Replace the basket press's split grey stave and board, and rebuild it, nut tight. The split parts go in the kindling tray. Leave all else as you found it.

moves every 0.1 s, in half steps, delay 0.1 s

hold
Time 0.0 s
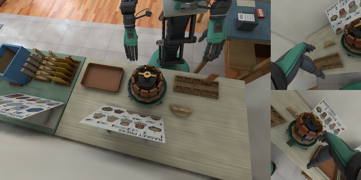C570 R490656371500600501506501400096t515488623i521606624m504606625r487607622l472604602e475652464 L575632350500600500496500600096t515512623i521394624m504394625r487393622l472396602e658597386

R500498500 L500502500
L500506500
R499500499e496508493 L500508500e500510497
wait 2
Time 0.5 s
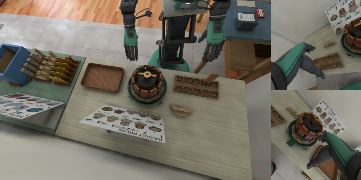C570 R489656370500600501506501400096t515488623i521606624m504606625r487607622l472604602e475653463 L575633350500600500496500600096t515512623i521394624m504394625r487393622l472396602e658599386

hold
hold
hold
R492492485499500499500
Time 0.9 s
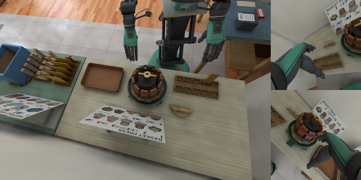C570 R489656370500600501506501400096t515488623i521606624m504606625r487607622l472604602e475653463 L575633350500600500496500600096t515512623i521394624m504394625r487393622l472396602e658599386

R483480467496500498500
R472466445493500501500
R463456429490500501500 L500500500
R458448417489500499500
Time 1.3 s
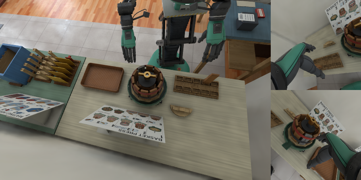C570 R484649359500600496506496400096t515488623i521606624m504606625r487607622l472604602e469651452 L575633350500600500496500600096t515512623i521394624m504394625r487393622l472396602e658599386

R455444411487502498500
R452442408486502499500
R454444410487500501500
R460450423489500499500
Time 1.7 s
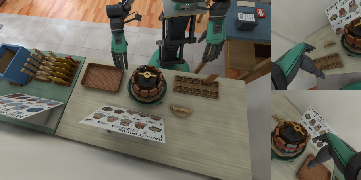C570 R474638339501599488505488401096t515488623i521606624m504606625r487607622l472604602e462642436 L575633350500600500496500600096t515512623i521394624m504394625r487393622l472396602e658599386

R468460437489502499500
R480474459
R488486478494500500500
R496494490
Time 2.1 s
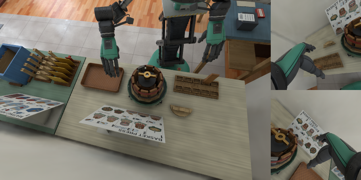C570 R469632330501599484505484401096t515488623i521606624m504606625r487607622l472604602e460636429 L575633350500600500496500600096t515512623i521394624m504394625r487393622l472396602e658599386

hold
hold
hold
R500504500 L500504500e499518499
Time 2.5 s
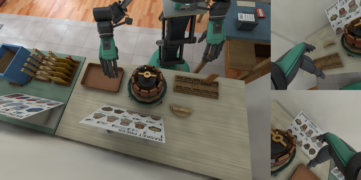C570 R469631329501599483505483402096t515488623i521606624m504606625r487607622l472604602e460637429 L575633350500600500496500600096t515512623i521394624m504394625r487393622l472396602e658599386

R500518500e500518500 L500518500e493558495
R501538499e499534499 L500536500e486594494
R501550499e497544500 L500550497e483608493
R499556499503500500500e499550501 L500558497501500499500e482610495
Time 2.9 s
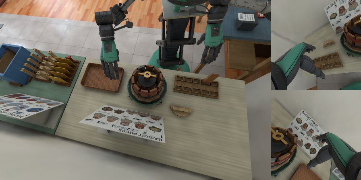C570 R469639329501599483505483402096t515488623i521606624m504606625r487607622l472604602e460643429 L575640350500600500496500600096t515512623i521394624m504394625r487393622l472396602e656616385

R499548499e499546499 L500550500e483596493
R500540500500500500500e497544497 L499540501500500500500e483586493
R500536503e499544499 L500536503e481586493
R500528503e496542496 L501528501e476584494
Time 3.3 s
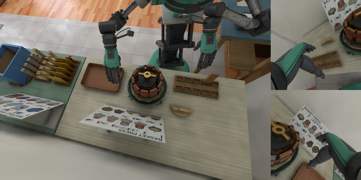C570 R469649329501599484505484401096t515488623i521606624m504606625r487607622l472604602e460653429 L575650350500600501496499600096t515512623i521394624m504394625r487393622l472396602e652636383

Re495526494 L501512501e481552493
R501498501499500501500 Le492518494
L499496501497500500500
R500500503500500500500 L500500503
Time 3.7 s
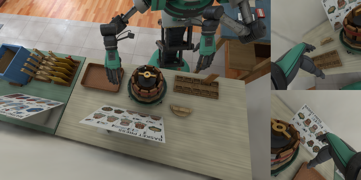C570 R469650329500599483505483402096t515488623i521606624m504606625r487607622l472604602e459657428 L575652349500600500496500600096t515512623i521394624m504394625r487393622l472396602e649643382

hold
hold
B501500493
B503501478
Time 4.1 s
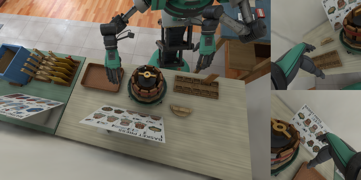C570 R467650330500599483503483402096t515488623i521606624m504606625r487607622l472604602e459656429 L573652349500600500498500600096t515512623i521394624m504394625r487393622l472396602e649643382

B505502461
B506502448
R500500500 B507502441
B507502440
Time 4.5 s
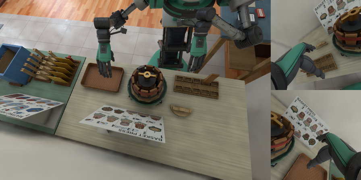C570 R449650346498599483487483402096t515488623i521606624m504606625r487607622l472604602e457656443 L557652348500600500513500599096t515512623i521394624m504394625r487393622l472396602e638643369

B507502447
B505502461
B502501479
hold
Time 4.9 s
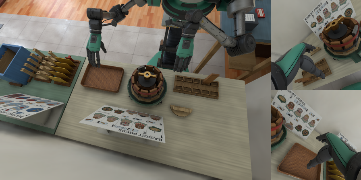C570 R440650357496599483478483404096t515488623i521606624m504606625r487607622l472604602e457657455 L547652348500600500523500597096t515512623i521394624m504394625r487393622l472396602e628643360

hold
hold
hold
hold
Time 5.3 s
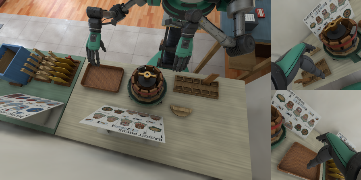C570 R440650357496599483478483404096t515488623i521606624m504606625r487607622l472604602e457657455 L547652348500600500523500597096t515512623i521394624m504394625r487393622l472396602e628643360

E512499
E538496
E571493
E600491
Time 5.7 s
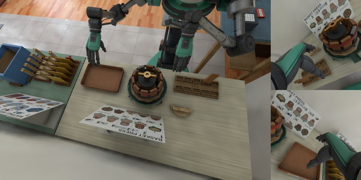C570 R440650357496599483478483404096t515488623i521606624m504606625r487607622l472604602e457656455 L547652348500600500523500597096t515512623i521394624m504394625r487393622l472396602e628643360

E616490
E613490
E592491
E557494
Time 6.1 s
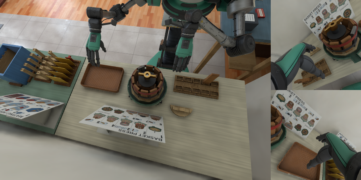C570 R440650357496599483478483404096t515488623i521606624m504606625r487607622l472604602e457656455 L547652348500600500523500597096t515512623i521394624m504394625r487393622l472396602e628643360

hold
hold
hold
hold
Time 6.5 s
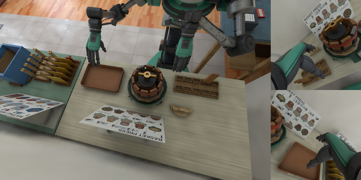C570 R440650357496599483478483404096t515488623i521606624m504606625r487607622l472604602e457656455 L547652348500600500523500597096t515512623i521394624m504394625r487393622l472396602e628643360

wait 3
Lt517491502i501493497m500497500
Lt548461497i502480490m500484497r499492498l499498499
Lt558431479i504471482m500471491r498479491l496494496
Lt535413459i505470476m500463482r497474486l492488490
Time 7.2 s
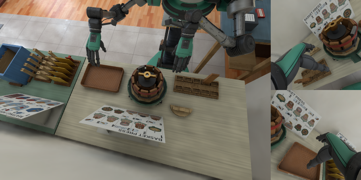C570 R440650357496599483478483404096t515488623i521606624m504606625r487607622l472604602e457657455 L547652348500600500523500597076t573461613i524370611m504370619r486378616l469392600e628643360

Lt497423456m500472481r496474481l491486488
Lt481453471l492487487
Lt484481489i500497496m501494494r499494495l496495495
Lt493497500i497507507m500505505r500501501l498498497
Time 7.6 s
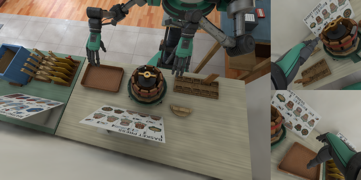C570 R440650357496599483478483404096t515488623i521606624m504606625r487607622l472604602e457657455 L547652348500600500523500597030t561400576i526361602m504348603r483358601l461379588e628643360

Lt495512509i491537523m499542522r501522515l500508507
Lt488527513i492570525m500589509r504572515l505542517
Lt477539507i496577513m502593469r506594479l514574498
Lt468543495i499549501m503559453r506571452l516568465
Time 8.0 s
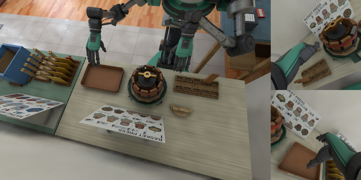C570 R440650357496599483478483404096t515488623i521606624m504606625r487607622l472604602e457657455 L547652348500600500523500597000t546424589i517427629m504438611r487433614l473425604e628643360

Lt476531493r503527454l504537459
Lt487516494i500505499l505506474
Lt494504498i500503499m500501494r500500492l503500494
Lt498502499i500505498l501499496
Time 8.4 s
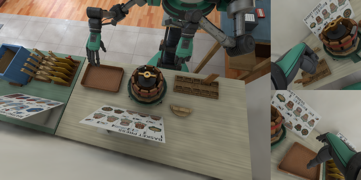C570 R440650357496599483478483404096t515488623i521606624m504606625r487607622l472604602e457657455 L547652348500600500523500597000t522454581i517448626m506457577r490460567l477462562e628643360

Rr500499500 Li500504499m500500497
Ri501500500m501500500r500480501l501492504 Lt499501499i500503499
Ri502500500m502500500r501448487l503463506
Ri502500500r502438457l507439486
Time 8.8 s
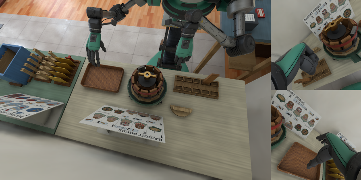C570 R440650357496599483478483404096t515488623i522605624m505606625r488580621l473590608e457657455 L547652348500600500523500597000t521456580i517453624m506457575r490460566l478461560e628643360

Rr502460448l506448460
Rr502488463l504475456
Rr501499488l500497472
Rr500500498l500500492
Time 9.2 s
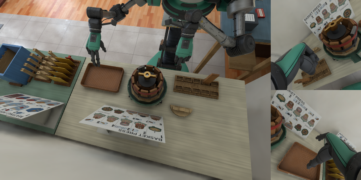C570 R440650357496599483478483404096t515488623i523606624m506606625r490540570l478538562e457657455 L547652348500600500523500597000t521456580i517453624m506457575r490460566l478461560e628643360

Rr500500498l501500498 L498498501
Rr500500498l501500498 L486492496498504501500e496482493
Rr500500498l500501498 L470486493494508502500e494464487
Rr500500498 L452476486492514502500e486446483
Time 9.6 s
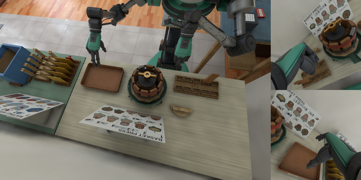C570 R440650357496599483478483404096t515488623i523606624m506606625r490540568l479539560e457657455 L544651348500600498525502597000t521456580i517453624m506457575r490460566l478461560e627639359

L433470481491518505500e472448486
L419464477487522506500e460460492
L411460476485524507500e456456493
L408458474486526509500e456448495
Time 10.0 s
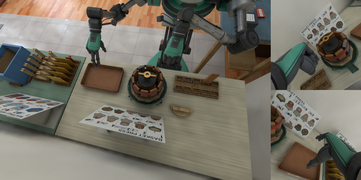C570 R440650357496599483478483404096t515488623i523606624m506606625r490540566l479539560e457656455 L525642342495599489542512590000t521456580i517453624m506457575r490460566l478461560e619628356

L413462475488524508500e458460501
L426474479489520506500
L441490487491514505500
L463506495495508504500
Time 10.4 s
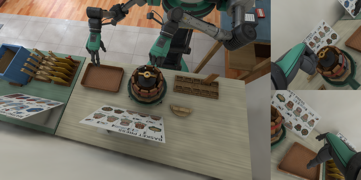C570 R440650357496599483478483404096t515488623i523606624m506606625r490540566l479539560e457656455 L510638338490598483552519583000t521456580i517453624m506457575r490460566l478461560e610622357

L481512500497504503500
L492508500
hold
hold
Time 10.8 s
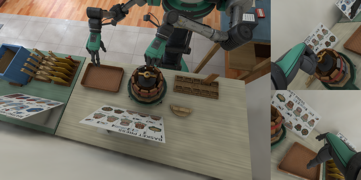C570 R440650357496599483478483404096t515488623i523606624m506606625r490540566l479539560e457656455 L508640338489598483553521582000t521456580i517453624m506457575r490460566l478461560e609623357

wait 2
L494512502
L488526502
L482536503
L480540504
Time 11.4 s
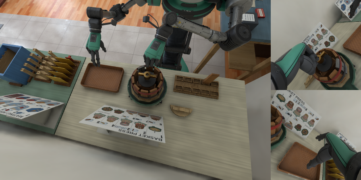C570 R440650357496599483478483404096t515488623i523606624m506606625r490540566l479539560e457656455 L507643338489598483553521582000t521456580i517453624m506457575r490460566l478461560e607625358

L487542504
L496538501
L500530500
L497518499
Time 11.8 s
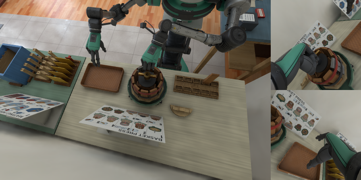C570 R440650357496599483478483404096t515488623i523606624m506606625r490540566l479539560e457656455 L504652339489598483553521582000t521456580i517453624m506457575r490460566l478461560e607629359

L487508492
L474502485
L470498478e477486505
L475496472
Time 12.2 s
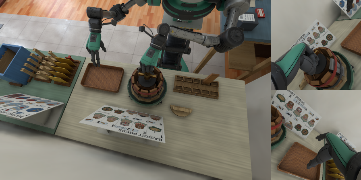C570 R440650357496599483478483404096t515488623i523606624m506606625r490540566l479539560e457656455 L500654336489598483553520582000t521456580i517453624m506457575r490460566l478461560e603628360

L483498467
L492498463i500501500e496484499
L503498455i500501500e506474494
L516498451i500499500e516482491
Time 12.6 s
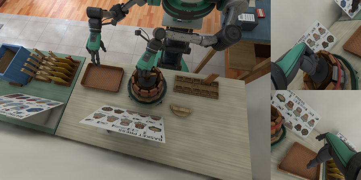C570 R440650357496599483478483404096t515488623i523606624m506606625r490540566l479539560e457656455 L497653329489598483553520582000t521456580i518455623m506457575r490460566l478461560e601624360

L538498453i499496502e536496487
L559498462i499497501e556504485
L578498494i499496501
L580498534i499496501
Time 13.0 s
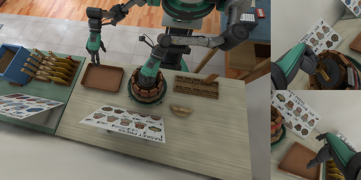C570 R439650357496599483478483404096t515488623i523606624m506606625r490540566l479539560e457656455 L506653320489598482553521582000t521456580i517453624m506457575r490460566l478461560e612625357

L551498568i500499500
L508498586i500500501
L456498575e456494506
L422498545e424486511
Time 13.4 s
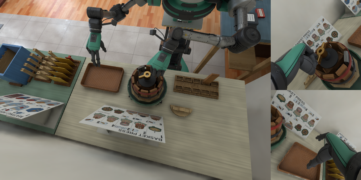C570 R440650357496599483478483404096t515488623i523606624m506606625r490540566l479539560e457656455 L512653335488598482553521582000t521456580i516447626m506457574r490460566l478461560e615626357

L415498497i501504499e419486515
L431498453i500503499e436488516
L474496422
L520496416
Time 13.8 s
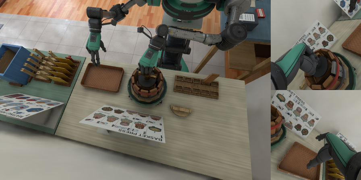C570 R439650357496599483478483404096t515488623i523606624m506606625r490540566l479539560e457656455 L498652331490598483553520582000t521456580i518454624m506457574r490460566l478461560e602623359

L564498442
L586498481i500497501
L579498530e579508486
L551496570i500499500e552502492
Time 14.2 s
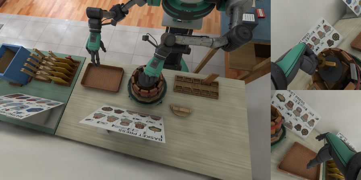C570 R440650357496599483478483404096t515488623i523606624m506606625r490540566l479539560e457657455 L513652323488598482553521582000t521456580i517450625m506457574r490460566l478461560e616625356

L501498584i500501500
L454498575i499500500
L422498539
L412498494i500502499
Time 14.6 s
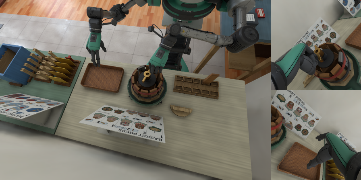C570 R440650357496599483478483404096t515488623i523606624m506606625r490540566l479539560e457657455 L509652337489598482553521582000t521456580i517449626m506457574r490460566l478461560e610625357

L435498447i500504499e440482515
L475498420i500503499
L527498420i499500500
L567496441i500498500
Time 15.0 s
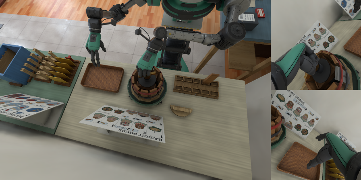C570 R439650357496599483478483404096t515488623i523606624m506606625r490540566l479539560e457657455 L500651324490598483553520582000t521456580i518455624m506457574r490460566l478461560e604623359

L586496486
L582498533i500501500
L545498570i499500500e544504494
L500498586i500502499e498496501
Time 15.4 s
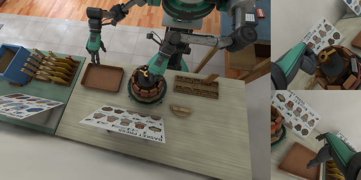C570 R440650357496599483478483404096t515488623i523606624m506606625r490540566l479539560e457657455 L515651328488598482553521582000t521456580i517450625m506457574r490460566l478461560e618626356

L451498570e447490506
L419498536i500499500
L416498486i500499500
L436498444
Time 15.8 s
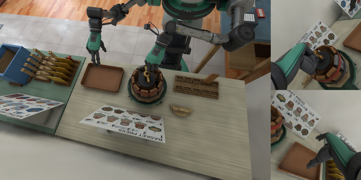C570 R440650357496599483478483404096t515488623i523606624m506606625r490540566l479539560e457657455 L504651337489598483553521582000t521456580i518455623m506457574r490460566l478461560e605624358

L483498419i499496501
L531496417i499494501
L571496446e567502481
L591496488i499497501e588506481
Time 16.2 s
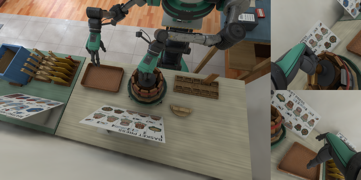C570 R439650357496599483478483404096t515488623i523606624m506606625r490540566l479539560e457657455 L505650322489598483553520582000t521456580i518454624m506457574r490460566l478461560e608623358

L577498537i499496501e578510488
L544498572i499496501e544506494
L493500584
L449498571
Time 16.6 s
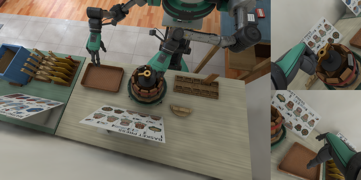C570 R440650357496599483478483404096t515488623i523606624m506606625r490540566l479539560e457657455 L514650333488598482553521582000t521456580i517451625m506457574r490460566l478461560e617625356

L419496530
L414498485i499497501
L439498458
L469498449
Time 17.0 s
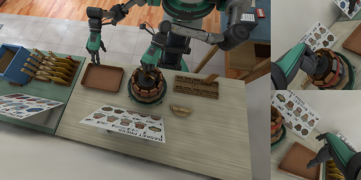C570 R439650357496599483478483404096t515488623i523606624m506606625r490540566l479539560e457657455 L498650333490598483553520582000t521456580i517452625m506457574r490460566l478461560e602623359

L491498463
L500498485
Li500499500e504494499
hold
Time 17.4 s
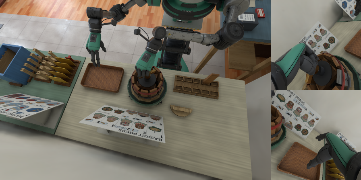C570 R440650357496599483478483404096t515488623i523606624m506606625r490540566l479539560e457657455 L497649328489598483553520582000t521456580i517450625m506457574r490460566l478461560e601622360

hold
L504500486i500501500
L507500475i500502500
L506500479i500499501
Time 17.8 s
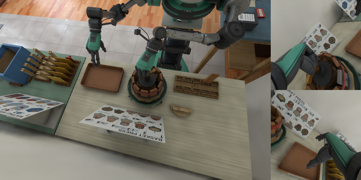C570 R440650357496599483478483404096t515488623i523606624m506606625r490540566l479539560e457657455 L498649326489598482553521582000t521456580i517451625m506457574r490460566l478461560e601622360

Li500501500
hold
hold
hold
hold
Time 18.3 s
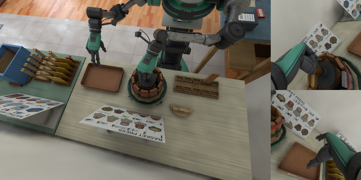C570 R440650357496599483478483404096t515488623i523606624m506606625r490540566l479539560e457657455 L498649325489598483553521582000t521456580i517453624m506457574r490460566l478461560e601622359

L501498502
hold
Li500499500
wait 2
R517494493500494500500t500505501i500491501m500494500 L499480503
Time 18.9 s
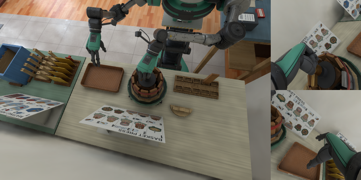C570 R440650357496599483478483404096t515488623i523606624m506606625r490540566l479539560e457657455 L498649325489598482553521582000t521456580i517452624m506457574r490460566l478461560e601622359

R537490484503484501500t500511501i500486501m500489500 L504462505
R563482474505474503500t500511501i501487500m500488500 L533462504500496500500
R585476465507466502500t500513500i501489500m500488500 L569476499500492500500
R600472458507462502500t500512500i500488500m500488500 L599494496502488499500e584504480
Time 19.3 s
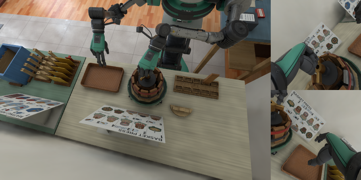C570 R455646351498599487499487401071t515503624i524587625m506590625r490540566l479539560e454652449 L507642325489598482550521584000t521456580i517452624m506457574r490460566l478461560e607620358

R608472456506458500500t500512500i500494500m500488500e495476430 L616512495502486499500e598510484
R608472456506456500500t500505500i500495500m500494500e507484416 L620520494502486499500e602516491
R607470454506456500500t500504500i500497500m500495500e517488407 L620522494504486499500e602518499
R609470453507456502500t500503500i500497500e527486399 L620520496503484497500e600516506
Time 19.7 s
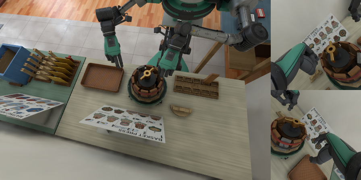C570 R478640341500600493531493405054t515512624i524580625m506581625r490540566l479539560e455647432 L533646324491598482540520589000t521456580i517452624m506457574r490460566l478461560e629623355

R610470455507456502500t500501500i500499500m500499500 L620522496503486497500e601514514
R610470455506456500500t500507499i500496499m500496499r500501499l500500499 L620520496502486499500e604512524
R606474456506458500500t500502500i500499500m501499500r500501500 L620520496502486499500e600510531
R589490464504464501500t500505500i500498500m500497500 L620520496503484497500e602506539
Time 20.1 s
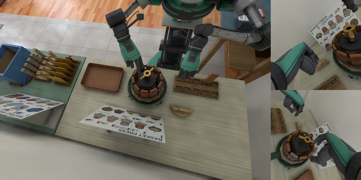C570 R498635333500600498556498417046t515516624i524577625m506578625r490540566l478539559e464643411 L555650323493598482532520593000t521456580i517452624m506457574r490460566l478461560e651626360

R567508473504472501500t500498500i500502500m500501500 L616520497503486497500e596502545
R538518486502484499500i500501500 L600516498501488497500e584498547
R513520496t500498500 L581514498501490497500
R500512500 L554508498502492499500
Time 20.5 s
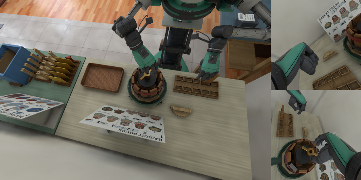C570 R508638329500600500567500426049t515515624i524579625m506579625r490541566l478539559e469643405 L577653322495598482524518595000t521456580i517452624m506457574r490460566l478461560e669626370

R498506501 L529504499
L513502500
R500500500500500500500
hold
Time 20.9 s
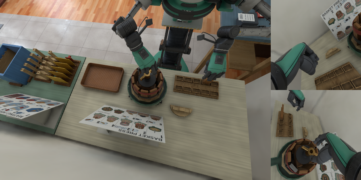C570 R508639329500600500567500426049t515515624i524579625m506579625r490541566l478539559e469643406 L581654322496598483522518596000t521456580i517452624m506457574r490460566l478461560e672626372

R500498500
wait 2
R497518499
R494538500
R494546500
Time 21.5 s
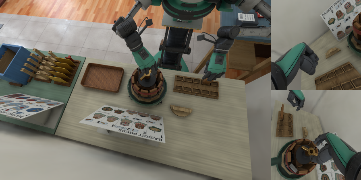C570 R507643329500600500567500426049t515515624i524579625m506579625r490541566l478539559e468645407 L581654322496598483522518596000t521456580i517452624m506457574r490460566l478461560e672626372

R497542499t500503500i500497500m500498500
R500536500t500505500i500495500m500496500
R500526500m500496500
R500512500t500504500i500495500m500496500
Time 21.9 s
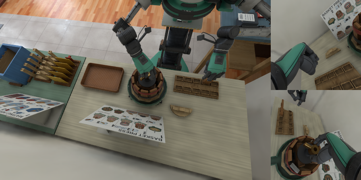C570 R507651328500600500567500426041t515519624i524574625m506575625r490541566l478539559e468649410 L581654322496598483522518596000t521456580i517452624m506457574r490460566l478461560e672626372

R501504502t500504500i500496500m500496500
R501500502500502500500i500496500m500496500
Rt500503500i500496500m500496500
Rt500503500i500496500m500499500
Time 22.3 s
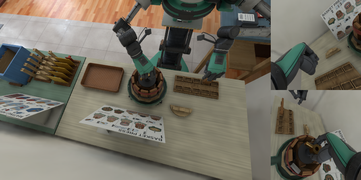C570 R507651329500600500566500425033t515523624i524569625m506571625r490541566l478539559e468649411 L581654322496598483522518596000t521456580i517452624m506457574r490460566l478461560e672626372

R498498501t500504500i500501500m500501500
R498492501t500505499i499498499m500497499
R500488500t501515496i499492498m500492498r500500497l501500498
R500490500t501518495i499489498m500489497
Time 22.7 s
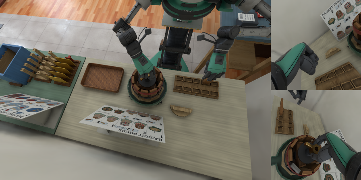C570 R507650328500600500566500425029t516525624i524569625m506570625r490541564l479539558e468649410 L581654322496598483522518596000t521456580i517452624m506457574r490460566l478461560e672626372

Rt501520494i499488497m500489496r500500497l501501497
Rt501523493i498488497m500488496r500500497
Rt502525491i498487496m500487495r500500497l500500498
Rr500500497l500500498 Li500502500
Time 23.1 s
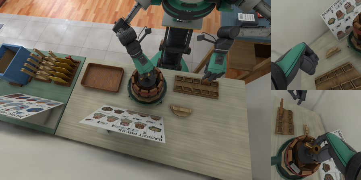C570 R507650328500600500566500425028t515526624i524568625m506570625r490541561l479540555e468648410 L581654322496598483522518596000t521456580i517452624m506457574r490460566l478461560e672626372

Rr500500497l500500498 Lt500500508i499494502m500500504
Rl500501498 Lt498507527i500476504m499498520
Rr500501497l500501498 Lt496530541i502458503m498478541l501500500
Lt495553532i504453498m500445543
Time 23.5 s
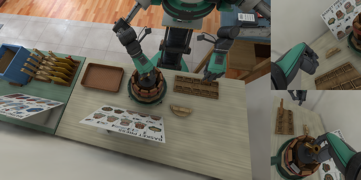C570 R507650328500600500566500425028t516526624i524568625m507570625r490541558l479541552e468648410 L581654322496598483522518596025t518473617i518419629m505445609r490460566l478461560e672626372

Lt496547515i505469496m501447527
Rt502524492m499487495r499501499l500501499 Lt499525502i505483496m502462507
Lt500509499m501483500
Lt500503499
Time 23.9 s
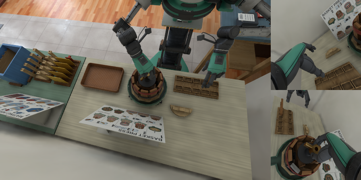C570 R507650328500600500566500425028t516526624i524568625m506570625r490542556l478542551e468648410 L581654322496598483522518596096t515510624i523394624m506396625r490460566l478461560e672626372

hold
R501494502 L498498501t500496501i500506501m500503500
R497484509 L482496502502500499500t500490501i500512501m500509500
R488474521500502500500 L459492504t500486501i500514501m500512500
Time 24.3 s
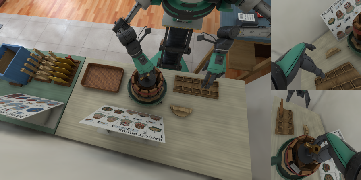C570 R507649329500600500566500425028t515526624i524568625m506570625r490542556l478542551e467648410 L580654322496599484522517596093t515508624i523401625m506398625r490460566l478461560e670626371

R470480545500506500500 L431486507504500499500i500512500m500512500
R455488571500508500500 L406482508506500498500i500512500m500512500
R446494588500510500500 L388480510508500498500i500511500m500512500e388490445
R441498594500512500500 L382480512508500498500t500498498i500505500m500511500e381482454
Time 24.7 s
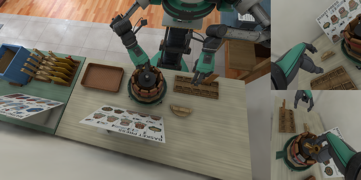C570 R498646342500600500562500421028t515526624i524568625m506570625r490542556l478542551e460649422 L561651324497599488522512597065t515496625i523417625m506414625r490460566l478461560e652626361

R441514594500512500500 L382478512506500498500t500492499i500504500m500505500e378482465
R445530591503512501500 L382478512506500498500t500497500i500501500m500501500e378482478
R454556575503514501500e490522614 L382480510508500500500t500491500i500507499m500505499r500499499l501500499e377480488
R464580558502514499500 L382478510506500500500t500498500i500501500m500502500r500499500l501500500e379476500
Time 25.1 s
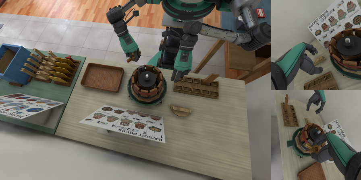C570 R486653361500600499554499416028t515526624i524567625m506570625r490542556l478542551e454652446 L535647326499600494522506597054t515490624i523422625m506420625r490460566l479461559e625622355

R473600542502512499500 L383480509506500500500t500495500e382476512
R480606531502512499500 L385482509506500500500t500490499i500503500m500504499r500500499l500500499e386470523
R484606528503512501500 L402496508504500501500t500498500i500499500m500499500r500500501l500500501e410466526
R485606526501512502500 L427512506502500499500m500499500r500500501l500500501e438466524
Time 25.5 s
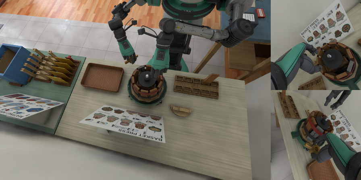C570 R481679369500600500545500411028t515526624i524567625m506570625r490542556l478542551e462662464 L509645329501600500522500598044t515483624i523423625m506423625r490460566l479461560e601615360

R488606523501512502500 L461520502l500500501e471478513
R488604521500510500500 L487520498501500502500e495492504
R492592515500508500500 L499512498
R495578510
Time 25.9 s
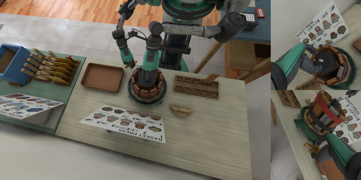C570 R479701373501600500538500408028t515526624i524567625m506570625r490542556l478542551e471668475 L506648329501600500522500598048t515485624i523421625m506422625r490460566l479461560e596612361

R497556505501502502500
R501536502
R501516502
hold
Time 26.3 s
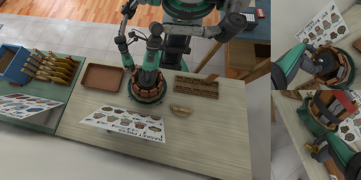C570 R478708374500600501538500408028t515526624i524567625m506570625r490542556l478542551e474669477 L506648329501600500522500598048t515485624i523421625m506422625r490460566l479461560e596612361

hold
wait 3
R500494500
hold
hold
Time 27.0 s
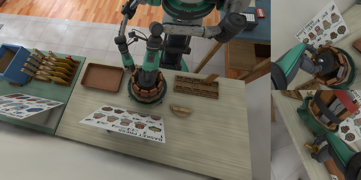C570 R478708374500600500538500408028t515526624i524567625m506570625r490542556l478542551e474669477 L506648329500600500522500598048t515485624i523421625m506422625r490460566l479461560e596612361

hold
R501500502
R503504501
R502508499
R500508500
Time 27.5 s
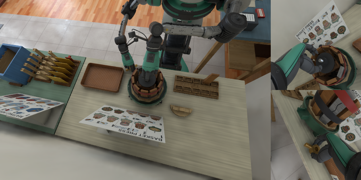C570 R479709374500600501538500408028t515526624i524567625m506570625r490542556l478542551e474670477 L506648329500600500522500598048t515485624i523421625m506422625r490460566l479461560e596612361

R500508500
R500496500
hold
hold
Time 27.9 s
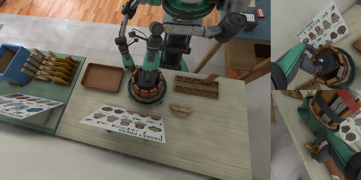C570 R478709374500600500538500408028t515526624i524567625m506570625r490542556l478542551e474670477 L506648329500600500522500598048t515485624i523421625m506422625r490460566l479461560e596612361

hold
hold
R501498502
R501500502t503520494i498490497m500490496r500501499 L500500500
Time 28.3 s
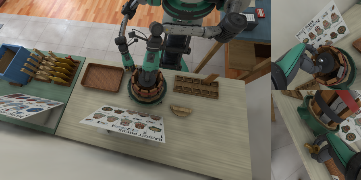C570 R478709374500600500538500408028t515526624i524567625m506570625r490542556l478542551e474670477 L506648329500600500522500598048t515485624i523421625m506422625r490460566l479461560e596612361

R501498502t501508498i499496499m500496499 L500512500e504496499
Rt500499500i500501500m500501500r500499500 L502524499e506492498
R500496500i500501500m500501500r500499500 L502532499e508500498
Rt500499500i500502500m500502500 L502534499
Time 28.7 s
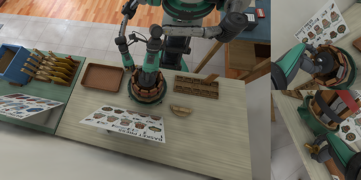C570 R479709374500600500538500408032t516523624i524569625m506571625r490542556l478542551e474670477 L506653329500600500522500598048t515485624i523421625m506422625r490460566l479461560e597611361

Rt500499500i500502500m500502500 L502536499
Rt500495500i500505500m500505500r500500501l500500501 L500530500t500497500i500502500m500502500
R500488500t499489500i500509500m500509500r500499502l501498503 L501526502t500494500i500505500m500505500
R500474500t500491500i500508500m500506500r500499505l500499503 L501518502
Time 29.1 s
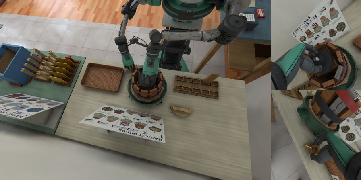C570 R478707374500600500538500407047t515516624i524577625m506579625r490541558l478540553e474670477 L506660329500600500522500598041t515481624i523425625m506425625r490460566l479461560e597615361

R501462502t500495500i500505500m500503500l501498505 L502508499t500495500i500505500m500504500
R500460500 Lt500496500i500505500m500504500
R498468501r500500502l500500503 Lt500496500i500505500m500504500
R500480500i500501500r500500502l500500502 Lt499501500i501500500m500504500
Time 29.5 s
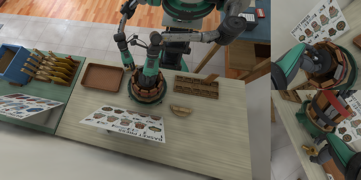C570 R478700374500600500538500408052t515513624i524579625m506580625r490541562l478539557e472668476 L506660329500600500522500598034t516478625i524429626m506429625r490460566l479461560e598616361

R500490500r500500502 Lt500496499i500502499m500501499l500500499
Rr500500502l501500501 Lt501485496i499507498m500505498r500500498l500500498
Rr500500502l501500501 Lt502478495i499511498m500508498r500500497l501500497
Rr500500502 Lt501480495i499510498m500508498r500500497
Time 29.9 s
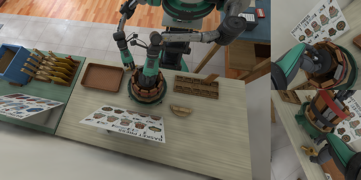C570 R478699374500600500538500408052t515513624i524580625m506580625r490541565l479539559e471668476 L506660329500600500522500598031t515476624i524430625m506430625r490460564l479461558e598616361

Li499510498m500509497r500500497l501499497
Lr500500497
Lt502481495r500500497l500500498
Lr500500497l500500498
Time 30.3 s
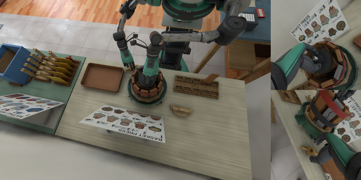C570 R478699374500600500538500408052t515513624i524580625m506580625r490540566l479539559e471668476 L506660329500600500522500598031t515476624i524430625m506430625r490460561l479460555e598616361

hold
L499498498r500499497l500499498
hold
hold
Li498510498r499499499l500499498
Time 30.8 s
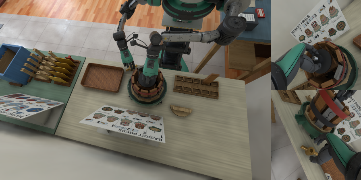C570 R478699374500600500538500408052t515513624i524580625m506580625r490540566l479539559e471668476 L506660329500600500522500598031t515477624i524430625m506430625r490459557l478459552e598616361

hold
R497492497499504498500t500495500i500505500m500506500 L500490500
R491478486499508496500t500490500i500511500m500511500 L500476500r500499499
R485458471500516494500t500485500i500515500m500515500 L500456500t502479494i499511497
R475436455503524491500t500484500i500516500m500517500 L500438500t503476493i499512497m499510497r500499499e501456504
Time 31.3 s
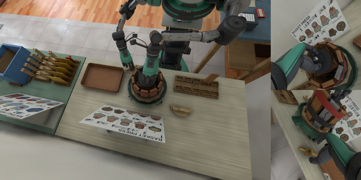C570 R476693369504600501530499404078t515501624i524594625m506593625r490540566l479539559e470668473 L506655328501600500522500598031t515477624i524430625m506430625r490458556l478458551e597614361

R472418444503530489500t500484499i500514499m500516500 L500426500t503474492i498514496m499511496e500442506
R476408436502534487500m500510500 L501424502t503472491m500512496e496452508
R487404431502536485500i499504499 L515434493e509468501
R499402429499538484500 L541450479e539478490
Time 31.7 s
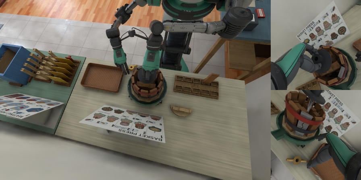C570 R471673355514599500504500400096t515488623i524605624m506606625r490540566l479539559e462664456 L508641327501600500522500598031t516476624i523430625m506431625r490457556l478458551e598605362

R513404429497538484500e489482405 L572466461e565490480
R525406427498536486500e499480402 L592484452e585500476
R533420431498534488500 L603498447
R536446442498530488500 L603510449
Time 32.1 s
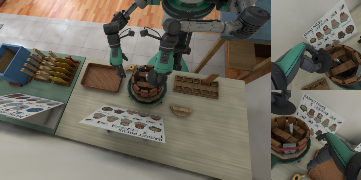C570 R477656339524597495478500402096t515488623i523606624m506606625r490540566l479539559e461659435 L528640316500600500522500598031t516476624i523430625m506430625r490457556l478458551e615604357

R531474459497522490500 L602520451500500500500
R519500479 L597530455
R511512494 L596544457
L590554461
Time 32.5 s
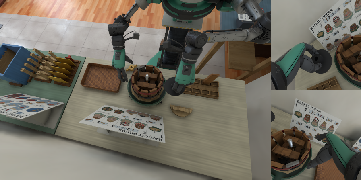C570 R481656335526596492471500404096t515488623i523606624m506606625r490540566l479539559e463659429 L549649306500600500522500598031t516476624i523430625m506430625r490457556l478458551e634611356

R501500502 L587562464
L583566465
L584568467e562528518
L584568467e559524521
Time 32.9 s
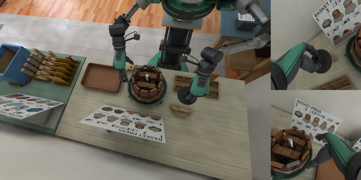C570 R481656334526596492471500404096t515488623i523606624m506606625r490540566l479539559e463659430 L567664299500600500522500598031t516476624i523430625m506430625r490457556l478458551e649618359

L584568467e555524522
L582568468e549524522
L582568468e543524522
L582568466e536520522
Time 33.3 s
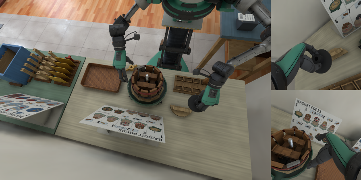C570 R481656334526596492471500404096t515488623i523606624m506606625r490540566l479539559e463659429 L583678292500600500522500598031t516476624i523430625m506430625r490457556l478458551e660624364

L582570468
L579570471
L564568476
L539566486
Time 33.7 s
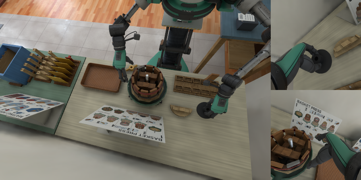C570 R481656334526596492471500404096t515488623i523606624m506606625r490540566l479539559e463659429 L600697285500600500522500598031t516476624i523430625m506430625r490457556l478458551e665629368

L517554495t501473491
L504534499
L500514500
hold
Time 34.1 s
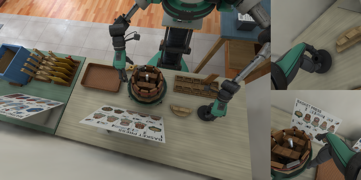C570 R481656334526596492471500404096t515488623i523606624m506606625r490540566l479539559e463659429 L601705284500600500522500598031t515476624i523430625m506430625r490457556l478458551e664633368

hold
hold
hold
hold
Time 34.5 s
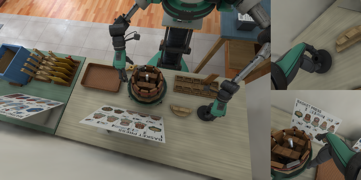C570 R481656334526596492471500404096t515488623i523606624m506606625r490540566l479539559e463659429 L601705284500600500522500598031t515476624i523430625m506430625r490457556l478458551e664633368

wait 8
L499496503
L499500503
L499504503
L501506502
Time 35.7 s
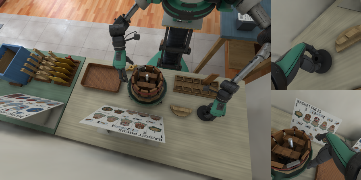C570 R481656334526596492471500404096t515488623i523606624m506606625r490540566l479539559e463659429 L601706285500600500522500598031t515476624i523430625m506430625r490457556l478458551e664633368

L501506502
L501506502
L501494502
hold
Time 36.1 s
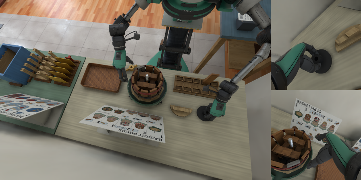C570 R481656335526596492471500404096t515488623i523606624m506606625r490540566l479539559e463659430 L601706285500600500522500598031t515476624i523430625m506430625r490457556l478458551e664634368

hold
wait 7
Lt503473491
hold
hold
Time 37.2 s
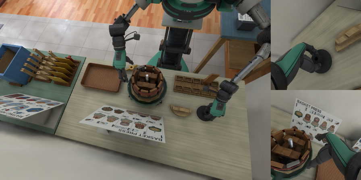C570 R481656335526596492471500404096t515488623i523606624m506606625r490540566l479539559e463659429 L601706285500600500522500598031t516476624i523430625m506430625r490457556l478458551e664634368

hold
Lt502475492
L501498502t501488497i499507498m500506498
L501496502t500501500i500499500m500500501
Lm500499500
Lt500501500i500499500m500498500
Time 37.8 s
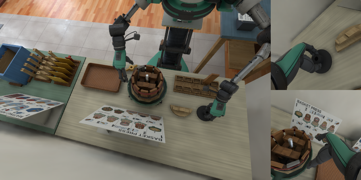C570 R481656335526596492471500404096t515488623i523606624m506606625r490540566l479539559e463659429 L601706285500600500522500598034t516478624i524428625m506429626r490457556l478458551e664634368

Lt500501500i500498500m500498499
L500496500t500503500i500497500m500497500
L500480500t500509500i500492500m500492500r500501502l500501501
L497462503r500502506l501502505
L481442512501498502500i500496500r500501505l500501504
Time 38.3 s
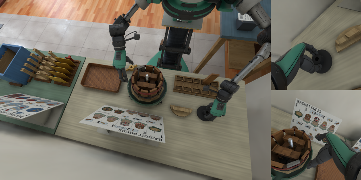C570 R481656335526596492471500404096t515488623i523606624m506606625r490540566l479539559e463659429 L601702285500600500522500598049t516485624i524421625m506421625r490459558l478460552e665632368

L461430523501498504500t499501500m500499500l501501506
L437428534502498508500t500505500i500495500m500494500r500500502
L420434544503498510500t500510500i500489500m500489500r500500502l501501504e488480489
L413438550503498510500t500515500i500485500m500485500r500500502l500500502e483484486
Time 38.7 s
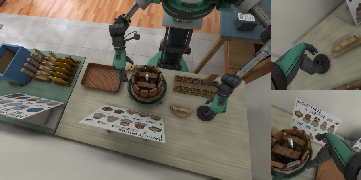C570 R481656335526596492471500404096t515488623i523606624m506606625r490540566l479539559e463659430 L589687292495600501520500598062t515492624i524414626m506414625r490459563l479461558e664628367

L413438550501498510500t500517500i500483500m500483500r500500502e476486482
L412438548501498510500t500516499i500485499m500485500r500500502e471486480
L412436548503498510500e464486480
L413438550504498511500r500501501e460486479
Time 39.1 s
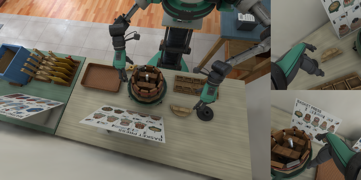C570 R481656335526596492471500404096t515488623i523606624m506606625r490540566l479539559e463659429 L572675301488599501518501598096t515510624i524396625m506396626r490459565l478461559e658625363

L413438550504498511500r500501501
L413438550503496510500m500499500
L412438548503496510500
L412438548501498510500e442478481
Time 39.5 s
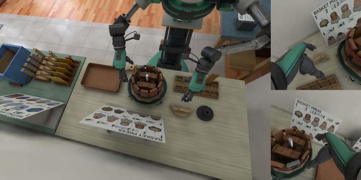C570 R481656335526596492471500404096t515488623i523606624m506606625r490540566l479539559e463659430 L550660313480598503516500599096t515512623i524394624m506394626r490460566l478461560e647622359

L414442548501498510500e440478483
L425462542500498508500e441486487
L439490532502498508500e453498492
L464508518
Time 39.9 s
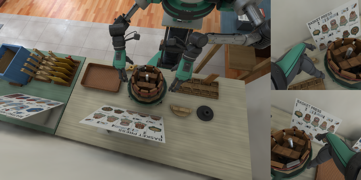C570 R481656335526596492471500404096t515488623i523606624m506606625r490540566l479539559e463659429 L534652322473596504514500599096t515512623i524394624m506394626r490460566l478461560e635619356

L483516507
hold
hold
L500500500
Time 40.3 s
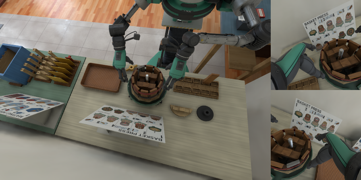C570 R481656335526596492471500404096t515488623i523606624m506606625r490540566l479539559e463659429 L532655323473596504514500599096t515512623i524394624m506394626r490460566l478461560e634620356

L500500500
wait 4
L500500500
hold
hold
hold
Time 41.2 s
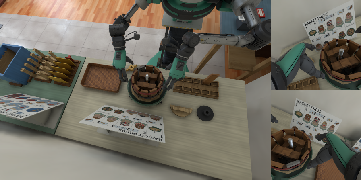C570 R481656335526596492471500404096t515488623i523606624m506606625r490540566l479539559e463659429 L532655323473596504514500599096t515512623i524394624m506394626r490460566l478461560e634620356

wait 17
R503516497 L501518502500502500500
R505536496 L499536503
R505548496 L497548503
R507546496 L494548502
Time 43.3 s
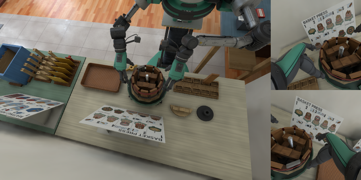C570 R482662334526596492471500404096t515488623i523606624m506606625r490540566l479539559e464662432 L531661323473596504515500599096t515512623i524394624m506394626r490460566l478461560e634624356

R511536496 L490536503
R516522497 L485520505
R520510498 L480508504
R520502496 L480502504
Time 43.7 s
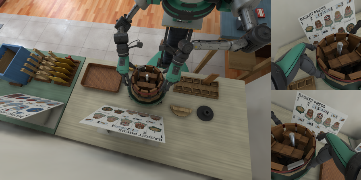C570 R485668333526596492472500404096t515488623i523606624m506606625r490540566l479539559e466664433 L528667324473596504515500599096t515512623i524394624m506394626r490460566l478461560e631626356

R518498497 L483500505
R518498497i501500500 L483500505
R514500498t504501501
Ri503498501 Lt505499501i503503501
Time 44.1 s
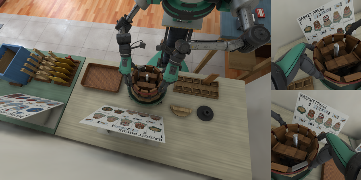C570 R487667333526596492471500404096t509486622i521608623m506606625r490540566l479539559e467664432 L526667324473596504514500599096t510513622i521392623m506394626r490460566l478461560e628627356

Rt508502501 L493498504t506498501
Rt510502502i504496502 Lt507497502i504504502
Rt511503502 Lt508497502
Rt511503502i505495502 Lt509496502i505505502
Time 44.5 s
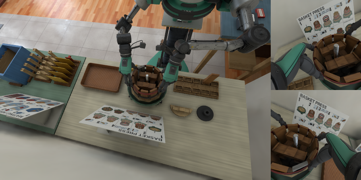C570 R487667333526596492471500404096t510486622i521608623m506606625r490540566l479539559e467664432 L526667324473596504514500599096t511514622i521391623m506394626r490460566l478461560e628627356

R508498500t512504502i505495502 Lt510496502i505506502
R510488499t512504502i506494502 L494488506t511495502i506506502
R510474499t513504502i506494502 L492474507t511494502i506506502e495482497
R511460501t513505502i506494502 L492456507t511494502i506507502
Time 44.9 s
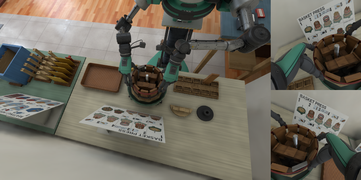C570 R487664333526596492471500404096t512486622i523607624m506606625r490540566l479539559e466663431 L526664324473596504514500599096t512514622i522392623m506394626r490460566l478461560e629625356

R511448501t513506502i506494502 L492442507t512494502
R513436500t513506502i505493502 L490432507t513493502i505508502
R516430499t513506502 L492428507i505510503
R534434500t513506502i505492502 L511430507t514492502i505512503
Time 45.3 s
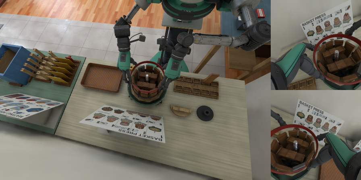C570 R487652333525596492471499404096t514486622i524608623m506606625r490540566l479539559e465659425 L527652324473596504514500599096t512514622i523392623m506394626r490460566l478461560e628620355

R557442501t513507502 L534438508t514493502i505514504e530470501
R586464500i505491503 L564460509t515494502i505516505e561482506
R609486501t514508503i504489503 L587482508t514495501i504517505e584498513
R620498500i504488503 L595496510i504516504e593506521
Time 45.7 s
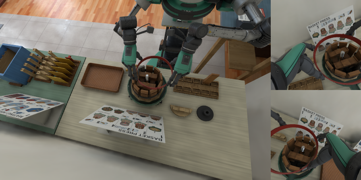C570 R501645333526596492471500404096t513485622i524607624m506606625r490540566l479539559e469657416 L541644324473596504514500599096t514516621i524394624m506394626r490460566l478461560e641617357

R621498500t515509503i504487503 L595498510e595506529
R620504502t515511504i504487504 L595502510t510493502e591506536
R620506502t516512504i503485504 L595504510t507492502e592506545
R620510502499500498500t516513504i503486503 L593508510500504500500t508491502
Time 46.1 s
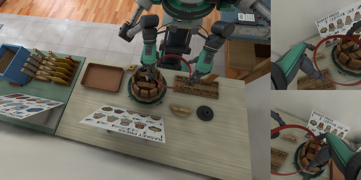C570 R526646333526596492471500404096t514483621i524604625m506606625r490540566l479539559e478658407 L567645324473596503513500599096t512517620i523396625m506394626r490460566l478461560e663618365

R618512501t516515505 L593512510t503491503
R618514501 L593514510t506491503
R618516501t515517505 L594516512t505491503
R618516501t515518505e554488464 L594516512t508492503i506514503
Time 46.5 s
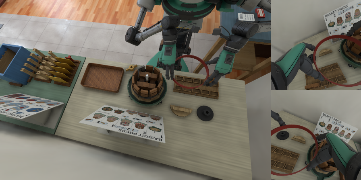C570 R546649334526596492471500404096t515483621i524603625m506606625r490540566l479539559e490659400 L586648325473596503513500599096t510516620i522395624m506394626r490460566l478461560e681619380

R618516501t515519505e537466459 L593516510
R615516499t515520505e530450455 L592516511
R613518500t515520505i503487503e532446454 L590520512
R605528501t516520505e532446461 L581530510
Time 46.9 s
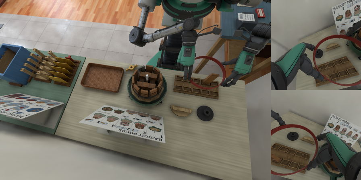C570 R569653334525596492471499404096t514484622i524604624m506606625r490540566l479539559e496650391 L609652325473596503513500599096t511516620i523394624m506394626r490460566l478461560e693616400

R592544500t516521505e526452469 L568544510i507515504
R566560498t517521505e515474483 L543560510
R541570498t517522505e510504499 L518574509
R522574497e505524509 L499580509
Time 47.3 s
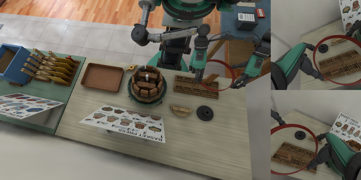C570 R582668334525596492471500404096t514485622i524605624m506606625r490540566l479539559e499645388 L622667325473596503513500599096t511515621i523393624m506394626r490460566l478461560e697615410

R512576498t517522505e502530514 L488580508
R510578499t517523505e501532516 L484580509t507493502i507516504
R510576497e503528516 L484578509t508494502
R510576497t517523505e505528515 L484578509i508517504
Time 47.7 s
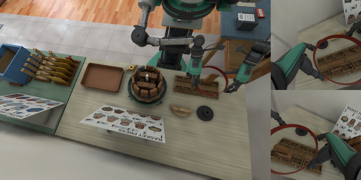C570 R582685334525596492472500404096t514486622i524605624m506606625r490540566l479539559e497651392 L622684325473596503513500599096t512515620i523393624m506394626r490460566l478461560e696617408

R510574497t517524505e507528515 L484578509
R510572497t518524505e508526512 L484576509t506494502
R510564497e510522512 L482568510
R510546497e511516507 L482550510t507493503
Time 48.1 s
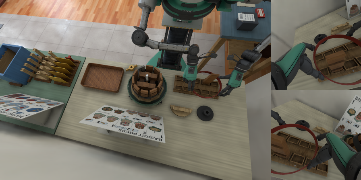C570 R582699334525596493472500404096t514487623i524605624m506606625r490540566l479539559e497657395 L623698325473596503512500599096t512515620i524393624m506394626r490460566l478461560e695620404

R510524497t518524505 L482528510t506494503
R510508497 L482512510
hold
Rt519524504
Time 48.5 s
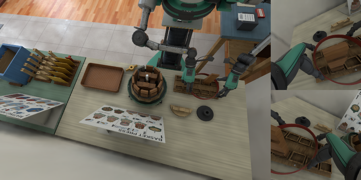C570 R582703334525596492472500404096t514488623i524605624m506606625r490540566l479539559e497658396 L623702325473596503512500599096t512515621i524393624m506394626r490460566l478461560e694621403

Ri502486503 Lt506493502
Lt503493502i506517504
Lt506494502
Lt506494502
Li506517504
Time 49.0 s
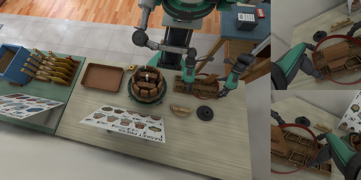C570 R582704334525596492472500404096t515489623i524604624m506606625r490540566l479539559e497658396 L623702325473596503512500599096t512514621i524393624m506394626r490460566l478461560e694621403

Lt507494502
Ri501487503 Lt502493502
R511496496t519522503 L482502510t505494502
R511500496 L482506510t506494502
R511504496 L482510510t507494502
R511504496t518521504 L482510510t502494502
R510506497 L482510510t506494502
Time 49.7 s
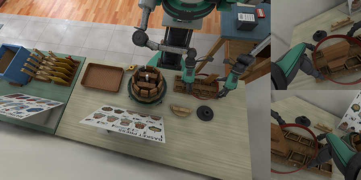C570 R582705334525596492472500404096t515488623i523604624m506606625r490540566l479539559e498659396 L623704325473596503512500599096t512514621i524393623m506394626r490460566l478461560e694622403

R510504497 L482510510t506494502
R500498500500500500500 L500496500500500500500t503494502
Rt517521504 Lt507494502
Ri502488503 Lt506494502
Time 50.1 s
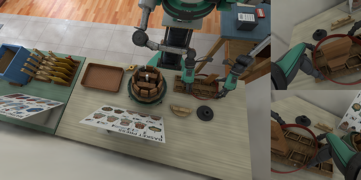C570 R581706335525596493473500404095t520493625i524600626m506606625r490540566l479539559e497659397 L624704324474597502510500600096t512513621i526396625m506394626r490460566l478461560e694622403

Rt511515502 Lt506495502i503513503
Rt511513502i501491502 L487498506t505495502
Rt510512502 Li502513503
R506498498t509511502i501492502 Lt501495501
Rt508510502 Lt506495502i502513503
Rt508509502 Lt504495502i502513503
Rt507509502i501493501 Lt506495502i502512503
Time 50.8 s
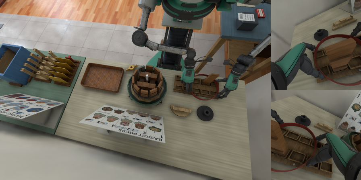C570 R581706335525596492473500404096t519492624i524599626m506606625r490540566l479539559e497659397 L624704324474597503510500599096t513513621i525397625m506394626r490460566l478461560e694622403

Rt507508502i501494501 Lt504495502
Rt507507502i501496501 Lt506495502i502511503
Rt506507501
Rt506506501i501496501 Lt504495501i502511502
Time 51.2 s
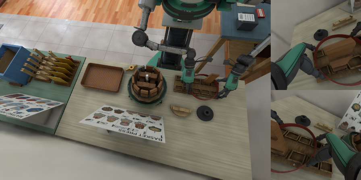C570 R581706335525596492472500404096t517492624i524599626m506606625r490540566l479539559e497659397 L624704324474597503510500599096t513513622i524397625m506394626r490460566l478461560e694622403

Rt506505501 Lt506495501i502511502
Rt507504501i501497500 Lt504495502i502509502
Rt507504501i501498500 Lt505495502
Rt507503501 Lt501494502
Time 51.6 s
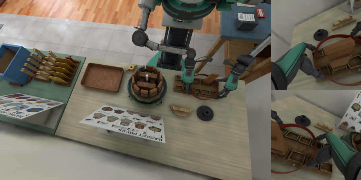C570 R581706335525596492472500404096t516490624i523599626m506606625r490540566l479539559e497659397 L624704325474597503511500599096t512513622i524399626m506394626r490460566l478461560e694622403

Lt506495502
Rt507502501 Lt505495502
Ri501497501 Lt507495502i502508502
Rt507502501 Lt506495501
Lt505495501
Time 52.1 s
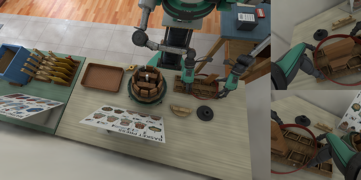C570 R581706335525596492472500404096t515490624i523598626m506606625r490540566l479539559e497659397 L624704325474597503511500599096t513513622i524399626m506394626r490460566l478461560e694622403

Rt507501501 Lt506495501i502507501
Lt503495501
Ri502498500 Lt505495501i502506501
Rt506501500 Lt502495502i502507502
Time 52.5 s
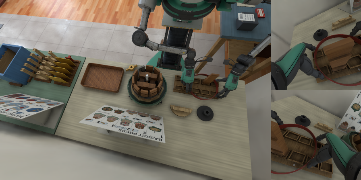C570 R581706335525596492472500404096t516489623i523598626m506606625r490540566l479539559e497659397 L624704325474597503511500599096t512513621i523399625m506394626r490460566l478461560e694622403

Lt506496502i502508502
hold
Rt506501501i503498501 Lt504495502
Rt506501501i503497501 Lt506495502i502508502
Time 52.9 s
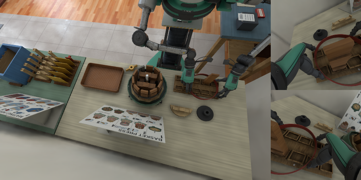C570 R581706335525596492472499404096t515488623i523598626m506606625r490540566l479539559e497659397 L624704325474597503511500599096t513513621i523399626m506394626r490460566l478461560e694622403

Lt505495502
Ri502496501 Lt505495501
Ri502496501 Lt506495501
Rt505502501
Rt505503501i502497501
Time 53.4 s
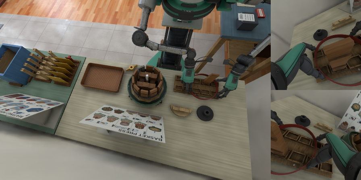C570 R581706335525596492472500404096t516487623i523598627m506606625r490540566l479539559e497659397 L624704325474597503511500599096t513514621i523400626m506394626r490460566l478461560e694622403

Lt505495502
Rt505503501i502498500
hold
Ri502499500 Lt501494502
Rt504503501i502498501 Lt504495502i502507502
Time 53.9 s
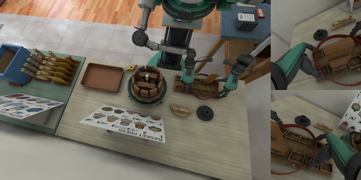C570 R581706335525596492472500404096t516487623i523598626m506606625r490540566l479539559e497659397 L624704325474597503511500599096t512513621i523400626m506394626r490460566l478461560e694622403

Ri502497501 Lt506495502i502507501
Ri502498500 Li502506501
Li502505501
Ri502499500 Li502502500
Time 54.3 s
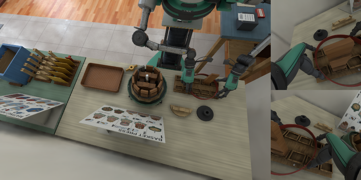C570 R581706335525596492472500404096t515488623i523598626m506606625r490540566l479539559e497659397 L624704324474597503511500599096t513514621i523402627m506394626r490460566l478461560e694622403

Ri502496501 Lt503494502i503500500
Rt506503501 Lt506494502i503499500
Rt506504501 Lt505494502i503498499
Lt506495501i503497499
Rt506505501 Lt505496501i503497499
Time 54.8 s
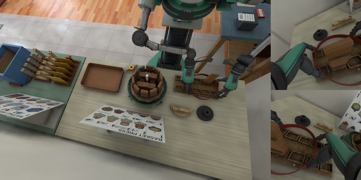C570 R581706335525596492472500404096t515488623i523599626m506606625r490540566l479539559e497659397 L624704325474597503511500599096t513512622i523398626m506394626r490460566l478461560e694622403

R504498501 L492498502t506496501
R492496502i502495501 L506496498t505496501i503497499
R479494507t505503501 L520494496t506497501i504497499
R469486508t503502500 L529482493t502497501i502497499
R464476507t498499500i500504500 L534466494t499500501i499497499
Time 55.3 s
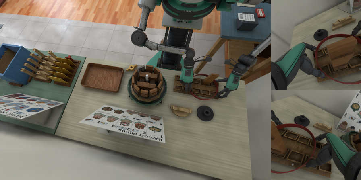C570 R578704336526596492472500404094t520492624i525594627m506606625r490540566l479539559e493659398 L627703324473596503512500599096t518509623i527396625m506394626r490460566l478461560e695621405

R470452505t496497500i499510498 L523440495t497503501i497498500
R476430503t496497500i499510498e472472492 L510416499t497503500
R461416502500500500500e463464495 L498396501501502502500t501502500
R443408499499500498500e449462504 L487384500501502504500t501501500
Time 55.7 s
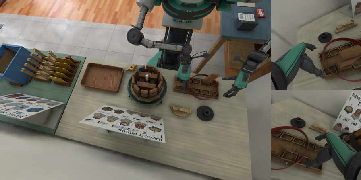C570 R572693336526596492472499404096t516488623i524604625m506606625r490540566l479539559e486654398 L631689323473596503512500599096t514512623i524394624m506394626r490460566l478461560e697616411

R433406500e445460511 L462388499501502504500
R429406499501500497500e446460515 L435402501501502504500
R428406497e448458516 L408430500501502504500
R429408499499500498500e451458517 L389460499501502504500
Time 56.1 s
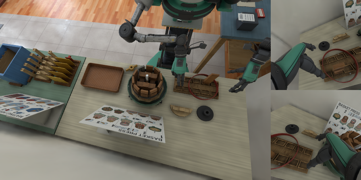C570 R556671336528596492472500404096t516488623i524605624m506606625r490540566l479539559e475645401 L618666323470595504513500599096t516512623i524394624m506394626r490460566l478461560e696616407

R427410500499500498500e450458522 L378482499
R422414499 L376494499501502504500
R413422498501500497500 L376498499499502504500
R403434499 L376500499e431526408
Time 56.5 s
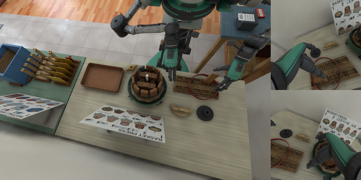C570 R541654336529595491471500404096t516488623i524605624m506606625r490540566l479539559e464637407 L594663323468595505515500599096t516512623i524394624m506394626r490460566l478461560e686623387

R395452499499500498500 L376500499499500503500e420520412
R389466499499500496500 L375500502499500504500e412520419
R386482498 L375500502501502504500e406522427
R384492499499500498500 L377500501e400518435
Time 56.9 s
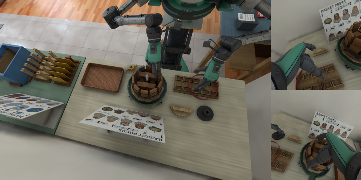C570 R518645335531595491471500404096t516488623i524605624m506606625r490540566l479539559e453632422 L567664323466594505515500599096t516512623i524394624m506394626r490460566l478461560e667628369

R384498497 L378498498499502504500e395512445
R384504499499502498500 L379502500e396510455
R389520499499502496500 L396514501
R395538499 L419526502499500503500
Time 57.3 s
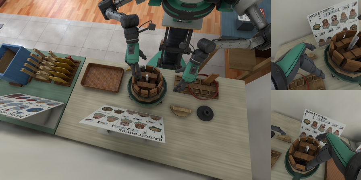C570 R490646335533594490471500404096t516488623i524605624m506606625r490540566l479539559e447629436 L539664323465593506517500599096t516512623i524394624m506394626r490460566l478461560e644630359

R424566497499500498500 L453528502
R455590497499500498500 L482524502
R487590498499502498500 L498514501
R504574499 L502506499
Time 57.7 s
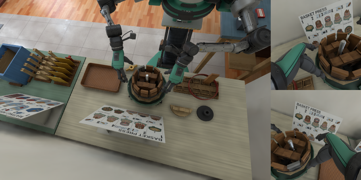C570 R479663334535593490470501404096t516488623i524605624m506606625r490540566l479539559e446630444 L532669324464593506517500599096t516512623i524394624m506394626r490460566l478461560e639633358

R508548500
R506528500
R504512499
hold
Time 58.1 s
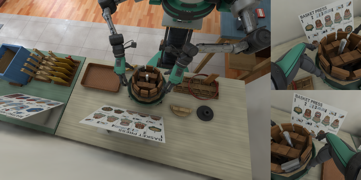C570 R480671334535593490470500405096t516488623i524605624m506606625r490540566l479539559e447632444 L532670324464593506517500599096t516512623i524394624m506394626r490460566l478461560e639633358

hold
hold
hold
R501518502500498500500 L501518497500498500500
R499536503 L505536496
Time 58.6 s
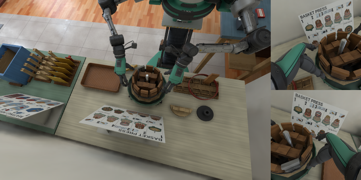C570 R480673334535593490471500404096t516488623i524605624m506606625r490540566l479539559e447632444 L532672323464593506516500599096t516512623i524394624m506394626r490460566l478461560e639634358

R499548503498498501500e500502506 L503548497500498500500
R503550501 L501550497499496498500
R508540500 L492540502
R514528498 L487528504500500500500e487506500
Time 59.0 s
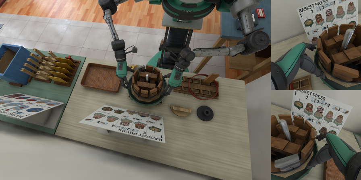C570 R481682334534593489472500404096t516488623i524605624m506606625r490540566l479539559e447634445 L532681323465593505514500599096t516512623i524394624m506394626r490460566l478461560e638638359

R518514497 L482514503
R520504496 L480502504
R520500496 L481498506
R518500497t501500500 L483498505
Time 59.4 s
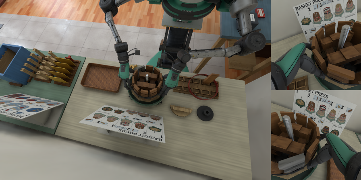C570 R484684334534593489471500404096t512488623i523606624m506606625r490540566l479539559e448636443 L528683324465593505514500599096t512513623i523394624m506394626r490460566l478461560e634638359

R514500498
R512500498t506501501 Lt506499501
Rt507501501 L493500504i503502501
Rt509502501i503498501 Lt508498501i504503501
Ri504498501 Lt509498501
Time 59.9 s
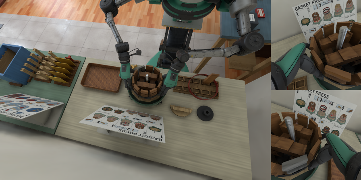C570 R485684333534594489471499404096t510486622i521607623m506606625r490540566l479539559e448636443 L528683324465593505514500599096t510513622i521392623m506394626r490460566l478461560e634638359

Rt511503502i504497501 Lt510498501i505503501
R510498499i505496501 L493496504t510497502i505504502
R510486499t511503502 L491486505t511497502i505505502
R511472501t512504502i505496501 L491472505t511496502i504507502
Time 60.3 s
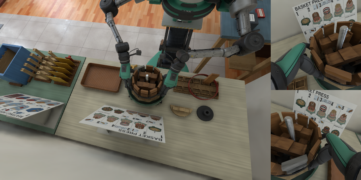C570 R485683333534594489471500404096t511486622i522607623m506606625r490540566l479539559e448636443 L528682324465594505514500599096t511513622i523393624m506394626r490460566l478461560e634638359

R511456501499498498500t513504502i505494502 L492454507t512496502i504507502
R513442500i504492503 L492440507t513496502i504507502
R513430500t513505502i504490503 L492430507t514495502i504509502e493468492
R513426500t514505502i504489503 L490424507i504510503e491464490
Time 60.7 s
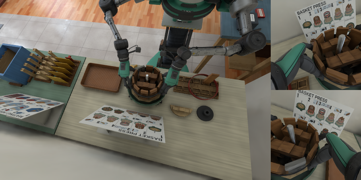C570 R485674333534594490471500404096t512486622i523607624m506606625r490540566l479539559e447633443 L528674324465594505514500599096t512514622i523394624m506394626r490460566l478461560e634634358

R513424500t514506502i504488503 L489420506t514494503i504510503e489464491
R515424502i503488503 L490422507t515492503i504512504
R515422500t514508503i503487504 L490420507i504512503
R519424500t514509503i503486504 L492422509t516490504
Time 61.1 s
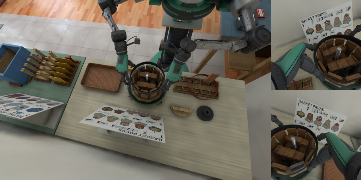C570 R484659333534594489471500404096t514484622i523605624m506606625r490540566l479539559e447630441 L528658323465594505514500599096t512516621i524396625m506394626r490460566l478461560e633627356

R536428501t514510503 L511428507
R559438502t515511504i504487503 L534436508t516488504
R590460501t515512504 L564460509t517487504e559484509
R614484502i504488503 L587482508t517486504i503512503e583494518
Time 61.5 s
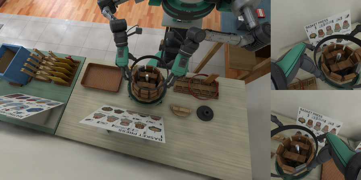C570 R490646333534594489471499404096t513484622i523604625m506606625r490540566l479539559e448630434 L534645324465594505514500599096t514516621i524397625m506394626r490460566l479461560e640623357

R626496502t516513504 L599494509e597502528
R626500502t516513504i504487503 L601498508t517486504e593504536
R625502503t516514504 L597500509t517485504e593502544
R625506503t516514504e542512426 L595504510
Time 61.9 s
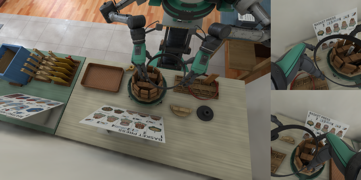C570 R514645334534594490471500404096t514485622i523605625m506606625r490540566l479539559e454633421 L558644324465594505514500599096t513515622i524396625m506394626r490460566l479461560e662623365

R625510503t517514504e548512426 L598508511t518485504
R625510505t517515504e554512426 L598512511t518484504i503513503
R623514505t518515504i504486503 L597516509
R623516503t518515504 L595516510t518484504
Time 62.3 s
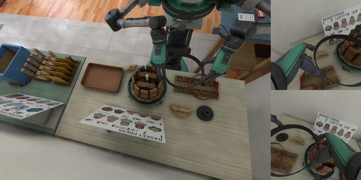C570 R540648334534594490472500404096t514486622i524606624m506606625r490540566l479539559e464636407 L584647324465594505514500599096t514514622i524395625m506394626r490460566l479461560e681622381

R622516501t518515504 L595516510
R623516503 L595516510t519484504
R621516504t519516504e584504440 L593518510
R619520505e584502446 L589520510
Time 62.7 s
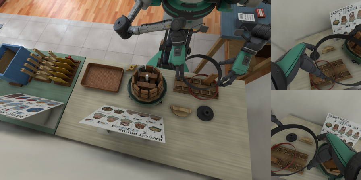C570 R563653334533594490472500404096t513487622i524606624m506606625r490540566l479539559e479638394 L607652325465594505514500599096t514513623i523394624m506394626r490460566l478461560e694617401

R606534504e576510461 L578536509
R589552503t520516503e564520476 L561552508t519484503
R561566502e542528493 L532568507
R536576501t520516503i503485504e522534504 L508578506
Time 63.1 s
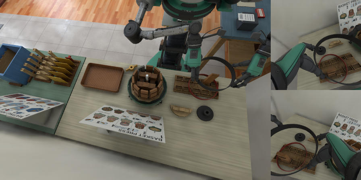C570 R578662335533594490472499404096t514487623i524606624m506606625r490540566l479539559e491642390 L622660325465594505514500599096t514512623i523394624m506394626r490460566l478461560e697612413

R521578500499502496500e510534512 L492580507
R515580500e506534513 L485580507t519484503
R513576500i502485504e505532515 L483578507
R513578502t521517503e507532515 L483580507t519485503
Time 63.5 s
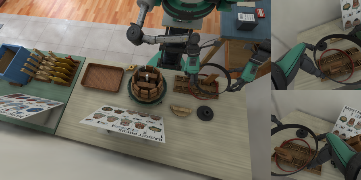C570 R580679335533594490472500404096t514487623i525606624m506606625r490540566l479539559e491649393 L624678325465594505514500599096t515512623i524393624m506394626r490460566l479461560e697614411

R513574500e509528514 L483576507
R513566500e510526512 L483570507
R513546500 L483548505
R515526502 L483528507
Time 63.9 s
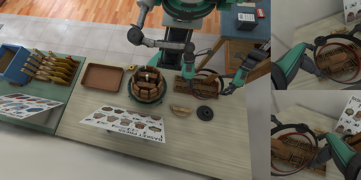C570 R580695335533594490472500404096t514487623i525605624m506606625r490540566l479539559e491654396 L624694325465594505514500599096t516512623i523393624m506394626r490460566l479461560e696618407

R515510502t521517503 L483510507
Ri501486503 Li504516504
L483498505t518486503
Rt520518504
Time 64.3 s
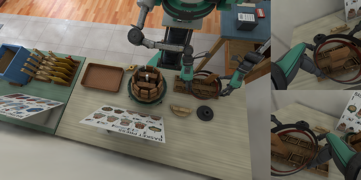C570 R580698335533594490472499404096t514487623i524605624m506606625r490540566l479539559e491655397 L624696325465594505514500599096t516512623i524393624m506394626r490460566l478461560e696618407

hold
hold
hold
R518498498500502500500 L487506504499500504500
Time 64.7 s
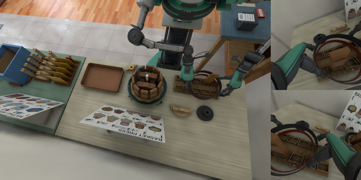C570 R580698335533594490472500404096t513489623i524605624m506606625r490540566l479539559e491655397 L624696325465594505514500599096t516512623i524393624m506394626r490460566l479461560e696619407

R522502497499502503500 L490514503500500506500
R520500498t521516503 L490510503500502506500
R516496499 Lt517487503
Rt522515502 L483496505499500504500t516487502
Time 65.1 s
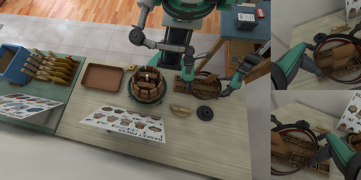C570 R581699335531594490472499404096t514489623i524604624m506606625r490540566l479539559e493655396 L625699325464593505514500599096t516512623i524393624m506394626r490460566l478461560e696619407

hold
Lt516487502
Rt522515502
hold
Rt522515502
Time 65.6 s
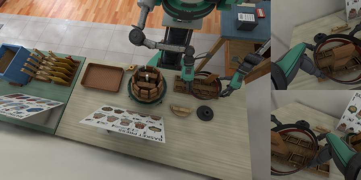C570 R581699335531594490472499404096t515488623i524604625m506606625r490540566l479539559e493655396 L625699325463593505514501599096t516512623i524393624m506394626r490460566l479461560e696619407

Rt521514502
Rt521515503
Lt516487503
R515496500t519515503 L483498505
R515502500 L481504506t515487503
R513506500 L481508506
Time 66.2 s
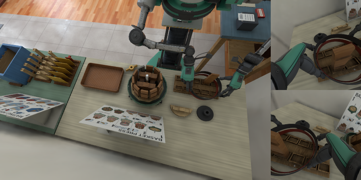C570 R581699335531594490472499404096t514488623i523604625m506606625r490540566l479539559e493655396 L625699325463593504514501599096t515512623i524393624m506394626r490460566l479461560e696619407

R513506500 L481508506
R515506500 L483508505t515487503
R515506500t519514503 L483508505t514487503
R515506500 L483508505
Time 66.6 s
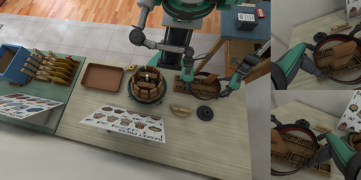C570 R581702335531594490472499404096t514488623i523604625m506606625r490540566l479539559e493656397 L625702325463593504514501599096t515512623i524393624m506394626r490460566l479461560e695620406

R515506500 L483508505
R515506500t520513503 L483508505t513487503
R513506500 L481508506
R513506500 L483508505
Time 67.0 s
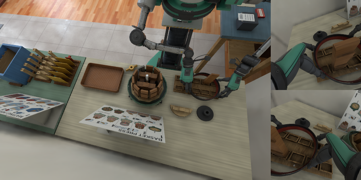C570 R581705334531594490472499404096t514488623i523604625m506606625r490540566l479539559e493657397 L625704325463593504513501599096t515512623i524393624m506394626r490460566l478461560e695621405

R515506500 L483508505t513488503
R500498500500500500500 L500498500500500500500t512488503
hold
Rt517512502i502489503 Lt510488503
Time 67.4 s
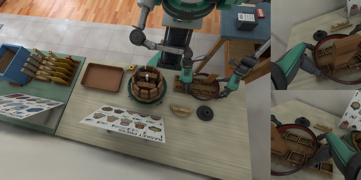C570 R580706335531595490473498404096t520489624i524600626m506606625r490540566l479539559e493657398 L626705325464593504513500599096t518511624i525396625m506394626r490460566l478461560e695621405

Ri501490502
Rt512510502i501491502 Lt507490502
R508498500t510510501 Li501513503
Rt509510502 Lt506491502
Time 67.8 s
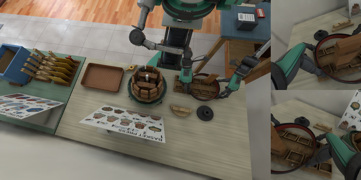C570 R580706335531595489473498404096t521489623i525599626m506606625r490540566l479539559e493657398 L627705324464593504513501599096t518510624i525396625m506394626r490460566l479461560e695621405

Rt508510502i500493501
Rt509509502 Lt506492502i501513503
Rt508509502 Lt505492502
Rt507509502i500492502 Li500513503
Rt506508502 Lt505493502
Rt505508502i500491502 L491500505
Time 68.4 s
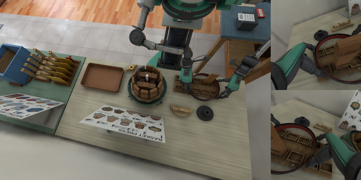C570 R580706335531595489472498404096t519489624i523599626m506606625r490540566l479539559e493658398 L626705324464593504513501599096t517511623i524397625m506394626r490460566l479461560e695621405

Ri501492502 Lt505493502
Rt505507502 Lt504493502
Rt504507502i501493501
hold
Rt504506502i501494501 Lt504493501
Rt504506502
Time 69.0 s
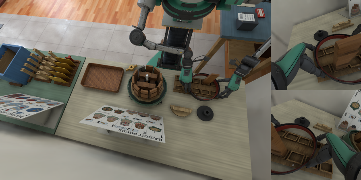C570 R580706335531595489472498404096t517489623i523599626m506606625r490540566l479539559e493658397 L626705324464593504513501599096t516511623i524397625m506394626r490460566l479461560e695621405

Rt504506502i501493502 Lt503494501
Rt503506502
Ri502494501
Rt503505502 Lt503495501
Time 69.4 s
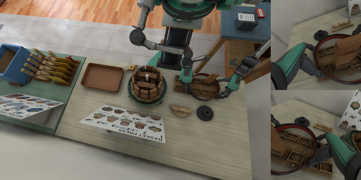C570 R580705335531595489472498404096t516489623i523599626m506606625r490540566l479539559e493658397 L626705324464593504513501599096t515510623i524398625m506394626r490460566l478461560e695621405

Ri502495501 Lt503496501
R504498501
Rt503505501
Rt503504501 Lt504497500
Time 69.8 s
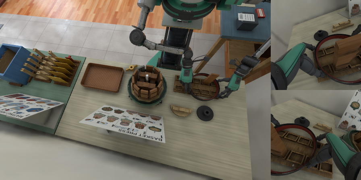C570 R580705335531595489472499404096t516489624i523599626m506606625r490540566l479539559e493658397 L626705324464593504513501599096t515510623i523398625m506394626r490460566l479461560e695621405

hold
Lt504498500
Rt503503501i502495501
Lt504499500i501510502
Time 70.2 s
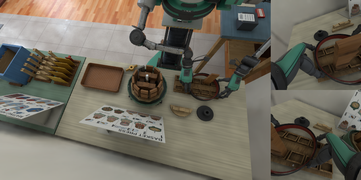C570 R580705335531595489472498404096t515489623i523599626m506606625r490540566l479539559e493658397 L626705324464593504513501599096t515510623i523399626m506394626r490460566l478461560e695621405

R498498501 L499500503
R485496505t504503501 L513498500
R471490509 L526492496
R465482509t501501500i500499500 L532478494t500501501i500505501
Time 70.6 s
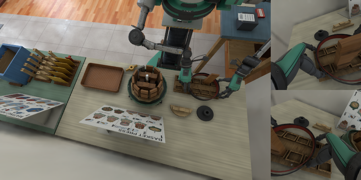C570 R577705335531594489472498404095t518491624i525595627m506606625r490540566l479539559e490657399 L629704324463593504513501599093t519508623i524408627m506394626r490460566l479461560e695620406

R469464508t498497499i499508498 L527456494499500498500t497503501i500491499
R478438505499498503500t497497499i499511498e477470493 L513432496496502495500t497503500i500487497
R482416508500494508500t497508501i499498499m500495500e480458483 L500408494492502488500t497488501i500498498m500505500
R474400512501490516500t498515501i500488500m500489500e481448479 L490390488487504479500t499485501i499509499m500511500
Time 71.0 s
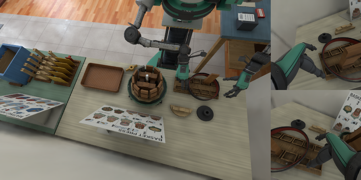C570 R571690337528596490475497403092t515494624i524598626m506603625r490540566l479539559e484652398 L633688322469595500514504599089t515504625i524402626m506397626r490460566l478461560e697615411

R467390517500488521500t499515501m500488500e479442479 L485382486483506474500t499486501i499512500m500511500
R466388517499486523500t500511500i500491500m500488500e479438481 L483378485481506472500t500489500i500511500m500511500
R466388517501486523500t500512500i500488500m500488500e484438482 L484386484481504474500t500489500i500512500m500512500
R464388518501486523500t500513500i500488500m500488500e487436485 L488404487485504478500t500489500i500512500m500512500
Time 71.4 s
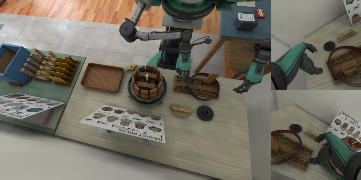C570 R563666341513599491485493401058t515511625i524582626m506587625r490540566l479539559e480639394 L630663318488599488520514597058t515489625i524419625m506413626r490460566l479461560e697613412

R467398517501486523500t500511500i500489500m500488500e488440487 L491430490488504483500t500490500i500512500m500512500
R473412515500488519500t500509500i500488500m500488500e493448490 L494454494493502490500t500491500i500512500m500512500
R480434510500492515500t500509500i500494500m500488500e496462493 L497478497496502495500t500491500i500505500m500512500
R487458506500496508500t500502500i500494500m500495500e499474496 L499490498499500498500t500499500m500504500
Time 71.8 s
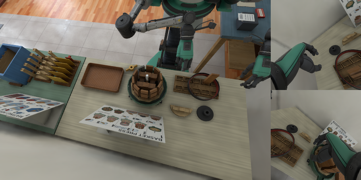C570 R557649343501600491493491401033t515523625i524571626m506571625r490540566l479539559e478628392 L629654317495598483523517596033t515478625i524430626m506428626r490460566l479461560e697613410

R493480504501498504500t500503500m500495500 Lt500494499i500505499m500503499r500500499l500500499
R496492501501498502500t501505499i499496499m500497499 L500500500500500500500t500499500i500502500m500502500r500500501l501500500
Rt500501500i500499500m500498500 Lt500495499i500502500m500503499r500500501
Rt500504499i500498499m500498499 Lt501486497i499506499m500508498r500500498l500500498
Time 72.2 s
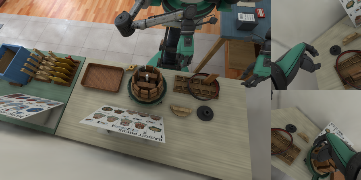C570 R556648343500600491495491401027t515526624i524567625m506568625r490540566l479539559e478627392 L629654317495598483522517596027t515474624i524433625m506430625r490460566l479461559e697613410

Rt501510498i500495499m500495499r500500498l500500498 Lt500499500i500501500m500501500r500500499l500500501
Rt500499500i500501500m500499500r500500501l500500501 Lt500494499i500503500m500503500r500500499l500500499
Rt500496501m500501501r500500501l500500501 Lt499506501i501496500m500499501r500500501l500500501
Ri500503501 Li500497500r500500501
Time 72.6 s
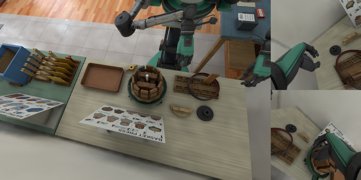C570 R556648343500600491494491401024t515528624i524567625m506567625r490540566l479539560e478627392 L629654317495598483522517596019t515469623i524435625m506434625r490460565l479461559e697613410

R500500500
hold
hold
R500500500 B500498500
B500489500
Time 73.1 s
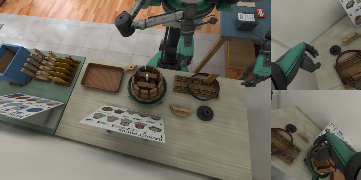C570 R556648343500600491494491401027t515526625i524567626m506567625r490540566l479539560e477627392 L629654317495598483522517596025t514473624i523432625m506433625r490460566l478461559e696613410

B500476500
L490496503 B500464501
B501454501
B501446500
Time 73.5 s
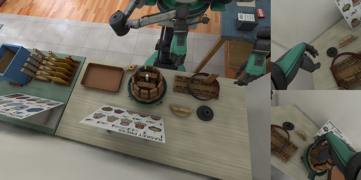C570 R543648346500600491495491401027t515526625i524567626m506567625r490540566l479539560e464627395 L616654320495598483522517596025t514473624i523432625m506433625r490460566l478461559e682613413

B500443500
B500442501
B501445501
B501451501
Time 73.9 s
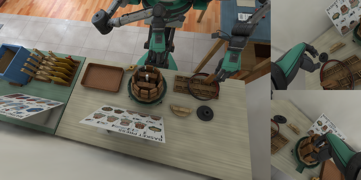C570 R515648352501600491495491401027t515526625i524567626m506567625r490540566l479539560e440627400 L588654326496598483522517596025t514473624i523432625m506433625r490460566l478461559e659613419

B500459500
B500470500
B500484500
hold
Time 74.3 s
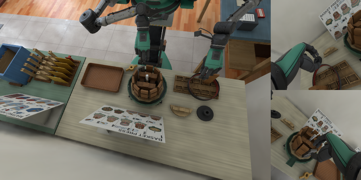C570 R504648355501600491495491401027t515526625i524567626m506567625r490540566l479539560e427627403 L577654328496598483522517596025t514473624i523432625m506433625r490460566l478461559e646613421

hold
hold
hold
hold
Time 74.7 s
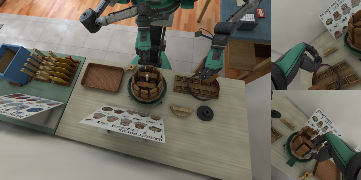C570 R506648354500600491495491400027t515526625i524567626m506567625r490540566l479539560e427627403 L579654328495598483522517596025t514473624i523432625m506433625r490460566l478461559e646613422

hold
hold
hold
R497500497500492500500
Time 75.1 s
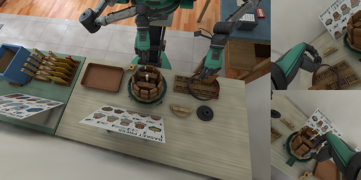C570 R506648354500600491495491401027t515526625i524567626m506567625r490540566l479539560e427627403 L579654328495598483522517596025t514473624i523432625m506433625r490460566l478461559e646613422

R491502492503484501500
R485504486504474501500
R481504481507466502500
R478506477507460502500
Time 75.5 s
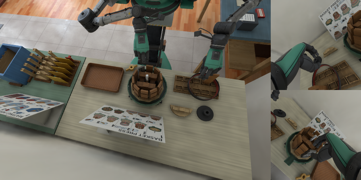C570 R502649351500600496517496402027t515526625i524567626m506567625r490540566l479539560e422628406 L579654328495598483522517596025t514473624i523432625m506433625r490460566l478461559e646613422

R478508477507458502500
R482522483507464502500
R486532488504476501500
R491530492502488499500
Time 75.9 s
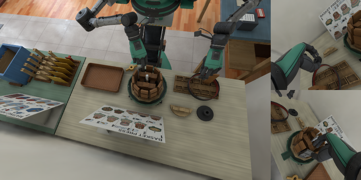C570 R499654348500600500539500408027t515526625i524567626m506567625r490540566l479539560e418630410 L579654328495598483522517596025t514473624i523432625m506433625r490460566l478461559e646613422

R499520496
R500510500500498500500
hold
hold
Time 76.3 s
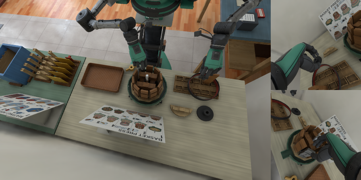C570 R499656347500600500540500408027t515526625i524567626m506567625r490540566l479539560e418631411 L579654328495598483522517596025t514473624i523432625m506433625r490460566l478461559e646613422

hold
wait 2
R500514500
R498528501
R499536503
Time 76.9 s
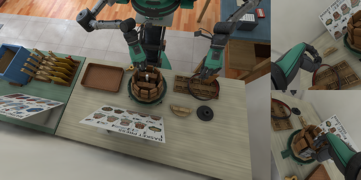C570 R499659347500600500540500408027t515526625i524567626m506567625r490540566l479539560e418633412 L579654328495598483522517596025t514473624i523432625m506433625r490460566l478461559e646613422

R499534503t500504500i500497500m500497500e494508508
R501528502t500507500i500494500m500495500
R500518500i500494500m500495500
Rt500505500i500494500m500495500
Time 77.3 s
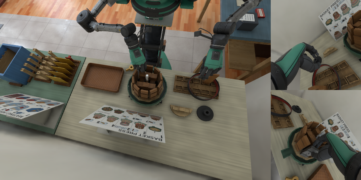C570 R499666348500600500540500408015t515532625i524562626m506562625r490540566l479539560e417635413 L579654328495598483522517596025t514473624i523432625m506433625r490460566l478461559e646613422

Rt500505500i500494500m500495500
Rt500505500i500494500m500495500
Rt500501500i500497500m500495500
Rt500505498i499496499m500498499
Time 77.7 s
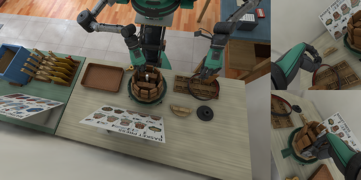C570 R499665348500600500540500408010t515534625i524558626m506558626r490540566l479539560e417635413 L579654328495598483522517596025t514473624i523432625m506433625r490460566l478461559e646613422

Rt501515495i498493497m500495497r500500498l500500498
Rt502523491i498489495m499492495r500500497
Rt503524490i498488495m499490495r500500497l501500497
Rr500500497
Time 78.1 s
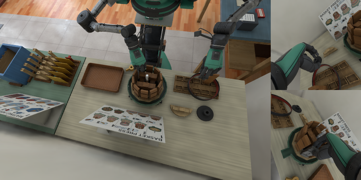C570 R499666348500600500540500408007t515536624i524557626m506558625r490540563l479539558e417635413 L579654328495598483522517596025t514473624i523432625m506433625r490460566l478461559e646613422

Rt503523491r500500497l501501497
Rr500500497
Rr500500497l500500498
Rr500501497l500500498
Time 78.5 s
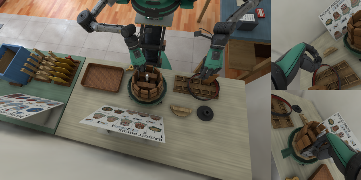C570 R499666348500600500540500408007t515536624i524557626m506558625r490540559l479540554e417635413 L579654328495598483522517596025t514473624i523432625m506433625r490460566l478461559e646613422

R498498501
Rr500501498l500501498
hold
hold
R500480500r499501499l500501499 L483498505502506499500
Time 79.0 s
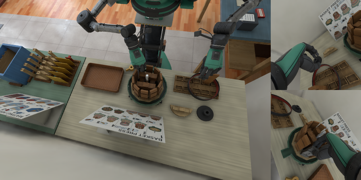C570 R498665348500600500540500408007t515536624i524557626m506558625r490541557l478541552e417635413 L579654328495598483522517596025t514473624i523432625m506433625r490460566l478461559e646613422

R497462505 L461496510504512499500
R488458523498500501500 L436492516505520496500
R473466540497496503500 L416490520505526496500
R447478537489482512500 L399488525507530496500
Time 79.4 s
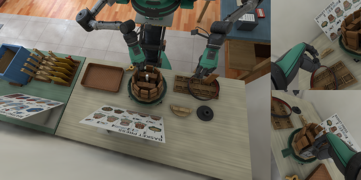C570 R496658352499600499541499409007t515536624i524557626m506558625r490542556l478542551e414632415 L566653331495599487535514593025t514473624i523432625m506433625r490460566l478461559e643617414

R424490526482470522500 L391488526508532493500
R415500516477464526500 L387488527508534493500
R415508510475460527500 L389490526509534495500e442522415
R415516510472460525500e449482600 L389488526507534496500
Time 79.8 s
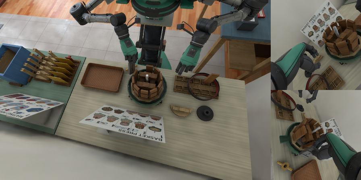C570 R478657355484597480564494423007t515536624i524557626m506558625r490542556l478542551e402629431 L542651337498600495558506581025t514473624i523432625m506433625r490460566l478461559e633623396

R417522509469460522500 L393490527507534496500
R417530509469460520500 L411506523507528496500
R419538510469460520500 L436522516506520498500
R421544510465460517500 L465526509502510499500
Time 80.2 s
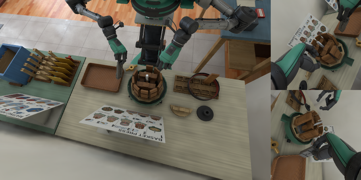C570 R462662356480588456582491444007t515536624i524557626m506558625r490542556l478542551e394625455 L524651342500600499572500569025t514473624i523432625m506433625r490460566l478461559e620626383

R427546508467460514500 L489520504500504500500
R440544504472468511500 L501512502
R454540502478476509500
R461540504481478508500
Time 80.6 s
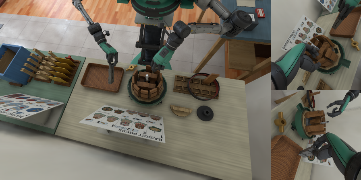C570 R448671357487574434594489469007t515536624i524557626m506558625r490542556l478542551e394621468 L522655343500600500575500567025t514473624i523432625m506433625r490460566l478461559e619628382

R469544501485484507500
R481554500490490503500
R492552500494494502500
R498538501
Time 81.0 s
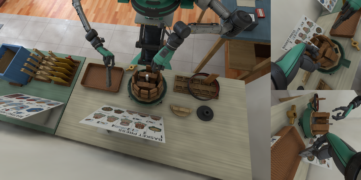C570 R442683357491567426597490479007t515536624i524557626m506558625r490542556l478542551e394622469 L522655343500600500575500567025t514473624i523432625m506433625r490460566l478461559e619628382

R500520500
R501508502
hold
hold
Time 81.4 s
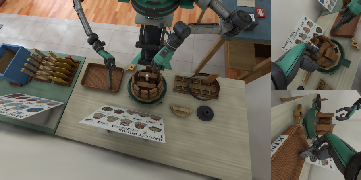C570 R442686357491566426597490480007t515536624i524557626m506558625r490542556l478542551e394623468 L522655343500600500575500567025t514473624i523432625m506433625r490460566l478461559e619628382

hold
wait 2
L498500501
hold
hold
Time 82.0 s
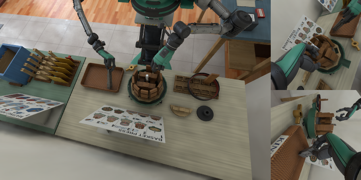C570 R442686357491567426597490480007t515536624i524557626m506558625r490542556l478542551e394623468 L522655342500600500575500567025t514473624i523432625m506433625r490460566l478461559e619628382

hold
R503510510503500501500
R505524517504500501500
R507536523512500498500
R505542524520498496500
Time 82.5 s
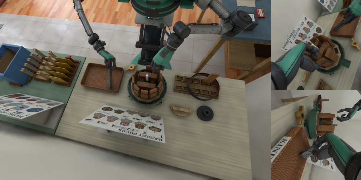C570 R443689359491568428597491480007t515536624i524557626m506558625r490542556l478542551e394624468 L522655343500600500575500567025t514473624i523432625m506433625r490460566l478461559e619628382

R504546520524498495500
R503548518525498494500
R502548514526498496500
R501544510522498497500
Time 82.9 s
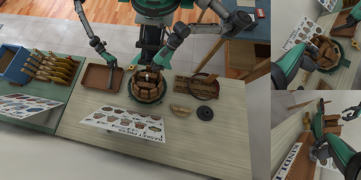C570 R444701365495582442597491479007t515536624i524557626m506557625r490542556l478542551e394627465 L521655343500600500575500567025t514473624i523432625m506433625r490460566l478461559e619628382

R502532506516498497500
R501522504510500497500
R501510502506500498500
hold
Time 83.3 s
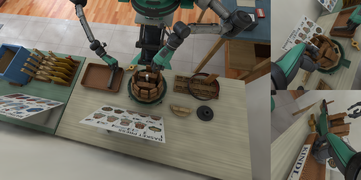C570 R444707366497586449597491479007t515536624i524557626m506557625r490542556l478542551e395630463 L521655343500600500575500567025t514473624i523432625m506433625r490460566l478461559e619628382

hold
R498500501i497487495r500501499
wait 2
Rt503517494i498490496m500493497 L500514500
R500498500t501506498i500497499m500497499 L499528498
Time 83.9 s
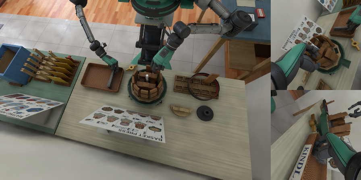C570 R444707366497586450598491480007t515536624i523557626m506557625r490543556l478542551e395630463 L521656342500600500575500567025t514473624i523432625m506433625r490460566l478461559e619628383

Rt500499500i500501500m500501500 L499534498
Rt500499500i500501500m500501500 L499534498t501498500i500502500m500502500
Rt500499500i500502500m500502500 L500528500t501496500i500504500m500504500
R501496502t500498500i500503500m500502500 L501518502m500504500
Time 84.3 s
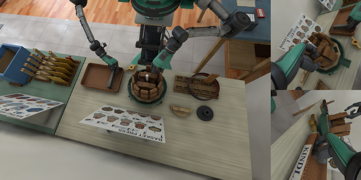C570 R444707366497586450598491480011t515533625i524558626m506559625r490543556l478542551e395630463 L521663342500600500575500567023t515472624i523433625m506434625r490460566l478461559e620631383

R500484508t500495500i500507500m500506500r500499502l500499501 L501508502t500497500i500504500m500505500
R501472516t500490500i500511500m500511500l500500503 Lt500497500i500504500m500505500
R503460524m500509500r500499505l501498505 Li500504500m500505500
R502456527l500499503 Lt500497500i500504500m500505500
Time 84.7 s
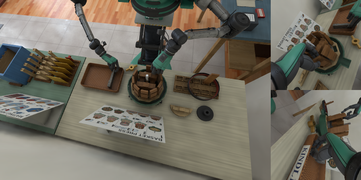C570 R444701369497586450597491480030t514525625i524569626m506569625r490542559l478541554e394626466 L521664342500600500575500567012t515468624i523439625m506441625r490460566l478461559e620631384

R500466521r500497504l501498504 L500500500t500497500i500504500m500505500
R502480512r500499505 Lt500502500i500504500m500500499
R502490506l501499503 Li500504500m500499499
Rr500500502 Li500505500m500499500
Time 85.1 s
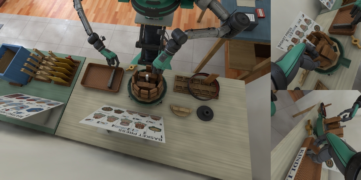C570 R445696372497586450597491479033t514523624i524570626m506571625r490540565l479539558e394622470 L521664342500600500575500567011t515469624i524444625m506442625r490460566l478461559e620631384

Rr500500501l500500501 Lt500491498i500502499m500504499r500500499
Rr500500501 Lt501481495i499505497m499509497r500500497l501500497
L500496500t502475491i498508496m499511495
L500480500t502478492i498510496r500500497
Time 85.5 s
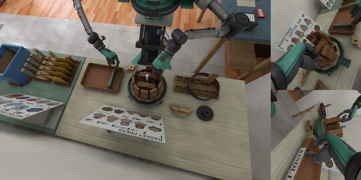C570 R445696372497586450597491479033t514523624i524570626m506571625r490540566l478539559e394622470 L521664342500600500575500567007t515466624i524444625m506444625r490460563l479461557e620631384

L505462503i497511496m500511495r500500497l501500498
L521458514501498502500l501500498
L543460522501494502500m499511495r500500497l500500498
L571466505500480500500l500500498
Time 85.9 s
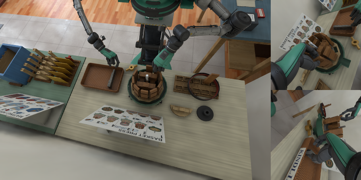C570 R445696372497586450597491479033t514523624i524570626m506571625r490540566l478539559e394622470 L526657345499600500573500568006t515466624i523444625m507444625r490460560l479461555e624628386

L592472478500464500500r500499497l500500498
R500500500 L602492458502454499500
L604512449502450499500l500499498
L601534448500448500500
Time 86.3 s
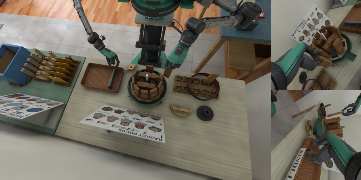C570 R445696372497586450597491479033t514523624i524570626m506571625r490540566l478539559e394622470 L547655337499600500548500588006t515466624i523444625m506444625r490459558l479460552e634624397

L591550455499452498500r499499499l500499499
L567560467499464498500
L542560479499478498500
L518546490500490500500r500499499l500499499
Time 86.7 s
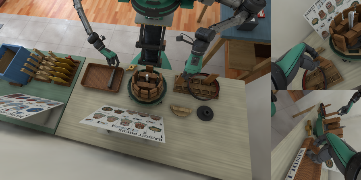C570 R445696372497586450597491479033t514523624i524570626m506571625r490540566l478539559e394622470 L562667329499600500523500597006t515466624i523444625m506444625r490459557l478459551e638624403

L506528498500496500500
hold
hold
L500500500
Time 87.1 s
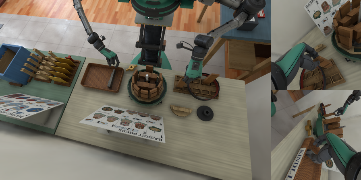C570 R445696372497586450597491479033t514523624i524570626m506571625r490540566l478539559e394622470 L562670329499600500521500598006t515466624i523444625m506444625r490458556l478459551e638625403

L500500500
hold
hold
L500500500
L499504496500504500500
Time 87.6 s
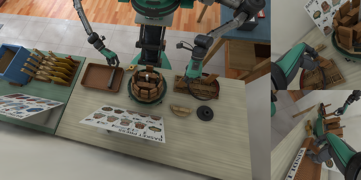C570 R445696372497586450597491479033t514523624i524570626m506571625r490540566l478539559e394622470 L563671329499600500521500598006t515466624i523444625m506444625r490458556l478459551e638625403

L496508493500506500500
L496508493500506500500e499496496
L499508496
L500508500
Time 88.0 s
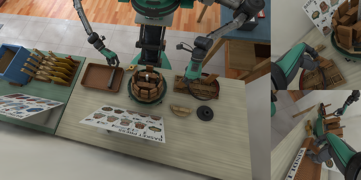C570 R445696372497586450597491479033t514523624i524570626m506571625r490540566l478539559e394622470 L562672328500600500525500597006t515466624i523444625m506444625r490458556l478459551e637624403

L501510502
L500510500
L500510500
L500510500
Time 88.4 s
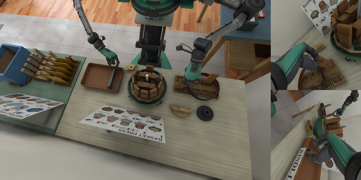C570 R445696372497586450597491479033t514523624i524570626m506571625r490540566l478539559e394622470 L562675328499600500525500597006t515466624i523444625m506444625r490458556l478459551e637625403

L500510500
L500510500
L500510500t501480492m499511494r500499500
L500510500
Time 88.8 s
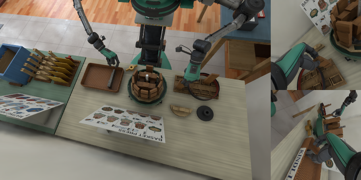C570 R445696372497586450597491479033t514523624i524570626m506571625r490540566l478539559e394622470 L562677328500600500525500597006t515466624i523444625m506444625r490458556l478459551e637626403

L500508500
hold
L500498500
hold
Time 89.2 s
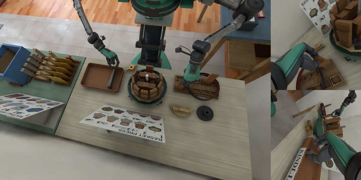C570 R445696372497586450597491479033t514523624i524570626m506571625r490540566l478539559e394622470 L562678328499600500525500597006t515466624i522444625m506445625r490457556l478459551e637626403

L500500500
hold
hold
hold
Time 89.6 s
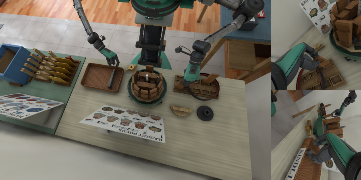C570 R445696372497586450597491479033t514523624i524570626m506571625r490540566l478539559e394622470 L562678328499600500525500597006t515466624i522444625m506445625r490457556l478459551e637626403

L500498500t500488496i500507497m500506497
Lt500498500i500501500m500501500
Lt500501500i500499500m500499500
Lt500501500i499498500m500499500
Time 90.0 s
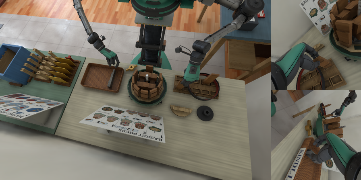C570 R445696372497586450597491479033t514523624i524570626m506571625r490540566l478539559e394622470 L562678328499600500525500597010t515468624i523443626m506443625r490457556l478459551e637626403

Lt500501500i499498500m500498500
L500496500t500502500i500497500m500498500
L500482500t500507500i500491500m500491500r500501502l500501502
L499462503t500507500i501491500m500490500r500503504l500501503
L483442507t500504500r500502506l501502506
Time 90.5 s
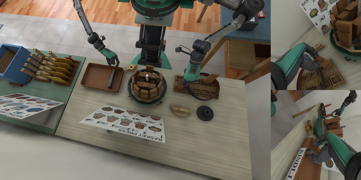C570 R445696372497586450597491479033t514523624i524570626m506571625r490540566l478539559e394622470 L562675328499600500525500597021t515472624i522436625m506437625r490458557l478459552e637625403

L465432515t500500501i501498500m500498500r500501503l500500504
L441432525t500499500r500500502l500500502
L422436533500498500500r500500502l500500502
L409442537
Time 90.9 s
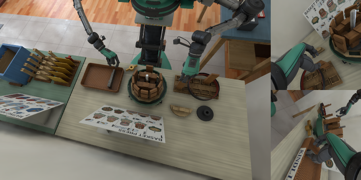C570 R445696372497586450597491479033t514523624i524570626m506571625r490540566l478539559e394622470 L550659333499600500524500597026t515474624i524432625m506433625r490460562l478460557e632625395

L405450538500498500500r500500502e432504429
L401460539499498498500r500500502l501500501e423500428
L399470540r500500502l501500501e414500430
L397480540500498500500r500500502e410500438
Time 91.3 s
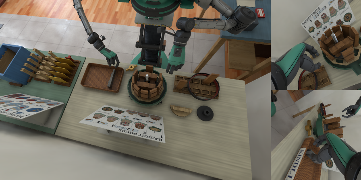C570 R445696372497586450597491479033t514523624i524570626m506571625r490540566l478539559e394622470 L529650341500600499523501597026t515474624i524432625m506433625r490460565l479460558e616626380

L402490541l500501501
L420510533500498500500
L444528523
L473530513
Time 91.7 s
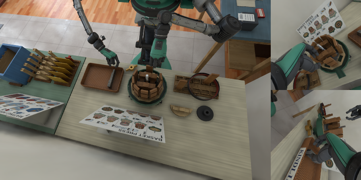C570 R444696372497586450597491479033t514523624i524570626m506571625r490540566l478539559e394622470 L513651348500600499522500598026t515474624i524432625m506433625r490460566l478461559e600628372

L491522505
hold
L500504500
hold
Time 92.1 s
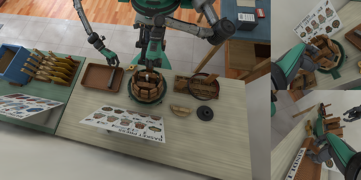C570 R445696372497586450597491479033t514523624i524570626m506571625r490540566l478539559e394622470 L510655349500600499522501598026t515474624i524432625m506433625r490460566l478461560e599629372

hold
hold
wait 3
L502498499
hold
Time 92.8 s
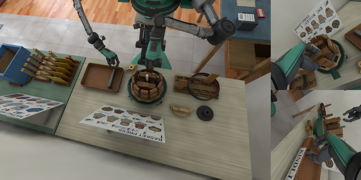C570 R445696372497586450597491479033t514523624i524570626m506571625r490540566l478539559e394622470 L511655349500600499522500598026t515474624i524432625m506433625r490460566l478461560e599629372

hold
L501500502
hold
L500508500
L500522500
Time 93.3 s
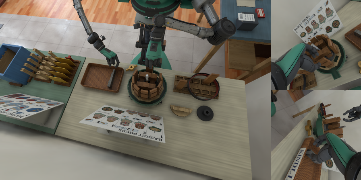C570 R445696372497586450597491479033t514523624i524570626m506571625r490540566l478539559e394622470 L511656349500600499522501598026t515474624i524432625m506433625r490460566l478461560e599629372

L500532500502498499500
L500534500
L500532500t500496500i500505500m501504500
L500522500
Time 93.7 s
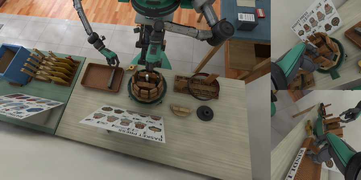C570 R445696372497586450597491479033t514523624i524570626m506571625r490540566l478539559e394622470 L511663349500600500521500598024t515473624i524434625m506434625r490460566l478461560e600633373

L500512500t500496500i500505500m500505500
Lt500496500i500505500m500505500
Li500505500m500505500
L501500502t500496500i500506500m500505500
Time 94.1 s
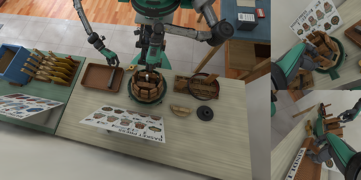C570 R445696372497586450597491479033t514523624i524570626m506571625r490540566l478539559e394622470 L511665349500600500521500598012t515468624i524440626m506440625r490460566l478461560e600633373

Lt500496500i500506500m500505500
Lt500501500m500503500
L500500500t501492497i499504498m500503498r500500499l500499499
Lt502482494i498507497m499506497r500500497l501499498
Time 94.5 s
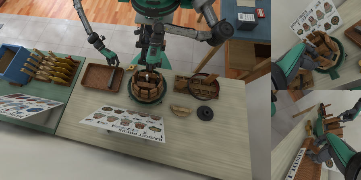C570 R445696372497586450597491479033t514523624i524570626m506571625r490540566l478539559e394622470 L511665349500600500521500598008t515467624i524444626m507444625r490460566l478461559e600633373

Lt503475491i498509496m499508496l501499497
Lt502478492i498510496m499509496r500500497
Lt502478492i498512495m499510495r500500497l500500498
R505492496499504498500t501496500i500504500m500504500 L500488500r500500497l500500498
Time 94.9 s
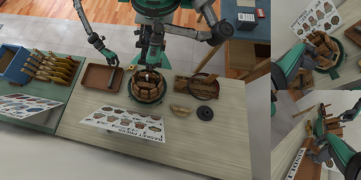C570 R445696372497586450597491479033t514523624i524570626m506571625r490540566l478539559e394622470 L511665349500600500521500598006t515465624i524444626m506444625r490460562l479460556e600633373

R513480488501512496500 L500470500r500500497l500500498e498482494
R525462478504522492500 L504458511
R537444470505532490500t500499500 L512460532r500499497l500499498
R545434463505538488500 L533466538
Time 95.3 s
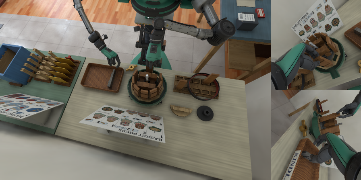C570 R450687367493588453591486461041t515519624i524574626m506575625r490540566l478539559e394622468 L512657353500600500521500598006t515466624i525444625m505444625r490459558l478459553e600630372

R548430460506540486500 L563472520
R548426458506542486500 L588478500r500499498l500499498
R550422453505546484500 L605488488500502500500
R555420449505550482500 L614498483e613478582
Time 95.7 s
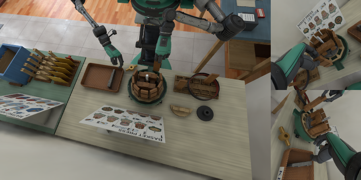C570 R461671357490591460573479434041t515519624i524574626m506575625r490540566l478539559e394627459 L532653353500600500522500598006t515466624i525444625m505444625r490458556l478458551e617628381

R559424446503552482500 L617512480r499498499e612472599
R560432444501552483500 L616524481e599468612
R563444441500552481500 L612536482502500499500
R569454439500550481500 L602546483
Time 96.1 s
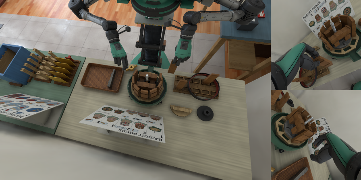C570 R474658345488593466540473412041t515519624i524574626m506575625r490540566l478539559e402635436 L556659349500600500522500598006t515466624i525445625m505444625r490457556l478458551e639621404

R574470435498550482500 L579554486
R577482430497550484500e595522382 L553554490
R578492428495550485500e605514392 L528544496
R579500430493548485500e612510409 L510528499
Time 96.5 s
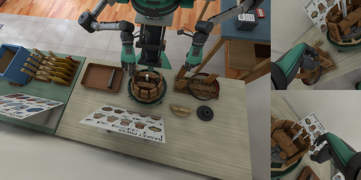C570 R491654330488594468501468405041t515519624i524574626m506575625r490540566l478539559e421640411 L566670347500600501522499598006t515466624i525445625m505444625r490457556l478458551e644617416

R566518444494538487500e596512439
R549532462495528491500 L498500501
R525534480499516496500
R508526493
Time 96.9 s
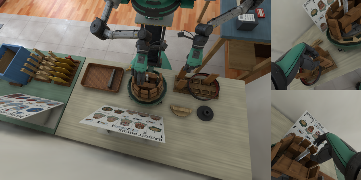C570 R500659322487594468483466408041t515519624i524574626m506575625r490540566l478539559e437643402 L566671347500600500522500598006t515466624i525445625m505444625r490457556l478458551e644617416

R500516500
R500506500
hold
hold
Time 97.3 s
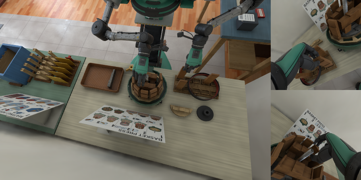C570 R500660322487594468483466407041t515519624i524574626m506575625r490540566l478539559e438643402 L566671347500600500522500598006t515466624i525445625m505444625r490457556l478458551e644617416

hold
R498500501
L500502500
L502504499500496500500
L503508501500494500500
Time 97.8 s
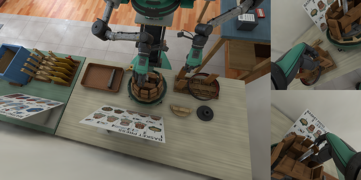C570 R499660322487594468483466407041t515519624i524574626m506575625r490540566l478539559e437643402 L566671347500600500521500598006t515466624i525445625m505444625r490457556l478458551e644617416

L501510502
L498510501500498500500
L500510500
L500510500
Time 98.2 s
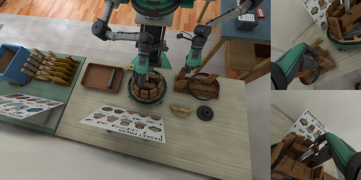C570 R500660322487594468483466407041t515519624i524574626m506575625r490540566l478539559e437643402 L566674347500600501519500598006t515466624i525445625m505444625r490457556l478458551e644618416

L500510500t504477491i496512495
L500510500
L500510500
L501510502
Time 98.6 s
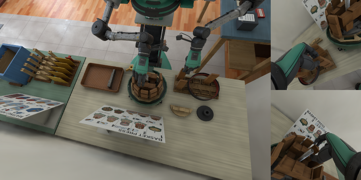C570 R500660322487594468483466407041t515519624i524574626m506575625r490540566l478539559e437643402 L566676347500600500518500598006t515465624i522444625m505444625r490457556l478458551e644618415

L501510502
L500510500
hold
hold
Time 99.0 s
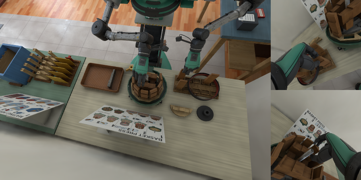C570 R500660322487594468483466407041t515519624i524574626m506575625r490540566l478539559e437643402 L566678347500600500518500598006t515465624i522444625m505444625r490457556l478458551e644618415

L500498500t503478491
hold
L500500500
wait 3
R500512500 Lt501489497i500506498m500505498
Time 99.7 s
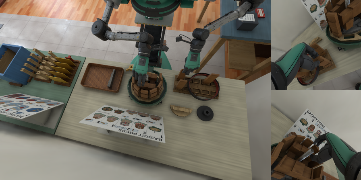C570 R500660322487594468483466408041t515519624i524574626m506575625r490540566l478539559e437643402 L566678347500600500518500598006t515465624i522444625m505444625r490457556l478458551e644618415

R502526499 L501498502t501500500i500501500m500501500
R502536499 Lt500501500i500499500m500499500
R503538501 L498498501t500501500i499498500m500498500
R500534500 Lt500501500i499498500m500498500
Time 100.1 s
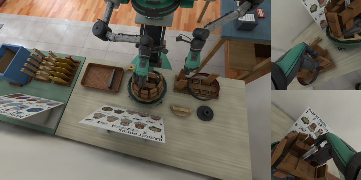C570 R500667322487594468483466407041t515519624i524574626m506575625r490540566l478539559e438646404 L566678347500600500518500598010t515468624i522442626m505442625r490457556l478458551e644618415

R500530500t500503500i500496500m500498500 L500496500t500502500i500497500m500497500
R498524501t500506500i500494500m500495500 L500486500t500508500i500491500m500491500r500502504l501502502
R500516500i500493500 L500474500t500506500i501491500l501502503
R501508502t500505500i500498499m500495500 L500462500m501494500r500502507l500502505
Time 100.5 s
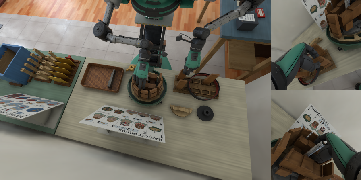C570 R500672322487594468483466407032t515524624i524569626m506571625r490540566l478539559e438649405 L566675347500600500518500598024t515474624i522434626m505434625r490459559l479460553e644618416

Rt500501500m500495500 L500458500i501498500
Ri500498500m501500500 L500468500m501499500r500500504l500500502
Rt500507498i499493499m500498499r500500499 L502482499r500500502l501500502
Rt501515496i499490498m500494497r500500497l501501498 L500492500r500500502
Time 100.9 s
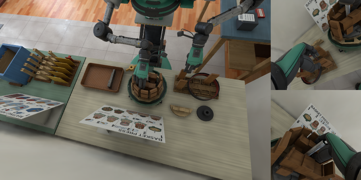C570 R500673322487594468483466407029t515525624i524569626m507569625r490540566l478539559e438649405 L566668347500600500519500598027t515475624i523432626m506432625r490459564l478461557e644617416

Rt502520494i499488497m499491496 L500496500
Rr500500497l501501497 Lr500500501l500500502
Rm500492498r500500497
Rm500492498r500500497l500500498
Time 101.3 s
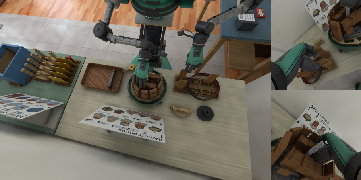C570 R500673322487594468483466407026t515526624i524567625m506568625r490540561l479540556e438649405 L566668347500600500518500598027t515475624i523432626m506432625r490459566l478461559e644617416

Ri498489497r500500497l500500498
hold
Rr500501497l500501498
R500490500
R500470500r500501498l500501498
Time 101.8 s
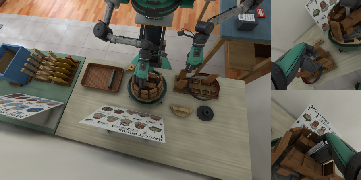C570 R500671322487594468483466407026t515526624i524567625m506568625r490541558l478541553e438649405 L566668347500600500518500598027t515475624i523432626m506432625r490459566l478461559e644617416

R500448500e498476488 L492494500t500505500i500495500m500495500
R500428500e499466484 L479482498497500497500t500508500i500492500m500492500
R495418497r500501499l500501499e501464483 L459468496494500495500
R490416495e502464485 L439454494494500494500
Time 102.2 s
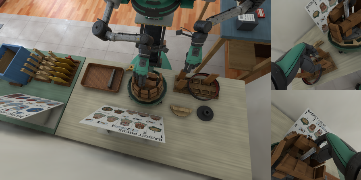C570 R499656322487594468483466408026t515526624i524567625m506568625r490542556l478542551e438643402 L560663346502600498518502598042t514482624i523425626m506424625r490459566l478461559e642619411

R464426486499504498500e487468493 L422446493493500492500
R425442473499508498500r499501499e468474506 L409442490491500492500
R394464468500510500500e452482519 L399448492491502490500
R382482470500510500500e446490527 L394454489491502490500
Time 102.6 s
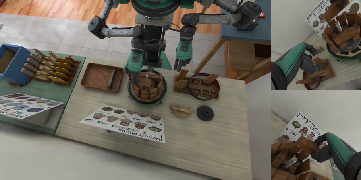C570 R486646317486594468479466408026t515526624i524567625m506568625r490542556l478542551e432637403 L543653344508599492519506598043t514482624i523424626m506424625r490459566l478461559e626627389

R381502474500510500500e446498536 L390464490491500490500e382502409
R383520480500510500500e448506541 L388478491491500490500e378492423
R387536487498510501500e449512545 L386488489489500491500
R391554494498510501500e454518548 L386498489489502491500
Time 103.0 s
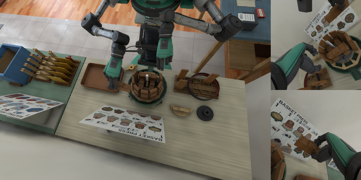C570 R457652312483594470471466410026t515526624i524567625m506568625r490543556l478542551e421638411 L517647341516598485520512597043t514482624i523424626m506424625r490459566l478461559e600627372

R394562497500510500500e459518550 L392508489489502491500
R398566500500510500500e465516549 L403524492489502491500
R398566500498510501500e468516545 L431542494492500494500
R399566500498510501500e473514540 L470552497495500497500
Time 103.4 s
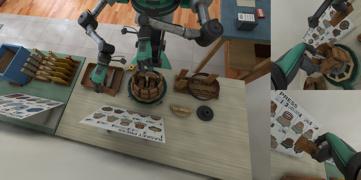C570 R434666312481594471465466413026t515526624i524567625m506568625r490543556l478542551e413641421 L499653339522595479521517596043t514482624i523424626m506424625r490459566l478461559e579626367

R399566500500510500500e478512536 L496548499
R401564499500510500500e484510530 L502532499
R399564500500510500500e489508526 L503516501
R398568500500510500500e493510519
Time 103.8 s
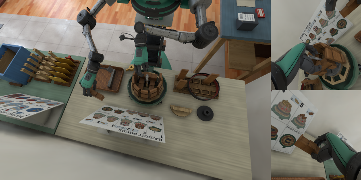C570 R416679312479594473459466415026t515526624i524567625m506568625r490543556l478542551e409643428 L499659339522595478521517596043t514482624i523424626m506424625r490459566l478461559e579629368

R397566498498510501500e496510514
R399568498498508501500e502512506
R411568498498508501500e508512500
R431574500500508500500
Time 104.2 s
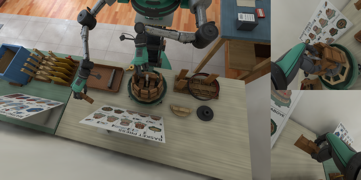C570 R394694312477594474454466418026t515526624i524567625m506568625r490543556l478542551e409646429 L499659339522595478521517596043t514482624i523424626m506424625r490459566l478461559e579629368

R458566500
R483550499
R497530499
hold
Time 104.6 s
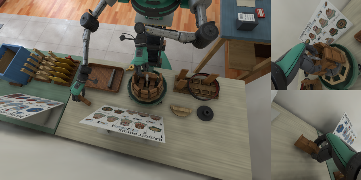C570 R388706312477594475453466419026t515526624i524567625m506567625r490543556l478542551e413649427 L499659339522595478521517596043t514482624i523424626m506424625r490459566l478461559e579629368

R503500501
R503498501
hold
L500500500
hold
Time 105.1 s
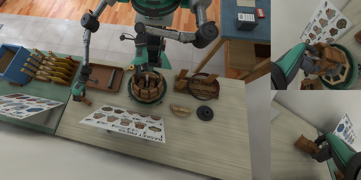C570 R388706312477594474453466419026t515526624i524567625m506567625r490543556l478542551e413649427 L499659339522595478521517596043t514482624i523424626m506424625r490459566l478461559e579629368

R502498499
hold
R502498499
hold
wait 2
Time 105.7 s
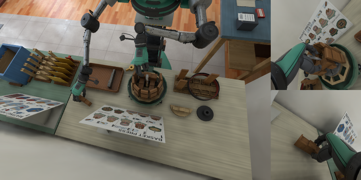C570 R388706311477594474453466419026t515526624i524567625m506567625r490543556l478542551e413649427 L499659339522595478521517596043t514482624i523424626m506424625r490459566l478461559e579629368

R500502500
R498508501
R499510503
R501510502
R501510502
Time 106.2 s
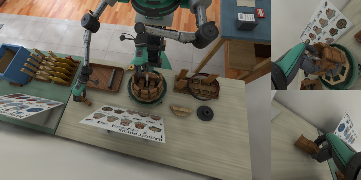C570 R388708312477594474453466419026t515526624i524567625m506567625r490543556l478542551e413650427 L499659339522595478521517596043t514482624i523424626m506424625r490459566l478461559e579629368

R501510502
R501510502
R500498500
hold
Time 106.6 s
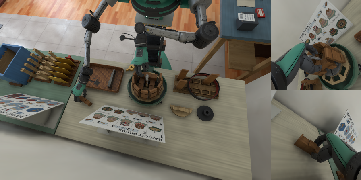C570 R388708312477594474453466419026t515527624i524567625m506568625r490543556l478542551e414650427 L499659339522595478521517596043t514482624i523424626m506424625r490459566l478461559e579629368

hold
hold
hold
hold
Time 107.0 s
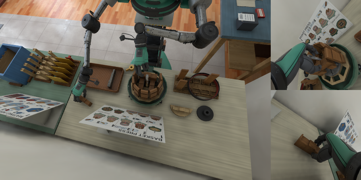C570 R388708312477594474453466419026t515526624i524567625m506568625r490543556l478542551e414650427 L499659339522595478521517596043t514482624i523424626m506424625r490459566l478461559e579629368

Rt502515496i499492498m499494498 L500512500
Rt501506499i500497499m500497499 L499526503
Rt500499500i500501500m500501500 L499536503
R501498502t500499500i500501500 L501536502
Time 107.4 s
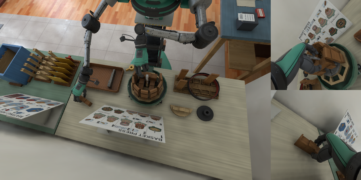C570 R388708312477594474453466419028t515525624i524568625m506568625r490543556l478542551e414650427 L499664339522595478521517596043t514482624i523424626m506424625r490459566l478461559e579632368

Rt500499500i500502500m500502500 L500534500
R500496500t500498500i500502500m500502500 L500530500t501496500i500504500m500503500
R500484500t500495500i500505500m500505500r500500501l500500501 L500522500t501494500i500506500m500505500
R499472498t500494500i500506500m500506500r500500503l501498503 L501516502i500507500m500505500
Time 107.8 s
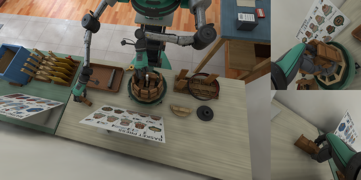C570 R388708312477594474453466419033t515523624i524571625m506571625r490543556l478542551e413650427 L499670339522595478521517596039t515480624i523426626m506426625r490459566l478461559e579635369

R501462497m500504500r501497505l501497504 L501508502t500496500i500507500m500505500
R501458497r500498506l500499504 Lt500496500i500507500m500505500
R501466497r500499503l500500502 Li500507499m500505500
R500480500r500500502l500500502 Lt500501500i500501499m500502500
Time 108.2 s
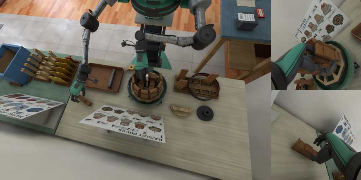C570 R388700311477594474453466419043t515518624i524576625m506576625r490540562l478540556e411648427 L499672339522595478521517596028t515476624i524434626m506432626r490459566l478461559e580635369

R500492500r500500502 Lt500491498i500506498m500504498l501500499
Rl500500502 Lt502480495i499510497m499507497r500500497l501500497
Rr500500502 Lt502473491i498514496m499511495
Rr500500502 Lr500500497l501500497
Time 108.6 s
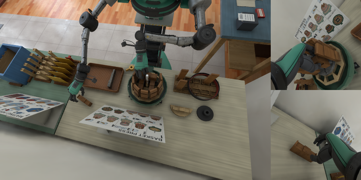C570 R388698311477594474453466419043t515518624i524576625m506576625r490540564l478540558e411647428 L499672339522595478521517596025t515474624i524435625m506433625r490459563l479461557e580635369

Rr500500502l501500501 Li498514496m500511496r500500497l501500498
Li498515496l500500498
R503498503i500499500l501499501 L501498502r500500497l500500498
R514492512501494502500t500501500 L504498511
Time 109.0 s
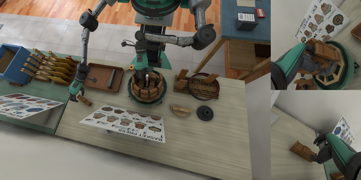C570 R389698311477594474453466419043t515518624i524576625m506576625r490540566l479539559e411647428 L499672339522595478521517596024t515474624i524435626m507433625r490460560l479461554e580635369

R529486525502486506500 L505498524t503475492r500499497l500499498
R550478539503476510500 L506492527
R568470552504468513500 L505482524e499490498
R582466561505462517500 L503462516r500499498l500499499e496480495
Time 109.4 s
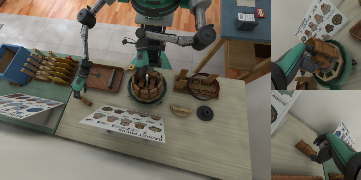C570 R400693320474592471472465411042t515519624i524575625m506576625r490540566l479539559e405645437 L500669344522595478521518596024t515474624i524435626m507433625r490459557l478460552e580635369

R588464567505460517500 L501444510500498500500e494476494
R590466568507458517500 L500434508e491472492
R590464568507456517500 L504428505r499499499l500499499e497454490
R590464568507456517500 L522426495e520430492
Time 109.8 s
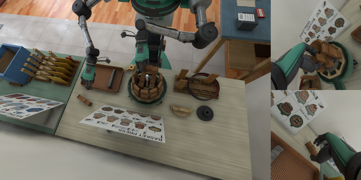C570 R419685335472590467506467406042t515519624i524575625m506576625r490540566l479539559e398638450 L501655346521595478521518596024t515474624i524435626m507434625r490458556l478458551e579628367

R590464568508458519500 L543430484e549412497
R591464570508458519500 L575454471e580432509
R593464570507458517500 L600478457e605470522
R594464565507456517500 L610492451e613496534
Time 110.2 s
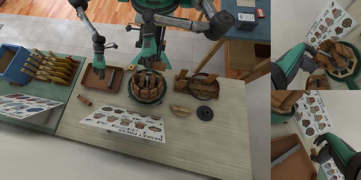C570 R439677349471588462538474411042t515519624i524575625m506576625r490540566l479539559e395631458 L518647338522595478521518596024t515474624i524435626m507434625r489457556l478458551e595615369

R594464561508456519500 L610494451e608502544
R599470555506456519500 L609500454e600504551
R603474543502454518500 L609500454e593510557
R611480526499452517500 L610498451
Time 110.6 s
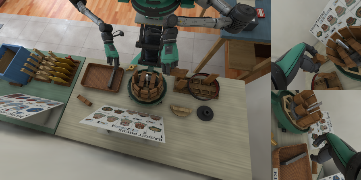C570 R460671359473584454568483429042t515519624i524575625m506576625r490540566l479539559e395628457 L542647328522595478521517596024t515474624i524435626m507434625r489457556l478458551e617616380

R614484511497454518500 L610500451
R616492495495454516500e525532417 L610504451
R612496484492456515500 L610506451
R610498476492458515500 L609516452
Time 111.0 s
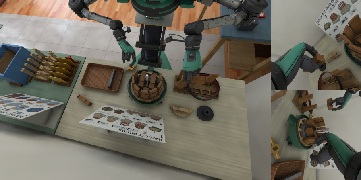C570 R485669357480579442589491456042t515519624i524575625m506576625r490540566l479539559e400635441 L565648317522595478521517596024t515474624i524435626m507434625r489457556l478458551e632617394

R605500474491458513500 L605528455
R585510470491466511500 L602542456
R559520467494476506500 L596554460
R531522472497486503500 L591566461
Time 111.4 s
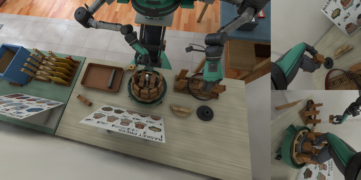C570 R501671351487575435597496476042t515519624i524575625m506576625r490540566l479539559e409640425 L585656308522595479521517596024t515474624i524435626m507434625r489457556l478458551e639618404

R509518481 L585572463
L581576464
L581578464
L582580466
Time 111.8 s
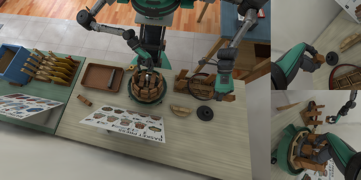C570 R502674349488574434598497479042t515519624i524575625m506576625r490540566l479539559e411641424 L605675299522595479521517596024t515474624i524435626m507434625r489457556l478458551e640620407

L581580464
L579580465e490512482
L575580466
L560578471
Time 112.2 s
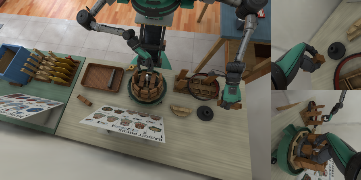C570 R502674349488574434598496479042t515519624i524575625m506576625r490540566l479539559e410641424 L622692292521595479520517596024t515474624i524435626m507434625r489457556l478458551e639623404

L540578481
L518560490
L503540497
L498520501
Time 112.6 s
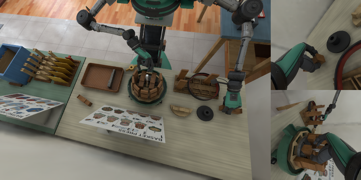C570 R502674349488574434598496479042t515519624i524575625m506576625r490540566l479539559e410641424 L627704290521595478520517596024t515474624i524435626m507434625r489457556l478458551e635627400

L498506501
hold
R500500500
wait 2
Lt504475492i498515495
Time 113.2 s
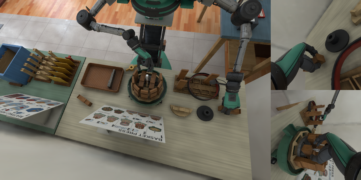C570 R502674349488574434598496479042t515519624i524575625m506576625r490540566l479539559e410641424 L626704290522595478520517596024t515474624i524435626m507434625r489457556l478458551e635628400

R499500503
hold
hold
hold
L500502500
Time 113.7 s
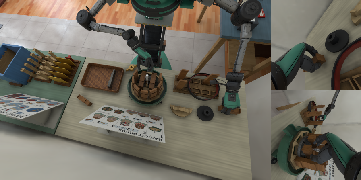C570 R502674349488574434598496479042t515519624i524575625m506576625r490540566l479539559e410641424 L626704290521595478520517596024t516474624i524435626m507434625r489457556l478458551e635628400

L500506500
L498508501
L498510501
L498510501
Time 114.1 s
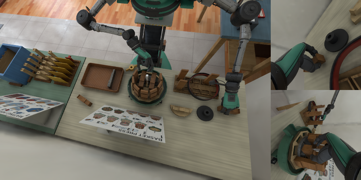C570 R502674349488574434598496479042t515519624i524575625m506576625r490540566l479539559e410641424 L626707290521595478520517596024t516474624i524435626m507434625r489457556l478458551e635629399

L500510500
L500510500
L500498500
hold
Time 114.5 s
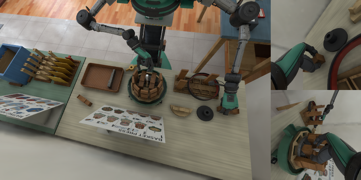C570 R502674349488574434598496479042t515519624i524575625m506576625r490540566l479539559e410641424 L626707290522595478520517596024t516474624i524435626m507434625r489457556l478458551e634629399

hold
hold
hold
hold
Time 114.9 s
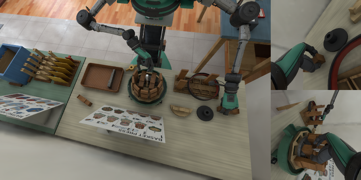C570 R502674349488574434598496479042t515519624i524575625m506576625r490540566l479539559e410641424 L626707290522595478520517596024t516474624i524435626m507434625r489457556l478458551e634629399

R501498502 Lt502476492i498514495m499509496
R502494512 Lt501488497i499507498m500505498
R505488524 L501498502t500501500i500500501m501500500
R506492525 Li500499500m500499500
R505500522 Lt500501500i500498500m500498500
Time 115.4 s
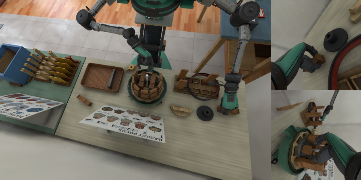C570 R503672353488574434598496479042t515519624i524575625m506576625r490540566l479539559e410641425 L626707290522595478520517596028t516477624i524434626m507433625r489457556l478458551e634629399

R503506510 Lt500501500m500498500
R501508497 L500496500t500503500i500497500m500497500
R499506496 L500486500t500508500i500490499m500492500r500502503l500501501
L498472501t499507500i500490499m500492500r500502506l501502505
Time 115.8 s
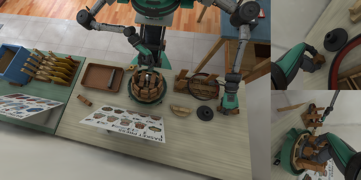C570 R503674353488574434598496479042t515519624i524575625m506576625r490540566l479539559e410642426 L626706290522595478520517596036t516480624i524429626m507428625r489458556l478458551e635629400

L498462501r500501504l501501504
L500458500r500499505l501501506
R500500500 L500468500500502500500m499499500r500500505
L500480500l501501503
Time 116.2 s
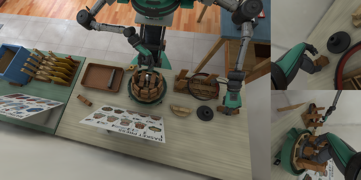C570 R503674354488574434598496479042t515519624i524575625m506576625r490540566l479539559e410642426 L626699290522595478521517596047t515485624i524422625m507423625r490459564l478460558e636626401

Ll500500501
Ll500500501
Lr500500501
hold
R499502498 Lt500499500
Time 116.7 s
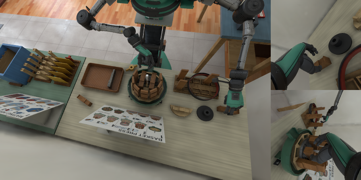C570 R503674353488574434598496479042t515519624i524575625m506576625r490540566l479539559e410642426 L626698290521595478521517596047t515485624i524422625m506422625r490459566l478461559e637626402

R499512490498502501500
R498526480498506501500
R496532472
R494530473500502500500t500502500i500497500m500498500 L500498500
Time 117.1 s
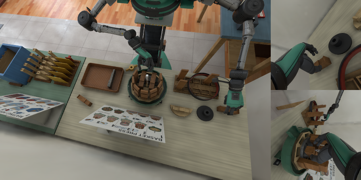C570 R503679350486574434597497476042t515519624i524575625m506576625r490540566l479539559e411645425 L626698290521595478521517596047t515484624i524422625m506422625r490459566l478461559e637626402

R493524479t500504500i500495500m500496500
R496518487t500504500i500495500m500496500
R500508492t500504500i500495500m500496500
R501502497t500504500i500495500m500496500
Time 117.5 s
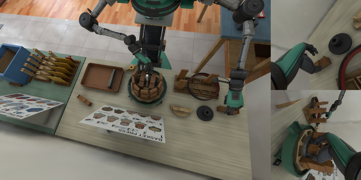C570 R502683346486574434597497476032t515523624i524569626m506571625r490540566l479539559e412646425 L626697290521595478521517596047t515484624i524422625m506422625r490459566l478461559e637626402

Ri500495500m500496500
Rt500504500i500494500m500496500
Rt500499500i499500500m500496500
Rt500501500i499498499m500500501
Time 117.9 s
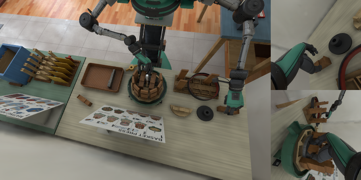C570 R502683346486574434597496476029t515523625i524566626m506567625r490540566l479539559e412646425 L626697290521595478521517596047t515484624i524422625m506422625r490459566l478461559e637626402

Rt501512497i499493498m500496498r500500499l500500499
Rt502523493i499488496m500491496r500500497l500500497
Rt503530490i498485496m499488495
Rt503528490r500500497l501501497
R501496502i498485495m499488495r500500497 L499498503t500497500i500503500m500503500
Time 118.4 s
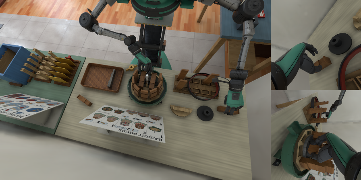C570 R502683346486574434597497476025t515526624i524565626m506566625r490540563l479539556e412646425 L626697290521595478521517596047t515484624i524422625m506422625r490459566l478461559e637626402

R501482504r500500497l501501498 L486490510499506498500t500496500i499502500m500502500
R500462506t503527491i498484495r500500497l500500498 L469480520497512497500t500489499i499505500m500505499r500500498l501500498
R500442506 L446468534496520493500t500498500i500501500m500501500r500501500l501500500
R499428504r500501497l500500498 L428458545495528491500t500502500
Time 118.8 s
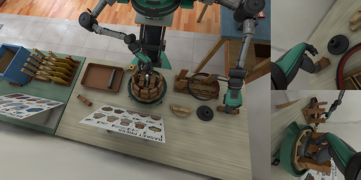C570 R502677347486574434597497476025t515526624i524565626m506566625r490540560l479540554e412643424 L622695293522594475527518594036t515477624i523426625m506426625r490459565l479461559e639624406

R501420504 L418448553495532491500r500500501
R501418504 L411446557495534491500t500503500
R501414504r500501499l500501499e497456482 L409446558495536489500
R494414500 L407444558495538489500
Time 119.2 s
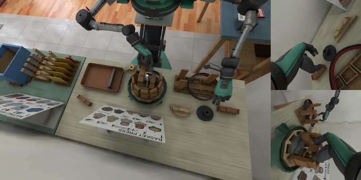C570 R502661347486574434597496476025t515526624i524565626m506566625r490541557l479540552e411635420 L604684304522591466550519584041t515481624i524425625m506425625r490460566l479461559e643619414

R459432483 L407444558495538491500
R418458467r499501499l500501499 L409446558495536491500
R394478455500498500500 L408444556495536489500
R389490453 L407444558495536489500
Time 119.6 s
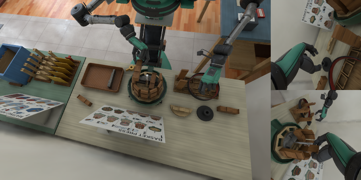C570 R488648341487574434597497476025t515526624i524565626m506566625r490542556l478542551e405629426 L582670317518587455575518564041t515482624i524425625m506425625r490460566l479461559e645617418

R389498453 L407444558495536491500
R392498454 L409444558495536491500
R392498454 L409446558495538489500
R391498452 L409450558495538489500
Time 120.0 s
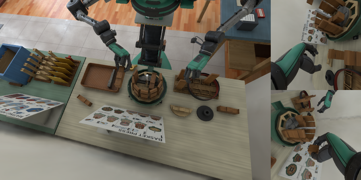C570 R464647331487574434597496477024t515526624i524565626m506566625r490542556l478542551e401627434 L562658330512584447590513541041t515481624i524425625m506425625r490460566l479461559e644616417

R389500453 L405460559493538490500
R389500453 L401476560493540492500
R391502452498498501500e503498491 L401500558491542492500e479508452
R393508453 L405526557489544493500e476510451
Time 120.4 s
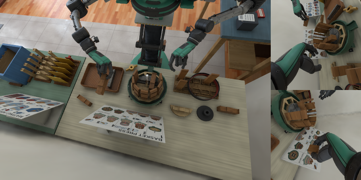C570 R440648321487574434597496477024t515526624i524565626m506566625r490542556l478542551e401627434 L540653342501580440599508512041t515482624i524425625m506425625r490460566l479461559e641618408

R398526456 L413550552488542495500
R410552461 L424568545491538497500
R434580470 L439572527493530498500
R458602480501498502500 L456566507494520500500
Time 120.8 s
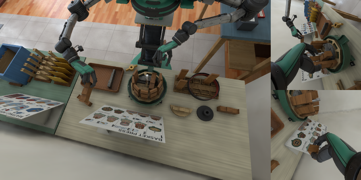C570 R422656313488574434597496478024t515526624i524565626m506566625r490542556l478542551e404631429 L525664351487576436599504486041t515482624i524425625m506425625r490460566l479461559e635623398

R478614490 L475546493496510499500
R493616498498500501500e514540498 L489526491
R500616500e516540499 L496510495500502500500
R501614502e521542493
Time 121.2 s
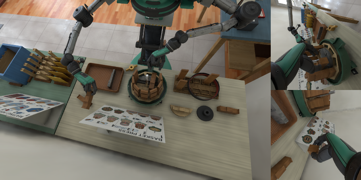C570 R418684311488574434598496479024t515526624i524565626m506566625r490542556l478542551e408640428 L519673350483574435598503479041t515482624i524425625m506425625r490460566l479461559e632627395

R503606501e526542488
R500592500e527536485
R500566500
R501540502
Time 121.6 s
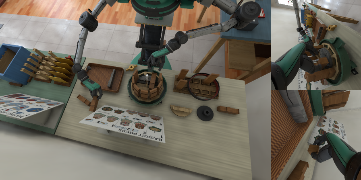C570 R418704311488574434598497479024t515526624i524565626m506566625r490542556l478542551e413648425 L519673350483574435598503479041t515482624i524425625m506425625r490460566l479461559e632627395

R500516500
hold
hold
R501500502
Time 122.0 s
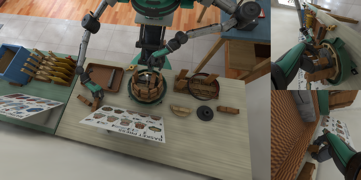C570 R418706311488574434598497479024t515526624i524565626m506566625r490542556l478542551e414649425 L519673350483574435598503479041t515482624i524425625m506425625r490460566l479461559e632627395

R501504502
R500508500
R500508500
R500510500
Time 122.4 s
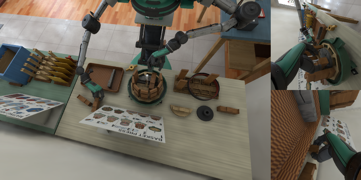C570 R418708311488574434598497479024t515526624i524565626m506566625r490542556l478542551e415650424 L519673350483574435598503479041t515482624i524425625m506425625r490460566l479461559e632627395

R502510499
R502510499
R500510500
R500498500
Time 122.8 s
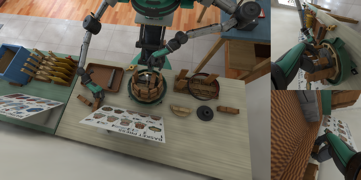C570 R418710311488574433598497479024t514527624i524565626m506566625r490542556l478542551e416650424 L520673350483574435598503479041t515482624i524425625m506425625r490460566l479461559e632627395

hold
hold
hold
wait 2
R499498503t502525492i498486496m500489496r500501500 L498512486500502500500
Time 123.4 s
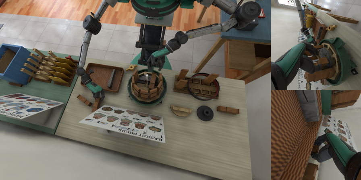C570 R418710311488574434598497479024t515526624i524565626m506566625r490542556l478542551e416650424 L520673350483574435598503479041t515482624i524425625m506425625r490460566l479461559e632627395

Rt501511497i499494498m500495498 L496524474
Rt500499500i500501500m499500500r500499500 L494530468500502500500
Rt500499500m500501500r500499500 L495530470t500497500i500502500m500503500
Rt500499500i500502500m500502500 L495524476t500495500i500505500m500505500
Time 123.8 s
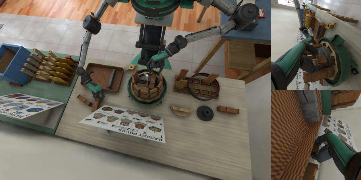C570 R418709311488574434598497479028t514524624i524566626m506567625r490542556l478542551e416650424 L518678344482574435597503477041t515481624i524425625m506425625r490460566l479461559e629629392

R501496502t500499500i500502500m500502500 L497518484t500495500
R502490508t500497500i500504500m500504500 L498510494t500496500i500505500m500505500
R503482516t500492500i500509500m500509500r500500503l500498504 Lt500496500i500505500m500505500
R505474522t501493500m500507500r500499504l500499503 L500498500i500505500m500505500
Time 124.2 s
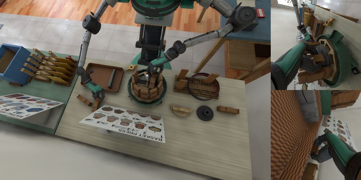C570 R419707313488574434598497479037t514521624i524572626m506573625r490542557l478541552e414650426 L518681342482574435597503477028t515476624i524432625m506432625r490460566l479461559e628630391

R505474524t501496500r500499507l501498505 Lt500501500i500505500m501500500
R503480518l500500503 Lt500495499i500502500m500502499
R504488511r500500504l500500503 Lt501483496i499506498m500507497r500500498l500500498
R501494504l500500502 Lt502473491i498510496m499512495r500500497
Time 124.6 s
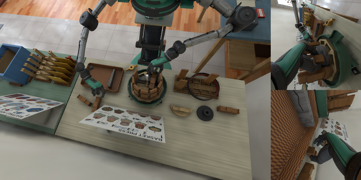C570 R419703317488574434598497478046t515516624i524577626m506577625r490541564l478540557e409648432 L518681341482574435597503477026t515475624i524434626m506433625r490460566l479461559e628630391

Rr500500502 Lt503472491i498513496m499514495l500500497
R500498500l501500501 Lt503473491i498514496r500500497
Rl501500501 Lr500500497l501499498
R503496501t500503500i500496500m500497500l501499502 L501496502r500500497l501499498
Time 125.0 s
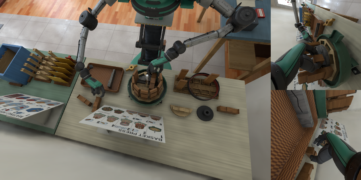C570 R419703317488574434598497479046t515516624i524577626m506577625r490541566l479540558e409648432 L518681341482574435597503477024t515473624i524434625m506434625r490460562l479460556e628630391

R513486509503504497500t500505500i500494500m500495500 L501482504r500500497l501499498
R528472516505510496500t500505500 L502464506l500500498
R546452528506518494500t500501500i500498500m501500500 L500442506t502473490r500499497l500500498
R566434536510526491500t500507499i500496499m500497499r500500499l500500499 L499426504
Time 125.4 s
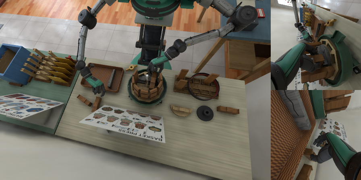C570 R423699319486576436596495473036t515521624i524571626m506572625r490540566l479539560e405645437 L518676342482574435597503477024t516474624i524434625m506434625r490460559l479460553e629627392

R576424543512530490500t500501500i500500499m500498500r500499500l500500499 L501418504r500499498l500499498
R581420546513530488500t500503500i500498500m500498500r500500499 L503418501
R584420547512532486500t500498501i500502501r500500501l500500501 L507420489500498500500
R584420547512534486500i500501500 L516426470500494500500t501473491m500514494r500499499
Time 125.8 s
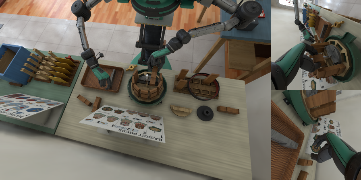C570 R442681330479583448586491450032t515524624i524570626m506571625r490540565l479539559e399635443 L519657342483574435597503478024t516473624i524434625m506434625r490459557l478459551e630622392

R583420545514534485500 L531444438500486500500e502476499
R581418544515532487500 L544464411500480500500
R583420544513532488500 L552476396500476500500
R585424545512534486500e515490454 L553484394500476500500
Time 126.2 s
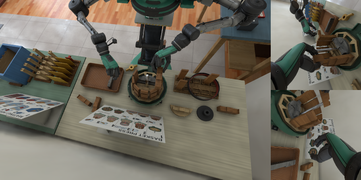C570 R457666339476588460573489432034t515522625i524571625m506571625r490540566l479539560e400633439 L526648327490574434599503489024t515473624i524434625m506434625r490458556l478459551e629618391

R589432546512534486500e525490438 L553488394498476501500
R596440546510534486500 L555492393498476501500
R604454545510534484500 L553504394498474501500
R610466543509534482500 L552520396498474501500
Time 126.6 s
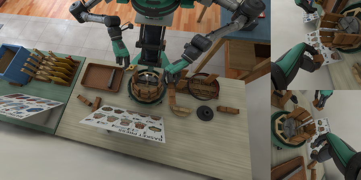C570 R480651350478594474549488414034t515522625i524571625m506571625r490540566l479539560e407632424 L539647301503575434600504509024t515473624i524434625m506434625r490458556l478459551e626619387

R615482540507534483500 L547542402498472501500
R616492535505534484500 L544562411497472499500e471514475
R617506525502536480500e604506417 L536584426497472499500e470520478
R612520509502540479500 L529596439497474499500
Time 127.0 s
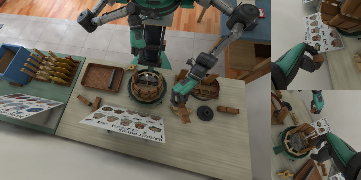C570 R502648357483597482527487405034t515522625i524571625m506571625r490540566l479539560e427634405 L548657284515575435596503527024t515473624i524434625m506434625r490458556l478459551e619622382

R589542477501544477500 L523606451498476501500
R560562444499546475500 L520612456498476501500
R528572420497542478500 L517614459497476499500
R504576413496536480500 L515612462497478499500
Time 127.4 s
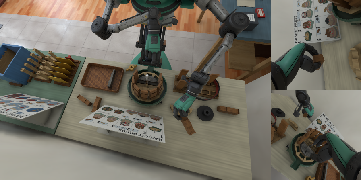C570 R520661348496599485489485402034t515522625i524571625m506571625r490540566l479539560e444640398 L555683272528575440589504546024t515473624i524435625m506434625r490458556l478459551e611631378

R494576426496526487500e513528507 L511604469497482499500
R492570448495518491500e505522509 L507592481497488499500
R494552473 L502568493
R495532489 L500542500
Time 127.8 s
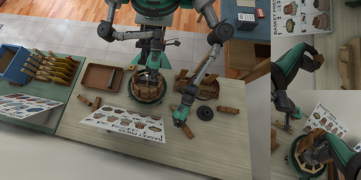C570 R519675336500599483474484405034t515522625i524571625m506571625r490540566l479539560e447645400 L557702267534574443584503554024t515473624i524435625m506434625r490458556l478459551e602640376

R497514497499500498500 L499520503
R498504501 L499506503500500500500
L498500501
hold
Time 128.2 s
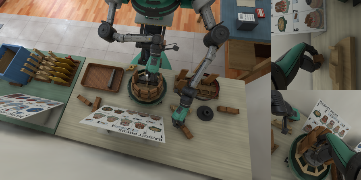C570 R519677336501599483473484405034t515522625i524571625m506571625r490540566l479539560e446646400 L557705267534575443584504554024t515473624i524435625m506434625r490458556l478459551e600641376

L500500500
L500504500
L498508501
L498510501
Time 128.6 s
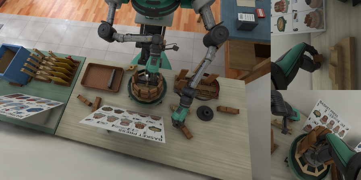C570 R519677336501599483473484405034t515522625i524571625m506571625r490540566l479539560e446646400 L557706267534575443584504554024t515473624i524435625m506434625r490458556l478459551e600642376

L500510500
L500510500
L500510500
L500510500
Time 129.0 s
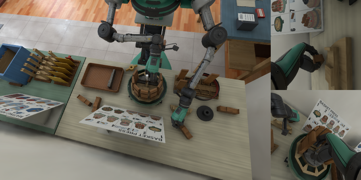C570 R519677336501599483473484405034t515522625i524571625m506571625r490540566l479539560e446646400 L556708267534574442584504554024t515474624i524435625m506434625r490458556l478459551e599643376

L500498500
hold
L500500500
hold
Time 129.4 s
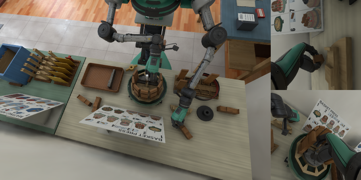C570 R519677336501599483473484405034t515522625i524571625m506571625r490540566l479539560e446646400 L556708267534574442584504554024t514474624i523435625m506434625r490458556l478459551e599643376

hold
hold
R501516497500502500500 L501498502t502478493i499511497m500511496r500499500
R503534495501504502500 Lt501491498i500504499m500504499
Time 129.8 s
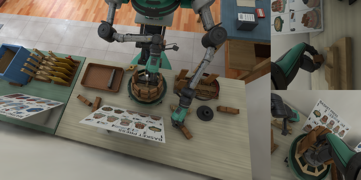C570 R519678336501599483473484405034t515522625i524571625m506571625r490540566l479539560e446647400 L556708267534574442584504554024t515474624i524435625m506434625r490458556l478459551e599643376

R501542496501504502500 Lt500501500i500499500m500499500r500501500
R499540498t500505499i500498500m500498500 Lr500501500
R500532500t500507499i500496500m500496500 Lt500501500i499498500m500498500
R500522500m500496500 L499498503t500502500i500498500m500498500
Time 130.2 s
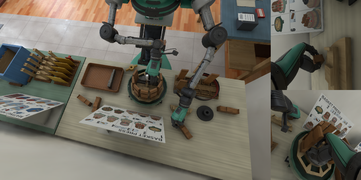C570 R519686335500599484471484406028t515526624i524569625m506569625r490540566l479539560e448650402 L557708267534574442584504554028t515476624i524433625m507432625r490458556l478459551e599643376

R501514502t500504500i500496500m500496500 L494490508t500505500i500495500m500495500r500500501l500500501
R500506500i500496500m500496500 L491480513t500508500i500492500m500492500r500500503l500500503
R500502500t500503500i500496500m500496500 L489474518t500506500i500493500r500501504l500501503
R500502500t500503500i500496500m500501500 L488472521r500501507l501502505
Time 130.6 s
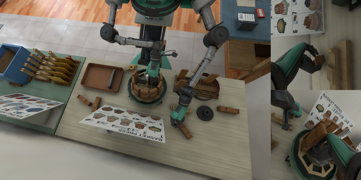C570 R519688335500599484471484405019t515530624i524564625m506564625r490540566l479539560e448651402 L555704269534574442584504554043t515483624i524425626m507424626r490459559l478459554e602642377

Rt500499500i500496500 L490478516l500501503
Rt500504499i499498500m500496499r500500499l500500499 L492488509r500500504l500500503
Rt501518494i498492497m499489496r500500497l500500498 L497494503t501500500l500500502
Rt503530488i498486495m499485494l501500497 Lr500500502
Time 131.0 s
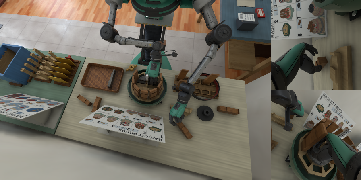C570 R519689335500599484471484405016t515532624i523562625m506563625r490540565l478539559e448651402 L553701272534574443584503554045t515484624i524424626m507423626r490460565l478460558e604642378

Rt504532486i498484494m499484493r500500497 Lt500499500
Rr500500497l501501497 Ll500500501
Rt504531486i497484494m500484493r500500497
Rr500500497l501500498
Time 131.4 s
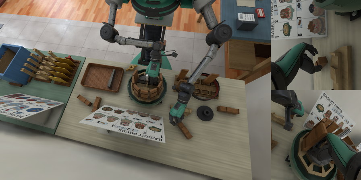C570 R519689335500599484471484405014t515533623i524562625m507563625r490540561l479540555e448651402 L553701272534574442584504554044t515483624i524424626m507423626r490460566l478460559e604641378

R500498500r500500497l500500498 Lt500497500i500503500m500503500l501501501
R500486500 L503496503504496507500t500495500i500505500m500506500
R500472500r500501497l500500498 L507492508511490515500t500495500i500505500
R501460502e497480490 L512486513518484526500t501492499i500504499m500504499r500500499l500500499
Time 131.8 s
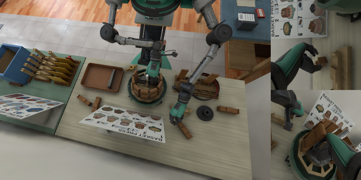C570 R519685335500599484471484405014t516533624i524561625m508563625r490540558l479540553e448650402 L554700273531580448581507559034t515478624i524429625m507429626r490460566l479461560e605641378

R501452502l500501498 L515482516525480532500t500499500i500501500m500501500l500500499
R501442502 L520480517526478538500
R501438502r499501499 L520480517529476539500
R501436502 L522482516529476541500t500501500r500500501l500500501
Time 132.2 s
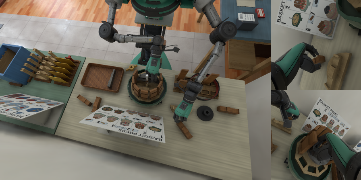C570 R519674335500599483471484406014t516533624i524561625m508563625r490541557l478541551e448645399 L557698277516593467568514572033t515477624i524429625m507429626r491460566l479461559e610639380

R501436502 L522482518529476541500
R500436500r500502499l500501500e504470486 L522484518529476539500
R500436500e504468486 L522484518529476539500
R501436502e507470487 L522484518529476541500
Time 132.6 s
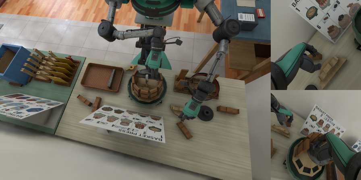C570 R519661335500599483471484406014t516533624i524561625m508563625r490543556l478542551e449640397 L561694281490599489550514586033t515478624i524429626m507429626r491460567l479461560e614638382

R499434503e500456487 L523484520529476541500
R489422505e483428486 L523486520531476541500
R473414508e464410492 L522488518529476539500
R439430519e434428510 L518502517525480534500
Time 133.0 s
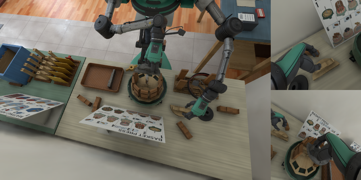C570 R516645336500599483471484406014t516533624i524561625m508563625r490543556l478542551e446626394 L565691286461592506530506595033t515478624i524429626m507429626r491460567l479461560e618639385

R406454529e411466530 L513516515521484527500
R387478533500498500500e400498548 L507524510514490517500
R382492532e399508561 L503522503
R382498532e404510569 L500512500
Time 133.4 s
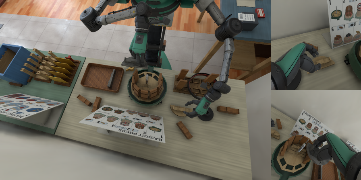C570 R494639342501598483472484405014t516533624i524561625m508563625r490543556l478542551e425622404 L566695288448585512522500598033t515478624i524429626m507429626r491460567l479461560e618641387

R383502534e408512581
R385512534e415512591
R389522532m498483492e422510600
R395542533e433520607
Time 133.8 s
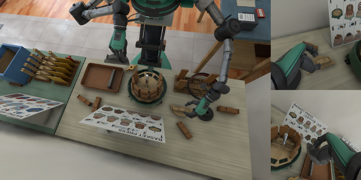C570 R470641349501599483472484405014t516533624i524561625m508563625r490543556l478542551e406625423 L566696288449585512522500598033t515478624i524429626m507429626r491460567l479461560e618641387

R400556529
R412572525
R421584522501500502500
R429590520
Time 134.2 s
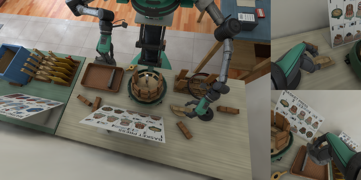C570 R448659356500599483472484405014t516533624i523561625m507562625r490543556l478542551e396627446 L566696288449585512522500598033t515478624i524429626m507429626r491460567l479461560e618641387

R433594519
R433596519
R433596519
R433596519500500500500
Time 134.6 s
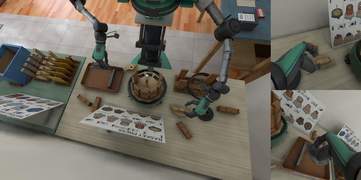C570 R435677359500599484472485405014t516533624i523561625m507562625r490543556l478542551e394625462 L566696288449585512522500598033t515478624i524429626m507429626r491460567l479461560e618641387

R436596518
R450592513
R466584511
R481562506
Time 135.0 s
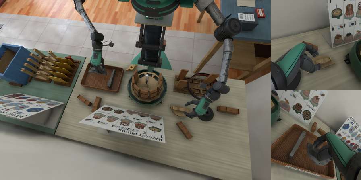C570 R424697362501599484473485405014t516533624i523561625m507562625r490543556l478542551e394626466 L566696288449585512522500598033t515478624i524429626m507429626r491460567l479461560e618641387

R492540502
R498518501
hold
hold
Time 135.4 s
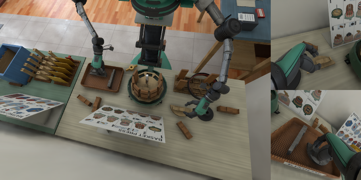C570 R423703363501599484473485405014t516533624i523561625m507562625r490543556l478542551e394628466 L566696288449585512522500598033t515478624i524429626m507429626r491460567l479461560e618641387

R502500499
R502504499
R500508500
R500510500
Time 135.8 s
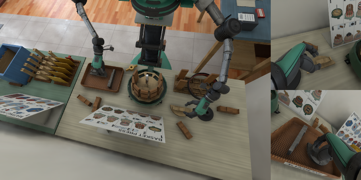C570 R423705363501599484472485405014t516533624i523561625m507562625r490543556l478542551e395629465 L566696288449585512522500598033t515478624i524429626m507429626r491460567l479461560e618641387

R501510502
R501510502
R500510500
R500510500
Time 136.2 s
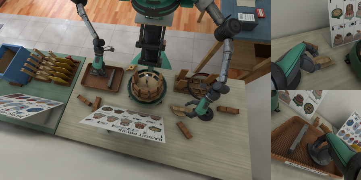C570 R424706363500599484473484405014t516533624i523562625m507562625r490543556l478542551e395630465 L566696288449585512522500598033t515478624i524429626m507429626r491460567l479461560e618641387

R500498500
hold
hold
R500500500
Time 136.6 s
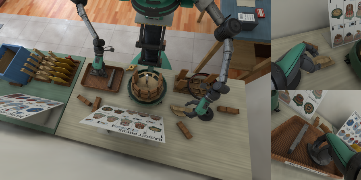C570 R423706363500599484472485405014t516533624i523562625m507562625r490543556l478542551e395630465 L566696288449585512522500598033t515478624i524429626m507429626r491460567l479461560e618641387

hold
hold
Rt502529488i498485495m498484493 L500502500
Rt501515495i499493498m499492497 L500518500
R500498500t500499500i499500500m501500500 L501534502
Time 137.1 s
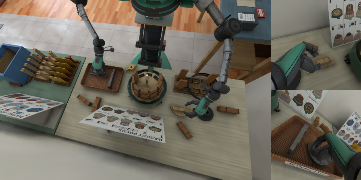C570 R423706363500599484472485405015t516533624i524562625m507563625r490543556l478542551e395630465 L566697288449585512522500598033t515478624i524429626m507429626r491460567l479461560e618642387

Ri500501500m501501500 L503542501
Rt500499500i500502500m500501500 L502542499t500498500i500503500m500503500
Rt500499500i500502500m500502500 L500536500t500495500i500505500m500506500
R500496500t500498500i500503500m500503500 L500524500i500506500
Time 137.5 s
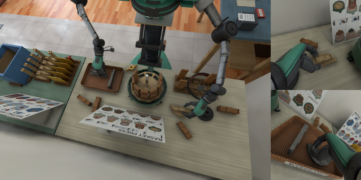C570 R424706363500599484472485405019t516530624i524564626m507564625r490543556l478542551e395630465 L566705288449585512522499598030t515477624i524431626m507431626r491460567l479461560e614646386

R501486502t500490500i500508500m500509500r500499502l500500502 L500512500t500496500i500506500m500506500
R501474502t499491500m499507500r500498506l501498505 L501512504500500500500t500496500i500506500m500505500
R500462500500498500500t499494500r500499504l500499503 L501514504t500496500i500506500m499505500
R501458497r500497504l501498505 Lt500499500i500506500m499505500
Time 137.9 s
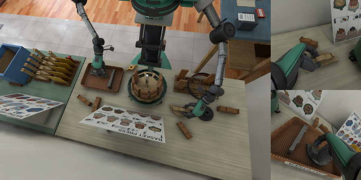C570 R423701363501599484473484405036t515521624i523572626m507573625r490541560l478540555e394627466 L566706288448585510522501598019t515472624i524439626m507437625r491460567l479461560e614647386

R501468497r500498504 Lt500501500i500501500m499505500
R500482500 Lm499505500
R500492500r500500502l500500502 Lm499506500
Rr500500502
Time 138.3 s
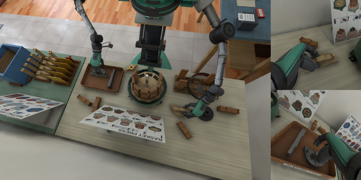C570 R423696363501599484473484405037t515521624i523572626m506573625r490539564l479539559e394625467 L566706288448585510521502598019t515473625i524439626m507439625r491460567l479461560e614647386

L502516506504500499500m500506500
Rr500501501 Lt500492498i499505498m499503498r500500499l500500499
Lt502478494i498511496m499509496r500500497l500500498
Lt503467487i497516494m498514493l501500497
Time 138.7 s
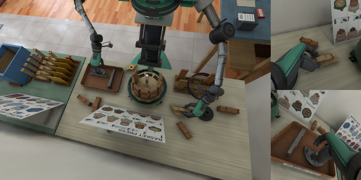C570 R423696363501599484473484405037t515521624i523572626m506573625r490540566l478539559e394625467 L566706288447584510521501598015t515471624i524441625m507441625r491460565l479461559e614647386

Lt504465485i497517493m498516492r500500497
L502514506i497518493r499500497l501499497
R501500497
Lr500500497l500500498
Ll500500498
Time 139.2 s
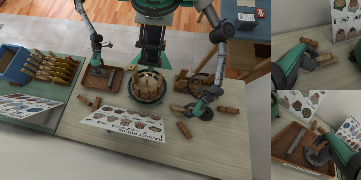C570 R423697363501599484473484405037t515521624i523572626m506573625r490540566l478539559e394625467 L566706288447584510521501598013t514470624i523441625m504441624r490460561l479460555e614647386

R501498497 Lm501516493r500499497l500500498
hold
R501500497 Li497518492r500499498l500499498
R508494498500498500500t500502500i500498500m500499500 L502500506
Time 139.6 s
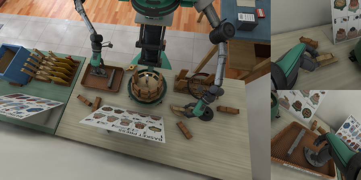C570 R424696363501599484473484405037t515521624i523572626m506573625r490540566l478539559e394625467 L566707288447584510521501598013t516470624i524441626m508441624r490459558l479460553e614647386

R522482495500492500500t500507499i500496499m500496499r500500499l501500499 L500480506501504497500r500499498
R542464493501484502500t500502500i500498500m500499500r500500501l501500500 L496450508499514498500
R564448491499476503500i500501500r500500501 L491418513497532499500t503470488i496516494m497515493r499499499l500499499
R581438490499470503500 L488404521497546497500t503473490i496514495m497514494r499499499
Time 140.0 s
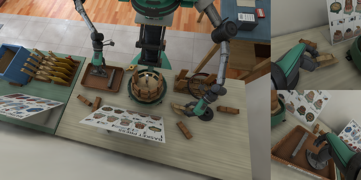C570 R432689361501599484484484403032t515524624i523570625m506571625r490540566l479539559e394626465 L566697290451585516532501595013t515470624i525442625m508441625r490458556l478459551e616643386

R588430487501466504500 L486402523499552496500t504470488i496516494m498515493e485460471
R592428486501462504500t500499500 L484404524499556496500t505467486i496518492m499517492e475456466
R592426486501462502500 L482404524497556497500t505466485r500499500
R592426486501464502500 L484408528497556497500
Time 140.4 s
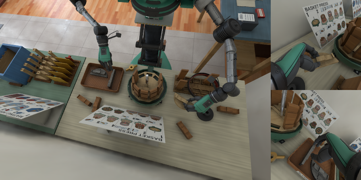C570 R454672358504599485514484402034t515523624i523571625m507571625r490540566l479539559e395628457 L562675296465588533570502571013t515470624i522441626m507441625r490457556l478458551e612635379

R592424486501464502500e512508431 L485410532497558497500m498516492
R592426486501464504500 L490418536496558495500
R592426486501464502500 L495430545496556495500
R594428486501464502500 L510452558497556497500
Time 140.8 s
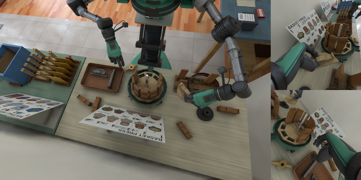C570 R474656354505599486540485410034t515523624i523571625m507571625r490540566l479539559e399630440 L562659305483590541593501537013t515470624i522441626m508441625r490457556l478458551e604627374

R598432486499464503500 L526476571497558499500
R604440484499462503500 L544492574497556499500
R608450483499462503500 L554496567497554499500
R610462483499462503500e563486413 L535494552497544499500e519494509
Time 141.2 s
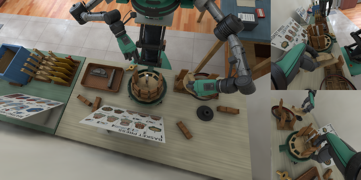C570 R494645351506599487561486422034t515523624i523571625m507571625r490540566l479539559e409630420 L570657318499591541600500502013t515470624i522441626m508441625r490457556l478458551e609627376

R612474482499462503500e569486420 L494492535500526500500
R616484481496464501500e576490426 L473492521500512500500
R616494483496464501500
R618498482496464501500
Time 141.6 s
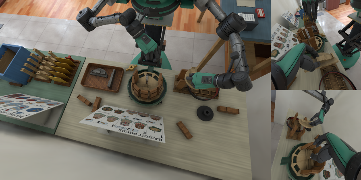C570 R522641347508599488583487445034t515523624i523571625m507571625r490540566l479539559e426627404 L568656323504592540599500489013t515470624i522441626m508441625r490457556l478458551e611627377

R617500480498464501500
R617500480497466499500 L501498502
R617502480496466499500
R614502482496466499500
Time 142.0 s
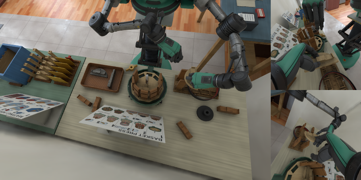C570 R544641343509599489593488466034t515523624i523571625m507571625r490540566l479539559e448625393 L568656323504591540599500489013t515470624i522441626m508441625r490457556l478458551e611627377

R610504483498470501500e603470481
R598510484498478501500e589456489
R581516483497488499500e568460498
R558518486e554470498
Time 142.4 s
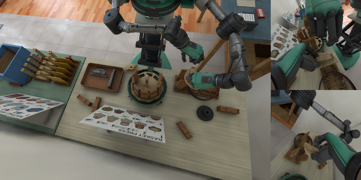C570 R568644340510599490598488484034t515523624i523571625m507571625r490540566l479539559e469617390 L569656323504591540599500489013t515470624i522441626m508441625r490457556l478458551e611626377

R536514489497500499500e534480500
R519506492
R505502496
hold
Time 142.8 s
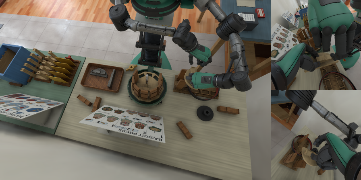C570 R571645338510599489598488484034t515523624i523571625m507571625r490540566l479539559e474614391 L568656323504591540599500489013t515470624i522441626m508441625r490457556l478458551e611627377

hold
hold
hold
hold
Lm497517491
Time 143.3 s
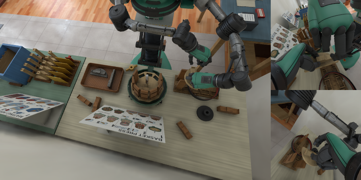C570 R571645338510599489598488484034t515523624i523571625m507571625r490540566l479539559e474615391 L568656323504591540599500489013t515470624i522441626m507441625r490457556l478458551e611627377

hold
hold
Lm503513494
hold
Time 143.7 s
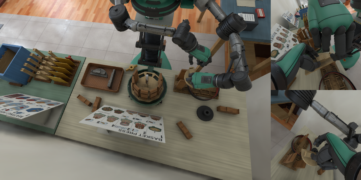C570 R571645338510599489598488484034t515523624i523571625m507571625r490540566l479539559e473615391 L568656323504591540599500489013t516470624i522441626m505442625r490457556l478458551e611627377

R499500503499500498500
R497512503499498496500e484502501 Lt502467485m499515492
R495528504498496492500e477504499
R492538502495494491500e470510499
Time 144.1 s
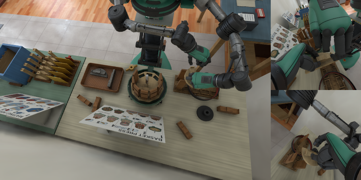C570 R571649339514598488598484486034t515523624i524571625m507571625r490540566l479539559e471615391 L568656323504592540599500489013t516470624i522441626m506442625r490457556l478458551e611626377

R492544502495494491500e472516498
R496542501e484518501
R499534498t500502500i500497500m500497500e496518501
R501526497499500498500t500504500i500495500m500495500e502512499
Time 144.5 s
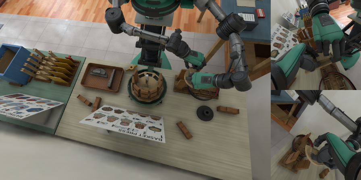C570 R570658338518597487597481488031t515524624i523570625m506570625r490540566l479539559e467619390 L568656323504591540599500489013t516470624i522441626m506442625r490457556l478458551e611626377

R501520497i500495500m500495500e502512499 Lt501467485
R501510497t500504500i500495500m500495500
R500506500t500503500i500495500m500495500
R500504500t500503500i500495500m500495500 L500498500
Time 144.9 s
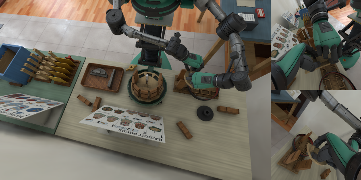C570 R570660338519597487597480488021t515528624i524564625m507564626r490540566l479539559e467620390 L568656323504591540599500489013t515470624i522441626m506442625r490457556l478458551e611627377

R500504500t500503500i500495500m500494500
Rt500504500i500495500m500500499
Rt500501500i500499500m500498499
Rt501513496i499494497m499492496r500500498l500500499 Lt501467486m499514493
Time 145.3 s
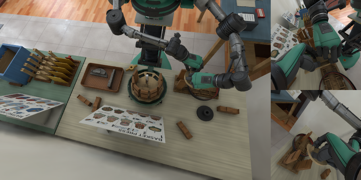C570 R570661338518597486597480488018t515529624i524561626m507563626r490540566l479539559e467621391 L568656323504592540599500490013t515470624i522441626m506442625r490457556l478458551e611627377

Rt503526491i498488495m499486494r500500497l500500497
Rt504533485i497483493m499482492r500500497
Rr500500497l501500497
Rt505532486m498482492r500500497
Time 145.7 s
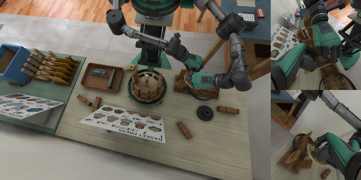C570 R570661338518597486597480488014t515532624i524560625m507561625r490540563l479539556e467621391 L568656323504591540599500490013t515470624i522441626m504442625r490457556l478458551e611627377

Ri497483493r500500497l501501498
Rr500500497l500500498 Lt500467486
R499500498
Rm501482491r500501497l500500498
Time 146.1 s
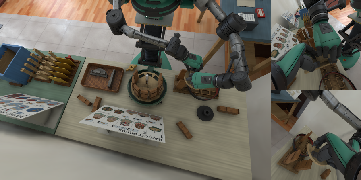C570 R570661338518597487597480488014t514532624i523560625m504561626r490540559l479539554e468621391 L568656323504592540599500490013t514470624i522441626m504442625r490457556l478458551e611627377

hold
Lt500475491i499515494m501511495
Rt504532486r499501499l500501499 Lt500491498i500505499m501504499
L500496500t500501500i500499500m500499500
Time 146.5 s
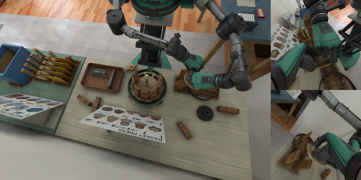C570 R570661338518597487597480488014t515532624i523560625m507561625r490541557l479540552e468621391 L568656323504592540599500490015t514471624i522440626m504442625r490457556l478458551e611627377

Li499499500m499499500
Rr500501499l500501499 Lt499501499i499498499m499498499
Lt500502500i500498500m500498500
R498496501 L499496498t500505500i500494500m500494500r500501501l500501501
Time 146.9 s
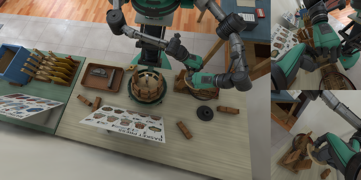C570 R570661338518597487597480488014t515531624i523560625m507561625r490542556l478542551e468621391 L568656323504591540599500489020t514473624i521437626m504438625r490457556l478458551e611626377

R489488499502510499500 L498482492t501509500i501489500m501489500r500500503
R481480500502522499500 L500466487t501506500i501491500m502490500r500501504l501502505
R471468501504534499500 L511452482i502495500r500501503l501501504
R463460503504544499500 L527448479t501500500r500502506l501502504e476454484
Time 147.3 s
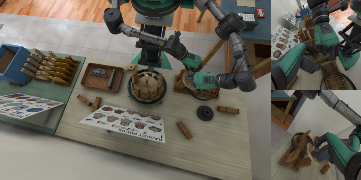C570 R565656337516598486593480469014t515531624i523559625m507561625r490542556l478542551e462616390 L570648320504591540599500490038t514480624i523427626m505427625r490458560l478461555e607623374

R457456503504552501500 L548462485494496500500m501500500l500500504e506462498
R458454505506554500500 L555480494485492500500t500501501i500498500m501498500r500501504e537484518
R459454504506552498500 L500502500475486499500r500500502l501500502
R459456504506552498500 L432512502466480500500t500501500l501500501
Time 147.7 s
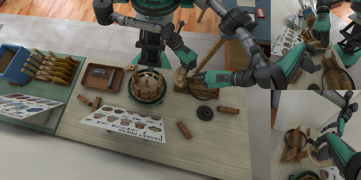C570 R556647338511598484574481436014t515531624i523559625m507561625r490542556l478542551e454602393 L573646317502596528600499497040t515481625i523426626m506425625r490460565l479461559e613619377

R453462504508552500500e484448515 L396526503462478499500r500500501
R451466503508552498500 L390536496458476500500
R451472503506554498500 L407556483456474499500
R449482503506554498500 L431576467458474498500
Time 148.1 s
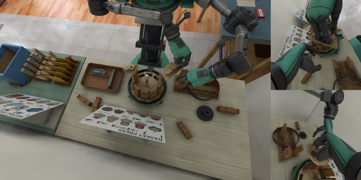C570 R545640338507599485543483411014t515531624i523559625m507561625r490542556l478542551e450593396 L553655314501600498599499516041t515481624i523425626m506425625r490460566l479461559e620625383

R446490502506554498500 L452590454459476496500e510526512
R444498503506554498500e495478510 L461598449461476495500e502526506
R442506501505554496500e496484508 L465600448462478493500
R440510502505554496500e495488506 L465596448462478491500
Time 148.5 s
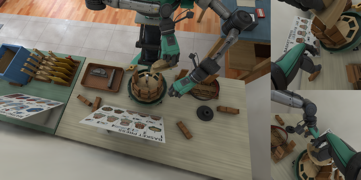C570 R533640339504599486505486401014t515531624i523559625m507561625r490542556l478542551e448589398 L545676302509596472595501532041t515481624i523425626m506425625r490460566l479461559e620631384

R440516504505552496500e497494503 L475592439460476487500
R444516501503550497500e499494503 L492582427458474486500
R456532495504536499500 L515570420459476483500
R475542487504520501500 L534552414461478483500
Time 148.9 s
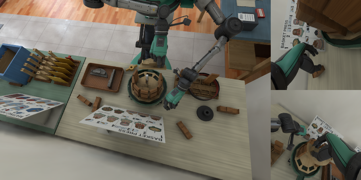C570 R522645338503599487474488404014t515531624i523559625m507561625r490542556l478542551e447589398 L546691285526582450588502548041t515481624i523425626m506425625r490460566l479461559e613638381

R490540486 L540542425473484487500
R497528490 L532538442483490493500
R499512496 L522528464490494495500
L513518481
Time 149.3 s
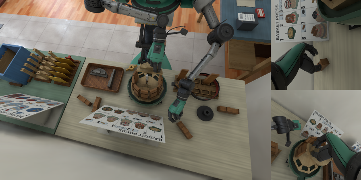C570 R521651336502599488473489404014t515531624i523559625m507561625r490542556l478542551e447592397 L552698274534575443584503554041t515481624i523425626m506425625r490460566l479461559e606643380

L506508492
hold
hold
R500500500500502500500
R499502498
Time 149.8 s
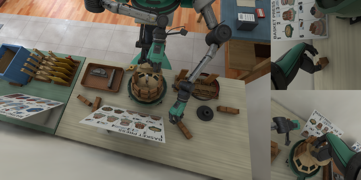C570 R521651336502599488472489405014t515531624i523559625m507561625r490542556l478542551e447592397 L552699273534575443584503554041t515481624i523425626m506425625r490460566l479461559e605643379

R497506497
R497508497
R496508495500502500500
R496506495
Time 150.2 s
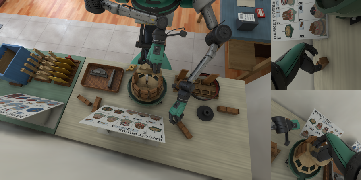C570 R520652335502599488472489405014t515531624i523559625m507561625r490542556l478542551e448593397 L552699273534575443584503554041t515481624i523425626m506425625r490460566l479461559e605643379

R496508495500502500500
R496508495
R497508497
R497506499
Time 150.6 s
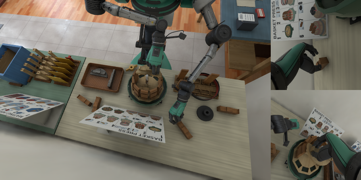C570 R519655334502599488470489405014t515531624i523559625m507561625r490542556l478542551e447594396 L552699273534575443584503554041t515481624i523425626m506425625r490460566l479461559e605643379

R496506501
R494504502
R490504503
R490504503
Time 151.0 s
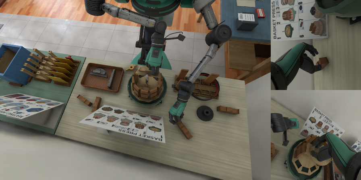C570 R518656334502599488470489405014t515531624i523559625m507561625r490542556l478542551e446595396 L552699273534575443584503554041t515481624i523425626m506425625r490460566l479461559e605643379

R496506501
R500508500
R500510500
hold
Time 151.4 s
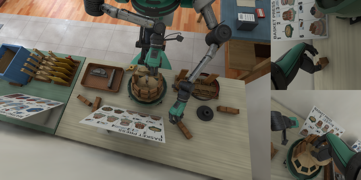C570 R518658334502599488470489405014t515531624i523559625m507561625r490542556l478542551e446596396 L552699273534575443584503554041t515481624i523425626m506425625r490460566l479461559e605643379

hold
hold
R503514501e508500498
R504532501e511508495
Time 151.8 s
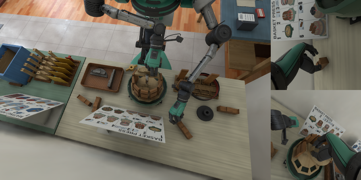C570 R518658334502599488470489405014t515531624i523559625m507561625r490542556l478542551e446596396 L552699273534575443584503554041t515481624i523425626m506425625r490460566l479461559e605643379

R504546499500502500500e510516493
R502552499 L500500500
R503556501
R501560502
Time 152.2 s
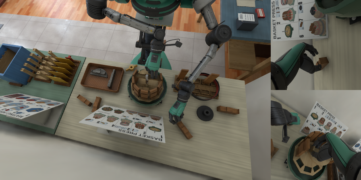C570 R518669334502599488470489405014t515531624i523559625m507561625r490542556l478542551e448601394 L552699273534575443584503554041t515481624i523425626m506425625r490460566l479461559e605644379

R500562500
R500558500
R501544502e511518495
R501528502
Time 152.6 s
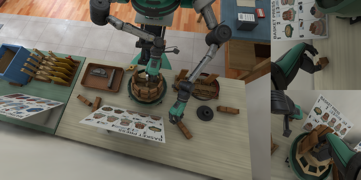C570 R518682334502599488470489405014t515531624i523559625m507561625r490542556l478542551e450607393 L552699273534575443584503554041t515481624i523425626m506425625r490460566l479461559e605644379

R500510500
hold
hold
hold
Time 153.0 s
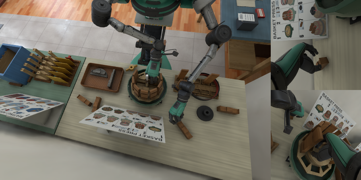C570 R519684334502599488470489405014t515531624i523559625m507561625r490542556l478542551e450608393 L552699273534575443584503554041t515481624i523425626m506425625r490460566l479461559e605644379

hold
R498502501
R499506503499498503500
R499508503
R501508502
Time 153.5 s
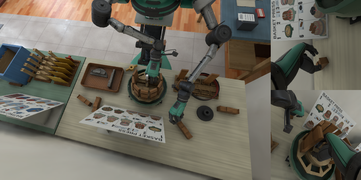C570 R518686335501599487471488405014t515531624i523559625m507561625r490542556l478542551e450608393 L552699273534575443584503554041t515481624i523425626m506425625r490460566l479461559e605644379

R500510500
R500510500
R501510502
R501512502t503533485i498484494r500501500
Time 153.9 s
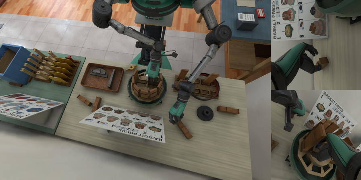C570 R518688335501599487471488405014t515531624i524559625m507561625r490542556l478542551e451610392 L552699273534575443584503554041t515481624i523425626m506425625r490460566l479461559e605644379

R498512501
R498510501
R500498500
hold
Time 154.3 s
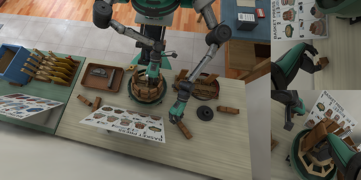C570 R518688335501599487471488405014t515531624i525559625m507561625r490543556l478542551e451610392 L552699273534575443584503554041t515481624i523425626m506425625r490460566l479461559e605644379

hold
hold
hold
hold
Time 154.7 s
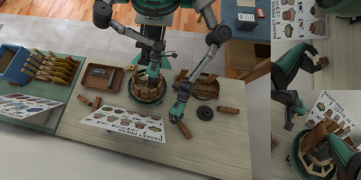C570 R518689334501599487471488405014t515531624i525559625m507561625r490543556l478542551e451610392 L552699273534575443584503554041t515481624i523425626m506425625r490460566l479461559e605644379

R499500496500496500500
R498500494
R496498495500498500500
hold
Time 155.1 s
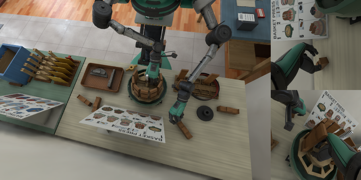C570 R518689334501599488473489404014t515531624i525559625m507561625r490543556l478542551e450610392 L552699273534575443584503554041t515481624i523425626m506425625r490460566l479461559e605644379

hold
Rt502518494i498492497m499491496 L508514491500502500500
Rt500501500i500501500m500500501 L516528483500504500500
Rt500499500m500501500 L518532478
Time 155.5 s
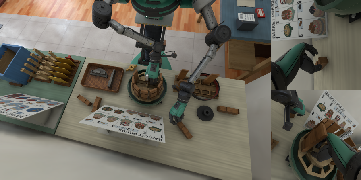C570 R518688334501599488473489404017t516529624i525560625m507561626r490543556l478542551e450610392 L555703271533575442585503553041t515481624i523425626m506425625r490460566l479461559e604644379

R499498498t500499500i500502500m500502500 L516530476498502501500t500497500i500504500m500503500
Rt500500499i500502500m500502499 L511524480t500495500i500507500m500505500
R500496500t500499499i500503500m500503500 L509518487i500507500m500505500
R500480500t500494500i500509500m500508500r500498503l500499503 L504508492t500496500i500507500m500505500
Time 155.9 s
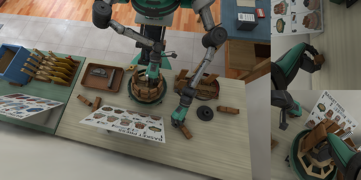C570 R518688334501599488473488405023t516526624i525563625m507564626r490543556l478542551e450610392 L557708267532574442585504552030t515477624i523432626m506430625r490460566l479461559e600645377

R500460500i499508500r500497504 Lt500496500i500507500m500505500
R501444502t500497500i499505500r500498507l501498506 Lt500496500i500502499m500505500
R499440503t500501500e490466507 Lt500501500m500506500
R501452502m499500500r500500503l500500503e494470506 Lt500494499i500506499m500503499
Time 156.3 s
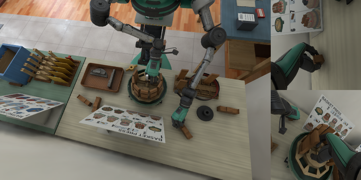C570 R518676334501599487473488405033t516523624i524570625m507571626r490540563l479539557e448605393 L557708267532574441585504552028t515478625i524435625m507435626r490460566l479461559e599645377

R500468500r500500502l500500502e497484503 Lt501483496i499512498m499507497r500500498l500500498
R500486500r500500502l500500502e497490503 Lt503471491i498515496m499510495r500500497
Rt499500500r500500502e498498501 Lt503469489i497516494m499512494r500500497l501500497
Lt504469489i497517494m500513494r500500497
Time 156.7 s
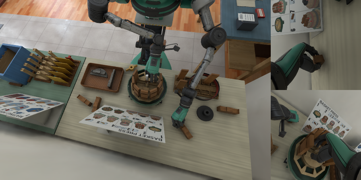C570 R518673333501599487473488405032t515524624i524570625m506570626r490540565l478539559e448602394 L557708267532574441585504552024t515475624i524437626m506435625r490460563l479461557e599645377

Lr500500497l501499498
Lt504470490r500500497l500500498
Lr500500497l500500498
R500494508501496502500t500495500i499505500m500505500 L499486503
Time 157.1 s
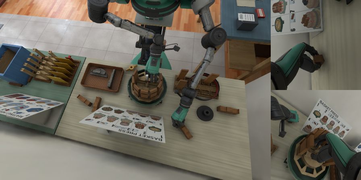C570 R518674334501599488473488404032t515523624i524570625m506571626r490540566l478539559e448603394 L557708267532574442585504552024t515475624i523437626m507436625r490460560l479461554e600646377

R503482522501492504500 L499466503500502500500m499512495r500499497l500499498
R507464544500484508500 L495436510500506500500
R512448565502476512500e486458515 L489412524500512500500
R508436579503470516500 L485394534500516500500r500499499l500499499
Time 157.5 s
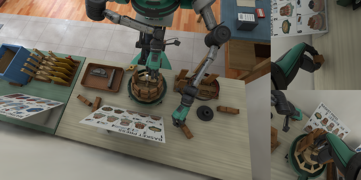C570 R519667342497599488484488402041t515519624i523575625m506575626r490540566l478539559e445598396 L556696269530574440588503548024t515475624i524437626m507436625r490459557l479460552e606641378

R495428585503462518500 L483386541500520500500
R468436573503456522500e442450543 L480388544500522500500
R433448548501454525500e416456560 L478386543500522500500r499499499l500499499
R405466519499454523500e400480571 L475390548502524499500
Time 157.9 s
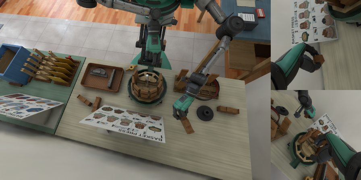C570 R510652357484598485521489403042t515519624i523575625m506575626r490540566l478539559e433587405 L551669279519574435595504532024t515475624i524437626m507436625r490458556l478458551e616631381

R391484494498460520500e394502577 L470394558502524499500
R385500479497464518500e403520578 L464410574502526499500
R386508470495466518500e413530577 L458428586500526500500
R389516467495466516500e427534575 L452450596501526502500
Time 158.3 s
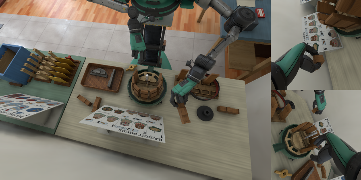C570 R488652353477595478545490411042t515519624i523575625m506575626r490540566l478539559e412590422 L543653293509574433599503516024t515475624i524437626m507436625r490458556l478458551e623624385

R393528464492466515500e438538571 L448472604503524501500
R394540464490466516500 L448488608502524499500
R400550462490466514500 L446498609502522499500e518492517
R405556458487466512500 L444500610500522500500
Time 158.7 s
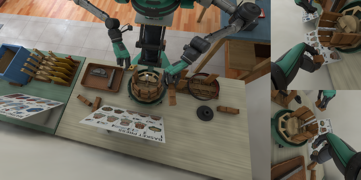C570 R466660345475591466567491426042t515519624i523575625m506575626r490540566l478539559e401599435 L532649316497574433600503499024t515475624i524437626m507436625r490458556l478458551e628622390

R409564457487466512500 L444500610500522500500
R417564461487468512500e487536519 L450504601503522501500
R424558465488472510500e490540509 L457508584503518501500
R431554467490474509500e496534499 L464514572502514499500
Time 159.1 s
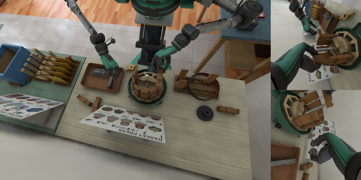C570 R446675335478585452584491447042t515519624i523575625m506575626r490540566l478539559e398606439 L520651339486574435598503483024t515475624i524437626m507436625r490458556l478458551e629623391

R436548468490476507500e498538494 L476526545500510500500
R440544468488476508500e497556499 L489538518
R441546470490476507500e499576503 L497548505
R436550470488474510500e505582496 L500550500
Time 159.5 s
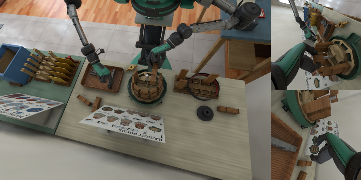C570 R433685327483580442592493462042t515519624i523575625m506575626r490540566l478539559e398618439 L518659343484574435598503480024t515475624i524437626m507436625r490458556l478458551e629625391

R429558466488472510500 L499556498
R434558462490476507500 L499558498
R450554461492482507500 L499562498
R469544468493488504500 L501552497
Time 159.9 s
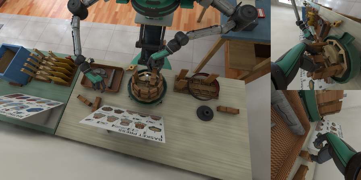C570 R420697319488575435598496478042t515519624i523575625m506575626r490540566l478539559e402633433 L517672342484574435598503480024t515475624i524437626m507436625r490458556l478458551e629630392

R487528477 L500536500
R496514489 L501518502
R499502496499500503500 L501506502
hold
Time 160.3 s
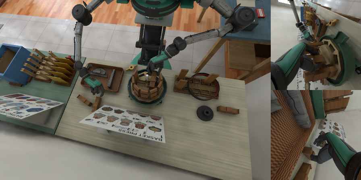C570 R419700317489574434598497480042t515519624i523575625m506575626r490540566l478539559e405636430 L517676342484574435598504480024t515475624i524437626m507436625r490458556l478458551e628632392

hold
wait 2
L499502503
L499508503500498500500
L497510503498496501500
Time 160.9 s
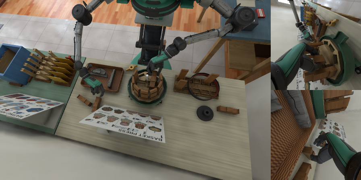C570 R419700317489574434598497480042t515519624i523575625m506575626r490540566l478539559e405636430 L517677343484574435598504480024t515475624i524437626m507436625r490458556l478458551e628632392

L496510501498496501500
L499510503t505470490i498518494m499512496r500499500
L500510500
L500510500
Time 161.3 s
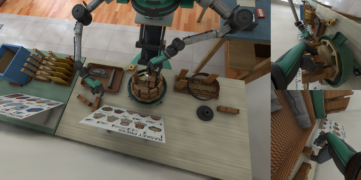C570 R419700317489574434598497480042t515519624i523575625m506575626r490540566l478539559e405636430 L517679343485574434598504482024t515475625i525437626m506435626r490457556l478458551e628634392

L501510502
L501510502
L500510500
L500510500
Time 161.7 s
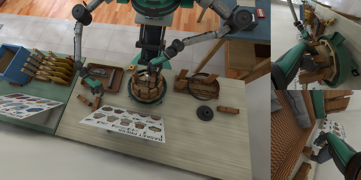C570 R419700317489574434598497480042t515519624i523575625m506575626r490540566l478539559e405636430 L517681343485574434598504482024t515475625i525437626m506436626r490457556l478458551e628635393

L500498500
hold
hold
hold
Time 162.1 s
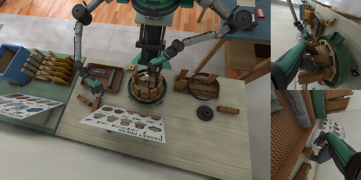C570 R419700317489574434598497480042t515519624i523575625m506575626r490540566l478539559e405636430 L517681343485574434598504482024t515475625i525437626m506436626r490457556l478458551e628635393

hold
Li496518493
L499500498
L498500488
L497498478
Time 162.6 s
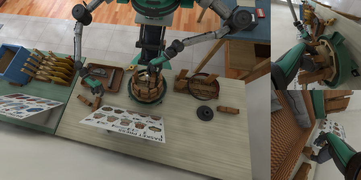C570 R419700317489574434598497480042t515519624i523575625m506575626r490540566l478539559e405636430 L517681341485574434598504482024t515475625i524437626m506436626r490457556l478458551e627635392

L497498476
L496500480
hold
L499498498
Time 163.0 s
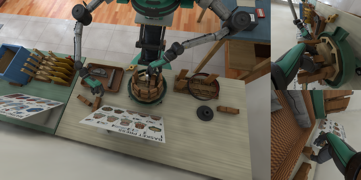C570 R419700317489574434598497480042t515519624i523575625m506575626r490540566l478539559e405636430 L516681338485574434598504482024t515475625i524437626m506436626r490457556l478458551e626635390

hold
hold
R496516495 Lt502484496i499510497m500506498
R494532487500498500500 Lt499500500i500501500m500501500
R493540479 Lt500501500i500499500m500499500
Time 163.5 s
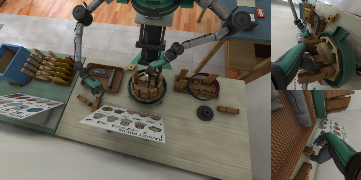C570 R418704316489574434598497480042t515519624i523575625m506575626r490540566l478539559e407638427 L516681338485574434598504482025t515477625i524436626m506436626r490457556l478458551e626635390

R495534476t500503500i500497500m500497500 Lt500501500i499498500m500498500
R496526480500500500500t500506500i500495500m500494500 Lt500501500i500498500m500498500
R497516484 L501496504t500502500i500497500m500497500
R500508492t500504500i500495500m500494500 L504486511t500506499i500491499m500493499r500502503l500502503
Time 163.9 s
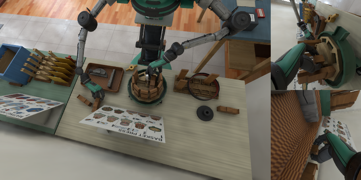C570 R417710311490574434598496481032t515524624i523570625m506570626r490540566l478539559e414643421 L516681338485574434598504482030t515479625i524434626m506433626r490457556l478458551e626635391

Rt500503500i500495500m500494500 L506478519t500504499i500493499r500501503l500501503
Rt500503500i500495500m500494499 L506470527t500501500r500502507l501502505
Rt500499500i500495500m500500499 L508466531t500498500r500501505l501500503
Rt501505499i500498499m500497498 L505474524t500497500r500500504l500500503
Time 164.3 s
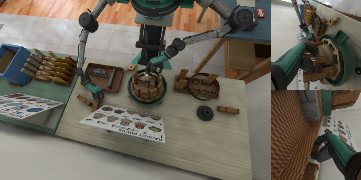C570 R418710311490574434598497481028t515524625i523566626m506567626r490540566l478539559e414643420 L517675343485574434598504482040t515482624i524427625m506427625r490459563l478460556e628632393

Rt502517496i499494498m500492497r500500498l501500498 L502484514r500500502l500500502
Rt503527492i499490497m500487496r500500497 L502492506r500500502
Rt503529490i498487496m499486495r500500497l501500497 Ll501500501
Ri498486496m499485495r500500497 Ll501500501
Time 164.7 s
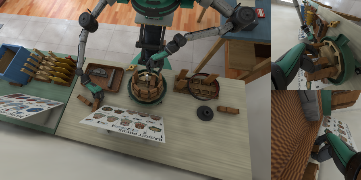C570 R417710311490574434598497481025t515526624i523565625m506566625r490540563l479539557e414643420 L518673345485574434598504482038t515480624i524427625m506427625r490459565l478460558e629632393

Rm499485494r500500497l500500498 Lr500501501
R501496502r500500497l500500498 L503498501500498500500t500503500i500497500m500497500l500501501
R503478503r500500497l500501498 L515490502501494502500
R507456508 L534482502503488503500
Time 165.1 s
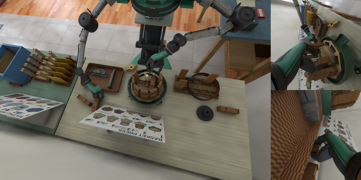C570 R418708311489574434598497481024t516526624i523565625m506566625r490540560l479540554e413642421 L519672345486574434599504484042t515482624i524424625m506424625r490460566l478461559e630631394

R527436525t501527490r500501497l500501498e454458541 L562468504507480502500
R549424543 L581456506509472503500
R564420558 L596450506509466503500
R570422564r500501499l500501498 L604448503511464503500
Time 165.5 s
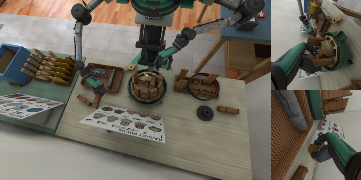C570 R426693319489574434598497480024t515526624i523565625m506566625r490541557l479541552e402632433 L536664346497578437600507503044t515483624i524424625m506424625r490460566l478461559e640622407

R572422564 L606450497512464505500
R571422562e475444548 L608458490513462507500
R571422562i499486495r499502499 L610476476511460507500
R572422564502500499500 L610492462511458507500
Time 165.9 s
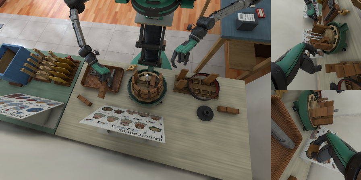C570 R444674334489574434598496480024t515526624i524565625m506566625r490543556l478542551e396620444 L563656343511583446593511535044t515483624i524424625m506424625r490460566l478461559e647611425

R572424564503500501500 L603512447509458510500e504494532
R573424559 L595528435507460510500
R579428553 L587540429505462511500
R588434546500500500500 L582546426505464509500
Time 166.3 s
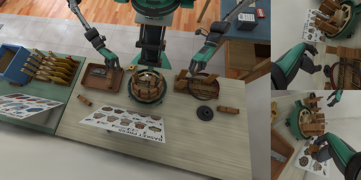C570 R460659347489574434598497480024t515526624i524565625m506566625r490543556l478542551e395615450 L583662329518588455577515562044t515483624i524424625m506424625r490460566l478461559e647611429

R601444534 L581548425505464509500
R610456518500502500500 L581550425504464511500
R616472502e528478414 L581550425504464511500
R618486491e540480400 L581550425505464509500
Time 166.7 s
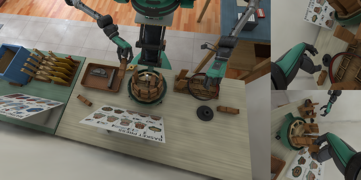C570 R484651350488574434598497479024t515526624i524565625m506566625r490543556l478542551e398611438 L601673313522591465557518580044t515483624i524424625m506424625r490460566l478461559e646614422

R612502484 L579550425505466509500
R599516482 L579550425503466510500
R560538485499500498500 L579548425503464510500
R523556493 L576548428503466510500
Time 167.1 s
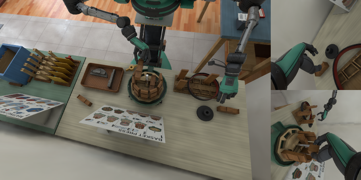C570 R501655347488574434598497479024t515526624i524565625m506566625r490543556l478542551e408611420 L616683299522594473536518592044t515483624i524424625m506424625r490460566l478461559e642621412

R501568497 L560552444502472508500
R497568499 L541554462501480504500
R497566497 L521544479501490502500
R499560496e504530499 L508528491
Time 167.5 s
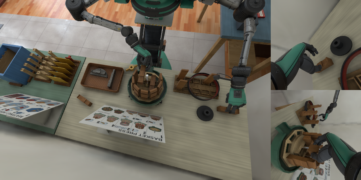C570 R501671346489574434598497479024t515526624i524565625m506566625r490543556l478542551e409620419 L626694290521595479520517596044t515483624i524424625m506424625r490460566l478461559e638626404

R500546500e504520499 L501514497
R498528501 L498504501
R498514501
hold
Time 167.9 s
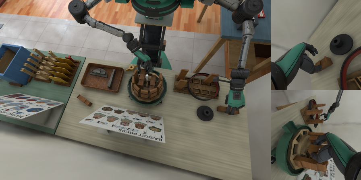C570 R501676346489574434598496479024t515526624i524565625m506566625r490543556l478542551e409623419 L626695290522595478520517596044t515483624i524424625m506424625r490460566l478461559e637627403

hold
R501498502 L500500500
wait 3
R500502500
R501506502498500501500
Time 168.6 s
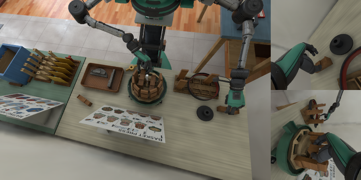C570 R501677346489574434598497479024t515526624i524565625m506566625r490543556l478542551e409623419 L626695290522595478520517596044t515483624i524424625m506424625r490460566l478461559e637627403

R503510501
R503510501498500501500
R503510501496500501500
R503510501
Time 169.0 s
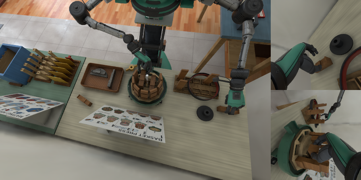C570 R502679346488573433598497479024t515526624i524565625m506566625r490543556l478542551e410626419 L626695290522595478521517596044t515483624i524424625m506424625r490460566l478461559e637627403

R501510502
R500510500
R500510500
R501510502
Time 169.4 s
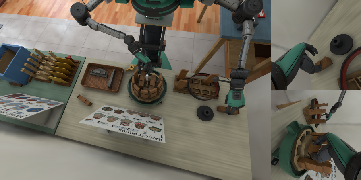C570 R502681346488573432598497480024t515526624i524565625m506566625r490543556l478542551e410627419 L626695290522595478521517596044t515483624i524424625m506424625r490460566l478461559e637627403

R498510501
R498510501
R500512500m500486495
R500510500
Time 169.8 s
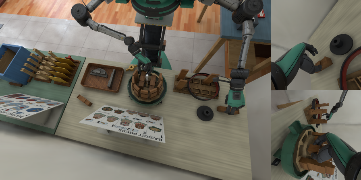C570 R502683346488573432598497480024t515526624i524565625m506565625r490543556l478542551e410629419 L626695290522595478521517596044t515483624i524424625m506424625r490460566l478461559e637627403

R500498500
hold
hold
hold
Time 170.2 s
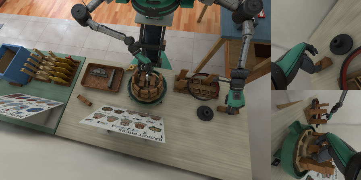C570 R502683346488573432598497480024t515526624i524564625m507565626r490543556l478542551e410629419 L626695290522595478521517596044t515483624i524424625m506424625r490460566l478461559e637627403

R498500501
hold
R498500494
R497500482
R495498476
R495498476
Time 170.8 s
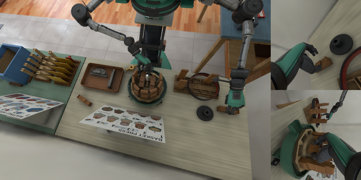C570 R501683344488573432598497479024t515526624i524564625m507565626r490543556l478542551e411628418 L626695290522595478520517596044t515483624i524424625m506424625r490460566l478461559e637627403

R497500482
Rt503528490
hold
hold
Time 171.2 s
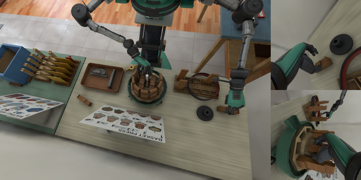C570 R501683341488573432598497480024t515526624i524564625m507565626r490543556l478542551e411628417 L626695290522595478520517596044t515483624i524424625m506424625r490460566l478461559e637627403

Rt502523493i498489497m499489496 L501514502500502500500
R501498502t501509498i499496499m500496499 L501526502
Rt500499500i500501500m500501500 L501534502500502500500
Rt500499500m500501500 L501536502500502500500
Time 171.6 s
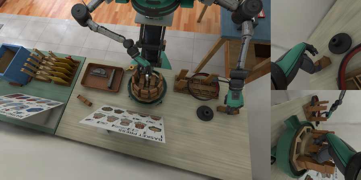C570 R501683341488573432598497480026t515525624i524565625m507566626r490543556l478542551e411628417 L626699290521595478521517596044t515483624i524424625m506424625r490460566l478461559e636629402

Rt500499500i500502500m500502500 L501534502500502500500
R501498502t500498500i500502500m500502500 L500530500t500497500i500503500m500503500
R501488510t500496500i500505500m500506500r500499501l500500501 L501524502t500495500i500505500m500505500
R502478520t500495500i500505500r500498504l500498504 L501516502t500495500i500505500m500505500
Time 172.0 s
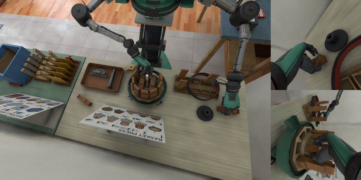C570 R501682342488573432598497480033t515522624i524569625m507570626r490543556l478542551e411627418 L626707291521595478523517596038t515480624i524426625m506426625r490460566l478461559e635631401

R504468528t500497500r500499503l501497504 Lt500496500i500505500m500505500
R505466530t499500500r500499506l500499504 Lt500497500i500505500m500505500
R503474524t500501500m499500499l501500502 Lt500497500i500505500m500505500
R502484514r500500504l501500502 L500500500t500497500i500505500m500505500
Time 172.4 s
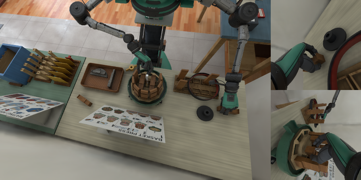C570 R502676347488573432598497480039t515519624i524572625m507573626r490541561l478540555e409625420 L626708291521595478523517596029t515476624i524432625m506431625r490460566l478461559e635631401

R500492506r500500502 Lt500501500i500505500m500500499
Rr500500502l500500502 Lt500495499i499502499m500503499
Rl500500502 Lt501485496i499506498m500507497r500499498l501500498
Rr500500502 Lt502475493i498510497m499511496r500500497
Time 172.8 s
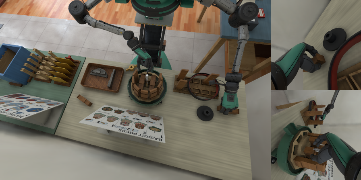C570 R502675348488573432598497479038t515520624i524572625m506573625r490541565l479539558e409625420 L626708291521595478522517596027t515476624i524434625m506433625r490460566l478461559e635631401

Rr500499501l500500501 Lt503474492i499511496m499512495r500500497l501499497
Rl500500501 Li498512496r500500497
R499500503t500499500i500502500m500502500 L500496500m500513495r500500497l501500498
R487500512501506497500 L496478501m500512496r500500497l500500498
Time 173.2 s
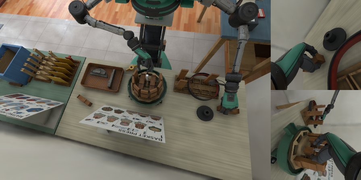C570 R502675348488573432598497480039t515520624i524573625m506574625r490540566l478539559e408625420 L626708291521595478523517596024t515474624i523435625m506434625r490460562l479460555e635631401

R472498525503514495500 L490454503t502475492r500500497l500500498
R450498543506524492500 L472430511
R429498554509534489500e461500569 L450414520r500499497l500499498
R414498546512542486500 L433408527
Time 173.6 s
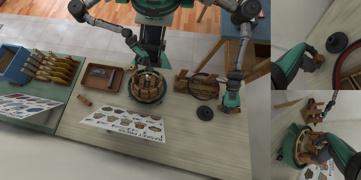C570 R494675355483576437594493467041t515519624i524574625m506575625r490540566l478539559e402626431 L622697292521595478522517596024t516474624i523435625m507434625r490460559l479460553e638627405

R407498525512548484500 L427406529
R410500486511550482500 L427408529i499512497r500499499l500499499
R414500451509550482500 L425408528
R418500425507546483500 L425408528
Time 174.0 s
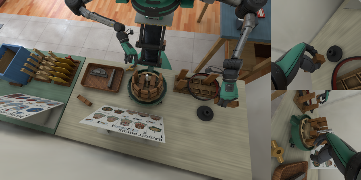C570 R472675356472584453572486432041t515519624i524574625m506575625r490540566l478539559e398625441 L605675299521595477522518596024t516474624i524435625m507434625r490459557l478458551e640622408

R421502415505544482500 L425406527r499499499
R416506419500542481500e507500483 L425406529
R409510428497542482500 L422408531
R401514437495542483500 L418414532e481492464
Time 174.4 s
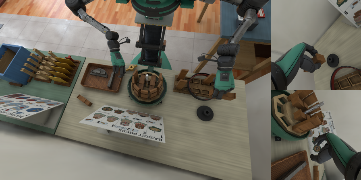C570 R456676341471588463548480415041t515519624i524574625m506575625r490540566l478539559e399626439 L591657304521595477522518596024t516474624i524435625m507434625r490458556l478458551e639620405

R397518444495542483500 L412420534502498499500e473492454
R393520452493542483500 L402434537
R392522456491542484500 L395448539
R390522457491542484500 L390466543
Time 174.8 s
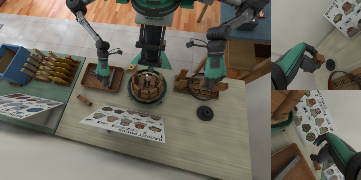C570 R434681329472591469516472405041t515519624i524574625m506575625r490540566l478539559e399629439 L572642312522595478522517596024t516474624i524435625m507434625r489458556l478458551e632619394

R390522457491540484500e507512489 L388478543
R393522458491540484500e511510480 L388490543
R393522458491540484500e513512475 L386496544500500500500
R393524458491540484500 L386500544
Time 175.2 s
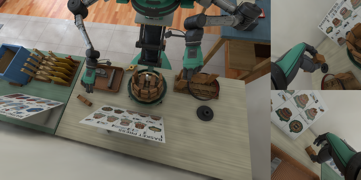C570 R407686319475593472479467408041t515519624i524574625m506575625r490540566l478539559e401631435 L545638323522595478521517596024t516474624i524435625m507434625r489458556l478458551e618620381

R397524459491540486500 L386500544e409496444
R417532467495532489500 L386500544e403492450
R440540477496522493500 L388500543e397494459
R469536487497512497500 L388504545e396488467
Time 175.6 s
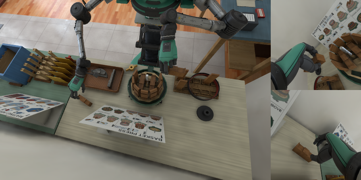C570 R390692312477594474457466416041t515519624i524574625m506575625r490540566l478539559e406635428 L523638331522595478521517596024t516474624i524435625m507434625r489458556l478458551e597620370

R490524495497506499500 L390514544e401462476
R500512500 L409544537e424468486
L434568525e446502494
R502498499 L466578513501500502500e472528498
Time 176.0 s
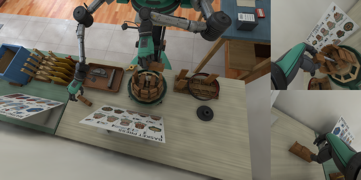C570 R388697311477594474453466419041t515519624i524574625m506575625r490540566l478539559e407637426 L502645339522595478521517596024t516474624i524435625m507434625r489458556l478458551e580615367

L490578501e492534500
L501574496e503534501
L501564496e503528503
L499546498
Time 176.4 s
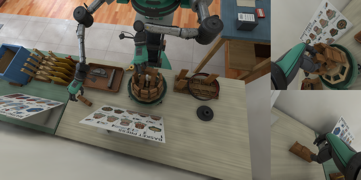C570 R388697311477594474453466419041t515519624i524574625m506575625r490540566l478539559e407637426 L499663339522595478521517596024t516474624i524435625m507434625r489458556l478458551e579622367

L500528500
L502512499
hold
hold
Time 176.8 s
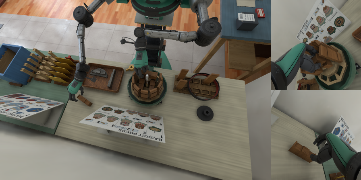C570 R388697311477594474453466419041t515519624i524574625m506575625r490540566l478539559e407637426 L499667339521595478521517596024t516474624i524435625m507434625r489458556l478458551e580624367

hold
hold
L500502500499498498500
L500506500501494496500
L497508499503492495500
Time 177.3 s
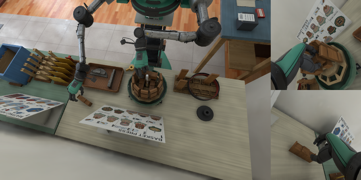C570 R388697311477594474453466419041t515519624i524574625m506575625r490540566l478539559e407637426 L499668339524595479519516597024t516474624i524435625m507434625r489458556l478458551e579624367

L497510499501494497500
L500510500
L503510501
L503510501
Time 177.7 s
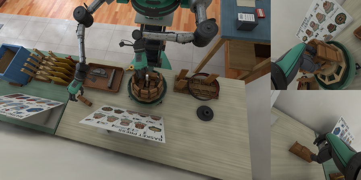C570 R388697311477594474453466419041t515519624i524574625m506575625r490540566l478539559e407637426 L499670339525595480517516597024t516474624i524435625m507434625r489458556l478458551e577626367

L500510500
L498510501
L498510501
L501510502
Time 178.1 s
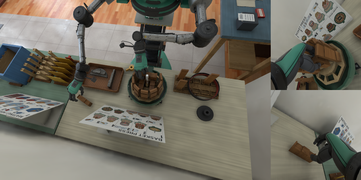C570 R388697311477594474453466419041t515519624i524574625m506575625r490540566l478539559e407637426 L499672339525595480517516597024t515474624i524435625m507434625r489458556l478458551e577627367

hold
L500498500
hold
hold
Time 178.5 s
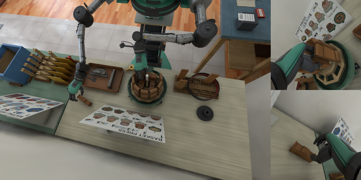C570 R388697311477594474453466419041t515519624i524574625m506575625r490540566l478539559e407637426 L498672339525595480517516597024t515474624i524435625m507434625r489458556l478458551e577627367

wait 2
L502500499
R501506502 Lt501485496i499507498m499507498
R501522504 L503498501t500497500i500501500m500501500
R501538504500502500500 Lt500501500i500499500m500499500
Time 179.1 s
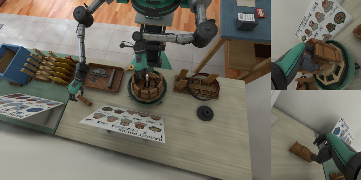C570 R388698312477594474453466419041t515519624i524574625m506575625r490540566l478539559e408638426 L499672339525595480517516597025t515475624i524435625m506434625r489458556l478458551e577627367

R501544502 Lt500501500i500499500m500499500
R500540500t500505500i500496500m500496500 Lt500501500i500498500m500498500
R501532502i500495500 Lt500502500i500498500m500498500
R499520503t500505500i500495500m500496500 L500494500t500507500i500492500m500493500r500501502l500501502
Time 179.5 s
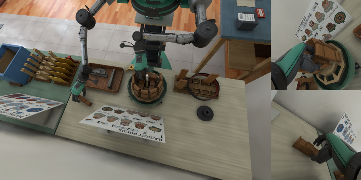C570 R388707312477594474452466419036t515522624i524572625m506573625r490540566l478539559e410642425 L499672339525595480517516597030t515477624i524433626m507431626r489458556l478458551e577627367

R500510500t500504500i500495500m500496500 L500480500t500506500r500501504l501502503
Rt500504500i500501500m500496500 L500466500t500503500l501502506
Rt500498500m500495500 L501454502r500501506
Rt501503499i499497499m500499499 L501450502l500500503
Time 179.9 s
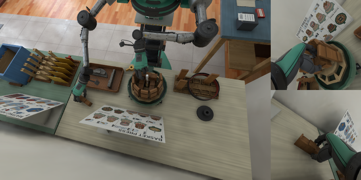C570 R388709312477594474452466419031t515524624i524571625m506569626r490540566l478539559e411642425 L499665339525595480517516597042t515482624i524425626m507425626r490459561l479461557e577624367

Rt501511498i499492499m500496498r500501498l501500499 L500450500r500501504l500500502
Rt502519495i499490498m500493497r500500497l501500497 L498458501l500500502
Rt502520495i499490498m500492498r500500497 L500470500r500500502
Rt502520494m500491497r500500497l501500497 L500484500
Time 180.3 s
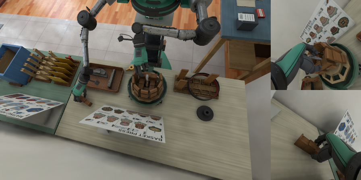C570 R388709312477594474452466419027t515526624i524568625m506568625r490540564l479539557e411642424 L499657339525595480517516597042t515482624i524425626m507425626r490460565l478461559e577621367

Ri499490497r500500497 L500492500
Rr500500497l500501498
Rr500500497l500500498
hold
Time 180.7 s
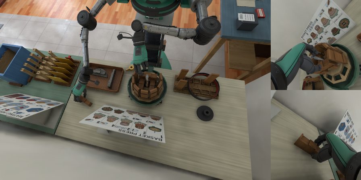C570 R388709312477594474452466419027t515526624i524568625m506568625r490540559l479540554e411642424 L499656339525595480517516597042t515482624i524425626m507425626r490460566l478461559e577621367

R501492502r500501497l500501498 L502494499t500495500i500505500m500506500
R504472501 L506476500503500501500i500506500e508484500
R516452499500498500500 L521458500503500503500t500495500i500506500m500506500e523476499
R546436498500496500500r500501499l500501499 L548446500504502505500t500496500
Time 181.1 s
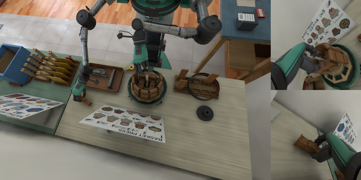C570 R389704312477594474453466419027t515526624i524568625m506568624r490541557l478541552e409640426 L500651338524595481517515597032t515478624i524431626m507431626r490460566l478461559e579618367

R570430497500494500500e485474507 L578450501506502506500i500502499m500503499
R587426496500492500500e490472501 L601464500507502508500t500499500i500501500m500501500
R595430496502490499500r499501499e496476495 L613482499506502506500t500498500
R597432495502490499500e501482489 L616494497506502506500
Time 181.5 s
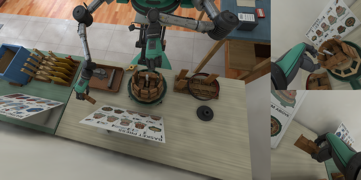C570 R409687311478594473458466416027t515526624i524567625m506568624r490542556l478542551e407635426 L523643338518597485518512598027t515475625i524433626m507433626r490460566l478461559e600617371

R595430496500490500500e503482484 L615498500506502506500t500499500
R595430496500490500500 L615500500506500505500
R595428496500490500500 L615498500506500505500
R595430496500490500500 L615504500508502506500
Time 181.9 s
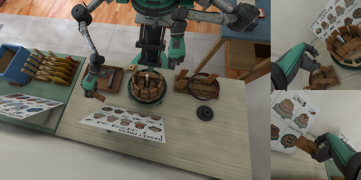C570 R429672310480594471464465413027t515526624i524567625m506568624r490542556l478542551e408632423 L548643338513599489519509598026t515474625i524433626m507433626r490460566l478461559e625618386

R595430496502490499500 L617510499506502506500
R595432496502492499500e524476463 L617514499506502506500
R596432498499492498500e526474463 L615520500506502506500
R599436501500490500500e531478463 L611528499506500506500
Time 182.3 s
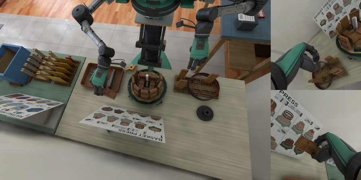C570 R450658309482594470470466411027t515526624i524567625m506568624r490542556l478542551e413627415 L573648338508599493520505598026t515474625i524433626m507433626r490460566l478461559e642615411

R600442507500490500500e534482462 L609534500506500506500
R605452514500490500500e537484463 L609538500506502506500
R607464521500490500500e537488465 L608542498504502507500
R609472527500490500500e540490467 L606542498504500505500
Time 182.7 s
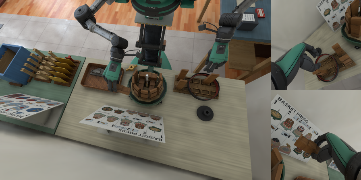C570 R470649311484594469476465409027t515526624i524567625m506568624r490542556l478542551e421624407 L593655338503600497521502598026t515474625i524433626m507433626r490460566l478461559e647610432

R609484535502490499500e542496468 L596546500506500505500e503494549
R609492540502490499500e545498469 L571548499503502503500
R598506539500492500500e542504474 L544546499501502504500
R575526531500494500500e534510481 L521536502
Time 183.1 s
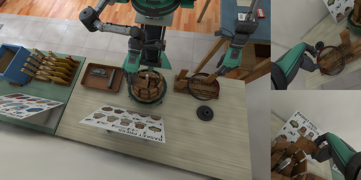C570 R495648320486594468483466408027t515526624i524567625m506568624r490542556l478542551e430624401 L609666338500600500522500598026t515474625i524433626m507433626r490460566l478461559e648609439

R546546521 L506522500
R520558511
R504562505 L498500501
R499560503499498498500
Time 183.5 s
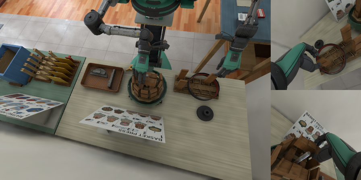C570 R499661322487594468484466407027t515526624i524567625m506568624r490542556l478542551e433629400 L609668338500600500522500598026t515474625i524433626m507433626r490460566l478461559e648609439

R499554503t503520495m499492498r500501500
R501538502
R501520502
R501508502
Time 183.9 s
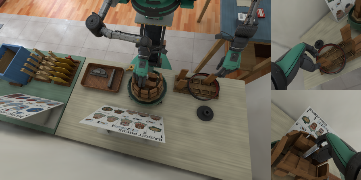C570 R500668323487594468484466407027t515526624i524567625m506567625r490543556l478542551e433633401 L609668338500600500522500598026t515474625i524433626m507433626r490460566l478461559e648609439

hold
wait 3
R499500498e499494498
R499504498501500497500e498496501
R499508496502500493500e497502503
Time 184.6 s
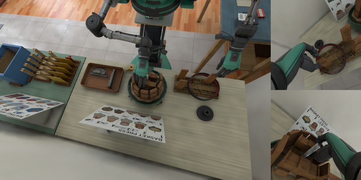C570 R500669322488594468484466407027t515526624i524567625m506567625r490543556l478542551e433633401 L609668338500600500522500598026t515474625i524433626m507433626r490460566l478461559e648609439

R497510499
R497510499
R500510500
R500510500
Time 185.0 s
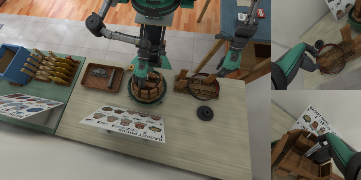C570 R499671322490594469483467407027t515526624i524567625m506567625r490543556l478542551e432634402 L609668338500600500522500598026t515474625i524433626m507433626r490460566l478461559e648609439

R501510502
R501510502
R500510500
R500510500
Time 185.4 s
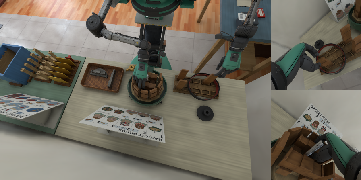C570 R499673322490594468483467407027t515526624i524568625m506567625r490543556l478542551e433635402 L609668338500600500522500598026t515474625i524433626m507433626r490460566l478461559e648609439

R500510500
R500498500
hold
hold
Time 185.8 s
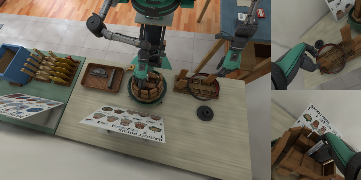C570 R499673322490594469483467407027t515526624i524568625m506568625r490543556l478542551e433635402 L609668338500600500522500598026t515474625i524433626m507433626r490460566l478461559e648609439

hold
hold
hold
Rt501512497i499494499m500495499 L503514497
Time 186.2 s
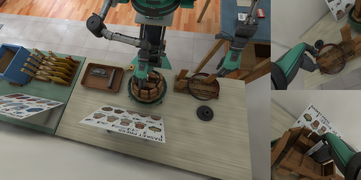C570 R499673322490594469483467407027t515526624i524568625m506568625r490543556l478542551e433635402 L609668338500600500522500598026t515474625i524433626m507433626r490460566l478461559e648609439

R500498500t500502500i500499500m500499500 L505530494
Rt500499500i500501500m500501500 L503538495500502500500
Rt500499500i500501500m500501500 L501534497t500497500i500504500m500504500
Rt500499500i500502500m500502500 L502526499t500495500i500506500m500506500
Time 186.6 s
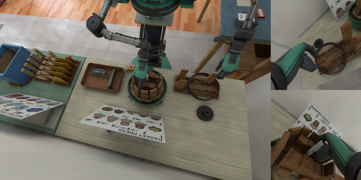C570 R499673322490594469483467407030t515524625i524569625m506569626r490543556l478542551e433635402 L610674337500600500523500597026t515474625i524433626m507433626r490460566l478461559e648609437

R500496500t500498500i500502500m500503500 L501520502t500495500i500506500m500506500
R501480502t500497500i500503500m500503500 Lt500495500i500506500m500506500
R501460502 L500502500t500495500i500506500m500506500
R499442503t500498500i500501500r500499502l500499501 Lt500495500i500506500m500506500
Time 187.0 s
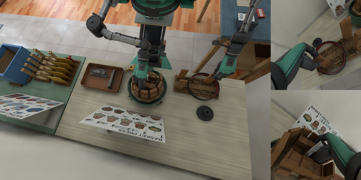C570 R500669322490594468483467407036t515522625i524573625m506572626r490543556l478542551e433634402 L610678337500600500523500597010t515467625i524441626m507442626r490460566l478461559e648609437

R493434504i500499500l500499502 Lt500500499i500507499m500507499
R464438518502500499500r500498503l501498503e466470513 Lt501491497i499505498m499504497r500500499
R430452532504502499500t500498500i500501500m500502500r500497504l501498503e437474534 Lt502481494i498507497m499507496r500500497l501500498
R402464543505502496500i499502500r500499506l501498503e420480554 Lt503473490i497508496m499508495
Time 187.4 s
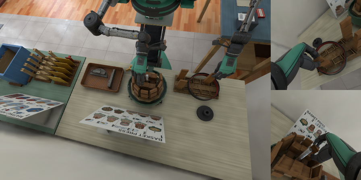C570 R492656326490595469483468407037t515521625i524572625m506573626r490540560l478539554e426628405 L610678337500600500523500597007t515467624i524444626m506444625r490460565l478461559e648609437

R389474547507500496500l501499503 Lt503476491i497510496m499510495r500500497l501499497
R383482549508500498500i500501500r500501503 Li498512495m499511494r500500497
R386486550508502498500r500500502l500500502 Lt502477491r500500497l501500498
R386492550508502498500e427484602 Lr500500497l500500498
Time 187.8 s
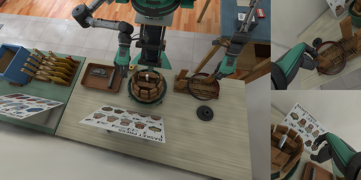C570 R471652335493596473481472406040t515519625i524574625m506575626r490540564l479538557e408626422 L610678337500600500523500597006t515465624i524444626m506444625r490460562l479460556e648610437

R386496550506500498500r500500501l500500501e437476607
R384500551506500498500l500501501e449478612 Lm499511495r500499497l500500498
R386506550508502498500e458480616
R388512549508502498500e470476614 Lr500499498l500499498
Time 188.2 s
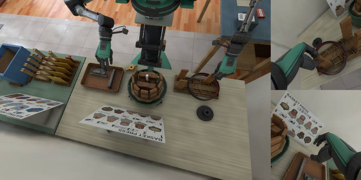C570 R444652347494597478480478405040t515519625i524574625m506575626r490540566l478539559e396622446 L610678337500600500523500597006t515465624i525444625m506444626r490459558l479460553e648610437

R389516547506500498500
R402514541505500496500
R421510535 Lr500499499l500499499
R446508523504502499500
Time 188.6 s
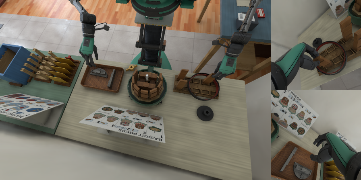C570 R424655355496598481480481404040t515519625i524574625m506575626r490540566l478539559e393617467 L610678337500600500523500597006t515465624i525444625m506444626r490459557l478459552e648610437

R471504513
R489502505 Lt503477491r500499499
R496500501
hold
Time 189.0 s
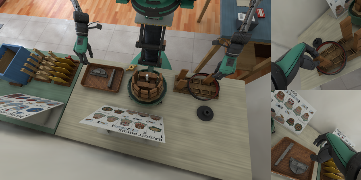C570 R419656358497598483479482404040t515519625i524574625m506575626r490540566l478539559e394616470 L610678337500600500523500597006t515465624i525444625m506444626r490458556l478458551e648610437

hold
L500478500
L500456500
L500440500
L496434501
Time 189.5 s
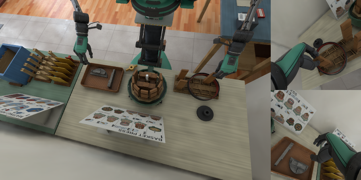C570 R419656358496598483479482404040t515519625i524574625m506575626r490540566l478539559e394616469 L610672337500600500522500597006t515465624i525444625m506444626r490457556l478458551e648609438

L478430505502496499500
L456428507502492499500
L432426511500490500500
L418424513500488500500
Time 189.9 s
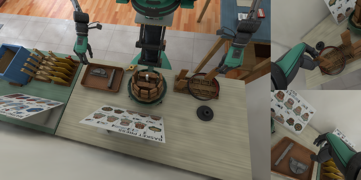C570 R419656358496598483479482404040t515519625i524574625m506575626r490540566l478539559e394616469 L604657338500600500519500598006t515465624i525444625m506444626r490457556l478458551e648609437

L412424515500486500500
L410426515500486500500
L410426515500486500500
L412426515503486501500
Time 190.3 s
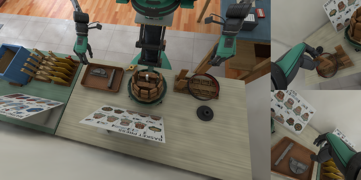C570 R419656358496598483479482404040t515519625i524574625m506575626r490540566l478539559e394616469 L583639342500600499507501600006t515465624i525444625m506444626r490457556l478458551e646612423

L412426515503486501500e463510386
L410426513502486499500e446496381
L404434515500484500500
L397450517500484500500
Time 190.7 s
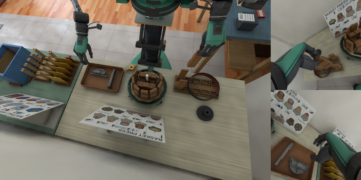C570 R419655358496598483479482404040t515519625i524574625m506575626r490540566l478539559e394616469 L566625344500600500497500600006t515465624i525444625m506444626r490457556l478458551e635612398

L391474519502484499500e411468402
L388498518502484499500e417446427
L393524519500484500500e423436448
L397544519500484500500e424438463
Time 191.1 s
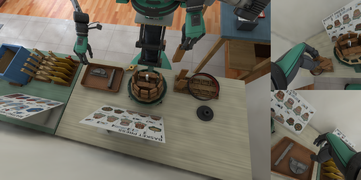C570 R419656358496598483479482404040t515519625i524574625m506575626r490540566l478539559e394616469 L542621348500600500485500599006t515465624i525444625m506444626r490457556l478458551e616602381

L403558518500486500500e424438471
L405564517501486502500e418434479
L407566516501486502500e409442482
L407564516501486502500e397470478
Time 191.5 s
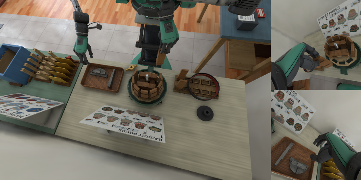C570 R419655358496598483479482404040t515519625i524574625m506575626r490540566l478539559e394616469 L519636353501600500472500596006t515465624i525444625m506444626r490457556l478458551e598588376

L407566516501486502500e391502473
L408566514499486503500e394518476
L418564506498488501500
L433558500500490500500t504477491i496513495
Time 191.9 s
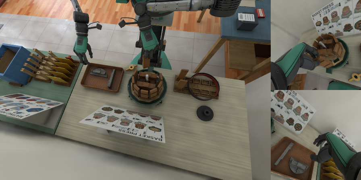C570 R419656358496598483479482404040t515519625i524574625m506575626r490540566l478539559e394616469 L502649355500600500464500593006t515465624i525444625m506444626r490457556l478458551e574591371

L467540481501492502500
L499524465
L516510464
L513506475
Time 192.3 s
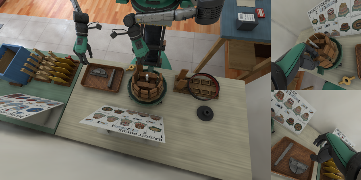C570 R419656358496598483479482404040t515519625i524574625m506575626r490540566l478539559e394616469 L496657350500600500459500591006t515465624i523444626m506444626r490457556l478458551e571595370

L507502487
hold
hold
hold
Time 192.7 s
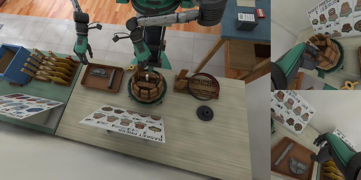C570 R419656358496598483479482404040t515519625i524574625m506575626r490540566l478539559e394616469 L497657348500600500459500591006t515465624i523444626m506444626r490457556l478458551e572595369

hold
L501502497497504499500
L501506496495506497500
L501508497495504497500
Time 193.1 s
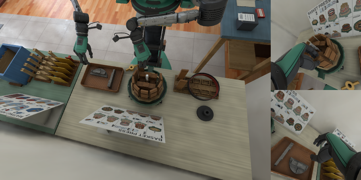C570 R419656358496598483479482404040t515519625i524574625m506575626r490540566l478539559e394616469 L497658347501600498462502592006t515465624i523444626m506444626r490457556l478458551e572595369

L500510500
hold
hold
hold
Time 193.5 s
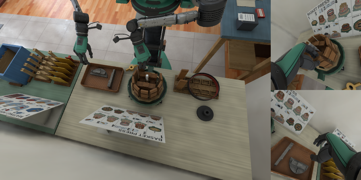C570 R419656358496598483479482404040t515519625i524574625m506575626r490540566l478539559e394616469 L497659347501600497462503592006t515465624i523444626m506444626r490457556l478458551e571596369

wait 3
L502500499
L502504499t502477491i498513495
L500508500
L500510500
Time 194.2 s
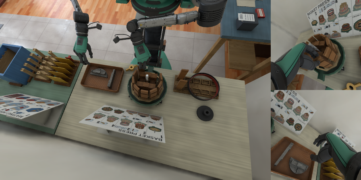C570 R419656358496598483479482404040t515519625i524574625m506575626r490540566l478539559e394616469 L497660347501600497462503592006t515466624i524444626m506444626r490457556l478458551e571596369

L500510500e498498501
L501510502
L500498500
L500498500
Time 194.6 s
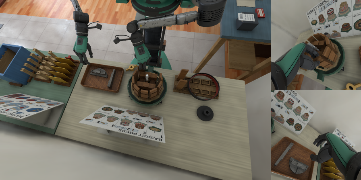C570 R419655358496598483479482404040t515519625i524574625m506575626r490540566l478539559e394616469 L498661347501600497462503592006t514466624i524445626m506444626r490457556l478458551e571596369

hold
hold
hold
hold
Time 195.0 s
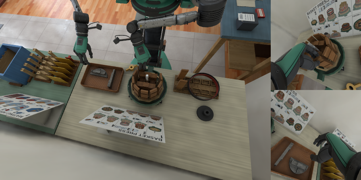C570 R419656358496598483479482404040t515519625i524574625m506575626r490540566l478539559e394616469 L498661347501600497462503592006t514466624i524445626m506444626r490457556l478458551e571596369

L500490500
L500482500
L500480500
L501486502
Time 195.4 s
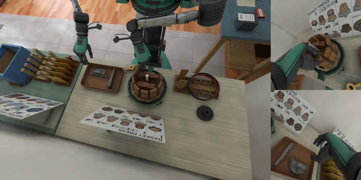C570 R419656358496598483479482404040t515519625i524574625m506575626r490540566l478539559e394616469 L497658347501600497462503592006t514466624i524445626m506444626r490457556l478458551e571595369

L501492502
hold
hold
Lt504477491
hold
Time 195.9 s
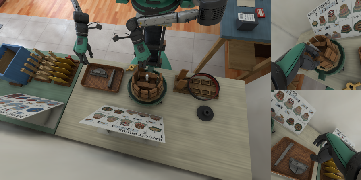C570 R419656358496598483479482404040t515519625i524574625m506575626r490540566l478539559e394616469 L497658347501600497462503592006t515466624i524444626m506444626r490457556l478458551e571595370

hold
L500502500499496498500
L500504500501492497500
L500506500
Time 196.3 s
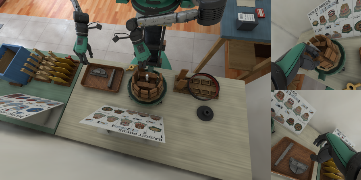C570 R419656358496598483479482404040t515519625i524574625m506575626r490540566l478539559e394616469 L497658347503600498459503591006t515466624i524444626m506444626r490457556l478458551e570595370

L500508500500498500500
L502506499
hold
hold
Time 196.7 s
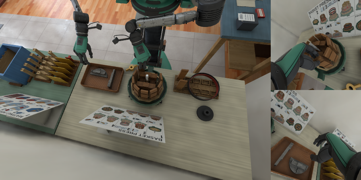C570 R419656358496598483479482404040t515519625i524574625m506575626r490540566l478539559e394616469 L498660347503600498459503591006t515466624i524444626m506444626r490457556l478458551e570596369

L500498500
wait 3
L498500501
L498502501
L500508500
L500510500
L500510500
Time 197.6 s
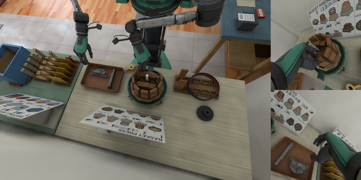C570 R419656358496598483479482404040t515519625i524574625m506575626r490540566l478539559e394616469 L497661347503600498459503591006t515466624i524444626m506444626r490457556l478458551e570596369

L500510500
L501512502
L501512502
L500510500i496513494
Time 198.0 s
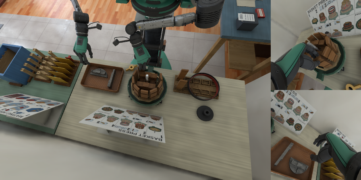C570 R419656358496598483479482404040t515519625i524574625m506575626r490540566l478539559e394616469 L497664347503600498459503591006t515466624i524444626m506444626r490457556l478458551e569598369

L500510500
L500510500
hold
L500498500
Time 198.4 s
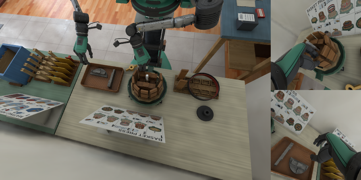C570 R419655358496598483479482404040t515519625i524574625m506575626r490540566l478539559e394616469 L497665347502600498459503591006t515465624i522444625m506444626r490457556l478458551e569599369

hold
hold
hold
hold
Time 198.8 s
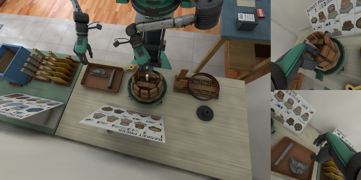C570 R419656358496598483479482404040t515519625i524574625m506575626r490540566l478539559e394616469 L497665347503600498459503591006t515466624i523444625m506444626r490457556l478458551e569599369

hold
Lt502485495i499508497m500507497
L501498502t501496499i500502499m500502499
Lt500501500i500499500m500499500
Lt500501500i500499500m500499500
Lt500501500i499498500m500498500
L500496500t500502500i499498500m500498500
L500478500t500506500i500493500m500492500r500501502l500501501
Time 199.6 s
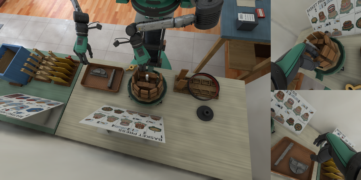C570 R419656358496598483479482404040t515519625i524574625m506575626r490540566l478539559e394616469 L497665347503600498459503591012t515468625i522441626m507441626r490457556l478458551e569598369

L506460500500502500500t500508500i501491500m500490500r500503503l501502505
L534454502500510500500t500505500r500502506l500501503
L568460502500518500500t500499500i501499500m500499499r500501504l501502503
L598476499500526500500t500499500i501499500m500500499l501502503e622484517
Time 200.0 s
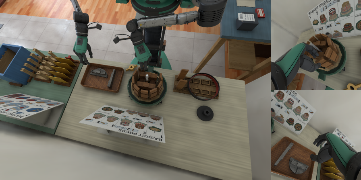C570 R418656358497598483479482404040t515519625i524574625m506575626r490540566l478539559e394616469 L502657347502600498463503593027t515475625i523433626m507432626r490460561l478460555e579595370

L617494499503530501500r500500502e645496530
L624504501503532501500r500500502l500500502e657510548
L622506502502534499500r500500502l500500502
L622514502502534499500r500500502
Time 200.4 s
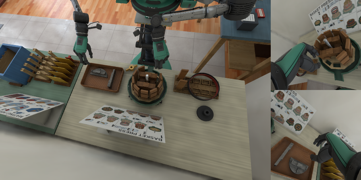C570 R419656358497598483479482404040t515519625i524574625m506575626r490540566l478539559e394616469 L530656347501600498489502599026t515474625i524432626m507432625r490460564l479461558e612596379

L623514499502532499500r500500502l500500501
L623518499502532499500
L617524499502532499500
L597534501502526499500
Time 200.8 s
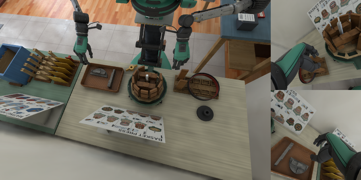C570 R419656358497598483479482404040t515519625i524574625m506575626r490540566l478539559e394616469 L556660347500600499513501599026t515474625i524432626m507432625r490460565l478461559e639610404

L571540501502518499500
L540536500500510500500
L516528499500504500500
L504514499
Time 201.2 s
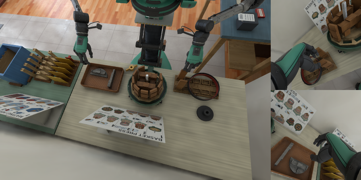C570 R419656358496598483479482404040t515519625i524574625m506575626r490540566l478539559e394616469 L566667347500600499522501597026t515474625i524432626m507432625r490460565l478461559e644616417

hold
hold
hold
hold
L502514499500496500500
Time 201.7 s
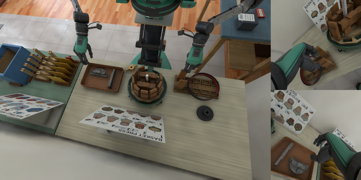C570 R419656358496598483479482404040t515519625i524574625m506575626r490540566l478539559e394616469 L566668347500600500522500598026t515474625i524432626m507432625r490460565l478461559e644616417

L504528499500492500500
L504534501
L503534501500496500500t500497500i500504500m500502500
L500526500t500494500i500506500m500505500
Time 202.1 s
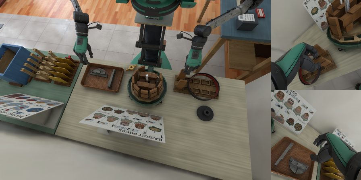C570 R419656358496598483479482404040t515519625i524574625m506575626r490540566l478539559e394616469 L567676347500600500518500598023t515472625i524434626m507433625r490460565l478461559e644616416

L500518500i500506500
L500508500t500495500i500506500m500505500
Lt500495500i500506500m500505500
Lt500495500i500506500m500505500
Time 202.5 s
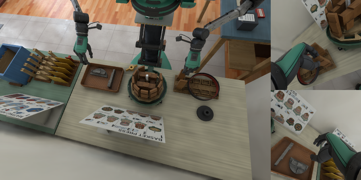C570 R419656358496598483479482404040t515519625i524574625m506575626r490540566l478539559e394616469 L566677347500600500518500598010t515466625i524441626m507440625r490460565l478461559e644616415

Lt500499500i500503500m500505500
Lt500498499i499503499m499500500
Lt501489496i498506497m499503498
Lt502480493i498509496m499506496r500500497l501499498
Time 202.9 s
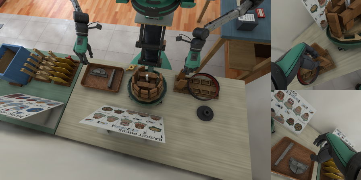C570 R419656358496598483479482404040t515519625i524574625m506575626r490540566l478539559e394616469 L566677347500600500518500598008t514466625i524443626m506441625r490460565l478461559e644616415

Lt503475490i498512495m500510495
Lt504476491r500500497l501499497
Lr500500497
L500496500r500500497l500500498
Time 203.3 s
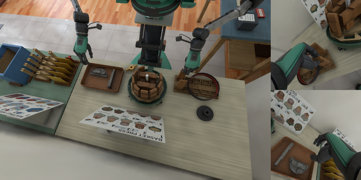C570 R419656358496598483479482404040t515519625i524574625m506575626r490540566l478539559e394616469 L566677347500600500518500598006t514464624i525443625m507442625r490460561l479460556e644616415

L500478500r500500497l500500498
L496458501
L475442506r500499497l500499498
L451432511501502502500
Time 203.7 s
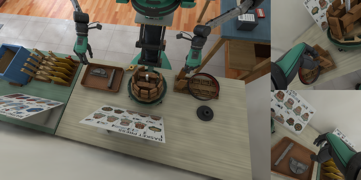C570 R419655358496598483479482404040t515519625i524574625m506575626r490540566l478539559e394616469 L564670347500600500518500598006t514464624i525443625m507442625r491460559l479460554e644615414

L425428515l500499498e471460434
L405432519502502499500e451444417
L394444522m499510495r499499499l500499498e433432406
L389460526500502500500
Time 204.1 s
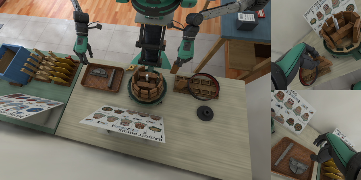C570 R419656358496598483479482404040t515519625i524574625m506575626r490540566l478539559e394616469 L543655352500600500519500598006t514464624i525443625m507442625r490459557l478458551e634604398

L384476525500502500500
L382490524r500498499
L388506518501502502500e388466430
L400516508501504502500e400476447
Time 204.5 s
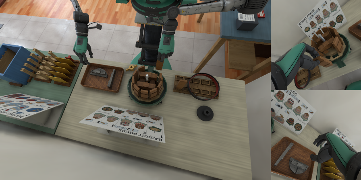C570 R419656358496598483479482404040t515519625i524574625m506575626r490540566l478539559e394616469 L518654356500600500521500598006t514464624i525443625m507442625r490457556l478458551e612595380

L432518483
L465518463
L488512462
L497506471
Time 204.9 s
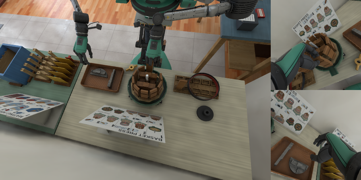C570 R419656358496598483479482404040t515519625i524574625m506575626r490540566l478539559e394616469 L511657350500600501521499598006t514464624i525443625m507442625r490457556l478458551e601595375

L500502485
L501500496
hold
hold
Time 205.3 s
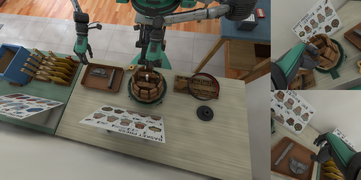C570 R419656358496598483479482404040t515519625i524574625m506575626r490540566l478539559e394616469 L510658349500600501522500598006t514464624i525443625m507442625r490457556l478458551e601595375

hold
L500500500497492499500
L497502499497486497500
L497506499497488497500
L497510499499492498500
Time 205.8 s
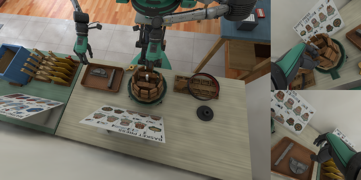C570 R419656358496598483479482404040t515519625i524574625m506575626r490540566l478539559e394616469 L510658349501600499515501599006t514464624i525443625m507442625r490457556l478458551e599595374

L500506500
hold
hold
hold
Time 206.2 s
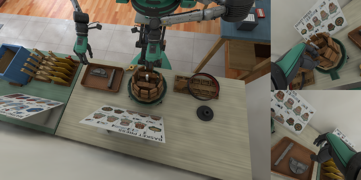C570 R419656358496598483479482404040t515519625i524574625m506575626r490540566l478539559e394616469 L510659349502600499513501599006t514464624i525443625m507442625r490457556l478458551e598595373

hold
L501500502
hold
L501504502t505477491m498511495
L501508502
L501510502
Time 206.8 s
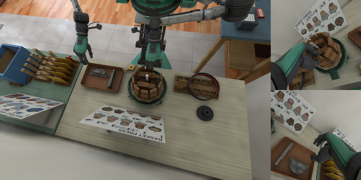C570 R419656358496598483479482404040t515519625i524574625m506575626r490540566l478539559e394616469 L510660349502600499513501599006t515464624i525443625m506442625r490457556l478458551e598596373

L500510500
L500510500
L503514501
L500492500
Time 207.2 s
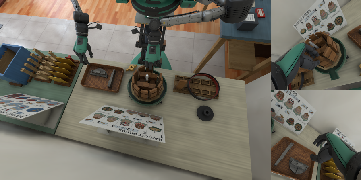C570 R419656358496598483479482404040t515519625i524574625m506575626r490540566l478539559e394616469 L510663349502600499513501599006t515464624i524443625m505442625r490457556l478458551e598597373

hold
hold
hold
hold
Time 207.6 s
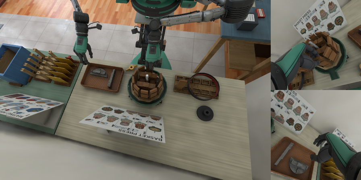C570 R419656358496598483479482404040t515519625i524574625m506575626r490540566l478539559e394616469 L510661349502600499513501599006t515464624i524443625m505442625r490457556l478458551e598596373

hold
L502490499
L502480499
L503480501
L501486502
L500492500
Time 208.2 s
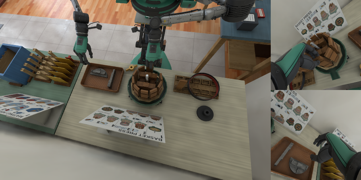C570 R419656358496598483479482404040t515519625i524574625m506575626r490540566l478539559e394616469 L511658349502600499513501599006t515464624i524443625m505442625r490457556l478458551e599595373

hold
Lt503477491i497513496
hold
hold
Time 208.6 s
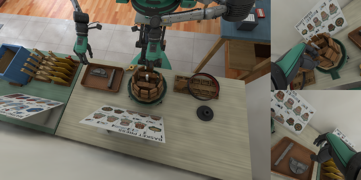C570 R419656358496598483479482404040t515519625i524574625m506575626r490540566l478539559e394616469 L511657349502600499513501599006t515464624i525443626m505442625r490457556l478458551e599595373

hold
L498502501500506500500
L496504501500510500500
L498508501
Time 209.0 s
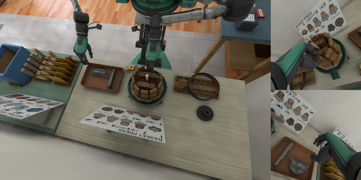C570 R419656358496598483479482404040t515519625i524574625m506575626r490540566l478539559e394616469 L510658349502600499517501599006t515464624i524443626m505442625r490457556l478458551e599596373

L500508500500502500500
L501506502
hold
hold
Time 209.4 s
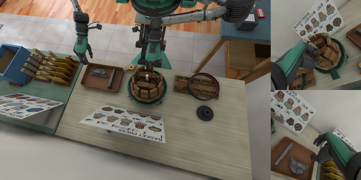C570 R419656358496598483479482404040t515519625i524574625m506575626r490540566l478539559e394616469 L510659349502600499518501598006t515464624i524443626m505442625r490457556l478458551e599596373

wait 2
L500492500499500504500
L500490500498500507500
L502496499497500505500
L502504499
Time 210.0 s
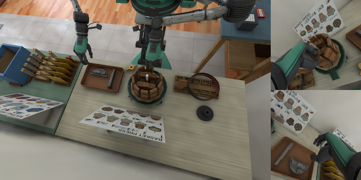C570 R419656358496598483479482404040t515519625i524574625m506575626r490540566l478539559e394616469 L510658349498600498518502598006t515464624i524443626m505442625r490457556l478458551e601597374

L500504500t503477491i497513494
hold
hold
hold
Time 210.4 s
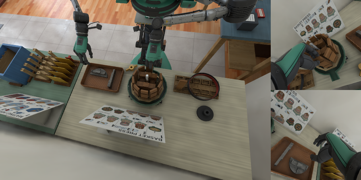C570 R419656358496598483479482404040t515519625i524574625m506575626r490540566l478539559e394616469 L510659349498600498518502598006t514464624i525444626m505442625r490457556l478458551e601597374

hold
L500500500
L501502502500498500500
L499504503
L499506503500498500500
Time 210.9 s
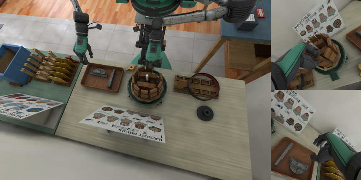C570 R419656358496598483479482404040t515519625i524574625m506575626r490540566l478539559e394616469 L510660349498600498517502599006t514464624i525444626m505442625r490457556l478458551e600597374

L500508500
L500510500
L500512500
L500498500
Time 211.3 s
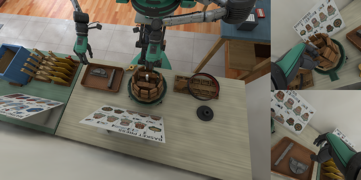C570 R419655358496598483479482404040t515519625i524574625m506575626r490540566l478539559e394616469 L510661349498600497516503599006t514464624i525444625m505442625r490457556l478458551e600598373

L501498502
hold
hold
hold
hold
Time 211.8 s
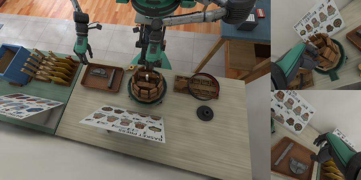C570 R419656358496598483479482404040t515519625i524574625m506575626r490540566l478539559e394616469 L510661349498600498516502599006t514464624i525444625m505442625r490457556l478458551e600598373

L500490500
L500482500
L500482500
L500486500
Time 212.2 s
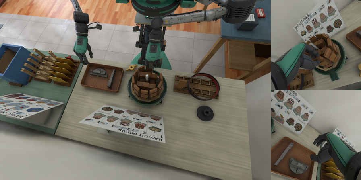C570 R419656358496598483479482404040t515519625i524574625m506575626r490540566l478539559e394616469 L510658349498600498516502599006t514464624i525444625m505442625r490457556l478458551e600597374

hold
hold
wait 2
Li496514495m501510495
hold
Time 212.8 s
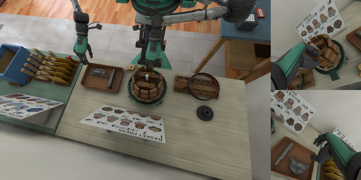C570 R419656358496598483479482404040t515519625i524574625m506575626r490540566l478539559e394616469 L510657349498600498516502599006t514464624i525444625m505442625r490457556l478458551e600597374

hold
L501500502501498497500
L501504502501496496500i498513494m498509496
L500506500
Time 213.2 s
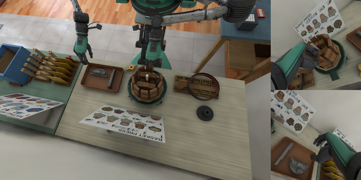C570 R419656358496598483479482404040t515519625i524574625m506575626r490540566l478539559e394616469 L510658349499600498515502599006t514464624i523444626m507442625r490457556l478458551e599597373

L500508500
hold
Lm500510495
hold
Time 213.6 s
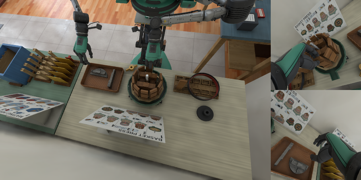C570 R419656358496598483479482404040t515519625i524574625m506575626r490540566l478539559e394616469 L510659349500600498515502599006t514464624i524444625m506442625r490457556l478458551e599597373

hold
hold
hold
L502500499
L502504499500498500500
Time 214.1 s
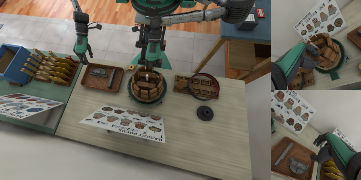C570 R419656358496598483479482404040t515519625i524574625m506575626r490540566l478539559e394616469 L510659349500600498515502599006t514464624i524444625m507442625r490457556l478458551e599597373

L500508500
L500510500
L501510502
L501510502
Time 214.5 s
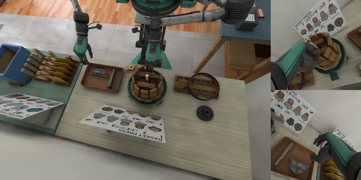C570 R419656358496598483479482404040t515519625i524574625m506575626r490540566l478539559e394616469 L510661349500600498514502599006t514464624i524444625m507442625r490457556l478458551e599598373

L501510502
L500510500t505477491
L500510500
L500512500
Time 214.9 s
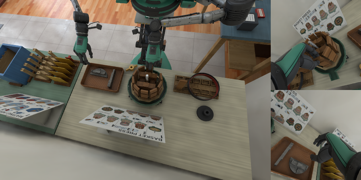C570 R419656358496598483479482404040t515519625i524574625m506575626r490540566l478539559e394616469 L510663349500600498514502599006t514464624i524444625m507442625r490457556l478458551e598599372

L500510500
L500506500
L501504502
L500498500
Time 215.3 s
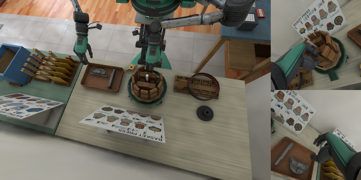C570 R419656358496598483479482404040t515519625i524574625m506575626r490540566l478539559e394616469 L510665349500600498514502599006t514464624i524444625m507442625r490457556l478458551e598600372

hold
L500500500
hold
hold
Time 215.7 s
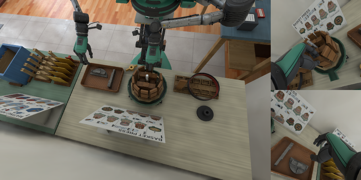C570 R419656358496598483479482404040t515519625i524574625m506575626r490540566l478539559e394616469 L510664349500600498514502599006t515464624i524444625m507442625r490457556l478458551e598600372

hold
Lt504482494i497510497m499507497
L500498500t501494498i499503499m500503499
Lt500501500i500500499m500499500
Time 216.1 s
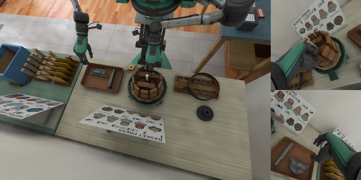C570 R419656358496598483479482404040t515519625i524574625m506575626r490540566l478539559e394616469 L510664349500600498514502599007t515465624i524443626m507442625r490457556l478458551e598600372

Lt500501500i501499500m500499500
Lt500501500i500498500m500498500
L500496500t500502500i500498500m500498500
L501478502t500505500i500494500m500495500r500501501l500501501
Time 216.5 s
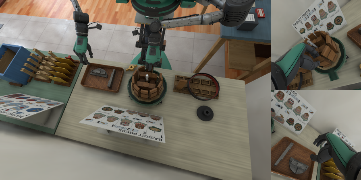C570 R419656358496598483479482404040t515519625i524574625m506575626r490540566l478539559e394616469 L510664349500600498514502599012t514467625i524441626m507439625r490457556l478458551e598600372

L506460498t501508500i500490500m500492500r500501502
L532454488500502500500m499494500r500502506l500501504
L564460476502504499500t501500500i499499500m499500500r500501504l501501504
L592480465502504499500t500500499i499500500m499500500r500503504l501501506e590506546
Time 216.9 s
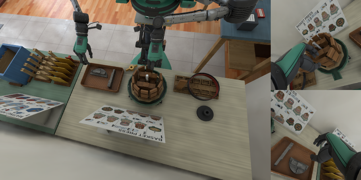C570 R418656358497598483479482404040t515519625i524574625m506575626r490540566l478539559e394616469 L519655345500600499516501599025t515473625i524433626m506434625r490459561l478460555e607598376

L608498458502506499500t500500499r500502503e599520557
L614510456502506499500t500501500r500501503l500501504e595530565
L614516456502506499500m500499500l500500502e586534570
L612520457500506500500r500500502l500500501e574534571
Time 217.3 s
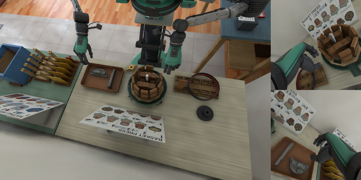C570 R419656358497598483479482404040t515519625i524574625m506575626r490540566l478539559e394616469 L541657337500600500519500598026t515474624i523433626m506433625r490461564l478461559e627603390

L608526458500504500500r500499501
L590536466500504500500r500499501
L566544475r500499501
L535538485
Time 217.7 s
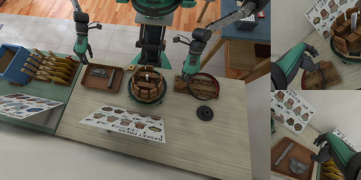C570 R419655358496598483479482404040t515519625i524574625m506575626r490540566l478539559e394616469 L560664329500600500522500597026t515474624i523433626m506432625r490460565l478461559e637610401

L511528495
L502514499500500500500
hold
L500498500
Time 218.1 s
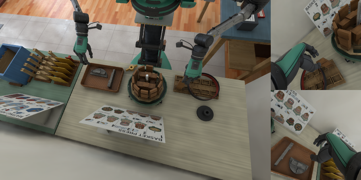C570 R419656358496598483479482404040t515519625i524574625m506575626r490540566l478539559e394616469 L562668329500600500523500597026t515474624i523433626m506432625r490460566l478461559e637611402

hold
hold
L502514499
L502528499
L502536499
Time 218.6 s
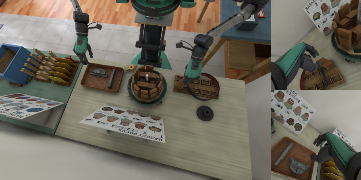C570 R419656358496598483479482404040t515519625i524574625m506575626r490540566l478539559e394616469 L562671328500600500522500597026t515474624i523433626m506432625r490460566l478461559e637612402

L502536499t500497500i500504500m500502500
L502530499t500495500i500506500m500505500
L500518500t500495500i500506500
L500508500t500496500i500506500m500505500
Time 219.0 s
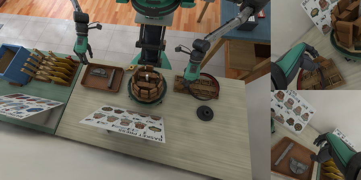C570 R419656358496598483479482404040t515519625i524574625m506575626r490540566l478539559e394616469 L562677328500600500523500597017t515470624i523438626m506436625r490460566l478461559e637613401

L500502500t500496500i500506500m500505500
Lt500496500i500506500m500505500
Lt500496500i500507499m500505500
Lt500501500i500501499m500505500
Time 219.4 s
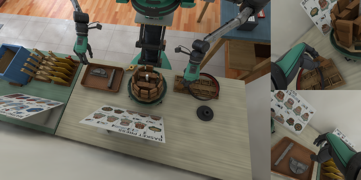C570 R419656358496598483479482404040t515519625i524574625m506575626r490540566l478539559e394616469 L562678328500600500523500597009t515467625i524444626m506443626r490460566l478461559e637613401

Lm500505500
Lt501489497i499506498m500503498r500500499
Lt502479493i498511497m500505496r500500497l501500497
Lt502473490i497513496m499508495
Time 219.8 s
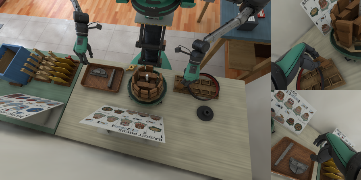C570 R419656358496598483479482404040t515519625i524574625m506575626r490540566l478539559e394616469 L562678328500600500523500597007t515466624i524445626m507444625r490460564l479461558e637613401

Li497513495r500500497
L500496500t503476491m499510495r500500497l501500498
L500480500l500500498
L497458505500502500500r500500497l500500498
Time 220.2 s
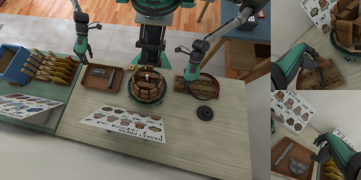C570 R419656358496598483479482404040t515519625i524574625m506575626r490540566l478539559e394616469 L562675328500600500523500597006t515466625i524445626m506444625r490460561l479461555e637613401

L486442521500512500500l500500498
L469434541500524500500r500499497l500499498
L449434558500536500500e504484507
L430440566500546500500e499478496
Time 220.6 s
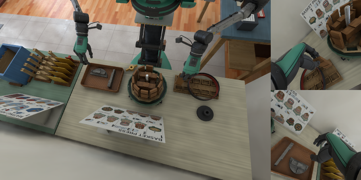C570 R419655358496598483479482404040t515519625i524574625m506575626r490540566l478539559e394616469 L554661338500600499542501591006t515466624i524445626m506444625r491459558l479460553e638611404

L413452565502550499500r499499498l500499498
L401466554502550499500
L399480531500546500500
L404494513501536502500t504476491i496513494r500498499
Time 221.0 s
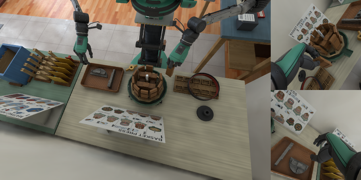C570 R419656358496598483479482404040t515519625i524574625m506575626r490540566l478539559e394616469 L536655347501600499568500573006t515466624i524445626m506444625r490458556l478459551e632606396

L422506491501522502500e449482443
L444512475e453484456
L465508475
L480506481501500502500
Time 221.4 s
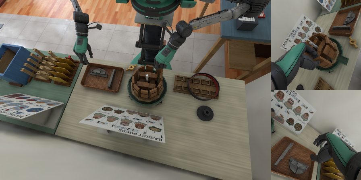C570 R419656358496598483479482404040t515519625i524574625m506575626r490540566l478539559e394616469 L523657344500600500575500566006t514466624i522445626m506444625r490457556l478459551e623603386

hold
L497500497
hold
hold
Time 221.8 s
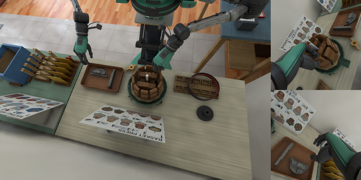C570 R419656358496598483479482404040t515519625i524574625m506575626r490540566l478539559e394616469 L522657343500600500575500566006t514466624i522445626m506444625r490457556l478459551e621603385

hold
L498500501501496502500
L497502499501492504500
L497506499
L497510499
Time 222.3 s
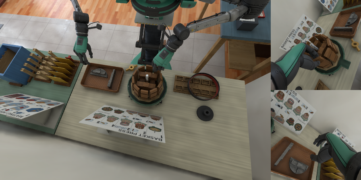C570 R419656358496598483479482404040t515519625i524574625m506575626r490540566l478539559e394616469 L521658342498600501573501569006t514466624i522445626m506444625r490457556l478459551e621603384

hold
hold
hold
hold
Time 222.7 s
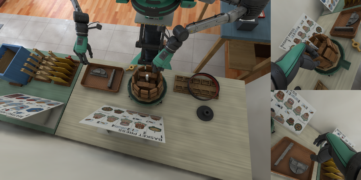C570 R419656358496598483479482404040t515519625i524574625m506575626r490540566l478539559e394616469 L521659342498600501573501569006t514466624i522445626m506444625r490457556l478459551e621603384

Li498514494m500509496l500499500
hold
hold
L501500502500498500500
L501500504
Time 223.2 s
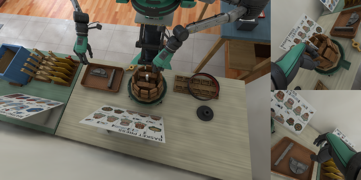C570 R419656358496598483479482404040t515519625i524574625m506575626r490540566l478539559e394616469 L521659342498600501572501569006t515466624i523445626m507444625r490457555l478458551e621603384

L501502504
L501506502
L501510502
L500512500
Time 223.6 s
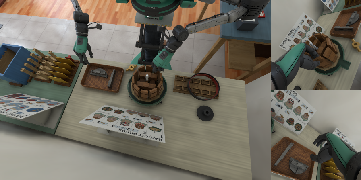C570 R419656358496598483479482404040t515519625i524574625m506575626r490540566l478539559e394616469 L521661343498600501572501569006t515466624i523445626m507444625r490457555l478458551e621604384

L500512500
L500498500
L501498502
hold
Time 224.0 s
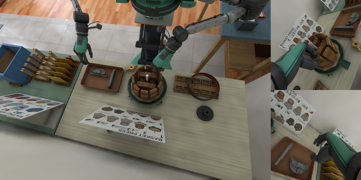C570 R419656358496598483479482404040t515519625i524574625m506575626r490540566l478539559e394616469 L521661343498600501572501569006t514466624i523445626m507444625r490457555l478458551e621604384

hold
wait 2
L500498500
L500490500
L500482500
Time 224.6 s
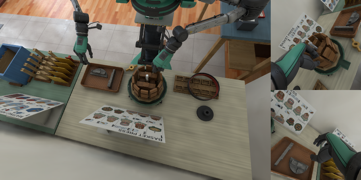C570 R419656358496598483479482404040t515519625i524574625m506575626r490540566l478539559e394616469 L521660343498600501572501569006t514466624i523445626m507444625r490457555l478458551e621604384

L499480503
L499484503
hold
hold
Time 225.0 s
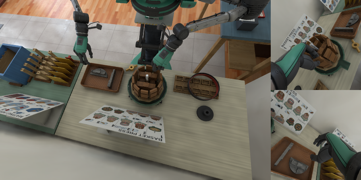C570 R419656358496598483479482404040t515519625i524574625m506575626r490540566l478539559e394616469 L521657343498600501572501569006t514466624i523445626m507444625r490457555l478458551e621603384

hold
Lt505477491
hold
L500498500
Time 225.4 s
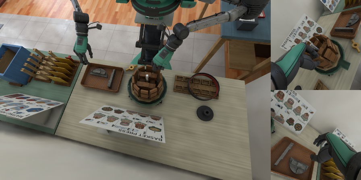C570 R419656358496598483479482404040t515519625i524574625m506575626r490540566l478539559e394616469 L521657343498600501572501569006t515466624i523445626m507444625r490457555l478458551e621603384

hold
hold
L502506499500498500500
L503512497
L501510497500498500500
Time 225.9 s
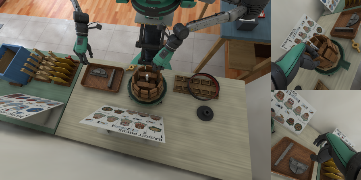C570 R419656358496598483479482404040t515519625i524574625m506575626r490540566l478539559e394616469 L521658343498600501572501570006t515466624i523445626m507444625r490457555l478458551e621604384

hold
hold
hold
hold
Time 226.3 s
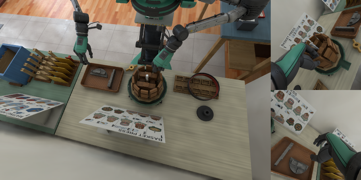C570 R419656358496598483479482404040t515519625i524574625m506575626r490540566l478539559e394616469 L521659342498600501571501570006t515466624i523445626m507444625r490457555l478458551e621604384

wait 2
L500502500
L501508502
L501510502
L502510499
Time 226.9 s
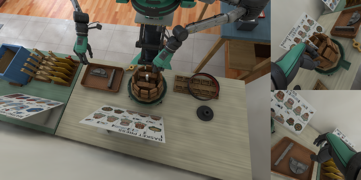C570 R419656358496598483479482404040t515519625i524574625m506575626r490540566l478539559e394616469 L521661342498600501571501570006t515466624i523445626m507444625r490457555l478458551e621604384

L500510500
L500510500
L500510500
L500510500
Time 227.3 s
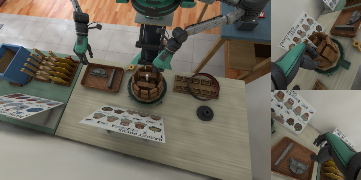C570 R419656358496598483479482404040t515519625i524574625m506575626r490540566l478539559e394616469 L521663342498600501571501570006t515466624i523445626m507444625r490457555l478458551e621605384

L501510502
L501510502
L500508500
hold
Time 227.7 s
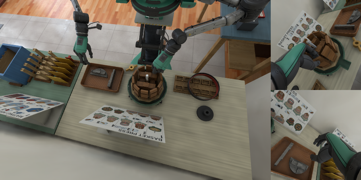C570 R419656358496598483479482404040t515519625i524574625m506575626r490540566l478539559e394616469 L521665342498600500571501570006t515466624i523445626m507444625r490457555l478458551e621606384

L500498500
hold
L500500500
hold
hold
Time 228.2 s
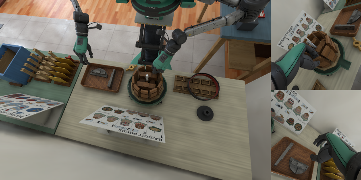C570 R419656358496598483479482404040t515519625i524574625m506575626r490540566l478539559e394616469 L521665342498600501571501570006t515466624i523445626m507444625r490457555l478458551e621606384

hold
R516498499t500498500i500502500m500501500 L501498502t503482494i498512496m499507497
R537494497t500493500i500507500m500507500 Lt501493498i500505499m500503499
R561492494502500499500t500488500i500512500m500512500 Lt500501500i500500499m500499500
R581488492504500499500t501484500i500516500m500516500 Lt500501500i500499500
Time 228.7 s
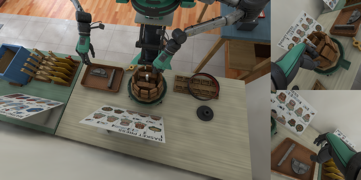C570 R426655357497599483479483404054t514513625i524581625m506581626r490540566l478539559e393617465 L521664343498600501571501570008t515467625i523444626m507443625r490457555l478458551e621606384

R598488491t501483499i500516500m500517499 Lt500501500i499498500m500498500
R606486490504500499500t500482499i500516500m500517500 L500496500t500501500i499498500m500498500
R610486491504500499500t500486498m500514499 L500482500t500504500i500494500m500495500r500501501l500500501
R610486491504500501500i500507499m500508500e525510398 L506466498t501508500i500489500m500490500r500502504l501502503
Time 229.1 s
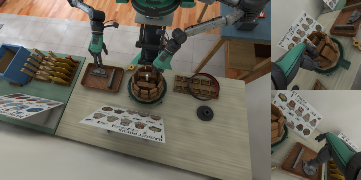C570 R451652355497599486478486403096t515489623i524603625m506605625r490540566l478539559e396621447 L521662342498600501571501570017t515471625i522439626m507438625r490457556l478458551e621606384

R610486491 L527458494498492501500t501506500i501491500l501502506
R610484491504500499500 L553460490496484501500t500498500i501499500m500499500r500502506l500501503
R612486490504500499500 L581478485496474501500t500501500i501497500m500498500r500500504l501502503
R610486491504500499500 L601500481496468501500t500507500i500492500m500492500r500500504l501502503
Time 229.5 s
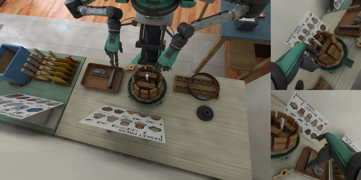C570 R472649353498599488478488403096t515488623i524604625m506606625r490540566l478539559e405623424 L532656340498600498563503578024t515473625i523434626m507433625r490459562l478460556e628606391

R610486491504500499500e570490409 L609510479496464501500t500514500i500486500m500486500r500500502l501501503
R604486491504500499500 L609512479496464499500t500517500i500484500m500483500r500500502
R587488492 L607510479496466499500t500518499i500483499m500483499r500500502
R568492496502498499500 L603510481496466499500t500518499i500483499m500483499l500500501
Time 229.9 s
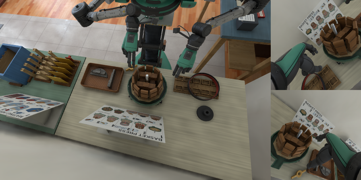C570 R494646351498600491478491403096t515488623i524604625m506606625r490540566l478539559e421621407 L555658335498600494540506591062t515492625i523414626m507414625r490459565l479461559e639611405

R543494497 L587508483496470499500t500517499i500486500m500483500
R523496499 L567506487496478499500t500515498i500486499m500485500
R508498500 L543504491498486501500t500509499i500492499
L524502495500492500500i500496499
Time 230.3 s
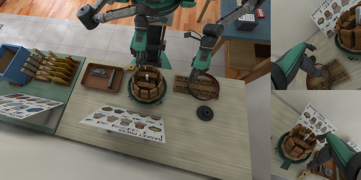C570 R500645351498600491479491403096t515488623i524604625m506606625r490540566l478539559e427621403 L571660332498600491523509597096t515512623i524395625m507394625r490459566l479461560e644614415

R500500500 L510500497
hold
hold
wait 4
B500502500
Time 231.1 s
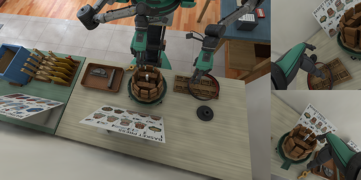C570 R500645351498600491479491403096t515488623i524604625m506606625r490540566l478539559e427621403 L572660332498600491522509597096t515512623i524395624m507393625r490459566l479461560e644614415

B500509500
B500519500
B500530499
B500539499
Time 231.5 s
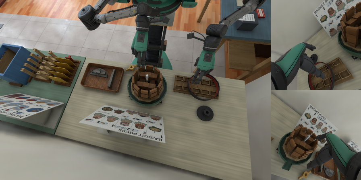C570 R507645349499600491479491403096t515488623i524604625m506606625r490540566l478539559e434621401 L578659330499600491523509597096t515512623i524395624m507393625r490459566l479461560e651614413

B500546500
B499550500
B499552499
L501498502 B500552499
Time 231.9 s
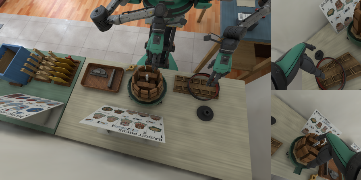C570 R525646345498600491478491403096t515488623i524604625m506606625r490540566l478539559e454621397 L597660326498600491523509597096t515512623i524395624m507393625r490459566l479461560e672614409

B500550499
B500545499
B500538500
B500529500
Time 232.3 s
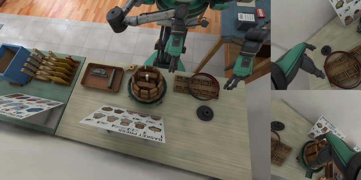C570 R548645340498600491478491403096t515488623i524604625m506606625r490540566l478539559e473621393 L619660321498600492523509597096t515512623i524395624m507393625r490459566l479461560e691614404

B500519500
hold
hold
hold
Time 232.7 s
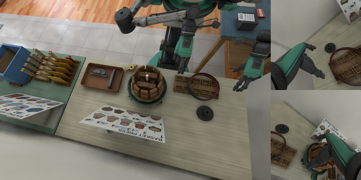C570 R552645339498600491478491403096t515488623i524604625m506606625r490540566l478539559e478621392 L623660320498600491523509597096t515512623i524395624m507393625r490459566l479461560e695614403

hold
hold
hold
hold
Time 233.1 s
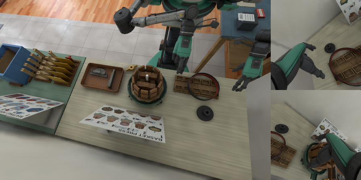C570 R552645340498600491478491403096t515488623i524604625m506606625r490540566l478539559e478621392 L623660320498600491523509597096t515512623i524395624m507393625r490459566l479461560e695614403

hold
hold
hold
hold
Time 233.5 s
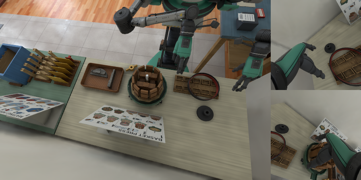C570 R551645340498600491478491403096t515488623i524604625m506606625r490540566l478539559e478621392 L623660320498600491523509597096t515512623i524395624m507393625r490459566l479461560e695614403

hold
hold
hold
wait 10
R508516500501500496500 L505516503502498506500
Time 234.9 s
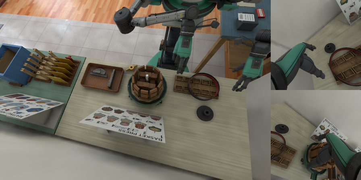C570 R551645340498600491478491403096t515488623i524604625m506606625r490540566l478539559e478621392 L623660320498600491523509597096t515512623i524395624m507393625r490459566l479461560e695614403

R520538498499502490500 L512534505506498513500
R532564496499504484500 L523558507509496522500
R543584497499504477500 L530578509513494529500
R551600495499504475500e509560508 L533592513515494533500
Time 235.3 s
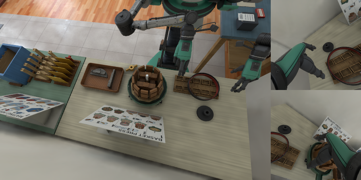C570 R558658339509599491475494403096t515488623i524604625m506606625r490540566l478539559e479629392 L626671322484599498519505598096t515512623i524395624m507393625r490459566l479461560e697617409

R555606493498504473500e512562511 L531596513515494533500
R553608496499504471500e515566514 L521586512510494524500
R551606496500504473500e516566518 L507570508505496515500
R542594495498502480500e517556515 L499546504502498508500
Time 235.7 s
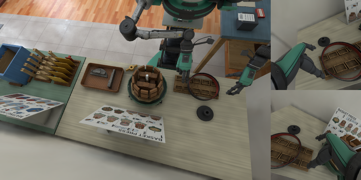C570 R569678338526596491472498404096t515488623i524604625m506606625r490540566l478539559e483643395 L630688324467594505515501599096t515512623i524395624m507393625r490459566l479461560e698618412

R532578496498502486500e517542514 L497524503
R520556498500502492500e513528508 L497510503
R512530498 L498502501500500500500
R504514499 L500500500
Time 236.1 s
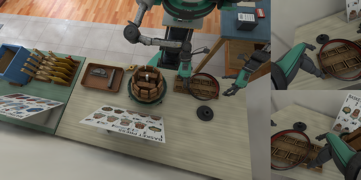C570 R576694338534593490471500404096t515488623i524604625m506606625r490540566l478539559e486649397 L629693325465593505515500599096t515512623i524395624m507393625r490459566l479461560e697618411

hold
hold
hold
hold
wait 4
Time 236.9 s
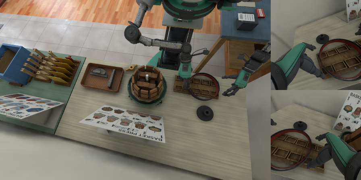C570 R576694337534593490471500404096t515488623i524604625m506606625r490540566l478539559e486650397 L630693325465593505515500599096t515512623i524395624m507393625r490459566l479461560e697618411

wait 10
R503516497 L499516498
R507532496 L501534496502500499500
R507544496 L499544496
R506544498501500502500 L497544499
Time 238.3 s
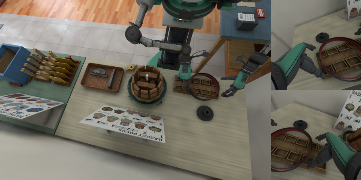C570 R577702337534593490471500404096t515488623i524604625m506606625r490540566l478539559e488652397 L629700324465593506515499599096t515512623i524395624m507393625r490459566l479461560e696618407

R510532499 L490532503499500498500
R516518497 L484518503
R520506496e516500491 L482506503
R520500496e516496491 L482502503
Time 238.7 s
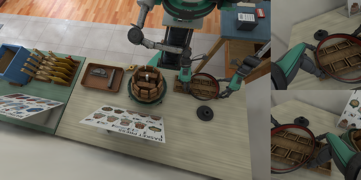C570 R580705336533594490471500404096t515488623i523604625m506606625r490540566l478539559e491654397 L626704325466594506515499599096t515512623i523394624m507393625r490459566l479461560e695619404

R518500497i500502499e515498493 L482498503
R516500499 L483498505i501500500
R513498500
R511498501t504502501i503501500 Lt505499501
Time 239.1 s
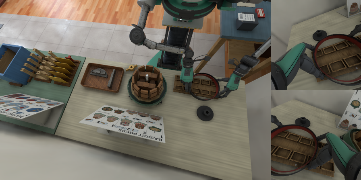C570 R582705335533594490470500405096t511486622i520605624m506606625r490540566l478539559e494654396 L625704325466594506514499599096t511513622i521392623m507393625r490459566l479461560e695619403

Rt506502501 Lt506499501
Ri504501500 L490498503t507498501i504503501
Rt508503502i505499501 Lt507498501i505503501
Rt509503502 Lt508498501
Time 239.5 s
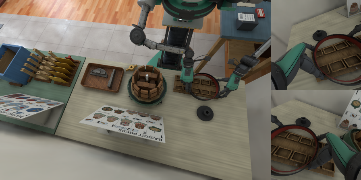C570 R582705335533594490471500404096t511486622i521608623m506606625r490540566l478539559e494654396 L625704325466594506514499599096t512514622i521393624m507393625r490459566l479461560e695619403

Ri506497501 Lt508497501i505503501
Rt510505502 Lt509497501i506504501
Rt510506502i506496502 Lt509496502
Rt510506502 Lt509496502i507504501
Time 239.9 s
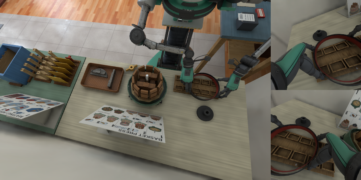C570 R582705335533594490471500404096t512486622i523609623m506606625r490540566l478539559e494654396 L625704325466594505514499599096t513515622i522394624m507393625r490459566l479461560e695619403

Rt511506502i505495502 Lt509495502
Rt511507502i505494502 Lt509494502
Lt509494502i506504501
R511490501t512507502i505493503 L487492504t509494502i506504501
R511478501t512506502 L487480504t509493502
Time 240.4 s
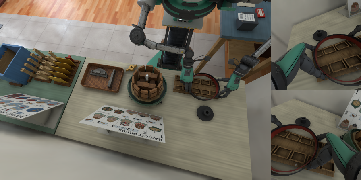C570 R582705335533594490470500404096t513486622i524609623m506606625r490540566l478539559e494654396 L625704325466594505513499599096t514514622i523394624m507393625r490459566l479461560e695619403

R509462501t512505501i505492503 L487464504i506505501
R509444501t513506501i505492503 L485446505i507505501
R503428501t513506501 L477430505t510492502
R490412501t513505501i504492503e479464488 L464416505
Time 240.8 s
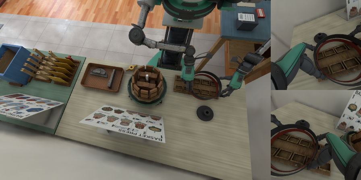C570 R580693335533594490470500405096t514485622i524608624m506606625r490540566l478539559e492651395 L624692325466594505513499599096t514514622i524394624m507393625r490459566l479461560e696618407

R471408501t511505501i504491503e466458492 L445410505t510491502i506505501
R452412500t508506502e453462504 L426412504
R435420501t508507502i504491503e442466516 L409420504t510493502
R425426503499496498500t504508502e435464527 L398428503t509495501
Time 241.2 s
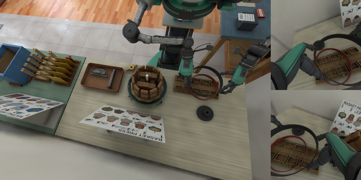C570 R569678335533594489470500405096t514484621i524607624m506606625r490540566l478539559e481643396 L613677325466594506513499599096t514513622i524394624m507393625r490459566l479461560e695616403

R419432502t505507502e433464534 L394434504t508496501i505505501
R419434502t503507502e437464539 L394434504i505504501e461472424
R419436502t506507502i505490503e440466542 L394434504e453466423
R417434503t506507502i506490503e444464547 L394432504t507495500i505503500
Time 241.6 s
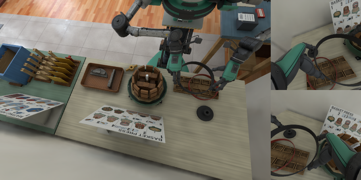C570 R549664334533594489469500405096t512485621i522607624m506606625r490540566l478539559e467635404 L593663324466594506513499599096t514513622i524394624m507393625r490459566l479461560e687611388

R417436503e449466550 L394436504t506495500
R417434503e453466550 L394434504
R415440504i506489504e458468553 L392440504t501495501i505502500
R413446502t506506503e461472556 L390444505
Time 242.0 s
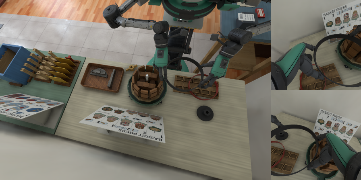C570 R529652335533594490469500405096t513485620i523607624m506606625r490540566l478539559e456628416 L572651324466594506513499599096t512514620i524394624m507393625r490459566l479461560e674604374

R408454500i507488504e464474559 L386454504t503494502
R404468501t503507502 L382468506499504503500t509494502i506500499
R400480502t501508502i507492502 L378478505
R400488502t505507502i507492502 L378488505t508495502e391482461
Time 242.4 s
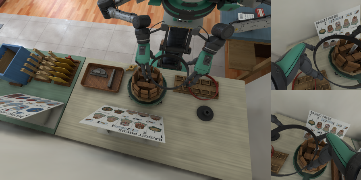C570 R503645334533594490469500405096t513486621i523606624m506606625r490540566l478539559e449624430 L547644324466594505513499599096t509514620i524394624m507393625r490459566l479461560e654598363

R406500500t502506502 L382498506t509495502i506500499e394488470
R416512499 L393512506t508495502i506499499e405500478
R439528500t504505502 L416526507t509495502i506499499e422508485
R473542500t507505502i508490503 L451542505t507495502i506499499
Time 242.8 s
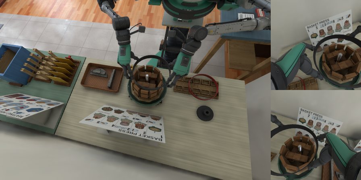C570 R485650334533594490469501405096t512487621i523606624m506606625r490540566l478539559e446622440 L528649324466594505513499599096t510513621i524393624m507393625r490459566l479461560e635598358

R500544500 L478542505t504495502i506499499
R513536500t505505502 L492538507t508495502i506499499
R515520502t505505502 L492520507t509495502
R513508502t504505502 L490506507t508495502i506499499
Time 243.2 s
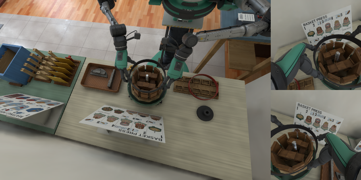C570 R484656334533594490469500405096t514487622i524606624m506606625r490540566l478539559e446623442 L528656323466594505513499599096t509513621i524393624m507393625r490459566l479461560e633601357

Rt500506501 Lt510496502i506498499
Rt505505501 Lt508495502
Rt504505502i506491503 Lt509495502
Rt506504502 Lt505495502
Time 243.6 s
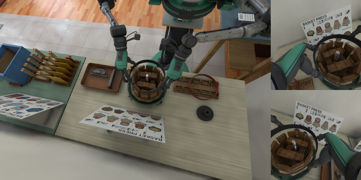C570 R484657334533594489469500405096t513487621i524605625m506606625r490540566l478539559e446623442 L528656324466594505513499599096t509513621i524392623m507393625r490459566l479461560e633602357

Lt510496502i506499499
Rt505505501 Lt510496502
Rt504505501
R515502500t500505501i506494502 L491500505
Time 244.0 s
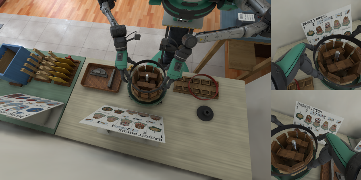C570 R484657334533594489469500405096t513487621i524604625m506606625r490540566l478539559e446623442 L528656324466594505514499599096t508513621i524392623m507393625r490459566l479461560e633602357

R516514497501494497500t504505502 L490512503504502501500
R516524497503494497500t506504502i506495502 L490522501
R514528498t502504502 L490526503502504499500
R515526500t506504501 L491524505
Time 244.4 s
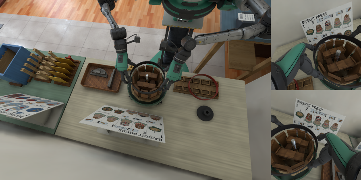C570 R484661334534594491469502405096t513488622i524605625m506606625r490540566l478539559e447624442 L528661323466594507514498599096t509513621i524392623m507393625r490459566l479461560e632604356

R515520502t505504501 L492518507i506499499
R515510502t506504501i506495502 L492508507i506499499
Rt503504502
Rt505504501
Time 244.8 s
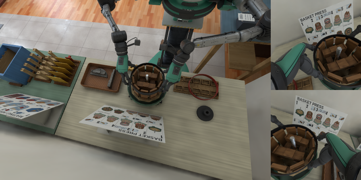C570 R484664334534594491469502405096t512488622i524605624m506606625r490540566l478539559e447625442 L528664323466594507514498599096t509512621i524392623m507393625r490459566l479461560e632605356

R515498500t502504501i506495502 L489496506
Rt506503501
Li505499499
Rt506503501 L492496507
R517500501t504504501 L492498507
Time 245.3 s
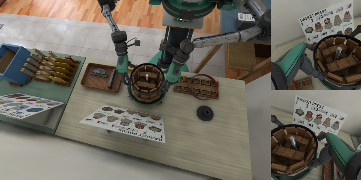C570 R484665334534594491469502405096t513488622i524605625m506606625r490540566l478539559e447625442 L528664323467594507514498599096t509512621i524392623m507393625r490459566l479461560e632606356

R515502502t506504501 L492502507e494494500
R515506502500494500500 L490506507503502503500
R515508502 L489506506
R515508500i506496501 L491506505
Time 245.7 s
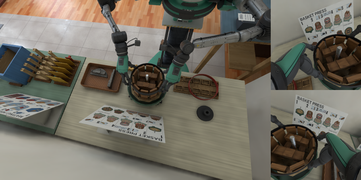C570 R484666334533594492469503405096t513488621i524605625m506606625r490540566l478539559e447626442 L528665323466594508513497599096t509512621i524392623m507393625r490459566l479461560e632606356

R516508499 L492508507
R517508501t503504501 L492508507
R515508502 L489504506i505500499
Ri506497501 L489500506
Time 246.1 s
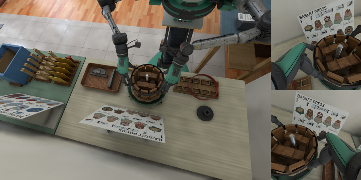C570 R484668334533594492469503405096t513488621i523605625m506606625r490540566l478539559e447626442 L528668323466594508514497599096t509513621i524392623m507393625r490459566l479461560e632607356

hold
Rt504504502i507497501
Rt507503502
R515502500 L492500507
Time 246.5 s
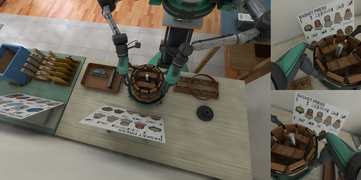C570 R484669334533594492469503405096t512489622i524606624m506606625r490540566l478539559e447626442 L528668323466594507513497599096t509513621i524392623m507393625r490459566l479461560e632607356

R515514500 L491512505
R515526500t501504501 L489524506i504499499
R514534498t505503501 L489534506
R514538498t506503501 L489538506
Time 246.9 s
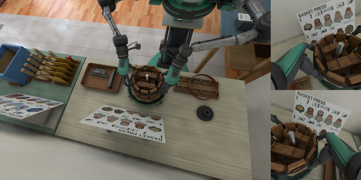C570 R484673334533594492470503405096t512489622i524606624m506606625r490540566l478539559e447628442 L528672323466594507513497599096t509512621i524392623m507393625r490459566l479461560e631610355

R515540500 L491538505e491516499
R515536500t502503500 L492534507e489512499
R513524500t506503501 L490524507i505500499
R513514500t504503501 L489512506
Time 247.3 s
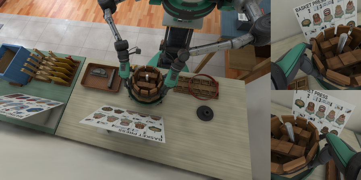C570 R484682334533594492470503405096t512489622i524606624m506606625r490540566l478539559e447630442 L528681323466594508514497599096t509512621i524392623m507393625r490459566l479461560e630613355

Rt506503501i507495501 L491502505
Rt502503501
Rt506503501
hold
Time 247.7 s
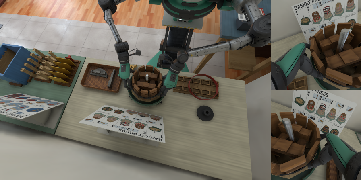C570 R484683334533594492470503405096t512489622i524607624m506606625r490540566l478539559e447630442 L528682323466594507514497599096t509513621i524392623m507393625r490459566l479461560e630614355

Ri506494502
hold
Rt505503501
Rt506503501
hold
Rt502503501i505494502
Rt506503501
Rt506503501i505493502
Rt505503501
Rt504503501 Li506500499
Rt506503501
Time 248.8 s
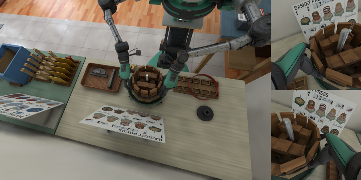C570 R484683334533594492470503405096t512489622i524606624m506606625r490540566l478539559e447630442 L528682323466594507514497599096t509513621i524392623m507393625r490459566l479461560e630614355

Rt502504501
hold
Rt506503501 Li505500499
Rt505503501
hold
Rt506503502
Ri505493502
Rt507503501i505492502
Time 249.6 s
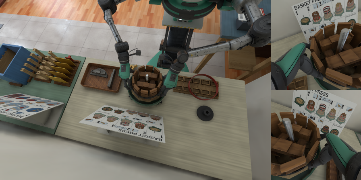C570 R484683334533594492470503405096t512488622i524606624m506606625r490540566l478539559e447630442 L528682323466594507514497599096t510513621i524392623m507393625r490459566l479461560e630614355

Rt505504501i505491502
Rt504504501i505491503 Li504500499
Rt506504501i505490503
Rt502504501i505488503
hold
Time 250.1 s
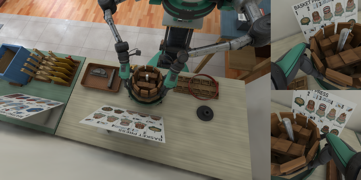C570 R484683334533594492470502405096t512488621i524604625m506606625r490540566l478539559e447630442 L528682323466594508514497599096t510513621i524392623m507393625r490459566l479461560e630614355

Rt506504502
hold
Ri505489503
Rt501505501i504489503
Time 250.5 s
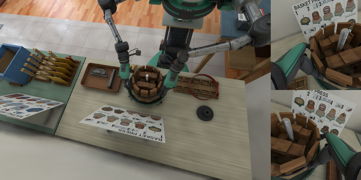C570 R484683334533594492470503405096t513487622i524603625m506606625r490540566l478539559e447630442 L528682323466594508514497599096t509513621i524392623m507393625r490459566l479461560e630614355

Rt506504501i504488503
hold
Rt506504501i505489502
Li504499499
Rt506505502i505490502
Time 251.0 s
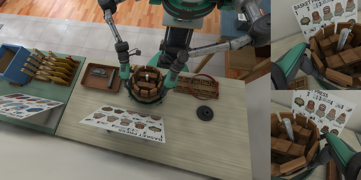C570 R484683334533594492470502405096t513487621i523602625m506606625r490540566l478539559e447630442 L528682323466594508514497599096t509513621i524392623m507393625r490459566l479461560e630614355

Rt505505502
Rt506505502
Rt505505502i505488503
hold
Rt501505501 Li503499499
Rt506504501
Ri505489502
Rt505504501
R513498502t502505502 L493496504i504499499
R501498504 L504496501i504499499
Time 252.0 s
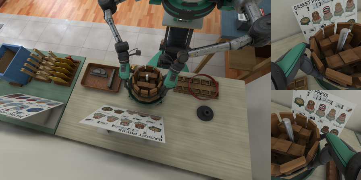C570 R484683334533594492470502405096t513487621i523602625m506606625r490540566l478539559e447630442 L528682323466594508514497599096t509513621i524392623m507393625r490459566l479461560e630614355

R485494507 L518492498
R476482510t506503501i504490502 L528484495
R472468511t503498501i502494501 L534474494i499498499
R479442507t500496500i499500500 L537460497t500500501i497499500
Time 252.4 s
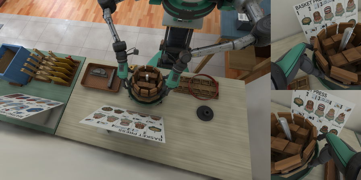C570 R480680335534594492471502404092t517492623i528592627m506606625r490540566l478539559e447628444 L532680322465593508515497599096t517509623i527395624m507393625r490459566l479461560e636613356

R490418503t501496500i496511498 L544452501499500498500t498503500e545470509
R503398501501500502500t498498499i496513497e497474497 L570472503t500503500e568474516
R513388502i497511498 L598500505499500498500e586490525
R537388503501500502500t498500500 L613514504499500496500t498501500e597502535
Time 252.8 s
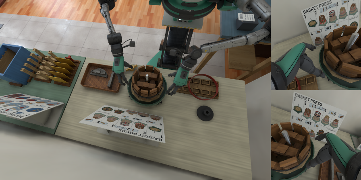C570 R479659335533594492471502404096t515488623i524604625m506606625r490540566l478539559e446623444 L547674323466594507514498599096t517512623i524394624m507393625r490459566l479461560e650608359

R564402503501498502500 L614518504e597506543
R589430502 L613518504499502498500t498500500e596508552
R608458502501498502500 L613518504499502496500e588508558
R618482501 L613518504
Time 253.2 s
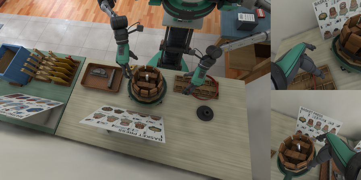C570 R494644336532594492472502404096t515488623i524605625m506606625r490540566l478539559e448622435 L569677323468594506515499599096t515512623i524394624m507393625r490459566l479461560e671610370

R620494502499500503500 L613518506
R623506503 L613520506501500496500
R620508502501500502500 L611516505
R618520501 L611518505499500496500
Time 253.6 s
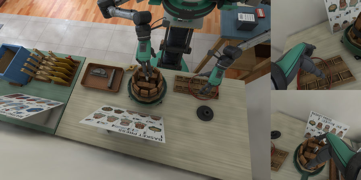C570 R523643336530595492472501404096t515488623i524604625m506606625r490540566l478539559e454624419 L597681324470595506515499599096t515512623i524394624m507393625r490459566l479461560e687614387

R614534502501498502500e551514423 L613518504
R608550502e550518434 L613518504499500498500
R601564502499500503500e553526441 L606518504499500498500
R592576500e556534451 L582528506499500496500
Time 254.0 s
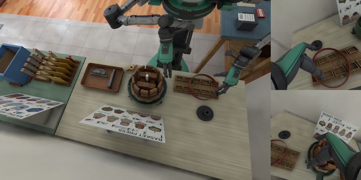C570 R544652336529595492472501404096t515488623i524604625m506606625r490540566l478539559e466629404 L618685325471596505515500599096t515512623i524394624m507393625r490459566l479461560e696618406

R584584501e554540460 L554540506
R580590500e556542466 L526534502
R580592500501498502500e560544471 L506524500
R578590501e563542474 L498510501
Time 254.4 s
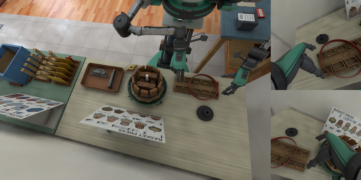C570 R562670337528596492472501404096t515488623i524604625m506606625r490540566l478539559e478637396 L628692326472596504515500599096t515512623i524394624m507393625r490459566l479461560e697618410

R574588502498500501500e563540480
R561580500e553538488
R544568499498500501500e542532493 L498498501
R525550499e525522499 L498500501
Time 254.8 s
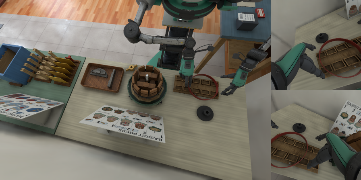C570 R577688337527596492473500404096t515488623i524604625m506606625r490540566l478539559e490645392 L628693326472596505515500599096t515512623i524394624m507393625r490459566l479461560e697618409

R510528499
R502512499
hold
hold
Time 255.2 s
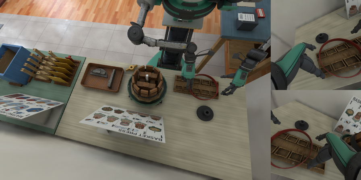C570 R579694337527596492473499404096t515488623i524604625m506606626r490540566l478539559e491647392 L628693326472596505515500599096t515512623i524394624m507393625r490459566l479461560e697618409

hold
hold
R499516496502502499500 L502516493
R498534494503504501500 L505534488
R499546496 L501544489
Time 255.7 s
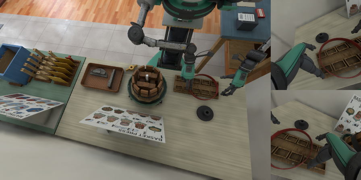C570 R579698336527596493472500404096t515488623i524604625m506606625r490540566l478539559e492648393 L628697325472596505515500599096t515512623i524394624m507393625r490459566l479461560e696618407

R501546496 L498546494500498500500
R508534498 L492536500
R516518497 L484520503
R520506496 L480508504
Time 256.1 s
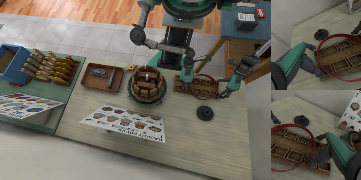C570 R581705335526596493472500404096t515488623i524604625m506606625r490540566l478539559e495652394 L626704324472596504514499599096t515512623i524394624m507393625r490459566l479461560e695619402

R520502496e518496490 L480502504
R518500497 L482500503
R518498498 L483498505
Rt504501501 L485498505t504499501i501502501
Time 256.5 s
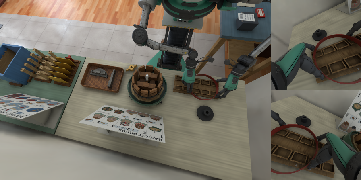C570 R583706334526596492471500404096t511487622i521606624m506606625r490540566l478539559e498651392 L623705325473596504514500599096t510513622i522392623m507393625r490459566l479461560e694619400

Lt506499501i503503501
Rt507502501i504500500 Lt508498501
Rt508502501 Lt510498502i504504502
Rt509502502i505499501 L491500505t510497502i504504502
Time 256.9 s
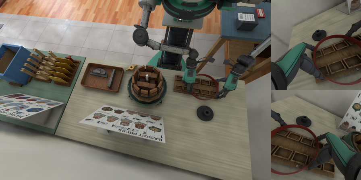C570 R584706334526596492471500404096t510487622i521607624m506606625r490540566l478539559e498651392 L623705325473596504513500599096t510515622i521392624m507393625r490459566l479461560e694619400

Rt510502502 Lt511496502i505504502
Rt511503502i506499501 Lt512496502i505505502
R511494501t511503502i506498501 L490496503t512495502
R511484501t512503502i506497501 L489486504t512495502i505506502
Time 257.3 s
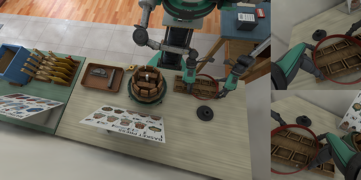C570 R583706334525596493471500404096t511486622i522608623m506606625r490540566l478539559e498651392 L623705325473596504514500599096t512514622i522392623m507393625r490459566l479461560e694619400

R511470501t512504502i506496502 L489472504t513495502i505507502
R509450501499500498500t513504502 L487452504t514495502
R505434503t513504502i505495502 L483436505t514495502
R495418504t514505502i505495502e486468488 L470420505t514494502i505508503
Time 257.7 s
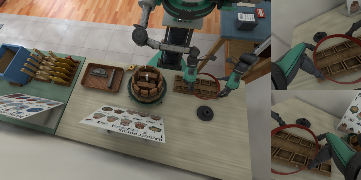C570 R583695334526596493470501404096t512486622i524608624m506606626r490540566l478539559e497649391 L623694325473596504513500599096t513514622i523393623m507393625r490459566l479461560e695618404

R480408502e474460489 L455410504t514493502
R460410500t515506502i504494502e458460499 L434410502
R441418500 L415418504t515493503i504509503
R427426502t515507502 L401426504t514492503
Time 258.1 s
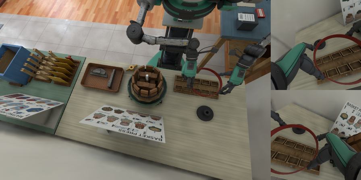C570 R573680334526596493470501405096t513486622i524608624m506606625r490540566l478539559e487641392 L613679324473596504513500599096t513515622i524393624m507393625r490459566l479461560e694616401

R421430502i504493502 L395432506t514491503
R418432501t515507502e434466531 L392434505e455466422
R418434501t515507502e436462535 L392434505t515490503i504509503e446458421
R418434501i504492503 L393434506t516490503
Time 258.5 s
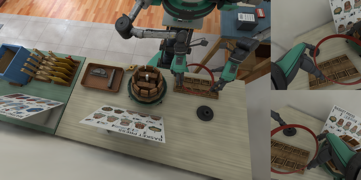C570 R553666334526596493470501405096t514487622i524608623m506606625r490540566l478539559e472634399 L593665324473596504514500599096t512514622i524393624m507393625r490459566l479461560e686610386

R418434501 L393436506t516489503
R418434501t516508502i504491503 L393436506i504510503
R419436502 L391436507
R415442502i504491503e455468552 L389442506t515488503e411456442
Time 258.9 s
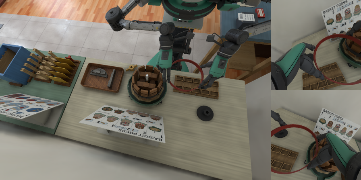C570 R533653333526596493470501405096t514487623i524608624m506606625r490540566l478539559e460628410 L573652324473596504514499599096t512514622i524393624m507393625r490459566l479461560e672602372

R410452501 L384450505i504511503e402454447
R408464502i504489504 L380462506t515488504
R404476501t515509503 L378474507
R404486501 L376486505t515487504
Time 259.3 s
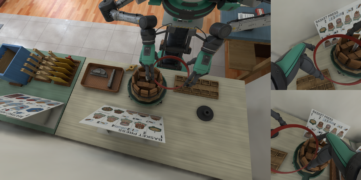C570 R510646333526596493470501405096t515487623i523607624m506606625r490540566l478539559e452624423 L551645324474596505514499599096t511514622i524393624m507393625r490459566l479461560e652595363

R404496501500496500500t514510503i504489504 L378496505i504511503e387488473
R412508500 L387506506t516487504e393494481
R429520499i505487504 L402518508t517487504i503512504e408502487
R462538499499498498500 L435534508t517486504
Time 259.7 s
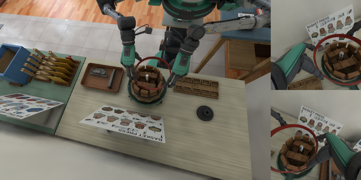C570 R487649333526596493470501405096t516486622i523607624m506606625r490540566l478539559e447623435 L528648323474596505514499599096t511513622i524392624m507393625r490459566l479461560e631595358

R494546500 L466544506i503513503
R513542500i505488504 L485540507t517486504i503513504
R517528501t512511504 L490526507
R517514501i505487504 L487510506t517485504
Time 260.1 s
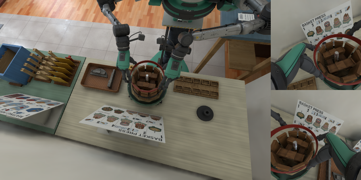C570 R486656333526596493470501404096t516486622i523607624m506606625r490540566l478539559e447624438 L527656323474596504514499599096t512513622i524393624m507393625r490459566l479461560e628599357

Rt512512504 Li503514503
Rt512513504 Lt518484504
Li503513503
Ri505486504 L490496507
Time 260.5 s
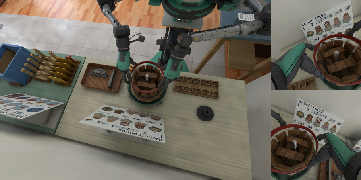C570 R485657333526596493470501405096t515487622i523607624m506606625r490540566l478539559e447624438 L526656323473596504514500599096t512513622i524394624m507393625r490459566l479461560e628599357

Lt517483504
Rt513513503i505485504 Li502515504
hold
Lt517483504
R519504500 L489498506500500500500t517482505
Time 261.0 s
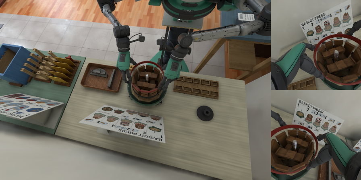C570 R485657333526596492470500405096t515486622i523605624m506606625r490540566l478539559e447624438 L526656324474596504514499599096t512514622i524394624m507393625r490459566l479461560e628599357

R520508502t513515504 L489502506t517481505
R520510502501498496500 L490504507500500500500
R520510502t513516505 L490504507t518480505
R519510500 L489506506
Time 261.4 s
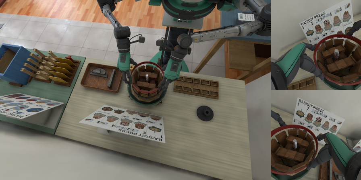C570 R486659333527596492469501405096t514486622i523605624m506606625r490540566l478539559e447625439 L527658324475597505515499599096t512513622i524394624m507393625r490459566l479461560e628600357

R519510500t514517505 L489508506t519480505
R519510500 L489506506t520480505
R517512501t514518505 L489506506
R517510501 L487506506i503515504
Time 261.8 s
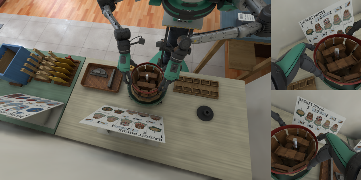C570 R486662333527596492470501405096t515486622i524605624m506606625r490540566l478539559e447625439 L527660324475597505515499599096t513513622i524394624m507393625r490459566l479461560e628601356

Rt514518505i506488503 Lt520479505
Rt514519505 Lt521479504
Ri506489503
Rt514519504i506489503 Lt521480503
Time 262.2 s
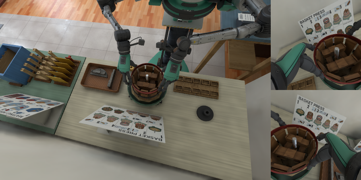C570 R486662333527596492469501405096t515487623i524606624m506606625r490540566l478539559e447626439 L527661324475597505515499599096t514512623i524393624m507393625r490459566l479461560e627601356

R521502502i505489503 L489498506t521480503
R521514502i505489503 L489510506t521480503e485498500
R521526502t515518503i505489503 L490522507
R521524500499496498500i505490503 L490520507
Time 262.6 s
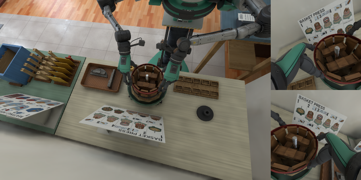C570 R486665333527596493470501405096t515488623i524607624m506606625r490540566l478539559e447626439 L527664324475597505515499599096t514512623i524393624m507393625r490459566l479461560e627601356

R521518502 L490516507
Lt520480504
Rt515517504 Lt519480504i502516504
R519500500i505489503
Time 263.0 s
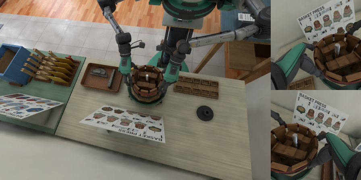C570 R486668334527596493470501405096t515489623i524608623m506606625r490540566l478539559e447627440 L527666324475597504515499599096t514512623i524393624m507393625r490459566l479461560e627603356

Ri505489503
R517500501t515516504 L491498505
R505498503 L503496503t520480504
R491496505 L516494499
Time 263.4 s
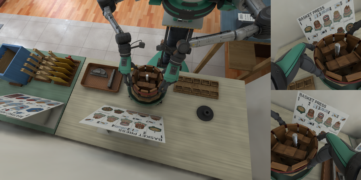C570 R485668334527596493471501404096t519490624i526607624m506606625r490540566l478539559e447626440 L529666324474597505515499599096t520509624i525396625m507393625r490459566l479461560e628603356

R482488508t513515503 L526484496
R478476511t508512502i503493502 L529474493t511487501i501510502
R483454518500494500500t505506501i502498500 L532460490499500498500t509494500
R489446531501488504500t493500499i498505499m500497500 L540458481501500496500t494502499i498499500m500504501e532476509
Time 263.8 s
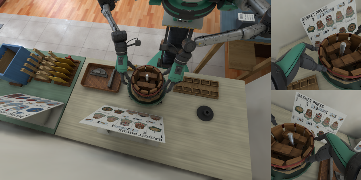C570 R481663336528596493472501404084t529502626i528595627m506606625r490540566l478539559e446624444 L534662322474597504515500599078t532494626i526409628m507393625r490459566l479461560e635601357

R492476561501476510500t488500498i496508498m500491500 L561490468500500494500t485504498i498501498m500510500e543486510
R493516586501464516500t488503498i496508498m500489500 L580524456499502490500t484499498i498503498m500512500
R497552589502456518500t493506499m500489500 L589542451499502490500t491495498i499504498m500511500
R501570582499456517500t497509499m500488499 L593540448497502490500t496491499i500507499m500512500
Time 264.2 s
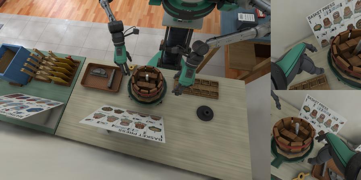C570 R479666354517599500500500400077t516507625i524603625m506593625r490540566l478539559e445618458 L553665312481598504516499599068t516493624i523412625m507408625r490459566l479461560e645601359

R504586572499458517500t499510500m500488500 L593544450497502490500t499491500i500510500m500512500e553514515
R506590567499458517500t500503500m500488500 L591544450498502488500t500496500i500505500m500512500e545510515
R509592562498460515500t500503500m500495500 L589542449498502488500t500497500i500504500m500505500e540514515
R507590555498464513500t500498500i500501500m501500500 L589544449497502490500t499500500i500501500m499500500e538516515
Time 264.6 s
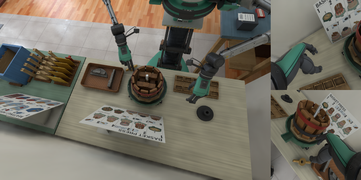C570 R480683367506600501526500404064t515513625i523603625m506581625r490540566l478539559e446613467 L570673302488599503518499598052t515487624i523420625m507420625r490459566l479461560e656605362

R504582541499474509500t500508499i500496501m500498499r500500499l501500499 L591546450497502490500t500493500i500505500m500502500r500500499l500499499
R501564525500484506500t499500500i500498500m500497500r500500501l501500500 L591542448497502490500t500499500i500501500m500502500r500501500l500499500
R502544512t500501500i500494500r500500501 L589544451499502490500t501495500i500503500m500504500
R501524502i500490499 L584544455499502490500t500502500i500499500m500501500r500500501l500500501
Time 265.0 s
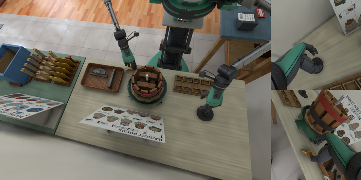C570 R481697373501600501540501408059t515515624i523599626m506579625r490540566l479539559e446614467 L590683291495600502520499598046t515483624i524423625m506421625r490460566l478460559e662609365

R500510500500500500500i500489500 L564548465498502492500e507514502
Ri500489500 L543548476i500498500m500499500
Ri500488500 L520536490499500496500
Rt500508499i500498500m500496499r500500499 L508522498499500498500
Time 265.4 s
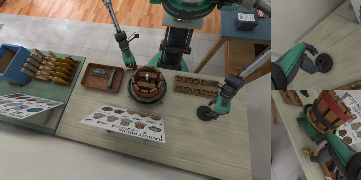C570 R481699373501600501540501408050t515515624i523581626m506578625r490540566l479539559e446614467 L600694286500600501521499598048t515485624i524421625m506421625r490460566l478461560e663613365

Rt500499500i501500500m500501500 L500510500
Rt500499500i500499500m500501500
R500500500t500496501i500495500
Rt500498500
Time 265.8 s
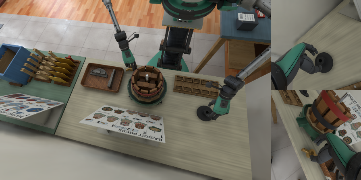C570 R481699373501600501540501408049t515516624i524581626m506578625r490540566l479539559e446614467 L600694286500600501521499598048t515485624i524421625m506421625r490460566l478461560e663613365

Rt500499500
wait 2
L503510497
L505524494497500499500
L505534494
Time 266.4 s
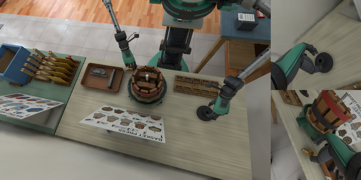C570 R481699373501600501540501408049t515515624i523579626m506578625r490540566l479539559e446614467 L601696285500600501521500598048t515485624i524421625m506421625r490460566l478461560e662614364

L503534495
L503534497
L501530497t500497500i500503500m500503500
L500524500t500495500i500505500m500505500
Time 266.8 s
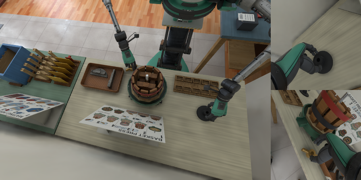C570 R481699373501600501540501408049t515515624i523579626m506578625r490540566l479539559e446614467 L601704284500600500521500598047t515485624i523422625m506422625r490460566l478461560e660618363

L500514500t500495500i500505500m500505500
L501508502t500495500i500505500m500505500
Lt500496500i500505500m500505500
L500498500t500496500i500505500m500505500
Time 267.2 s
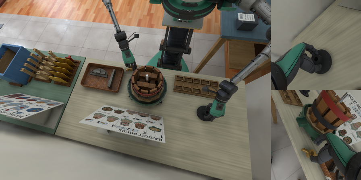C570 R481699373501600501540501408049t515515624i523579626m506578625r490540566l479539559e446614467 L601707284500600500521500598035t515479624i524429625m506429625r490460566l478461560e660619363

Lt500501500i500505500m500501500
Lt501490498i500505499m500504498r500500499l501500499
Lt502479494i499509497m500509496r500500497l501500497
Lt503470491i498513496m500513495
Lt502472491r500500497l501500497
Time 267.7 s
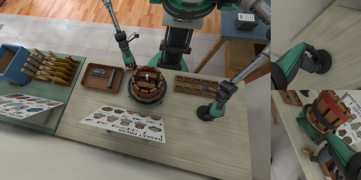C570 R481699373501600501540501408049t515515624i523579626m506578625r490540566l479539559e446614467 L601707284500600500521500598031t515477624i524431625m506431625r490460564l479461557e660619363

Lt502472491i498514496m499514495r500500497
Lr500500497l500500498
Lt503472491r500500497l500500498
hold
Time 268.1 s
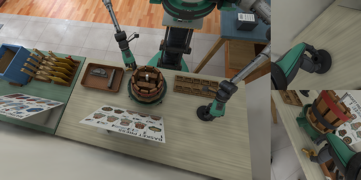C570 R481699373501600501540501408049t515515624i523579626m506578625r490540566l479539559e446614467 L601707284500600500521500598031t515477624i524431625m506431625r490460560l479460554e660619363

Lm500513496r500500497l500499498
L499496498
hold
Lr499499499l500499498
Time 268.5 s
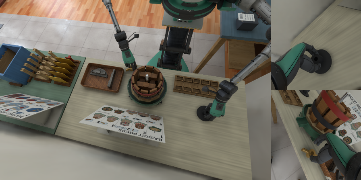C570 R481699373501600501540501408049t515515624i523579626m506578625r490540566l479539559e446614467 L601707284500600500521500598031t515477624i524431625m506431625r490459557l478459552e659619363

hold
hold
L499474503r500499499e505482503
L491450505500502500500e508470504
L469424514500504500500e508464504
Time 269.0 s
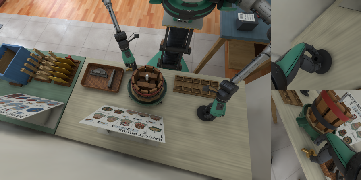C570 R481699373501600501540501408049t515515624i523579626m506578625r490540566l479539559e446614467 L601702284500600500521500598031t515477624i524431625m506431625r490459557l478459551e660616363

L448408527500506500500r500498499e503462501
L432398532500506500500e496458499
L427396534500506500500e489458497
L425400536500508500500e482458495
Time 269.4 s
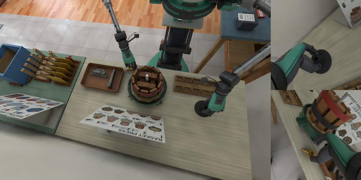C570 R481699373501600501540501408049t515515624i523579626m506578625r490540566l479539559e446614467 L588683291500600499525500597031t515477624i524431625m506431625r490457556l478459551e660608363

L425402536500508500500e477460495
L425400536501508502500e470460493
L423402537501508502500e467458494
L423404537500508500500e462460493
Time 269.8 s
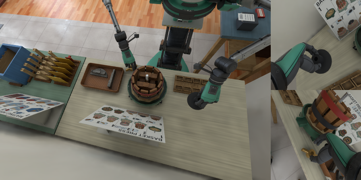C570 R481699373501600501540501408049t515515624i523579626m506578625r490540566l479539559e446614467 L569661299500600499532501595031t515477624i524431625m506431625r490457556l478459551e654600362

L422406537500506500500e452456494
L415418542502506499500e446460494
L408428546500508500500e435464493
L400442548500508500500e431472494
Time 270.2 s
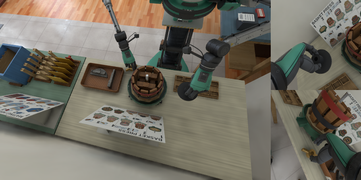C570 R481699373501600501540501408049t515515624i523579626m506578625r490540566l479539559e446614466 L553646307500600500536500593031t515477624i524431625m506431625r490457556l478459551e642591361

L394458550500508500500e420482494
L390474551500508500500e415486497
L391486553500508500500e410490501
L389492554499508503500e408494506
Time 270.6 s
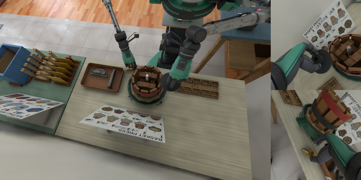C570 R481699373501600501540501408049t515515624i523579626m506578625r490540566l479539559e446614467 L530641318501600500542500591031t515477624i524431625m506431625r490457556l478459551e624588360

L391496553499506503500e405500511
L404500547500506500500e415502516
L423504537500506500500
L455510523
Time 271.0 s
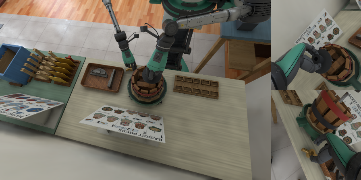C570 R480699373501600501540501408049t515515624i523579626m506578625r490540566l479539559e446614467 L507642328501600500546499589031t515477624i524431625m506431625r490457556l478459551e605589363

L482514510
L498508501499500503500
hold
hold
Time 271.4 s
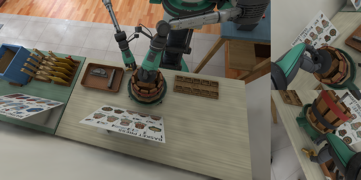C570 R481699373501600501540501408049t515515624i523579626m506578625r490540566l479539559e446614467 L506645329500600500546500589031t515477624i524431625m506431625r490457556l478459551e603590363

hold
hold
hold
L503496501
L503496503
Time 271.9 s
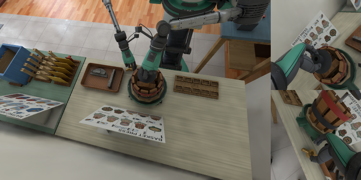C570 R481699373501600501540501408049t515515624i523579626m506578625r490540566l479539559e446614467 L506645329500600500546500589031t515477624i524431625m506431625r490457556l478459551e603590363

hold
hold
hold
L503496501497500499500
L503502501497502497500
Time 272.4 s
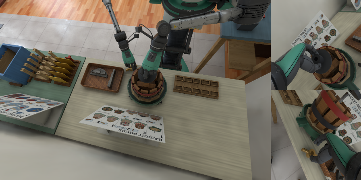C570 R481699373501600501540501408049t515515624i523579626m506578625r490540566l479539559e446614467 L507645329501600499546501589031t515477624i524431625m506431625r490457556l478459551e603590363

L501506502497502497500
L501506502
L501506502
L503506501
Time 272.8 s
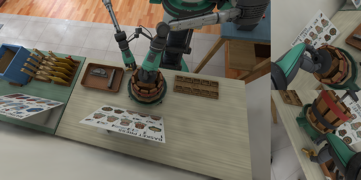C570 R481699373501600501540501408049t515515624i523579626m506578625r490540566l479539559e446614467 L507648329502600498547501588031t515477624i524431625m506431625r490457556l478459551e603591363

L503506501
L501506502
L501502502
hold
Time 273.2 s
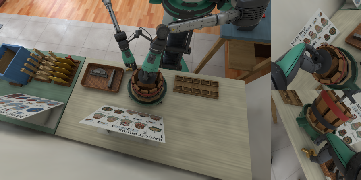C570 R480699373501600501540501408049t515515624i523579626m506578625r490540566l479539559e446614467 L507649329502600498547501588031t515477624i524431625m506431625r490457556l478459551e603592363

hold
L503510501
L503528501t501472491
L501538502e495512497
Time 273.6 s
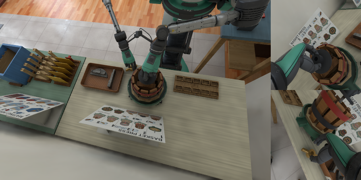C570 R480699373501600501540501408049t515515624i523579626m506578625r490540566l479539559e446614467 L507654329502600498547501588031t515476624i524431625m506431625r490457556l478459551e603594362

L501538502e493512498
L501530502e497514497
L501518502e496506499
L501506502
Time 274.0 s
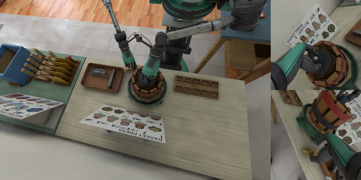C570 R481699373501600501540501408049t515515624i523579626m506578625r490540566l479539559e446614467 L507661329502600498547501588031t515477624i524431625m506431625r490457556l478459551e602596362

hold
hold
L503496501
R501500502 L503500501t502479494i499511497m500511496
R495510504498496501500 Lt500493499i499504499m500504499
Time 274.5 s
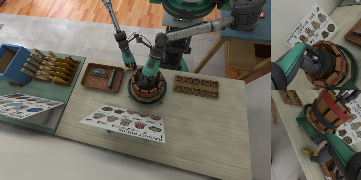C570 R480699373501600501540501408049t515515624i523579626m506578625r490540566l479539559e446614466 L507661329501600498547501588031t515477624i524431625m506431625r490457556l478459551e602596362

R489522506496494501500 L501498502t500501500i500499500m500499500
R487530506498494501500 L501498502t500501500i500499500m500499500
R489532506498494501500 Lt500501500i500498500m500498500
R495532504 Lt500502500i500498500m500498500
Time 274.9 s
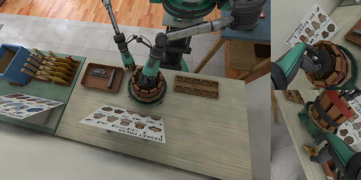C570 R478705374500600500544500410049t515515624i523579626m506578625r490540566l479539559e446615466 L507661329502600498547501588035t515479624i524428625m506428626r490457556l478459551e602596362

R498530501t500503500i500497500m500498501 L501496502t500506500i500495500m500495500r500501501l500501501
R500524500t500505500i500495500m500496501 L500480500t500509500i500491500m500492500r500501502l501502503
R500516500t500505500i500494500m500495500 L502460499t500506500i500494500r500502506l500502505
Rt500505500i500494500m500494500 L504440501r500501504
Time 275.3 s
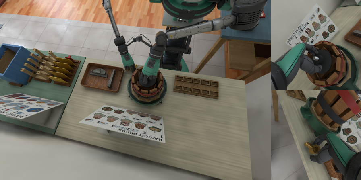C570 R478710374500600499544499410041t515519625i523574626m506575626r490540566l479539559e446618464 L507656329502600498547501588051t515486624i524420625m506421626r490458559l479461554e602595362

Rt500504500i500494500m500494500 L515434502498498501500i500499500r500501506l500500502
Rt500504500i500494500m500495500 L553456496496494501500t500506500i500494500m500494499r500501505l501500502e549466497
R500500500t500504500i500494500m500499500 L592484494494490502500t500512500i500488500m500489499r500501503e587472489
Rt500501499i500498499m500498499 L617504491495488504500t500516500i500484500m500484500r500500502l500500502e608480489
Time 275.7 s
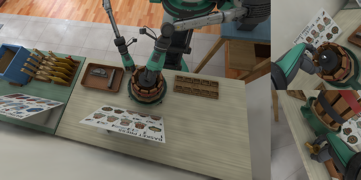C570 R478711374500600499544499410032t515522625i524568626m506570626r490540566l479539559e446618464 L517647328501600495543504590063t515492624i524414626m506414625r490460565l479461557e613588361

Rt501511497i499494498m500493497r500500499l500500499 L623512491495488504500t501517499i499487500m500483500l500500502e608486496
Rt501520495i499490497m500489496r500500497l500500497 L622516493494488502500t501514498i499489499m500485500e610492503
Rt501520495 L622516493494488502500e610500509
Rr500500497l501500497 L622516493494486502500i500495499e608506516
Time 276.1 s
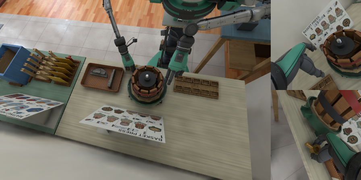C570 R478711374500600499544499410029t515524624i524567625m506569625r490540563l479539557e446618464 L543650326498599490535510593096t515510623i523398625m506394625r490460566l479461559e637587362

Ri498490497r500500497 L621514491494486502500t500502500i501497499e606512523
Rl501501498 L621516491494488502500e604514532
Rr500500497l500500498 L617516492494488502500i500499500e602518539
L601514495494490502500e588524539
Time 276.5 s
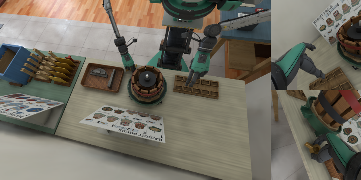C570 R478711374500600499544499410029t515524624i524567625m506569625r490540560l479540554e446618464 L569653324497599485526516595096t515513623i524394624m506394625r490460566l479461559e660590368

Rt502519495i499491498r500501497l500500498 L583512497496490501500e570522537
L555508495
L530504497500496500500
Rr500501499l500501499
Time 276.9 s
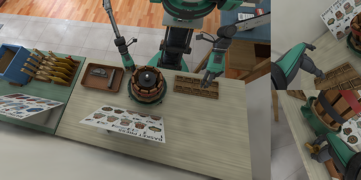C570 R478711374500600499544499410029t515524624i524567625m506569625r490541557l479540552e446618464 L582655323496598483521518596096t515513623i524394624m506394625r490460566l479461559e671594374

L503500501
hold
Rr499501499l500501499
R500494500
R500478500
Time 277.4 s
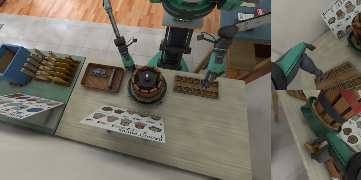C570 R478711374500600499544500410029t515524624i524567625m506569625r490542556l478542551e446618464 L582655323496598483521517596096t515513623i524394624m506394625r490460566l479461559e671594374

R503456497t502521494i498490497m499490497r500501499
R509430489500504500500t503524493i498488496m499488496
R514410483500510500500t503526492i498487496m499487496r500501500
R517396476500512500500t503528491i498487496m500487495
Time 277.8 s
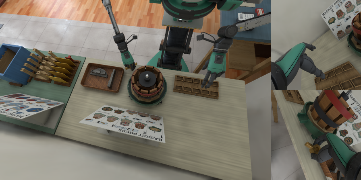C570 R479697372500600499541499409028t515524624i524566625m506568625r490543556l478542551e446614467 L582655323496598483521517596096t515513623i524394624m506394625r490460566l479461559e671594374

R520394471501512502500
R521392468500514500500
R521392468500514500500
R523392468500514500500
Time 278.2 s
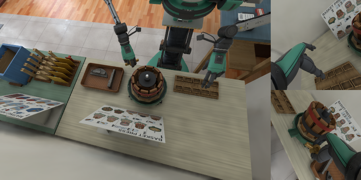C570 R483675365499600499532500405028t515524624i523566625m506569625r490543556l478542551e446612466 L582655323496598483521517596096t515513623i524394624m506394625r490460566l479461559e671594374

R525394465500514500500
R529400457500514500500
R536408447500516500500e494530416
R545424431500516500500e503528388
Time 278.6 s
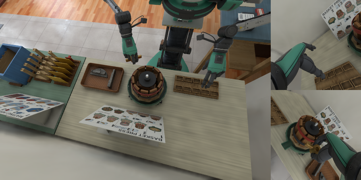C570 R490654356500600500521500402028t515524624i523566625m506569625r490543556l478542551e445618454 L582655323497598483521518596096t515513623i524394624m506394625r490460566l479461559e671594374

R552440419500516500500 L502500499
R556464413500516500500
R558480412500514500500
R551498423500512500500
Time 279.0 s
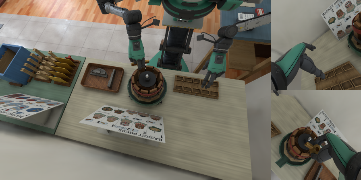C570 R501645337499600500510500400028t515524624i523566625m506569625r490543556l478542551e450623427 L582655323497598483521517596096t515513623i524394624m506394625r490460566l479461559e671594374

R540508439498508501500
R523516466498504501500
R508516487
R499512498
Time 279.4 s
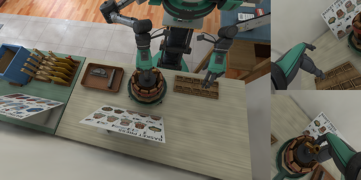C570 R507648329499600500505500400028t515524624i523566625m506569625r490543556l478542551e455625417 L582655323496598483521517596096t515513623i524394624m506394625r490460566l479461559e671594375

hold
hold
hold
hold
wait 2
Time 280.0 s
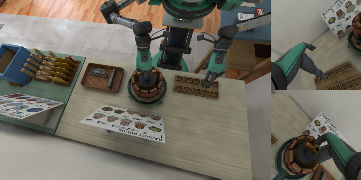C570 R507649329499600500506500400028t515524624i523566625m506569625r490543556l478542551e455625417 L582655323496598483521517596096t515513623i524394624m506394625r490460566l479461559e671594375

R503496501
hold
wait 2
R501500502
R503504501498500501500
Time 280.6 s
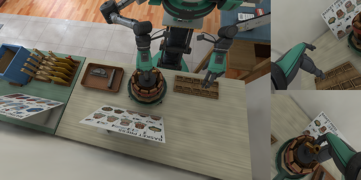C570 R507649329499600500506500400028t515524624i523566625m506569625r490543556l478542551e455625417 L582655323496598483521517596096t515513623i524394624m506394625r490460566l479461559e671594375

R504506499
R504508499
R502508499
R501508502
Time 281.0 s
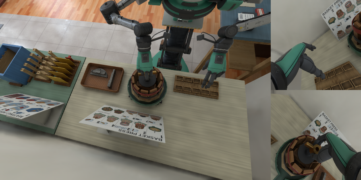C570 R508651328499600499506499400028t515524624i523566625m506569625r490543556l478542551e455626417 L582655323496598483521517596096t515513623i524394624m506394625r490460566l479461559e671594375

R501508502
R500494500
hold
R501494502t501526491m500485494
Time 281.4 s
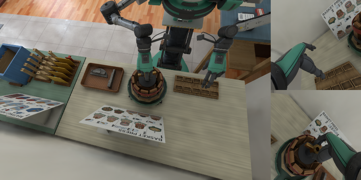C570 R508652328499600500506500400027t516526624i523566625m506569625r490543556l478542551e455627417 L582655323496598483521517596096t515513623i524394624m506394625r490460566l479461559e671594375

R501494502
hold
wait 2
Lt517491502i501493497m500497500r500500501
Lt547461497i502480490m500484497r499500517l501502505
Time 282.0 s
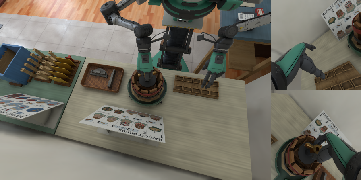C570 R508652328499600499506499400027t515526624i523566625m506569625r490543556l478542551e455627417 L582655323496598483521517596096t516512623i524394624m506393625r490460566l479461559e671594375

Lt558431479i502471482m499468489r496473548l497493529
Lt536413460i502470476m498468486r491422545l487458544
Lt495421455m498473481r494403513l477425524
Lt477451471i501491490m499486489r496427482l483429497
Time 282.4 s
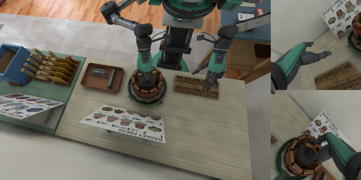C570 R508651328499600499506499400027t515526624i523566625m506569625r490543556l478542551e455626417 L582655323496598483521517596054t580431594i526363605m505359613r484407621l468439602e671594375

Lt485483491i500497496m500493494r501477488l493466488
Lt495499501i497507507m500506506r501497498l499491493
Lt497514510i491537523m499545521r501521513l501505503
Lt488527512i491569525m500591505r504571509l508538512
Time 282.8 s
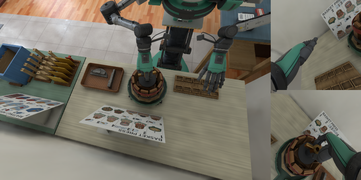C570 R508652328499600499506499400027t515526624i523566625m506569625r490543556l478542551e455627417 L582655323496598483521517596026t560401578i524366607m504354610r483364606l457385592e671594375

Lt476539507i495576513m502592465r506592474l517570492
Lt469541494i499550501m503554452r506567449l517564466
Lt476529492i501521497m502516467r502524456l504533460
Lt487516494r501503482l505508478
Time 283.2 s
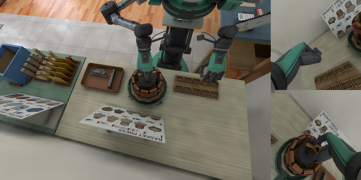C570 R508652328499600499506499400027t515526624i523566625m506569625r490543556l478542551e455627417 L582655323496598483521517596000t528450583i516446626m506455579r490460572l475461569e671594375

Lt494505498i501504499m500501495r500500495l503500494
R501498502t502520494i499491497m500489496 Lt498502499i501505498l502500496
Rt500507498i500497499m500496499
R501496502t500499500i500501500m500501500 L498498501t499501499r500500499
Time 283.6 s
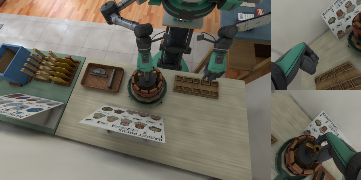C570 R508652328499600499506499400028t515525624i524566625m506570626r490543556l478542551e455627418 L582655323496598483521517596000t522455581i518452624m506456574r490460567l478461561e671594375

Rt500499500i500501500m500501500 L485494505500502500500i500502499l500500499
Rt500499500i499502500m500501500 L467488508500506500500
Rt500498500i499502500m500502500 L443478514498510501500i500502500
R500496500t500494500i500506500m500505499r500499501l500499501 L423470516498512501500e444472474
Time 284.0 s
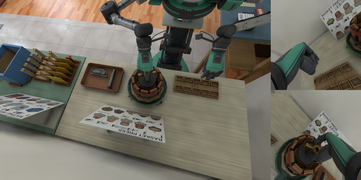C570 R508651329499600499506499400032t515523624i523568625m506572626r490543556l478542551e455626417 L577653324496598483523518596000t521456580i518454623m506456574r490460566l478461560e667592372

R500482500t500490500i500511500m500510499r500500503 L407466519498514501500e430466472
R495468504m500507499r500498506l500499504 L400462521498516501500i500499501e425470473
R475460514498502501500i500506500m500503500r500499503l501499503 L398462522499516503500e424474478
R450464526496506501500r500497504l501499506 L398462522499516503500e423476482
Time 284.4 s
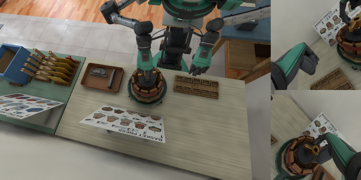C570 R506646330499600499505499400052t515514624i523579625m506581625r490541561l478540554e454625418 L554645329493598482535519592000t521456580i518454624m506456574r490460566l478461560e650585366

R425482540494508502500r500498504 L396462524498518501500e420480485
R409502550494510500500l500499504 L396462524498518501500e421484489
R402512554494512500500l500500502 L398464522499516503500e423486495
R402512554494512500500r500501501 L404466520499516503500
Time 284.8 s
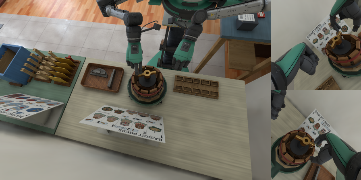C570 R487644339498600494498494400052t515513624i523580625m506580625r490539565l478539559e447622437 L532637334491598483546520587000t521456580i518454624m506456574r490460566l478461560e633581364

R403512551494510500500r500501501 L417478518499514503500
R403512551494510500500 L435492514499508503500
R404512553494512500500r500500501 L459504509498504501500
R404510553494512500500 L480510504
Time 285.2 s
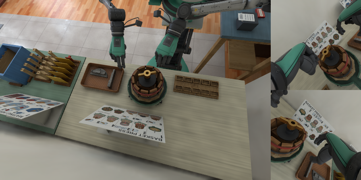C570 R468647349498599489490489401052t515513624i523580625m506580625r490540566l478539559e445614461 L518635337489598483552520583000t521456580i518454624m506456574r490460566l478461560e621581363

R405510551494510500500 L494508502
R408510548494510500500
R423510541496510501500
R439508532496508501500
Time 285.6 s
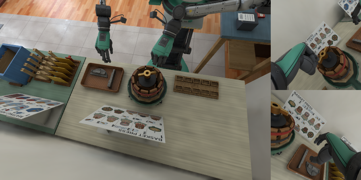C570 R448649360497599485483485403052t515513624i523580625m506580625r490540566l478539559e449606476 L516636337489598482552521583000t521456580i518454624m506456574r490460566l478461560e620582363

R460506521e509492522
R477502514498502501500e505504515
R491500505e502502506
hold
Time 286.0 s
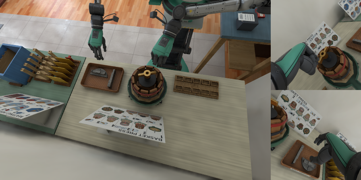C570 R440650364496598483480482404052t515513624i523580625m506580625r490540566l478539559e451605480 L516636337489598482552521583000t521456580i518454624m506456574r490460566l478461560e620582363

hold
R500498500
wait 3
L498500501
hold
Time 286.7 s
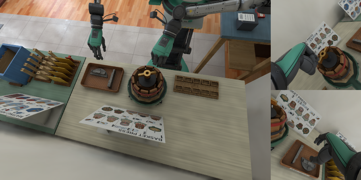C570 R440650364495598483480483404052t515513624i523580625m506580625r490540566l478539559e451605480 L516636337489598482552521583000t521456580i518454624m506456574r490460566l478461560e620582363

hold
hold
L494510500
L485524498e483506499
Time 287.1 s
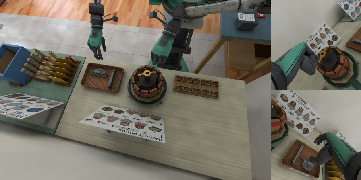C570 R441650364495598483480483404052t515513624i523580625m506580625r490540566l478539559e451605480 L515638337489598482552521583000t521456580i518454624m506456574r490460566l478461560e619582363

L477536499e474512498
L475540501e474518496
L485542500e484518495
L494540500e490516495
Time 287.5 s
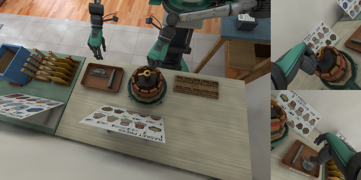C570 R440650364496598483480483404052t515513624i523580625m506580625r490540566l478539559e451605480 L511646337489598482552520583000t521456580i518454624m506456574r490460566l478461560e614586362

L498530501e492512496
L502518499e501506497
L514508491e513504496
L525502480e527504494
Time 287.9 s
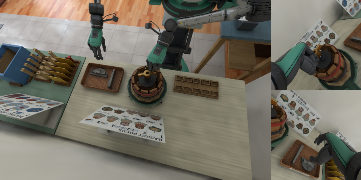C570 R440650364496598483480483404052t515513624i523580625m506580625r490540566l478539559e451605480 L512650335489598482552521583000t521456580i518454624m506456574r490460566l478461560e614587362

L527500473e526500496
L521500468
L512500465
L504500459
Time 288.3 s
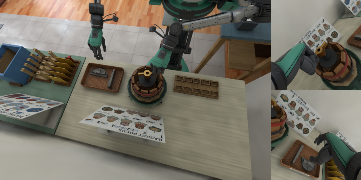C570 R441650364495598483480483404052t515513624i523580625m506580625r490540566l478539559e451605480 L516650329489598482552521583000t521456580i518454624m506456574r490460566l478461560e618588361

L493500456i499498501
L481502454
L458502459i499496501e459514502
L437502474e438512509
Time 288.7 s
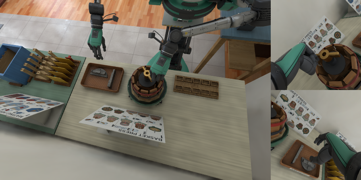C570 R441650364495598483480483404052t515513624i523580625m506580625r490540566l478539559e451605480 L512650320489598483552520583000t521456580i518454624m506456574r490460566l478461560e613591360

L423500509i499498501e427512515
L426502546i499498501e437518512
L463502575e474512504
L506500586i500499500
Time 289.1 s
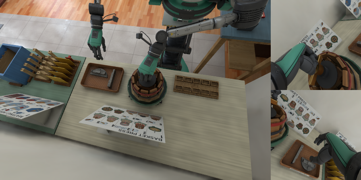C570 R440651364496598483480483404052t515513624i523580625m506580625r490540566l478539559e451605480 L499651330489598482552520583000t521456580i517449626m506456574r490460566l478461560e602594362

L552498565i500501500
L582500529i500502499
L583500478i500502499
L562502437502500499500i500501500e562502489
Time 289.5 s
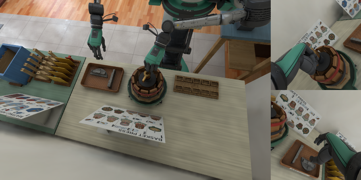C570 R441650364495598483480482404052t515513624i523580625m506580625r490540566l478539559e451605480 L514651332489598482552521583000t521456580i517452624m506456574r490460566l478461560e615592360

L515504415i500502500e511510494
L468504418e463516501
L429504455i500499500
L413502498i499498501
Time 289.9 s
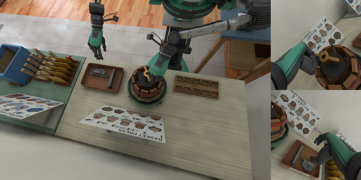C570 R441650363495598483480483404052t515513624i523580625m506580625r490540566l478539559e451605480 L506652320489598483552520583000t521456580i518455624m506456574r490460566l478461560e610595360

L429500547
L464500580i499497501
L514500586e519500494
L558500564
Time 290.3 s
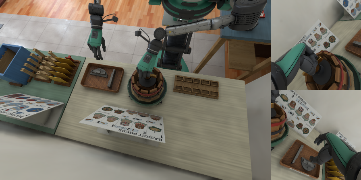C570 R440650364496598483480483404052t515513624i523580625m506580625r490540566l478539559e451605480 L502652335489598482552521583000t521456580i517449625m506456574r490460566l478461560e604596361

L581500517
L581500472i500503499
L552502433e549504491
L510502413i500501500e510508497
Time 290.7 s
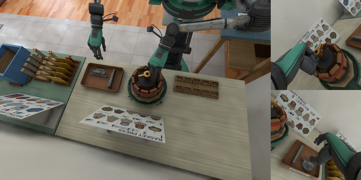C570 R441650364495598483480483404052t515513624i523580625m506580625r490540566l478539559e451605480 L515652327489598482552521583000t521456580i518454624m506456574r490460566l478461560e618596358

L461502424
L425500456
L415504510
L429502554i499498501
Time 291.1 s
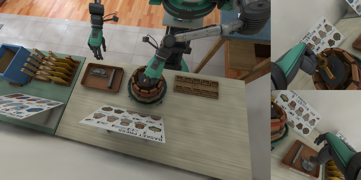C570 R440650363495598483480483404052t515513624i523580625m506580625r490540566l478539559e451605480 L503653320489598483552520583000t521456580i518454624m506456574r490460566l478461560e606600360

L473500582i499497501e482510503
L521500586e525500492
L563500554
L584500513
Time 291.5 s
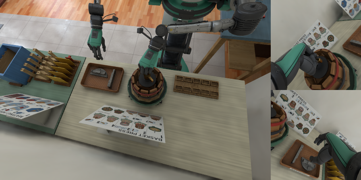C570 R440650364496598483480483404052t515513624i523580625m506580625r490540566l478539559e451605480 L507653336489598482552521583000t521456580i517450625m506456574r490460566l478461560e609600359

L577502463i500503499
L549502428i500503499
L501504416e497508499
L456502426e449508505
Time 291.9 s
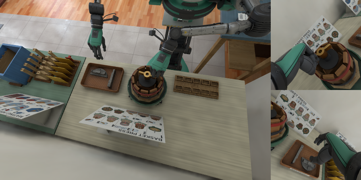C570 R441650364495598483480483404052t515513624i523580625m506580625r490540566l478539559e451605480 L513653322489598483552521583000t521456580i518455624m506456574r490460566l478461560e618601357

L423502468e420512513
L414502514i499497501e416510518
L439500559e444500515
L478500584e483490507
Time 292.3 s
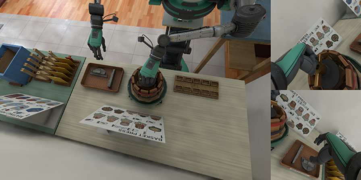C570 R440651363496598483480483404052t515513624i523580625m506580625r490540566l478539559e451605480 L499654327489598483552520583000t521456580i517450625m506456574r490460566l478461560e603602360

L527500580e528482495
L565500555
L575500518
L563500488i500503499
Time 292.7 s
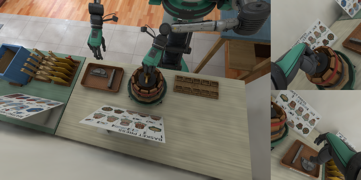C570 R440650364496598483480483404052t515513624i523580625m506580625r490540566l478539559e451605480 L511654336488598482552521583000t521456580i517451625m506456574r490460566l478461560e613599358

L544502474
L527502473
L512500484
hold
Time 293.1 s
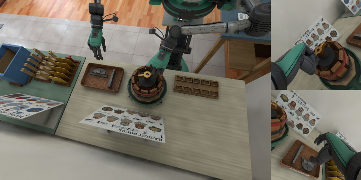C570 R440650364496598483480483404052t515513624i523580625m506580625r490540566l478539559e451605480 L516654332489598483552521583000t521456580i517453624m506456574r490460566l478461560e620600357

hold
hold
L503500495i500498500
L503500491
L505500488i499497501
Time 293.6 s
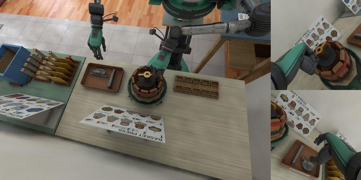C570 R440650364495598483480483404052t515513624i523580625m506580625r490540566l478539559e451605480 L516654331489598483552521583000t521456580i518454623m506456574r490460566l478461560e620600357

L505502488i499494502e504494501
L504502486i499495502
L502500487i499497501
L500500487i499498501
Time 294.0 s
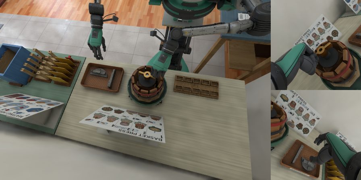C570 R440650364495598483480483404052t515513624i523580625m506580625r490540566l478539559e451605480 L517654328489598483552521583000t521456580i517450625m506456574r490460566l478461560e620600357

L500500487i500501499
L500500487i500501499
L500500487
L498500488
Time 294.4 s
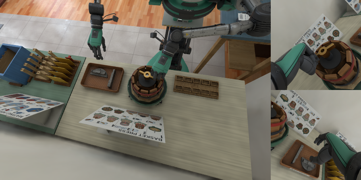C570 R440650364495598483480483404052t515513624i523580625m506580625r490540566l478539559e451605480 L516654326489598483552521583000t521456580i518456623m506456574r490460566l478461560e620600357

L496500489i500498501
L496500489i499494502
L496500487i499494502
L494502487i499496501
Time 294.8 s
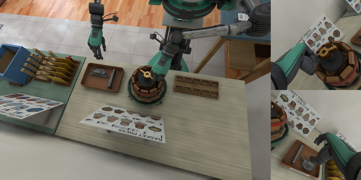C570 R441650364495598483480483404052t515513624i523580625m506580625r490540566l478539559e451605480 L516654324489598483552521583000t521456580i518456623m506456574r490460566l478461560e620601357

L493502485
L493502485
L491500486i499494502
L491500486i498492503
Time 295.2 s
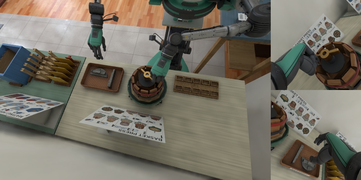C570 R441650364495598483480482404052t515513624i523580625m506580625r490540566l478539559e451605480 L515654322489598483552521583000t521457581i518459622m506456574r490460566l478461560e618601357

L489500485
L499502498500500500500i498490504
L502502499
Li498488504
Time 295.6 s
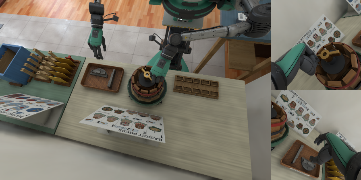C570 R441650364495598483480482404052t515513624i523580625m506580625r490540566l478539559e451605480 L515654322489598482553521582000t521457581i518457623m506456574r490460566l478461560e618602357

Li498488504
L498502494
Li497486504
Li497484505
L502500499i497484505
L507498508i497483505
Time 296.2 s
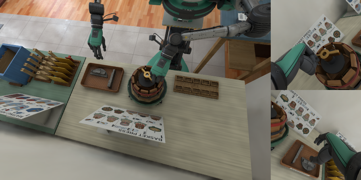C570 R441650364495598483480482404052t515513624i523580625m506580625r490540566l478539559e451605480 L515654323489598483553521582000t521456580i518454624m506456574r490460566l478461560e619601357

L507482510i497484504
L505456509
L518440509500496500500
L540442515500492500500i499496501e533466506
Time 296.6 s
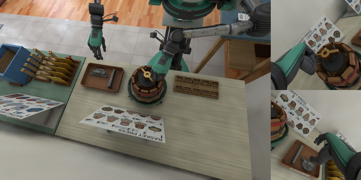C570 R440650363496598483480483404052t515513624i523580625m506580625r490540566l478539559e451605480 L517647325489598482551521583000t521456580i515440628m506456574r490460566l478461560e622598357

L572460523502486499500i501508498e558470505
L599484530504482499500i502512497e578480509
L615498533504478499500e586488513
L618502534503478497500i500502499e591492517
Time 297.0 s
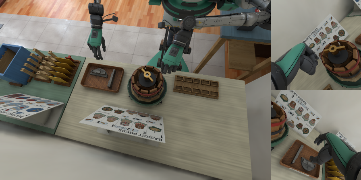C570 R440650364496598483480483404052t515513624i523580625m506580625r490540566l478539559e451605480 L537641330491598482540520589000t521456580i517453624m506456574r490460566l478461560e637593359

L618504534503478497500e587498523
L615500533501478497500i500498501e587498529
L604506530503480497500i500498501e574506529
L586500525503482497500e563502528
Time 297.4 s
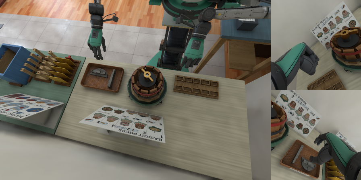C570 R440650364496598483480483404052t515513624i523580625m506580625r490540566l478539559e451605480 L561642337494598482526519595000t521456580i518453624m506456574r490460566l478461560e656594365

L560502519503488497500
L537502511502492499500
L516502505502496499500
hold
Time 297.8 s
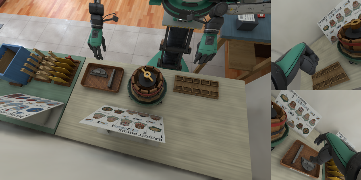C570 R441650364496598483480483404052t515513624i523580625m506580625r490540566l478539559e451605480 L570643340496598483520517596000t521456580i518452625m506456574r490460566l478461560e663595368

hold
L500498500
hold
hold
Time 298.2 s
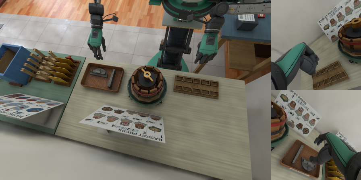C570 R440650364495598483480483404052t515513624i523580625m506580625r490540566l478539559e451605480 L570642340496599483520517597000t521456580i518452625m506456574r490460566l478461560e663595368

hold
hold
hold
hold
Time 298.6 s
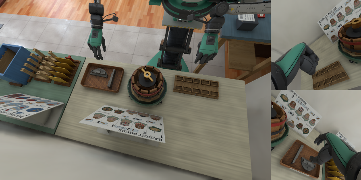C570 R440650364495598483480483404052t515513624i523580625m506580625r490540566l478539559e451605480 L570642340496599483520517597000t521456580i518452625m506456574r490460566l478461560e663595368

hold
hold
hold
hold
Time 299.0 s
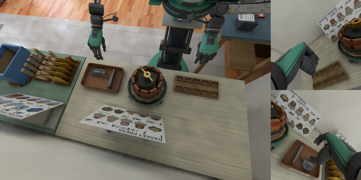C570 R440650364495598483480483404052t515513624i523580625m506580625r490540566l478539559e451605480 L570642340496599483520517596000t521456580i518452625m506456574r490460566l478461560e663595368

done
